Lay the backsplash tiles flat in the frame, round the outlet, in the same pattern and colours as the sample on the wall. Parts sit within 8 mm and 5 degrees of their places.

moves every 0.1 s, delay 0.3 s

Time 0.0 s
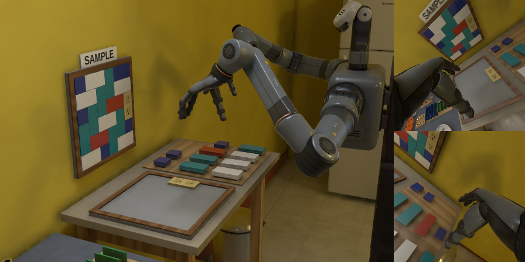C518 R522612718501600500407501537096t517487622i529606624m506607625r482607621e605593768 L504601598500600500593500462096t517513622i529394623m506393625r482393621e576612541

hold
R500498500 L500498500
R500491500e500492500 L500491500e500491500
R500483500e500483500 L500483500e500483500
R501477500e500477500 L501477500e500478500
R501473500e500476500 L501473500e498475500
R500475500e500478500 L500475500e499477500
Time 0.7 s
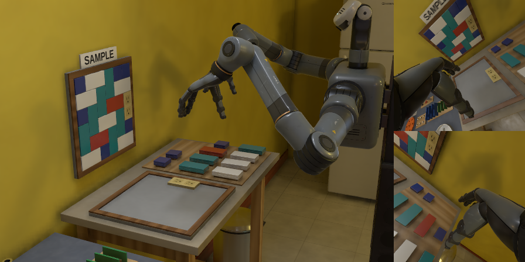C518 R522608718501600500407501537096t517487622i529606624m506607625r482607621e605589768 L504597598501600500593499462096t517513622i529394623m506393625r482393621e575608541

R500478500e500479500 L500478500e500478500
R500479500e500478500 L500479500e500479500
R500480500e500480500 L500480500e500480500
R500482500e500481500 L500482500e501482500
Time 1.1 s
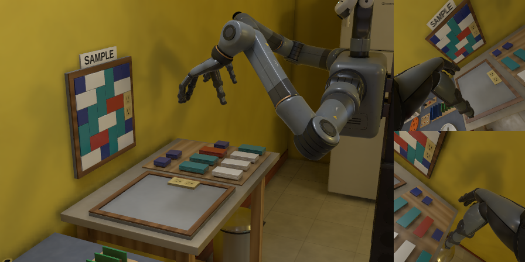C518 R522597718501600500407501537096t517487622i529606624m506607625r482607621e605579768 L504586598501600500593499462096t517513622i529394623m506393625r482393621e575598541

R500486500e501483501 L500487500e503484500
Re501489501 L500493500
hold
hold
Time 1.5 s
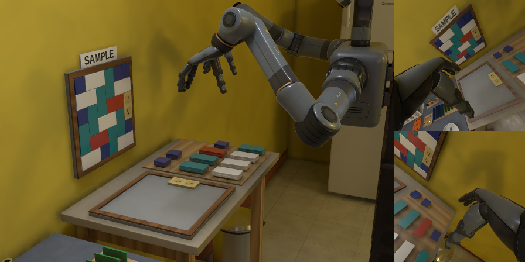C518 R522589718501600500407501537096t517487622i529606623m506607625r482607621e605570768 L504578597501600500593499462096t517513622i529394623m506393625r482393621e575589541

hold
R501499500
R501499500
B499500503
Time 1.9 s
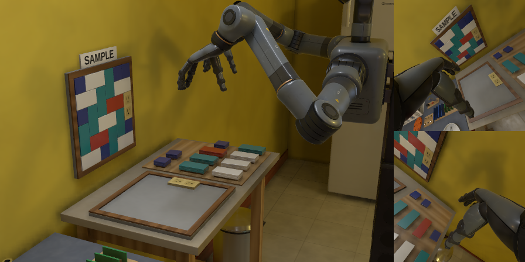C518 R522589718501600500407501537096t517487622i529606623m506607625r482607621e605570768 L504578598501600500593499462096t517513622i529394623m506393625r482393621e576589541

B498500510
B497500519
L501500499 B495500528
R500499498 L501500498 B493500536
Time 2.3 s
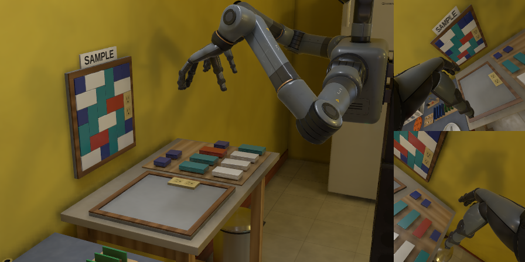C518 R521589717501600499407501536096t517487622i529606623m506607625r482607621e605570768 L505578596501600500593499463096t517513622i529394623m506393625r482393621e577589541

B492500543
R501499498 B490500549
L501500499 B489499555
B488499561
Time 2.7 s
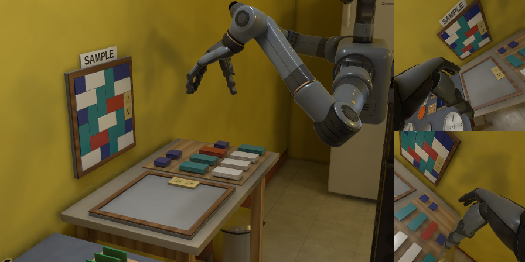C518 R518589702501600500404501526096t517487622i529606623m506607625r482607621e595570762 L514578581501600500596499473096t517513622i529394623m506393625r482393621e591589533

B487499566
B486499570
B485499575
L502499500 B485499578
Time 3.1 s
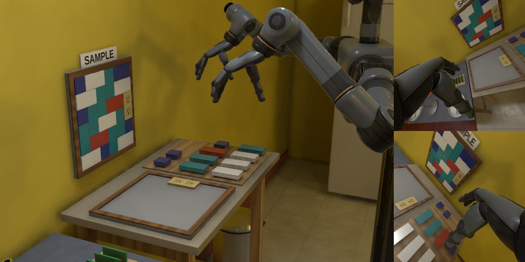C518 R515589677501600500400501509096t517487622i529606623m506607625r482607621e581570749 L533578557501600500600499490096t517513622i529394623m506393625r482393621e617589524

R501499500 B484499581
B484499583
B483499585
R501500500 B483498585
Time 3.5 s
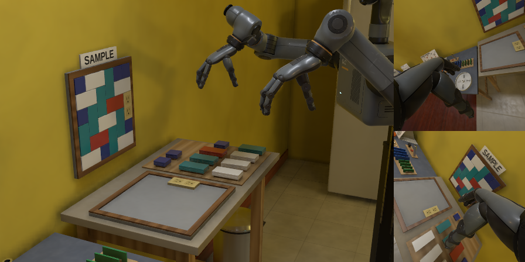C518 R519589644501600500401501486096t517487622i529606623m506607625r482607621e566569730 L564578531501600500599499514096t517513622i529394623m506393625r482393621e653589518

B483498584
B484498582
B485498579
B485498577
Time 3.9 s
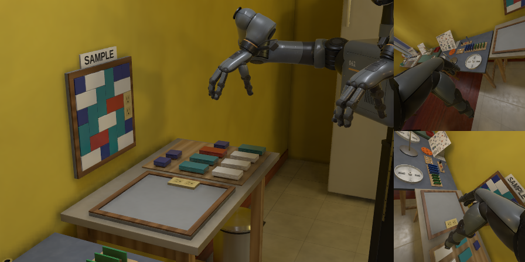C518 R532589610501600500408501461096t517487622i529606623m506607625r482607621e555570705 L604578512500600500592499538096t517513622i529394623m506393625r482393621e693589523

B485499573
B486499568
B487499564
B488499559
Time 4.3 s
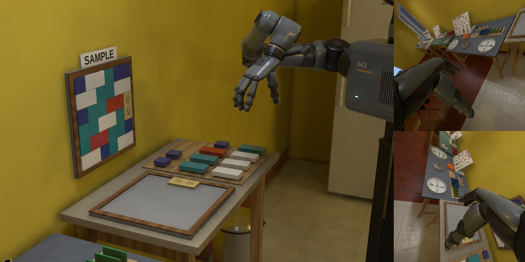C518 R550589582501600500420501441096t517487622i529606623m506607625r482607621e551569680 L643578504500600501581499559096t517513622i529394623m506393625r482393621e728589535

R499500501 L499500500 B490499553
B491499546
R498500501 L498500500 B492499540
B494499532
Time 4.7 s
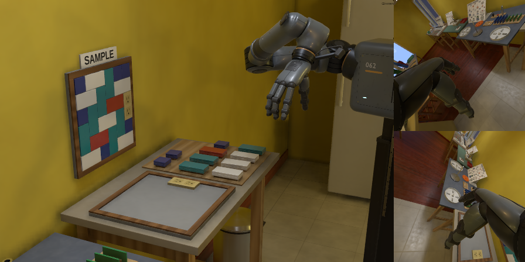C518 R569589565500600500432501427096t517487622i529606623m506607625r482607621e552569661 L675578504500600500569500572096t517513622i529394623m506393625r482393621e752589550

R499500501 B496499524
L498500500 B497499517
R498501500 L497500499 B498499509
B501499503
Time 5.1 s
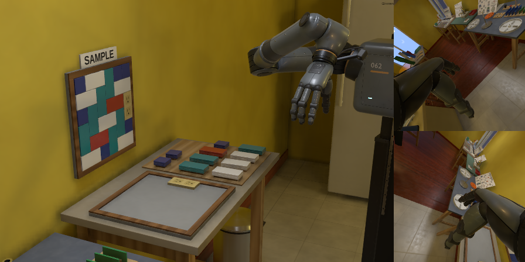C518 R581589556500600500439501420096t517487622i529606623m506607625r482607621e554569650 L692578507500600500561500579096t517513622i529394623m506393625r482393621e764589560

B508499500
R499500500 L499500500 B517499500
B525499502
B533500506
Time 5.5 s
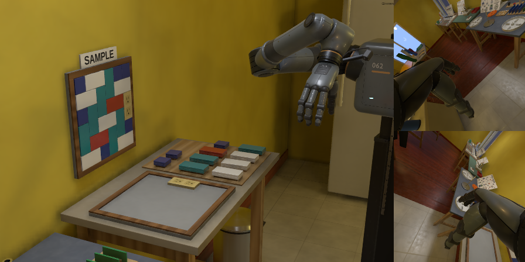C518 R581589555500600500440500420096t517487622i529606623m506607625r482607621e554570648 L693578507500600500560500580096t517513622i529394623m506393625r482393621e765589561

B541500507
B548500506
B554500504
B559500505
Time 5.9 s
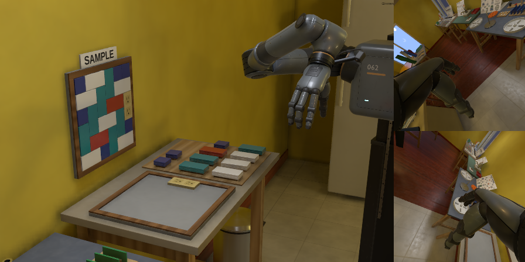C518 R572589544500600500440500420096t517487622i529606623m506607625r482607621e545570638 L684578496500600500561500580096t517513622i529394623m506393625r482393621e756589550

B563501504
B566501504
B568501503
B569501502
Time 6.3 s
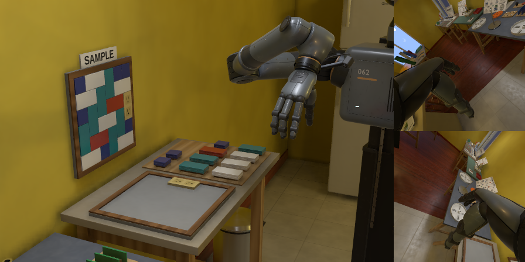C518 R557589524500600500440501420096t517487622i529606623m506607625r482607621e530569618 L669578476500600500560500580096t517513622i529394623m506393625r482393621e741589530

B568501502
B567501501
B564501500
B560501499
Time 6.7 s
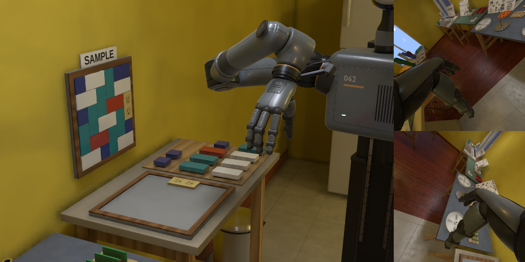C518 R540589500501600501441501420096t517487622i529606623m506607625r482607621e512569594 L652578452500600501560499580096t517513622i529394623m506393625r482393621e724589507

B555501499
B549501498
B542501498
B535500498
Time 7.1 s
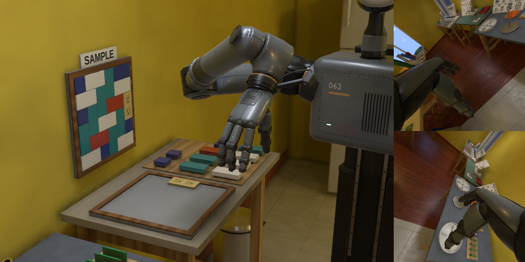C518 R524589478501600501441501419096t517487622i529606623m506607625r482607621e497569572 L636578430500600501560499580096t517513622i529394623m506393625r482393621e709589486

B527500498
B519500499
B510500500
B503500498
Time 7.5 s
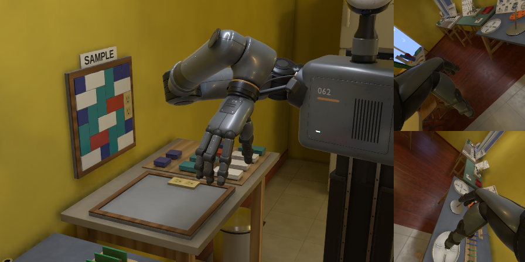C518 R515589465501600501441501420096t517487622i529606623m506607625r482607621e487569560 L626578418500600501560499580096t517513622i529394623m506393625r482393621e699589473

B500500492
B500500483
B501500472
R497501500 L496500499 B501500463
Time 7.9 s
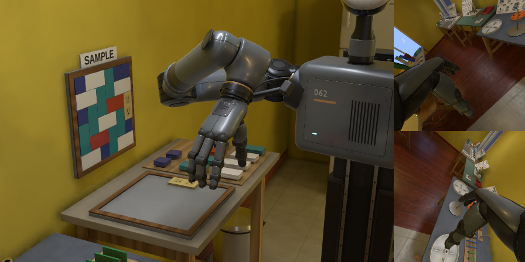C518 R513589464501600501440501420096t517487622i529606623m506607625r482607621e486569558 L624578416500600501561499580096t517513622i529394623m506393625r482393621e697589470

B502500456
R498500501 B502500449
L500499502 B502500443
R500500502 B502500436
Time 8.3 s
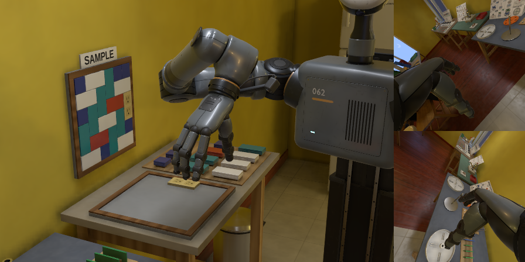C518 R502589475501600501432501426096t517487622i529606623m506607625r482607621e485569571 L608578415500600501568499573096t517513622i529394623m506393625r482393621e686589461

B503500431
B503500426
B503500422
L499500501 B503500419
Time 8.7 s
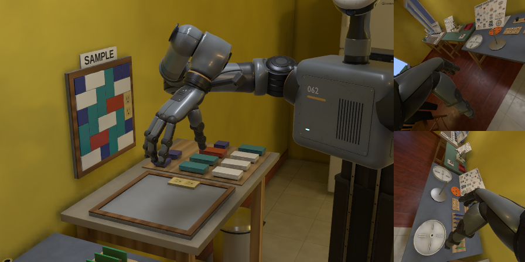C518 R486589496501600500420501440096t517487622i529606623m506607625r482607621e487570594 L579578418500600501581500559096t517513622i529394623m506393625r482393621e664589449

B503500417
B503500416
B504500417
B504500418
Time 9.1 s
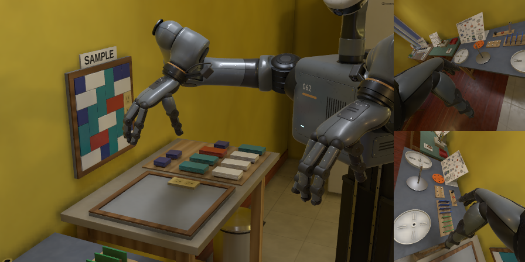C518 R472589527501600500408501461096t517487622i529606623m506607625r482607621e496570622 L543578429501600500592499538096t517513622i529394623m506393625r482393621e634589439

B503500421
B503500424
L502499500 B503500429
B503500434
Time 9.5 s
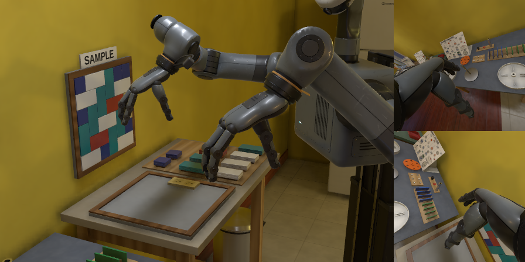C518 R465589561501600500401501485096t517487622i529606623m506607625r482607621e512570647 L510578449501600500599499515096t517513622i529394623m506393625r482393621e601589436

B502500440
B502500447
L501500499 B502500455
R501499499 B502500464
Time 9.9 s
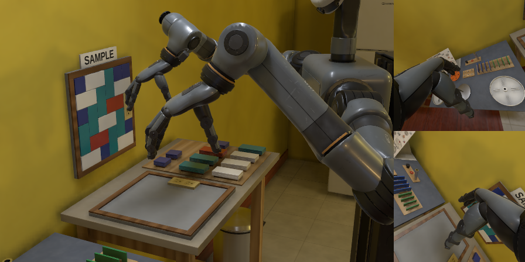C518 R467589590501600500400501505096t517487622i529606623m506607625r482607621e530570665 L488578470501600500600499495096t517513622i529394623m506393625r482393621e574589440

R500499498 B501500472
B501500480
L501500498 B501500489
R500500499 L501500498
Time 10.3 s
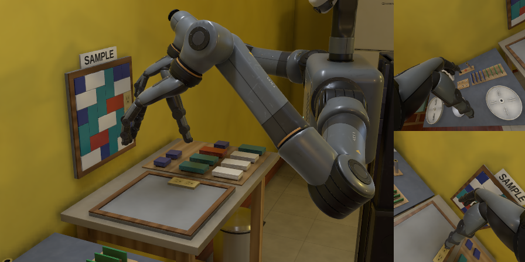C518 R470589606501600500401501516096t517487622i529606623m506607625r482607621e541569673 L478578485501600500599499483096t517513622i529394623m506393625r482393621e559589445

hold
hold
hold
hold
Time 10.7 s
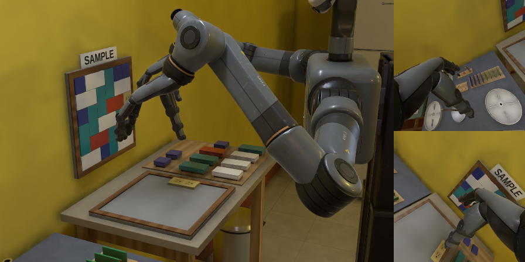C518 R470589608501600500402501518096t517487622i529606623m506607625r482607621e543569674 L476578487501600500598499481096t517513622i529394623m506393625r482393621e557589446

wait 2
Rr501494501
Rr503467498
Rr505439475
Rr504445454
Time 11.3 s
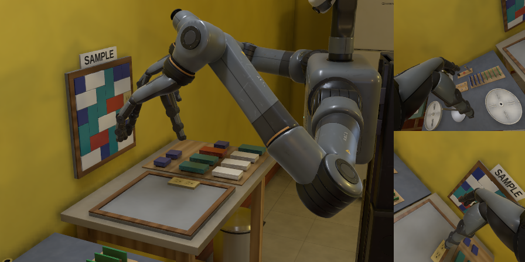C518 R470589608501600500402501518096t517487622i529606623m506607625r482607621e543569674 L476578487501600500598499481096t517513622i529394623m506393625r482393621e557589446

Rr502470451
Rr500492473
hold
Rr500500495
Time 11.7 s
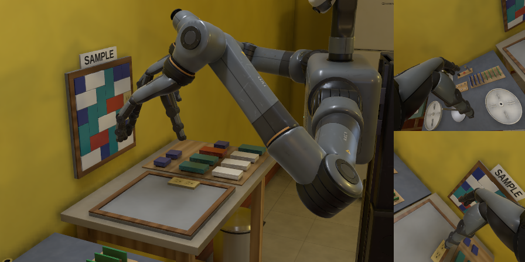C518 R470589608501600500402501518096t517487622i529606623m506607625r487542587e543569674 L476578487501600500598499481096t517513622i529394623m506393625r482393621e557589446

Rr500501496
R501501498498500500500
R503503494496499500500
R504504490493498499500
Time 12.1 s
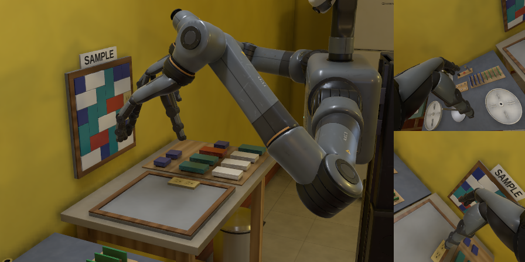C518 R470589608501600500402501518096t517487622i529606623m506607625r487540568e543569674 L476578487501600500598499481096t517513622i529394623m506393625r482393621e557589446

R506505486489497498500e504506504
R509506482485497498500e507505506
R512506478482497497500e508509507
R515503474478496497500e509512507
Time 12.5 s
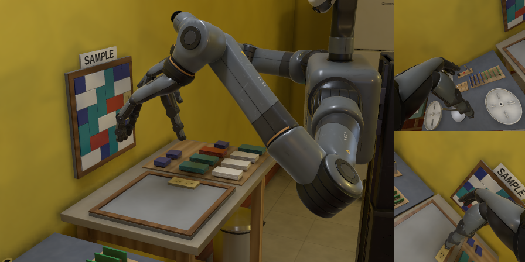C518 R472590605502600492401503516096t517487622i529606623m506607625r487540567e543572675 L476578487501600500598499481096t517513622i529394623m506393625r482393621e557589446

R518501472475497495500e512515510
R521496470471498493500e512515508
R523490469467499492500e516516511
R524482471464501490500e517517510
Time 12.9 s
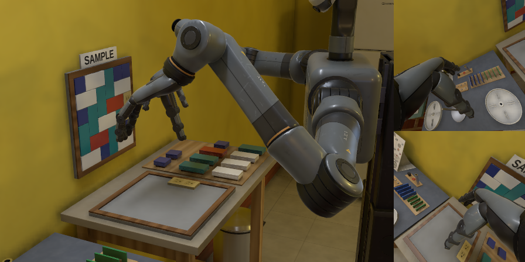C518 R477592593507593464401511509096t517487622i529606623m506607625r487540567e547576678 L476578487501600500598499481096t517513622i529394623m506393625r482393621e557589446

R524474475461503487500e519518510
R522467480458505484500e522518511
R518461489455507481500e524520510
R512455499453510478500e526518510
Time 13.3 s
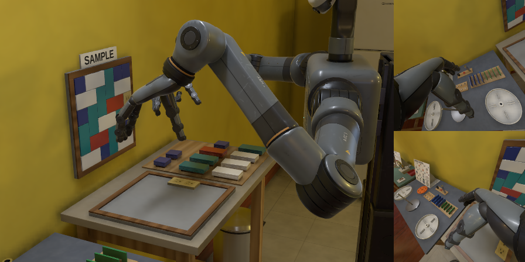C518 R488585579518563424404527500096t517487622i529606623m506607625r487540567e554583682 L476578487501600500598499481096t517513622i529394623m506393625r482393621e557589446

R504453512452512475500e528516510
R495455525451514472500e529515509
R485462538450516469500e531516508
R476474550450518466500e532514507
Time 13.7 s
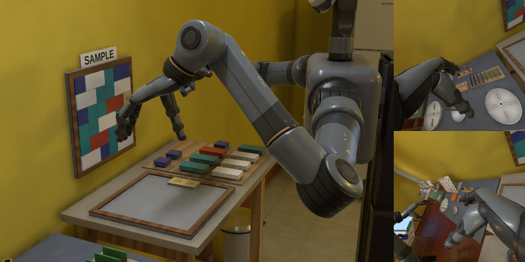C518 R494565575515497401414550486096t517487622i529606623m506607625r487540567e565590687 L476578487501600500598499481096t517513622i529394623m506393625r482393621e557589446

R470491561451520463500e533512506
R467510570451523460500
R469532575453525458500e533508504
R475553576454527457500
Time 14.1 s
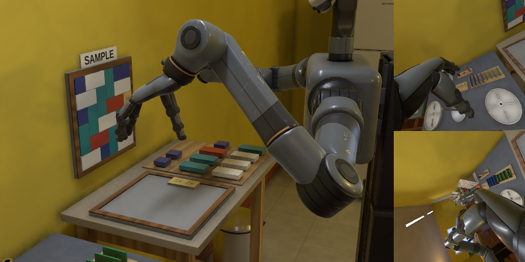C518 R485549594474434430437567461096t517487622i529606623m506607625r487540567e579595690 L476578487501600500598499481096t517513622i529394623m506393625r482393621e557589446

R485572573457529456500e532502503
R499584568461530456500e530499502
R513588559465529457500e528499501
R524585549469527459500e523499500
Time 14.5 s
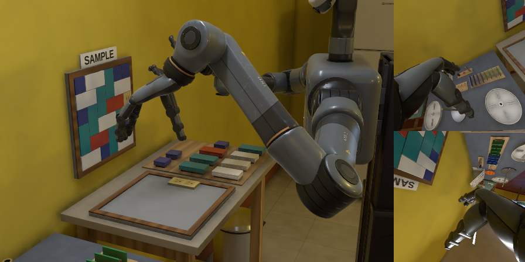C518 R471566629417444498459563434096t517487622i529606623m506607625r487540567e593596692 L476578487501600500598499481096t517513622i529394623m506393625r482393621e557589446

R531578539472525462500e519499499
R536568530475522465500e517499499
R537556522477519468500e515500499
R536545515478516472500e512501498
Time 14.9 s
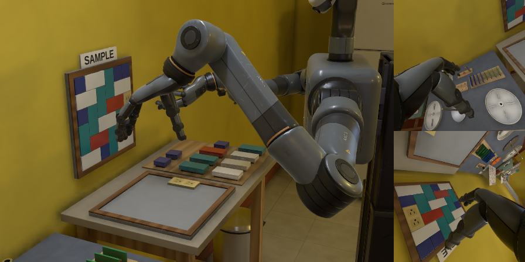C518 R477605654412512546465549420096t517487622i529606623m506607625r487540567e604596692 L476578487501600500598499481096t517513622i529394623m506393625r482393621e557589446

R534535509479513475500e511502498
R532527504480511478500e510502498
R530520500480510480500e509502498
R528514497481508482500
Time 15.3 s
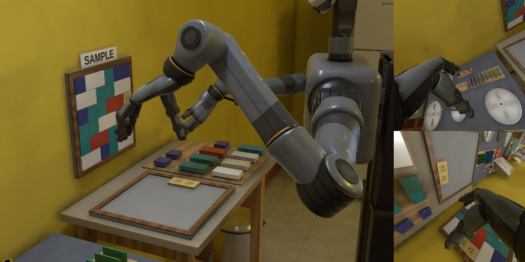C518 R494630663443563552463537415096t517487622i529606623m506607625r487540567e610596691 L476578487501600500598499481096t517513622i529394623m506393625r482393621e557589446

R526509495482506484500
R524505493483505486500
R522502492484504488500
R520500491486504489500
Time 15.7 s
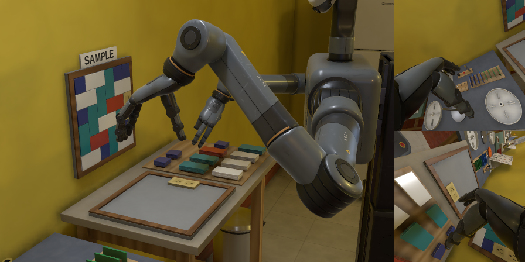C518 R508639662470588536461523411096t517487622i529606623m506607625r487540567e615597690 L476578487501600500598499481096t517513622i529394623m506393625r482393621e557589446

R518498491487503490500e505499499
R515497492489502491500e504497500
R513496494490501493500e504499499
R511496494492501495500e504499499
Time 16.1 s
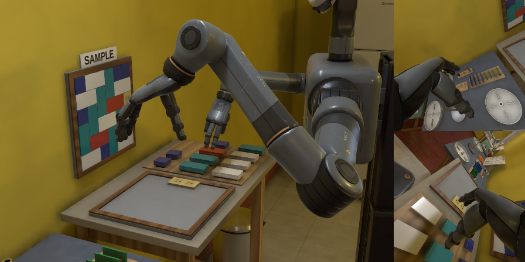C518 R518640657488598516458510410096t517487622i529606623m506607625r487540567e618598689 L476578487501600500598499481096t517513622i529394623m506393625r482393621e557589446

R508497496494500496500
R506498497496500497500
R503498498497500498500
hold
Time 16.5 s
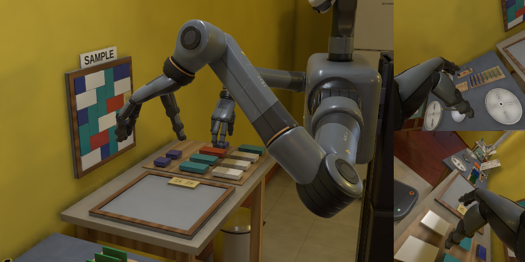C518 R524638654497600503457501410096t517487622i529606623m506607625r487540567e620598689 L476578487501600500598499481096t517513622i529394623m506393625r482393621e557589446

hold
hold
R501521500t500504501i500496501m500496500
R502541499500500499500t500510502i499491501m500490500
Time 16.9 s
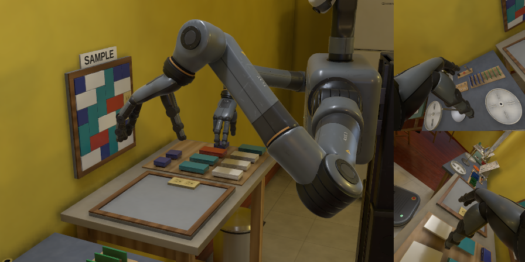C518 R525637653499600499458499409096t517487622i529606623m506607625r487540567e620598688 L476578487501600500598499481096t517513622i529394623m506393625r482393621e557589446

R503545498t500511501i499489501m500488500
R503538498500500499500t500511501i499488500m500488500
R503529498500499499500t500512500i499489500m500488500
R502520498t500504500i500499500m500498500
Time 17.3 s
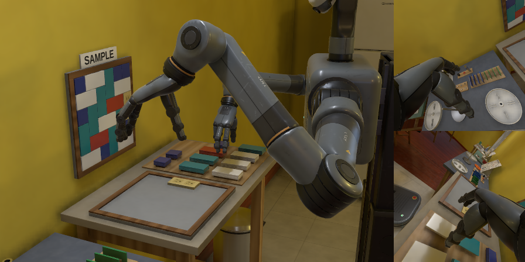C518 R526649652501600499458499409089t517494623i528599625m506600625r487540567e621601687 L476578487501600500598499481096t517513622i529394623m506393625r482393621e557589446

R502512499500500500500t500517500i500493501m500492500r500500498
R501506500t500503500i500496500m500496500r500499500
Rt500502500i500497500r500500501
Rt500500499i500502500m500498500r500500501
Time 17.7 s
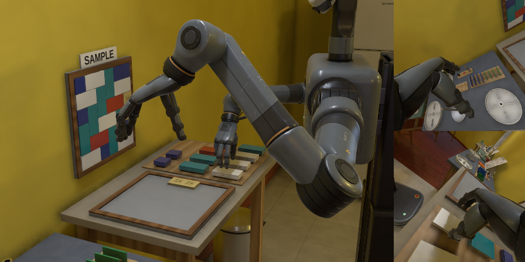C518 R527660652502600499458500409068t517505624i527590625m506590625r487540567e621604686 L476578487501600500598499481096t517513622i529394623m506393625r482393621e557589446

R500500500t500499500i500500499m500499500
Rt500499500
Ri500499500m500501500
R499501502
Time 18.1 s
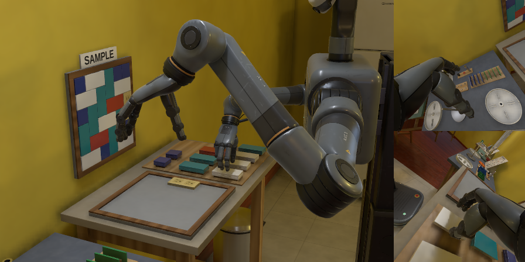C518 R527661652502600499458500409058t517510624i527585624m506584625r487540567e621604686 L476578487501600500598499481096t517513622i529394623m506393625r482393621e557589446

R498503503
R498506503500500501500
R498508503
R499509502500500501500
R499509501
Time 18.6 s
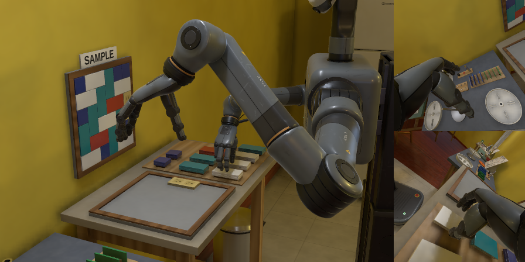C518 R526663653501600499458500409059t517509624i527585625m506585625r487540567e620605686 L476578487501600500598499481096t517513622i529394623m506393625r482393621e557589446

R500508500
R500507500
R500506500
R500504500
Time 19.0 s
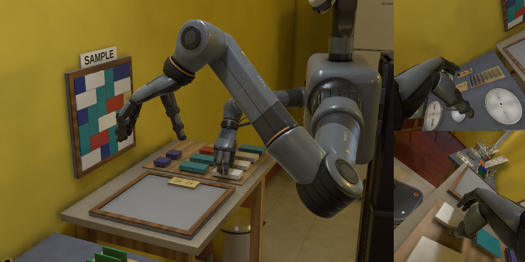C518 R526666653500600499458499409059t517509624i527585625m506585625r487540567e620606685 L476578487501600500598499481096t517513622i529394623m506393625r482393621e557589446

R500502500
R500502500
hold
hold
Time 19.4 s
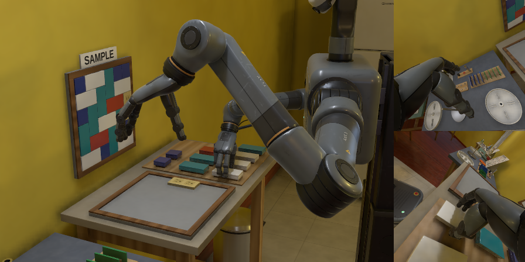C518 R526668653500600499458499409059t517509624i527585625m506585625r487540567e620607685 L476578487501600500598499481096t517513622i529394623m506393625r482393621e557589446

Rt500502500i500498500m500497500
Rt500504500i500496500m500495500
Rt500504500m500495500
Rt500504500i500496500m500495500
Rt500504500i500495500m500495500
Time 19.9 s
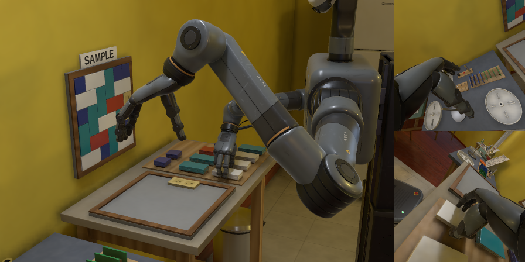C518 R526669653500600499458499409055t517511624i527583625m506582625r487540567e620607684 L476578487501600500598499481096t517513622i529394623m506393625r482393621e557589446

Rm500495500
Rt500499500i500495500m500500499
Rt500503499i500498499m500498499
Rt500509499i500497499m500496499r500500498
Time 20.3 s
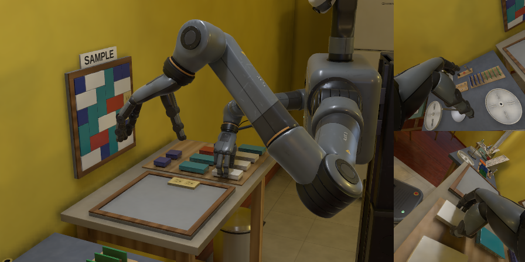C518 R526669653500600499458499409048t517513624i526579625m506578625r487540567e620607684 L476578487501600500598499481096t517513622i529394623m506393625r482393621e557589446

Rt501515498i500495499m500494499r500500497
R500499500m500494499r500500497
R500496500t501514499i499493500m500493499r500500497
R500492500500501500500r500500497
R499488499500502500500r500500497
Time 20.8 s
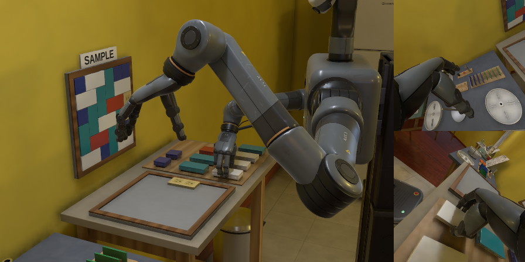C518 R526669653500600499458499409047t517515623i526578624m506577624r487540564e620607684 L476578487501600500598499481096t517513622i529394623m506393625r482393621e557589446

R496486498500504500500r500500497
R492487495500508500500
R489490493500513500500t501514498r500501497
R487495490500516500500
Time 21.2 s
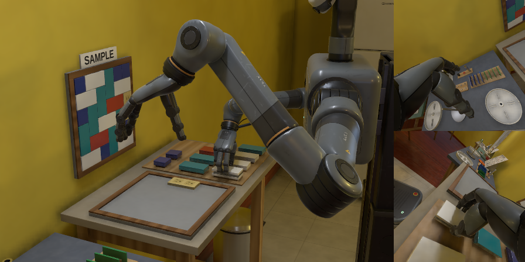C518 R526665653500600499456499410046t517515624i526577625m506577625r487540561e620606685 L476578487501600500598499481096t517513622i529394623m506393625r482393621e557589446

R486498489500518500500
R486499488500519500500r500501499
R487499488500519501500
R488500487500518501500
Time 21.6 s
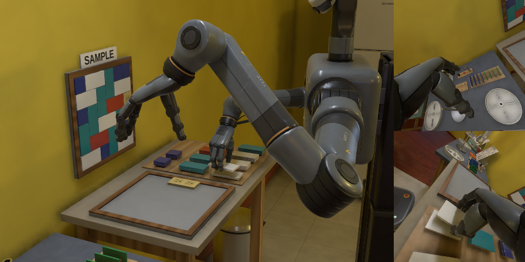C518 R521662650501600499439500421046t517515624i526578625m506577625r487541558e620607684 L476578487501600500598499481096t517513622i529394623m506393625r482393621e557589446

R489500486500518500500
R490499486501519500500
R491499486501519501500
R492500485500519501500
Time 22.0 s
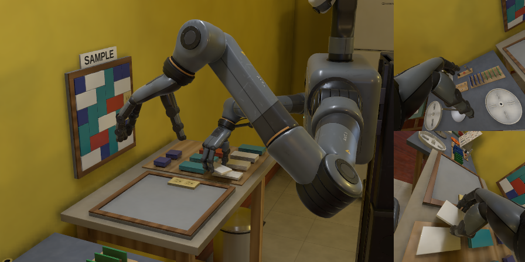C518 R515662644501600499419500441046t517515624i526578625m506577625r487542557e619613681 L476578487501600500598499481096t517513622i529394623m506393625r482393621e557589446

R493500485500519500500
R493500485500518500500
R494500484501518500500
R495500484501519500500
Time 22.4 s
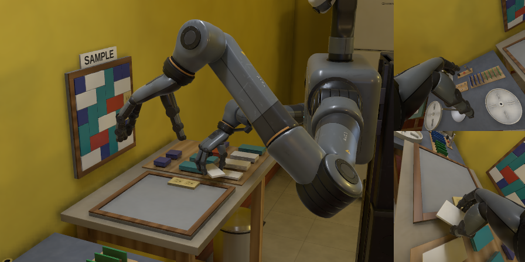C518 R511662638500600499406500466046t517515624i526578625m506577625r487542557e618623674 L476578487501600500598499481096t517513622i529394623m506393625r482393621e557589446

R495499484500519500500
R496500483500518500500
R498501483501518500500
R498502482501518500500
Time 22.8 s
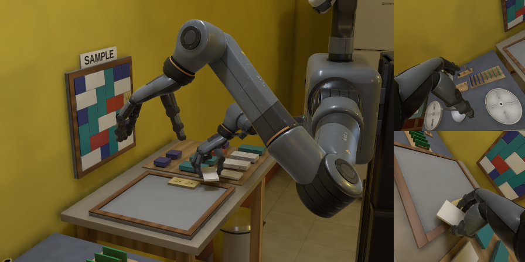C518 R508662631501600499400501494046t517515624i526578625m506577625r487542557e614632664 L476578487501600500598499481096t517513622i529394623m506393625r482393621e557589446

R499505482500518500500
R500506483500516500500
R500506486500514500500
R501505489500510500500
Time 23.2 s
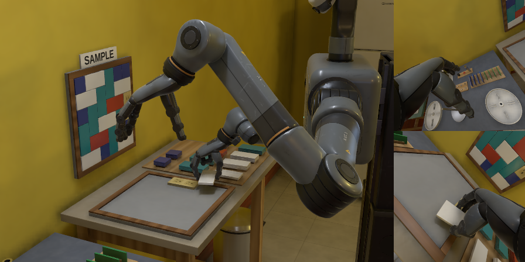C518 R507663624501600500402501522046t517515624i526578625m506577625r487542557e609639653 L476578487501600500598499481096t517513622i529394623m506393625r482393621e557589446

R501504492500507500500
R501502496500504500500
R500501499
hold
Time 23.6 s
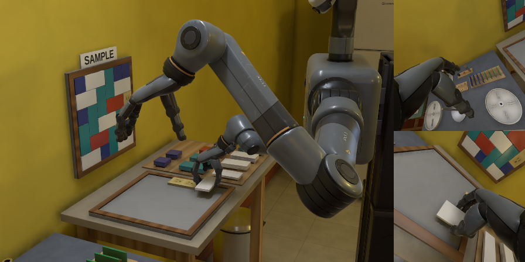C518 R507665618501600499408501540046t517515624i526578625m506577625r487542557e607642646 L476578487501600500598499481096t517513622i529394623m506393625r482393621e557589446

R500500500
hold
hold
R501505499499500500500
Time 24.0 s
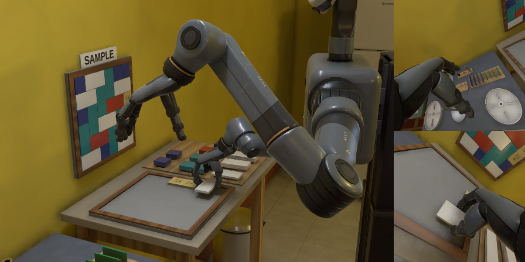C518 R507666617501600499409501542046t517515624i526578625m506577625r487542557e607643646 L476578487501600500598499481096t517513622i529394623m506393625r482393621e557589446

R501511499497499501500
R501512500
R500509501
R500505500
R500503500
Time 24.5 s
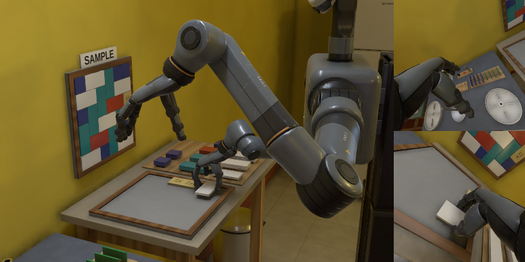C518 R508669617500600497409501541046t517515624i526578625m506577625r487542557e610642646 L476578487501600500598499481096t517513622i529394623m506393625r482393621e557589446

hold
R501501502
hold
R501501502t501510499i500495499m500494499r500501500
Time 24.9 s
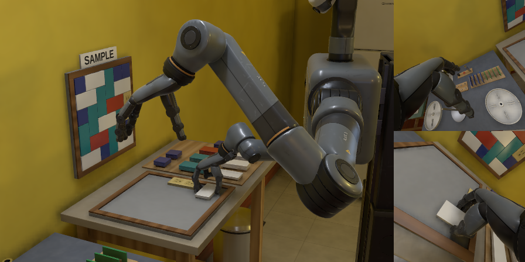C518 R507670617500600497409501541046t517515624i526578625m506577625r487542557e610642646 L476578487501600500598499481096t517513622i529394623m506393625r482393621e557589446

Rt500503500i500498500m500498500r500501500
R501501501t500499500i500501500m500501500r500499500
Rt500499500i500502500m500502500r500499500
Rt500499500i500502500m500503500
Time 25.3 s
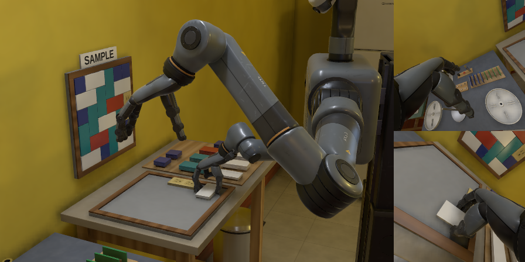C518 R508670617500600497409501541047t517514624i526578625m506577625r486543557e610642646 L476578487501600500598499481096t517513622i529394623m506393625r482393621e557589446

Rt500498500i500503500m500503500
Rt500495500i501507500m500507501r500500502
Ri501508500m500507501r500499505
Rt500498499i501507499m500507500r500498506
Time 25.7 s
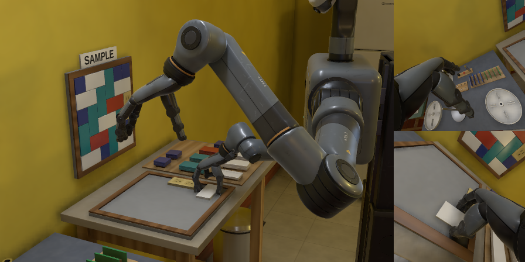C518 R508671618500600497409501541051t517512624i526579625m506579624r487542557e611642646 L476578487501600500598500481096t517513622i529394623m506393625r482393621e557589446

Ri500501499m500507500r500499506
R499501500499500498500t500501500i500498500r500500505
R498499501499500493500
R499497500498500488500m500503501
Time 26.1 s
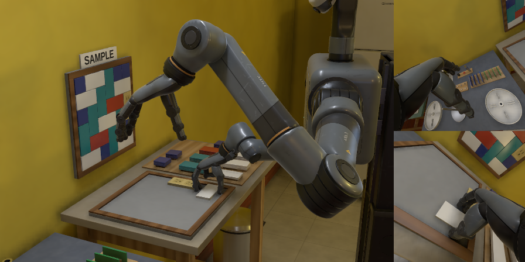C518 R508671618500600497409501541061t517508623i527587624m506585624r487540563e611642646 L476578487501600500598500481096t517513622i529394623m506393625r482393621e557589446

R502497498497500488500
R506498496497500491500m500500501
R511500494m500498501
R514501494m500497501
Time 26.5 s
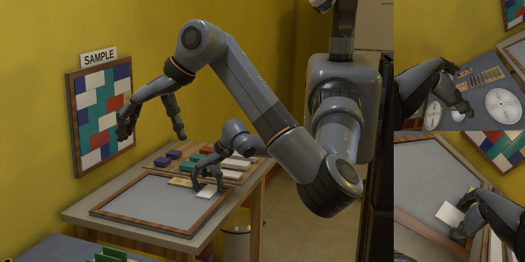C518 R508669617513599494410514541062t517509624i527585625m506589624r487541566e604643644 L476578487501600500598499481096t517513622i529394623m506393625r482393621e557589446

R513501495m500496500
R510502496m500496500
R505501497
R502501499m500498500
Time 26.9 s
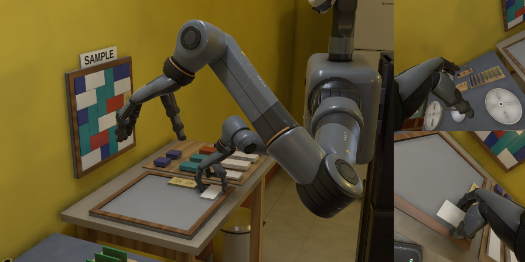C518 R513669615516598493410518541061t517509624i527585625m506587625r487541566e607643643 L476578487501600500598499481096t517513622i529394623m506393625r482393621e557589446

Rm500498500
Ri500498500
R500501500500500499500
R498501501
R496500502
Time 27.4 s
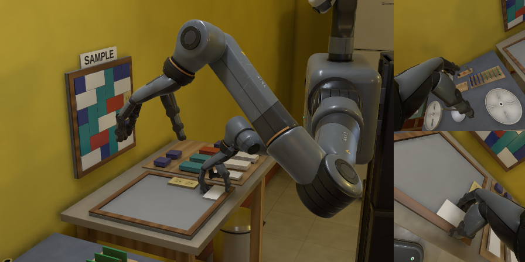C518 R515669615516598493410518541060t517509624i527586625m506585625r487541566e608643643 L476578487501600500598499481096t517513622i529394623m506393625r482393621e557589446

R496497502e494499503
R498492501m500501500
R499487502500498500500i500501500
R500484504500495501500
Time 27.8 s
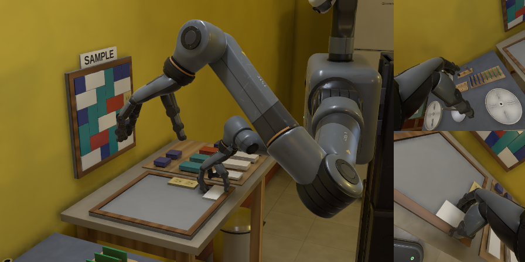C518 R513669615517598493411518541058t517509624i527583625m506584625r487541566e606643644 L476578487501600500598499481096t517513622i529394623m506393625r482393621e557589446

R501485508499491501500
R501489511499488501500
R501494515499485502500
R501498517499483502500
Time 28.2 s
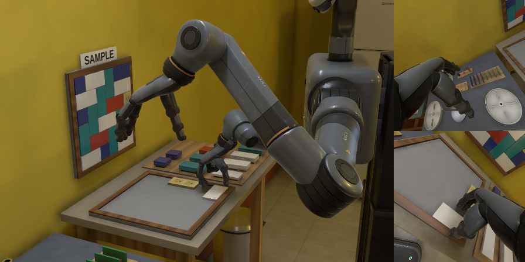C518 R513663617517598494408518534059t517509624i527584625m506584625r487541566e605643646 L476578487501600500598499481096t517513622i529394623m506393625r482393621e557589446

R502500517499482502500
R503500516499481502500
R504500516499482503500
R504500516498482503500
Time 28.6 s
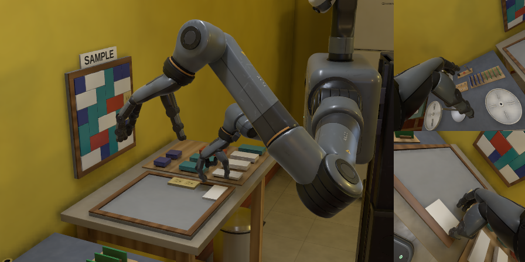C518 R514661624515599496402515510059t517509624i527584625m506584625r487541566e610639654 L476578487501600500598499481096t517513622i529394623m506393625r482393621e557589446

R504500516498482502500
R504500516499482502500
R505500516499482502500
R506500516499481502500
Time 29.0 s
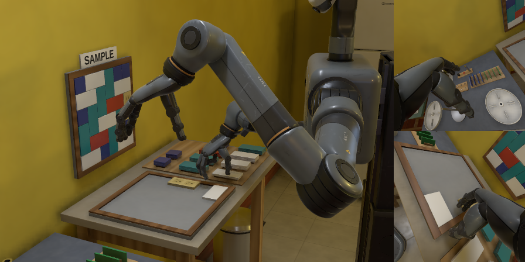C518 R515661631512599498402512482059t517509624i527584625m506584625r487541566e616633662 L476578487501600500598499481096t517513622i529394623m506393625r482393621e557589446

R506500516499481502500
R506500516499482502500
R507500516499482502500
R507500515499482502500
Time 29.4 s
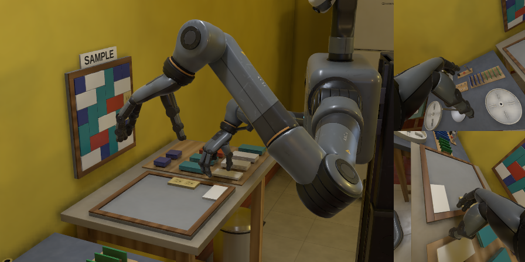C518 R518661637509600500411508455059t517509624i527584625m506584625r487541566e620626669 L476578487501600500598499481096t517513622i529394623m506393625r482393621e557589446

R508500515498482502500
R508500515498482502500
R508501515499482502500
R509503514499482501500e498494506
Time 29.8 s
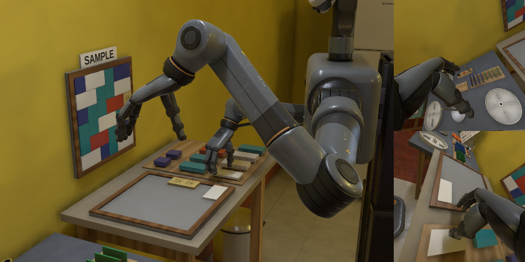C518 R521661644505600500426504432059t517509624i527584625m506584625r487541566e622620674 L476578487501600500598499481096t517513622i529394623m506393625r482393621e557589446

R509503513499483501500
R507503511499486502500
R505503508500490501500
R504502506500493500500
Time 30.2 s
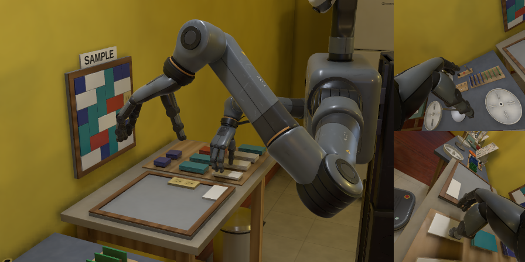C518 R524662650502600499447500415059t517509624i527584625m506584625r487541566e621617677 L476578487501600500598499481096t517513622i529394623m506393625r482393621e557589446

R502501503500496500500
R501501502500498500500
hold
hold
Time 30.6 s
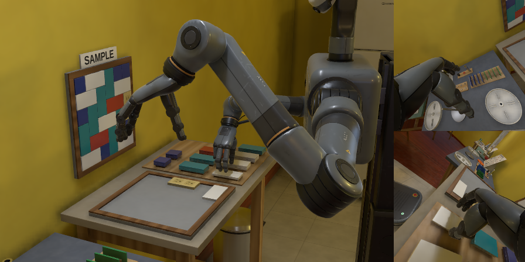C518 R526663653501600499457499410059t517509624i527584625m506584625r487541566e621616678 L476578487501600500598499481096t517513622i529394623m506393625r482393621e557589446

hold
Re500492506
Re499475517
Re497462524
Re495458524
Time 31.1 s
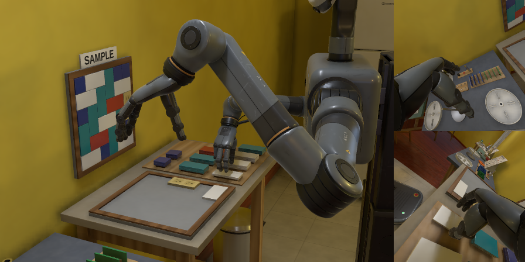C518 R526663653501600499458499409059t517509624i527584625m506584625r487541566e621615679 L476578487501600500598499481096t517513622i529394623m506393625r482393621e557589446

Re492457521
Re489458517
Re487459514
Re486461511
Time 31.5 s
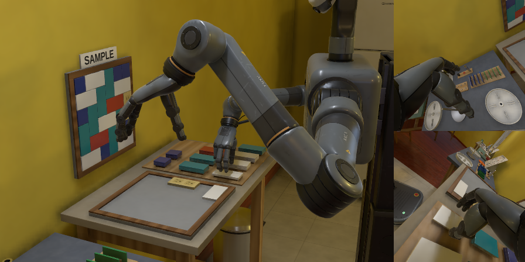C518 R526663653501600499458500409059t517509624i527584625m506584625r487541566e618597689 L476578487501600500598499481096t517513622i529394623m506393625r482393621e557589446

Re483463508
Re485465506
Re485469503
Re486475502
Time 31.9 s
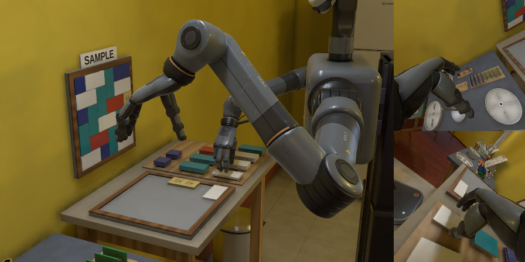C518 R526663653501600499457500409059t517509624i527584625m506584625r487541566e612580694 L476578487501600500598499481096t517513622i529394623m506393625r482393621e557589446

Re490483501
hold
hold
hold
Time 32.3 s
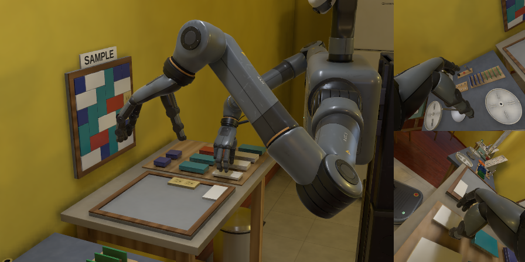C518 R526663653501600499457500410059t517509624i527584625m506584625r487541566e607569695 L476578487501600500598499481096t517513622i529394623m506393625r482393621e557589446

hold
R500501500
R501503500500500501500
R501506500
R501508500
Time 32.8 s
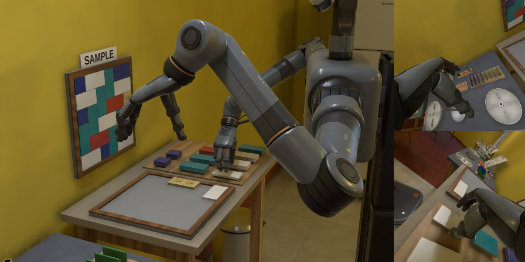C518 R526663653501600499457499410059t517509624i527584625m506584625r487541566e606569695 L476578487501600500598499481096t517513622i529394623m506393625r482393621e557589446

R500509500
R500509500
R500508500
R500508500
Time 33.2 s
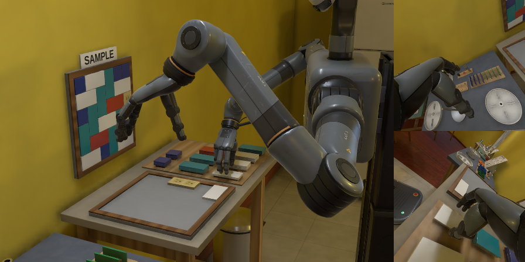C518 R526666653500600499457499410059t517509624i527584625m506584625r487541566e607572695 L476578487501600500598499481096t517513622i529394623m506393625r482393621e557589446

R500506500
R500504500
R500503500
hold
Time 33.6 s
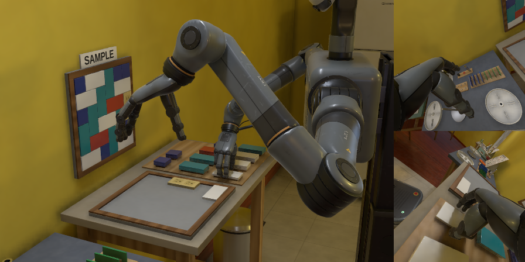C518 R526670653501600499457499410059t517509624i527584625m506584625r487541566e607575695 L476578487501600500598499481096t517513622i529394623m506393625r482393621e557589446

hold
Rt500502500i500497500m500497500
Rt500504500i500495500m500495500
Rt500505500m500495500
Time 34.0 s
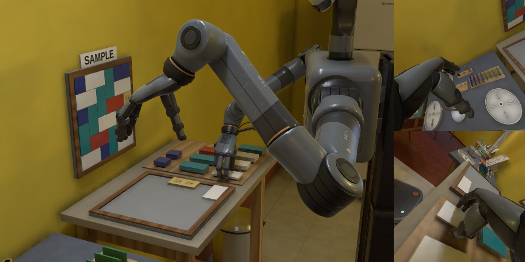C518 R526671653500600499457499410059t517509624i527584625m506584625r487541566e606576695 L476578487501600500598499481096t517513622i529394623m506393625r482393621e557589446

Rt500504500i500495500m500495500
Rt500504500i500495500m500494500
Rt500499500i500495500m500498500
Rt500504500i500499500m500498499
Rt501510499i500498500m500497499r500500498
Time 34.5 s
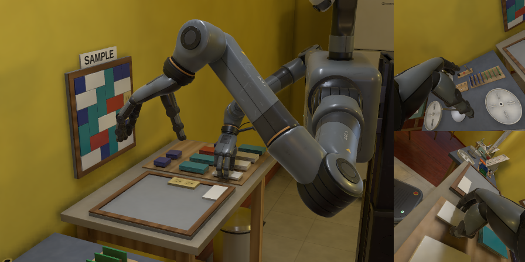C518 R526671653500600499457499410049t517513624i526579625m506579625r487541566e606576695 L476578487501600500598499481096t517513622i529394623m506393625r482393621e557589446

Rt501515498i500496499m500495498r500500497
R500496500i500495499
R500491499t501514498i499492499m500492498r500500497
R498484496500502500500r500500497
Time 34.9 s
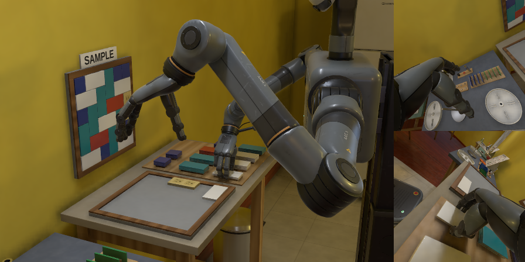C518 R526671653500600499457499410047t517514624i526578625m506578625r487541565e606576695 L476578487501600500598499481096t517513622i529394623m506393625r482393621e557589446

R496481492500504500500
R492483485500508500500r500500497
R488488478500512500500
R486494471501516500500
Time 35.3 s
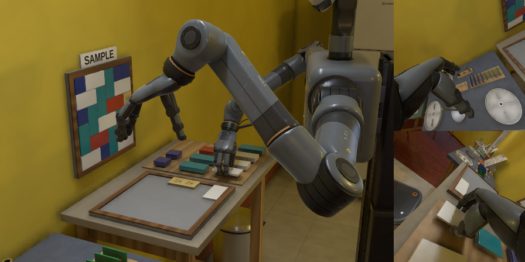C518 R526665651501600499455499411046t517515623i526577625m506577624r487541561e607571695 L476578487501600500598499481096t517513622i529394623m506393625r482393621e557589446

R484498467500518501500r500501498
R484499465500519501500
R484499465500519500500
R483500465500519501500m500493499r500501499
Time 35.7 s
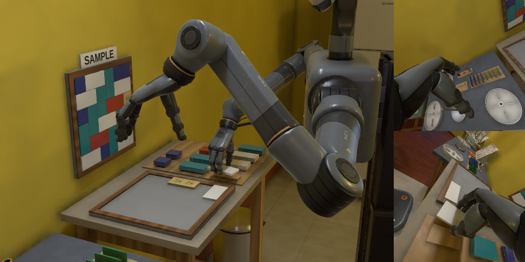C518 R520662640501600500436500423046t517514623i526577625m506577624r487541559e605575695 L476578487501600500598499481096t517513622i529394623m506393625r482393621e557589446

R483500465500519501500
R483500466500519501500
R482500466501519501500
R483500466501519500500
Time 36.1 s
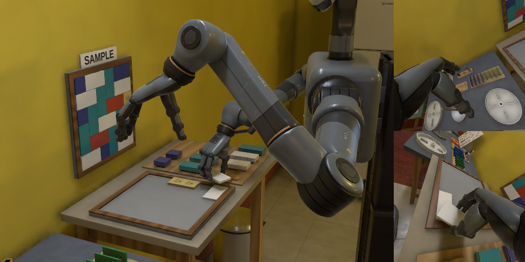C518 R512662625501600499417501444046t517514623i526577625m506577625r487542557e603598691 L476578487501600500598499481096t517513622i529394623m506393625r482393621e557589446

R483500466500519500500
R483500466500519500500
R484500465501519500500e469536464
R484500465501519500500
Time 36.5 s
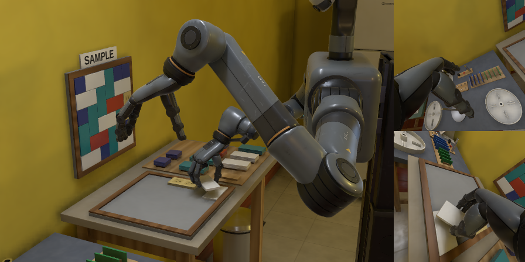C518 R505662611501600500405501470046t517514623i526577625m506577625r486542557e595620679 L476578487501600500598499481096t517513622i529394623m506393625r482393621e557589446

R483500466500519500500
R483500466500518500500
R484501465501518500500
R484503466501518501500
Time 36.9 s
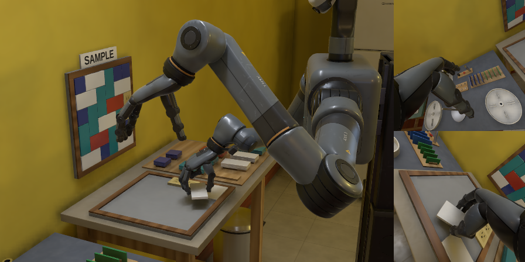C518 R497662596502600500400502498046t517514623i526577625m506577625r486542557e581633662 L476578487501600500598499481096t517513622i529394623m506393625r482393621e557589446

R484506467500518501500
R486507470500516500500
R488507475500514500500e482499468
R491507481500510500500
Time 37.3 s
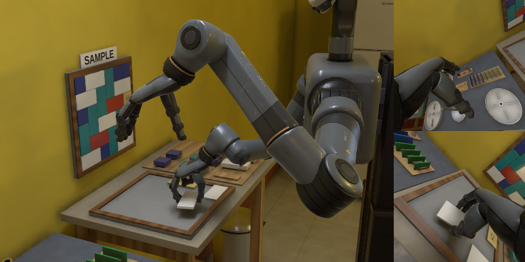C518 R490663581502600500403501526046t517514623i526577625m506577625r486542557e570638642 L476578487501600500598499481096t517513622i529394623m506393625r482393621e557589446

R494506487500507500500
R497503493500504500500
R498501497500502501500
hold
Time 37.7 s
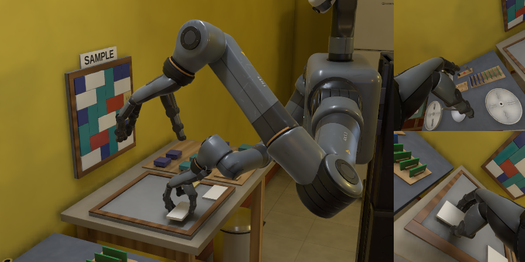C518 R486667572502600500409502541046t517514623i526577625m506577625r486542557e564638631 L476578487501600500598499481096t517513622i529394623m506393625r482393621e557589446

hold
hold
R501499499499499500500
R502499497499499501500
R501503498
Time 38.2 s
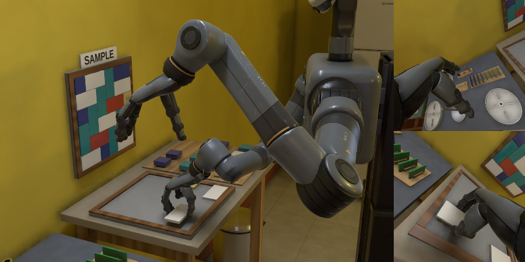C518 R485667571502600500410501543046t517514623i526577625m506577625r486542557e563638629 L476578487501600500598499481096t517513622i529394623m506393625r482393621e557589446

R501507499
R500508500
R500507501
R500505501
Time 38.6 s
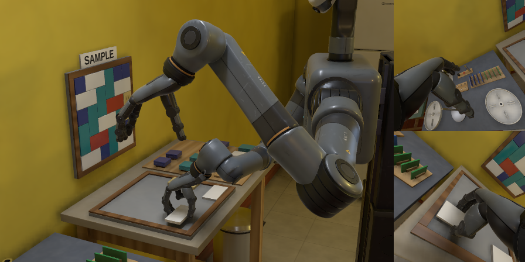C518 R486668570501600500409501542046t517514623i526577625m506577625r486542557e564638630 L476578487501600500598499481096t517513622i529394623m506393625r482393621e557589446

R500503500
R500501499
R500501498
R499501498
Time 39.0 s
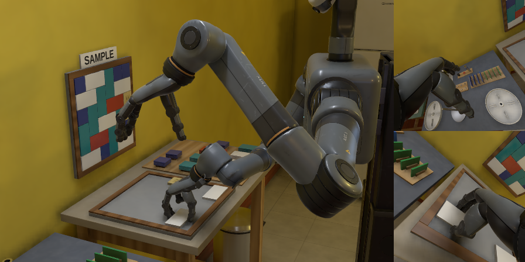C518 R486670571501600500409501542046t517514623i526577625m506577625r486542557e565638630 L476578487501600500598499481096t517513622i529394623m506393625r482393621e557589446

R499501498t500511499i500495499m500495499
Rt500504500i500498500m500498500
Rt500499500i500501500m500501500
Ri500501500
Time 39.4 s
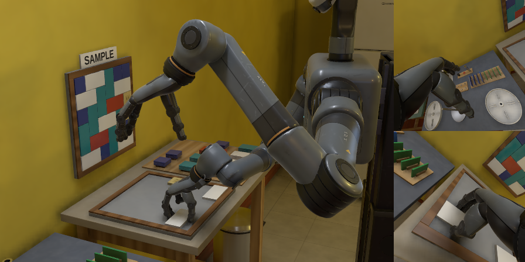C518 R485671570500600500409500542046t516514623i526577625m506577625r486542557e564638629 L476578487501600500598500481096t517513622i529394623m506393625r482393621e557589446

Rt501499500i500502500m500502500
Rt501498500i500503500m500503500
R500501500t501495500i501507500m500508500r500499501
Rt500495500i501508500m500508500r500499505
Ri501507500m500507500r500498506
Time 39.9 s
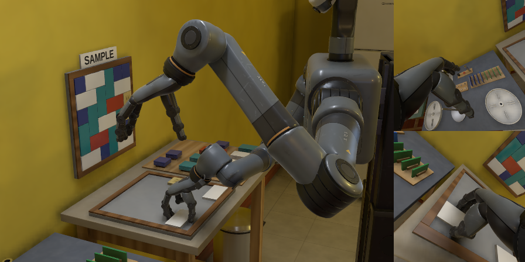C518 R485671570500600500409501542051t517512624i526579625m506579625r486542557e564638629 L476578487501600500598499481096t517513622i529394623m506393625r482393621e557589446

Rt499500500m500505500r500498506
R500500501500500499500t500501500i500499500r500499505
R499498501497500494500t500502500i500499500m500501500r500500504
R499497501495500489500t501507500i500497500m500496500r500501501
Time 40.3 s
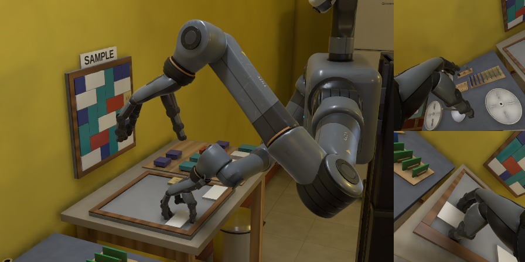C518 R486671570500600500409501542063t517507624i527587625m506586624r487540563e564638629 L476578487501600500598499481096t517513622i529394623m506393625r482393621e557589446

R502497499495500489500t501512500i500495500m500493500r500500498e493497497
R507498496496500492500t501513499i499493500m500492499r500500497e493497501
R511499495498500496500t500495500i500498500m500501500r500500501e496497505
R513500494t499490500r500500503e500499504
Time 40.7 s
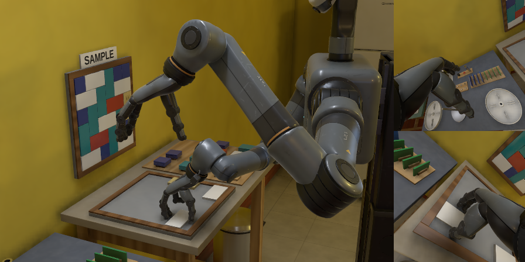C518 R486669570512599494410514542054t517514624i527586625m506584624r487540565e563637628 L476578487501600500598499481096t517513622i529394623m506393625r482393621e557589446

R511500495m500505501
R509500496i500501500m500502501r500500501
hold
R502501499m500499500
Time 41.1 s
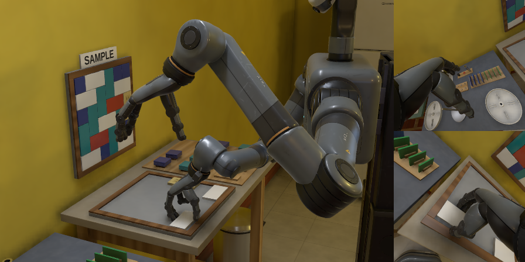C518 R491669567515599492411517542058t517510624i527585625m506585624r487540567e562637629 L476578487501600500598499481096t517513622i529394623m506393625r482393621e557589446

hold
hold
R498500501
R495500502m500498500
R495497502m500499500e494497502
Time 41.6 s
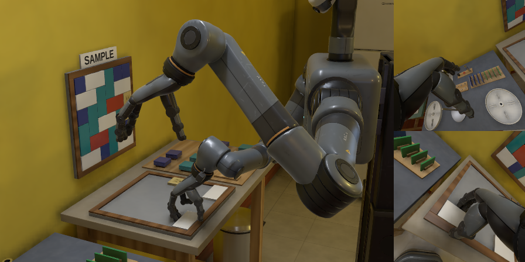C518 R492669567515599493411517542060t517509623i527585625m506586625r487540567e563637629 L476578487501600500598499481096t517513622i529394623m506393625r482393621e557589446

R498492502e493496505
R502487505500498500500m500501500e496497508
R504485509500495500500
R507487519500491501500
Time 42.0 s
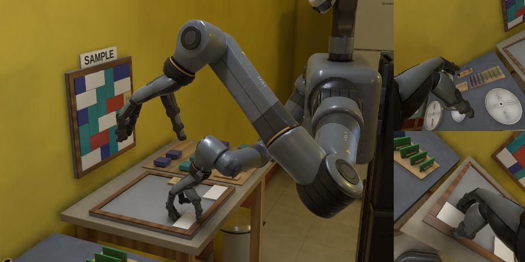C518 R491668567516598493411517542059t517509623i527585625m506584625r487540567e561636630 L476578487501600500598499481096t517513622i529394623m506393625r482393621e557589446

R509490527499488501500
R511495535499485501500
R511499540499482502500
R511500541499481502500
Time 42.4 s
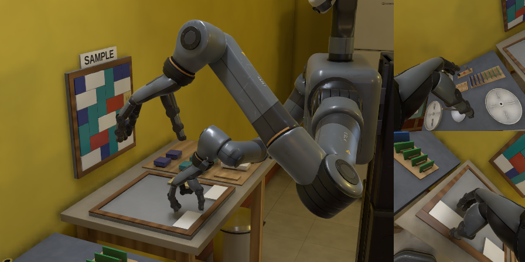C518 R493662575515599494406516530060t517509623i527585625m506585625r487540567e564636639 L476578487501600500598499481096t517513622i529394623m506393625r482393621e557589446

R511500541499482501500e527487546
R509500540499482501500
R507500541499482502500
R506500541499482502500
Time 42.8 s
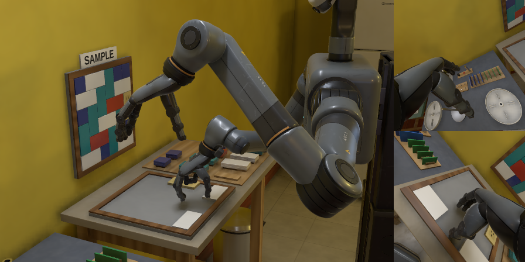C518 R498662593514599496401514503060t517509623i527585625m506585625r487540567e575633659 L476578487501600500598499481096t517513622i529394623m506393625r482393621e557589446

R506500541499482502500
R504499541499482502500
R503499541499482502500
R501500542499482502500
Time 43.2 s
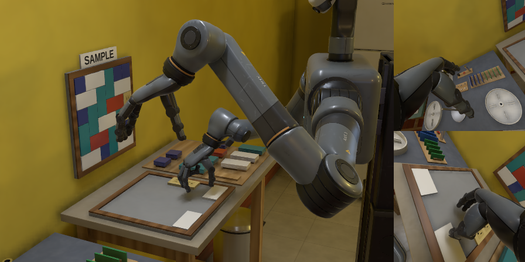C518 R501662610511599498404510476060t517509623i527585625m506585625r487540567e588624675 L476578487501600500598499481096t517513622i529394623m506393625r482393621e557589446

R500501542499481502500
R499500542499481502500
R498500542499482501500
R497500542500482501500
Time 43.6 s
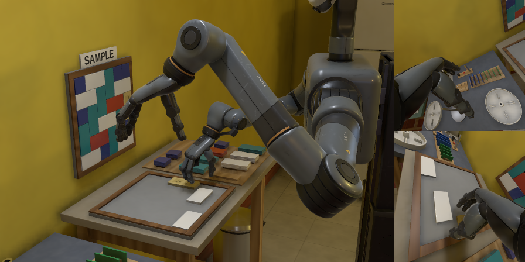C518 R502662628508600500414506449060t517509623i527585625m506585625r487540567e596609687 L476578487501600500598500481096t517513622i529394623m506393625r482393621e557589446

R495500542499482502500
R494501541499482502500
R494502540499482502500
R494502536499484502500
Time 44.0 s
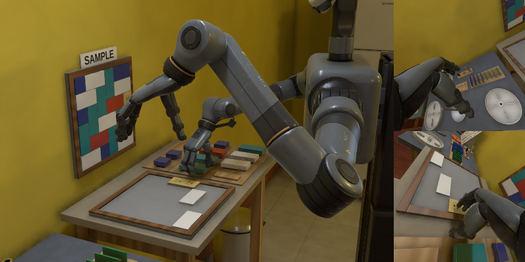C518 R500662647505600500431503428060t517509623i527585625m506585625r487540567e597597692 L476578487501600500598500481096t517513622i529394623m506393625r482393621e557589446

R494503531499486501500
R495503524500489501500
R496502517500492501500
R498501509
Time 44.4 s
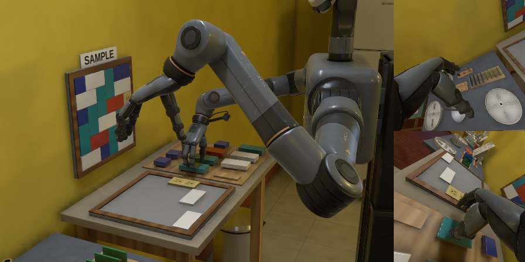C518 R497663662501600499450500414060t517509623i527585625m506585625r487540567e592597692 L476578487500600500598500481096t517513622i529394623m506393625r482393621e557589446

R499501504
R499500502501499500500
R500500500
hold
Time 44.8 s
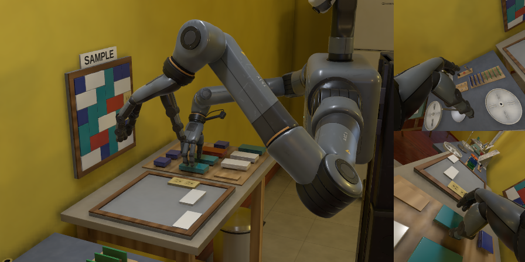C518 R496663667501600499456499410060t517509623i527585625m506585625r487540567e590599691 L476578487501600500598499481096t517513622i529394623m506393625r482393621e557589446

hold
R499499497500502500500
R498498494500505500500
R497497489500509500500
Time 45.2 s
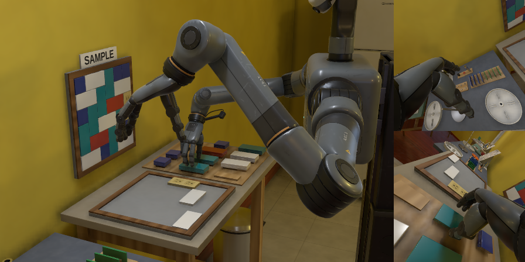C518 R496664667500600499457500410060t517509623i527585625m506585625r487540567e590599691 L476578487501600500598499481096t517513622i529394623m506393625r482393621e557589446

R496496483500513500500
R495497479500516500500
R494498476500517500500
R494499475500518501500
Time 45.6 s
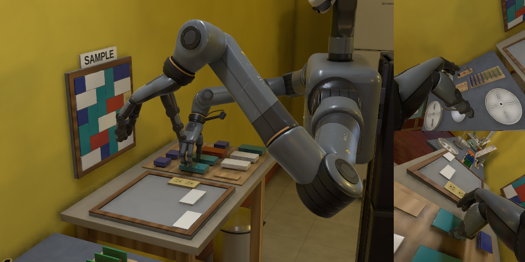C518 R494662663501600499446500416060t517509623i527585625m506585625r487540567e591598691 L476578487501600500598499481096t517513622i529394623m506393625r482393621e557589446

R495500475500519501500
R496500474500519501500
R497500474500518500500
R498500474500518500500
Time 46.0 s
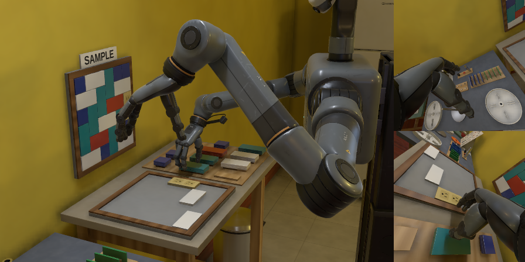C518 R492662652501600500425500434060t517509623i527585625m506585625r487540567e593599691 L476578487501600500598499481096t517513622i529394623m506393625r482393621e557589446

R498500475500519501500
R499500475500519501500
R500500475500519501500
R500500475500519501500
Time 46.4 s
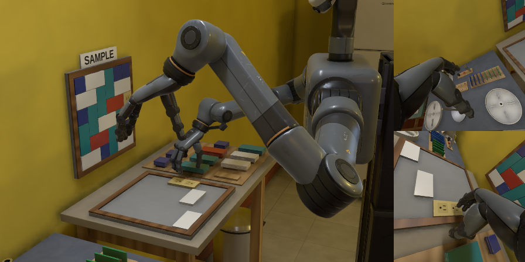C518 R491662641501600500410500457060t517509623i527585625m506585625r487540567e594606688 L476578487501600500598499481096t517513622i529394623m506393625r482393621e557589446

R500500475501519500500
R501500475501519500500
R502500475500518501500
R503500474500518501500
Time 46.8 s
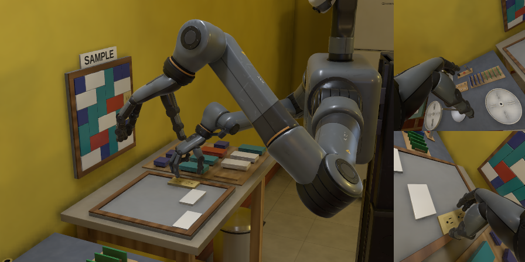C518 R491662630500600500401500484060t517509623i527585625m506585625r487540567e593618680 L476578487501600500598499481096t517513622i529394623m506393625r482393621e557589446

R504500475501518500500
R504502475501518500500
R504503476500518500500
R505503478500516500500
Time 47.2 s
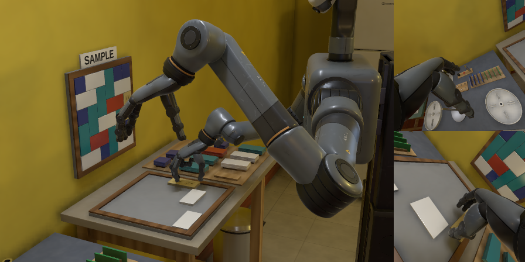C518 R492662620500600500401500512060t517509623i527585625m506585625r487540567e589629670 L476578487501600500598499481096t517513622i529394623m506393625r482393621e557589446

R505503481501514500500
R504503485501511500500
R503502490500507500500e494504490
R502502494500504500500
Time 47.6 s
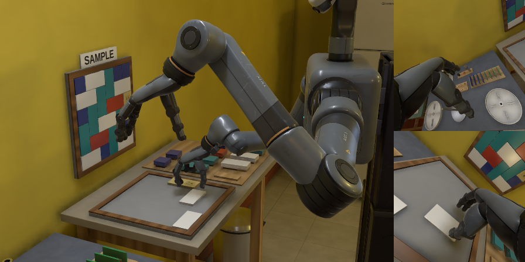C518 R494663610500600501407499536060t517509623i527585625m506585625r487540567e585636658 L476578487501600500598499481096t517513622i529394623m506393625r482393621e557589446

hold
hold
hold
R500502499
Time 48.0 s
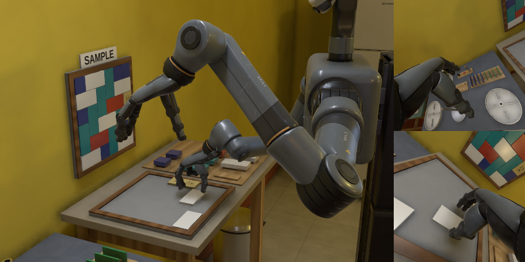C518 R495664607500600501410499543060t517509623i527585625m506585625r487540567e583637655 L476578487501600500598499481096t517513622i529394623m506393625r482393621e557589446

R501504499499501500500
R501506499
R501508499
R501510499
R500510499
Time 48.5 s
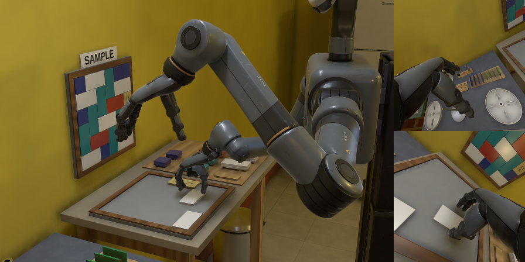C518 R495665607500600500410499544060t517509623i527585625m506585625r487540567e583638655 L476578487501600500598499481096t517513622i529394623m506393625r482393621e557589446

R500509500
R500507501
R500506500
R500505500
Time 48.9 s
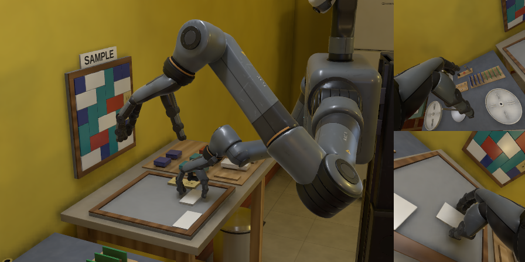C518 R495669606500600500410500544060t517509623i527585625m506585625r487540567e585638654 L476578487501600500598499481096t517513622i529394623m506393625r482393621e557589446

hold
R500505500
Rt501500500
Rt501504500i500497500m500497500
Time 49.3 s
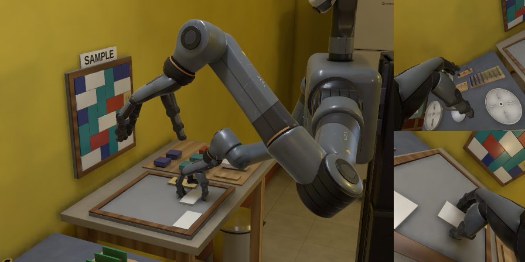C518 R495671606500600500410500544060t516509623i527585625m506585625r487540567e585638654 L476578487500600500598500481096t517513622i529394623m506393625r482393621e557589446

Rt501506500i500495500m500495500
hold
Ri500495500m500495500
Rt501506500i500501500m500495500
Ri500501500m500495500
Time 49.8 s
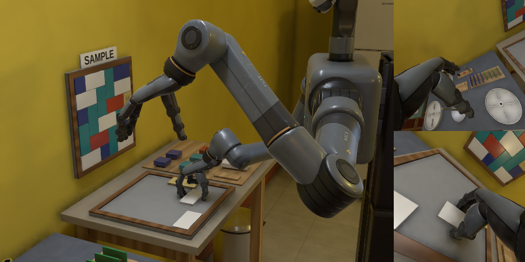C518 R495671606500600500410500543056t515509623i527581625m506582624r487540567e585638654 L476578487500600500598500481096t517513622i529394623m506393625r482393621e557589446

Rt501501500m500495500
Rm500495500
Rm500495500
Rm500495500
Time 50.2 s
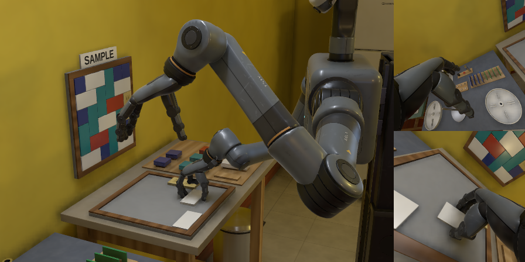C518 R495671606500600500410500543053t515509623i527580625m506577625r487540567e585638654 L476578487500600500598500481096t517513622i529394623m506393625r482393621e557589446

Rt502506501i500498500m500499500
Rt502511500i500496500m500497499r500500498
Rt502516499i499493499m500495498r500500497
Rr500500497
Rt502516499i500495500m500493499r500500497
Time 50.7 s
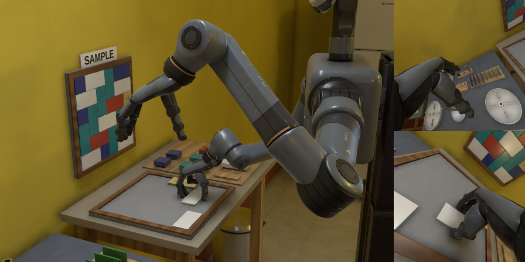C518 R495671606500600500410500543051t515509623i526579625m506575625r487540566e585638654 L476578487500600500598500481096t517513622i529394623m506393625r482393621e557589446

R499503502t502516499i500497500m500492499r500500497
R501501503r500500497
R509495510t502516499i500497500m500492498r500500497
R518490517r500500497
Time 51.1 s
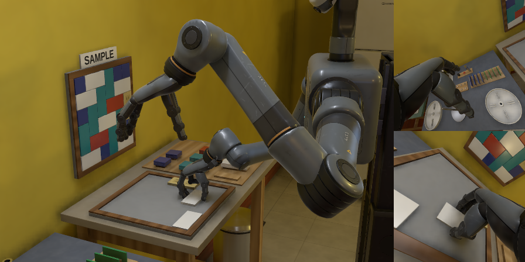C518 R495671606500600500410500543047t516511623i526575624m506574625r487540562e585638654 L476578487500600500598500481096t517513622i529394623m506393625r482393621e557589446

R526489522500500499500e524492520
R528491523t500514498i500495499m500491497r500501498
R520495517500499499500
R509499508
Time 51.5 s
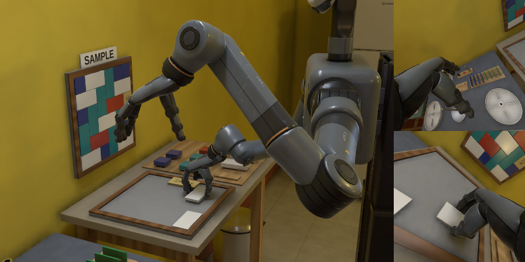C518 R502668612501600500410500543046t517513624i526576625m506575625r487540559e592636660 L476578487501600500598499481096t517513622i529394623m506393625r482393621e557589446

R502501502t500515498r500501499
hold
R500500500
hold
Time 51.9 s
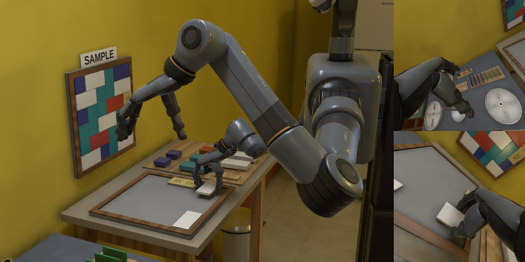C518 R508667617501600500410501543046t516512623i526575624m506574625r487541557e598634664 L476578487501600500598499481096t517513622i529394623m506393625r482393621e557589446

hold
hold
R499504501498500500500
R499508501497499500500
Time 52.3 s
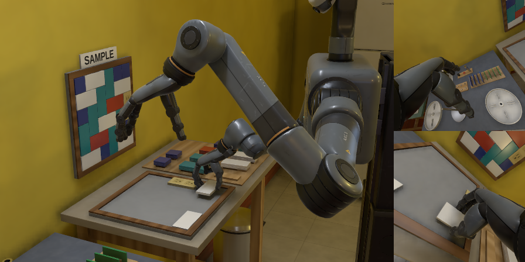C518 R508667617501600500410501543046t516512623i526575624m506574625r487542557e598634664 L476578487501600500598499481096t517513622i529394623m506393625r482393621e557589446

R500510501
R500508501
R500505500
R500503500
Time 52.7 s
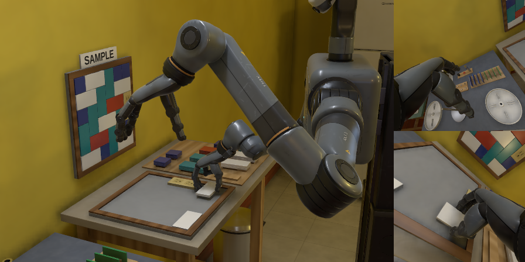C518 R507669617501600497409502542046t516512623i526575624m506574625r487542557e600634664 L476578487501600500598499481096t517513622i529394623m506393625r482393621e557589446

R501502501
R502502502t500515499m500492499r500501500
hold
R501502503t499511499i500497500m500494499
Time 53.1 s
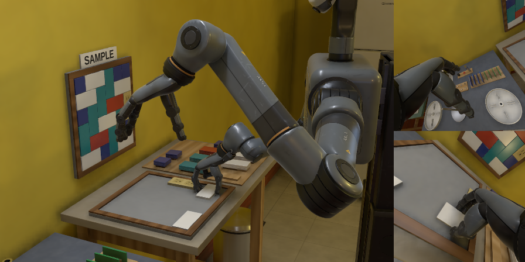C518 R507671617501600498409502542046t516512623i526575624m506574624r487542557e600634664 L476578487501600500598500481096t517513622i529394623m506393625r482393621e557589446

Rt500504500i500499500m500498500
R502503503t500499500i500501500m500501500r500499500
Rt500499500i500501500
Rt500498500i500502500m500502500
R501502502t500498500i500503500m500503500
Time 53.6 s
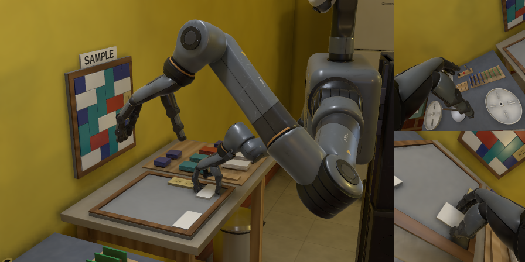C518 R507671617501600498409502542047t516511624i526576625m506575624r486543557e600634664 L476578487501600500598499481096t517513622i529394623m506393625r482393621e557589446

Rt500495499i501508500m500508500r500500501
Rt500497500i501509500m500510500r500499505
Rt501500500i501509500m500510500r500498506
Ri501507500m500508501r500498506
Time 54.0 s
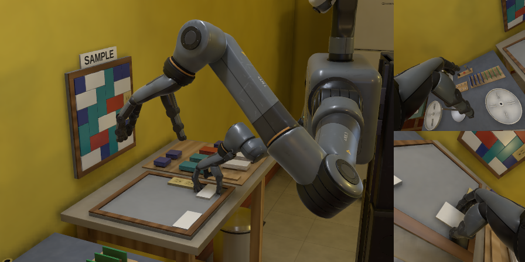C518 R508671618501600498409502542052t516509624i526578624m506577624r487542557e601634664 L476578487501600500598500481096t517513622i529394623m506393625r482393621e557589446

R499502500m500506501r500500505
R498500500498500493500t500501500
R499498500496500488500i500498500r500500502
R502498499496500488500i500496500m500503501r500500501
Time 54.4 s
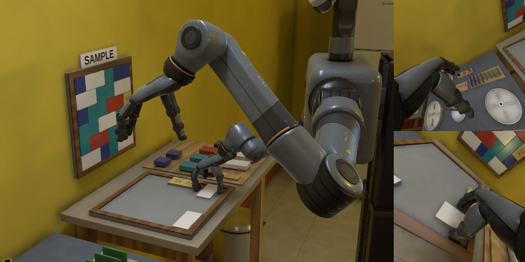C518 R508671618501600498409502542062t517508624i527588625m506585624r487540563e601634664 L476578487501600500598500481096t517513622i529394623m506393625r482393621e557589446

R507500497497500491500i500495500
R513501494497500495500m500499501e502500501
R516502492m500497501e508499502
R515503494m500495501
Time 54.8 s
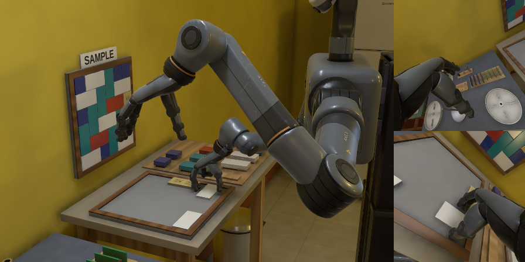C518 R508669617514599494410515542063t517508624i527586624m506590624r487540566e596635663 L476578487501600500598499481096t517513622i529394623m506393625r482393621e557589446

R512503495m500495501
Rm500495500
R503503499m500496500
Rm500496500
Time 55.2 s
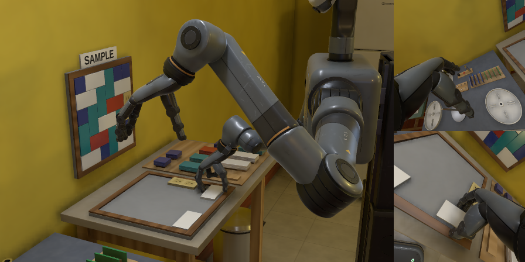C518 R514669615516598492411518541062t517508624i527585624m506588625r487540566e599634663 L476578487500600500598500481096t517513622i529394623m506393625r482393621e557589446

hold
hold
R499502501
R496501502i500499501
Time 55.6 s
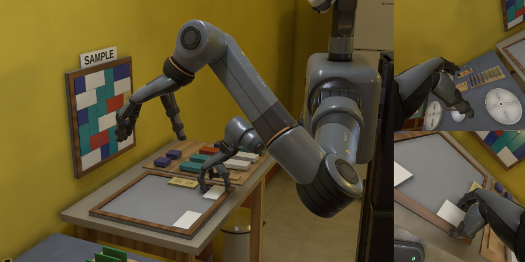C518 R514669615516598492411518541060t517508624i527585624m506585625r487540566e599634663 L476578487501600500598499481096t517513622i529394623m506393625r482393621e557589446

R497498502
R499493501
R499487502500498500500i500501500m500502500
R498483505500495501500
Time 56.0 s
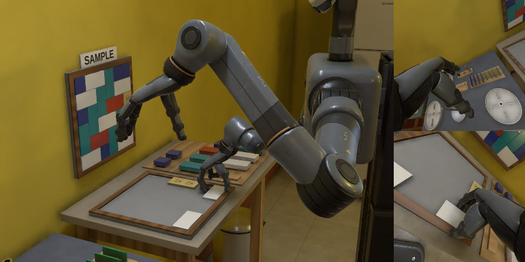C518 R514669615517598492411519541058t517508624i527583625m506583625r487540566e599634663 L476578487501600500598500481096t517513622i529394623m506393625r482393621e557589446

R496485510500491501500
R495490514499488501500
R494495518499485502500
R493498521499483502500
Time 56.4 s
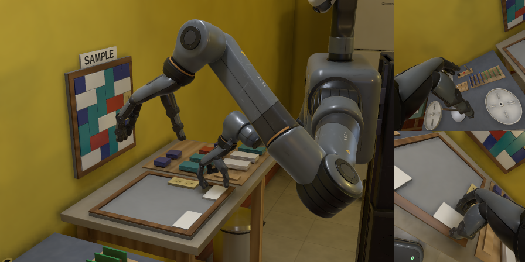C518 R513663617516598492409518537059t517508624i527584625m506584625r487540566e598633666 L476578487501600500598499481096t517513622i529394623m506393625r482393621e557589446

R493499522499482502500
R494500521499482503500
R494500521499481503500
R493500522499482502500
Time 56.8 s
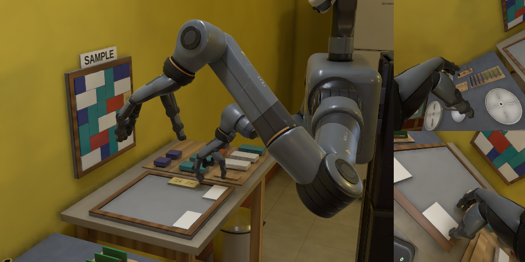C518 R510661625516599495402516514060t517508624i527584625m506585625r487540566e602626674 L476578487501600500598499481096t517513622i529394623m506393625r482393621e557589446

R492500522499482502500
R493500522499482502500
R493500521499482503500
R493500521499482503500
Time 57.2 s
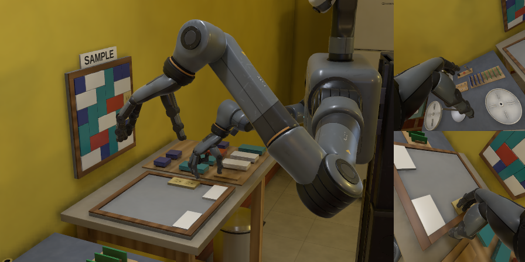C518 R507661634513599498402513486060t517508624i527584625m506585625r487540566e605617681 L476578487501600500598500481096t517513622i529394623m506393625r482393621e557589446

R493499522499481502500
R493499522499481502500
R493500522499482502500
R493500521499482502500
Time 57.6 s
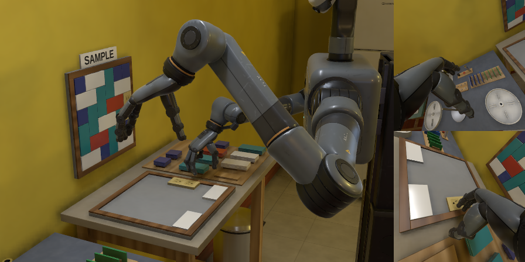C518 R504662643510600499409508459060t517508624i527584625m506585625r487540566e604608687 L476578487501600500598500481096t517513622i529394623m506393625r482393621e557589446

R494500521499482502500
R494500522499482502500
R493501522499481502500
R493503521499482502500
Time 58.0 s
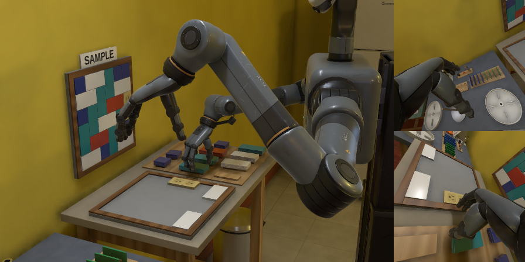C518 R501661653506600500424505436060t517508624i527584625m506585625r487540566e600603689 L476578487501600500598500481096t517513622i529394623m506393625r482393621e557589446

R494504519499484502500
R495503516499486502500
R496502512500489501500
R498502508500493501500
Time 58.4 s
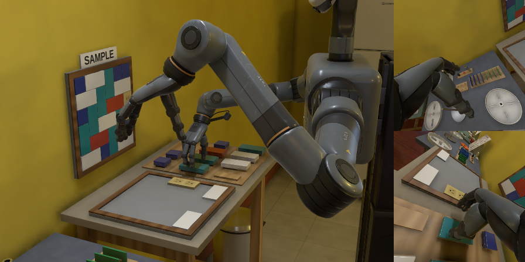C518 R498662662503600499443501418060t517508624i527584625m506585625r487540566e594603689 L476578487501600500598500481096t517513622i529394623m506393625r482393621e557589446

R499502505500496500500
hold
R500500501
R500500500500500500500
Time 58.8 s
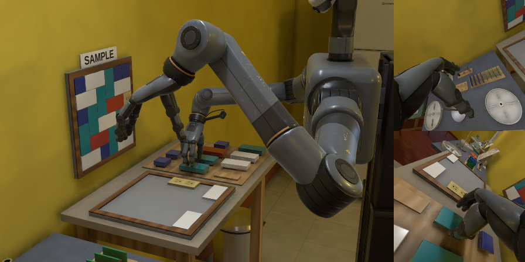C518 R496663667501600499456499410060t517508624i527584625m506585625r487540566e591604689 L476578487501600500598499481096t517513622i529394623m506393625r482393621e557589446

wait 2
R500502501500500501500
R499505501500499501500
R499507501
R499508501
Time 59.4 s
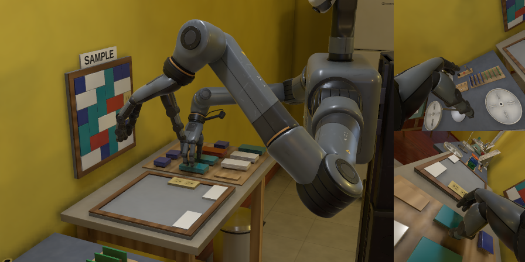C518 R496664667501600499457499410060t517508624i527584625m506585625r487540566e590605688 L476578487501600500598499481096t517513622i529394623m506393625r482393621e557589446

R500509501
R501508500
R501506500
R500503500
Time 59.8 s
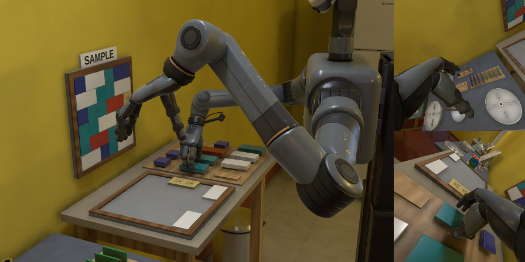C518 R495667668500600499458499409060t517508624i527584625m506585625r487540566e590606688 L476578487501600500598499481096t517513622i529394623m506393625r482393621e557589446

hold
hold
Rt500503500i500499500m500497500
Rt500505500i500497500m500495500
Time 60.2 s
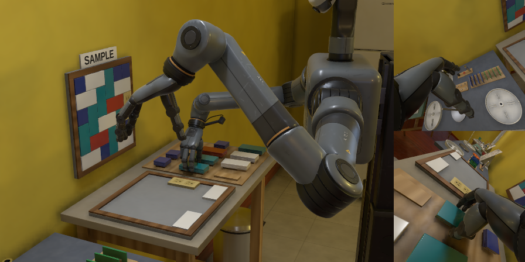C518 R496669668500600499458499409060t517508624i527584625m506585625r487540566e589607687 L476578487501600500598499481096t517513622i529394623m506393625r482393621e557589446

Rt500505500m500495500
Rt500505500i500496500m500495500
Rt500504500i500496500m500495500
Rt500499500i500495500m500499500
Ri500495500
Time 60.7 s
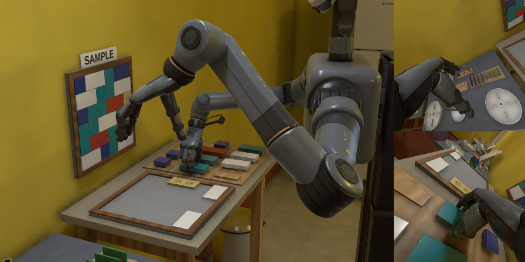C518 R496669667500600499458499409051t517513624i527581625m506579625r487540566e590607687 L476578487501600500598499481096t517513622i529394623m506393625r482393621e557589446

Rt500501500i500499499m500499499
Rt501507499i500498499m500496499
Rt501513499i500496499m500494499r500500497
Rt501515498i500494499m500493498
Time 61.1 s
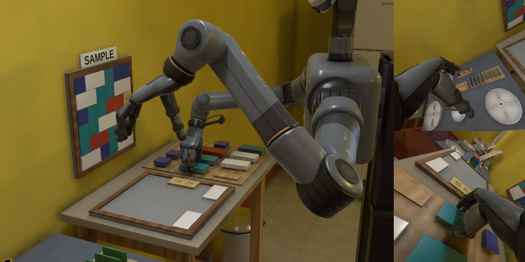C518 R496669667500600499458499409050t517512624i526578625m506578625r487540566e590607687 L476578487501600500598499481096t517513622i529394623m506393625r482393621e557589446

R500496500r500500497
R500492499i499493499m500492498r500500497
R499488494r500500497
R497486487r500500497
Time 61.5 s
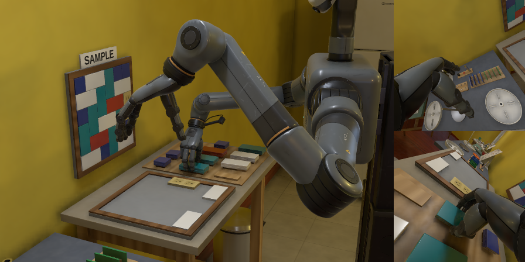C518 R496668668500600499458499409046t517515623i526578624m506577624r487540563e590607687 L476578487501600500598499481096t517513622i529394623m506393625r482393621e557589446

R494486476
R492490465r500501497
R489495455
R487498449
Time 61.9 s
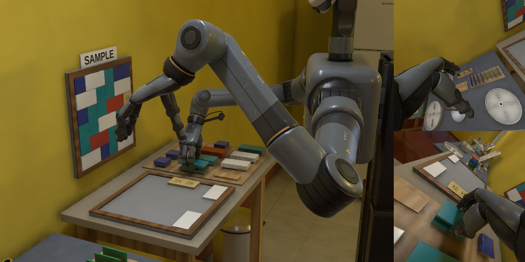C518 R494663662500600499458499409046t517515623i526577624m506577624r487540560e589606688 L476578487501600500598499481096t517513622i529394623m506393625r482393621e557589446

R487499447r500501498
R488500448
R488500448
R487499448
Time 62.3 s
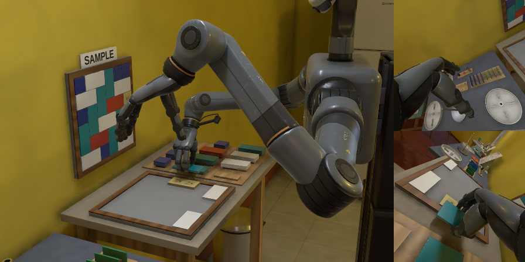C518 R489662641501600499458499409046t517515623i526577624m506577624r487542557e582610684 L476578487501600500598499481096t517513622i529394623m506393625r482393621e557589446

R487499447
R487500447501500500500
R488500448
R488500448
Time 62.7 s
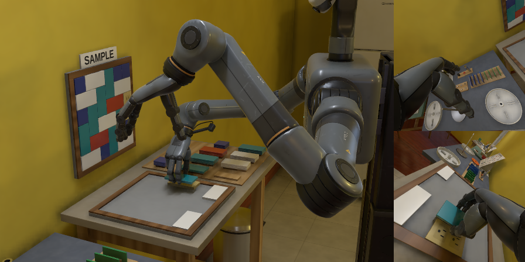C518 R483662618501600499458500409046t517515623i526577624m506577624r486542556e572615677 L476578487501600500598499481096t517513622i529394623m506393625r482393621e557589446

R488503449
R488506450
R489507454
R491507460
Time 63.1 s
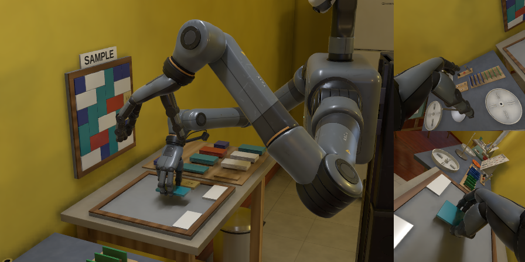C518 R478663596502600500458501409046t517515623i526577624m506577624r486542556e560619666 L476578487501600500598499481096t517513622i529394623m506393625r482393621e557589446

R493507471
R495506480
R497503489
R499501496
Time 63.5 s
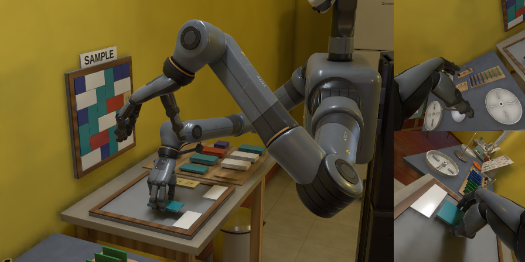C518 R474666578502600500458501409046t517515623i526577624m506577624r486542556e552621655 L476578487501600500598499481096t517513622i529394623m506393625r482393621e557589446

R500500499
hold
hold
hold
R501502501
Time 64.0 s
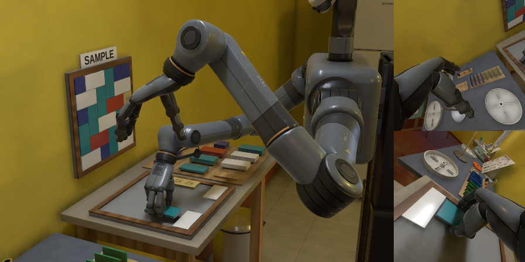C518 R473667575501600500458500409046t517515623i526577624m506577624r486542556e551622652 L476578487501600500598499481096t517513622i529394623m506393625r482393621e557589446

R501505502
R501507501
R501507500t499514499r500501500
R502505499
R502503499
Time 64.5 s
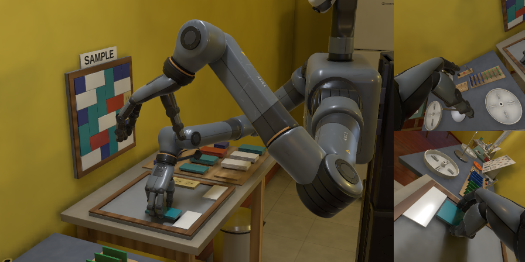C518 R473669576501600500458500409046t517515623i526577624m506577624r486542556e551622652 L476578487501600500598499481096t517513622i529394623m506393625r482393621e557589446

R502501499
R502500499500499500500t501511499i500496500m500494499
Rt501504500i500499500m500498500
Rt501500500i500501500m500501500
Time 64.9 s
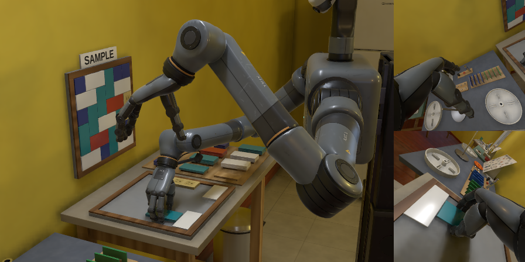C518 R474670575501600500458500409046t515514624i526577624m506577624r486543556e552623652 L476578487501600500598499481096t517513622i529394623m506393625r482393621e557589446

Rt500499500i500502500
Rt500499500i500502500m500502500
Rt500498500i500503500m500503500
Rt500495500i501506500m500506500r500499502
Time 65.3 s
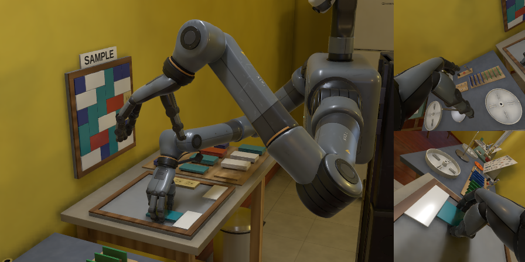C518 R474670575501600500458500409049t515512624i526578624m506578624r486543556e552623652 L476578487501600500598499481096t517513622i529394623m506393625r482393621e557589446

Rt501496500m500507500r500499505
Rt501498500m500506500r500499505
Rm500505500r500499505
R500500500499500500500r500499505
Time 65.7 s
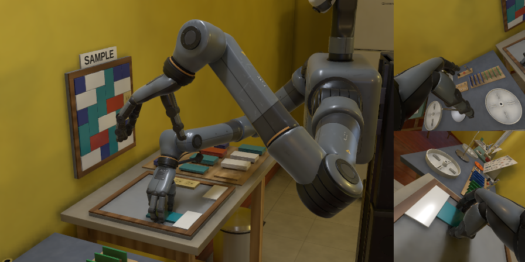C518 R474670575501600500459500409058t515509624i527584624m506583624r487542558e552623652 L476578487501600500598499481096t517513622i529394623m506393625r482393621e557589446

R500499501494500503500r500499504
R500497501489500506500m500499500r500499503
R500497499490500505500m500497500
R497499494493500503500t501502499
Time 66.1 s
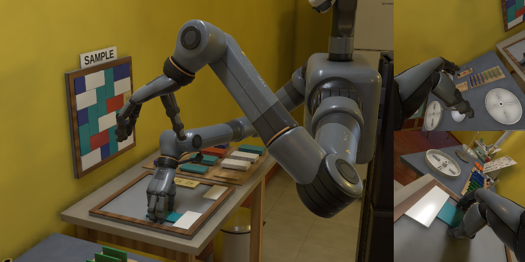C518 R474670575499600496459496409062t516508624i527585624m506588624r487541565e553624653 L476578487501600500598499481096t517513622i529394623m506393625r482393621e557589446

R494500488495500502500
R493501486
R494501488t501502500
R496501490
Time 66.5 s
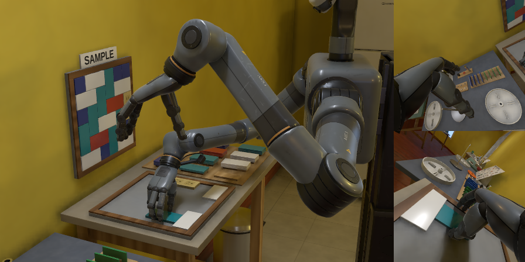C518 R473669572494599485459484410061t517508623i527585624m506585624r487540566e556626653 L476578487500600500598500481096t517513622i529394623m506393625r482393621e557589446

R498501495t500503500
Rt500503500
Rt500504501
Rt500504501
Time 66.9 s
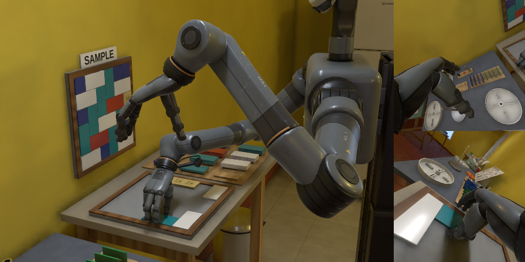C518 R471669568494599485459484410061t517507623i527585624m506585624r487540566e554625650 L476578487501600500598499481096t517513622i529394623m506393625r482393621e557589446

hold
R501501502
R502501505t500505500
R502498504
R501494502
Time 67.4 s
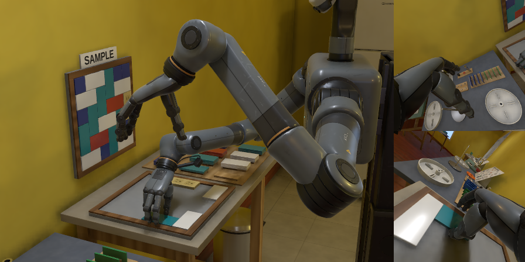C518 R471669569494599485459483410060t517509624i527585624m506585624r487540566e554625650 L476578487501600500598500481096t517513622i529394623m506393625r482393621e557589446

R497488505500502500500t500499500
R492485511501505500500t500497500
R486486521501509499500
R481490530500513498500
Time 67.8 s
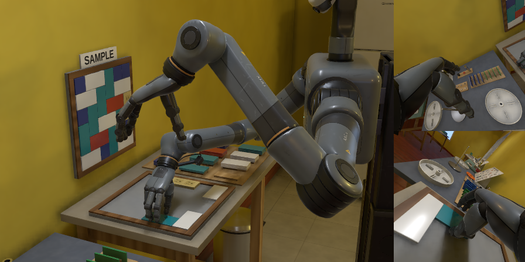C518 R471666570494599485458483411056t517512624i527585624m506585624r487540566e554625652 L476578487501600500598499481096t517513622i529394623m506393625r482393621e557589446

R477495539500516498500
R477499544501518498500 L500500501
R479500546501519498500
R481500545501518499500
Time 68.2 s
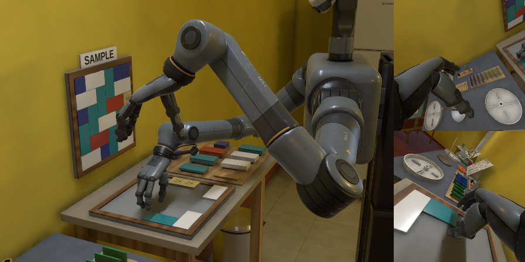C518 R463662582493599486442485420059t517509624i527585624m506585624r487540566e555623655 L476578487501600500598499481096t517513622i529394623m506393625r482393621e557589446

R483499544501518499500
R486500545501519498500
R489500546501519498500
R491500546502519498500
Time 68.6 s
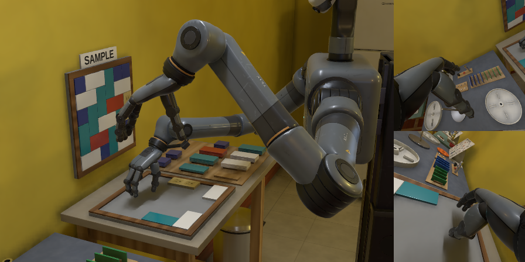C518 R455662602493599490422488439059t517509624i527585624m506585624r487540566e557623659 L476578487501600500598499481096t517513622i529394623m506393625r482393621e557589446

R494499546502519498500
R496500546501519498500
R499500546501519498500
R502500546501518498500
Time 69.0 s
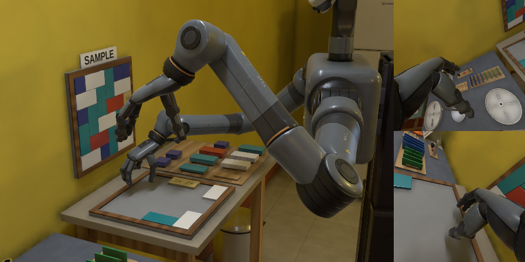C518 R451662622494600493407492463059t517509624i527585624m506585624r487540566e561623662 L476578487501600500598499481096t517513622i529394623m506393625r482393621e557589446

R505499546501518499500
R507499547502519499500
R510500547502519498500
R513500547501519498500e513499510
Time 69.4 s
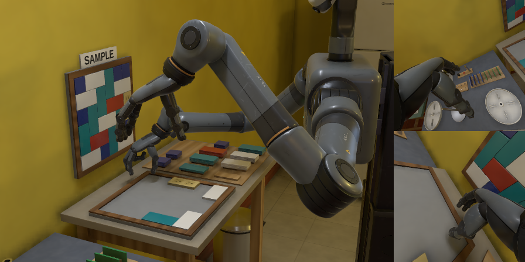C518 R451662643495600496401495490059t517509624i527585624m506585624r487540566e565623666 L476578487501600500598499481096t517513622i529394623m506393625r482393621e557589446

R515501547501519498500e514498511
R517503546501518498500
R517503542501516498500
R517503535501514498500
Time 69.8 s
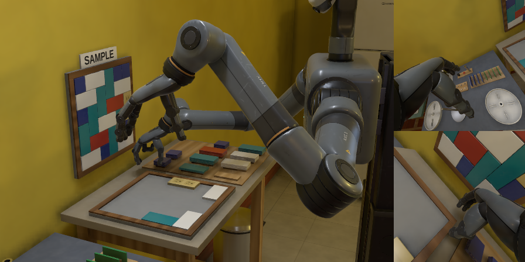C518 R457662663497600498402498519059t517509624i527585624m506585624r487540566e571623670 L476578487501600500598499481096t517513622i529394623m506393625r482393621e557589446

R514502526501510498500
R510502519501507499500 L500500499
R505502511501504499500
R502501505
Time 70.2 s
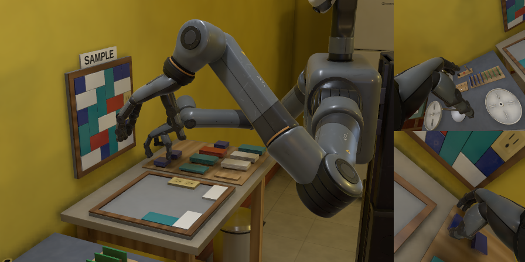C518 R464663679500600500408500539059t517509624i527585624m506585624r487540566e576623672 L476578487501600500598499481096t517513622i529394623m506393625r482393621e557589446

R501500501500501500500
hold
hold
hold
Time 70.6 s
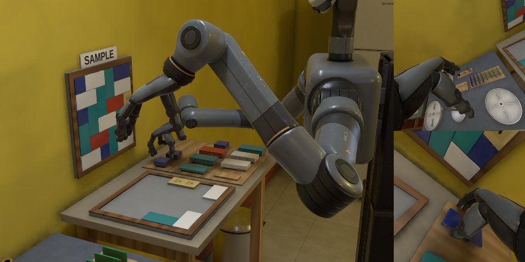C518 R465664682501600500410501543059t517509624i527585624m506585624r487540566e577623672 L476578487501600500598499481096t517513622i529394623m506393625r482393621e557589446

R499502500
R499505499
R499507499
R500508500
R500508500
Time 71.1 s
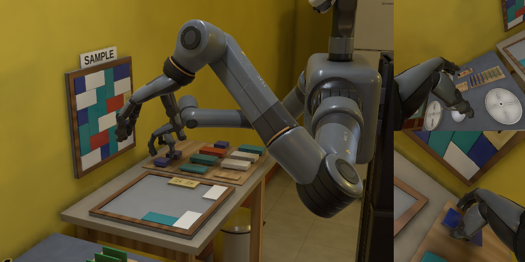C518 R465664682501600500410501543059t517509624i527585624m506585624r487540566e577624672 L476578487501600500598499481096t517513622i529394623m506393625r482393621e557589446

R500508500
R500506500
R500503500
hold
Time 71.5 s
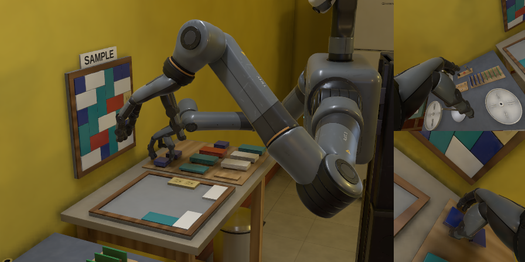C518 R465668682501600500410501543059t517509624i527585624m506585624r487540566e577624671 L476578487501600500598499481096t517513622i529394623m506393625r482393621e557589446

hold
Rt500505500i499495500m500495500
hold
Ri499495500m500495500
Rt500504500i500495500m500495500
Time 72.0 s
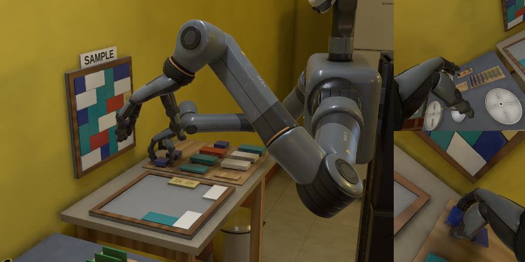C518 R465669682501600500410501543059t517509624i527585624m506585624r487540566e577625671 L476578487501600500598499481096t517513622i529394623m506393625r482393621e557589446

Rt500504500i500495500m500495500
Rt500499500i500500501m500501500
Rt500505500i500499500m500499500
Rt501511498i500496499m500497499r500500497
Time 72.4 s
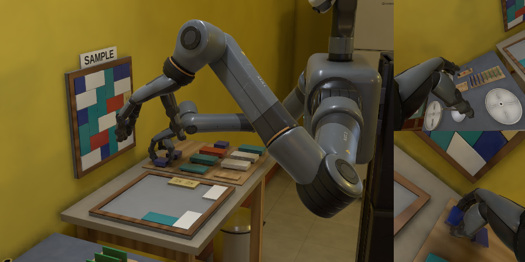C518 R465669682501600500410501543049t517513624i526578625m506579624r487540566e577625671 L476578487501600500598499481096t517513622i529394623m506393625r482393621e557589446

Rt501514498i500494499m500494499
Rr500500497
R500498500t501513498i499492499m500492498r500500497
R500495500r500500497
R499490497r500500497
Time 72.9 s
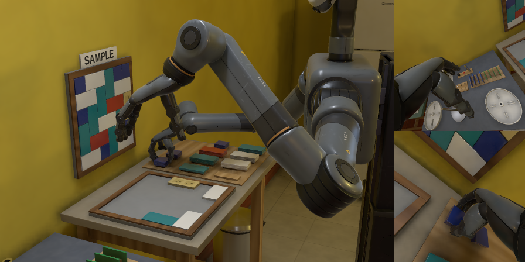C518 R465669682501600500410501543047t517515623i526578625m506579624r487540564e577625671 L476578487501600500598499481096t517513622i529394623m506393625r482393621e557589446

R498486491m500493499r500500497
R495486482
R490488469
R487493459r500501498
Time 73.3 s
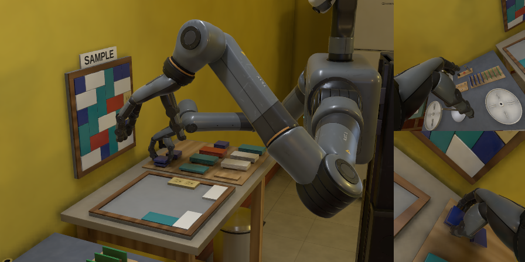C518 R465666681500600500410500543046t517515623i526578625m506578624r487540560e577624671 L476578487501600500598499481096t517513622i529394623m506393625r482393621e557589446

R484497451
R483500447
R483500446r500502499e477503479
R483500446e477501478
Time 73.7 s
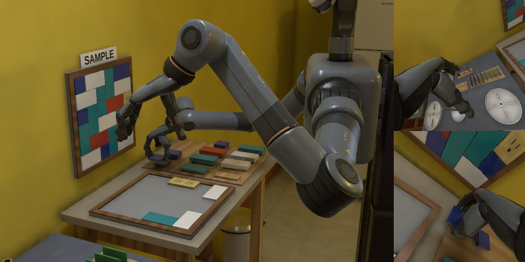C518 R460662667501600500410501543046t517515623i526578625m506578624r487541557e570626665 L476578487501600500598499481096t517513622i529394623m506393625r482393621e557589446

R484500447e476501476
R484500446e476500473
R483500447e476498471
R483499447e476495470
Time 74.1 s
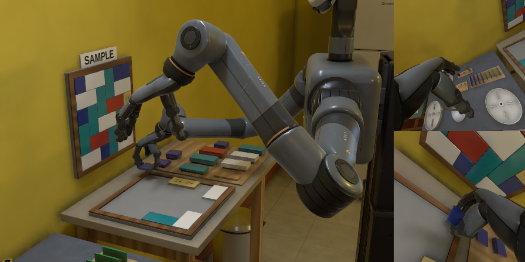C518 R453662643501600500410501543046t517515623i526578625m506578624r486543556e560627656 L476578487501600500598499481096t517513622i529394623m506393625r482393621e557589446

R484500447
R484502447
R483505447e474483473
R484506450e473476480
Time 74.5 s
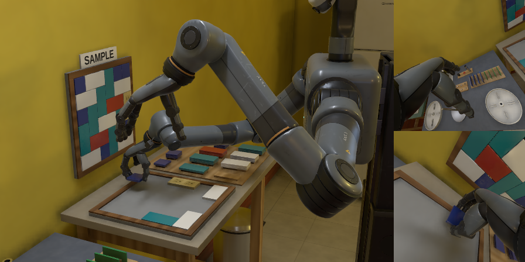C518 R445662620501600500410501543046t517515623i526578625m506578624r486543556e549625642 L476578487501600500598499481096t517513622i529394623m506393625r482393621e557589446

R486507457e478480477
R489507466
R493505475
R496503484
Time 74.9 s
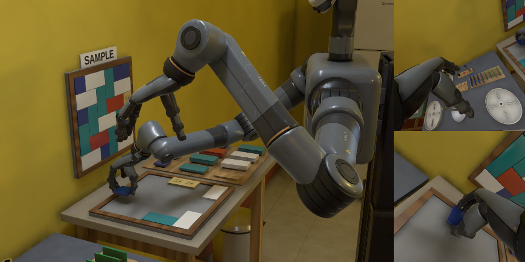C518 R438665598501600501410501543046t517515623i526578625m506578624r486543556e539617631 L476578487501600500598499481096t517513622i529394623m506393625r482393621e557589446

R498502492
R499501498
hold
hold
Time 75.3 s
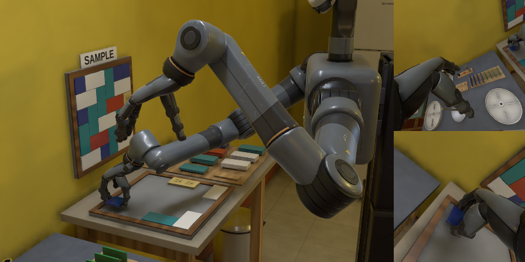C518 R435667588501600500410501543046t517515623i526578625m506578624r486543556e536615623 L476578487501600500598499481096t517513622i529394623m506393625r482393621e557589446

hold
R500499498
R500499497501499499500
R501503498
R501507500
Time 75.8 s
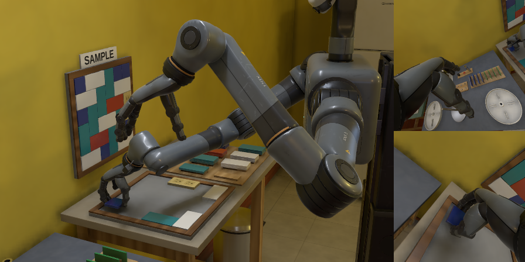C518 R435667588501600500410501543046t517515623i526578625m506578624r486543556e536615623 L476578487501600500598499481096t517513622i529394623m506393625r482393621e557589446

R500509501
R500507500
R500505500
R500503500
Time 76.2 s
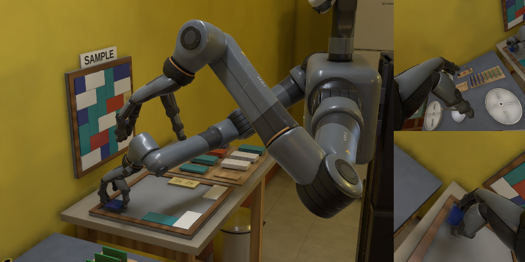C518 R435669587502600501409501542046t517515623i526578625m506578624r486543556e536614622 L476578487501600500598499481096t517513622i529394623m506393625r482393621e557589446

R500501499
R500501498
R499501498
R499501498t500510499i500495500m500495499
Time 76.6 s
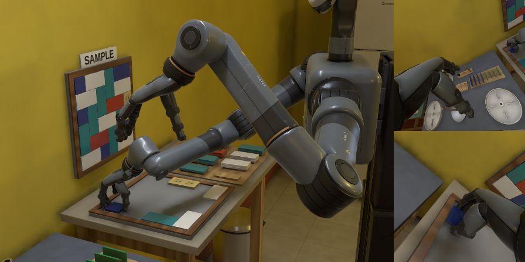C518 R435671587502600501409501542046t517515623i526578624m506578624r486543556e536615621 L476578487501600500598499481096t517513622i529394623m506393625r482393621e557589446

Rt500503500i500498500m500498500
Rt500499500i500501500m500501500
Rt500499500i500502500m500501500
Rt500499500i500503500m500502500
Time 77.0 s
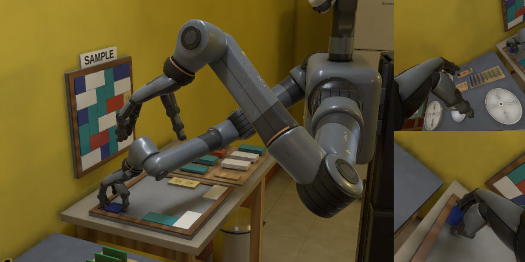C518 R435671587501600501409501542047t517515623i526578625m506578624r486543556e536614620 L476578487501600500598500481096t517513622i529394623m506393625r482393621e557589446

Rt500498500i500503500m500503500
Rt500496500i501506500m500506500r500499502
Ri501506500m500506500r500499505
Ri501506500m500505500r500499505
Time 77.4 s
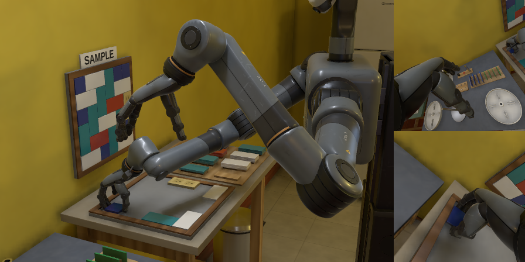C518 R435671586501600501409501542050t517512623i526579624m506580625r486543556e536614620 L476578487501600500598499481096t517513622i529394623m506393625r482393621e557589446

Ri500504500m500504500r500499505
R500500501501500501500i500503500r500499505
R501499501503500506500r500499505
R501497500504500511500i500499500m500499500
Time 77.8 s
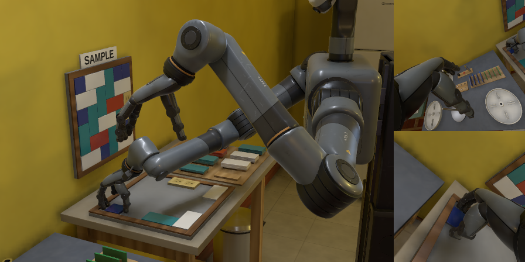C518 R435671586502600501409501542060t517509623i527585624m506585624r487542561e536614620 L476578487501600500598499481096t517513622i529394623m506393625r482393621e557589446

R498497501503500511500i500498500m500498500
R493498503503500508500
R488500506t501502500m500498500
R486501506i500499500m500499500
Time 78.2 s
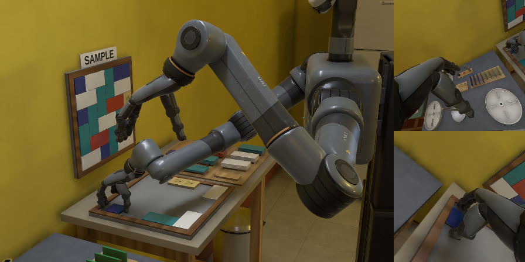C518 R435670586491599505410490542063t516508623i527587624m506587624r487541566e538617623 L476578487501600500598499481096t517513622i529394623m506393625r482393621e557589446

R487501506500500501500
R490501505
R494501503
Rt500503501
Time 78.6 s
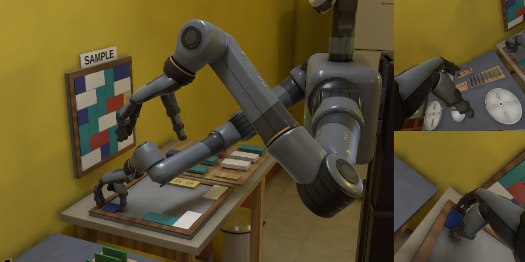C518 R430669589487599507410485542061t517507623i527585624m506585624r487541566e536615621 L476578487500600500598500481096t517513622i529394623m506393625r482393621e557589446

hold
Rt500504501
hold
R502501500t501504500
R505501499t501505500
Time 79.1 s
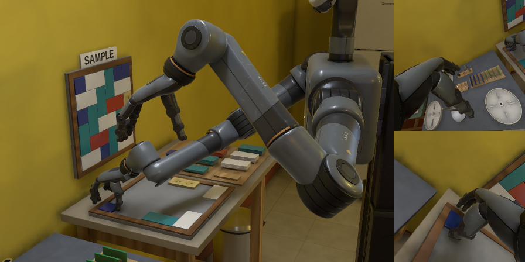C518 R428669590486599507410484542061t517507624i527585624m506585624r487541566e536614620 L476578487500600500598500481096t517513622i529394623m506393625r482393621e557589446

R504498499
R502493500
R504486503500498500500t500499499
R510483508500495499500t499497499e505504526
R520486517500491499500e513511541
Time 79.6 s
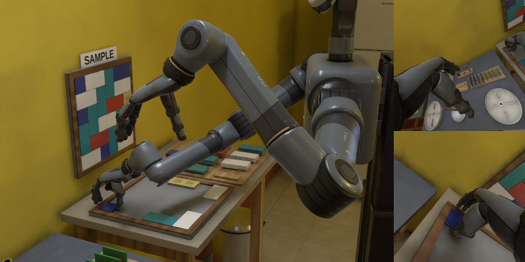C518 R429669589486599507411484542057t517512624i527585624m506585624r487541566e536615622 L476578487501600500598499481096t517513622i529394623m506393625r482393621e557589446

R530491524501487499500e522516550
R538495531501484498500
R543498535500482497500
R544500536500481497500
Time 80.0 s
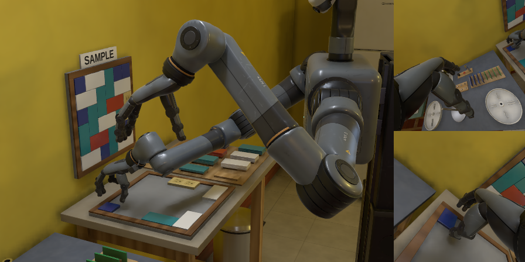C518 R435663594486599506407485533059t517509623i527585624m506585624r487541566e542620638 L476578487501600500598499481096t517513622i529394623m506393625r482393621e557589446

R544500535501480497500
R544500535501480497500e542488553
R545500536500480497500e543480551
R545500536500480497500e544474547
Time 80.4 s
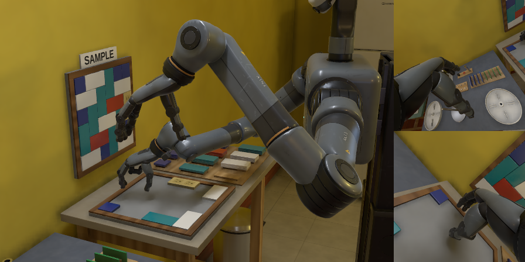C518 R454661609487599503401487507059t517509623i527585624m506585624r487541566e560623662 L476578487501600500598499481096t517513622i529394623m506393625r482393621e557589446

R544500535500481497500e542467542
R544500535500481497500
R544500535501480497500
R544500536501480497500
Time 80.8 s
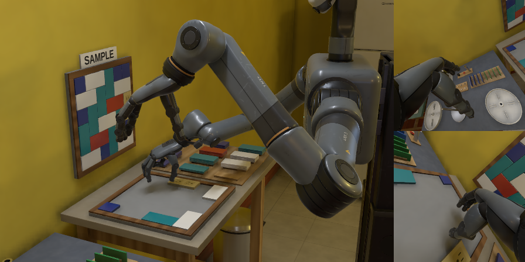C518 R473661624489599501403490477059t516509623i527585624m506585624r487541566e579612682 L476578487501600500598499481096t517513622i529394623m506393625r482393621e557589446

R544500536500481497500
R543500535500481497500
R542500535500481497500
R540500535500483497500
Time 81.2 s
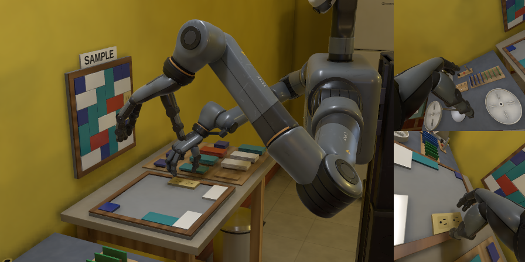C518 R492661639492600500414493450059t516509623i527585624m506585624r487541566e594589694 L476578487501600500598499481096t517513622i529394623m506393625r482393621e557589446

R538499533500484497500e515464498
R539500532500483497500
R542502533500481497500
R539502532500482498500
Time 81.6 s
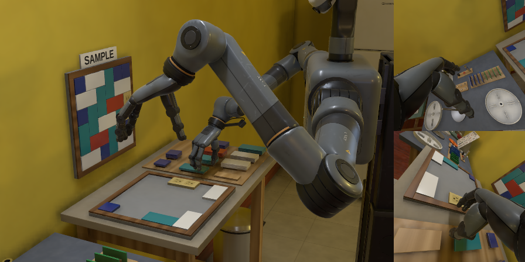C518 R510662654496600499430496429059t516509623i527585624m506585624r487541566e601567695 L476578487501600500598499481096t517513622i529394623m506393625r482393621e557589446

R534502529500484498500
R527502524500487498500
R520502517500491498500
R513501511500494498500
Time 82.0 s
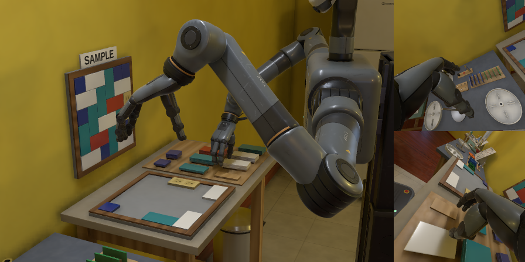C518 R527662667498600499450498413059t516509623i527585624m506585624r487541566e605557694 L476578487501600500598499481096t517513622i529394623m506393625r482393621e557589446

R506501506
R502501502
hold
hold
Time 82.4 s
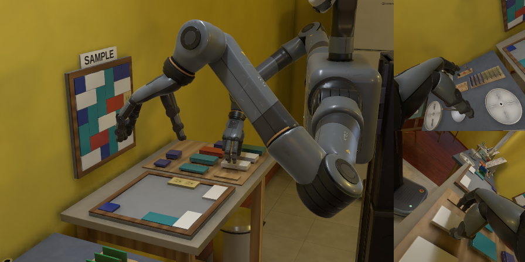C518 R535663673500600499462499408059t516509623i527585624m506585624r487541566e606556693 L476578487501600500598499481096t517513622i529394623m506393625r482393621e557589446

R500502502500499500500
R500505502
R500508502501499501500
R501510501
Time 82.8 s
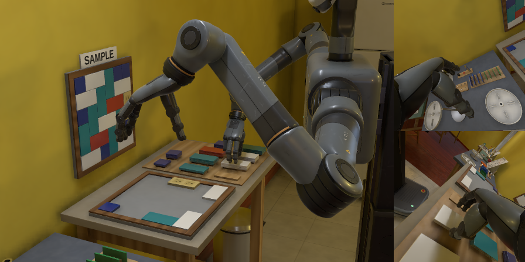C518 R535663674501600499462499407059t516509623i527585624m506585624r487541566e606556693 L476578487501600500598499481096t517513622i529394623m506393625r482393621e557589446

R501510500500499500500
R500508500
R499506500
R500503501
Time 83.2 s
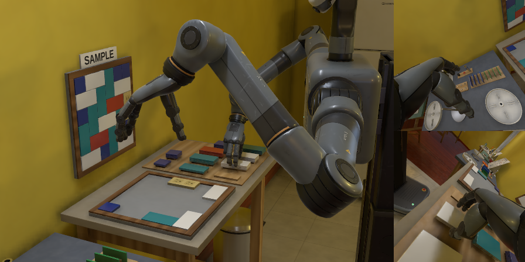C518 R536667674500600499463499407059t516509623i527585624m506585624r487541566e606560694 L476578487501600500598499481096t517513622i529394623m506393625r482393621e557589446

hold
R500500500
hold
Rt500506500i499495500m500495500
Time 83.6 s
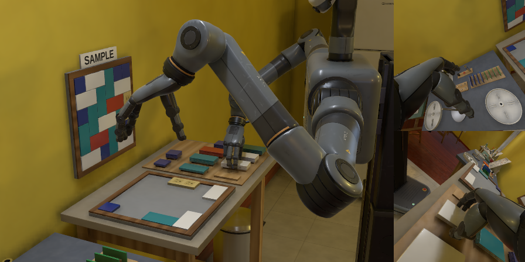C518 R536669674500600499464499407059t516509623i527585624m506585624r487541566e605561694 L476578487501600500598499481096t517513622i529394623m506393625r482393621e557589446

hold
Ri499495500m500495500
Rt500505500i500495500m500495500
Ri500500501m500499500
Rt500502500i500499500m500499500
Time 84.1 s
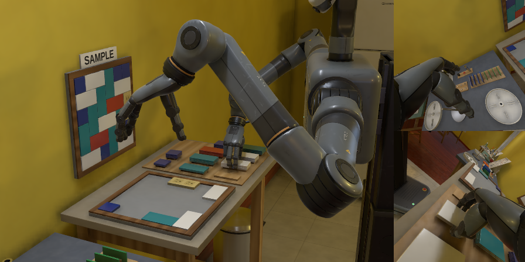C518 R535669674500600499464499407049t516514623i527580625m506580625r487541566e605561694 L476578487501600500598499481096t517513622i529394623m506393625r482393621e557589446

Rt501507499i500497499m500497499r500500498
Rt501512499i500493499m500494499r500500497
R501498500
R501495500t501513499i499492500m500492499r500500497
R498490498500501500500r500500497
R494486496500503500500
R487485491500506500500r500500497
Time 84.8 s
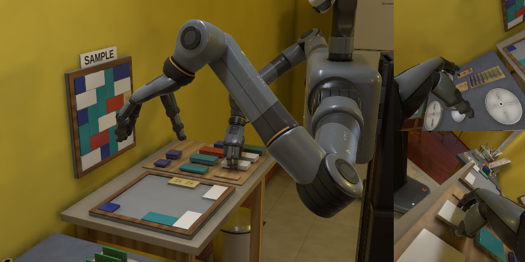C518 R536669674500600499464499407047t517516623i526579625m506579625r487541564e606560694 L476578487501600500598499481096t517513622i529394623m506393625r482393621e557589446

R480488485500510500500
R474493480500514500500
R469498476500516500500t501514498r500501498
R466499474500518500500
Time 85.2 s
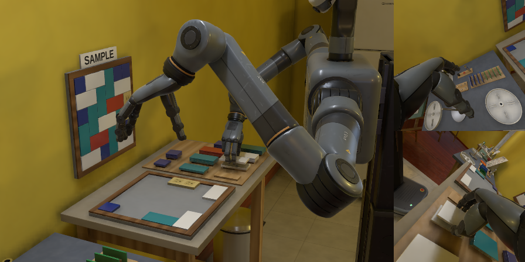C518 R532663672500600499457500410046t517515624i526578625m506578625r487541560e605558694 L476578487501600500598499481096t517513622i529394623m506393625r482393621e557589446

R465500473500518501500
R464499473501518501500r500501498
R464499472500518501500
R465499472500518501500
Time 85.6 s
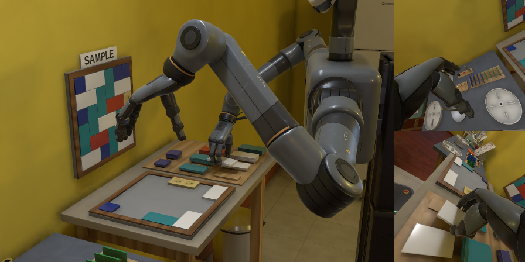C518 R518662661501600499436500423046t516516624i526578625m506578625r487542558e603566695 L476578487501600500598499481096t517513622i529394623m506393625r482393621e557589446

R465500472500518501500
R465500473501518501500
R465500474501518501500
R465500474501519501500
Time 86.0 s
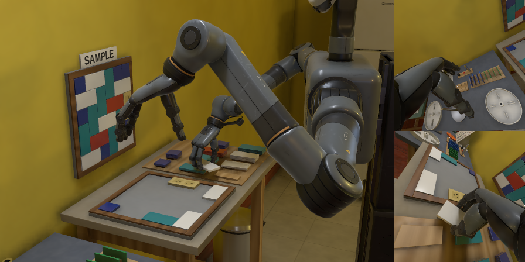C518 R503662650502600499418501442046t516516624i526578625m506578625r486542556e596581695 L476578487501600500598499481096t517513622i529394623m506393625r482393621e557589446

R465500474501519501500
R464500474501518501500
R465500474501518501500
R465501473500518501500
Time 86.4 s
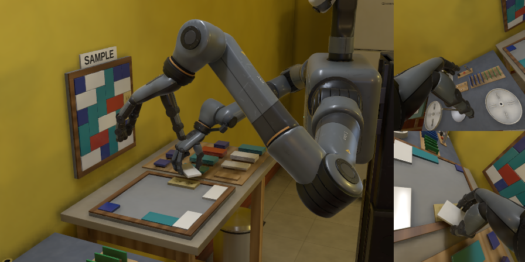C518 R488662638501600500406501467046t516516624i526578625m506578625r486542556e585600690 L476578487501600500598499481096t517513622i529394623m506393625r482393621e557589446

R465501474500518500500
R465500474501518500500
R466500473501518500500
R466503473501518500500e462509463
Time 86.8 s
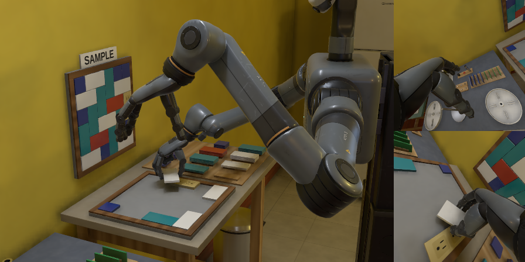C518 R472662627501600499400501493046t516516624i526578625m506578625r486542556e570614677 L476578487501600500598499481096t517513622i529394623m506393625r482393621e557589446

R466505474501518501500
R468507476501516501500
R472508479501514500500
R477508483501512500500
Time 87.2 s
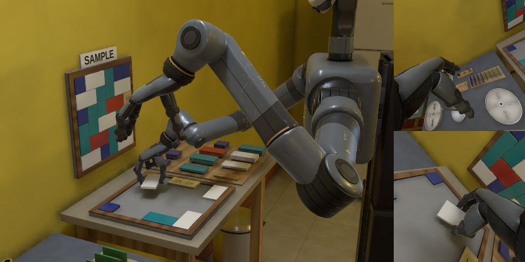C518 R457663615502600499402502520046t516516624i526578625m506578625r486542556e553618661 L476578487501600500598499481096t517513622i529394623m506393625r482393621e557589446

R484507487501509500500
R490505493500506500500
R495502497500503501500
hold
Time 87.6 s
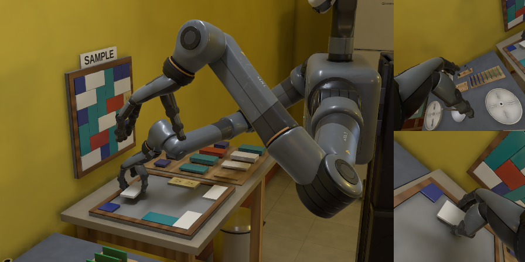C518 R446666607502600500408502539046t516516624i526578625m506578625r486542556e543618646 L476578487501600500598499481096t517513622i529394623m506393625r482393621e557589446

hold
R500500500
hold
hold
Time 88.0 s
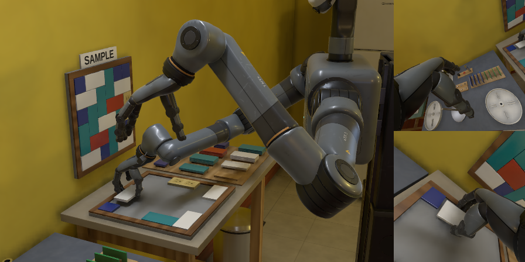C518 R444667605501600500410501543046t516516624i526578625m506578625r486542556e542617644 L476578487501600500598499481096t517513622i529394623m506393625r482393621e557589446

R501499499499500500500
R501499498
R501502499499500501500
R501506499
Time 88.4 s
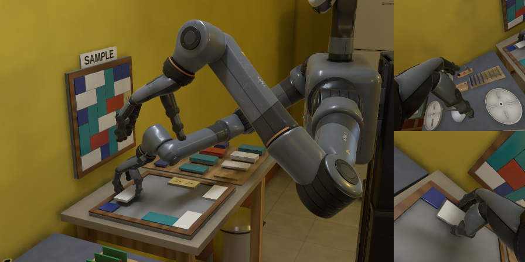C518 R443667605501600500410501543046t516516624i526578625m506578625r486542556e542618644 L476578487501600500598499481096t517513622i529394623m506393625r482393621e557589446

R501508500
R500507500
R499505499
R499503497
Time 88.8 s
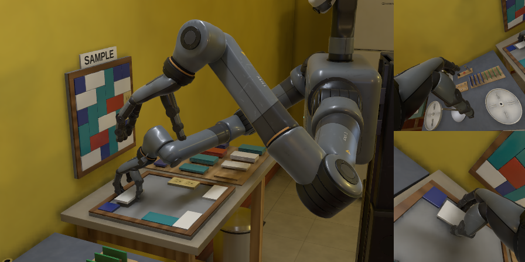C518 R444669605500600499410501543046t516516624i526578625m506578625r486542556e543618644 L476578487501600500598499481096t517513622i529394623m506393625r482393621e557589446

R499501498
Rt501510499i500495499m500495499
R500501499t500503500i500498500m500498500
Rt500499500i500501500m500501500
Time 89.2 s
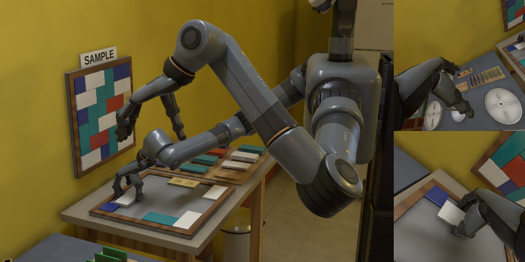C518 R443671604500600499410501543046t516516624i526578625m506578625r486542556e543619643 L476578487500600500598500481096t517513622i529394623m506393625r482393621e557589446

Rt500499500i500502500m500502500
Rt500499500i500502500m500503500
Rt500498500i500503500m500503500
Rt500494500i501506500m500506500r500499502
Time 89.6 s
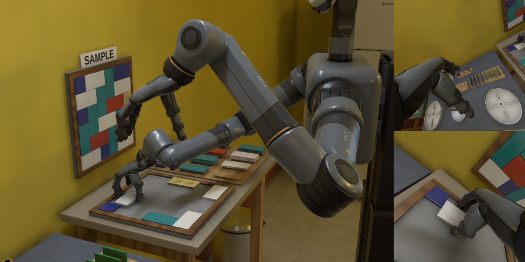C518 R443671604500600499410501543049t516514624i527579625m506579625r486542556e543619643 L476578487501600500598499481096t517513622i529394623m506393625r482393621e557589446

Rt501494500m500506500r500499505
Rt501495500i500505500m500506500r500498506
Rt501499500i500501500r500498506
Rt500501500i500499500r500499505
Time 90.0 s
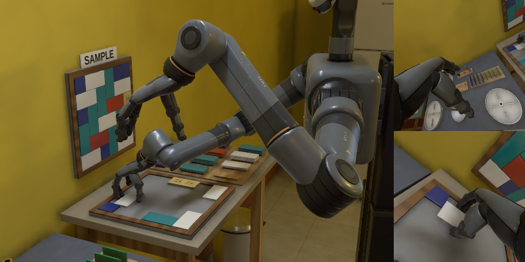C518 R443671604500600499410501543059t516509624i527585625m506584624r487542558e543619643 L476578487501600500598499481096t517513622i529394623m506393625r482393621e557589446

R500499500503500505500r500500504
R500498500507500510500i500501500m500501501
R497498501506500510500t500506500i500499500m500496500
R493499504504500508500t501512500i500496500m500493500r500500497
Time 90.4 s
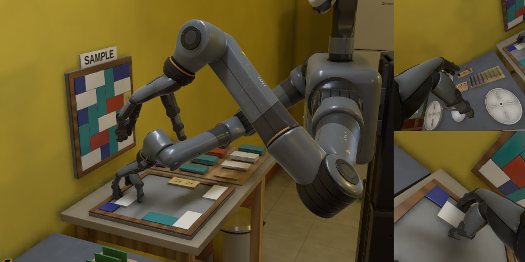C518 R443671604497600500410497543062t517508624i527586625m506587624r487540565e543619643 L476578487501600500598499481096t517513622i529394623m506393625r482393621e557589446

R488501506t501514499i500494500m500493499e496495501
R485501508t500498500i500500499m500501500r500500501
R486501508t500492500i500502500
R491501505t500489500
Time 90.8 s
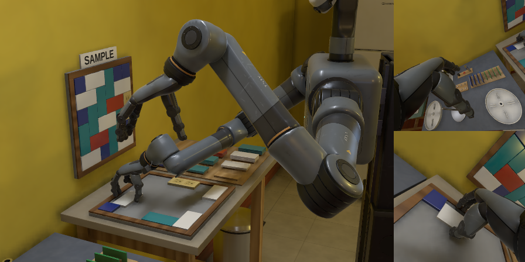C518 R440669605487599507410485542050t517516624i527582625m506581624r487540564e543619644 L476578487500600500598500481096t517513622i529394623m506393625r482393621e557589446

R496501503t500493500
hold
R499502501
Rt500499500
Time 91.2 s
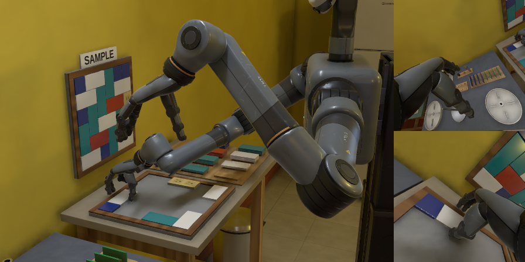C518 R436669607487599507411485542061t517507624i527584625m506584625r487540566e541617642 L476578487500600500598500481096t517513622i529394623m506393625r482393621e557589446

Rt499501500
R501502500
R503502499t499502500
R505501498t500502500
R505498499t500501500
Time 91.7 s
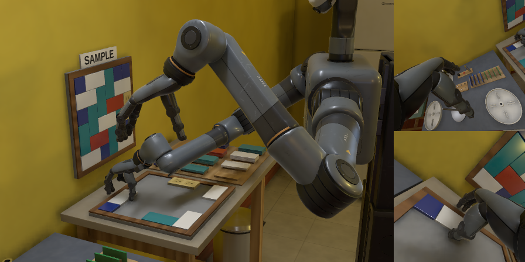C518 R436669607486599507411485542062t517506624i527584625m506584625r487540566e541617642 L476578487501600500598500481096t517513622i529394623m506393625r482393621e557589446

R503494501
R502487506501498500500
R505484512500495500500
R511486524500491499500
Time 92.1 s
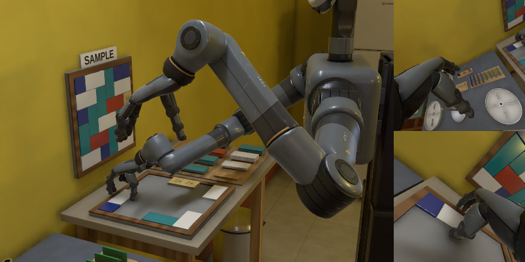C518 R438668607486599507411485542059t517508624i527584625m506584625r487540566e542618644 L476578487501600500598499481096t517513622i529394623m506393625r482393621e557589446

R517490535500487499500
R523494542500484498500e529492550
R527498545501482498500e534486551
R529499546501481498500
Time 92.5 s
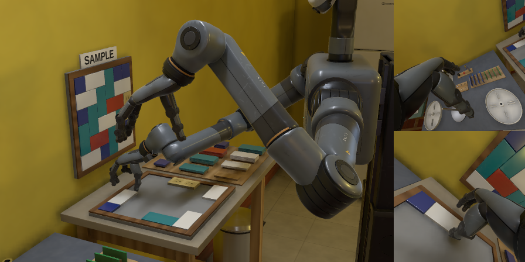C518 R442662616486599506406485530059t517508624i527584625m506584625r487540566e548617656 L476578487501600500598499481096t517513622i529394623m506393625r482393621e557589446

R530500544500480497500
R532500540500480497500
R533500539500481497500
R535500536500481497500
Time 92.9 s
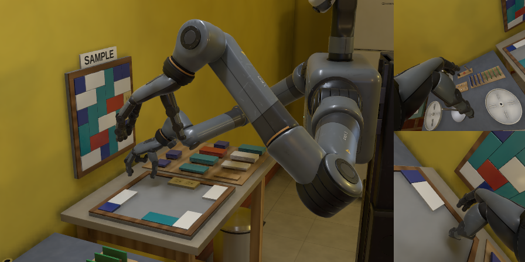C518 R454662635488599503401488503059t517508624i527584625m506584625r487540566e564610677 L476578487501600500598499481096t517513622i529394623m506393625r482393621e557589446

R537500534500481498500
R539500532500481498500
R540500530500481497500
R541499527500480497500
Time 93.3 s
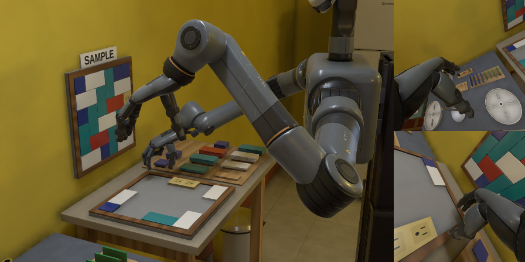C518 R469662651490599501404490474059t517508624i527584625m506584625r487540566e579596690 L476578487501600500598499481096t517513622i529394623m506393625r482393621e557589446

R542500525500481497500
R544500523501481497500
R547500520501481497500
R548500517500481497500
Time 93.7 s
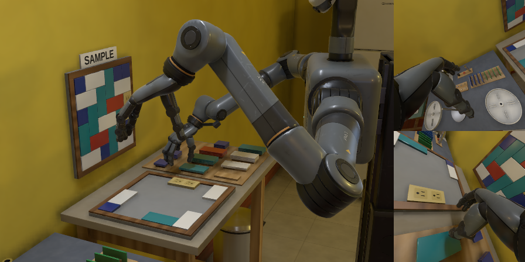C518 R487662663493600499415494448059t517508624i527584625m506584625r487540566e589576695 L476578487501600500598499481096t517513622i529394623m506393625r482393621e557589446

R549500514500480497500
R550501512500480496500
R551502510500481496500
R548503507499483497500
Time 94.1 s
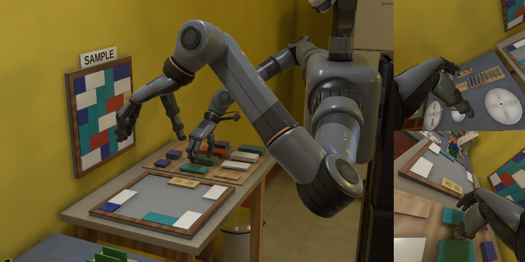C518 R508662670496600500433497426059t517508624i527584625m506584625r487540566e598566695 L476578487501600500598499481096t517513622i529394623m506393625r482393621e557589446

R541503504499485498500
R532503503500488498500
R523503502500492498500
R513502501500496498500
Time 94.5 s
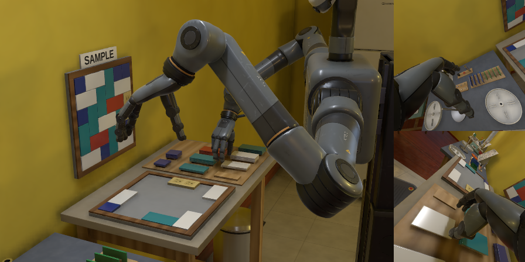C518 R529663673499600499454498411059t517508624i527584625m506584625r487540566e604557694 L476578487501600500598499481096t517513622i529394623m506393625r482393621e557589446

R506501501500498499500
hold
R501500500
hold
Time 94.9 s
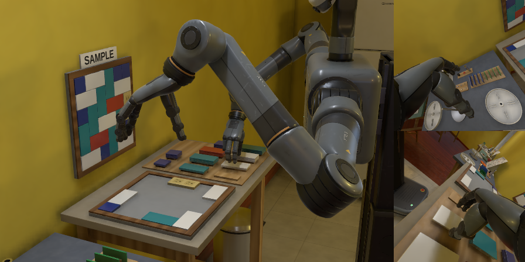C518 R535663674500600499462499408059t517508624i527584625m506584625r487540566e605555693 L476578487501600500598499481096t517513622i529394623m506393625r482393621e557589446

hold
R500502500
R500504500
R500506500500499500500
R499508500
R499509500
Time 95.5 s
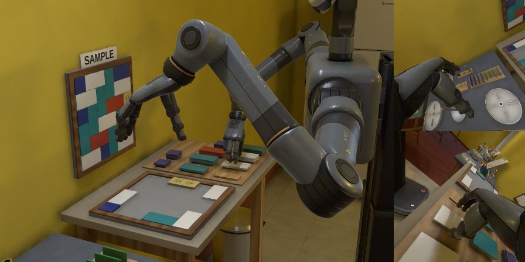C518 R536664674501600499462499408059t517508624i527584625m506584625r487540566e605556693 L476578487501600500598499481096t517513622i529394623m506393625r482393621e557589446

R500509500
R500508500
R500507500
R500506500
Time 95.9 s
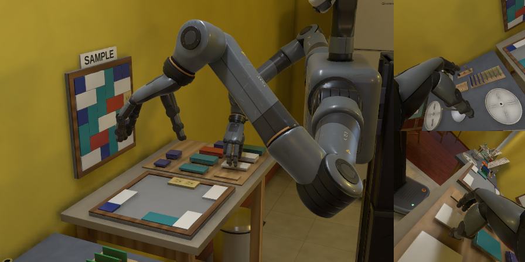C518 R535667674501600499462499407059t517508624i527584625m506584625r487540566e604559694 L476578487501600500598499481096t517513622i529394623m506393625r482393621e557589446

R500505500
R500503501
hold
R500501500
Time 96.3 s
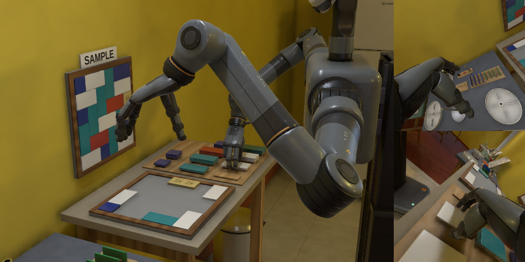C518 R535670674501600499463499407059t517508624i527584625m506584625r487540566e604561694 L476578487501600500598499481096t517513622i529394623m506393625r482393621e557589446

Rt500503500i500498500m500497500
Rt500505500i500496500m500495500
Ri500496500m500495500
Rt500504500i500496500m500495500
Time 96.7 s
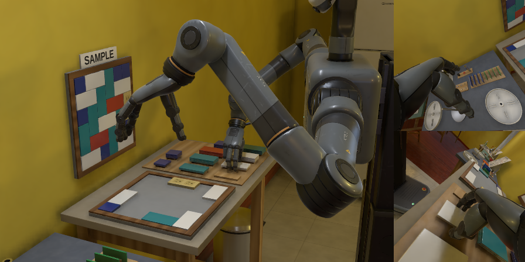C518 R535671674500600499463499407059t517508624i527584625m506584625r487540566e604562695 L476578487501600500598499481096t517513622i529394623m506393625r482393621e557589446

Rt500504500i500495500m500495500
Rt500504500i500495500m500499500
Rt500499500i500499500
Rt500505499i500498499m500497499
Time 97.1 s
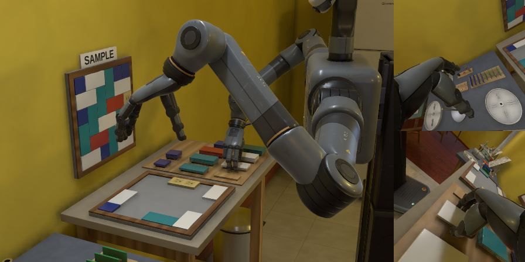C518 R535671674500600499462499407050t517513624i527580625m506579625r487540566e604562695 L476578487501600500598499481096t517513622i529394623m506393625r482393621e557589446

Rt501510499i500496499m500494499r500500497
Rt501514498i500494499m500493498
R500499500r500500497
R500495499t501514498i499493499m500493498r500500497
R500490499m500493499r500500497
R497484496500502500500r500500497
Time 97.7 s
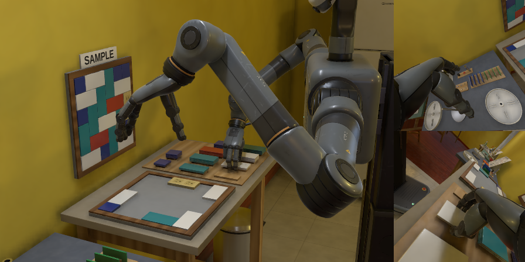C518 R535671674500600499462499407047t517515623i526578624m506577624r487540564e604562695 L476578487501600500598499481096t517513622i529394623m506393625r482393621e557589446

R492480492499505500500r500500497
R483482483499509500500
R476488476500513500500r500501498
R470494470501516500500
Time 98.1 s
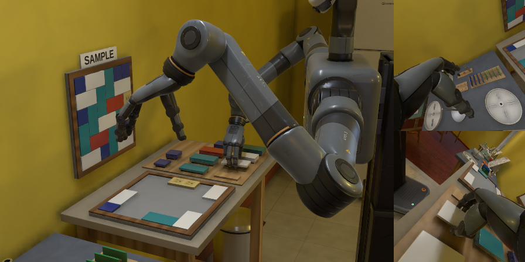C518 R534666673500600499461499408046t517515623i526578624m506577625r487540560e604557694 L476578487501600500598499481096t517513622i529394623m506393625r482393621e557589446

R466498467501518500500
R467500467500518500500r500501499
R468500467500518501500e489518504
R468499467500518501500e485523503
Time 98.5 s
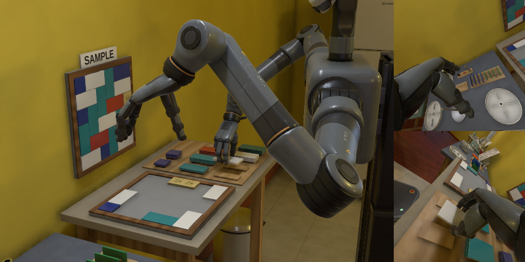C518 R523662662501600500443500418046t517515623i526578624m506577625r487541558e603560694 L476578487501600500598499481096t517513622i529394623m506393625r482393621e557589446

R467499466500517501500e485534503
R467500466500518501500
R466500465500519502500
R465500465501520502500
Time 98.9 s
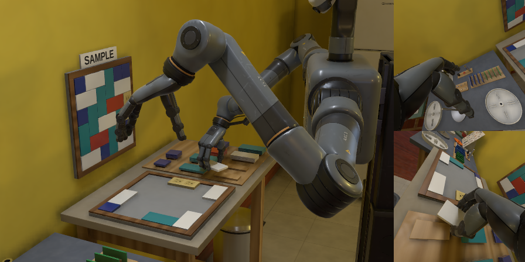C518 R509662648502600499423501436046t517515623i526578624m506577625r487542557e596572696 L476578487501600500598499481096t517513622i529394623m506393625r482393621e557589446

R464500465501520501500
R464500465501520500500
R463500465501520501500
R464501464501520501500
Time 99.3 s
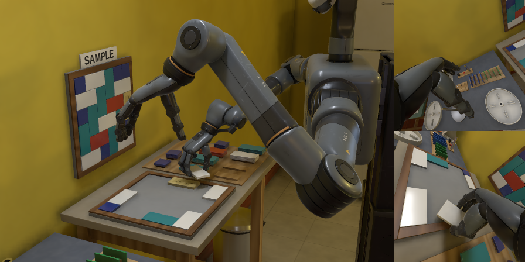C518 R495662633501600499408501460046t517515623i526578624m506577625r487542557e586594692 L476578487501600500598499481096t517513622i529394623m506393625r482393621e557589446

R465500464501520500500
R464500464501520500500e457525459
R464501465501519501500e458518456
R465503464501519501500e460514453
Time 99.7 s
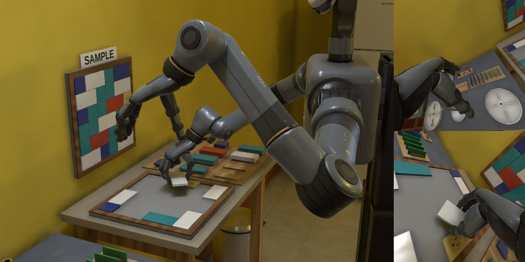C518 R479662618501600499401501489046t517515623i526578624m506577625r487542557e569612679 L476578487501600500598499481096t517513622i529394623m506393625r482393621e557589446

R465506464501520500500e461510449
R468507467501518500500e466505450
R471508471501516500500e472501453
R477508477501513500500e479498460
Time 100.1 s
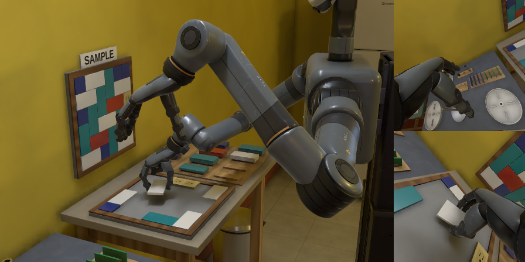C518 R463663602501600500402501518046t517515623i526578624m506577625r487542557e551618658 L476578487501600500598499481096t517513622i529394623m506393625r482393621e557589446

R484507483500510501500e486498469
R490505489500506501500e492498480
R495503495
R499501499500501500500
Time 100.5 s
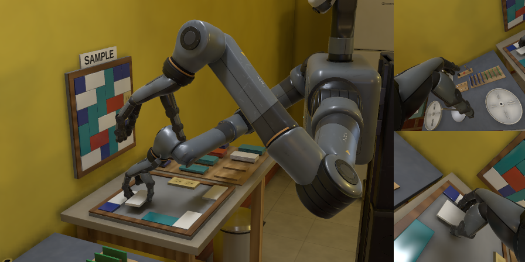C518 R452666591502600500408502539046t517515623i526578624m506577625r487542557e541617641 L476578487501600500598499481096t517513622i529394623m506393625r482393621e557589446

R500500500
hold
hold
hold
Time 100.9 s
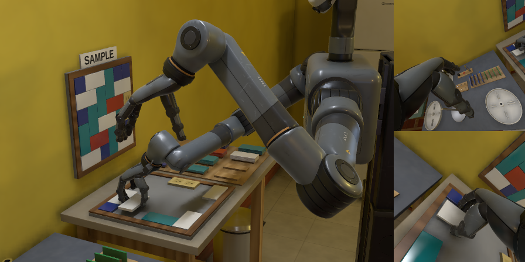C518 R450667588502600500410502543046t517515623i526578624m506577625r487542557e540617638 L476578487501600500598499481096t517513622i529394623m506393625r482393621e557589446

R501499499501499500500
R501499498502498500500
R501502498
R501506499
R501508500
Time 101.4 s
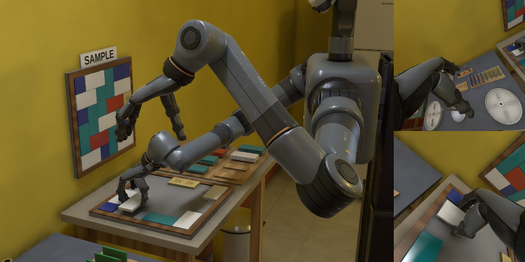C518 R450667588502600501409501542046t517515623i526578624m506577625r487542557e540617638 L476578487501600500598499481096t517513622i529394623m506393625r482393621e557589446

R500508500
R500505500
R500503500
R500501499
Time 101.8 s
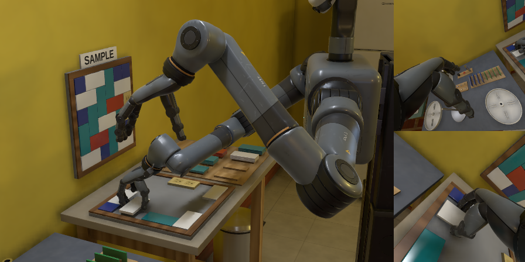C518 R450670588502600501409501541046t517515623i526578624m506577625r487542557e540618637 L476578487501600500598499481096t517513622i529394623m506393625r482393621e557589446

R500501498
R499501498
Rt500510499i500495500m500494499r500501499
Rt500503500i500498500m500498500r500501500
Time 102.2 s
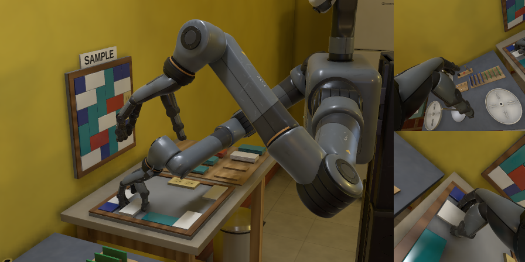C518 R450671588501600501409501541046t517515623i526577624m506577625r487542557e540618637 L476578487500600500598500481096t517513622i529394623m506393625r482393621e557589446

Rt500499500i500501500m500501500r500499500
Rt500499500i500502500r500499501
Rt500499500i500503500m500502500
R500501500t500498500i500503500m500503500
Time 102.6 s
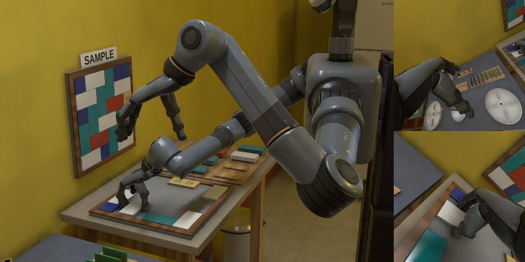C518 R450671587501600501409501541048t516513623i526578624m506578625r486543557e540618637 L476578487501600500598500481096t517513622i529394623m506393625r482393621e557589446

Rt501495500i501506500m500507500r500500501
Ri501507500m500508500r500499505
Rt501496500i501506500m500507500r500499505
Rt500499500i500504500r500499506
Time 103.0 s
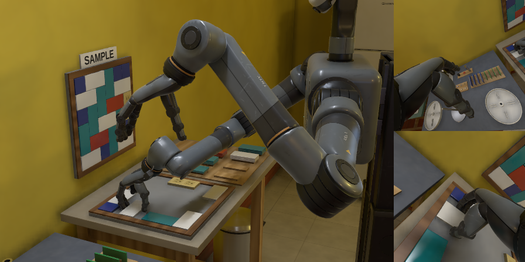C518 R450671587501600501409501541054t516511623i527581624m506581625r487542558e540618637 L476578487501600500598499481096t517513622i529394623m506393625r482393621e557589446

R500500500501500501500t500501500r500499505
R500499500502500506500
R500497500504500511500i500499500m500499500r500500502
R498497502504500511500t500502500i500498500m500498500
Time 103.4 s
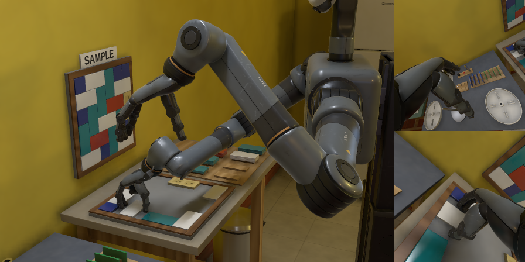C518 R450671587501600502409500541063t517507623i527587624m506587625r487540565e540618637 L476578487501600500598499481096t517513622i529394623m506393625r482393621e557589446

R494499504503500508500m500497500
R489500506502500504500m500498500
R485501507t500503500
R486502507
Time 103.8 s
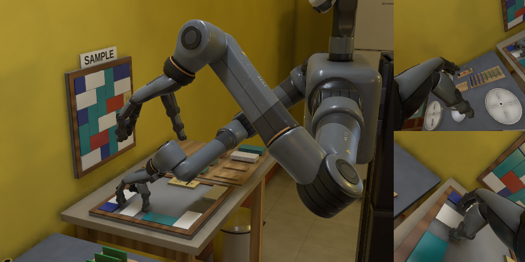C518 R448669588487599507410485541062t517507623i527585624m506586625r487540567e542619638 L476578487500600500598500481096t517513622i529394623m506393625r482393621e557589446

R490502505t500504501
R495501503
hold
R499502501
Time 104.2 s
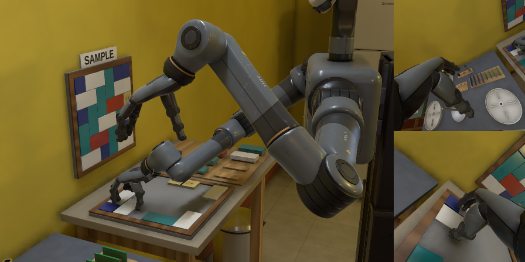C518 R443669590486599508410484541061t516507623i527585624m506585625r487540567e540617637 L476578487500600500598500481096t517513622i529394623m506393625r482393621e557589446

Rt501504500
R500502501
R502502500t501505500
R504501499
R503498498e500498504
R502494500
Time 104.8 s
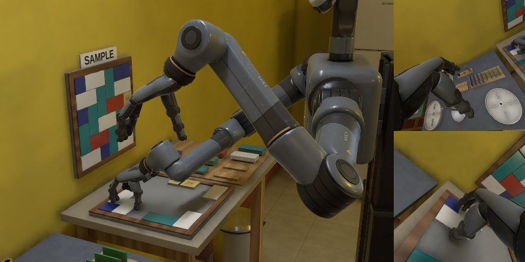C518 R443669590486599508410484541060t517508624i527585624m506585625r487540567e540618637 L476578487500600500598500481096t517513622i529394623m506393625r482393621e557589446

R502487505t500499499
R504485512t500497499
R507487523499500499500
R509491535499499498500
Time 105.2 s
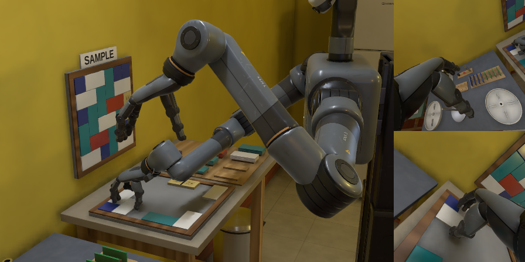C518 R444667590486599508410484541056t517512624i527585624m506585625r487540567e540617639 L476578487501600500598499481096t517513622i529394623m506393625r482393621e557589446

R512495545499499498500e517498538
R513498550499499498500e521497540
R514500552499499498500e523496538
R514500551499499498500e525495536
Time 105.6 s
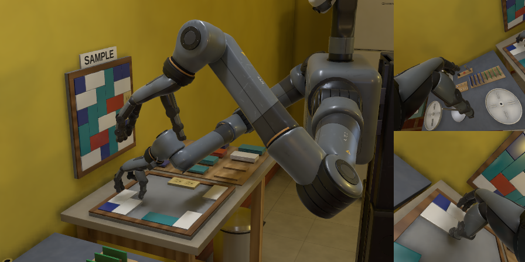C518 R447662602487599507410486540059t517509623i527585624m506585625r487540567e545617652 L476578487501600500598499481096t517513622i529394623m506393625r482393621e557589446

R515500551499499498500e525493533
R514499551499499498500e526491531
R514499551499499497500e525488529
R514500551e525487527
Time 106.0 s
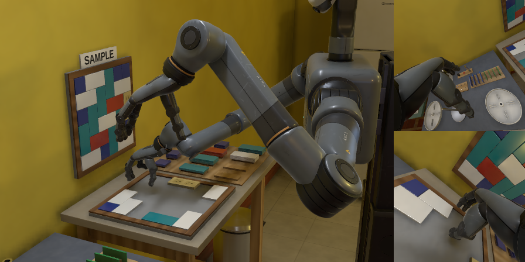C518 R453662624490599505409488539059t517509623i527585624m506585625r487540567e557614668 L476578487501600500598499481096t517513622i529394623m506393625r482393621e557589446

R514500552500500498500e525485525
R514500551499499498500
R514499551499499498500
R514499552499499498500
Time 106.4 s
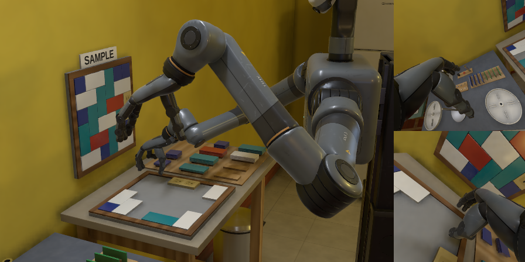C518 R460662646493600504408492538059t517509623i527585624m506585625r487540567e568609680 L476578487501600500598499481096t517513622i529394623m506393625r482393621e557589446

R514500552499499498500
R515500552499500497500
R514501551e516479512
R513502550500499498500
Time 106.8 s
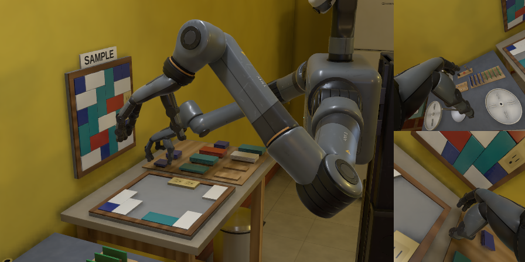C518 R466662669496600502407495536059t517509623i527585624m506585625r487540567e578602688 L476578487501600500598499481096t517513622i529394623m506393625r482393621e557589446

R513503545499499498500
R511502539
R508503529500500499500
R506502520500499499500
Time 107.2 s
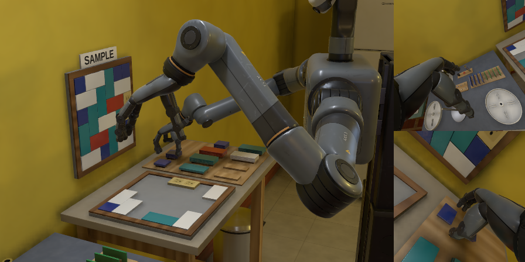C518 R472663690499600501407499535059t517509623i527585624m506585625r487540567e584594692 L476578487501600500598499481096t517513622i529394623m506393625r482393621e557589446

R503501511
R501500505
hold
hold
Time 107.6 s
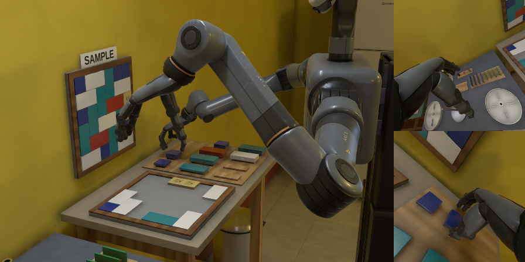C518 R475664702500600500406500535059t517509623i527585624m506585625r487540567e586591693 L476578487501600500598499481096t517513622i529394623m506393625r482393621e557589446

hold
R500502500
R500505500
R500508500
R499509500
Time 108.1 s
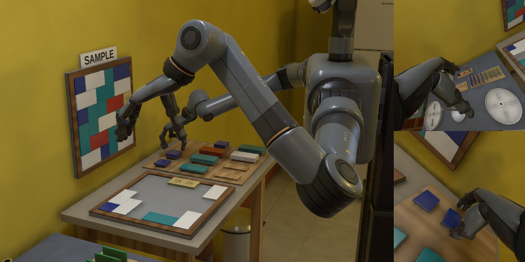C518 R476664702500600500406500535059t517509623i527585624m506585625r487540567e586591693 L476578487501600500598499481096t517513622i529394623m506393625r482393621e557589446

R499508500
R500507500
R501505500
R500503500
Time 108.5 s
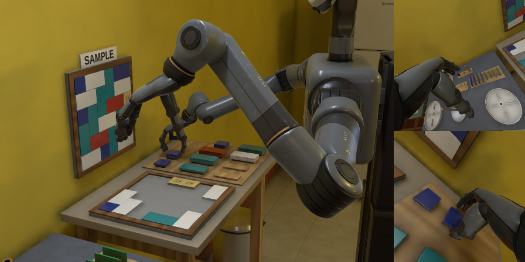C518 R475667702500600500406500535059t517509623i527585624m506585625r487540567e585594692 L476578487501600500598499481096t517513622i529394623m506393625r482393621e557589446

hold
hold
Rt500504500i500497500m500497500
Rt500506500i499494500m500495500
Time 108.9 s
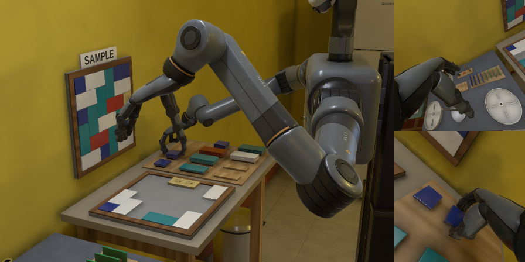C518 R475669703500600500406500535059t517509623i527585624m506585625r487540567e585594692 L476578487501600500598499481096t517513622i529394623m506393625r482393621e557589446

Rm500495500
Rt500505500i500495500m500495500
Ri500495500m500495500
Rt500501500i500499500m500499500
Rt500506500i500498500m500498499r500500499
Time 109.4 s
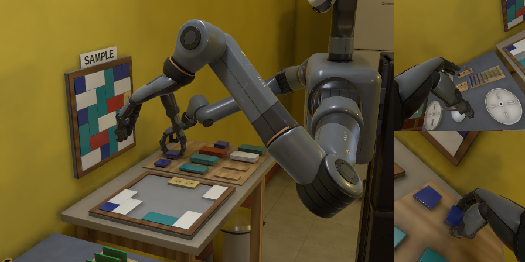C518 R475669703500600500406500535050t517514623i527580624m506580625r487540567e585594692 L476578487501600500598499481096t517513622i529394623m506393625r482393621e557589446

Rt500512499i500496500m500496499r500500497
R500499500t501514499i500495500m500495499
R500496500t501514498i499493499m500493498r500500497
R500493499i499492499m500492498r500500497
R501488496500498500500r500500497
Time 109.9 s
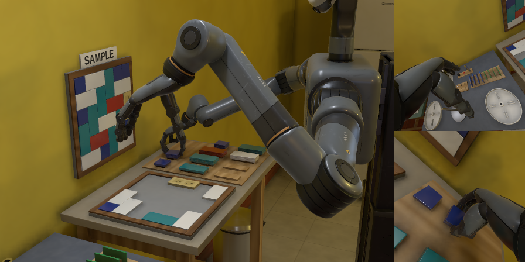C518 R475669703500600500406500535047t517516623i526579625m506579625r487540564e585594692 L476578487501600500598499481096t517513622i529394623m506393625r482393621e557589446

R503486491500495500500m500493499r500500497
R506487483499491499500
R509491475499487499500r500501497
R511495469499484500500
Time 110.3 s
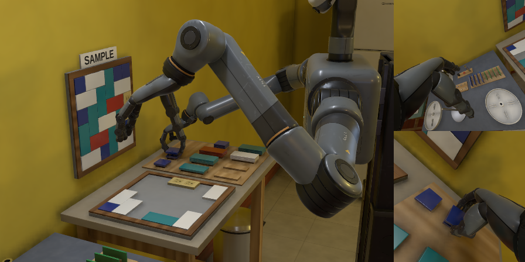C518 R476665701500600500405500531046t517516623i526578625m506578624r487540561e586592693 L476578487501600500598499481096t517513622i529394623m506393625r482393621e557589446

R512499465499482499500
R512500463499481499500r500501499
R512500462498480499500
R512500463498480499500
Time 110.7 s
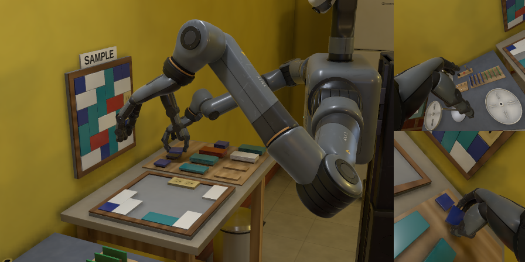C518 R480662688501600499400501509046t517516623i526578625m506578625r487541558e590587694 L476578487501600500598499481096t517513622i529394623m506393625r482393621e557589446

R512499463498480499500
R512500463499481499500
R512500463499481499500e498492501
R512500462498481499500
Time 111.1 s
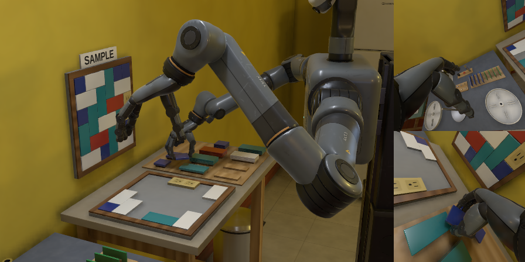C518 R485662672502600498402502479046t517516623i526578625m506578625r487542557e591583695 L476578487501600500598499481096t517513622i529394623m506393625r482393621e557589446

R512500463498481499500
R512500463499480499500
R512500463499480499500
R512500463498481500500
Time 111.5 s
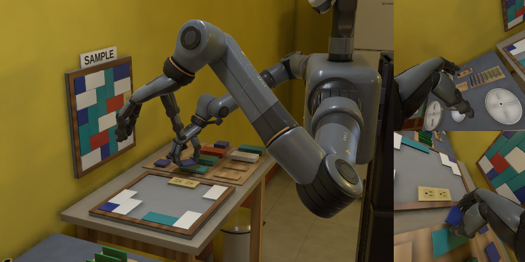C518 R491662655504600497412502452046t517516623i526578625m506578625r487542557e589582695 L476578487501600500598499481096t517513622i529394623m506393625r482393621e557589446

R512501463498481499500
R512503463499481499500
R512505464499482499500
R511507467499483499500
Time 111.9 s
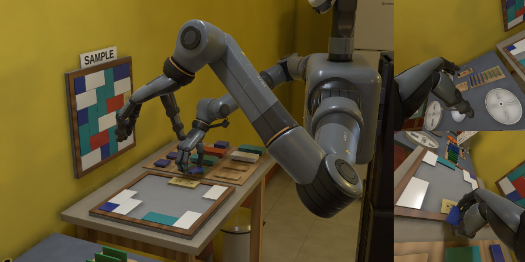C518 R496662639505600497430501429046t517516623i526578625m506578625r487542557e586584694 L476578487501600500598499481096t517513622i529394623m506393625r482393621e557589446

R509507472499485499500
R506506479499489500500
R505505485499493500500
R503503492500496500500
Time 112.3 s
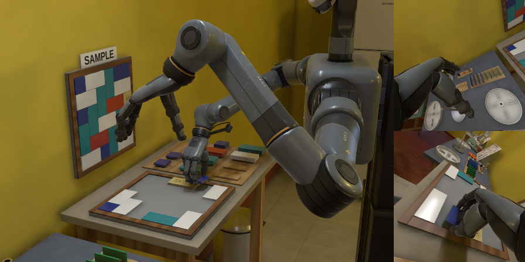C518 R501665625507600497451501413046t517516623i526578625m506578625r487542557e580590692 L476578487501600500598499481096t517513622i529394623m506393625r482393621e557589446

R501501496500498500500
R500500499
hold
hold
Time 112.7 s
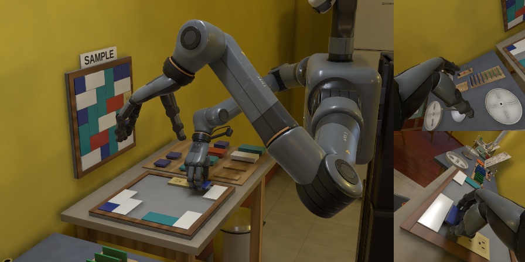C518 R502667621507600497457501410046t517516623i526578625m506578625r487542557e578592691 L476578487501600500598499481096t517513622i529394623m506393625r482393621e557589446

R499502501499500500500
R499504501
R499505501
R499505501
R499504500
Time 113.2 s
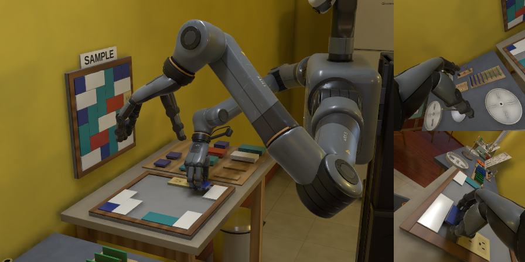C518 R502667621507600496457500410046t517516623i526578625m506578625r487542557e578593691 L476578487501600500598499481096t517513622i529394623m506393625r482393621e557589446

R499502500
hold
R500500501501500501500
R500503500502500504500t502514498r500501499
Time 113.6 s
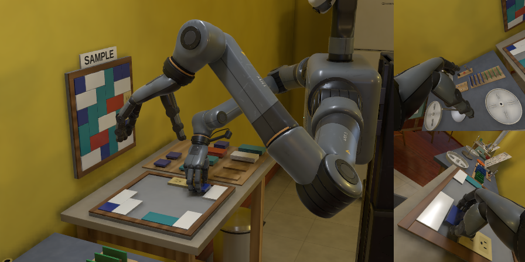C518 R501669621507600496457500410046t517516623i526578625m506578625r487542557e578594690 L476578487501600500598499481096t517513622i529394623m506393625r482393621e557589446

R501505500502500505500t502510499i500495499m500495499
R501503500502499504500t500503500i500498500m500498500r500499500
Rt499500500i500501500m500501500r500499501
R500501500500500500500t499499500i500501500m500502500
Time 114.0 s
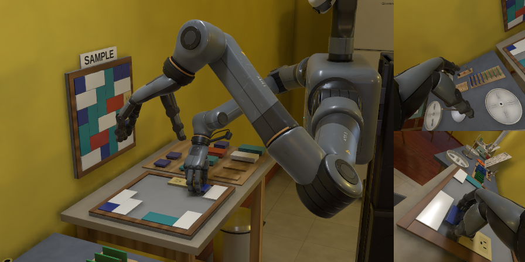C518 R501670621504600498457500410046t517516623i526578625m506578625r486543557e579594691 L476578487501600500598499481096t517513622i529394623m506393625r482393621e557589446

Rt499499500i500502500m500503500
Rt500498500i500503500m500503500
Rt500495500i500505500m500506500r500500501
Rt500494500m500506500r500499505
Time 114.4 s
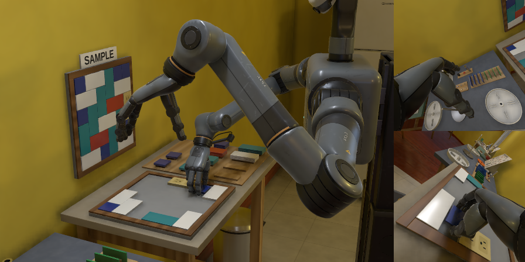C518 R501671621501600499458500409049t517514624i527580625m506579624r487542557e579594691 L476578487501600500598499481096t517513622i529394623m506393625r482393621e557589446

Rt500494500i500502500m500506501r500498506
Rt500497500r500499506
R500500500501500500500t499500500r500500504
R500499499506500497500t500501500r500500503
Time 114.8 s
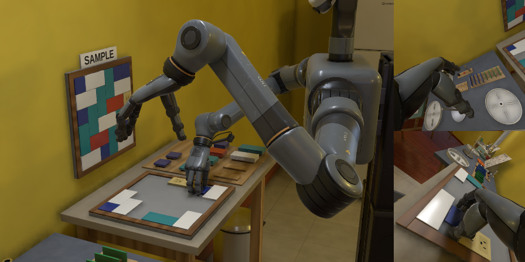C518 R501671621501600499458500409059t517509624i527584625m506584624r487541560e579594691 L476578487501600500598499481096t517513622i529394623m506393625r482393621e557589446

R500497499511500495500m500503500
R501497501511500495500t500501500m500502500
R503498506508500496500m500501500
R505499511504500498500m500499500
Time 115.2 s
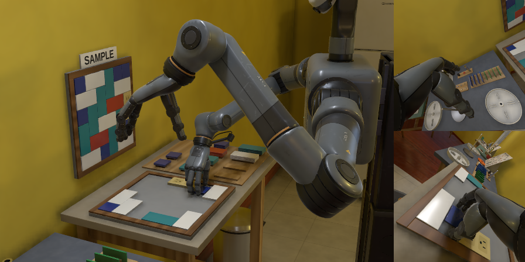C518 R501670621504600505458506410061t517508624i527584625m506586625r487540566e576594690 L476578487500600500598500481096t517513622i529394623m506393625r482393621e557589446

R506500514m500498500
R506501513m500497500e506491504
R504501509
R502500504m500498501
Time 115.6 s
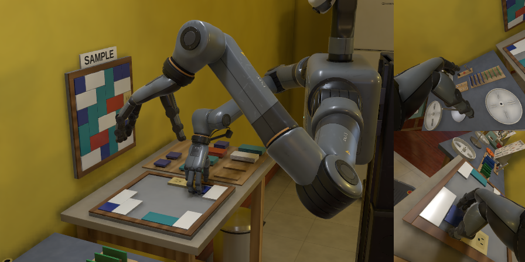C518 R503669624508599514458516411061t517508624i527585625m506588624r487540566e577592691 L476578487501600500598499481096t517513622i529394623m506393625r482393621e557589446

R501500501m500498501
hold
Rm500499500
R500501500
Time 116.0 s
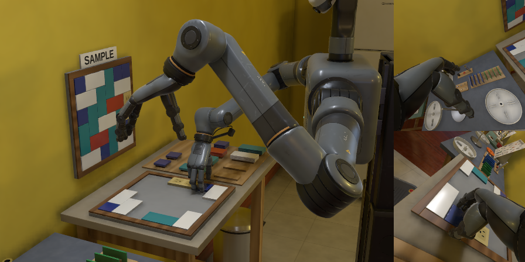C518 R504669627508599514458516411060t517508624i527585625m506585625r487540566e578590692 L476578487501600500598499481096t517513622i529394623m506393625r482393621e557589446

R499501498
R498499496
R498496496
R499493498
R499488504
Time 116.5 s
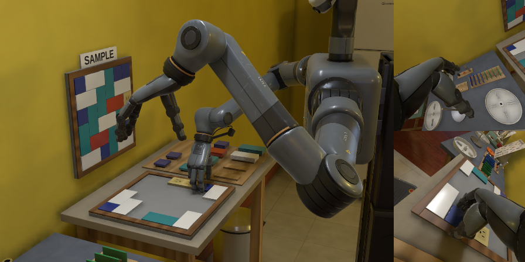C518 R504669627508599514458516411059t517509624i527584625m506584625r487540566e577590691 L476578487501600500598499481096t517513622i529394623m506393625r482393621e557589446

R498485511499500501500
R496486522497500501500m500501500
R495490532496500501500
R493495540496501502500
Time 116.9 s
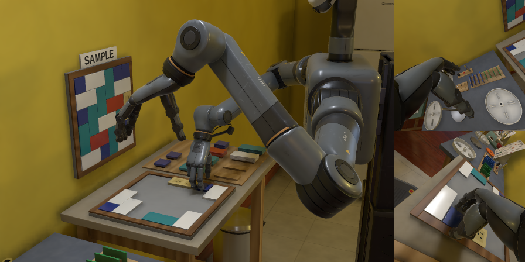C518 R503665627508599514458516411059t517509624i527584625m506584625r487540566e578587692 L476578487501600500598499481096t517513622i529394623m506393625r482393621e557589446

R492499545496501502500
R491501547495500502500
R492502546495500502500
R493503541496500502500
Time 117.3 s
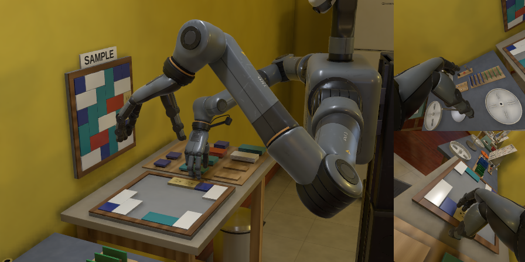C518 R501662642505599509457510410060t517509624i527584625m506585625r487540566e584582694 L476578487501600500598499481096t517513622i529394623m506393625r482393621e557589446

R494504535497500502500
R495503526497500501500
R497502519498500501500
R498501511
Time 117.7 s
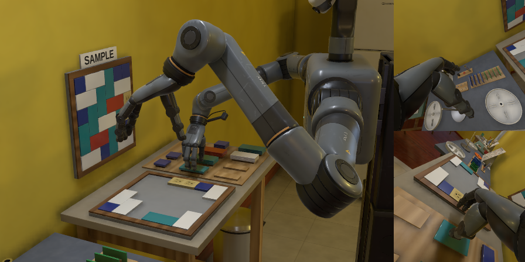C518 R497663660502600502457502410060t517509624i527584625m506585625r487540566e586582695 L476578487501600500598499481096t517513622i529394623m506393625r482393621e557589446

hold
R500500501
hold
hold
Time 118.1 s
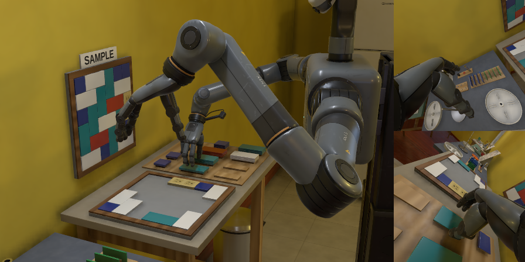C518 R496664667500600499457499410060t517509624i527584625m506585625r487540566e585584694 L476578487501600500598499481096t517513622i529394623m506393625r482393621e557589446

hold
R500501500
R499503500
R499506500
R499508500499500500500
R500509500
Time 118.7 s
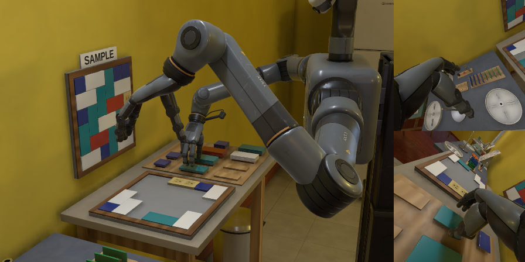C518 R496664668500600499457500410060t517509624i527584625m506585625r487540566e585584694 L476578487501600500598499481096t517513622i529394623m506393625r482393621e557589446

R500509500e497502499
R500509500
R500507500
R501506500
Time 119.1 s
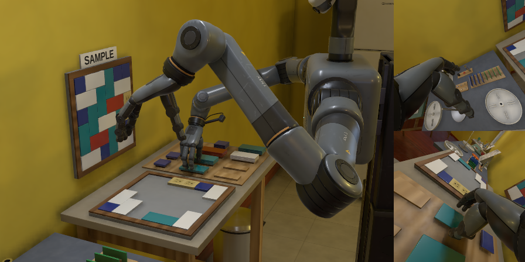C518 R496668667500600498457499410060t517509624i527584625m506585625r487540566e584586694 L476578487501600500598499481096t517513622i529394623m506393625r482393621e557589446

R500504500
R500503500
R500502500
hold
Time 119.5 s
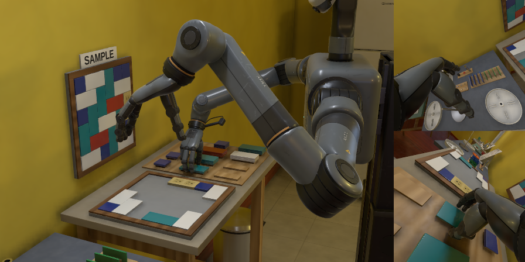C518 R496671667500600498457499410060t517509624i527584625m506585625r487540566e584587693 L476578487501600500598499481096t517513622i529394623m506393625r482393621e557589446

hold
Rt500503500i500497500m500497500
Rt500505500i500495500m500495500
Rm500495500
Rt500504500i500495500m500495500
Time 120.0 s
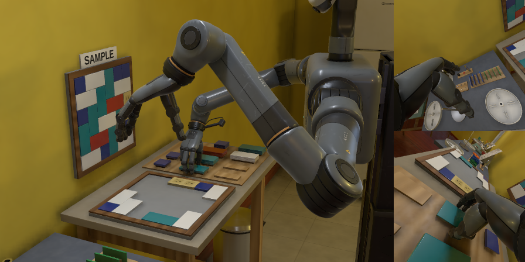C518 R496671667500600498457499410059t517509624i527584625m506584625r487540566e583587693 L476578487501600500598499481096t517513622i529394623m506393625r482393621e557589446

Rt500504500i500495500m500494500
Rt500504500i500495500m500494500
Ri500499500m500498499
Rt501510499i500498500m500497499r500500498
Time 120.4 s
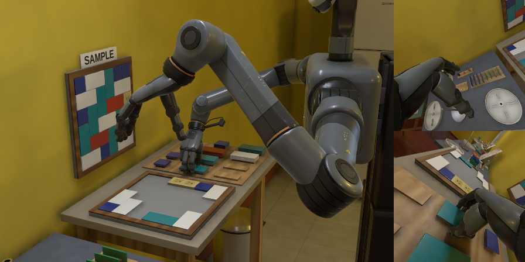C518 R496671667500600498457499410049t517513624i526578625m506578625r487540566e583587693 L476578487501600500598499481096t517513622i529394623m506393625r482393621e557589446

R500499500t501515498i500496499m500495498r500500497
R500495500t501514498i500495499
R500490499t501514498i499492499m500492498r500500497
R500484494r500500497
R499481488
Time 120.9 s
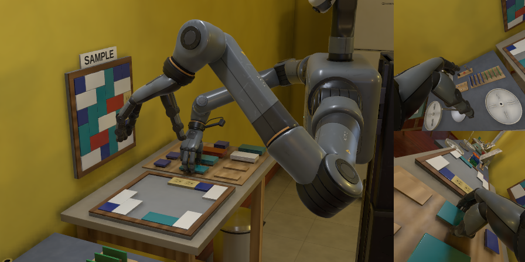C518 R496671667500600498457499410047t517515623i526578625m506578625r487540564e584587693 L476578487501600500598499481096t517513622i529394623m506393625r482393621e557589446

R497483477r500500497
R496487466
R496493457
R496498452r500501498e487503497
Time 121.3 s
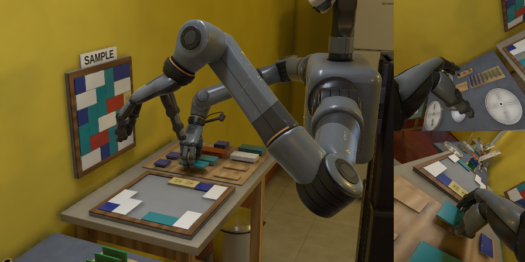C518 R495664662500600499457499410046t517515623i526577625m506577625r487540560e584584694 L476578487501600500598499481096t517513622i529394623m506393625r482393621e557589446

R496500449501500500500
R495500449
R495503450r500501499
R496506452
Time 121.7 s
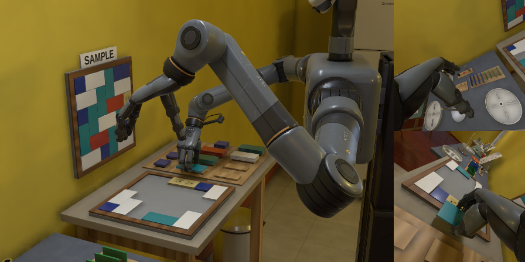C518 R493662642501600499457500410046t517515623i526577625m506577625r487541558e580585693 L476578487501600500598499481096t517513622i529394623m506393625r482393621e557589446

R496507456
R496507462
R498506471
R499505480
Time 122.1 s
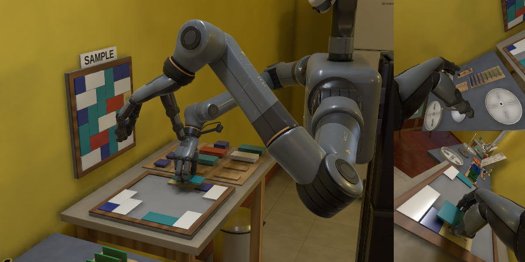C518 R491664622501600500457500410046t517515623i526577625m506577625r487542557e572592689 L476578487501600500598499481096t517513622i529394623m506393625r482393621e557589446

R499503489
R500501495
hold
R500500500
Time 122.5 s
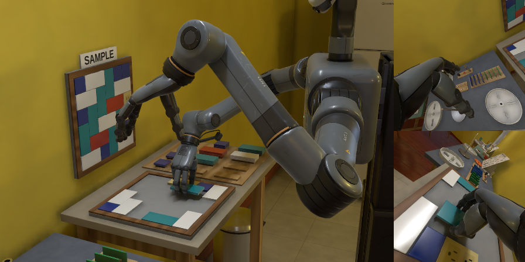C518 R490667612501600500457500410046t517515623i526577625m506577625r487542557e568597686 L476578487501600500598499481096t517513622i529394623m506393625r482393621e557589446

hold
hold
R500503501500499499500
R500507501
R500508500499500499500
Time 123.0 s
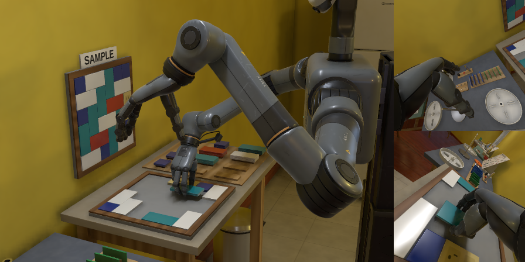C518 R490667612501600500457500410046t517515623i526577625m506577625r487542557e568597686 L476578487501600500598499481096t517513622i529394623m506393625r482393621e557589446

R501507500
R502505499
R503503499
R503501499
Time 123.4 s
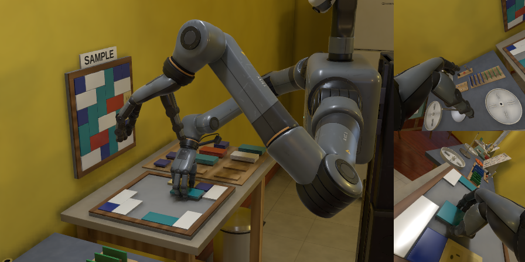C518 R490670612502600499458500409046t517515623i526577625m506577625r487542557e567598685 L476578487501600500598499481096t517513622i529394623m506393625r482393621e557589446

Rt500511499i500495499m500495499r500501500
R501501500t500504500i500498500m500498500r500501500
Rt500499500i500501500m500501500r500499500
Rt500499500i500502500r500499500
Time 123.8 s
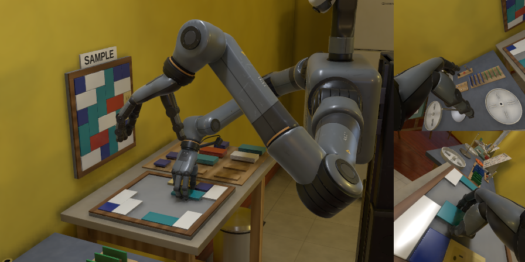C518 R491671611502600499458500409046t517515623i526577625m506577624r487542557e568599685 L476578487501600500598499481096t517513622i529394623m506393625r482393621e557589446

Rt500499500i500502500m500502500
Rt500498500i500503500m500503500
Rt501495500i501505500m500507500r500500502
Rt501495500m500508500r500499505
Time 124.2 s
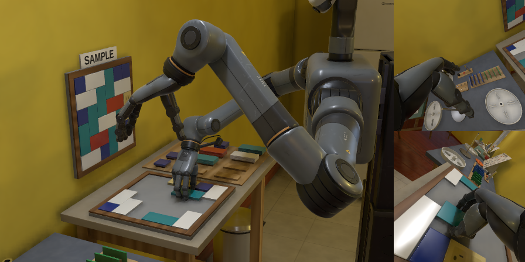C518 R491671612502600499458500409050t516512624i526579625m506578624r487542557e568599685 L476578487501600500598499481096t517513622i529394623m506393625r482393621e557589446

Rt501495500m500507501r500498506
Rt500499500m500506501r500499506
R500500500501499499500t500501500i500501500r500500505e496496500
R500499499507499498500
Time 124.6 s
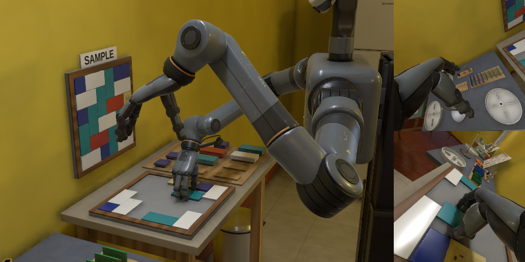C518 R491671611502600499458500409060t517508624i527584625m506584624r487541561e568599685 L476578487501600500598499481096t517513622i529394623m506393625r482393621e557589446

R500497499512500496500
R501497502511500496500m500501501r500500501
R503498506508500497500
R505500511m500498500
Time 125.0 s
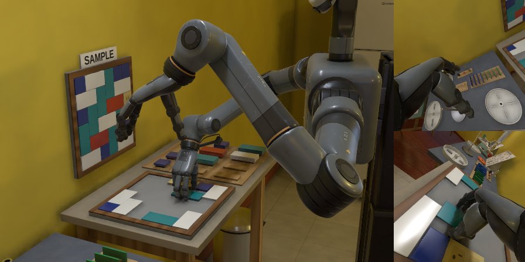C518 R491670612505600508458509409061t517508624i527585625m506587625r487540566e565597684 L476578487501600500598500481096t517513622i529394623m506393625r482393621e557589446

R506501515502500499500m500497500
R506501514m500497500
R505501511m500497500
Rm500497500 L499500501
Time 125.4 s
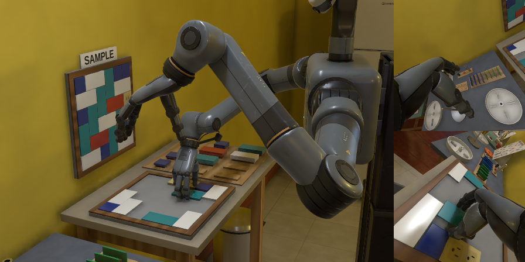C518 R493669615507599515459517410061t517509624i527585625m506588625r487540567e565595685 L476578487501600500598499481096t517513622i529394623m506393625r482393621e557589446

hold
Ri500499500m500498500 L500500500
Ri500499500m500498500
hold
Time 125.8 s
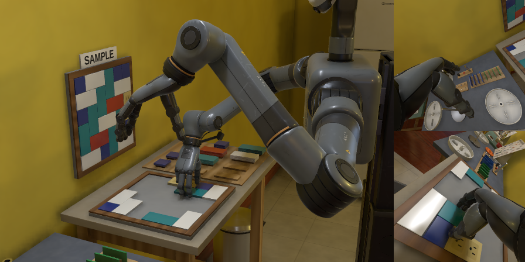C518 R494669618508599515459517410060t517509624i527585625m506585625r487540567e567594686 L476578487501600500598499481096t517513622i529394623m506393625r482393621e557589446

R499501498
R498500496i500498500
R498496496m500498500 L500500500
R499492499m500499500
R500487505i500501500m500501500
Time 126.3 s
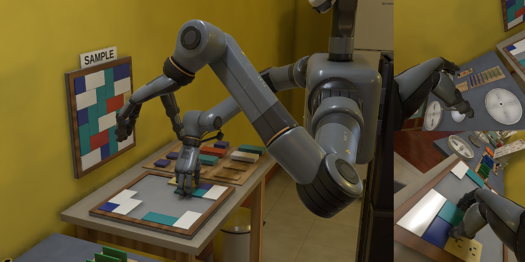C518 R494669617508599515459517410059t517509624i527584625m506584625r487540567e566594686 L476578487501600500598500481096t517513622i529394623m506393625r482393621e557589446

R502485512499500500500
R505486524498500501500
R507490537497501501500
R508495546497501501500
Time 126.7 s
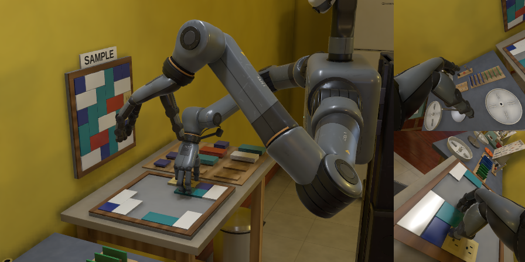C518 R494664619508599515459517410059t517509624i527584625m506584625r487540567e567591687 L476578487501600500598499481096t517513622i529394623m506393625r482393621e557589446

R509498552497500501500
R509499554497500501500
R509500554497500501500
R509500554496500501500
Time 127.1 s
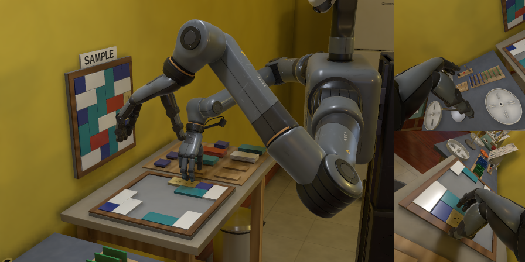C518 R497661638505599510458512410059t517509624i527584625m506584625r487540567e579584693 L476578487501600500598499481096t517513622i529394623m506393625r482393621e557589446

R509500554496500501500e515487503
R509501554497500501500e511490502
R509503552497500501500e508495501
R508503547497501501500
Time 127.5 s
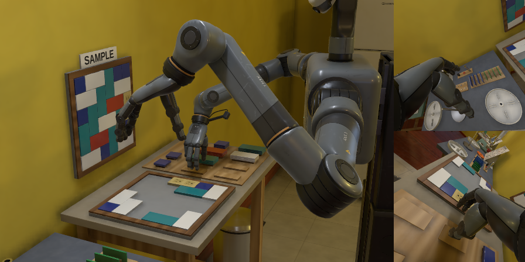C518 R501661661503600505458505410059t517509624i527584625m506584625r487540567e588577695 L476578487501600500598499481096t517513622i529394623m506393625r482393621e557589446

R507503541498501501500
R506504531499500501500
R504503521499500500500
R502501512
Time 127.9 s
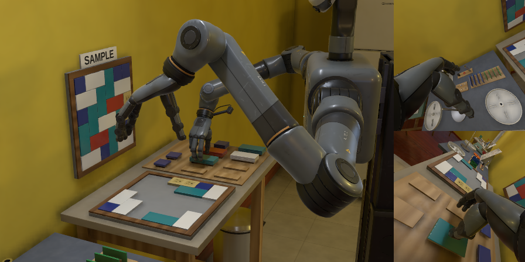C518 R505663682501600500457501410059t517509624i527584625m506584625r487540567e591576696 L476578487501600500598500481096t517513622i529394623m506393625r482393621e557589446

R500501505500500500500
R500500502
hold
hold
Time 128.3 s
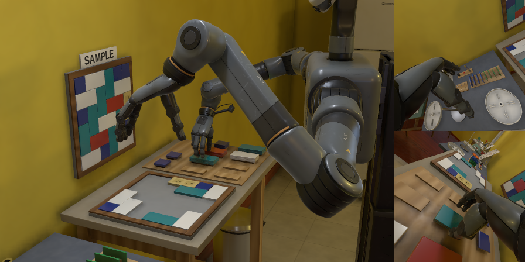C518 R506663688500600499457499410059t517509624i527584625m506584625r487540567e590578695 L476578487501600500598499481096t517513622i529394623m506393625r482393621e557589446

hold
R499503500
R499505500500499500500
R499507500
R499509500
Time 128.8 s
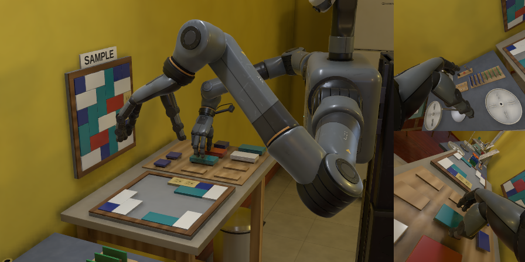C518 R506664688500600499457499410059t517509624i527584625m506584625r487540567e590578695 L476578487501600500598499481096t517513622i529394623m506393625r482393621e557589446

R500509500500500501500
R500508500
R500505499
R500503499
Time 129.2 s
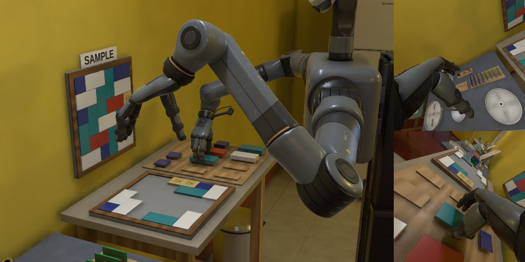C518 R505667688500600499458499409059t517509624i527584625m506584625r487540567e589580695 L476578487501600500598499481096t517513622i529394623m506393625r482393621e557589446

hold
hold
Rt499503500i500497500m500497500
Rt499505500i499495500m500495500
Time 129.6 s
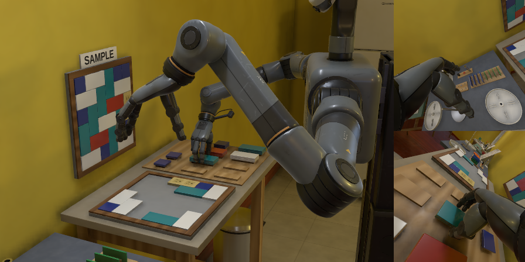C518 R505669688500600499458499409059t517509624i527584625m506584625r487540567e589581695 L476578487501600500598499481096t517513622i529394623m506393625r482393621e557589446

Ri499495500m500495500
Rt500504500i500495500m500495500
Rt500504500i500495500m500495500
Rt500499500i500495500m500498500
Rt501504500i500499500
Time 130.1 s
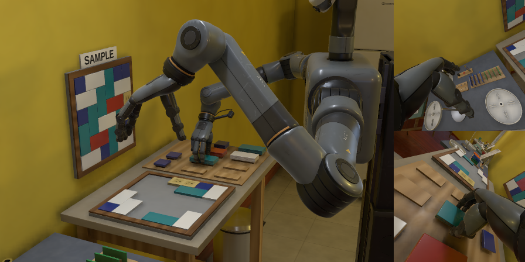C518 R505669688500600499458499409050t517513624i526579625m506579625r487540567e589581695 L476578487501600500598499481096t517513622i529394623m506393625r482393621e557589446

Rt501510499i500498500m500497499r500500497
Rt501515498i500496499m500495498
R500497500i500495499r500500497
R501493499t501514498i499492499m500492498r500500497
R502488494r500500497
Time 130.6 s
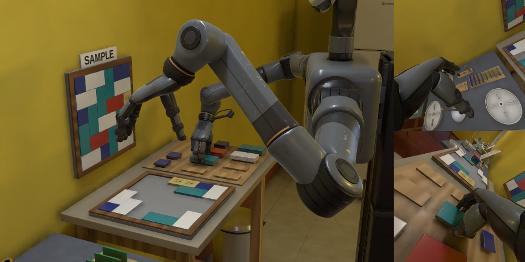C518 R505669688500600499458499409047t517514624i526578625m506578625r487540565e589581695 L476578487501600500598499481096t517513622i529394623m506393625r482393621e557589446

R503485487m500492499r500500497
R504486475r500500497
R506490464
R506495454r500501497
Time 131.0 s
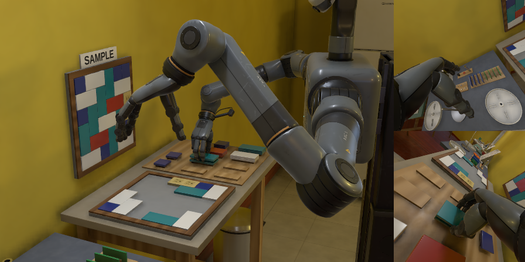C518 R506665686500600499458499409046t517515623i526577625m506577624r487540561e591578695 L476578487501600500598499481096t517513622i529394623m506393625r482393621e557589446

R505498448e502491501
R504499446e499495500
R502500446r500501499e496501500
R500500447e492507499
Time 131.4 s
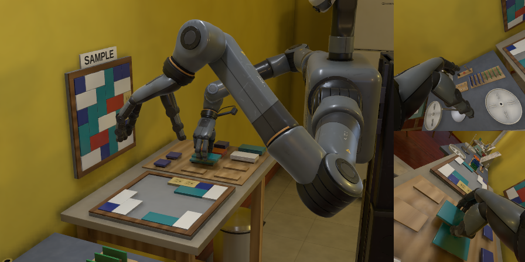C518 R508662669500600499458499409046t517515623i526577625m506577625r487541558e594573696 L476578487501600500598499481096t517513622i529394623m506393625r482393621e557589446

R497500447500500500500e488511499
R496500447
R494499447
R491500447
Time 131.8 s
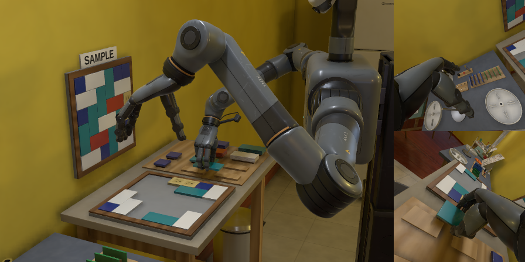C518 R508662646500600500458500409046t517515623i526577625m506577625r487542557e590576696 L476578487501600500598499481096t517513622i529394623m506393625r482393621e557589446

R489501447
R487503448
R487505450500501500500
R486506455
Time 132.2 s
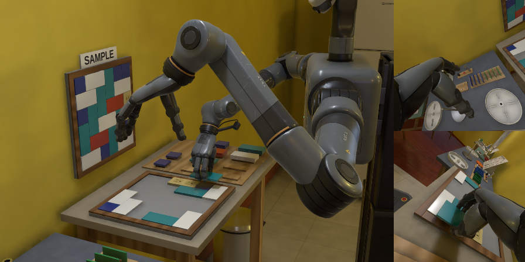C518 R505662623501600500458500409046t517515623i526577625m506577625r486542557e581586693 L476578487501600500598499481096t517513622i529394623m506393625r482393621e557589446

R487507462
R489507472e479514485
R492505480e484509488
R496502489
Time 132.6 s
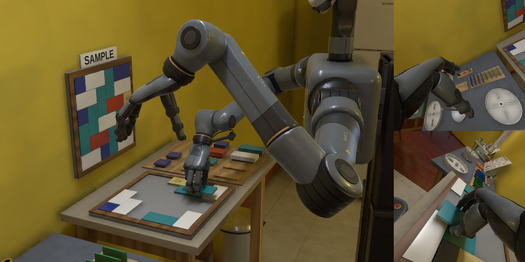C518 R499665602501600500457501410046t517515623i526577625m506577625r486542557e568599685 L476578487501600500598499481096t517513622i529394623m506393625r482393621e557589446

R499501495
hold
R500500500
hold
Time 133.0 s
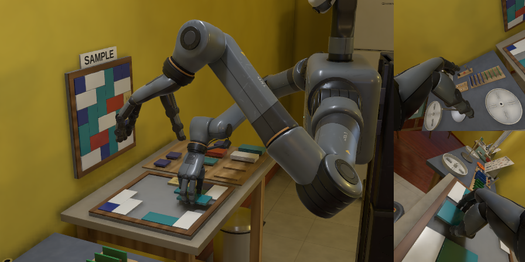C518 R496667595501600500457501410046t517515623i526577625m506577625r486542557e564601682 L476578487501600500598499481096t517513622i529394623m506393625r482393621e557589446

hold
R501503500500499500500
R501507501
R501508501
R500507501
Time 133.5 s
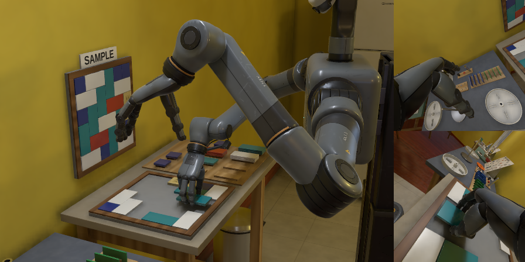C518 R496667595501600500457500410046t517515623i526577625m506577625r486542557e564602682 L476578487501600500598499481096t517513622i529394623m506393625r482393621e557589446

R500505500
R501503499
Rt500514498r500501500
R502501499
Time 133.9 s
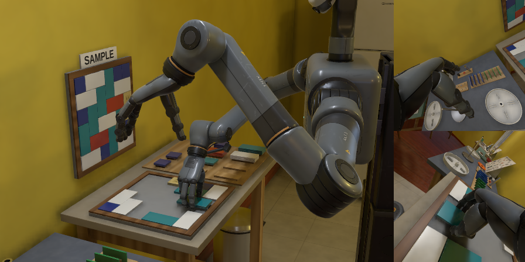C518 R496670595501600500458500409046t517515623i526577625m506577625r486542557e564603681 L476578487501600500598499481096t517513622i529394623m506393625r482393621e557589446

R503501499
Rt500510499i500495500m500495499
Rt500503500i500498500m500498500
Rt501500500i500501500m500501500
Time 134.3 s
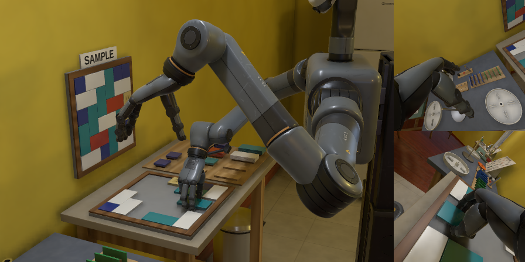C518 R497670594500600500458500409046t516514623i526577625m506577625r486543556e564603681 L476578487501600500598499481096t517513622i529394623m506393625r482393621e557589446

Rt501499500i500502500
Rt500499500i500503500m500502500
Rt500498500i500503500m500503500
Rt500495500i501507500m500508500r500499501
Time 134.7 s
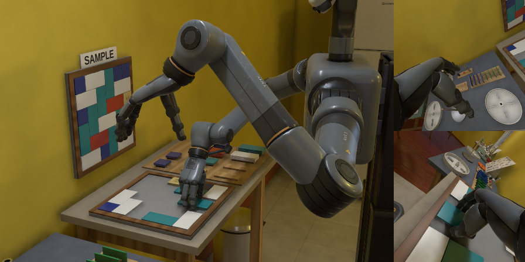C518 R497670594500600500458500409049t516512623i526577625m506577625r486543556e565603681 L476578487501600500598499481096t517513622i529394623m506393625r482393621e557589446

Rt500496500i501508500m500508500r500499505
Rt500498500i501507500m500507500
Ri500505500m500505500r500499505
R500500500501499500500t501501500r500499505
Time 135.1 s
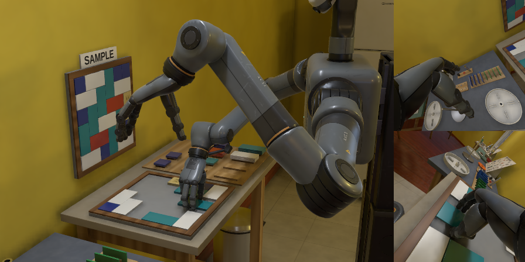C518 R497671594500600500458500409056t516509624i527582625m506582624r486543557e565603681 L476578487501600500598499481096t517513622i529394623m506393625r482393621e557589446

R499498499506500497500i500501500r500499504
R499496499511500494500r500499503
R500496502511500494500i500498500m500499501r500499502
R503498507508500496500i500497500m500498501
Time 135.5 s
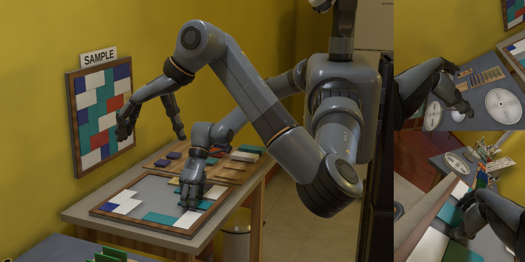C518 R497670595501600501458501409063t517508623i527588625m506587624r487541564e563603681 L476578487501600500598499481096t517513622i529394623m506393625r482393621e557589446

R506499512m500497500
R507500514m500497500
R506501513i500498500m500497500 L501499502
R504500510
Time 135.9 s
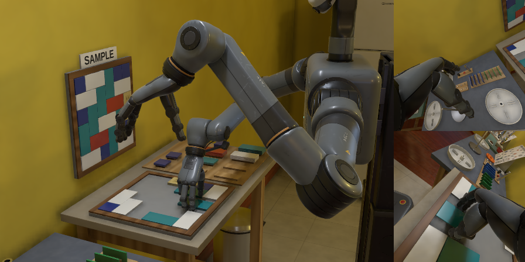C518 R498669596508599515459517410061t517509623i527586625m506587625r487540567e560601680 L476578486501600500598499481096t517513622i529394623m506393625r482393621e557589446

R503500505i500499500m500499500
R501500500 L500500499
hold
hold
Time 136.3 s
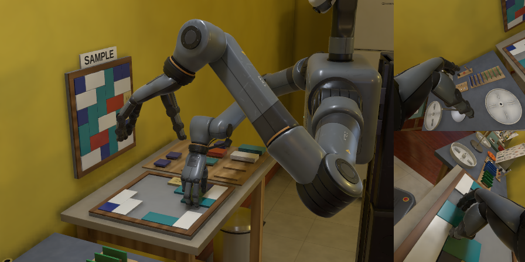C518 R500669601508599514459516410060t517509623i527586625m506586625r487540567e563599682 L476578487501600500598499481096t517513622i529394623m506393625r482393621e557589446

hold
R500500501i500498500m500498500
R499500499
R498500496
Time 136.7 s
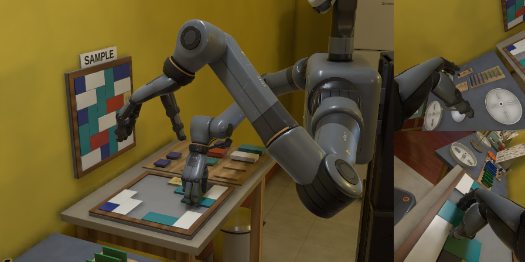C518 R500669601508599515459517410060t517509624i527585625m506585625r487540567e563599682 L476578487501600500598499481096t517513622i529394623m506393625r482393621e557589446

R498498496
R499494498 L500500500
R499490501500501500500i500501500m500501500
R498487505500503500500
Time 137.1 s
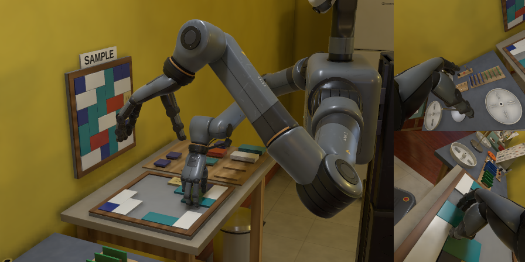C518 R500669600508599515459517410058t517509624i527584625m506584625r487540567e562600681 L476578487501600500598499481096t517513622i529394623m506393625r482393621e557589446

R495486512500507501500
R492489520500511501500
R490493527499514501500
R487497532499517502500
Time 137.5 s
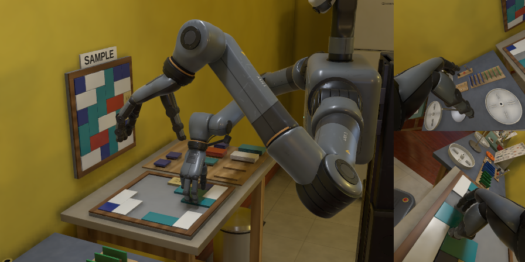C518 R499664601508599515456517412059t517509624i527584625m506584625r487540567e563597683 L476578487501600500598499481096t517513622i529394623m506393625r482393621e557589446

R486500534500518502500
R486500535500519502500
R486500534499519503500
R486500535500519503500
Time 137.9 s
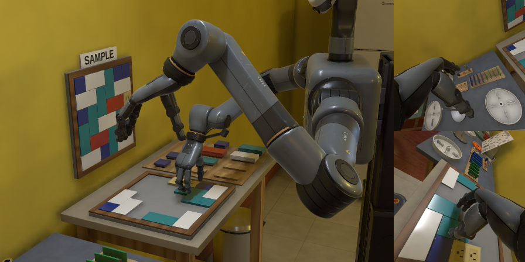C518 R494662613509599512437515424059t517509624i527584625m506584625r487540567e569594687 L476578487501600500598499481096t517513622i529394623m506393625r482393621e557589446

R486500534500518502500
R486500534500518502500
R486500534500519503500
R487500535500519503500
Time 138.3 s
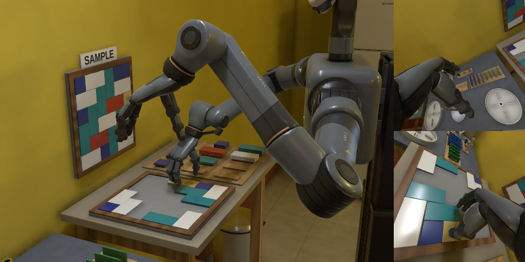C518 R488662628509599509417512445059t517509624i527584625m506584625r487540567e575593690 L476578487501600500598499481096t517513622i529394623m506393625r482393621e557589446

R486499535499518503500e505497502
R486500534499518503500
R486500534500519502500
R487500534500519502500
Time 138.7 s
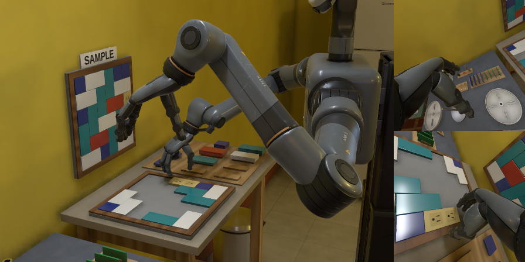C518 R482662643507600506405509470059t517509624i527584625m506584625r487540567e579593691 L476578487501600500598499481096t517513622i529394623m506393625r482393621e557589446

R486499534500518503500
R486500534500519503500
R486501534500519502500
R487502534500518502500
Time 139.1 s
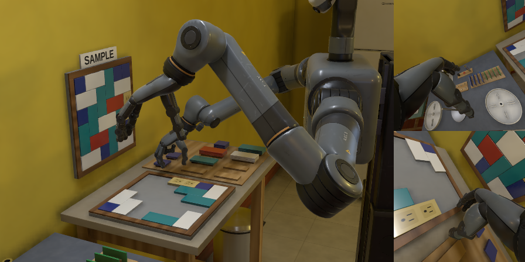C518 R476662658505600503400505498059t517509624i527584625m506584625r487540567e580594691 L476578487501600500598499481096t517513622i529394623m506393625r482393621e557589446

R487502532500517503500
R489504528500516502500
R491503523500513502500
R493502516500509502500
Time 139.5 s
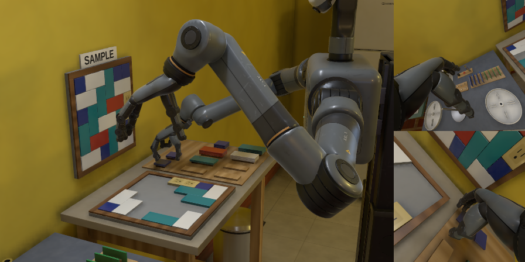C518 R469662673503600501403502525059t517509624i527584625m506584625r487540567e578597689 L476578487501600500598499481096t517513622i529394623m506393625r482393621e557589446

R496501510500505501500
R498500505500503500500
hold
R500500500
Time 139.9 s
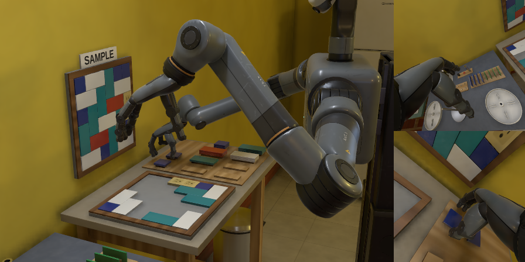C518 R466664682501600500409501542059t517509624i527584625m506584625r487540567e576600688 L476578487501600500598499481096t517513622i529394623m506393625r482393621e557589446

hold
hold
R500502500
R499503499
R499506499501499501500
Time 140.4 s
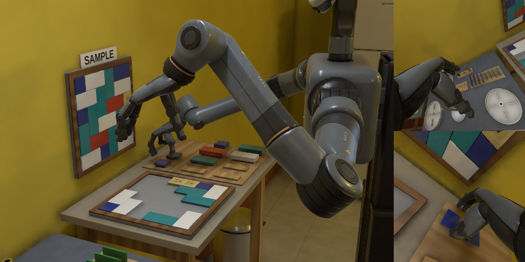C518 R465664683501600500410501543059t517509624i527584625m506584625r487540567e576600688 L476578487501600500598499481096t517513622i529394623m506393625r482393621e557589446

R499508499
R500509499
R500509499
R500509500e499501499
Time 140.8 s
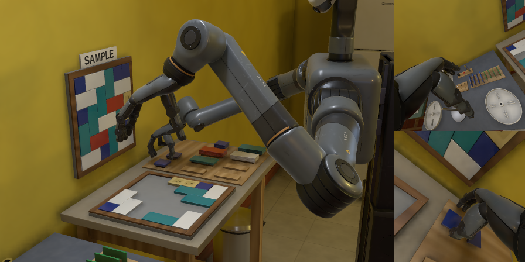C518 R465666682500600501409500543059t517509624i527584625m506584625r487540567e576601687 L476578487501600500598499481096t517513622i529394623m506393625r482393621e557589446

R500508500
R500505501
R501504500
R500502500
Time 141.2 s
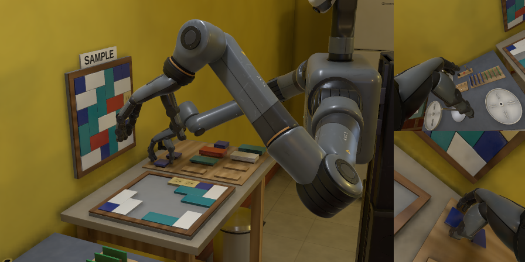C518 R465670682500600501410499543059t517509624i527584625m506584625r487540567e575602686 L476578487501600500598499481096t517513622i529394623m506393625r482393621e557589446

R500502500
hold
hold
Rt500503500i500497500m500497500
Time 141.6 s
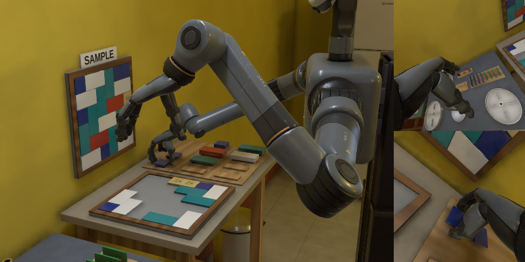C518 R465671682500600501410499543059t517509624i527584625m506584625r487540567e575603686 L476578487501600500598499481096t517513622i529394623m506393625r482393621e557589446

Rt500505500i500495500m500495500
Rt500505500i500495500m500495500
Rt500505500i500495500m500495500
Rt500504500i500495500m500495500
Rt500499500i500499500m500499500
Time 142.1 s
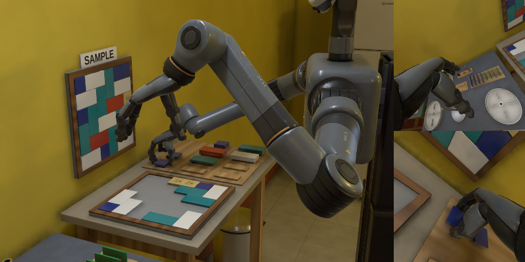C518 R465671682500600501410499543051t517513624i527580625m506580625r487540567e575603686 L476578487501600500598499481096t517513622i529394623m506393625r482393621e557589446

Rt500504500i500499500m500498499r500500499
Rt500510499i500497500m500497499r500500497
R500499500t501515498i500495499m500494498
R500495500t501513498i500494499r500500497
R501490499t501514498i499492499m500492498r500500497
R505485496m500492499r500500497
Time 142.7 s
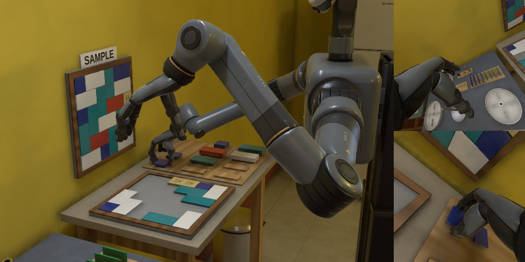C518 R465671682500600501410500543047t517514624i526578625m506578625r487540565e575603686 L476578487501600500598499481096t517513622i529394623m506393625r482393621e557589446

R511481491r500500497
R519483482r500500497
R527488474501500499500
R532494466r500501498
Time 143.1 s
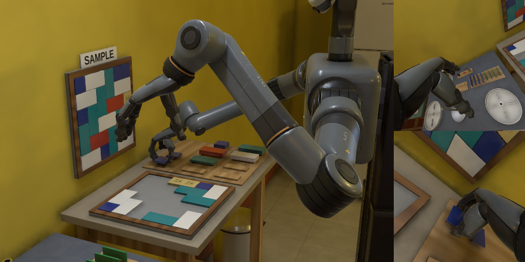C518 R466667681500600501410499543046t517515623i526578625m506578624r487540561e578600688 L476578487501600500598499481096t517513622i529394623m506393625r482393621e557589446

R534498461501500499500e515497504
R532500458
R529501456501500498500r500501499
R526501455
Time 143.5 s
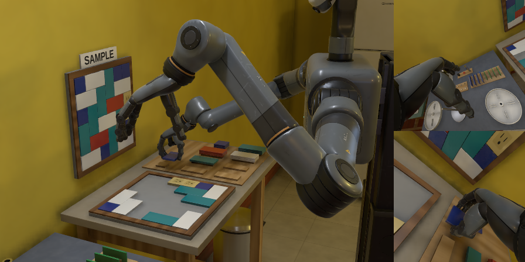C518 R478662669500600502409499543046t517515623i526578625m506578625r487541558e585598690 L476578487501600500598499481096t517513622i529394623m506393625r482393621e557589446

R522500455
R519501453501500499500
R516501452e485520487
R512500452501500499500e480521484
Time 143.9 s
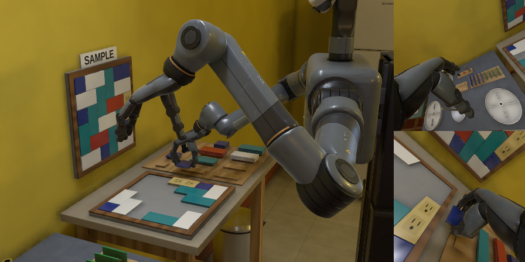C518 R490662650501600504410500543046t517515623i526578625m506578625r487542557e587603689 L476578487501600500598499481096t517513622i529394623m506393625r482393621e557589446

R508500451501500498500e476524479
R505500449e472524474
R502501449501500499500e470523470
R499504448501500499500e469522466
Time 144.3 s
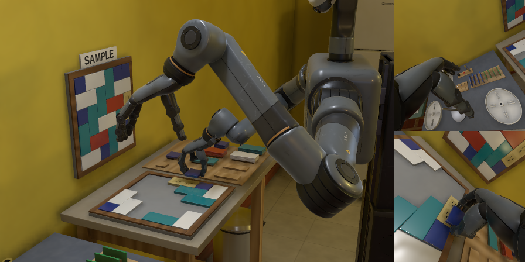C518 R497662629502600505410500543046t517515623i526578625m506578625r487542557e579613682 L476578487501600500598499481096t517513622i529394623m506393625r482393621e557589446

R496506448501500499500e469520463
R494507452e473516463
R493507459500500499500e478511467
R494506469
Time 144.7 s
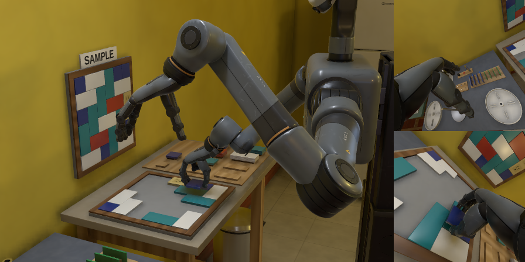C518 R497663607504600507410501543046t517515623i526578625m506578625r487542557e566622667 L476578487501600500598499481096t517513622i529394623m506393625r482393621e557589446

R496505478500499500500
R498503489
R498501495500500500500
hold
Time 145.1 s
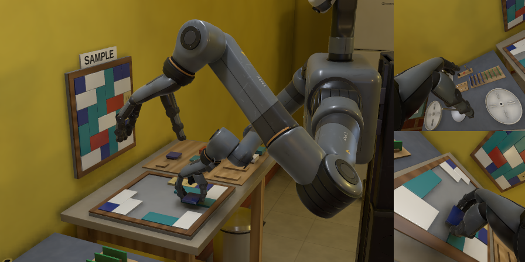C518 R495666591505600508410502543046t517515623i526578625m506578625r487542557e558626655 L476578487501600500598499481096t517513622i529394623m506393625r482393621e557589446

R500500500
hold
hold
hold
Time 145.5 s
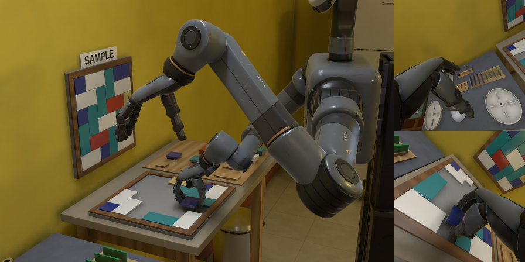C518 R494667588505600508410501543046t517515623i526578625m506578625r487542557e557626654 L476578487501600500598499481096t517513622i529394623m506393625r482393621e557589446

R501503500501500500500
R502506500
R501506500501499500500
R500505499
R499503498500500500500
R499501497
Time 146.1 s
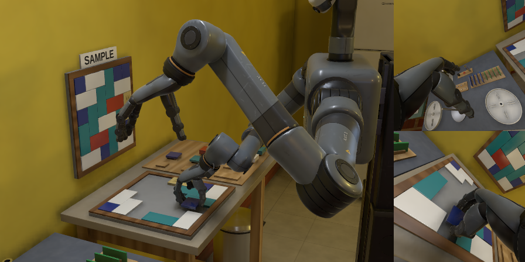C518 R494668588505599509410501543046t517515623i526578625m506578625r487542557e558626654 L476578487501600500598499481096t517513622i529394623m506393625r482393621e557589446

R499500497499500500500
R500500499498500501500
R501502501495500503500
R501504502493500503500t501510499i500495500m500494499r500501499
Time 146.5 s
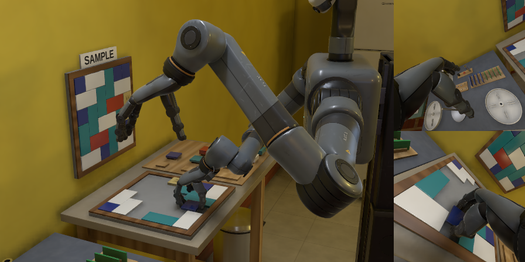C518 R494670588506599509409501542046t517515623i526578625m506578625r487542557e557627653 L476578487501600500598499481096t517513622i529394623m506393625r482393621e557589446

R501503502495500502500t501503500i500498500m500498500r500501500
Rt500499500i500501500m500501500r500499500
Rt500499500i500502500r500499501
Rt500499500i500502500m500502500
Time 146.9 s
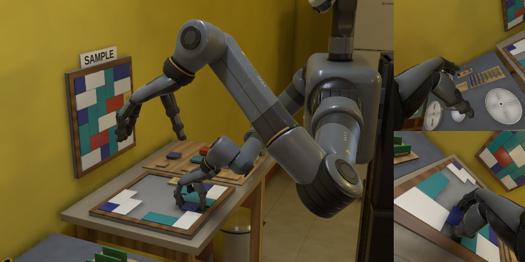C518 R494670588502600502409501542047t517515623i526577625m506578625r486542557e561627656 L476578487501600500598499481096t517513622i529394623m506393625r482393621e557589446

Rt500498500i500503500m500503500
Rt500495500i501507500m500507500r500500501
Rt500496500i501507500m500507500r500499505
Rt500498500i501507500m500506500r500499505
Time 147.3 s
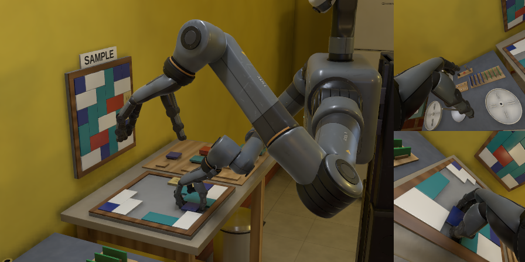C518 R494671588501600501409501542050t517512624i526579625m506579625r487542557e561627656 L476578487501600500598499481096t517513622i529394623m506393625r482393621e557589446

Rr500499506
R500500500499500499500r500500505
R499499501496500494500m500502500
R499497501494500489500i500499500m500501500r500500502
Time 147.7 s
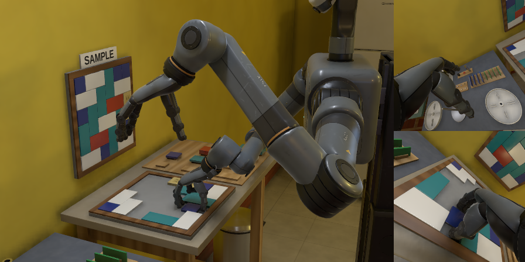C518 R494671588502600501409501542061t517509624i527586625m506586625r487541562e561627656 L476578487501600500598499481096t517513622i529394623m506393625r482393621e557589446

R502497499494500490500i500498500e498498501
R507498497496500493500i500496500m500499500
R511500495498500496500
R513501494i500497500m500498500
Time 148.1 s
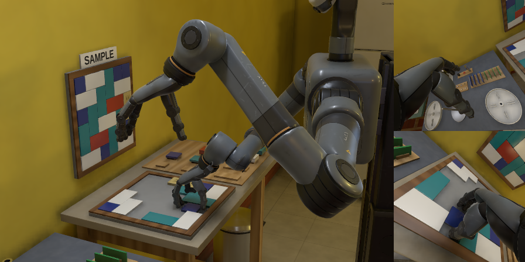C518 R494669588511599495410512542063t517509624i527588625m506587624r487540566e561627656 L476578487500600500598500481096t517513622i529394623m506393625r482393621e557589446

R513501494m500498500
R510501495m500498500
R505501497m500498500
hold
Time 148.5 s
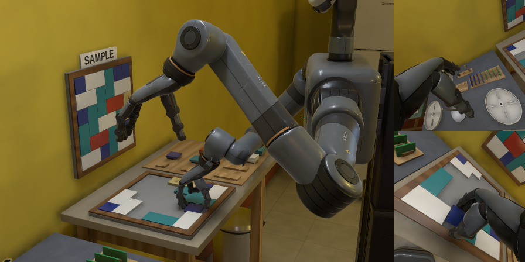C518 R499669586516598493411517541060t517509624i527585624m506586624r487540566e562628656 L476578487501600500598499481096t517513622i529394623m506393625r482393621e557589446

hold
Rm500498500
R501501499m500497500
R498500500
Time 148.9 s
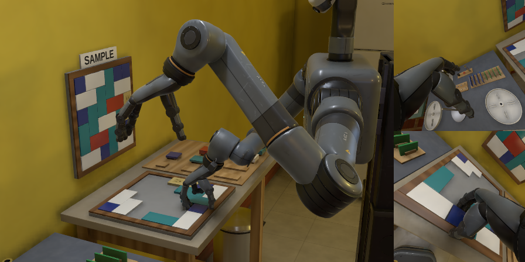C518 R501669585516598493411517542060t517509624i527585624m506586624r487540566e562628656 L476578487501600500598499481096t517513622i529394623m506393625r482393621e557589446

R496500501
R497497501
R498492502i500500501m500500501
R498487506500498500500i500501500m500501500
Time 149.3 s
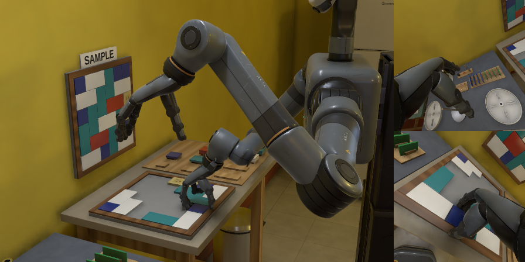C518 R500669585516598493411518541058t517509624i527583624m506584624r487540566e562628656 L476578487501600500598499481096t517513622i529394623m506393625r482393621e557589446

R498484512500496500500i500501500
R496486524500492501500e506487525
R495490535499488502500i500501500m500501500e514482536
R494494545499484502500e523477543
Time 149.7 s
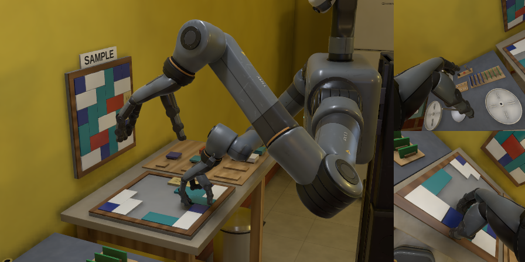C518 R499664588516598493409518539059t517509624i527584625m506584625r487540566e562627658 L476578487501600500598499481096t517513622i529394623m506393625r482393621e557589446

R495498551499482502500
R496500553499482502500
R498500552499482502500
R499499552499481502500
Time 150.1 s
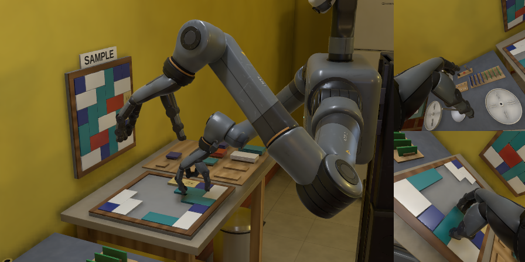C518 R497662606515599495403515517059t517509624i527584625m506585625r487540566e571617675 L476578487501600500598499481096t517513622i529394623m506393625r482393621e557589446

R500499551499481502500
R502500552499482502500
R504500551499482502500e522455518
R505500551499482502500
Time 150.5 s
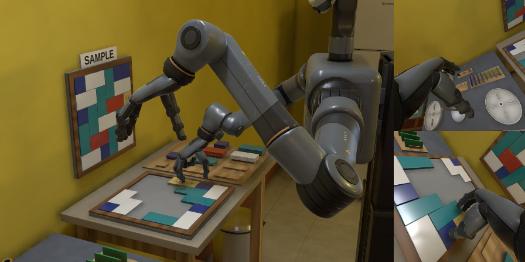C518 R496661629513599498401512489060t517509624i527584625m506585625r487540566e585602689 L476578487501600500598499481096t517513622i529394623m506393625r482393621e557589446

R506499551499482502500
R508499551499482502500
R509499551499482502500
R510500551499481502500
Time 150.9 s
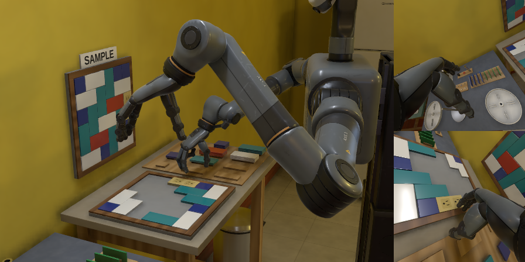C518 R498662651510600499408509462060t517509624i527584625m506585625r487540566e594583695 L476578487501600500598499481096t517513622i529394623m506393625r482393621e557589446

R512500550499481502500
R514500550499481501500
R516500549499481501500
R517502548499481501500
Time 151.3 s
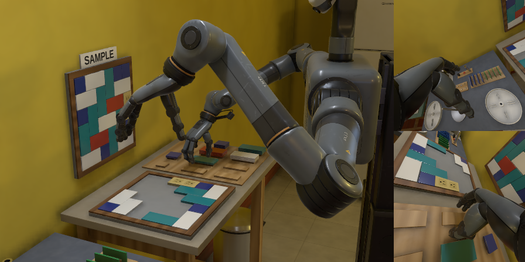C518 R502661673505600500421504439060t517509624i527584625m506585625r487540566e597573696 L476578487501600500598499481096t517513622i529394623m506393625r482393621e557589446

R519504546499481501500
R518504542499483501500
R517504537499486501500
R513504527499489500500
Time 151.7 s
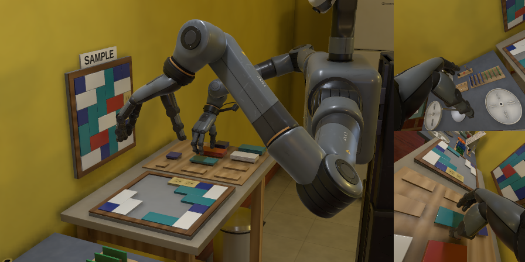C518 R509662694502600500441501419060t517509624i527584625m506585625r487540566e597576696 L476578487501600500598500481096t517513622i529394623m506393625r482393621e557589446

R509503518500492500500
R505502510
R503501504500498499500
R501500502
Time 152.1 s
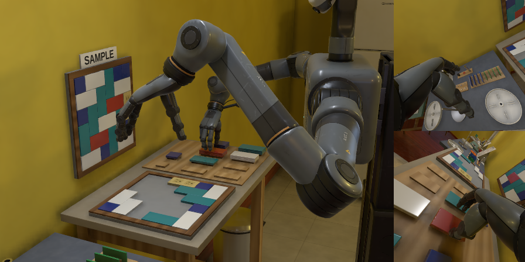C518 R515663707500600499455499411060t517509624i527584625m506585625r487540566e595581695 L476578487501600500598499481096t517513622i529394623m506393625r482393621e557589446

hold
hold
hold
R500503499
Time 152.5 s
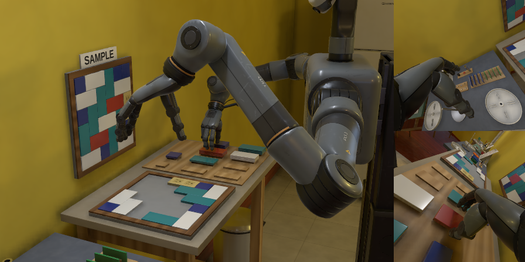C518 R515663708500600499457499410060t517509624i527584625m506585625r487540566e594582695 L476578487501600500598499481096t517513622i529394623m506393625r482393621e557589446

R499505499500499501500
R499508500
R499509500
R500510500
R500508500
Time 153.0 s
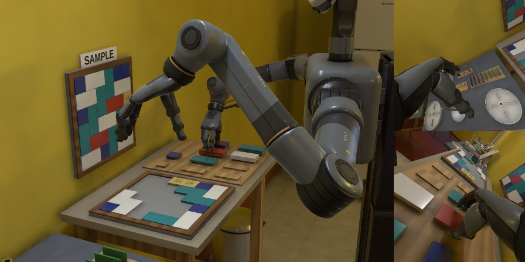C518 R515665708500600499458499409060t517509624i527584625m506585625r487540566e594584695 L476578487501600500598499481096t517513622i529394623m506393625r482393621e557589446

R500506500
R500503500
hold
hold
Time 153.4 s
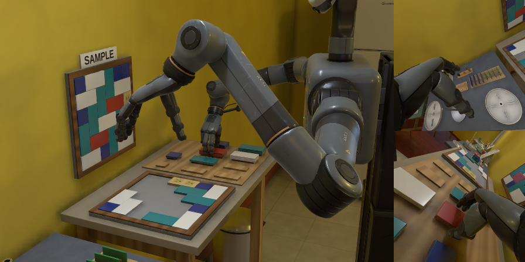C518 R515669708500600499458499409060t517509624i527584625m506585625r487540566e593586695 L476578487501600500598499481096t517513622i529394623m506393625r482393621e557589446

Rt500505500i500495500m500495500
hold
Rt500505500i500495500m500495500
Rt500504500i500495500m500495500
Rt500504500i500495500m500495500
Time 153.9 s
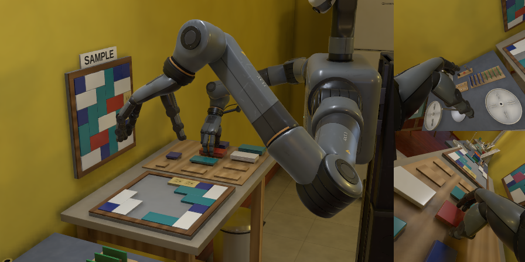C518 R515669708500600499458499409053t517512624i527581625m506581625r487540566e593586695 L476578487501600500598499481096t517513622i529394623m506393625r482393621e557589446

Rt501500500i500499500m500499500
Rt501506500i500499500m500499500r500500499
Rt501511499i500497499m500497499r500500497
Rt501514498i500494499m500495498
Rm500494498r500500497
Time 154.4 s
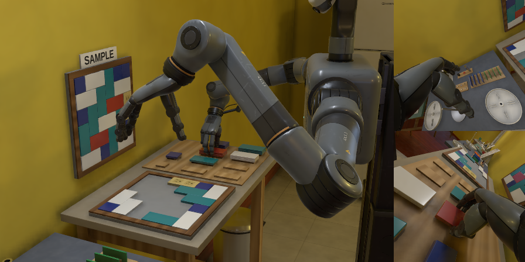C518 R515669708500600499458499409049t517513624i526578625m506578625r487540566e593586695 L476578487501600500598499481096t517513622i529394623m506393625r482393621e557589446

R500498500t500513498i499492499m500492498r500500497
R500495499r500500497
R499490497500501500500r500500497
R498486492500503500500m500493499r500500497
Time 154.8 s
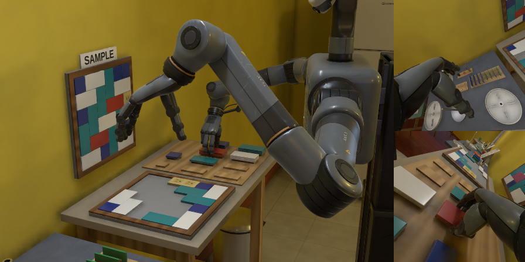C518 R515669708500600499458499409046t517515623i526578625m506578624r487540563e593586695 L476578487501600500598499481096t517513622i529394623m506393625r482393621e557589446

R495486483501506500500e508482503
R491488472501510500500r500501498e512478502
R489492461500514500500e512478502
R487497453500517501500
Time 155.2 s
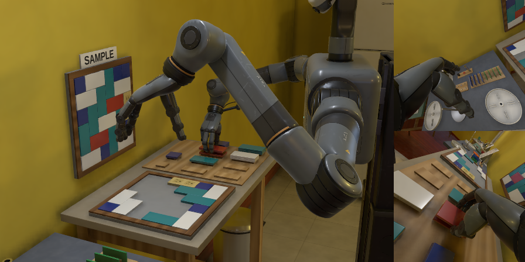C518 R514665706500600499455499411046t516515623i526578624m506578624r487540559e595581695 L476578487501600500598499481096t517513622i529394623m506393625r482393621e557589446

R486500451501519500500r500501499
R485499450501519500500
R486500451500518501500
R487500454500517501500
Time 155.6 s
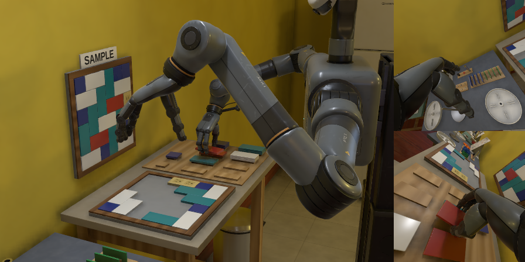C518 R509662689500600501436501423046t516515623i526578624m506578625r487541558e599573696 L476578487501600500598499481096t517513622i529394623m506393625r482393621e556589445

R486499456500517501500
R486499455500516501500
R487500454501516501500
R487501452501517501500
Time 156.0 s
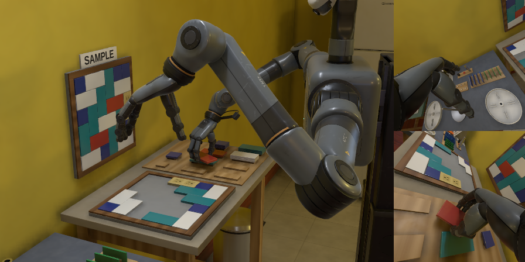C518 R503662669502600502418502443046t516515623i526578624m506578625r487542557e598572696 L476578487501600500598499481096t517513622i529394623m506393625r482393621e556589445

R484500451501519502500
R484500451501519502500
R484499451501519501500
R484499450501519501500
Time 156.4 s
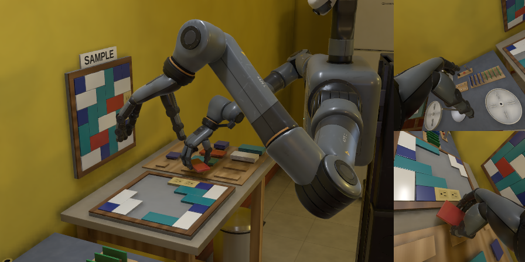C518 R498662648502600502406502465046t516515623i526578624m506578625r487542557e595588694 L476578487501600500598499481096t517513622i529394623m506393625r482393621e556589445

R484500449501519501500
R485500450501519500500
R485501450501519500500
R485503450501519500500t502514498r500501499e461528452
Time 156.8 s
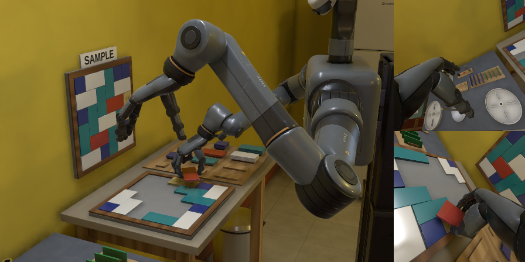C518 R491662627501600502400502493046t516515623i526578624m506578625r487542557e582612684 L476578487501600500598499481096t517513622i529394623m506393625r482393621e556589445

R486505451501518500500e463521449
R488507455501516500500e468516452
R490508461501514500500
R491506471501511501500
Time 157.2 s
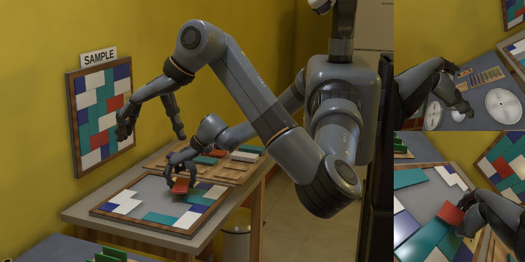C518 R484663605503600503402502521046t516515623i526578624m506578625r486543556e565624664 L476578487501600500598499481096t517513622i529394623m506393625r482393621e557589446

R494505480500508501500
R497503489500504500500
R499501495500502500500
hold
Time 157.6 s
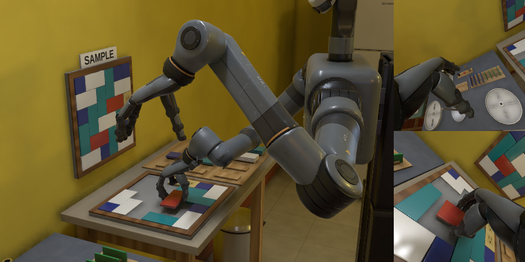C518 R480666590503600504408501540046t517515623i526578624m506578625r486543556e557629649 L476578487501600500598499481096t517513622i529394623m506393625r482393621e557589446

hold
R500500500
hold
hold
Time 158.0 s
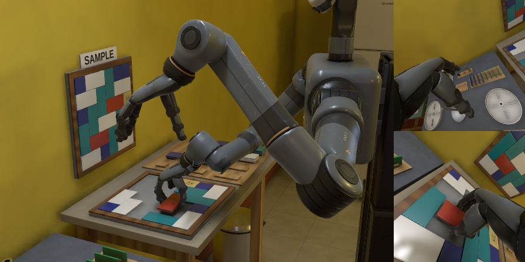C518 R479667588503600504410501543046t517515623i526578624m506578625r486543556e556629647 L476578487501600500598499481096t517513622i529394623m506393625r482393621e557589446

R501502500500499500500
R502505499500498500500
R502506499
R501505500
R500503499
R499501498
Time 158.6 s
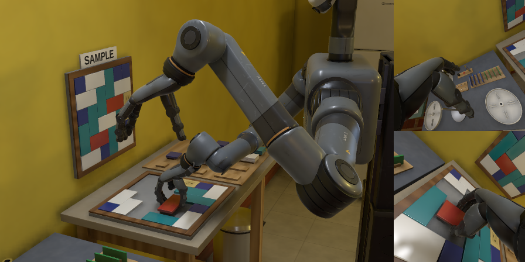C518 R480668588503600504409501541046t517515623i526578624m506578625r486543556e557629647 L476578487501600500598499481096t517513622i529394623m506393625r482393621e557589446

R499500498
R500500499499500501500
R500502500498500501500
R500503501497500502500t501511499i500494500m500494499
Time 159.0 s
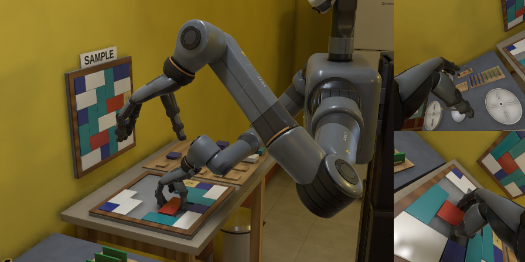C518 R479670587503600504409501541046t517515623i526578624m506578625r486543556e557629647 L476578487501600500598499481096t517513622i529394623m506393625r482393621e557589446

R501502500t500504500i500498500m500498500
R501501500499500500500t500499500i500501500m500501500
Rt500499500i500501500m500501500
R500501500t500499500i500502500m500502500
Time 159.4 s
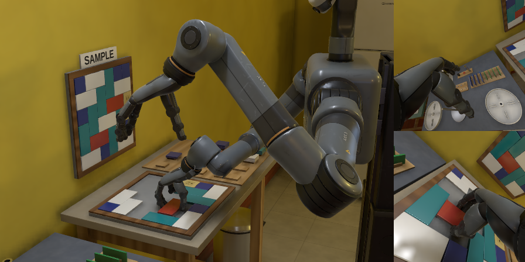C518 R479671587501600501409500542046t517515623i526578625m506578625r486543556e558630648 L476578487501600500598499481096t517513622i529394623m506393625r482393621e557589446

Rt500498500i500503500m500503500
Rt500495500i501506500m500506500r500499501
Rt500496500i501507500m500507500r500499505
Rm500506500r500497506
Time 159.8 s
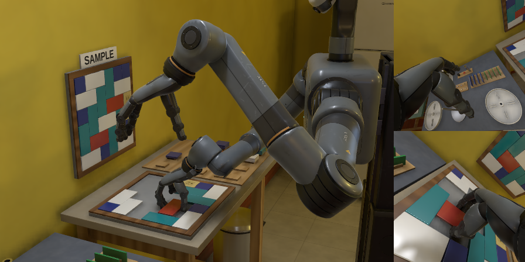C518 R480671587501600500409501542050t517513624i526579625m506579625r486543556e558630648 L476578487501600500598500481096t517513622i529394623m506393625r482393621e557589446

Ri500504500m500504500r500498507
Rr500499505
R499499501497500495500r500500504
R499497501494500489500
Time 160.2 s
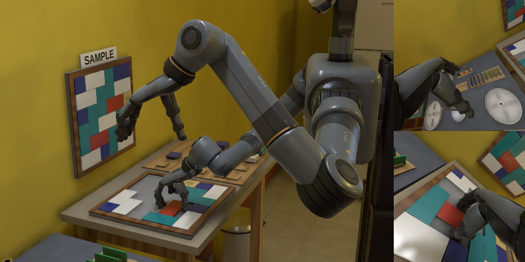C518 R480671587501600501409501541060t517509624i527586625m506585624r487541561e558630648 L476578487501600500598499481096t517513622i529394623m506393625r482393621e557589446

R502497499494500489500i500499500e495497499
R506498497496500492500m500499500r500500501
R511500495498500495500i500497500
R514501493i500497500m500498500
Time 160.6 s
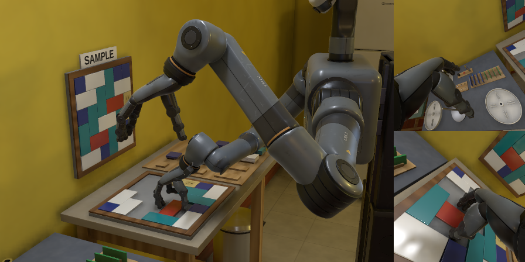C518 R480670587511599495410512541063t516508624i527588625m506588624r487540566e557629647 L476578487500600500598500481096t517513622i529394623m506393625r482393621e557589446

R514501493m500498500
R511501495i500497500m500498500
R506501497i500497500
hold
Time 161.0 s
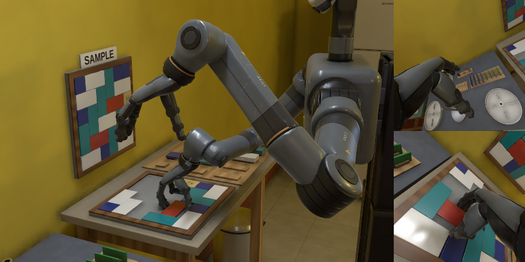C518 R484669585516598492410518541062t516508624i527587624m506586624r487540567e558630647 L476578487501600500598499481096t517513622i529394623m506393625r482393621e557589446

Ri500497500
Rm500499500
hold
R498501501m500498500
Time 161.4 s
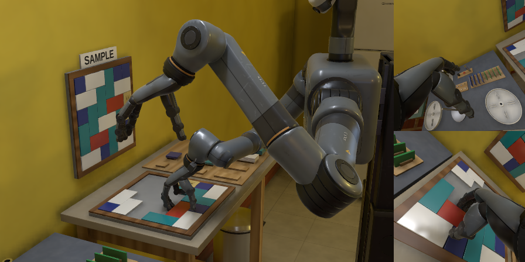C518 R486669584516598492410518541061t516508624i527585624m506586624r487540567e559631647 L476578487501600500598499481096t517513622i529394623m506393625r482393621e557589446

R496500502t500501500i500497501
R496497502
R498493502m500501500
R499489505i500501500
R499486512501500501500i500502499
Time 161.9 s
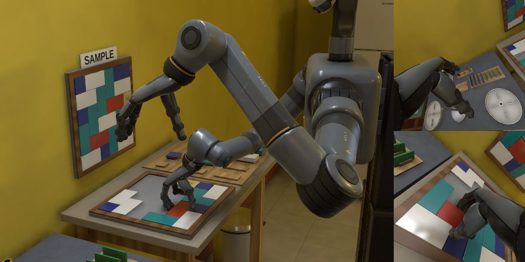C518 R485669584517598493410518541058t516509624i527583625m506584624r487540567e558631647 L476578487501600500598499481096t517513622i529394623m506393625r482393621e557589446

R498486523
R498489535500499501500
R497495545500499502500e515492531
R496498551501499502500
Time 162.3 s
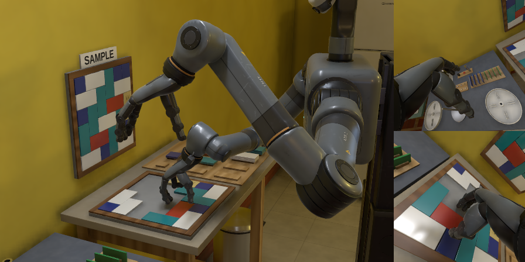C518 R484663590516599493410517541059t517509624i527584625m506585624r487540567e559629650 L476578487501600500598499481096t517513622i529394623m506393625r482393621e557589446

R496499553501499502500
R496500554501499502500
R496500554501499502500
R496500554501499502500e521486527
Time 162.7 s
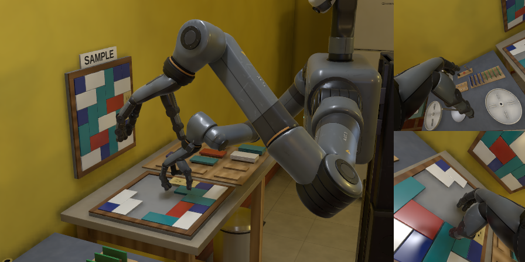C518 R483662611513599494409514539059t517509624i527584624m506585624r487540567e567626663 L476578487501600500598499481096t517513622i529394623m506393625r482393621e557589446

R496500553501499502500e520484525
R496499553501499502500e520484522
R496499554502499502500
R496500554502499503500
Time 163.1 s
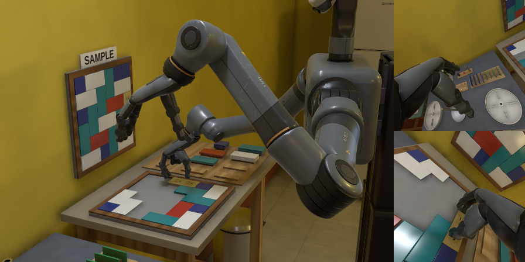C518 R481662634510599495408511538059t517509624i527584624m506585624r487540567e576620675 L476578487501600500598499481096t517513622i529394623m506393625r482393621e557589446

R496500553
R497500553501500502500
R496500553501499502500
R496500554501499503500
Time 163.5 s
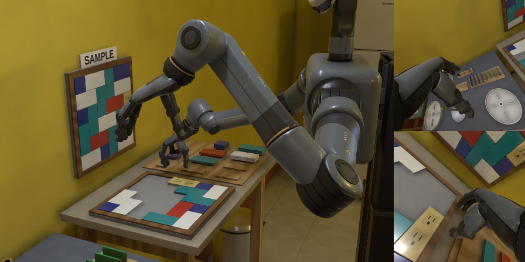C518 R479662658507600497407507537059t517509624i527584624m506585624r487540567e584614682 L476578487501600500598499481096t517513622i529394623m506393625r482393621e557589446

R496500554e507485510
R497502552501499502500
R496502547501499502500
R497503541501500502500
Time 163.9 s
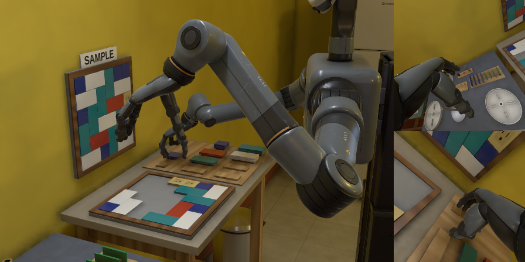C518 R477662681504600498407504536059t517509624i527584624m506585624r487540567e588608687 L476578487501600500598499481096t517513622i529394623m506393625r482393621e557589446

R498503532501500502500
R499502522
R499501512
R499500506
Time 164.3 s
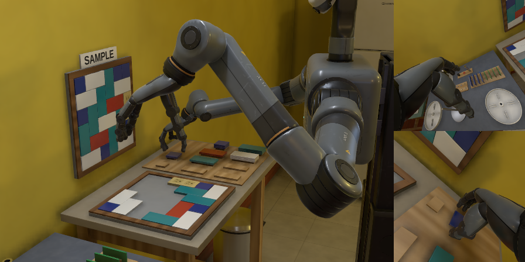C518 R476664699501600499406501535059t517509624i527584624m506585624r487540567e588605688 L476578487501600500598499481096t517513622i529394623m506393625r482393621e557589446

hold
hold
hold
R500503499
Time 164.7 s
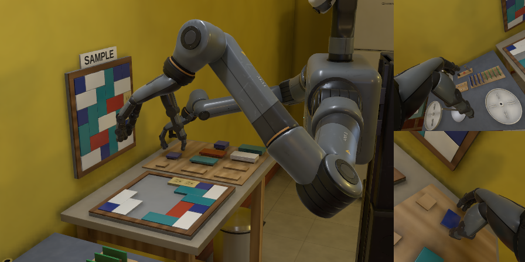C518 R475664703501600500406501535059t517509624i527584624m506585624r487540567e588605688 L476578487501600500598499481096t517513622i529394623m506393625r482393621e557589446

R499507499501499501500
R499510500
R500512500
R500512499
R500511500
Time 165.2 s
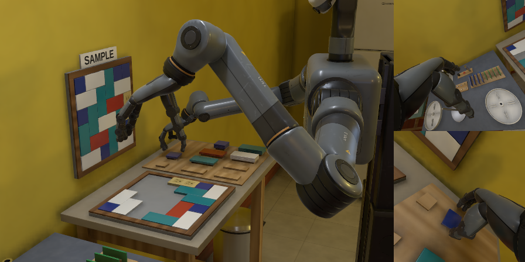C518 R475666703500600501406500534059t517509624i527584624m506585624r487540567e588606688 L476578487501600500598499481096t517513622i529394623m506393625r482393621e557589446

R500507500
R500504500
R500502500
hold
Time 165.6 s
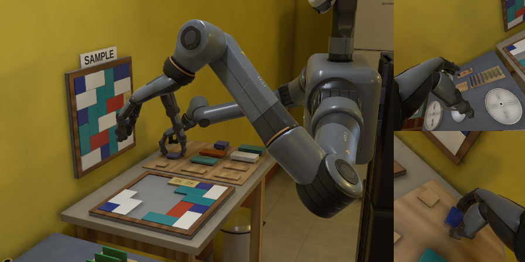C518 R475671702500600501406500534059t517509624i527584624m506585624r487540567e587608686 L476578487501600500598499481096t517513622i529394623m506393625r482393621e557589446

hold
Rt500503500i500496500m500497500
Rt500505500i499494500m500495500
Rt500505500
Rt500504500i500495500m500495500
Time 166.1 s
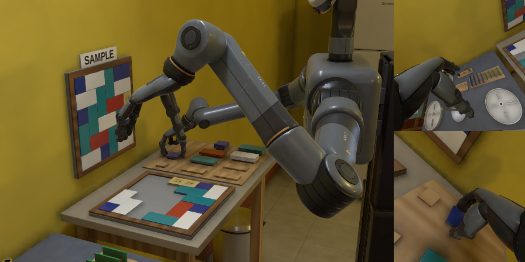C518 R475671702500600501406500534058t517509624i527584624m506584624r487540567e587608686 L476578487501600500598499481096t517513622i529394623m506393625r482393621e557589446

Rt500504500i500495500m500495500
Rt500499500i500500501m500495500
Rt500502500i500500501m500499500
Rt501508499i500497499m500499499r500500498
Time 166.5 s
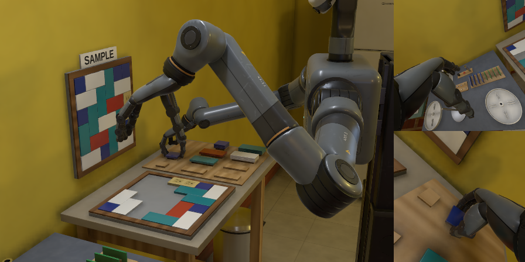C518 R475671702500600501406500534049t516513624i526578624m506578624r487540567e587608686 L476578487501600500598499481096t517513622i529394623m506393625r482393621e557589446

Rt501514499i500494499m500496499r500500497
Rt501514499m500495499
R500499500t501514498i499493499m500493499r500500497
R500495500i499492499r500500497
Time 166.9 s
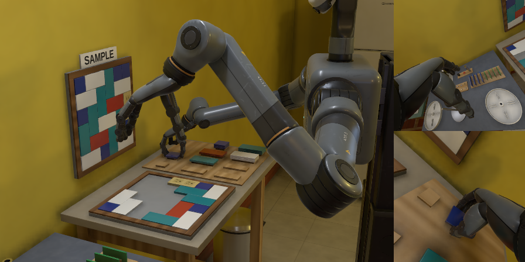C518 R475671702500600501406500534047t517514623i526578625m506578624r487540565e587608686 L476578487501600500598499481096t517513622i529394623m506393625r482393621e557589446

R500490499r500500497
R499485494500498500500r500500497
R498481487500495500500
R496483475500491500500r500501497
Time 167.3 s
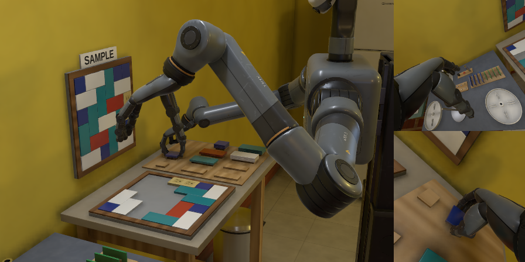C518 R475669702500600501406500534046t517515623i526578625m506578625r487540561e587608687 L476578487501600500598499481096t517513622i529394623m506393625r482393621e557589446

R494488463500487500500
R493494454501484500500e495497500
R492498449501482500500r500501499
R492500446501481500500
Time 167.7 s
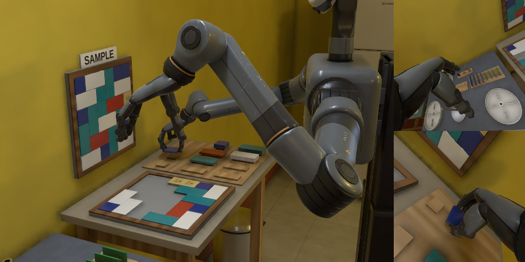C518 R473663692499600501402499522046t517515623i526578625m506578625r487541558e587605688 L476578487501600500598499481096t517513622i529394623m506393625r482393621e557589446

R492500446501481500500
R491500446501481500500
R491500446500480500500
R492500446500480500500
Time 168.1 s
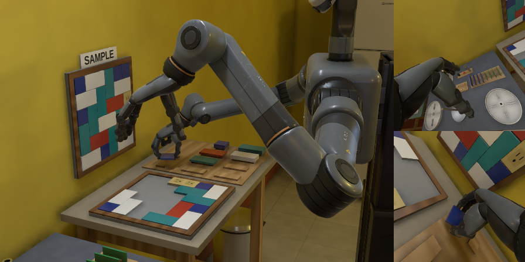C518 R470662669499600503400499494046t517515623i526578625m506578625r487542557e583606686 L476578487501600500598499481096t517513622i529394623m506393625r482393621e557589446

R492500446500481501500
R491500446501481501500
R491499447501481500500
R492499447501481500500
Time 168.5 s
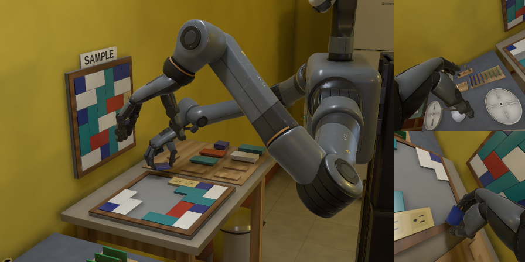C518 R466662646497600503406499465046t517515623i526578625m506578625r487542557e574609682 L476578487501600500598499481096t517513622i529394623m506393625r482393621e557589446

R492500446501481500500
R492500446500481500500
R491500447500481500500
R491503447501481501500
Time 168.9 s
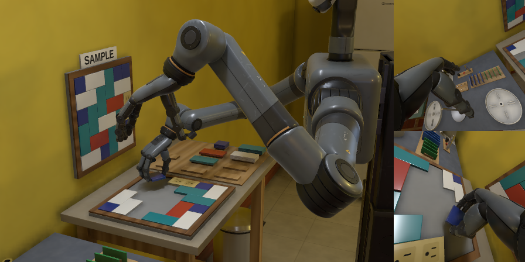C518 R462663622496600504420500440046t517515623i526578625m506578625r487542557e562610675 L476578487501600500598499481096t517513622i529394623m506393625r482393621e557589446

R492506448501481501500
R493507453501483500500
R494507460500486500500
R496506470500489501500
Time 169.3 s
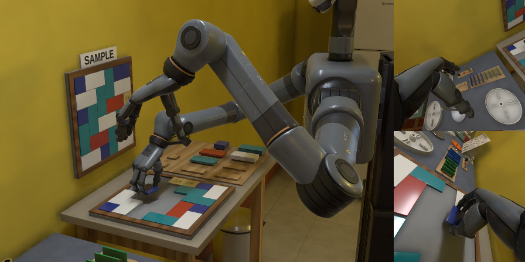C518 R458664599494600504441500419046t517515623i526578625m506578625r487542557e550611664 L476578487501600500598499481096t517513622i529394623m506393625r482393621e557589446

R497504479500492501500
R498502489500496500500
R499501495
hold
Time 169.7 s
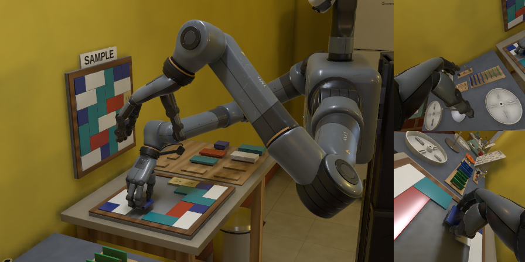C518 R456667585493600504456500410046t517515623i526578625m506578625r487542557e542610654 L476578487501600500598499481096t517513622i529394623m506393625r482393621e557589446

hold
hold
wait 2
R501500501
hold
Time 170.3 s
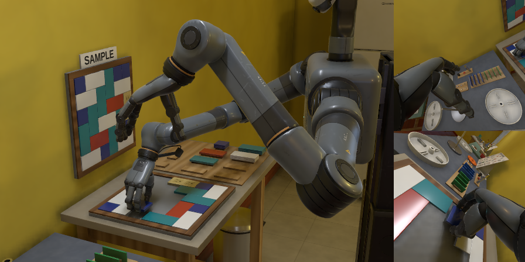C518 R456667584493600504457501410046t517515623i526578625m506578625r487542557e541610653 L476578487501600500598499481096t517513622i529394623m506393625r482393621e557589446

hold
R500499500
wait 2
R500501500498500496500
R499502501496500493500
R498502501495500491500
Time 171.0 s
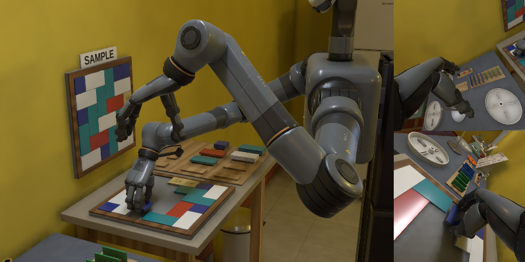C518 R456667584493600504457501410046t517515623i526578625m506578625r487542557e541610653 L476578487501600500598499481096t517513622i529394623m506393625r482393621e557589446

R498503501496500491500
R499504500498500494500
R500504500499500498500
R498502501t500513498m500492498r500501499
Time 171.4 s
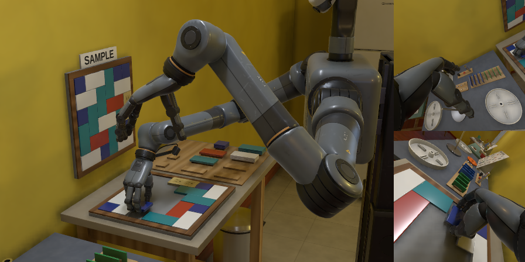C518 R456668584504600498457500410046t517515623i526578625m506578625r487542557e539609650 L476578487501600500598499481096t517513622i529394623m506393625r482393621e557589446

R497501502
R498500501501500501500
R500501500501500502500
R501502500502500505500e503500508
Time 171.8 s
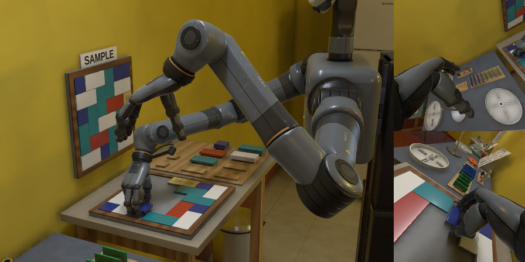C518 R455669584508600497457500410046t516515623i526577625m506577624r486543557e538609648 L476578487501600500598499481096t517513622i529394623m506393625r482393621e557589446

R501503500503500507500t501511499i500495500m500495499
R501502500502500505500t500504500i500498500m500498500
Rt500499500i500501500m500501500
Rt500499500i500501500m500501500
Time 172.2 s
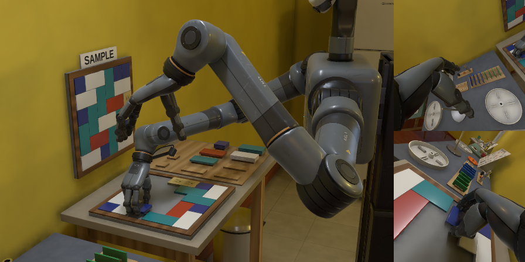C518 R455670584502600499457500410046t516514623i526577625m506577624r486543556e539609651 L476578487501600500598499481096t517513622i529394623m506393625r482393621e557589446

Rt500498500i500502500m500502500
Rt500498500i500502500m500502500
Rt500495500i501506500m500505500r500499502
Rt500497500i501507500m500505500r500499505
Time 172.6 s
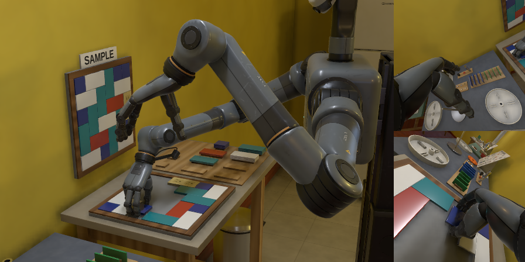C518 R455670584499600500457500410050t516512623i526578625m506579625r486543556e540610651 L476578487501600500598499481096t517513622i529394623m506393625r482393621e557589446

Ri500505500r500499505
Rt501500500i500501500r500499505
R500499500499500501500r500499505
R500498501494500503500r500499505
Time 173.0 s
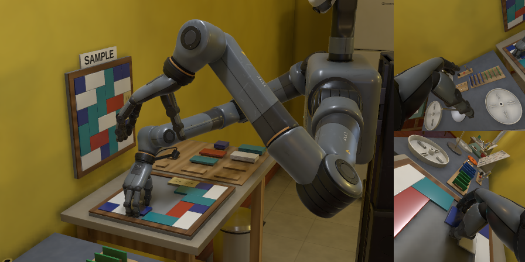C518 R455671584500600500457500410059t516509623i527585625m506584624r487542559e540610651 L476578487501600500598499481096t517513622i529394623m506393625r482393621e557589446

R500497501489500504500
R499497498490500504500
R497498494493500504500
R495499489496500502500
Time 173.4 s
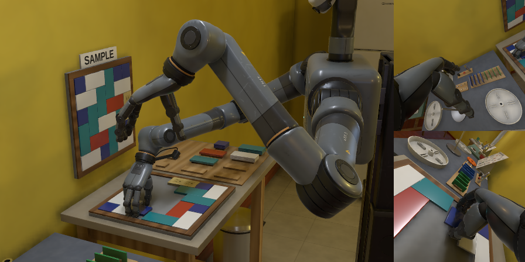C518 R455670584497600494457493410060t517509623i527585625m506584624r487541566e542612653 L476578487501600500598499481096t517513622i529394623m506393625r482393621e557589446

R494500486
R494501486
R495501491
R498501495t500502500
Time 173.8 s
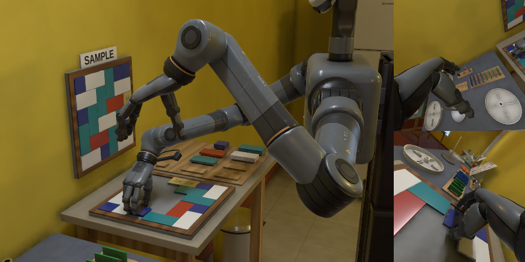C518 R453669581493599485458484411060t517508623i527585625m506584624r487541566e542613651 L476578487500600500598500481096t517513622i529394623m506393625r482393621e557589446

hold
hold
Rt500503500
hold
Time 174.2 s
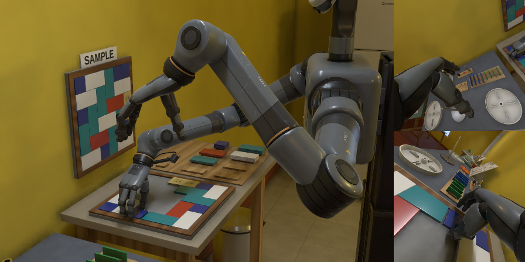C518 R452669578493599486458484411061t517507623i527585625m506584624r487541566e540613649 L476578487501600500598500481096t517513622i529394623m506393625r482393621e557589446

R501500502
R502500505
R502497504t500503501
R501493503
R503487505t500499500
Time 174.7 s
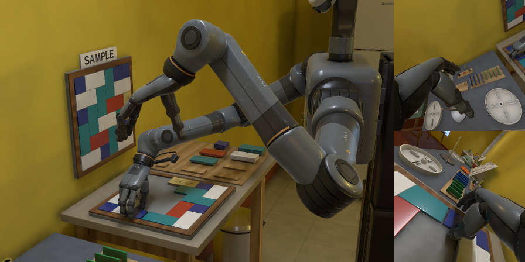C518 R452669578493599485458484411059t517509623i527585625m506584624r487541566e541613650 L476578487501600500598499481096t517513622i529394623m506393625r482393621e557589446

R506485511
R511487523501500500500
R516490534501500499500t500499500
R521495544501500498500t500499500 L500499502
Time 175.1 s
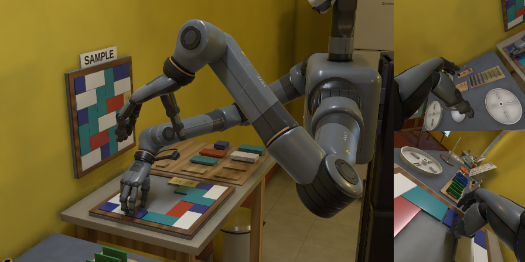C518 R453665580493599485458484411058t517511624i527585625m506584624r487541566e543612654 L476578487501600500598499481096t517513622i529394623m506393625r482393621e557589446

R523498548501500499500
R524500550502500499500e527492533
R524500549502500498500 L501500499
R524500549502499498500
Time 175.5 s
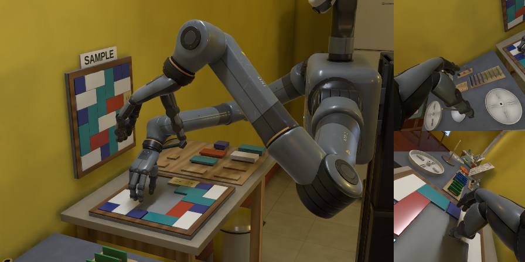C518 R461662596494599487457486411059t517509624i527585625m506584624r487541566e552611667 L476578487501600500598499481096t517513622i529394623m506393625r482393621e557589446

R524500550502499498500
R524500550502500498500
R524500550502500498500
R524500550
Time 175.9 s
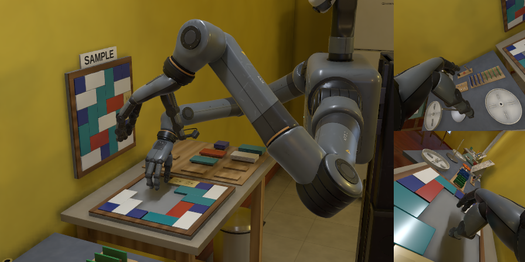C518 R471662617495599490458489410059t517509624i527585625m506584624r487541566e565607679 L476578487501600500598499481096t517513622i529394623m506393625r482393621e557589446

R524500550502500499500 L500500500
R524500550502500498500
R523499550502500498500e522482513
R524500550502500498500
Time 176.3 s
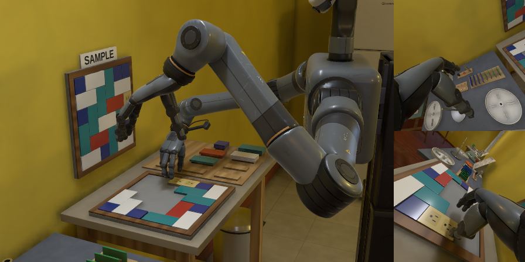C518 R482662639496600492457491410059t517509624i527585625m506584624r487541566e578602687 L476578487501600500598499481096t517513622i529394623m506393625r482393621e557589446

R524500550502500498500
R524501549
R523502548502500499500
R521504544502500498500
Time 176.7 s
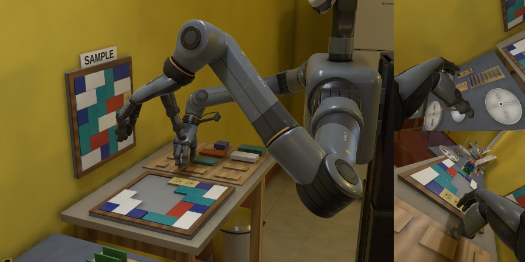C518 R492662661498600495457495410059t517509624i527585625m506584624r487541566e588595692 L476578487501600500598499481096t517513622i529394623m506393625r482393621e557589446

R518504537502500498500
R513503528
R510502519
R505501511
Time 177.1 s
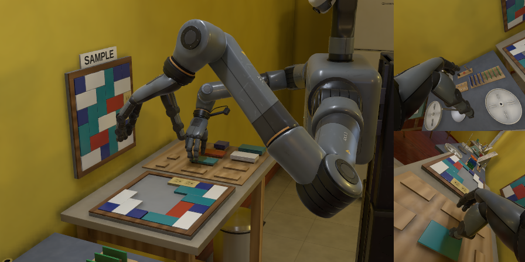C518 R502663681500600498457498410059t517509624i527585625m506584624r487541566e594591694 L476578487501600500598500481096t517513622i529394623m506393625r482393621e557589446

R503501505
Re499496501
hold
hold
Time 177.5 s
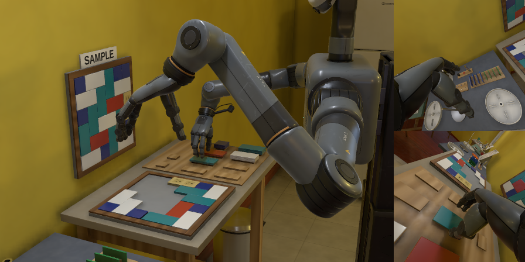C518 R505663688500600498457499410059t517509624i527585625m506584624r487541566e595591694 L476578487501600500598499481096t517513622i529394623m506393625r482393621e557589446

hold
hold
hold
R499501500
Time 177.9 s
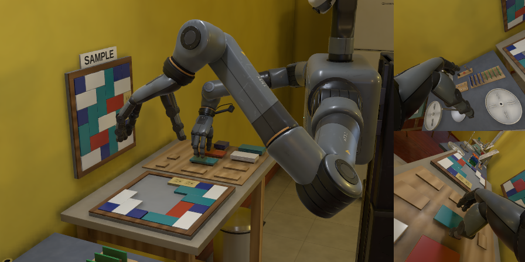C518 R506663688500600499457499410059t517509624i527585625m506584624r487541566e595589694 L476578487501600500598499481096t517513622i529394623m506393625r482393621e557589446

R499503499501499500500
R499506499
R499508499
R499509499
R500509499500500501500
R500508500
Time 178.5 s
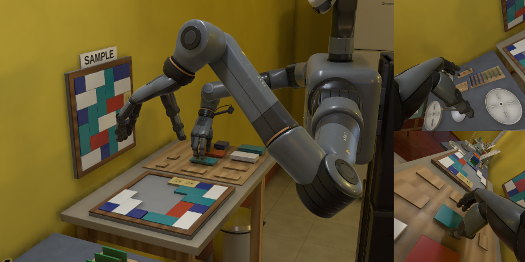C518 R505666688501600499458500409059t517509624i527585625m506584624r487541566e594591694 L476578487501600500598499481096t517513622i529394623m506393625r482393621e557589446

R500507500
R500505500
R500504500
R500503500
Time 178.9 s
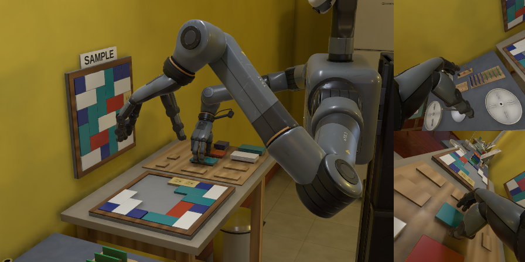C518 R505669688500600499458499409059t517509624i527585625m506584624r487541566e593593693 L476578487501600500598499481096t517513622i529394623m506393625r482393621e557589446

R500502500
hold
hold
Rt500503500i500498500m500497500
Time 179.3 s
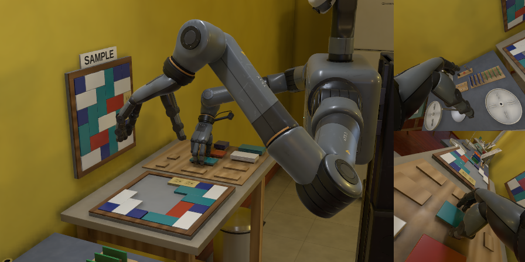C518 R505671688500600499458499409059t517509624i527585625m506584624r487541566e593594693 L476578487501600500598499481096t517513622i529394623m506393625r482393621e557589446

Rt500505500i500496500m500495500
Ri500496500m500495500
Rt500504500i500495500m500495500
Rt500499500i500495500m500495500
Ri500495500m500499500
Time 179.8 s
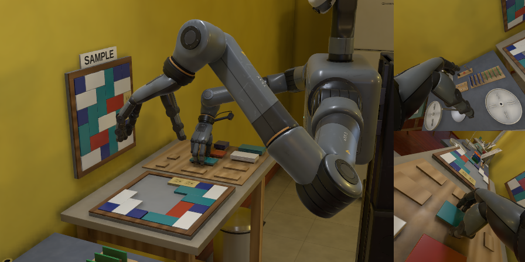C518 R505671688500600499458499409052t517513624i527582625m506580625r487541566e593594693 L476578487501600500598499481096t517513622i529394623m506393625r482393621e557589446

Ri499495500m500501500
Rt500502500i500499500m500499500
Rt500508499i500498499m500496499r500500499
Rt501513499i500496499m500494499r500500497
R500499500t501514499i500494499m500494499
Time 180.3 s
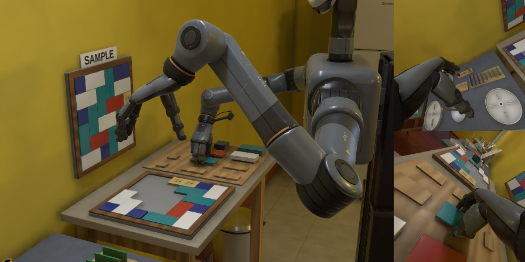C518 R505671688500600499458499409049t517511624i526577625m506578625r487541566e593594693 L476578487501600500598499481096t517513622i529394623m506393625r482393621e557589446

R500495500r500500497
R501490499t501514498i499492499m500492498r500500497
R502485494
R503481486r500500497
R504483472
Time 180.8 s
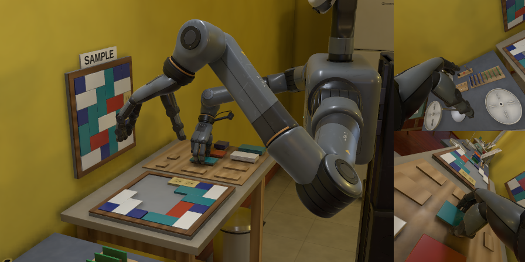C518 R505670688500600499458499409046t517514624i526577625m506577625r487541563e594593693 L476578487501600500598499481096t517513622i529394623m506393625r482393621e557589446

R504487460r500501497
R504493452
R502498447500500501500e502494501
R499500445r500501498
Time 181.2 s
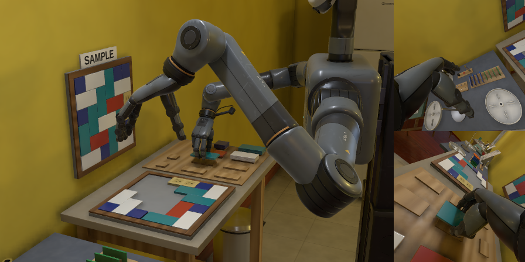C518 R506663679500600500458500409046t517514623i526576625m506576624r487541560e598588694 L476578487501600500598499481096t517513622i529394623m506393625r482393621e557589446

R496500446
R492500447
R489500448500500501500
R485499450
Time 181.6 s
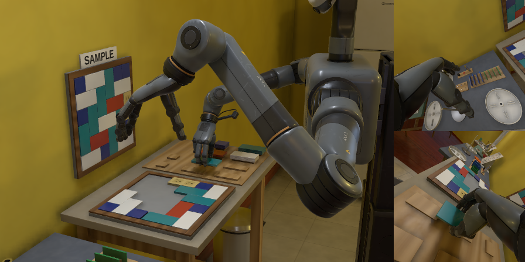C518 R507662656499600500458500409046t517514623i526576625m506576624r487542557e597588694 L476578487501600500598499481096t517513622i529394623m506393625r482393621e557589446

R482500452
R479500453500500501500
R475500454
R472500456
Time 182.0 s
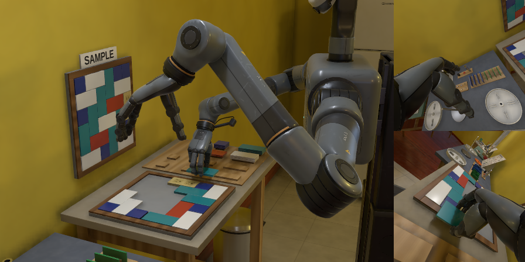C518 R501662634499600500458500409046t517514623i526576625m506576624r486542556e587597691 L476578487501600500598499481096t517513622i529394623m506393625r482393621e557589446

R469500457501500501500
R466502459
R463505461
R464507466
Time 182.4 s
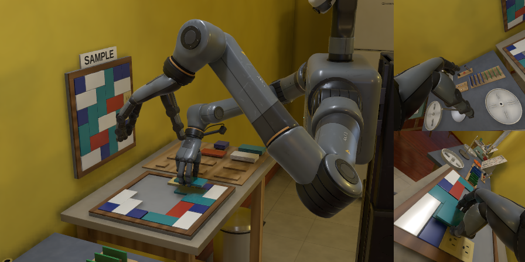C518 R490662614499600501458500409046t517514623i526576625m506576624r486542556e571607682 L476578487501600500598499481096t517513622i529394623m506393625r482393621e557589446

R468508472
R474507479500501502500
R482505486
R490502493
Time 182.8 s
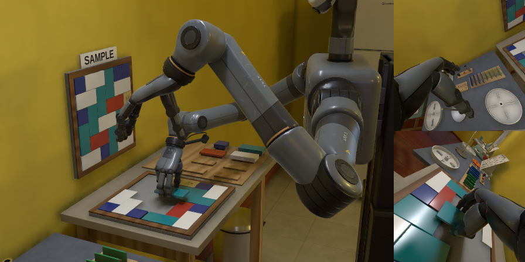C518 R475665598499600502458501409046t517514623i526576625m506576624r486542556e555612669 L476578487501600500598499481096t517513622i529394623m506393625r482393621e557589446

R495501498
hold
hold
hold
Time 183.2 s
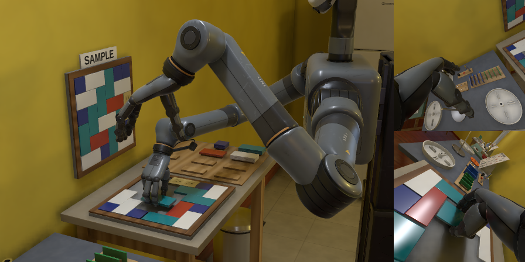C518 R468667593497600502457501410046t517514623i526576625m506576624r486542556e551613664 L476578487501600500598499481096t517513622i529394623m506393625r482393621e557589446

R499502500497499497500
R498504500495499494500
R498504500497499495500
R499504500
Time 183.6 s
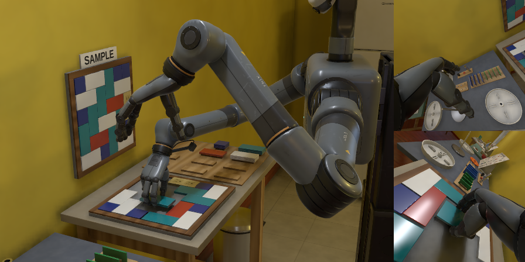C518 R467667593499600500458500409046t517514623i526576625m506576624r486542556e550613663 L476578487501600500598499481096t517513622i529394623m506393625r482393621e557589446

R499503501
R498501501
R498500501
R499501501500500501500
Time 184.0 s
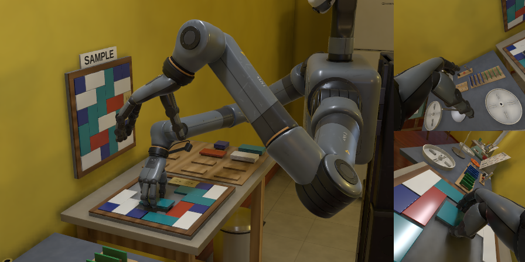C518 R467669593503600498459499409046t517514623i526576625m506576624r486542556e549613662 L476578487501600500598499481096t517513622i529394623m506393625r482393621e557589446

R500503500501500503500
R501505500502500503500t500510499i500495499m500495499
R500503501501500502500t500504500i500498500m500498500
R500501500t500499500i500501500m500501500
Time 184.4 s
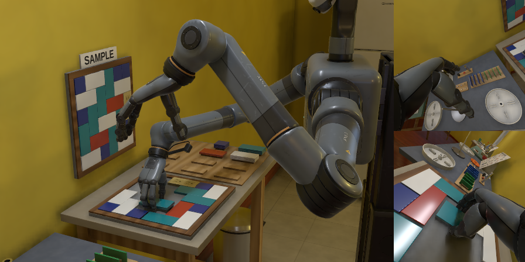C518 R466670593501600498459499409046t517514623i526576625m506576624r486542556e549613662 L476578487501600500598499481096t517513622i529394623m506393625r482393621e557589446

Rt500499500i500501500m500501500
Rt500498500i500502500m500502500
Rt500498500i500502500m500502500
Rt500494500i501507500m500507500r500499502
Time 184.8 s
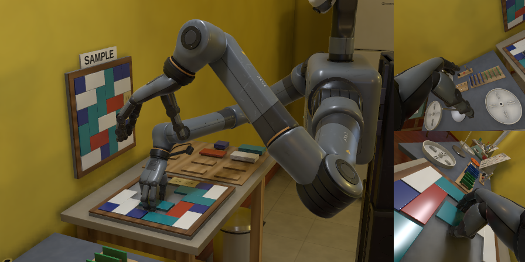C518 R466671593500600499459499409049t517512624i526578625m506578625r486542556e550614662 L476578487501600500598500481096t517513622i529394623m506393625r482393621e557589446

Ri501507500m500506500r500499505
Rt500494500i500504500r500499505
Rt499497500m500502500r500499506
R500500501499500501500m500502500r500499505
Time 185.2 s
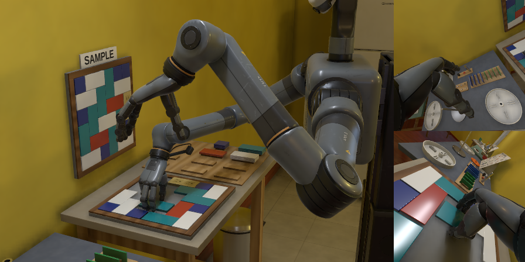C518 R466671593500600499459499409059t517508624i527584625m506583625r487542558e550614662 L476578487501600500598499481096t517513622i529394623m506393625r482393621e557589446

R500499501494500503500r500499504
R500498501489500505500
R499498498490500505500t500502500m500499500r500500501
R497500494493500504500m500499500r500500501
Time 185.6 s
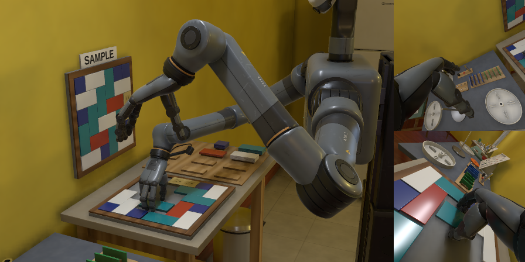C518 R466670593498600496459495409064t517505624i527585625m506585624r487540565e551614663 L476578487501600500598499481096t517513622i529394623m506393625r482393621e557589446

R495501489495500502500t500504500
R494502486t500505500
R494503486t500506500e492499492
R496503489t500507500
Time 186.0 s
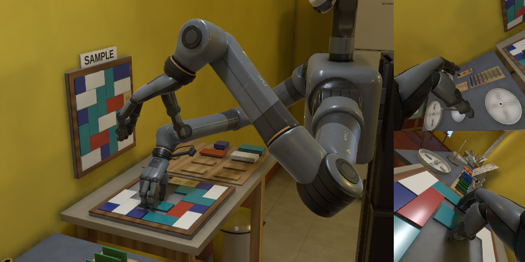C518 R465669591492599485459483410065t516503623i527585625m506585624r487540566e554617663 L476578487500600500598500481096t517513622i529394623m506393625r482393621e557589446

R498503494
R499502498t501506501
Rt501506501
Rt502506501
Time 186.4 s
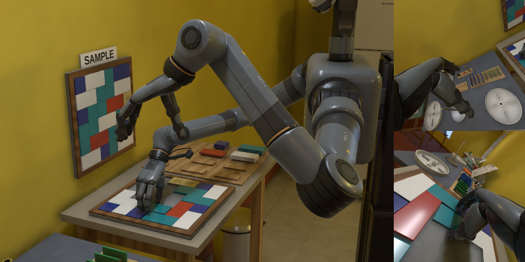C518 R463669586492599485459483410062t516506623i527585625m506585624r487540567e551616660 L476578487500600500598500481096t517513622i529394623m506393625r482393621e557589446

hold
R501502501
R502502504t501505500
R502499503
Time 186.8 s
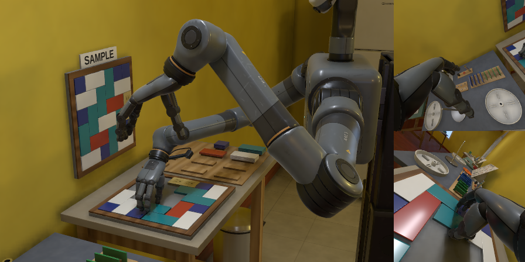C518 R463669587492599485459483410060t517508624i527585625m506585624r487540567e551616660 L476578487500600500598500481096t517513622i529394623m506393625r482393621e557589446

R502494502
R504487505500500500500t500499500
R508484510t500497500
R516486521
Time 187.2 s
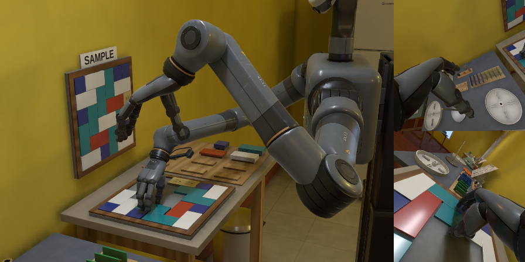C518 R464668588492598484459482410056t517512624i527585625m506585624r487540567e552616662 L476578487501600500598499481096t517513622i529394623m506393625r482393621e557589446

R523489530501500499500 L500500501
R529494538502500499500
R532498542502500499500
R534500544501500498500
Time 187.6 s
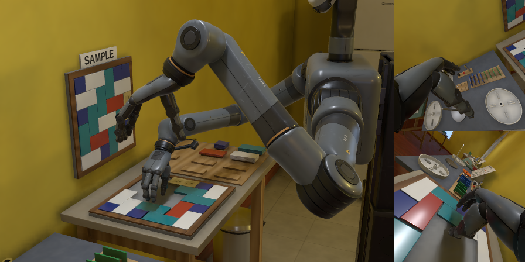C518 R470662596492599485459484410058t517510624i527585625m506585624r487540567e558614670 L476578487501600500598499481096t517513622i529394623m506393625r482393621e557589446

R534500543501500498500 L501500499
R534500543502500498500
R534500543502500498500
R534500544502500498500
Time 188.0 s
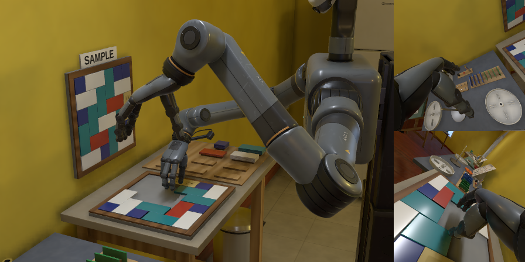C518 R485661615493599488458486410058t517510624i527585625m506585624r487540567e575609683 L476578487501600500598499481096t517513622i529394623m506393625r482393621e557589446

R534500544502500498500
R534500544502500498500e534469514
R534500545e531467511
R533500545502500498500
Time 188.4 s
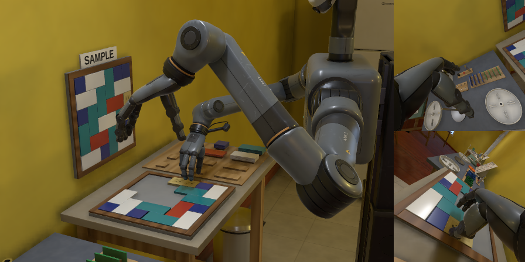C518 R499661633495599491457489410058t517510624i527585625m506585624r487540567e591599691 L476578487501600500598499481096t517513622i529394623m506393625r482393621e557589446

R534500544
R534500544502500498500 L500499500
R534500545502500498500
R534500546502500498500
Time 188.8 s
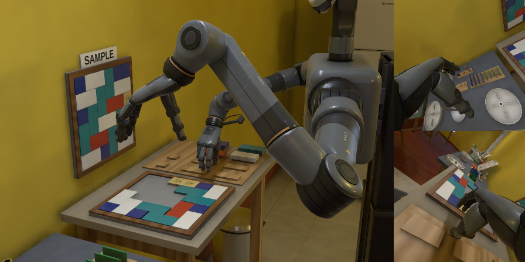C518 R514661653497600493457492410058t517510624i527585625m506585624r487540567e605585695 L476578487501600500598499481096t517513622i529394623m506393625r482393621e557589446

R534501545e513466497
R533501544502500499500e510469496
R532502543502500498500
R530503538502499498500
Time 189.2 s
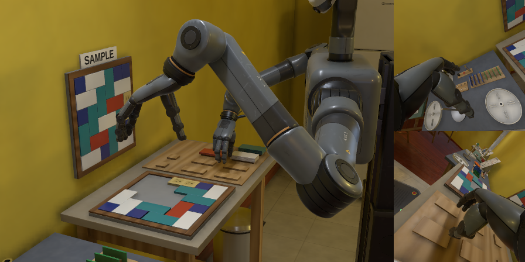C518 R529661672498600495457495410058t517510624i527585625m506585624r487540567e613570694 L476578487501600500598499481096t517513622i529394623m506393625r482393621e557589446

R526503534
R520503526501500499500e509501498
R514502518e504499499
R508501510501500499500e503499499
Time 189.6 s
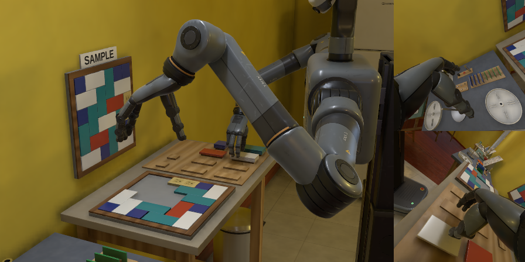C518 R542662688499600498457498410058t517510624i527585625m506585624r487540567e618565692 L476578487501600500598499481096t517513622i529394623m506393625r482393621e557589446

R503501504
hold
R500500501
hold
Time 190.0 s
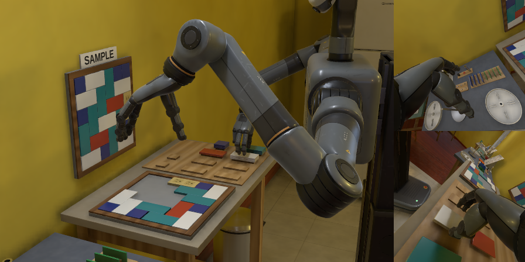C518 R546663694500600499457499410058t517510624i527585625m506585624r487540567e620565692 L476578487501600500598499481096t517513622i529394623m506393625r482393621e557589446

hold
hold
Re508512499
Re517525497
R501500500e520532495
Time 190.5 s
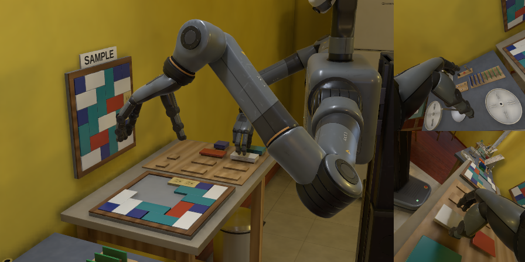C518 R546663694500600499457499410058t517510624i527585625m506585624r487540567e620565692 L476578487501600500598499481096t517513622i529394623m506393625r482393621e557589446

Re518535493
Re514537492
Re512537490
Re509537489
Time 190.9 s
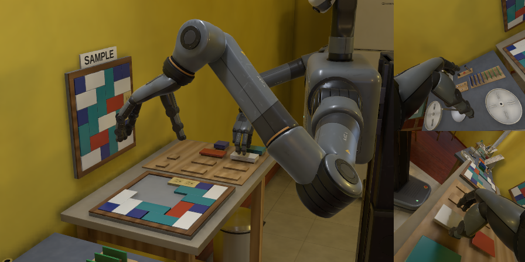C518 R546663694500600499457499410058t517510624i527585625m506585624r487540567e627578690 L476578487501600500598499481096t517513622i529394623m506393625r482393621e557589446

Re506537487 L500500500
Re503527490
hold
hold
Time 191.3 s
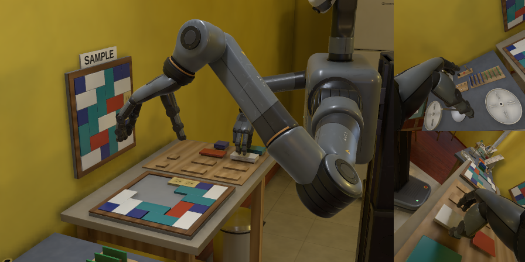C518 R546663694500600499457499410058t517510624i527585625m506585624r487540567e631594685 L476578487501600500598499481096t517513622i529394623m506393625r482393621e557589446

hold
R499503500
R499505500
R499508500
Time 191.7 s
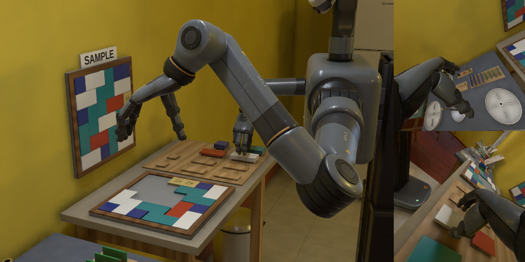C518 R546663694500600499457499410058t517510624i527585625m506585624r487540567e632597684 L476578487501600500598499481096t517513622i529394623m506393625r482393621e557589446

R499509500
R500510500
R500508500
R500506500
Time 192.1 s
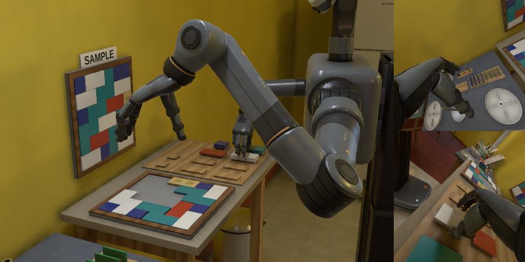C518 R546666694500600499457499410058t517510624i527585625m506585624r487540567e631598684 L476578487501600500598499481096t517513622i529394623m506393625r482393621e557589446

R500503500
hold
hold
R500500500t499504500i500495500m500495500
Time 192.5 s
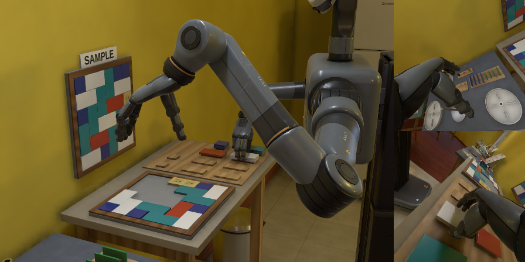C518 R545669694500600499457499410058t517510624i527585625m506585624r487540567e630599684 L476578487501600500598499481096t517513622i529394623m506393625r482393621e557589446

hold
Rt500504500i500495500m500495500
Rt500504500i500495500m500495500
Ri500495500m500495500
Rt500500499i500499500m500499500
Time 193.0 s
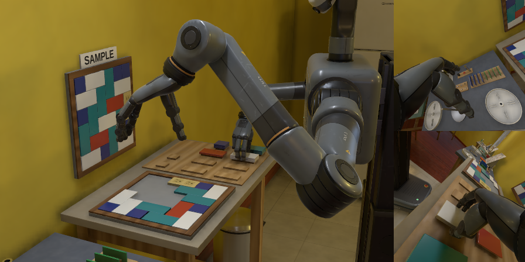C518 R545669694500600499457499410051t517513624i527580625m506580625r487540567e630599684 L476578487501600500598499481096t517513622i529394623m506393625r482393621e557589446

Rt501506499i500499499m500499499r500500499
Rt501511499i500497500m500497499r500500497
Rt501514499i500495500m500495499
Rt501512499i500494500m500494499r500500497
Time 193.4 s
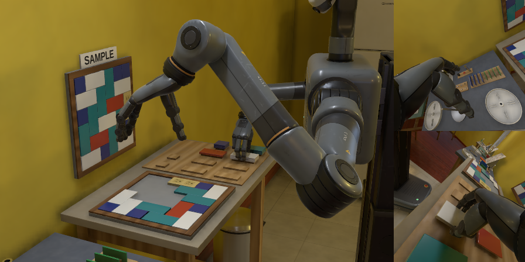C518 R545669694500600499457499410049t517512624i526578625m506578625r487540567e630599684 L476578487501600500598499481096t517513622i529394623m506393625r482393621e557589446

R500498500t500513499i499491499m500492499r500500497
R500495500r500500497
R498490498500501500500t501513498r500500497
R495486494500503500500
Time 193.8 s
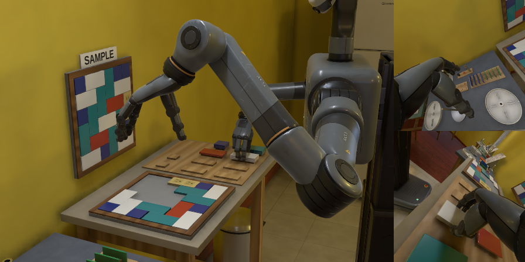C518 R545669694500600499457499410047t517515624i526578625m506578624r487540563e630599684 L476578487501600500598499481096t517513622i529394623m506393625r482393621e557589446

R490486487500507500500t502514498i500493499r500501497
R483488479500511500500
R477493471500514500500
R473497466500517500500t501514498r500501499
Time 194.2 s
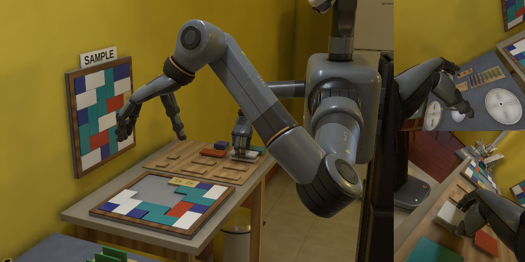C518 R544664692500600499454499411046t516514624i526577625m506577625r487540560e631598684 L476578487501600500598499481096t517513622i529394623m506393625r482393621e557589446

R471499464500518500500
R470500463499519501500
R470500463499519501500r500501499
R470500463500518500500
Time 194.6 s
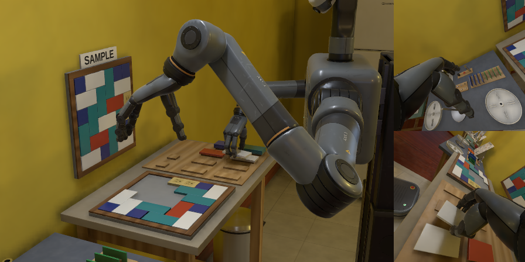C518 R534662679501600499436500424046t517514624i526577625m506577625r487542557e631599684 L476578487501600500598499481096t517513622i529394623m506393625r482393621e557589446

R470500463500518500500
R470500463500519501500
R470500463500519501500
R470499462500519501500
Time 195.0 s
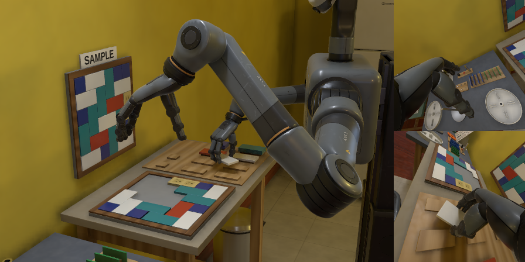C518 R521662664502600498417500444046t517514624i526577625m506577625r486543557e625603684 L476578487501600500598499481096t517513622i529394623m506393625r482393621e557589446

R470499463500519501500
R470500463499519501500
R470500462499519500500
R470500462500519500500
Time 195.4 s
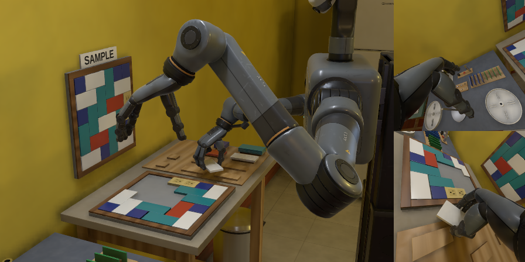C518 R508662648501600498405500470046t517514624i526577625m506577625r486543556e615617679 L476578487501600500598499481096t517513622i529394623m506393625r482393621e557589446

R470500463500519500500
R470500463500519500500
R470501463500518501500
R471504463500518501500
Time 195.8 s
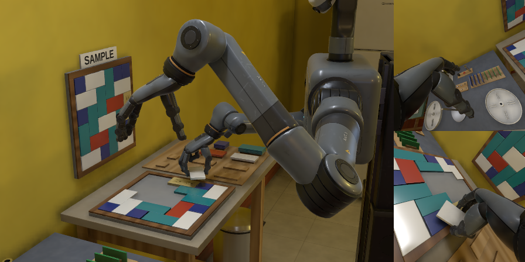C518 R495662632501600496400501498046t517514624i526577625m506577625r486543556e598632667 L476578487501600500598499481096t517513622i529394623m506393625r482393621e557589446

R473506465500517500500
R476507469500515500500
R481507476500512500500
R486506483500509500500
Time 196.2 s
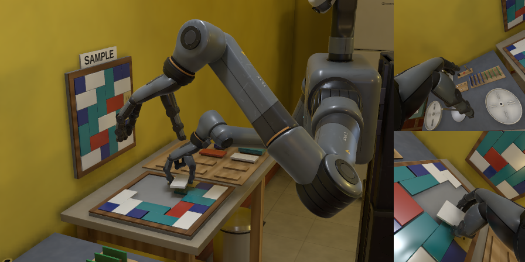C518 R482664616500600496403501525046t517514624i526577625m506577625r486543556e581639651 L476578487501600500598499481096t517513622i529394623m506393625r482393621e557589446

R491504489500506500500
R496502494
hold
hold
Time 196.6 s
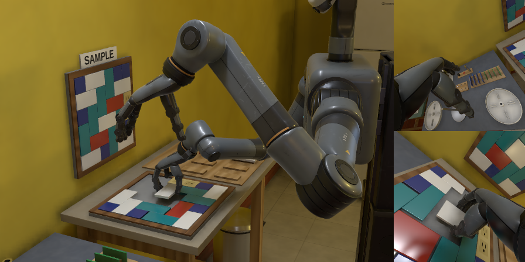C518 R474666606500600496409502541046t517514624i526577625m506577625r486543556e572639642 L476578487501600500598499481096t517513622i529394623m506393625r482393621e557589446

hold
R500500499498499502500
R499500497497498502500
R500502497
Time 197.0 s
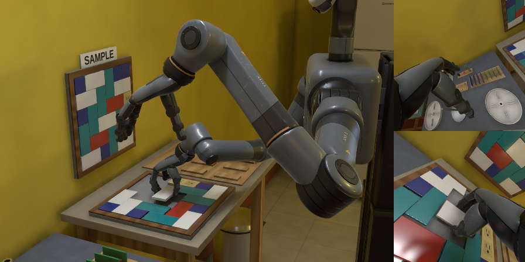C518 R473667605500600496409502542046t517514624i526577625m506577625r486543556e572639641 L476578487501600500598499481096t517513622i529394623m506393625r482393621e557589446

R500504499499500501500
R500505500
R500505500
R501503501
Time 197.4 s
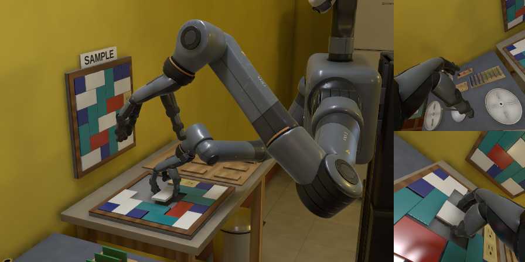C518 R473668604498600493409501541046t517514624i526577625m506577625r486543556e574640642 L476578487501600500598499481096t517513622i529394623m506393625r482393621e557589446

R502501503
R501500503501500500500
R501501501501500499500
R500503499502500499500
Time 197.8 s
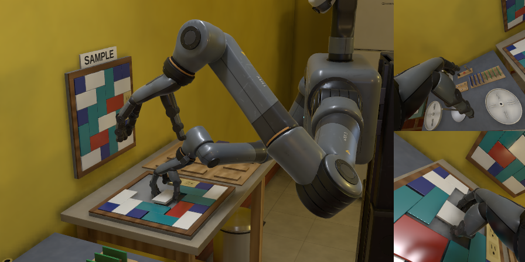C518 R473669605497600493409500541046t517514624i526577625m506577625r486543556e575640642 L476578487501600500598499481096t517513622i529394623m506393625r482393621e557589446

R499504498503500498500t500511499i500495500m500495499
R499503499503500499500t500504500i500498500m500498500
Rt500499500i500501500m500501500
Rt500499500m500502500
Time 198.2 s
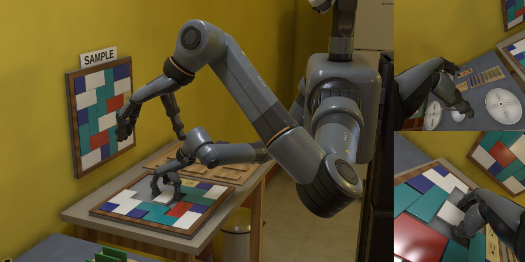C518 R473671605499600496409501541046t517514624i526577625m506577625r486543556e573640641 L476578487501600500598499481096t517513622i529394623m506393625r482393621e557589446

Rt500499500i500502500m500503500
Rt500498500i500503500m500503500
Rt500494500i501506500m500507500r500499502
Rm500507500r500499505
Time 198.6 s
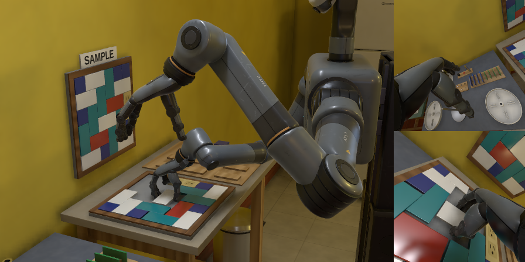C518 R473671605499600498409500541050t516513624i526579625m506579624r486543556e573640641 L476578487501600500598500481096t517513622i529394623m506393625r482393621e557589446

Rt500494500m500507501r500498506
Rr500498506
R500501500499500498500t501499500r500499505
R499500501498500493500t500502500m500504500
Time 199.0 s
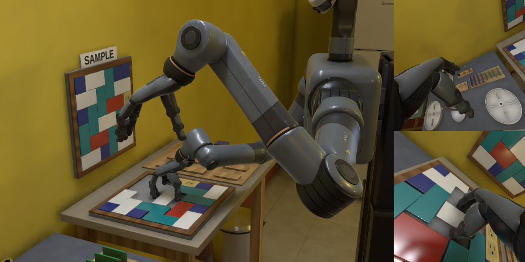C518 R473671605499600498409500541061t516507624i527584625m506584624r487541561e573640641 L476578487501600500598499481096t517513622i529394623m506393625r482393621e557589446

R499498501497500488500t500503500m500503500r500500502
R502498499496500488500
R507499497497500492500r500500501
R512500495498500496500m500499501
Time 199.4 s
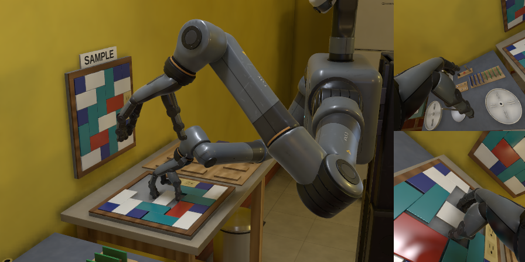C518 R473670605508600495409509541062t517507624i527585625m506587624r487540566e570639640 L476578487500600500598500481096t517513622i529394623m506393625r482393621e557589446

R515501493m500497501
R513502494i500499500
R510502495m500496500
hold
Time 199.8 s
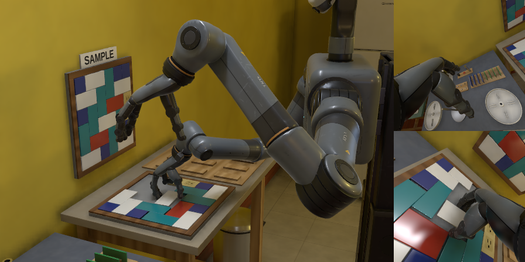C518 R478669603515599492410517541062t517509624i527585625m506588625r487540567e570639638 L476578487501600500598499481096t517513622i529394623m506393625r482393621e557589446

Rm500497500
Rm500497500
hold
hold
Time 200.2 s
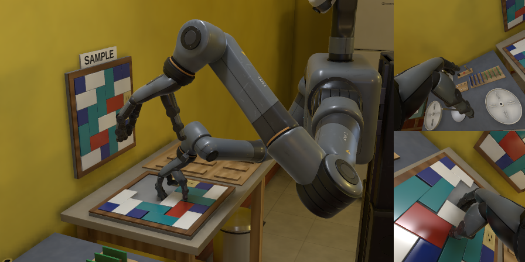C518 R480669602515599492410517541060t517509624i527585625m506585625r487540567e572640638 L476578487501600500598499481096t517513622i529394623m506393625r482393621e557589446

R498501501
R496500502
R496497502
R499493502m500501500
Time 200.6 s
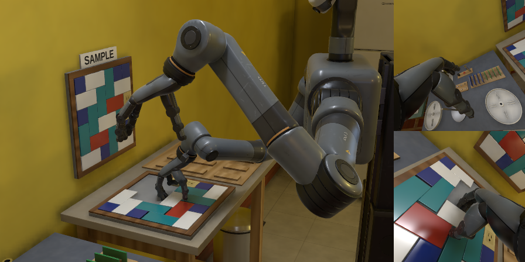C518 R480669602515599492410517541059t517509624i527584625m506584625r487540567e572640638 L476578487501600500598499481096t517513622i529394623m506393625r482393621e557589446

R503487505500498500500
R508484511500495500500e504498513
R515485521500491501500m500501500
R521489531499488501500
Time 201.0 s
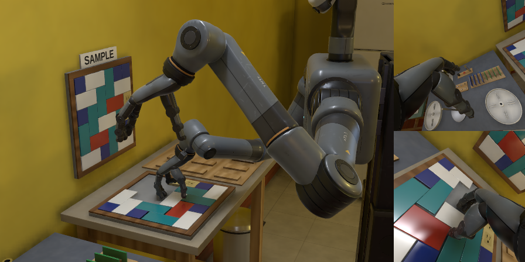C518 R479666603516598492410517540059t517509624i527584625m506584625r487540567e571640639 L476578487501600500598499481096t517513622i529394623m506393625r482393621e557589446

R527495540499485501500
R530498544499483502500
R532500546499482502500
R532500546499481502500
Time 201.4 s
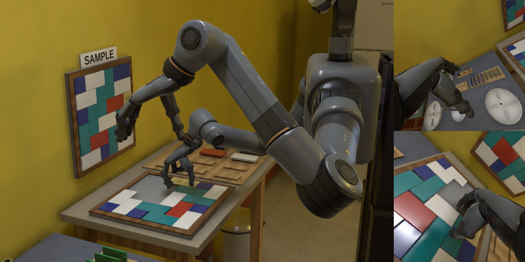C518 R488662616515599494404516523059t517509624i527584625m506584625r487540567e581639650 L476578487501600500598499481096t517513622i529394623m506393625r482393621e557589446

R532500546499481502500
R532500546499482501500
R532500547499482501500
R531499547499482502500
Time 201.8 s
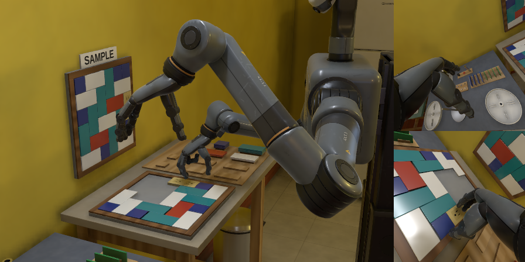C518 R502661636512599496401512495059t517509624i527584625m506585625r487540567e603634664 L476578487501600500598499481096t517513622i529394623m506393625r482393621e557589446

R532499546500482502500
R532500546500482502500
R532500546499481501500e526477508
R531500546499481501500e520482505
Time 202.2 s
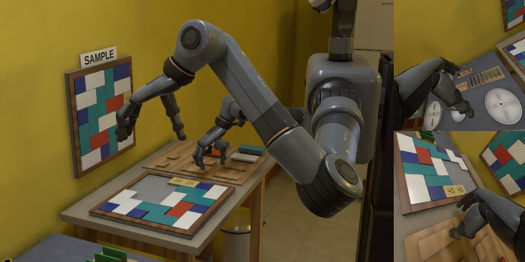C518 R515661656509600499405509469059t517509624i527584625m506585625r487540567e621622673 L476578487501600500598499481096t517513622i529394623m506393625r482393621e557589446

R531500546499482501500
R532500546499482501500
R532500547499481501500
R532501547499481501500
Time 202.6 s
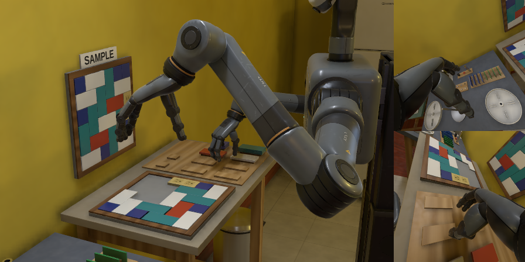C518 R529661676506600500417505444059t517509624i527584625m506585625r487540567e631613675 L476578487501600500598499481096t517513622i529394623m506393625r482393621e557589446

R532502546499482501500
R531504545499482501500
R528504541499484501500
R525504535499486500500
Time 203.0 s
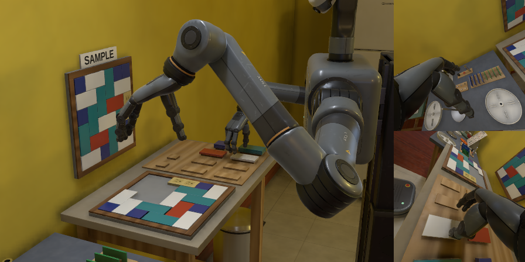C518 R543661696503600500436502423059t517509624i527584625m506585625r487540567e633609678 L476578487501600500598499481096t517513622i529394623m506393625r482393621e557589446

R519503527500489500500
R513503519500492500500
R507502510
R503502504501498499500
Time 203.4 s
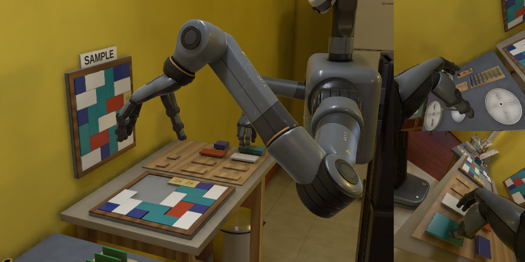C518 R553662711500600499453499412059t517509624i527584625m506585625r487540567e629606681 L476578487501600500598500481096t517513622i529394623m506393625r482393621e557589446

R501501501
R501500500500500500500
hold
R500500500
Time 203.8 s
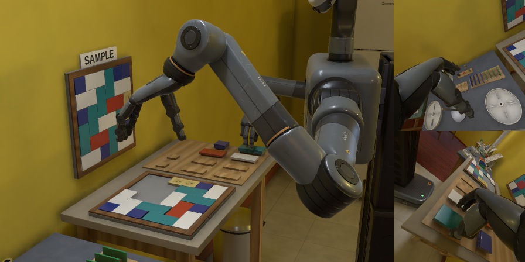C518 R555663714500600499457500410059t517509624i527584625m506585625r487540567e628606682 L476578487501600500598499481096t517513622i529394623m506393625r482393621e557589446

hold
R499503500
R499506500
R499508500
R499509500
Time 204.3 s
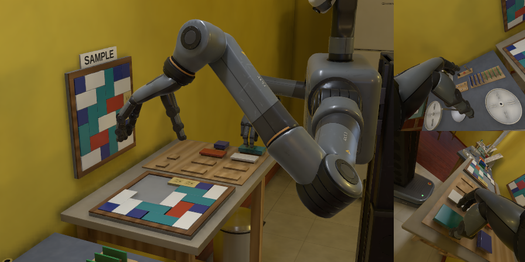C518 R555663714500600499457499410059t517509624i527584625m506585625r487540567e628606682 L476578487501600500598499481096t517513622i529394623m506393625r482393621e557589446

R500510500
R500509500
R500506500
R500503500
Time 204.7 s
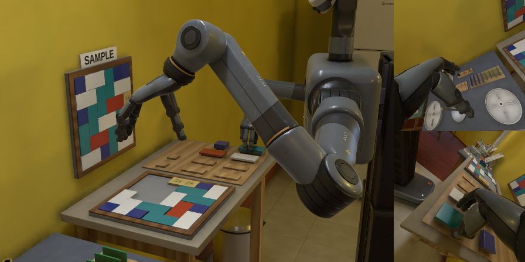C518 R555667714500600499457499410059t517509624i527584625m506585625r487540567e627607681 L476578487501600500598499481096t517513622i529394623m506393625r482393621e557589446

hold
hold
R500500500t500502500i500498500m500497500
Rt500504500i500496500m500495500
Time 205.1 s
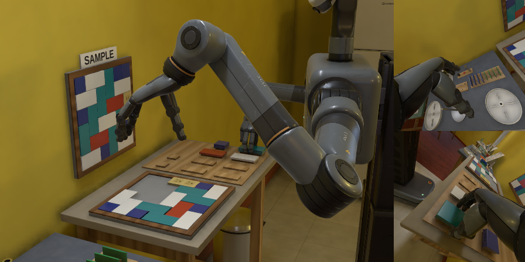C518 R555669714500600499457499410059t517509624i527584625m506584625r487540567e626608681 L476578487501600500598499481096t517513622i529394623m506393625r482393621e557589446

Rt500505500i500496500m500495500
Rt500504500i500495500m500495500
Rt500504500i500495500m500495500
Rt500504500i500495500m500499500
Rt500501500i500499500m500499500
Rt500507499i500497499m500497499r500500499
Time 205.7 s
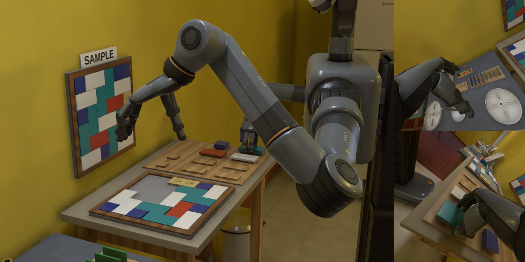C518 R555669714500600499457499410049t517513624i526579625m506579625r487540567e626608681 L476578487501600500598499481096t517513622i529394623m506393625r482393621e557589446

Rt501512498i500495499m500494498r500500497
Rt501513498i500494499m500493498
Rt501513498i499492499m500492498r500500497
R500496500r500500497
R499492499r500500497
R495488497m500493499r500500497
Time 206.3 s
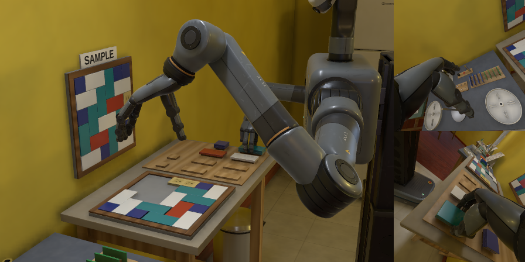C518 R555669714500600499457499410046t517515623i526578625m506578624r487540564e626608681 L476578487501600500598499481096t517513622i529394623m506393625r482393621e557589446

R489485493
R478486487t501514499r500501497
R468490480
R461495474499500500500
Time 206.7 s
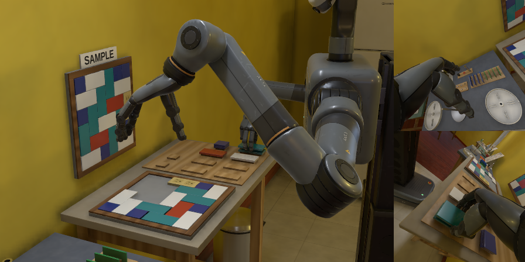C518 R553665713500600499457499410046t517514623i526577625m506577624r487540560e626607682 L476578487501600500598499481096t517513622i529394623m506393625r482393621e557589446

R457499470r500501499
R456500468500500500500
R457500468
R458499466500500500500
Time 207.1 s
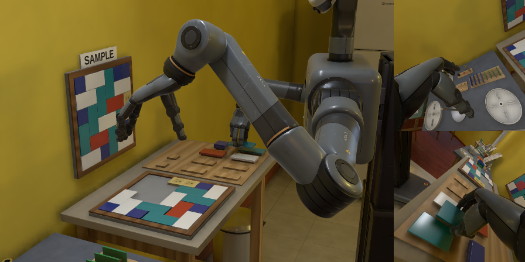C518 R539662704501600498457499410046t517514624i526577625m506577625r487541558e619609683 L476578487501600500598499481096t517513622i529394623m506393625r482393621e557589446

R459499465
R460500465
R461500464500500500500
R463500463
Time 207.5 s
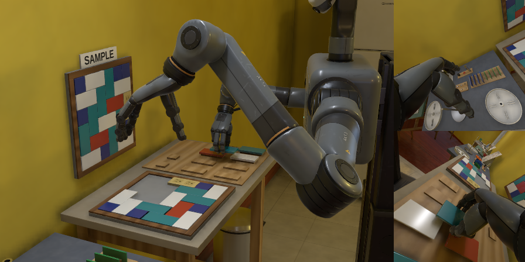C518 R520662690502600499457500410046t517514624i526577625m506577625r487542557e607613684 L476578487501600500598499481096t517513622i529394623m506393625r482393621e557589446

R463499461
R464499461499500500500
R466500460
R467500459
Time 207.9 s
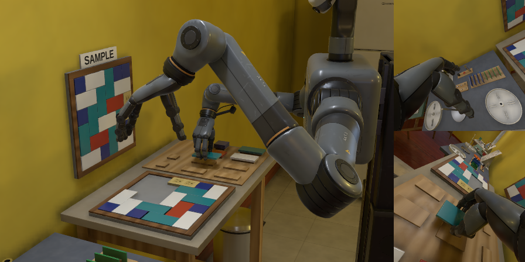C518 R504662674503600499458500409046t517514624i526577625m506577625r487542557e594616682 L476578487501600500598499481096t517513622i529394623m506393625r482393621e557589446

R468499458
R469499457500500500500
R469500456
R470500455
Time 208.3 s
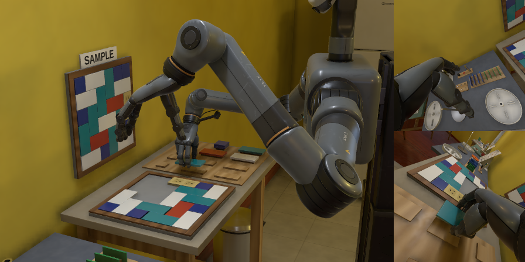C518 R488662656503600498458499409046t517514624i526577625m506577625r487542557e580620677 L476578487501600500598499481096t517513622i529394623m506393625r482393621e557589446

R472500454
R474502454500500500500
R475505455
R478507458
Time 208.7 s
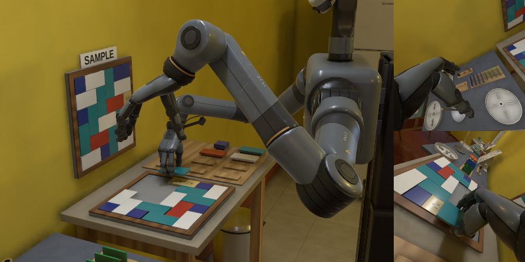C518 R475663637504600498458500409046t517514624i526577625m506577625r487542557e566621669 L476578487501600500598499481096t517513622i529394623m506393625r482393621e557589446

R482507463
R487505472
R491504480
R495503489
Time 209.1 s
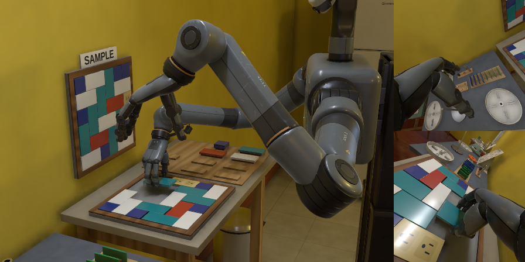C518 R465665618505600498458500409046t517514624i526577625m506577625r487542557e555621659 L476578487501600500598499481096t517513622i529394623m506393625r482393621e557589446

R498501495500500500500
hold
hold
hold
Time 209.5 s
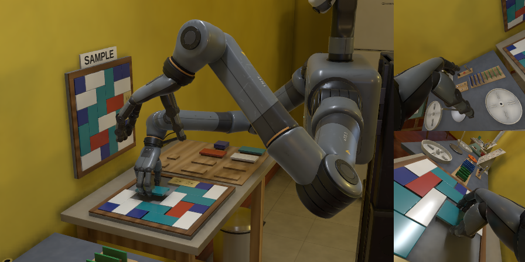C518 R461667610505600498458500409046t517514624i526577625m506577625r487542557e552621655 L476578487501600500598499481096t517513622i529394623m506393625r482393621e557589446

R500502500500500501500
R499504499
R500505499500500501500
R500504500
R499503501
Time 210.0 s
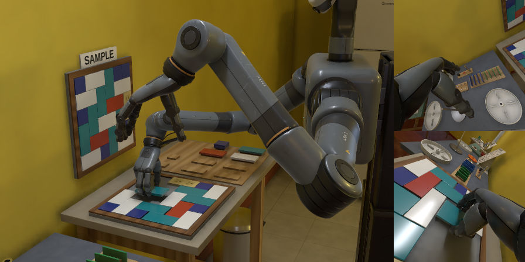C518 R461668610504600498458500409046t517514624i526577625m506577625r487542557e552622655 L476578487501600500598499481096t517513622i529394623m506393625r482393621e557589446

R497501501
hold
R500501500500500501500
R500502500501500503500
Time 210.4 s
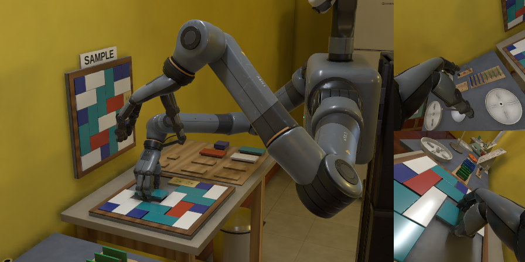C518 R461669610503600498458500409046t517514624i526577625m506577625r487542557e552622654 L476578487501600500598499481096t517513622i529394623m506393625r482393621e557589446

R501504500502500503500t501510499i500495500m500495499r500501499
R501503500501500502500t500504500i500498500m500498500r500500499
Rt500499500i500501500m500501500r500499500
Rt500499500m500501500r500499501
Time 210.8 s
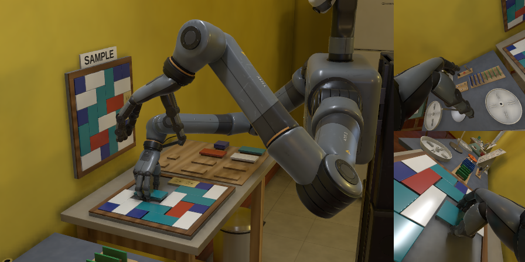C518 R460670610501600499458500409046t517514624i526577625m506577625r487542557e553623655 L476578487501600500598499481096t517513622i529394623m506393625r482393621e557589446

Rt500498500i500502500m500502500
Rt500498500i500503500m500503500
Rt500495500i501506500m500507500r500500501
Rt500496500m500507500r500499505
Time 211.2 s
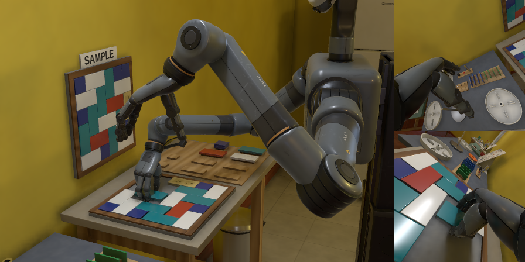C518 R460671610500600500458499409050t517512624i526578625m506578625r487542557e554623655 L476578487501600500598499481096t517513622i529394623m506393625r482393621e557589446

Rt500498500m500507500r500499505
Rr500499506
R500500500499500501500r500500505
R500499501494500503500t500501500
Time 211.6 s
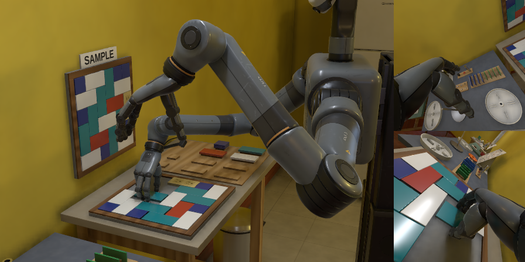C518 R460671610500600500458499409060t517508624i527584625m506584625r487541560e554623655 L476578487501600500598499481096t517513622i529394623m506393625r482393621e557589446

R500497501489500504500m500501500r500500502
R499498498489500504500m500498500
R497499493492500503500m500497500
R494500488496500502500
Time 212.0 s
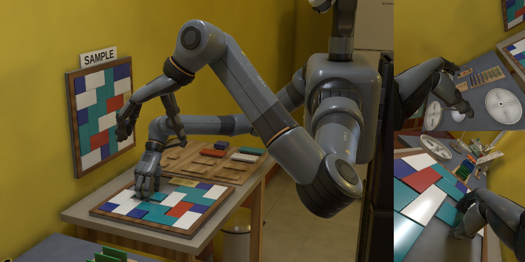C518 R460670610497600494458493410062t517508624i527584625m506588625r487541566e556624655 L476578487501600500598499481096t517513622i529394623m506393625r482393621e557589446

R492501485t501503500
R493502486
R496502490t501504500
R498502494
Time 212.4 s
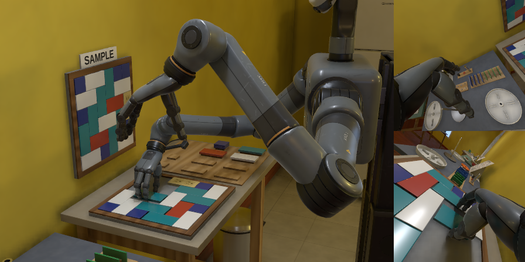C518 R459669607493599485458483411061t516507624i527584625m506585625r487540567e555625653 L476578487500600500598500481096t517513622i529394623m506393625r482393621e557589446

hold
Rt500505500
Rt500505499
R500502499
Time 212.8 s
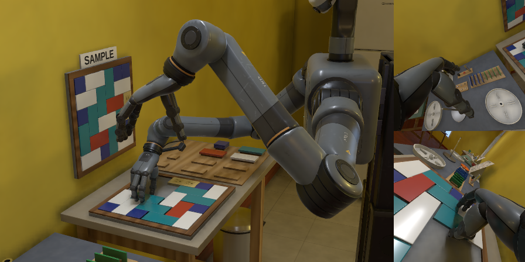C518 R457669603493599485458484411061t517507624i527584625m506585625r487540567e554625652 L476578487500600500598500481096t517513622i529394623m506393625r482393621e557589446

R501501501t500505500
R502500503t500505500
R502497503
R501493502
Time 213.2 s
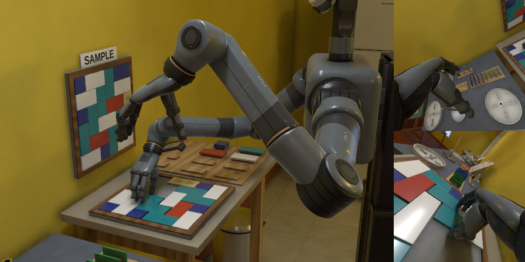C518 R457669604493599485458484411060t517509623i527584625m506585625r487540567e554625652 L476578487501600500598499481096t517513622i529394623m506393625r482393621e557589446

R504488504t500500501
R510484509t500497501
R519486519501500499500
R527490528t500498500
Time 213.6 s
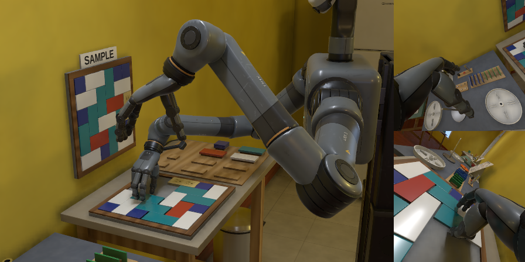C518 R458666605493599485459483411056t517512623i527584625m506585625r487540567e555625654 L476578487501600500598499481096t517513622i529394623m506393625r482393621e557589446

R533495535501500499500 L500500502
R535498540502500499500
R535500542502500498500
R535500543502500498500
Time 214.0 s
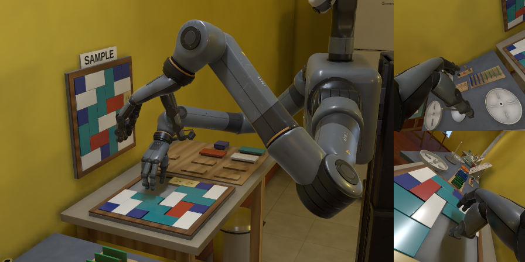C518 R469662616493599486458485411059t517509624i527584625m506585625r487540567e566626663 L476578487501600500598499481096t517513622i529394623m506393625r482393621e557589446

R532500543502500498500 L501499499
R531500544 L501499499
R529500545502500499500
R528500547502500498500
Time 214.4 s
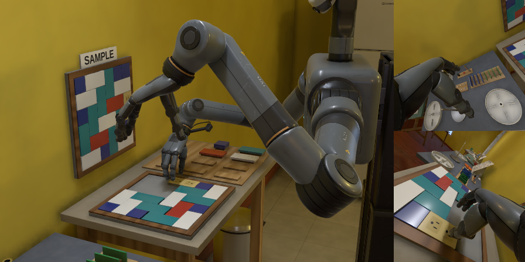C518 R484661634495599489457488410059t517509624i527584625m506585625r487540567e581625672 L476578487501600500598499481096t517513622i529394623m506393625r482393621e557589446

R527500547502500498500
R525500548502500498500
R523500549502500498500
R522500549502499498500
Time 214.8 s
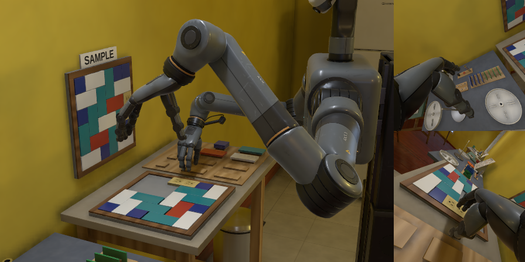C518 R496661655496600492457491410059t517509624i527584625m506585625r487540567e593620679 L476578487501600500598499481096t517513622i529394623m506393625r482393621e557589446

R520500550502500499500
R519500551502500499500
R517501551502500498500
R515502551502500498500
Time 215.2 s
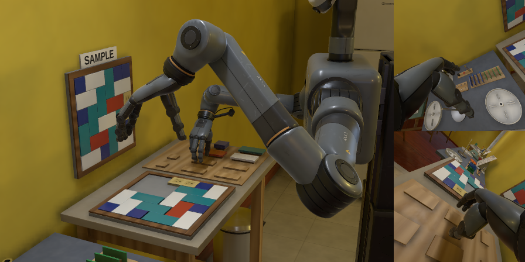C518 R506661676498600495457494410059t517509624i527584625m506585625r487540567e600615683 L476578487501600500598499481096t517513622i529394623m506393625r482393621e557589446

R513503546502500499500
R510503541502500499500
R507503531502500499500
R505501521
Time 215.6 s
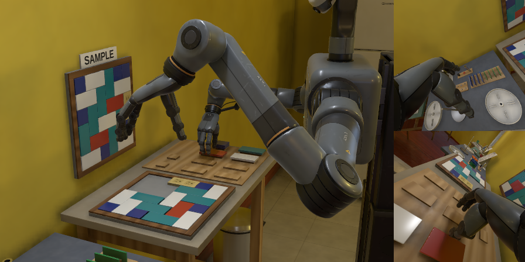C518 R513662698499600497457497410059t517509624i527584625m506585625r487540567e599611685 L476578487501600500598500481096t517513622i529394623m506393625r482393621e557589446

R503501512
R501500505
hold
hold
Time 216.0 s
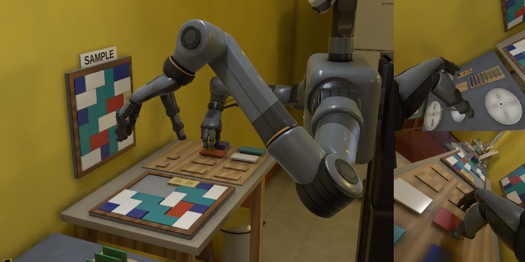C518 R515663708500600498457498410059t517509624i527584625m506585625r487540567e597609687 L476578487501600500598499481096t517513622i529394623m506393625r482393621e557589446

R500501500
hold
R500501500
R500502500
R500505500501500500500
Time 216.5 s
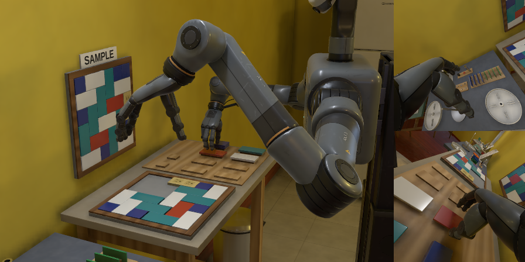C518 R515663708500600499457499410059t517509624i527584625m506585625r487540567e596609687 L476578487501600500598499481096t517513622i529394623m506393625r482393621e557589446

R499508500
R499510500
R499510500
R500509500
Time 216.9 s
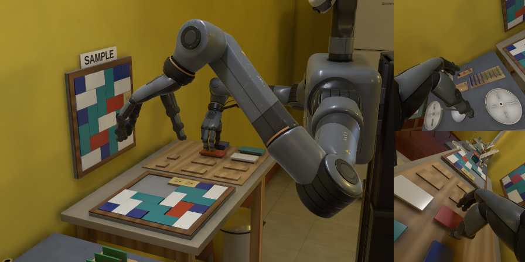C518 R515665708500600500457500410059t517509624i527584625m506585625r487540567e596610686 L476578487501600500598499481096t517513622i529394623m506393625r482393621e557589446

R500508500
R500507500
R500506499
R500504500
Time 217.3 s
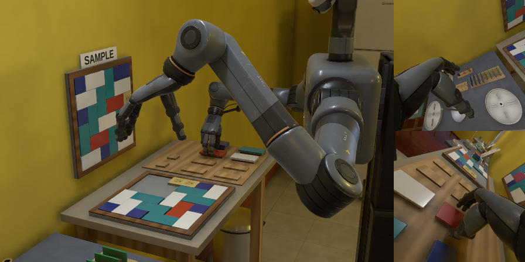C518 R515670708500600500457500410059t517509624i527584625m506585625r487540567e595611686 L476578487501600500598499481096t517513622i529394623m506393625r482393621e557589446

R500503500
R500501500
hold
Rt500502500i500497500m500497500
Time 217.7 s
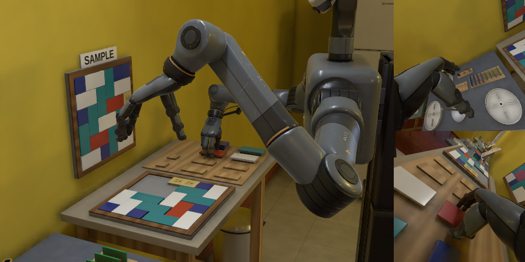C518 R515672708500600500457500410059t517509624i527584625m506585625r487540567e595612685 L476578487501600500598499481096t517513622i529394623m506393625r482393621e557589446

Rt500504500i500495500m500495500
Rt500505500m500495500
Rt500504500i500495500m500495500
Rt500504500i500495500m500495500
Rt500504500i500495500m500495500
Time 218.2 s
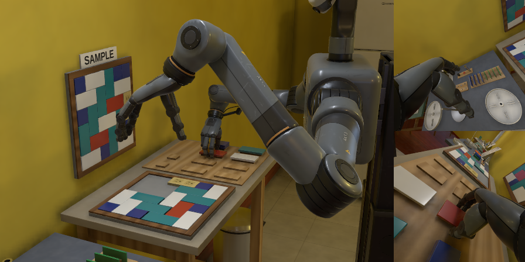C518 R515672708500600500457500410052t517512624i527580625m506581625r487540567e595612685 L476578487501600500598499481096t517513622i529394623m506393625r482393621e557589446

Rt500503500i500499500m500499500
Rt501509499i500498500m500498499r500500498
Rt501514498i500496499m500495498r500500497
Ri500495499
R500499500t501514498i499492499m500492498r500500497
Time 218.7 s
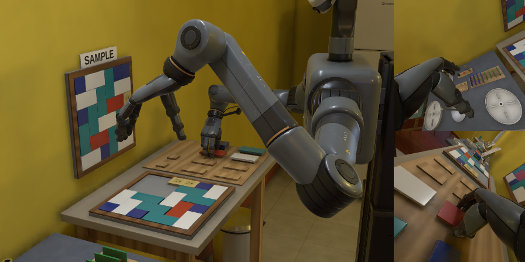C518 R515672708500600500457500410048t517513624i526578625m506578625r487540567e595612685 L476578487501600500598499481096t517513622i529394623m506393625r482393621e557589446

R500495500r500500497
R500490499
R498484496500502500500r500500497
R495480491500505500500
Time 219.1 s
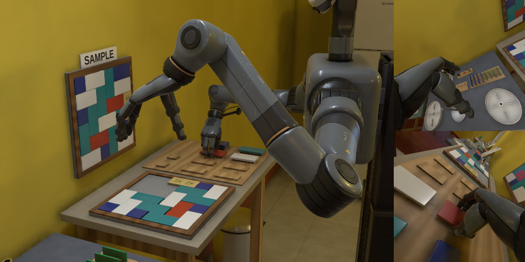C518 R515672708500600500457500410046t517515624i526578625m506578624r487540563e595611685 L476578487501600500598499481096t517513622i529394623m506393625r482393621e557589446

R491483483500509500500
R487488476499512500500r500501498
R484493469499515500500e513505497
R481497466500518500500
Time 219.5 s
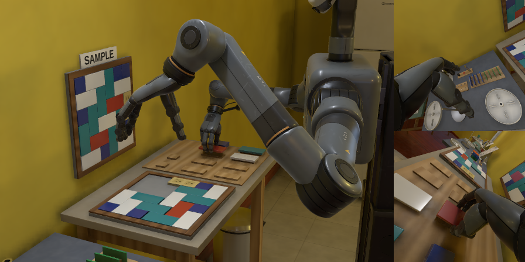C518 R513665706500600500453500412046t517515624i526578625m506578624r487540559e598611686 L476578487501600500598499481096t517513622i529394623m506393625r482393621e557589446

R480500465500519500500r500501499
R481501464499519500500
R481500464499519501500
R480500464500518501500
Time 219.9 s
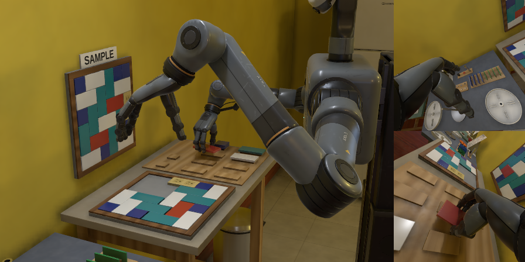C518 R506662692501600500433500426046t517515623i526578625m506577624r487541558e603614684 L476578487501600500598499481096t517513622i529394623m506393625r482393621e557589446

R480500464500518500500
R480500464499519500500
R480500464499519500500
R481500464500518500500
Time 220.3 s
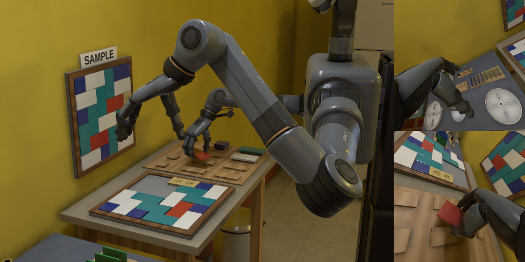C518 R497662677501600499415500447046t517515624i526578625m506577624r487542557e603619680 L476578487501600500598499481096t517513622i529394623m506393625r482393621e557589446

R481500464500518501500
R480499464500519501500
R481500464500519500500
R480500464500519500500
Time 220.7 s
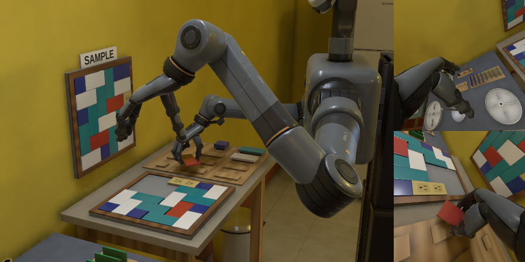C518 R489663661501600498404501473046t517515623i526578625m506577624r487542557e599626674 L476578487501600500598499481096t517513622i529394623m506393625r482393621e557589446

R480500465500519500500
R480500465500519500500
R481503465500518500500
R481505465500518500500
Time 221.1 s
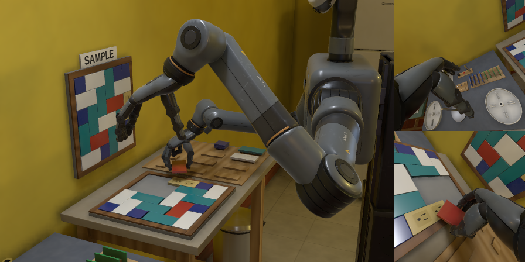C518 R480663646501600497400501501046t517515624i526578625m506577624r487542557e589634663 L476578487501600500598499481096t517513622i529394623m506393625r482393621e557589446

R483506468500516500500
R486507473500514501500
R490507480500510500500
R493505486500507500500
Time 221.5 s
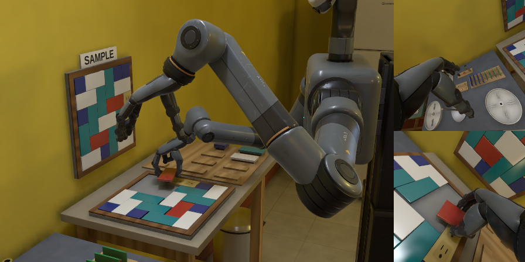C518 R472664631501600497404502529046t517515624i526578625m506577624r487542557e577638650 L476578487501600500598499481096t517513622i529394623m506393625r482393621e557589446

R496502493
R498501497500502500500
hold
hold
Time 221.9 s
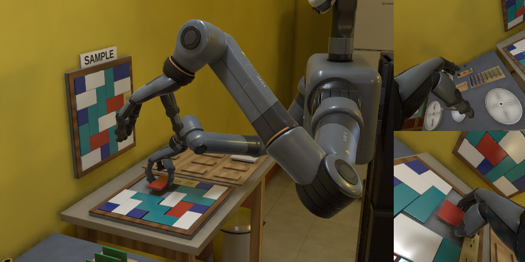C518 R467667623500600497409501542046t517515624i526578625m506577624r487542557e573639644 L476578487501600500598499481096t517513622i529394623m506393625r482393621e557589446

hold
R501503499499499501500
R501506498498499502500
R501507499
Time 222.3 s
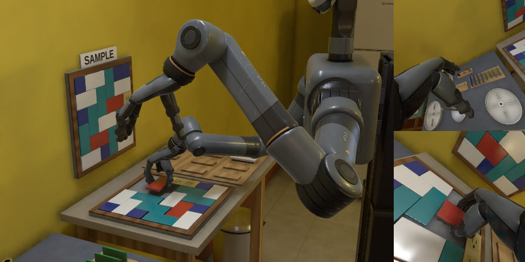C518 R467667622500600497410501543046t517515623i526578625m506577624r487542557e572639644 L476578487501600500598499481096t517513622i529394623m506393625r482393621e557589446

R500505500
R500503501
R501501502t500514498m500493499r500501499
R501500502
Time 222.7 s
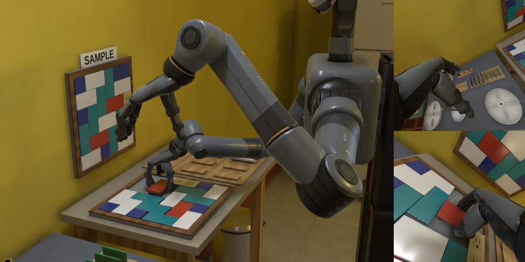C518 R467670622499600495409501542046t517515623i526578625m506577624r487542557e574639644 L476578487501600500598499481096t517513622i529394623m506393625r482393621e557589446

R501500501501500500500
R500502500502500499500
R500503500503500498500t500510499i500494499m500494499
Rt500503500i500498500m500498500
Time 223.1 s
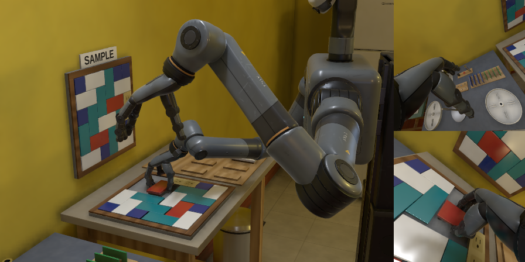C518 R467670622498600496409500542046t516515623i526578625m506578625r486543556e574639644 L476578487501600500598499481096t517513622i529394623m506393625r482393621e557589446

R500501500t500499500i500501500m500501500
Rt500499500i500502500m500502500
Rt500499500i500502500m500503500
Rt500498500i500503500m500503500
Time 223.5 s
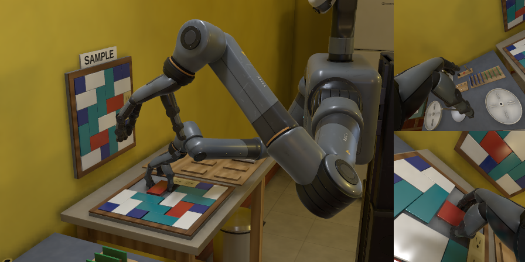C518 R467671622500600499409501542048t516513624i526578625m506578625r486543556e573639643 L476578487501600500598499481096t517513622i529394623m506393625r482393621e557589446

Rt500495500i501506500m500507500r500499502
Ri501506500m500507500r500499505
Rt501498500i501505500m500507500r500499505
Ri500501500r500499505
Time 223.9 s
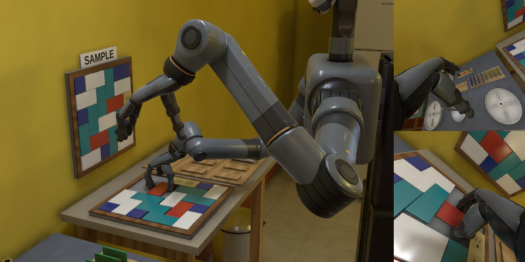C518 R467671622500600498409501542054t516511624i527582625m506581624r486543557e573639643 L476578487501600500598499481096t517513622i529394623m506393625r482393621e557589446

R500500500499500499500r500499505
R499498500498500494500i500499500m500502501r500499504
R499497500496500489500r500499503
R502497499496500489500m500499501
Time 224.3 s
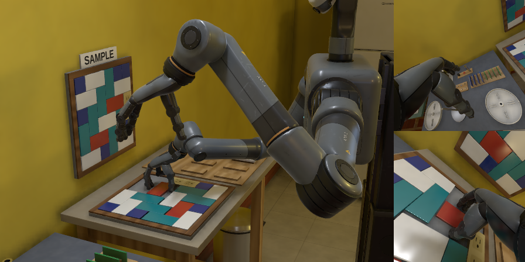C518 R467671622501600498409501542061t517509624i527586625m506586624r487541563e573639643 L476578487501600500598499481096t517513622i529394623m506393625r482393621e557589446

R507498496497500492500m500498500
R512500495498500495500m500497500
R515501493m500497500
R513501494i500499500
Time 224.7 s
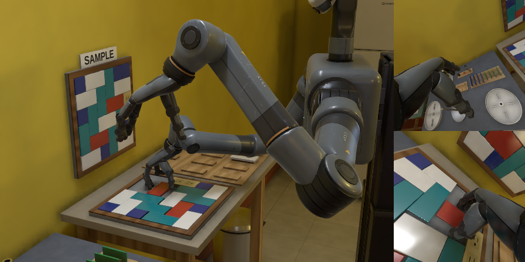C518 R469669622514599493410516542061t517509624i527585625m506588625r487540566e568638642 L476578487501600500598499481096t517513622i529394623m506393625r482393621e557589446

R510501495m500498500 L500500500
hold
R502501499i500498500
hold
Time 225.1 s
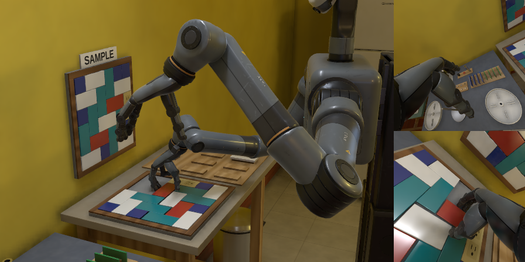C518 R474669619516598492411518541060t517509624i527586625m506585625r487540566e571639641 L476578487501600500598500481096t517513622i529394623m506393625r482393621e557589446

hold
R498501501
R496500502i500497500
R496497502
R498492502
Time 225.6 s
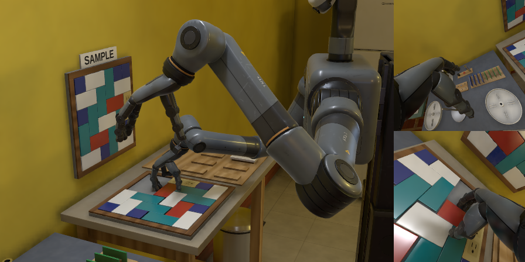C518 R474669619516598492411518541060t517509624i527585625m506585625r487540566e571639641 L476578487501600500598499481096t517513622i529394623m506393625r482393621e557589446

R503487504500498501500i500501500m500501500
R508484509500495501500
R516486518499492501500i500502500
R523490527499488501500i500501500
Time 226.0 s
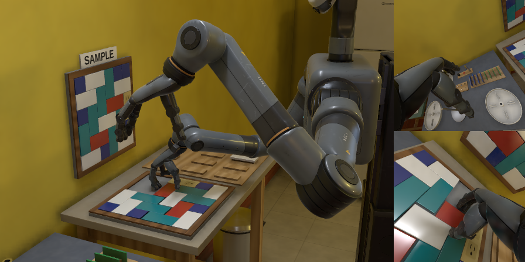C518 R473667620516598492411518541058t517509624i527583625m506584625r487540566e571639642 L476578487501600500598499481096t517513622i529394623m506393625r482393621e557589446

R530495534499484501500
R533498538499482502500
R534500539499482502500
R534500539499482502500
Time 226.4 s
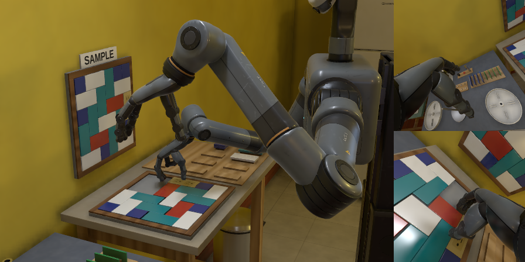C518 R481662629515599494405516527060t517509624i527584625m506585625r487540566e581639651 L476578487501600500598499481096t517513622i529394623m506393625r482393621e557589446

R534499538499482502500
R534499539499481502500
R534500539499481502500
R535500539499482501500
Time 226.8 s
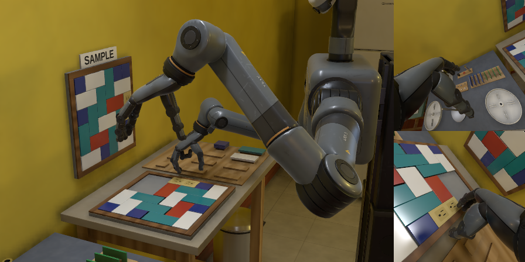C518 R496662646513599496401513500060t517509624i527584625m506585625r487540566e601636661 L476578487501600500598499481096t517513622i529394623m506393625r482393621e557589446

R534500539499482501500
R534500539499482502500
R534500539499482502500
R534500539500481502500
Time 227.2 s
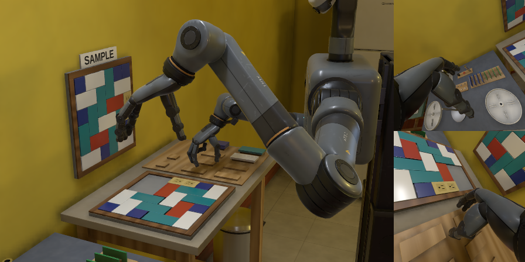C518 R511661663510599498404509472060t517509624i527584625m506585625r487540566e617628669 L476578487501600500598499481096t517513622i529394623m506393625r482393621e557589446

R534500540499481501500
R534501540499482501500
R534501539499482501500
R535501539499481501500
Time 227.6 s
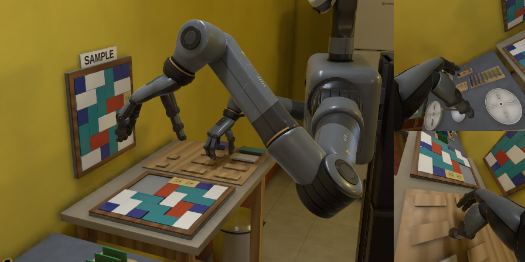C518 R526661680506600500416505447060t517509624i527584625m506585625r487540566e627620672 L476578487501600500598499481096t517513622i529394623m506393625r482393621e557589446

R534501539499481501500
R533502538499482501500
R530503535499484501500
R526504530500486501500
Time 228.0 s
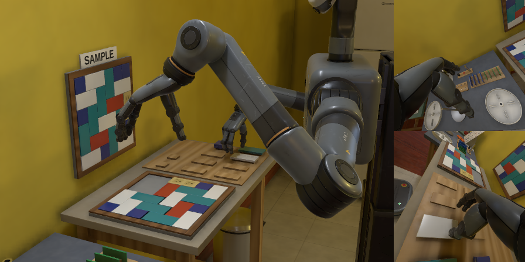C518 R540661697503600500433502425060t517509624i527584625m506585625r487540566e629615675 L476578487501600500598499481096t517513622i529394623m506393625r482393621e557589446

R520504523500489500500
R514503516500493500500
R508502509500496500500
hold
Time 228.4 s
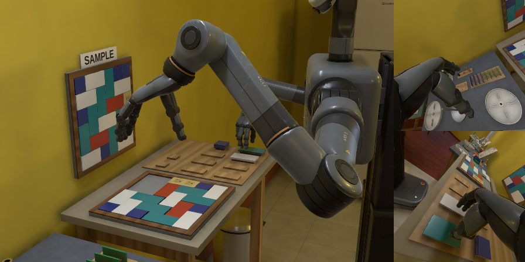C518 R553662711500600499452499412060t517509624i527584625m506585625r487540566e628611679 L476578487501600500598499481096t517513622i529394623m506393625r482393621e557589446

R501500501
hold
hold
hold
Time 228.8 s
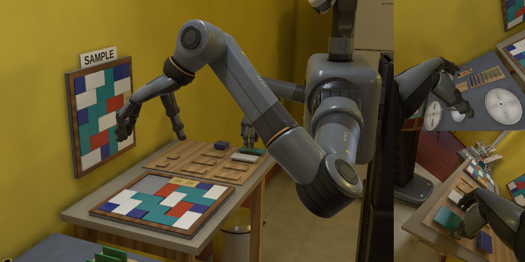C518 R556663714500600499457499410060t517509624i527584625m506585625r487540566e627611679 L476578487501600500598499481096t517513622i529394623m506393625r482393621e557589446

R499502500
R499504500500499500500
R499506500
R499508500501499500500
R499510500
R499510500
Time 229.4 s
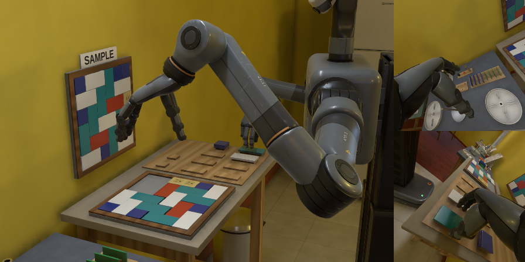C518 R555664714500600499457499410060t517509624i527584625m506585625r487540566e626611680 L476578487501600500598499481096t517513622i529394623m506393625r482393621e557589446

R500509500
R500508500
R500506500
R500505500
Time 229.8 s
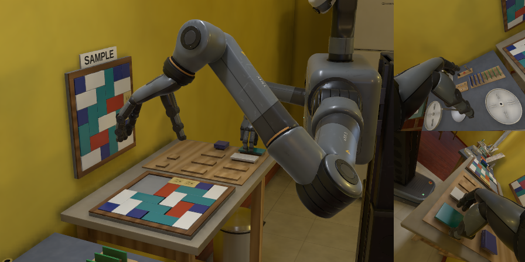C518 R555668714500600499458500409060t517509624i527584625m506585625r487540566e625612679 L476578487501600500598499481096t517513622i529394623m506393625r482393621e557589446

R500503500
R500502500
hold
Rt500505500i500495500m500495500
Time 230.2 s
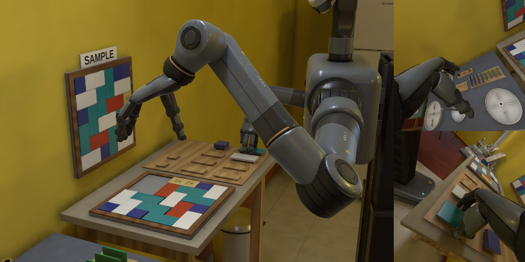C518 R555671714500600500458500409060t517509624i527584625m506585625r487540566e625613679 L476578487501600500598499481096t517513622i529394623m506393625r482393621e557589446

hold
Rt500505500i500495500m500495500
Rt500504500i500495500m500495500
Rt500504500i500495500m500495500
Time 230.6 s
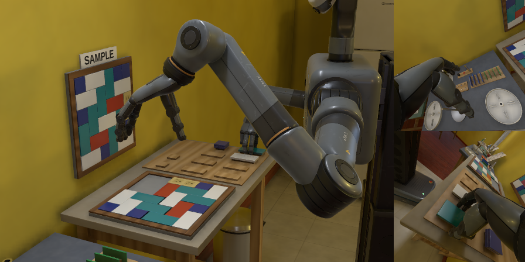C518 R555671714500600500458500409055t517511624i527582625m506582625r487540566e625613679 L476578487501600500598499481096t517513622i529394623m506393625r482393621e557589446

Rt500499500i500499500m500499500
Rt500505500i500499500m500499500
Rt500511499i500497500m500497499r500500497
Rt501515498i500494499m500495498
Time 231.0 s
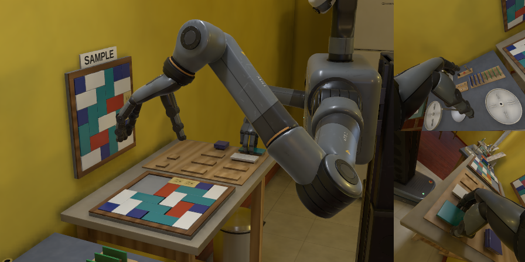C518 R555671714500600500458500409049t517513624i526578625m506578625r487540566e625613679 L476578487501600500598499481096t517513622i529394623m506393625r482393621e557589446

Rt501513498m500494498r500500497
R500497500t501514498i499492499m500492498r500500497
R500493500t501513498r500500497
R498487498r500500497
R494482494r500500497
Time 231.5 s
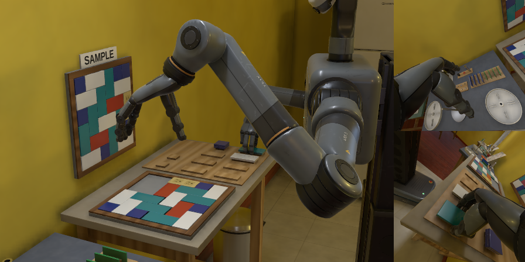C518 R555671714500600500458500409046t517515624i526578625m506578624r487540563e625613679 L476578487501600500598499481096t517513622i529394623m506393625r482393621e557589446

R486481487
R476485479
R467491472m500493499r500501498
R462496467
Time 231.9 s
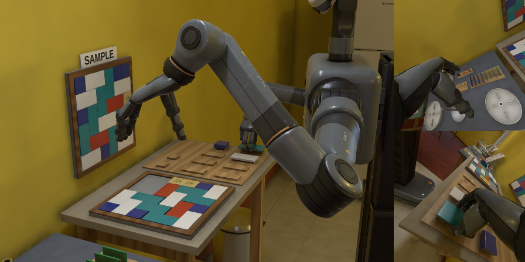C518 R553665713500600500458500409046t517515623i526577625m506578624r487540559e625612679 L476578487501600500598499481096t517513622i529394623m506393625r482393621e557589446

R460499465
R459500464r500502499
R459499464
R459499463
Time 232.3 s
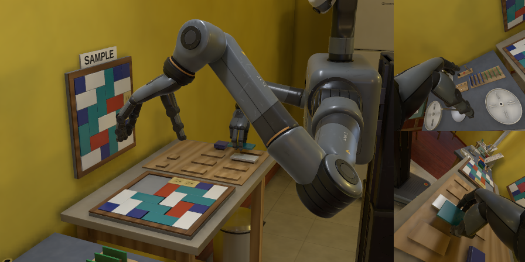C518 R539662700500600500458500409046t517515623i526577625m506577625r487541557e620615680 L476578487501600500598499481096t517513622i529394623m506393625r482393621e557589446

R459500464
R459500464
R459500464500500501500
R459499464
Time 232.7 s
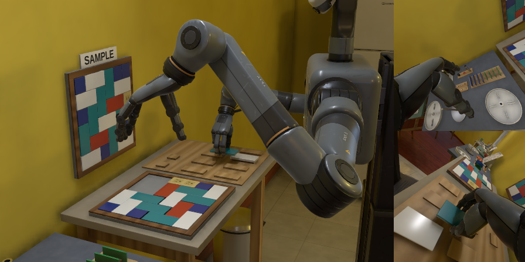C518 R521662684501600500458500409046t517515623i526577625m506577625r486543556e608618680 L476578487501600500598499481096t517513622i529394623m506393625r482393621e557589446

R460499464
R459500464
R459500464500501501500
R459499464
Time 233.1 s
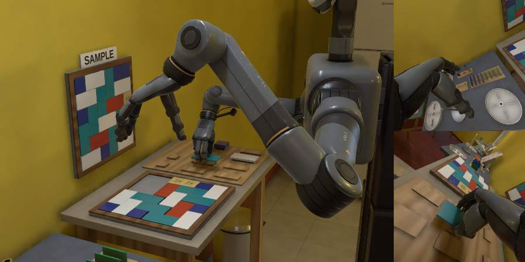C518 R503662669501600500458500409046t517515623i526577625m506577625r486543556e594621678 L476578487501600500598499481096t517513622i529394623m506393625r482393621e557589446

R459499464
R459500464501500501500
R459502464
R460504465
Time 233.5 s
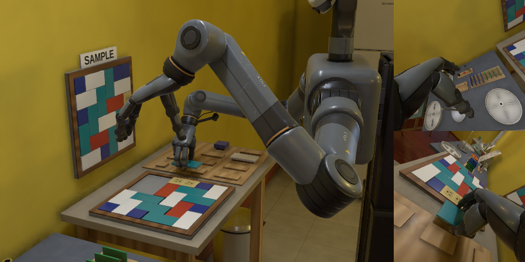C518 R485662653501600500458500409046t517515623i526577625m506577625r486543556e577623673 L476578487501600500598499481096t517513622i529394623m506393625r482393621e557589446

R463506467
R467507471
R473506476
R481505483
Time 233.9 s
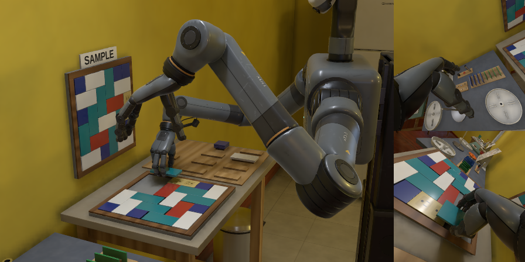C518 R467664637500600501458501409046t517515623i526577625m506577625r486543556e560621664 L476578487501600500598499481096t517513622i529394623m506393625r482393621e557589446

R489504490t502514498
R495502495
R498500498
R499500500500500501500
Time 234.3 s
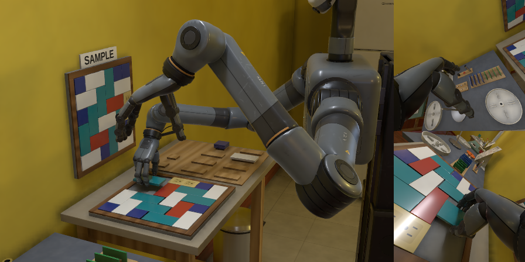C518 R456667628500600501458501409046t517515623i526577625m506577625r486543556e551619657 L476578487501600500598499481096t517513622i529394623m506393625r482393621e557589446

hold
hold
R501499500
hold
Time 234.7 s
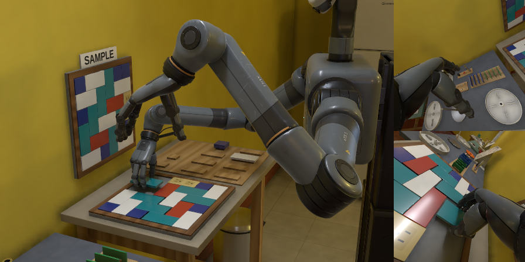C518 R455667627499600501458500409046t517515623i526578625m506577625r486543556e551619656 L476578487501600500598499481096t517513622i529394623m506393625r482393621e557589446

hold
R500503500
R500507499499499500500
R500508499
R500505500
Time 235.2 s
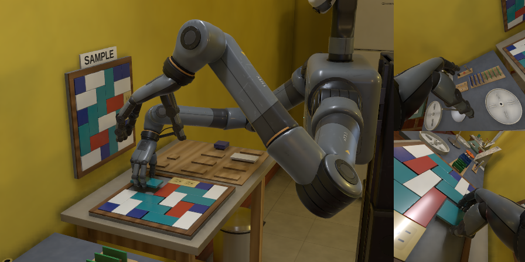C518 R455667627499600501458500409046t517515623i526578625m506577625r486543556e551619656 L476578487501600500598499481096t517513622i529394623m506393625r482393621e557589446

R501502499
R503501499
hold
R501500500
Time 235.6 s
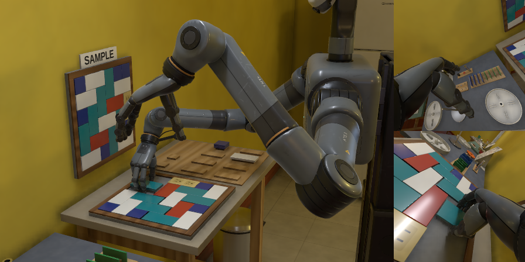C518 R455670627499600500458500409046t517515623i526578625m506577625r486543556e551620656 L476578487501600500598499481096t517513622i529394623m506393625r482393621e557589446

R501501499
R500501499500499499500t501510499i500494499m500495499
Rt500504500i500498500m500498500
R501500500t500499500i500501500m500501500
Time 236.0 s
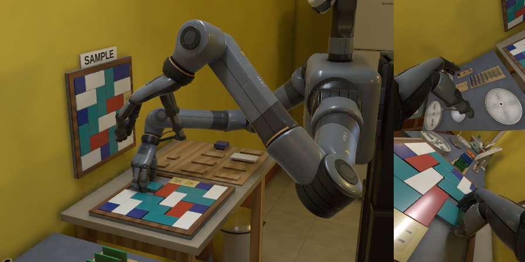C518 R456670627499600500458500409046t517515623i526578625m506577625r486543556e551620656 L476578487501600500598499481096t517513622i529394623m506393625r482393621e557589446

Rt500499500i500502500m500502500
Rt500499500i500502500m500502500
Rt500498500i500503500m500503500
Rt500495500i500505500m500506500r500499502
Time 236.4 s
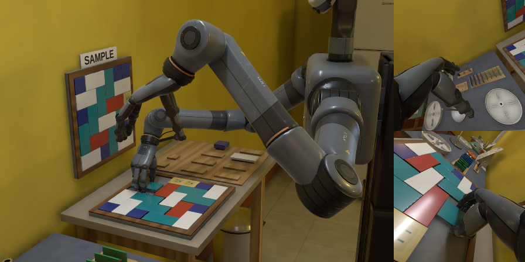C518 R456671627500600500459500409049t517513624i526579625m506579625r486543556e551620655 L476578487501600500598499481096t517513622i529394623m506393625r482393621e557589446

Rt500496500m500507500r500499505
Rt500498500m500506500r500499505
Rm500504500r500499505
R500500500499500500500r500499505
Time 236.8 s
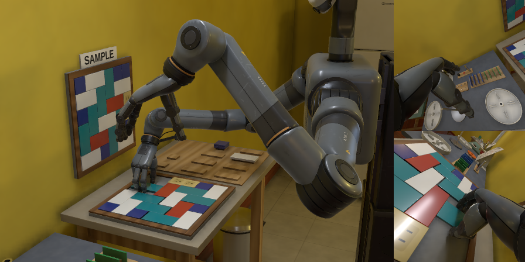C518 R456671627500600500459500409058t517509624i527584625m506584625r487542558e551620655 L476578487501600500598499481096t517513622i529394623m506393625r482393621e557589446

R500499501494500503500m500501500r500499505
R500497500489500505500m500499500
R499497498489500505500m500498500
R497498493492500504500
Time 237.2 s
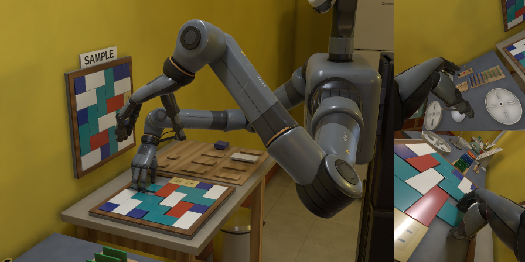C518 R456670627499600496459496409061t517509624i527584625m506587625r487541565e551620656 L476578487501600500598499481096t517513622i529394623m506393625r482393621e557589446

R495500488
R493501486m500499500
R493501486499500500500t501502500
R495501489t501503500
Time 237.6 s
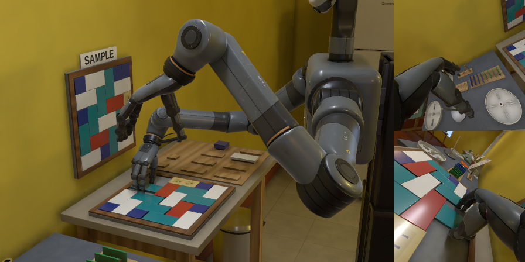C518 R454669624493599485460483410061t516507624i527584625m506586625r487541566e552622655 L476578487500600500598500481096t517513622i529394623m506393625r482393621e557589446

R498501495
hold
R500501499t500504500
hold
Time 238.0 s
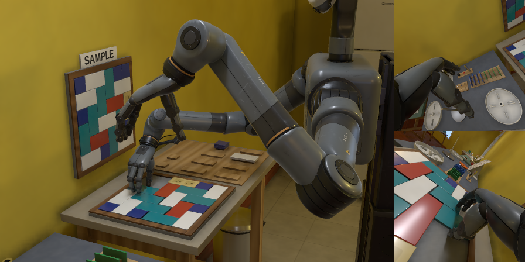C518 R452669620493599484460483410061t517507623i527584625m506585625r487541566e550621653 L476578487501600500598499481096t517513622i529394623m506393625r482393621e557589446

hold
R501501502t500504500
R502500504
R502497504
R501493502
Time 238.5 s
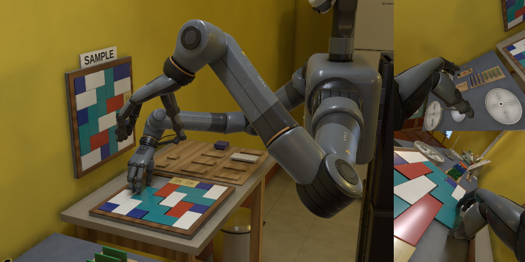C518 R453669620493599484460483410059t517509623i527584625m506585625r487541566e550621653 L476578487501600500598499481096t517513622i529394623m506393625r482393621e557589446

R504488504t500499500
R510485508501501500500t500498500
R520486515
R529490523501500499500
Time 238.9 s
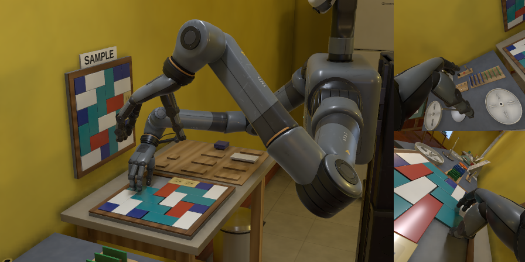C518 R454666621493598484460483410057t517511623i527584625m506585625r487541566e552621655 L476578487501600500598499481096t517513622i529394623m506393625r482393621e557589446

R536495529501500499500t500499500
R540498532502500498500
R542500533 L500500501
R542500532501500498500 L500500500
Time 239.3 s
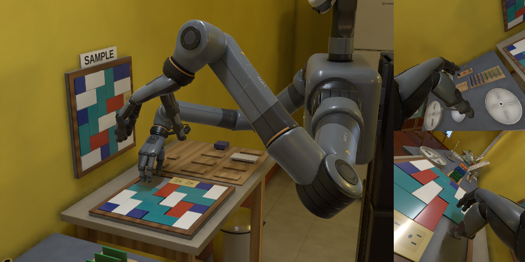C518 R465662631493599486459485410059t517510623i527584625m506585625r487541566e563625663 L476578487501600500598499481096t517513622i529394623m506393625r482393621e557589446

R542500532502500498500
R542500533
R543500534502500499500
R543500534502500498500
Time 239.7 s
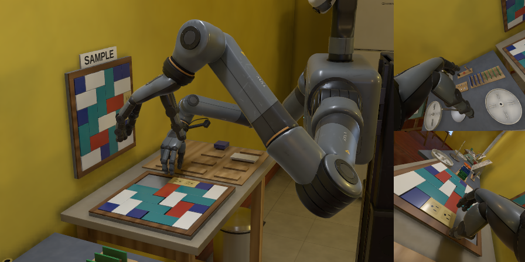C518 R483661645495599489458488410059t517509623i527584625m506585625r487541566e580626671 L476578487501600500598499481096t517513622i529394623m506393625r482393621e557589446

R542500533502500498500
R542501533502500498500
R542501533502500498500
R542500533e533493501
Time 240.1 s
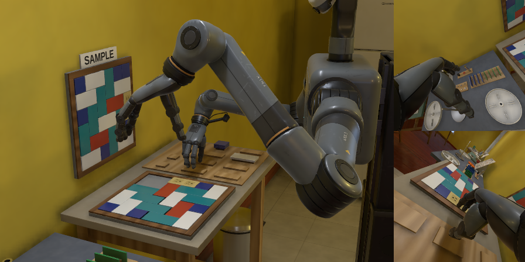C518 R502661659496600492458491410059t517509623i527584625m506585625r487541566e598624676 L476578487501600500598499481096t517513622i529394623m506393625r482393621e557589446

R542500533502500499500
R542501533502500498500
R542501533502500498500
R540502532502500498500
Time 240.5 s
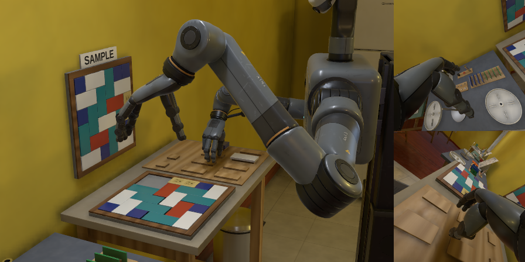C518 R520661673497600495457494410059t517509623i527584625m506585625r487541566e613620677 L476578487501600500598499481096t517513622i529394623m506393625r482393621e557589446

R537503529
R532503525501500499500
R524503520501500499500
R516503513501500499500
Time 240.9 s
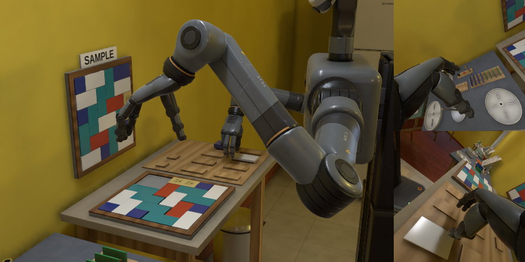C518 R538662687499600498457497410059t517509623i527584625m506585625r487541566e625616676 L476578487501600500598499481096t517513622i529394623m506393625r482393621e557589446

R509502507501500499500
R504501503
hold
hold
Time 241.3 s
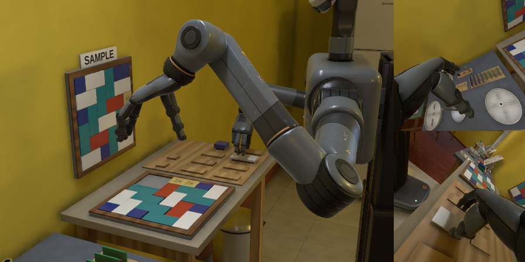C518 R546663693500600499457499410059t517509623i527584625m506585625r487541566e629614675 L476578487501600500598499481096t517513622i529394623m506393625r482393621e557589446

hold
R500501501
R499503501
R499506501
R499509501500499500500
R500510500
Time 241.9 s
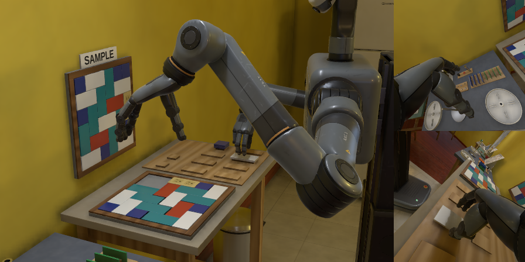C518 R546664694500600499457499410059t517509623i527584625m506585625r487541566e629614676 L476578487501600500598499481096t517513622i529394623m506393625r482393621e557589446

R500510500
R500509500
R500508500
R500506500
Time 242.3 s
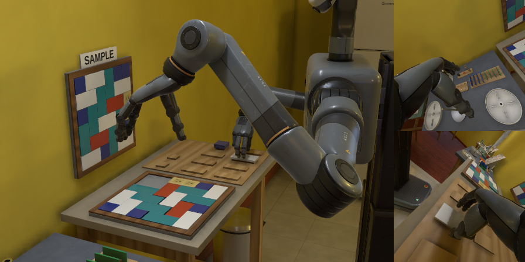C518 R546667694500600499458499409059t517509623i527584625m506585625r487541566e628615675 L476578487501600500598499481096t517513622i529394623m506393625r482393621e557589446

R500504500
R500503500
hold
hold
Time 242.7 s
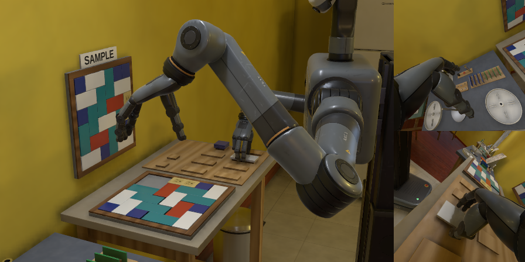C518 R546670694500600499458499409059t517509623i527584625m506585625r487541566e628616675 L476578487501600500598499481096t517513622i529394623m506393625r482393621e557589446

Rt500503500i500497500m500497500
Rt500505500i500495500m500495500
Rt500505500m500495500
Rt500505500i500495500m500495500
Rt500504500i500495500m500495500
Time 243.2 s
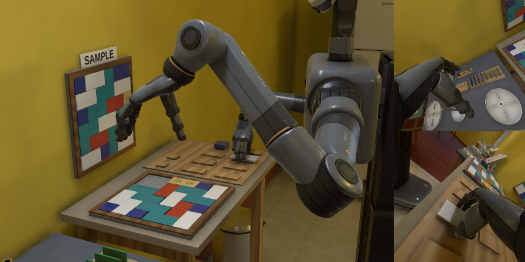C518 R546671694500600499458499409056t517510623i527583625m506583625r487541566e628616675 L476578487501600500598499481096t517513622i529394623m506393625r482393621e557589446

Rt500499500i500499500m500499500
Rt500505500i500499500m500498500r500500499
Rt501511499i500497500m500496499r500500497
Rt501514498i500494499m500495498
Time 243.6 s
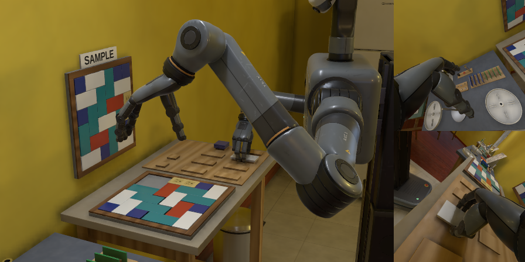C518 R545671694500600499458499409049t517513624i526579625m506579625r487541566e628616675 L476578487501600500598499481096t517513622i529394623m506393625r482393621e557589446

R500496500r500500497
R500491499t501514498i499492499m500492498r500500497
R497484497500502500500m500492499
R492481494500505500500r500500497
R484483489500509500500
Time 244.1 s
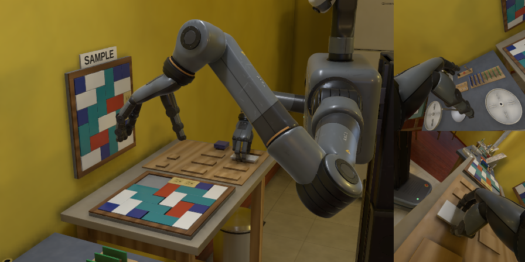C518 R545670694500600499458499409046t517516623i526579625m506579624r487541563e628616675 L476578487501600500598499481096t517513622i529394623m506393625r482393621e557589446

R476487485500513500500r500501497
R470493481500516500500
R466498478500517500500
R465500477500518500500r500501498
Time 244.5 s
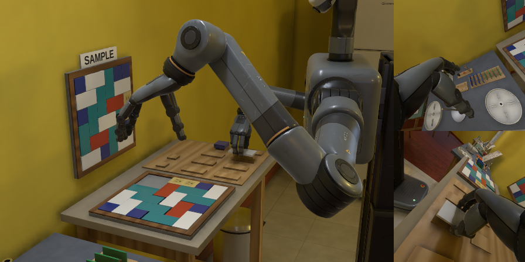C518 R540663691500600499449499414046t517516623i526578625m506578625r487541560e628616675 L476578487501600500598499481096t517513622i529394623m506393625r482393621e557589446

R465500477501519501500
R465500477501519501500
R465500477501519501500
R465500477500519501500
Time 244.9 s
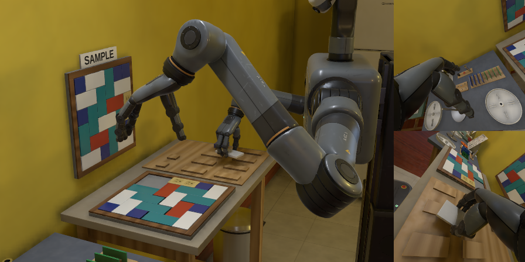C518 R526662682501600499428500430046t517516623i526578625m506578625r487542557e623620673 L476578487501600500598499481096t517513622i529394623m506393625r482393621e557589446

R465500477500519501500
R465500477501519500500
R465500477501519500500
R465500477501519501500
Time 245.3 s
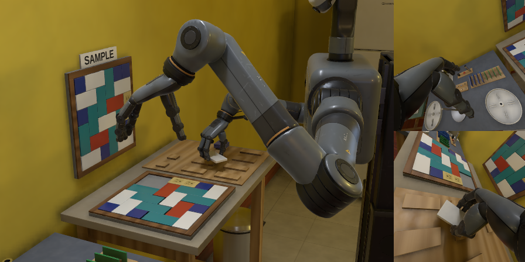C518 R511662672501600500412501453046t517516623i526578625m506578625r486542556e616626671 L476578487501600500598499481096t517513622i529394623m506393625r482393621e557589446

R465500477501519501500
R465500477501518501500
R464500476501518501500
R464500477501519500500
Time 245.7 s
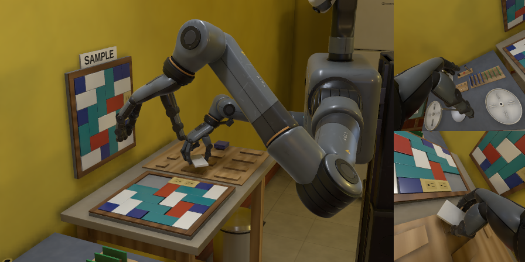C518 R496662662501600500402501480046t517516623i526578625m506578625r486542556e604632666 L476578487501600500598499481096t517513622i529394623m506393625r482393621e557589446

R465501477501519500500
R466503477501519500500
R466506477501518500500
R469507480501516500500
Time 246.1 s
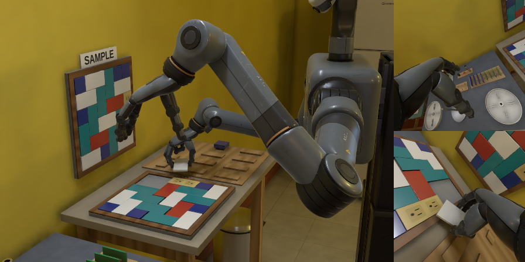C518 R480662652502600500400502508046t517516623i526578625m506578625r486542556e588637657 L476578487501600500598499481096t517513622i529394623m506393625r482393621e557589446

R474508483501514501500
R481507487501511501500
R487505491501507500500
R493503495500504500500
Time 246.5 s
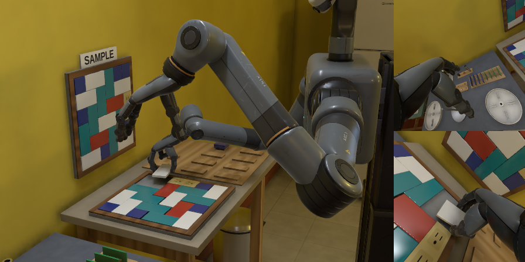C518 R466665643502600501406502533046t517516623i526578625m506578625r486542556e573638647 L476578487501600500598499481096t517513622i529394623m506393625r482393621e557589446

R497502498500502500500
R499501499
hold
hold
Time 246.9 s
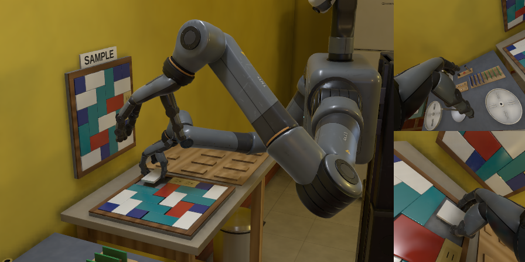C518 R461667640502600501409502542046t517516623i526578625m506578625r486542556e569637644 L476578487501600500598499481096t517513622i529394623m506393625r482393621e557589446

hold
R501498499500500501500
R501498498
R501503498
R500507499
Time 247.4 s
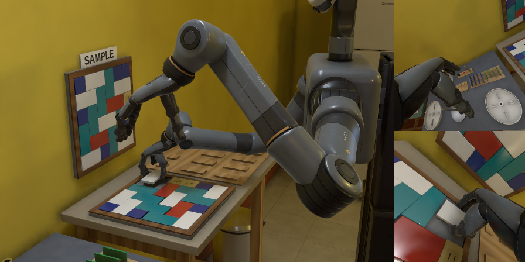C518 R461667640502600501409501543046t517516623i526578625m506578625r486542556e569637644 L476578487501600500598499481096t517513622i529394623m506393625r482393621e557589446

R500507500
R500505501
R500503499
R499501498
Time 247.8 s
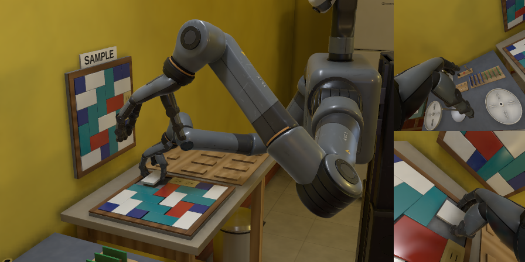C518 R461669639501600501410501543046t517516623i526578625m506578625r486542556e570638643 L476578487501600500598499481096t517513622i529394623m506393625r482393621e557589446

R499501498
hold
R500501500499499501500
R501502500498499501500t501510499i500495500m500494499
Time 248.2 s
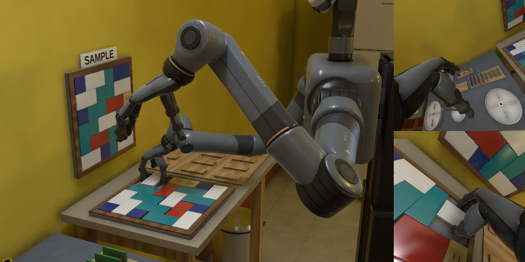C518 R461670639502600501410501543046t517515623i526578625m506578625r486542556e570638643 L476578487501600500598499481096t517513622i529394623m506393625r482393621e557589446

Rt500503500i500498500m500498500
R500500500t500499500i500501500m500501500
Rt500499500i500501500m500501500
Rt500499500i500502500m500502500
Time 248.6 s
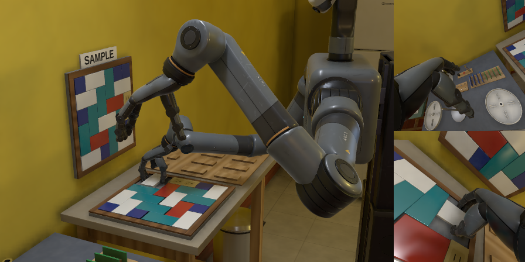C518 R461671639501600500409501542047t516515623i526578625m506578625r486542556e570638643 L476578487501600500598499481096t517513622i529394623m506393625r482393621e557589446

Rt500498500i500503500m500503500
Rt500495500i501506500m500506500r500499502
Ri500504500m500506500r500499505
Rm500506500r500499505
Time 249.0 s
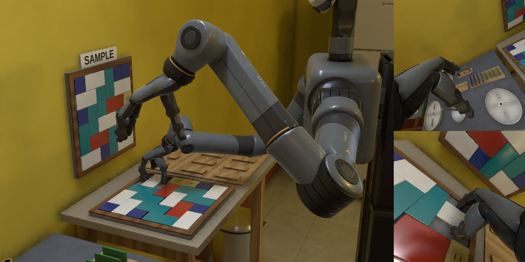C518 R461671638501600500409501542051t516513624i527581625m506580625r486542556e570638643 L476578487501600500598499481096t517513622i529394623m506393625r482393621e557589446

Rt501499500r500499506
R500500500500500499500r500499505
R499498501497501494500r500499504
R499496501495501489500m500500499
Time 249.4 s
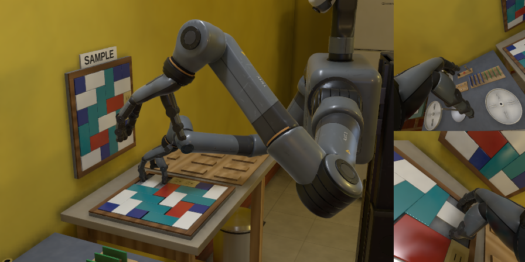C518 R461671638501600500409501542061t516508624i527584625m506587625r487541562e570638643 L476578487501600500598499481096t517513622i529394623m506393625r482393621e557589446

R502497499495500489500m500498500r500500501
R507497497496500493500r500500501
R511499494498500496500
R513500494m500499500
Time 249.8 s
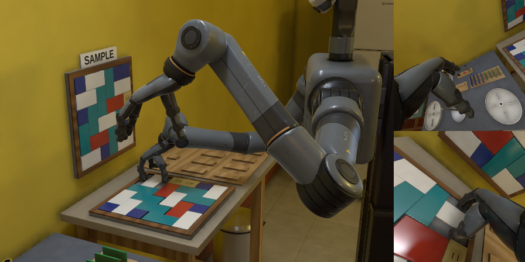C518 R461669638513599494410514542061t517508624i527585625m506587624r487540566e565636642 L476578487501600500598499481096t517513622i529394623m506393625r482393621e557589446

R512500495
R509500496
R505500497
R501500499
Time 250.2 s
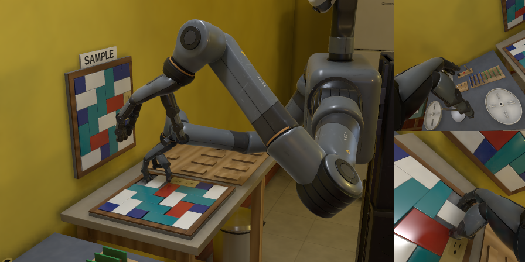C518 R466669636516598492411517542060t517508624i527585625m506585625r487540567e568637642 L476578487501600500598499481096t517513622i529394623m506393625r482393621e557589446

hold
Rm500498500
Ri500499500
R498500501
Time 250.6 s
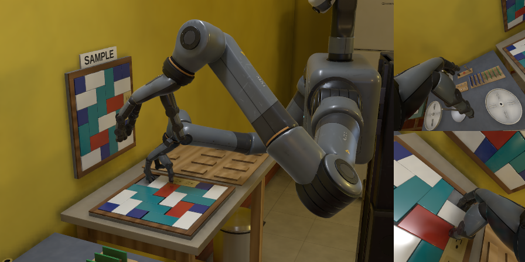C518 R467669635516598492411518542061t517508624i527585625m506586625r487540567e568638642 L476578487501600500598499481096t517513622i529394623m506393625r482393621e557589446

R495499502m500498500
R496496502i500499499
R499492502m500501500
R503488504500498500500i500501500m500501500
R506485509500495501500
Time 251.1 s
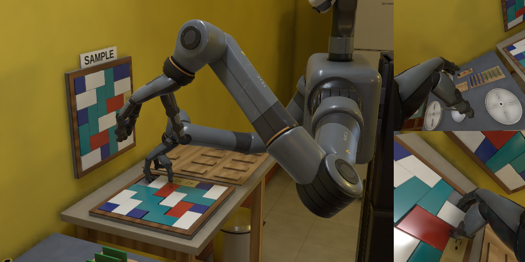C518 R466669636516598492411518542059t517508624i527584625m506584625r487540567e567637642 L476578487501600500598499481096t517513622i529394623m506393625r482393621e557589446

R512486518499491501500
R517490526499488501500
R521495533499485502500
R523498537499482502500
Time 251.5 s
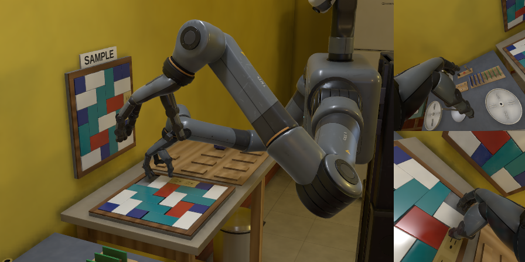C518 R468664639515599493409517537060t517508624i527585625m506585625r487540567e569637645 L476578487501600500598499481096t517513622i529394623m506393625r482393621e557589446

R525499538499482502500
R525499538499482502500
R525500538499482502500
R524500539499482502500
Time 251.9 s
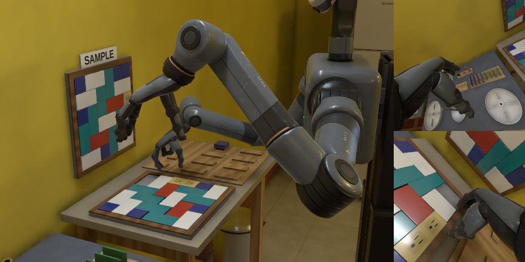C518 R477661653514599495402514514060t517508624i527585625m506585625r487540567e581637655 L476578487501600500598499481096t517513622i529394623m506393625r482393621e557589446

R524500539499481502500
R525500539499481502500
R525500538499482502500
R525500538499482501500
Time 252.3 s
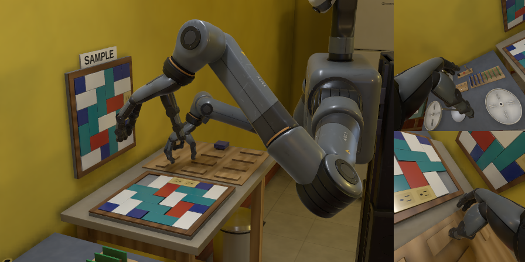C518 R488661670511599498402511486060t517508624i527585625m506585625r487540567e591633665 L476578487501600500598499481096t517513622i529394623m506393625r482393621e557589446

R525499539499482501500
R525500539499482502500
R524500538499481502500
R525500538499481502500
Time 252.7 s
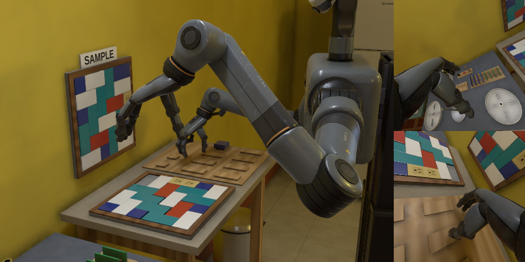C518 R498661687509600499409508459060t517508624i527585625m506585625r487540567e598627672 L476578487501600500598499481096t517513622i529394623m506393625r482393621e557589446

R525499539500482502500
R525500539500482501500
R524501538499481501500
R523502537499482502500
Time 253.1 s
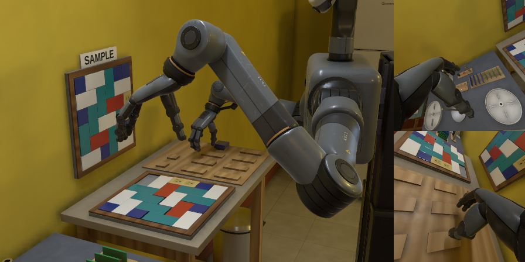C518 R509661703505600500424503436060t517508624i527585625m506585625r487540567e599621678 L476578487501600500598499481096t517513622i529394623m506393625r482393621e557589446

R522503534500484502500 L500500500
R519503529500486501500
R514502521500490500500
R510501515500493500500
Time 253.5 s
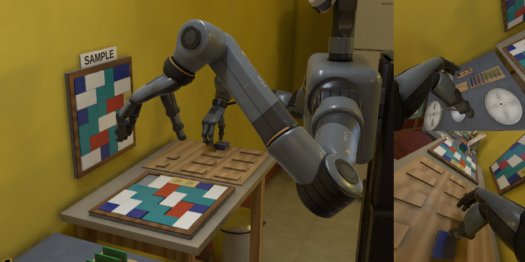C518 R519662720501600499444500417060t517508624i527585625m506585625r487540567e593613684 L476578487501600500598500481096t517513622i529394623m506393625r482393621e557589446

R506502509500496500500
R502501504501498500500
hold
hold
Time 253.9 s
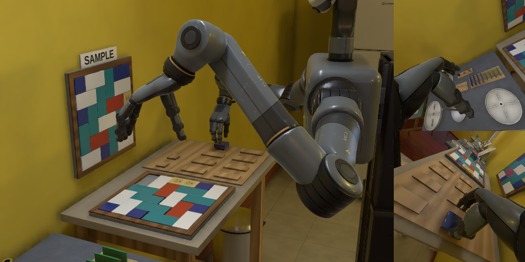C518 R525663728500600499456499410060t517508624i527585625m506585625r487540567e588608686 L476578487501600500598500481096t517513622i529394623m506393625r482393621e557589446

R500500500500500500500
hold
hold
R499502500
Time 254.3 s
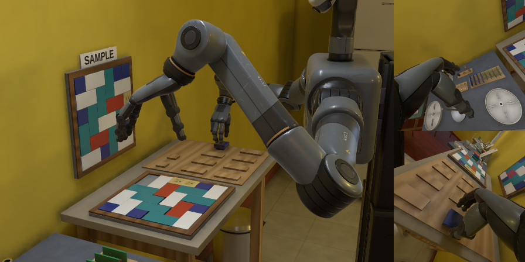C518 R525663729500600499457499410060t517508624i527585625m506585625r487540567e588608686 L476578487501600500598499481096t517513622i529394623m506393625r482393621e557589446

R498504499
R498507499500499501500
R499509500
R500509500
R500508500
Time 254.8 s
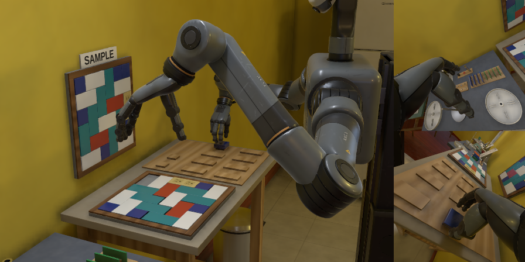C518 R525664729500600499457499410060t517508624i527585625m506585625r487540567e587608686 L476578487501600500598499481096t517513622i529394623m506393625r482393621e557589446

R500506500
R500503500
hold
hold
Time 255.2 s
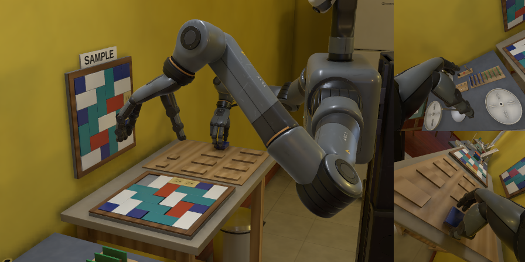C518 R525668729499600499458499409060t517508624i527585625m506585625r487540567e586609686 L476578487501600500598499481096t517513622i529394623m506393625r482393621e557589446

Rt500505500i500495500m500495500
hold
Rt500505500i500495500m500495500
Rt500504500i500495500m500495500
Rt500504500i500495500m500495500
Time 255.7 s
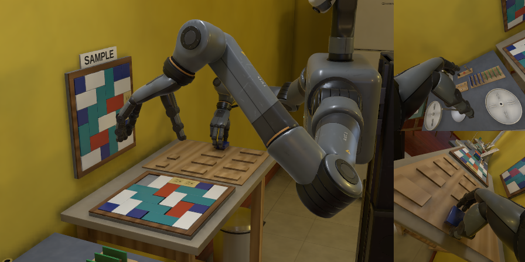C518 R524669729499600499458499409053t517512624i527581625m506581625r487540567e586609685 L476578487501600500598499481096t517513622i529394623m506393625r482393621e557589446

Rt500499500i500499500m500499500
Rt500505500i500499500m500499500r500500499
Rt500510499i500497500m500497499r500500497
Rt501515498i500495499m500494498
Rt501513498i500494499r500500497
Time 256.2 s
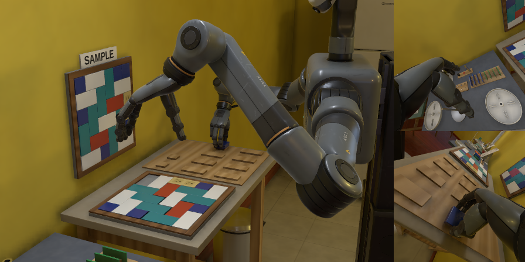C518 R524669729499600499458499409049t517513624i526578625m506578625r487540567e586609685 L476578487501600500598499481096t517513622i529394623m506393625r482393621e557589446

R500498500t501514498i499492499m500492498r500500497
R500495499r500500497
R498491497r500500497
R495487493r500500497
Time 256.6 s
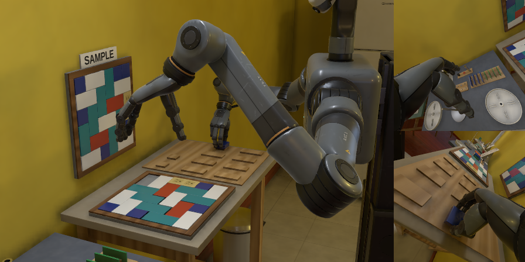C518 R524668729499600499458499409046t517515623i526578624m506578624r487540563e586609686 L476578487501600500598499481096t517513622i529394623m506393625r482393621e557589446

R488486485
R480489475r500501498
R473493467
R468497461
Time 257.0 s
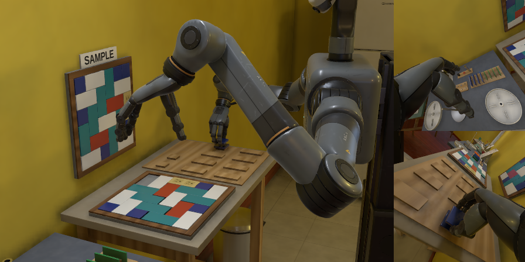C518 R522664725499600500458499409046t517515623i526578625m506578624r487540559e588610685 L476578487501600500598499481096t517513622i529394623m506393625r482393621e557589446

R466500457r500501499
R465500456
R465500457500500501500
R465500457r500501499
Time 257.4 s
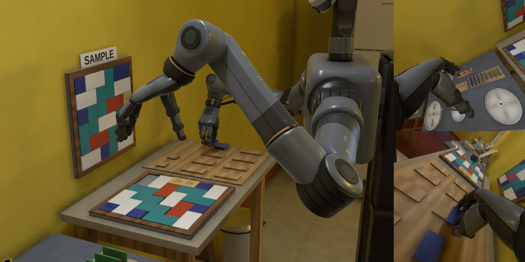C518 R509662709500600500458499409046t517515623i526578625m506578624r487541558e586615682 L476578487501600500598499481096t517513622i529394623m506393625r482393621e557589446

R465500457
R465500457
R465500456500500501500
R465500457
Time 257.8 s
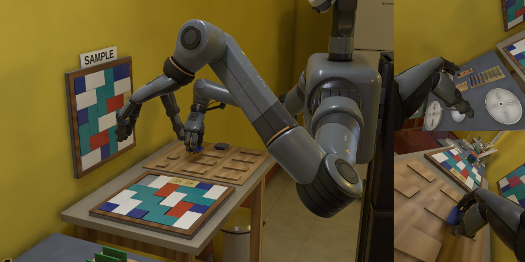C518 R493662690499600500458500409046t517515623i526578625m506578624r486542556e579619677 L476578487501600500598499481096t517513622i529394623m506393625r482393621e557589446

R465500457501500501500
R465500457
R466501457
R466504458
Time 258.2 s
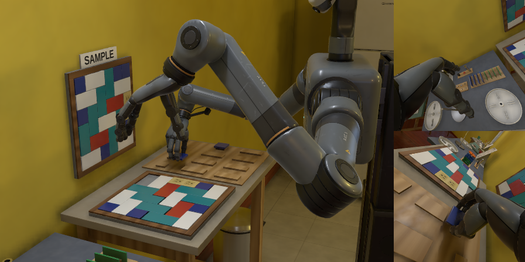C518 R478662672499600500458500409046t517515623i526578625m506578624r486543556e569621671 L476578487501600500598499481096t517513622i529394623m506393625r482393621e557589446

R468507460
R472507465
R478507472
R483506479
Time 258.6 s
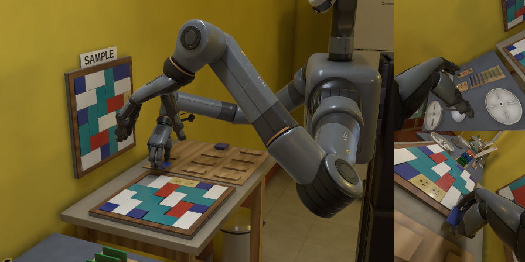C518 R463664653499600501458500409046t517515623i526578625m506578624r486543556e557620662 L476578487501600500598499481096t517513622i529394623m506393625r482393621e557589446

R489503487
R495501494501500501500
R499501498
hold
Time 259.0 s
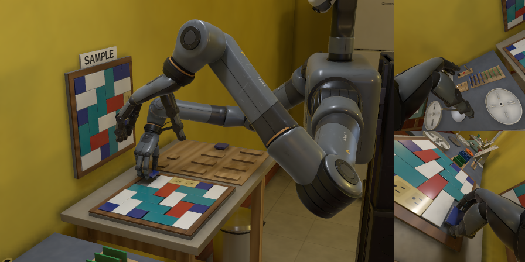C518 R455667644499600501458500409046t517515623i526578625m506578624r486543556e550618656 L476578487501600500598499481096t517513622i529394623m506393625r482393621e557589446

hold
hold
R499502500499499500500
R499505500
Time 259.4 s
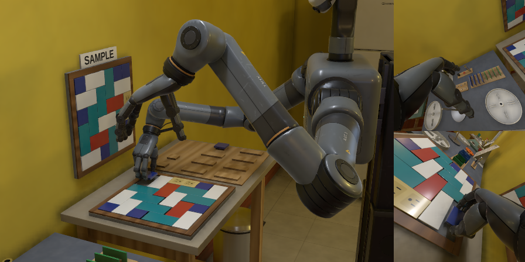C518 R455667643498600502458501409046t517515623i526578625m506578624r486543556e550619656 L476578487501600500598499481096t517513622i529394623m506393625r482393621e557589446

R500505500499499500500
R501505500
R501503499
R503501498
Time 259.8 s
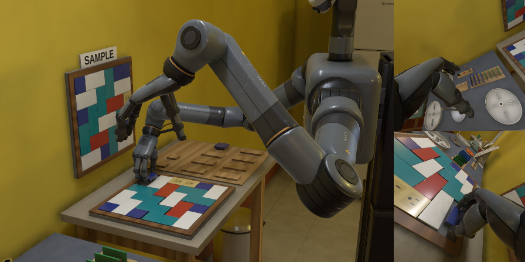C518 R455669643498600500459500409046t517515623i526578625m506578624r486543556e550618656 L476578487501600500598499481096t517513622i529394623m506393625r482393621e557589446

hold
R501501500500500499500
R499503501499500498500
R499504500499500498500t501510499i500494499m500495499
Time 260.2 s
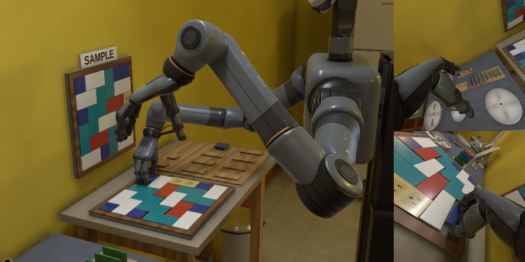C518 R455669642498600500459499409046t517515623i526578625m506578624r486543556e550619656 L476578487501600500598499481096t517513622i529394623m506393625r482393621e557589446

R500503500t500503500i500498500m500498500
Rt500499500i500501500m500501500
Rt500499500i500502500
Rt500499500i500502500m500502500
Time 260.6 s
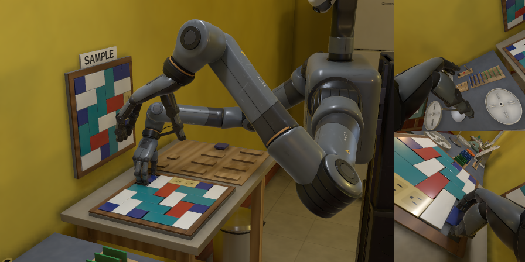C518 R455671643500600499459499409047t517514624i526578625m506578624r486543556e549618655 L476578487501600500598499481096t517513622i529394623m506393625r482393621e557589446

Rt500498500i500503500m500503500
Rt500495500i501506500m500506500r500499502
Rt500495500i501506500m500506500r500499505
Rt500495500i500505500m500506500r500498506
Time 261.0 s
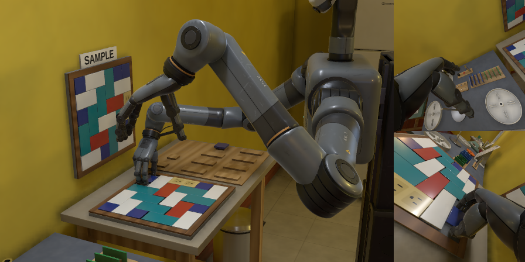C518 R455671643500600499459499409051t517513624i527580625m506580624r486543556e549618655 L476578487501600500598499481096t517513622i529394623m506393625r482393621e557589446

Rt500499500i500501500r500498506
R500500500501500499500r500499505
R499498499506500497500t500501500i500499500r500500504
R499497499511500496500m500501501
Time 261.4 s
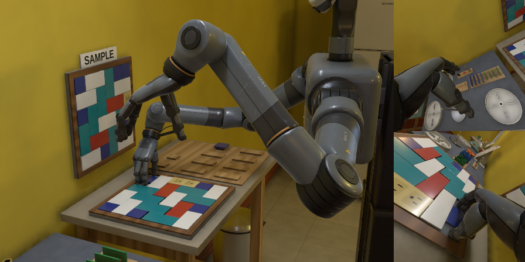C518 R455671643500600499459499409062t517508624i527586625m506586624r487540563e549618655 L476578487501600500598499481096t517513622i529394623m506393625r482393621e557589446

R501497502511500496500
R503498507508500496500i500499500m500500501
R505500512m500498500
R506501514
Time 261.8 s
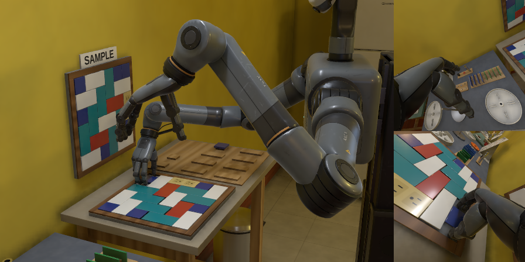C518 R455669643505599511459512409062t517508624i527585625m506588625r487540566e547617655 L476578487501600500598499481096t517513622i529394623m506393625r482393621e557589446

R506501513m500497500
R505501510 L500500501
R503500505
R501500501 L500500499
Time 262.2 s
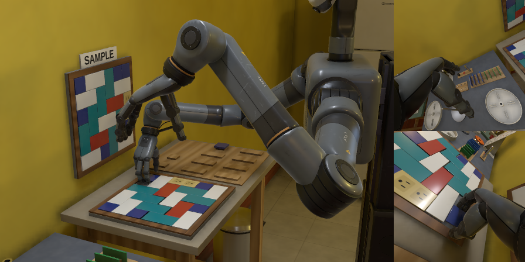C518 R458669648507599514460516410061t517508624i527585625m506586625r487540566e548616657 L476578487501600500598499481096t517513622i529394623m506393625r482393621e557589446

Rm500498500
hold
hold
R499500498m500498500
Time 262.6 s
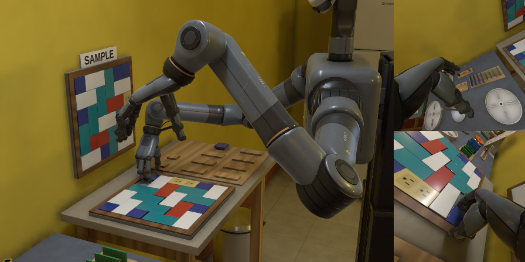C518 R458669649507599514460516410061t517508624i527585625m506585625r487540566e549617657 L476578487501600500598499481096t517513622i529394623m506393625r482393621e557589446

R498500495i500498500
R498497496i500499500
R500492499
R503487503500502500500m500501500
R507486508500505501500
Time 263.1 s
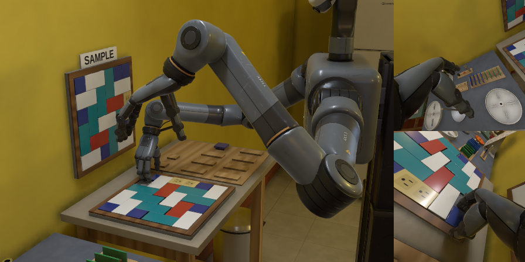C518 R458669648507599514460516410059t517508624i527584625m506584625r487540566e548616657 L476578487501600500598499481096t517513622i529394623m506393625r482393621e557589446

R513487516500509501500
R519490523500512501500
R524495529499515502500
R526499532499518502500
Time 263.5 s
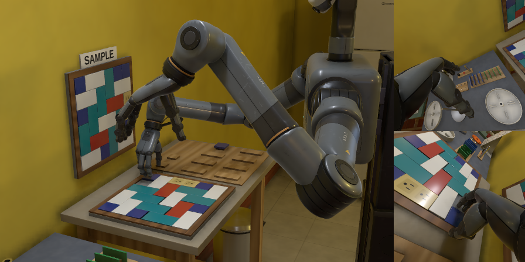C518 R461663651507599514453516413059t517508624i527584625m506584625r487540566e553618660 L476578487501600500598499481096t517513622i529394623m506393625r482393621e557589446

R527500534499519502500
R528500534499519502500
R528500533499519502500e535512506
R528500534500519502500e533510503
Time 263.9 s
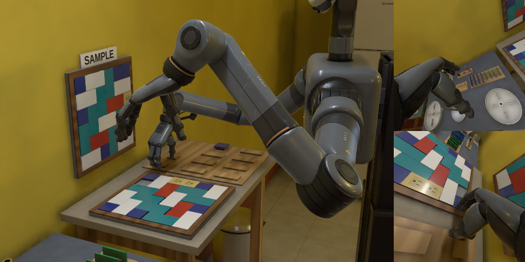C518 R472662665507599511432513428059t517508624i527584625m506584625r487540566e568624667 L476578487501600500598499481096t517513622i529394623m506393625r482393621e557589446

R528500534500518501500e532508503
R528500534499518501500
R528500534499519502500
R528500534500519502500
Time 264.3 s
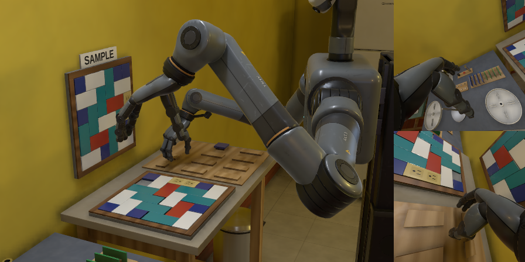C518 R484662679507599508414510450059t517508624i527584625m506584625r487540566e583628669 L476578487501600500598499481096t517513622i529394623m506393625r482393621e557589446

R527500533500518502500
R527500533499518502500
R528500533499519502500
R528500533500519502500
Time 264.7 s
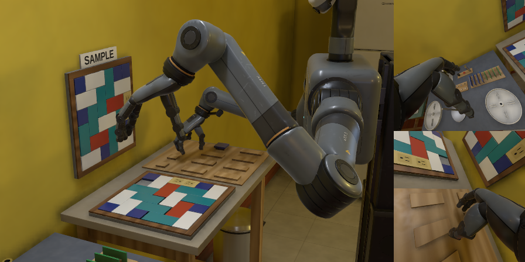C518 R496662694506600505403507476059t517508624i527584625m506584625r487540566e596630669 L476578487501600500598499481096t517513622i529394623m506393625r482393621e557589446

R528501534500519502500
R528501534500519501500
R528501533499518501500
R527502532499518502500
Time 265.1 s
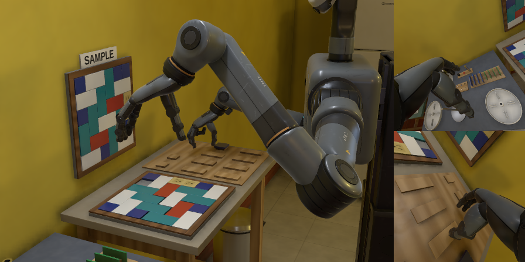C518 R508662709504600502400503505059t517508624i527584625m506584625r487540566e606632667 L476578487501600500598499481096t517513622i529394623m506393625r482393621e557589446

R524503529500516502500
R521504525500514501500
R516503519500511501500
R511502514500508501500
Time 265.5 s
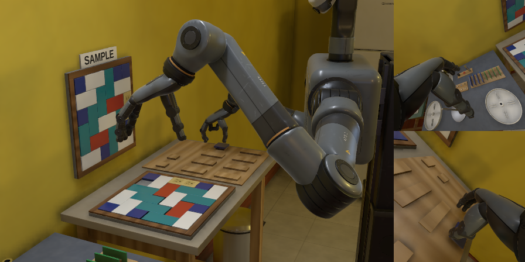C518 R520663723501600500405501531059t517508624i527584625m506584625r487540566e611632664 L476578487501600500598499481096t517513622i529394623m506393625r482393621e557589446

R506501508
R503500503501502500500
hold
hold
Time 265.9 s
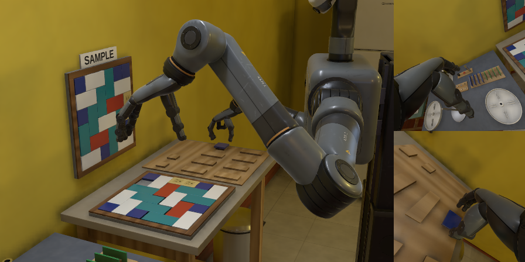C518 R525664729500600500409500542059t517508624i527584625m506584625r487540566e613633663 L476578487501600500598499481096t517513622i529394623m506393625r482393621e557589446

hold
hold
R499504500499499500500
R498507499
R499510499500499500500e496503496
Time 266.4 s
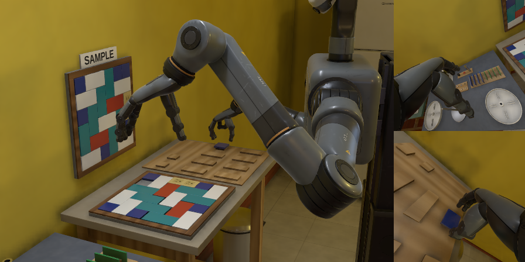C518 R525664729500600501410500543059t517508624i527584625m506584625r487540566e613633663 L476578487501600500598499481096t517513622i529394623m506393625r482393621e557589446

R499512499
R500512500
R500510500
R501508500
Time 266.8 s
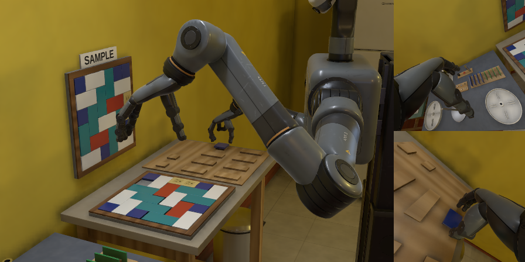C518 R525667729500600500409500542059t517508624i527584625m506584625r487540566e612634662 L476578487501600500598499481096t517513622i529394623m506393625r482393621e557589446

R500504500
hold
hold
Rt500503500i500497500m500497500
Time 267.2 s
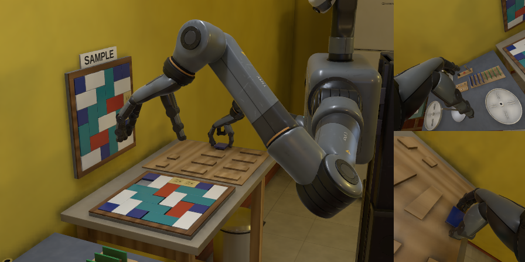C518 R525671729500600500409500542059t517508624i527584625m506584625r487540566e612634661 L476578487501600500598499481096t517513622i529394623m506393625r482393621e557589446

Rt500505500i500495500m500495500
Rt500505500i500495500m500495500
Rt500505500i500495500m500495500
Rt500504500i500495500m500495500
Rt500499500i500500501m500495500
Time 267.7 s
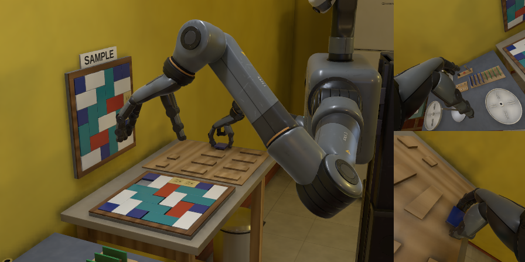C518 R524671729500600500409500542053t517512624i527581625m506581625r487540566e612634661 L476578487501600500598499481096t517513622i529394623m506393625r482393621e557589446

Rt500504500i500499500m500499500
Rt501510499i500497499m500497499r500500497
Rt501515498i500494499m500496498
R500496500m500495498r500500497
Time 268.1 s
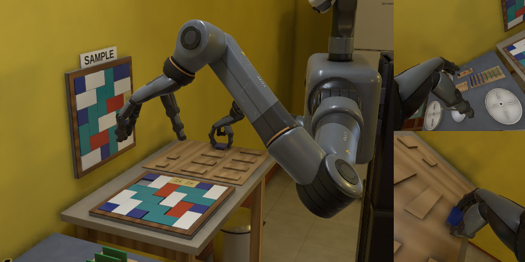C518 R524671729500600500409500542049t517512624i526578625m506577625r487540566e612634661 L476578487501600500598499481096t517513622i529394623m506393625r482393621e557589446

R499491499t501514498i499492499m500492498r500500497
R495485497r500500497
R490481493r500500497
R480483485r500500497
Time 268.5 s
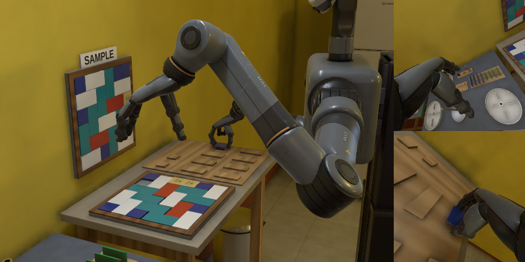C518 R524670729500600500409500542046t517515623i526578625m506578624r487540563e612634661 L476578487501600500598499481096t517513622i529394623m506393625r482393621e557589446

R470488478499500499500
R462494472r500501498
R459498468
R459500465
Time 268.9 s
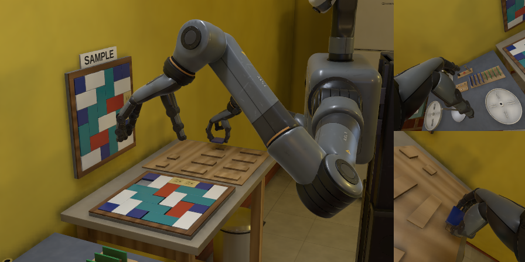C518 R518663724500600500409500542046t517515623i526578625m506577624r487540559e607634662 L476578487500600500598500481096t517513622i529394623m506393625r482393621e557589446

R460500463500500500500r500501499
R461499462500500499500
R463500462
R464500461
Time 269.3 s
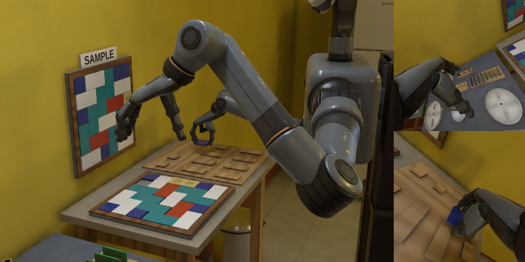C518 R500662710501600499409501542046t517515623i526578625m506577624r487541558e597636660 L476578487501600500598499481096t517513622i529394623m506393625r482393621e557589446

R465500459
R467500458500500500500
R468500458
R469500456499500499500
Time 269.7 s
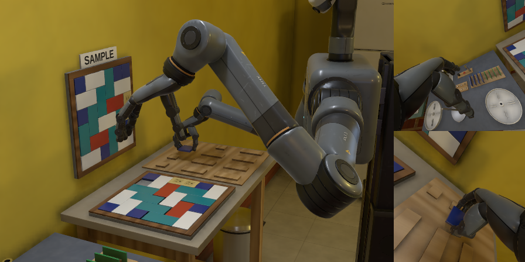C518 R484662693502600499409502542046t517515623i526578625m506577624r487542557e585638655 L476578487501600500598499481096t517513622i529394623m506393625r482393621e557589446

R471500455
R472500455
R473501454
R475503453500500500500
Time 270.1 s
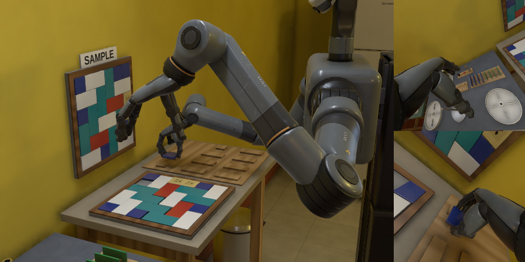C518 R470663674504600498409504542046t517515623i526578625m506577624r487542557e574638649 L476578487501600500598499481096t517513622i529394623m506393625r482393621e557589446

R477505453e480495487
R480506457500500500500e483493494
R484507463e485494494
R488507471499500500500e489495496
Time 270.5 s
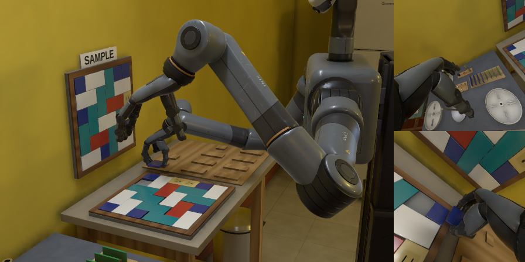C518 R459664654504600498409505542046t517515623i526578625m506577624r487542557e565636641 L476578487501600500598499481096t517513622i529394623m506393625r482393621e557589446

R492505480e492495502
R496502489e495496503
R499502495500500500500
hold
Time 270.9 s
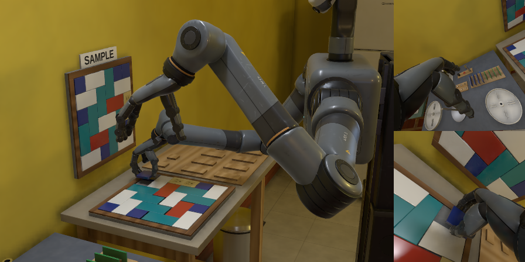C518 R452667639505600498410505542046t517515623i526578625m506577624r487542557e560633640 L476578487501600500598499481096t517513622i529394623m506393625r482393621e557589446

hold
hold
R500498498499499500500
R500498496
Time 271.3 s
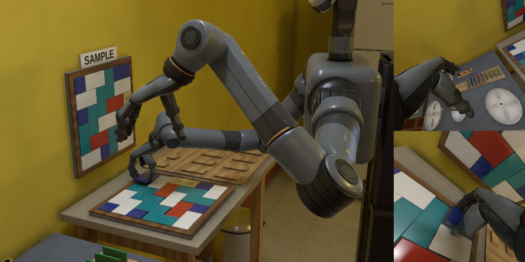C518 R452667637505600498410505542046t517515623i526578625m506577624r487542557e559633640 L476578487501600500598499481096t517513622i529394623m506393625r482393621e557589446

R500501497
R500504499
R500504500
R500503500
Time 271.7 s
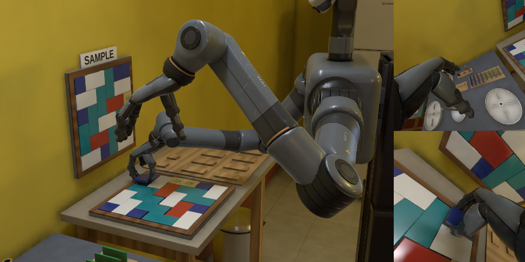C518 R452667636505600497409506542046t517515623i526578625m506577624r487542557e559633640 L476578487501600500598499481096t517513622i529394623m506393625r482393621e557589446

R500503500
hold
hold
Rt500510499i500494500m500495499
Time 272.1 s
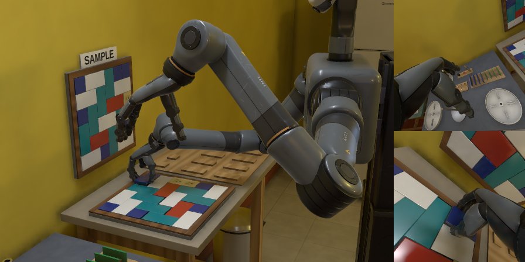C518 R451669636505600497409506542046t517515623i526578625m506577624r487542557e560633640 L476578487501600500598499481096t517513622i529394623m506393625r482393621e557589446

Rt500503500i500498500m500498500
Rt500499500i500501500m500501500
Rt500499500i500502500m500501500
Rt500499500i500502500m500502500
Rt500498500i500503500m500503500
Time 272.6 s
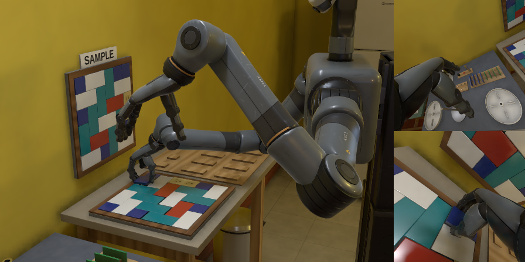C518 R452669636505600497409506542048t516514624i526578625m506578625r487542557e560633640 L476578487501600500598499481096t517513622i529394623m506393625r482393621e557589446

Rt500495500i501506500m500505500r500499501
Rt500496500i501506500r500499505
Ri501506500m500503500r500499505
Rr500499506
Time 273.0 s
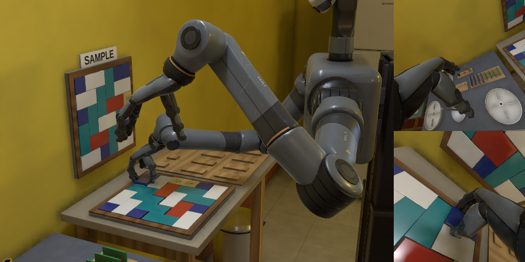C518 R452669636505600497409506542052t516512624i527580625m506581625r487542557e560633640 L476578487501600500598499481096t517513622i529394623m506393625r482393621e557589446

Rr500499505
Rm500501500
Rr500500502
Rt501501500i500499500m500501500
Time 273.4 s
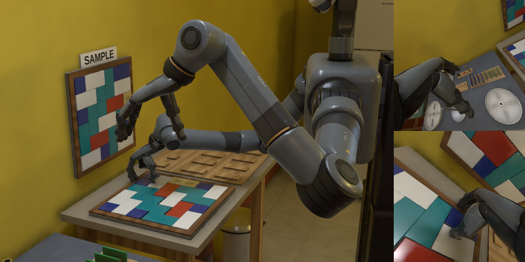C518 R452669636505600497409506542060t516508624i527587625m506584624r487540563e560633640 L476578487501600500598499481096t517513622i529394623m506393625r482393621e557589446

Rm500501500
Rt500497500i500502500m500505500
R500494500t500493500i500505500m500509500
R501485500i501506500m500510500
R503472499t500496500i500503500m500504500
R507462497m500499500
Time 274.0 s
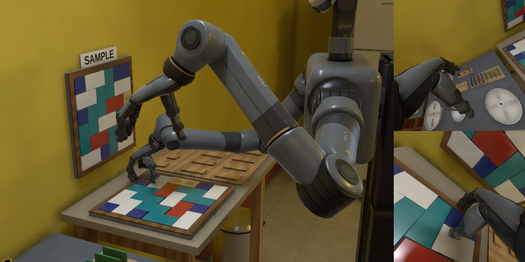C518 R452669636505600497409506542064t517507624i527588625m506587624r487540566e559633640 L476578487501600500598499481096t517513622i529394623m506393625r482393621e557589446

R513455493500500501500
R519453491501500501500
R524457489501500501500
R527464487501500501500
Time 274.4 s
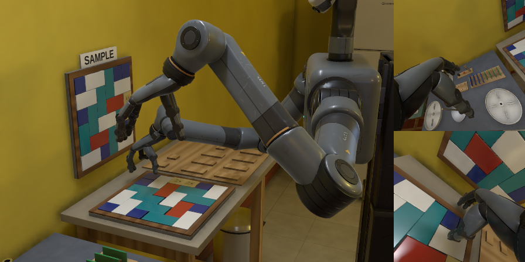C518 R454655635505600497409505542074t517502624i528592625m506593625r487540566e559633640 L476578487501600500598499481096t517513622i529394623m506393625r482393621e557589446

R528477487e509506500
R528488487501500500500e512507501
R525496489501500500500
R521500490501500500500
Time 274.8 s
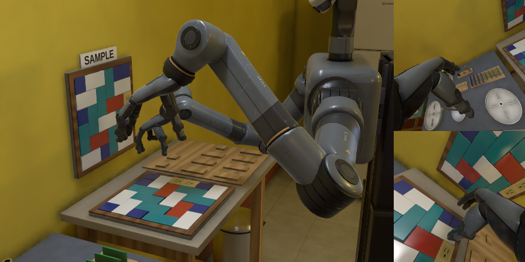C518 R464638630502600499409502542074t517502624i528592625m506592625r487540566e562635640 L476578487501600500598499481096t517513622i529394623m506393625r482393621e557589446

R516501492
R512500495500500500500
R506500497
R502500498500500500500
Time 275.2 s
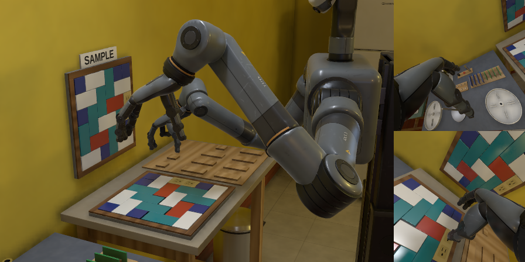C518 R474636625501600500409501542074t517502624i528592625m506592625r487540566e567638640 L476578487501600500598499481096t517513622i529394623m506393625r482393621e557589446

R501500499
hold
hold
hold
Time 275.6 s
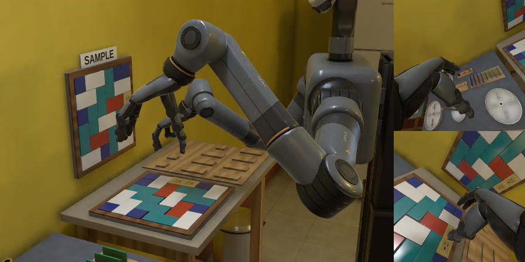C518 R476636624500600500409500542074t517502624i528592625m506592625r487540566e569638639 L476578487501600500598499481096t517513622i529394623m506393625r482393621e557589446

hold
hold
hold
hold
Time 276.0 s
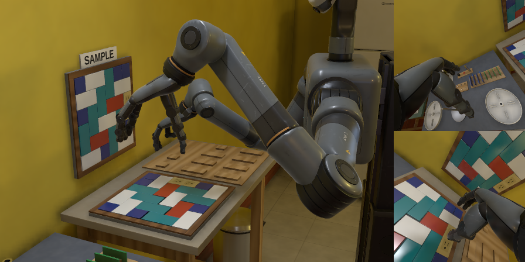C518 R476636624501600500409500542074t517502624i528592625m506592625r487540566e569638639 L476578487501600500598499481096t517513622i529394623m506393625r482393621e557589446

hold
hold
hold
hold
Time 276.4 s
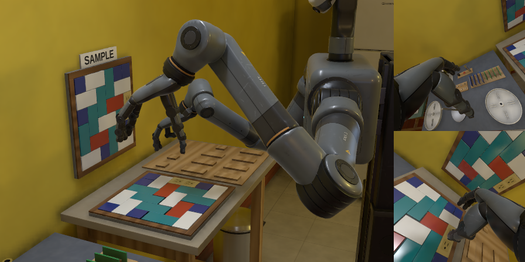C518 R476636624501600500409500542074t517502624i528592625m506592625r487540566e569638639 L476578487501600500598499481096t517513622i529394623m506393625r482393621e557589446

done
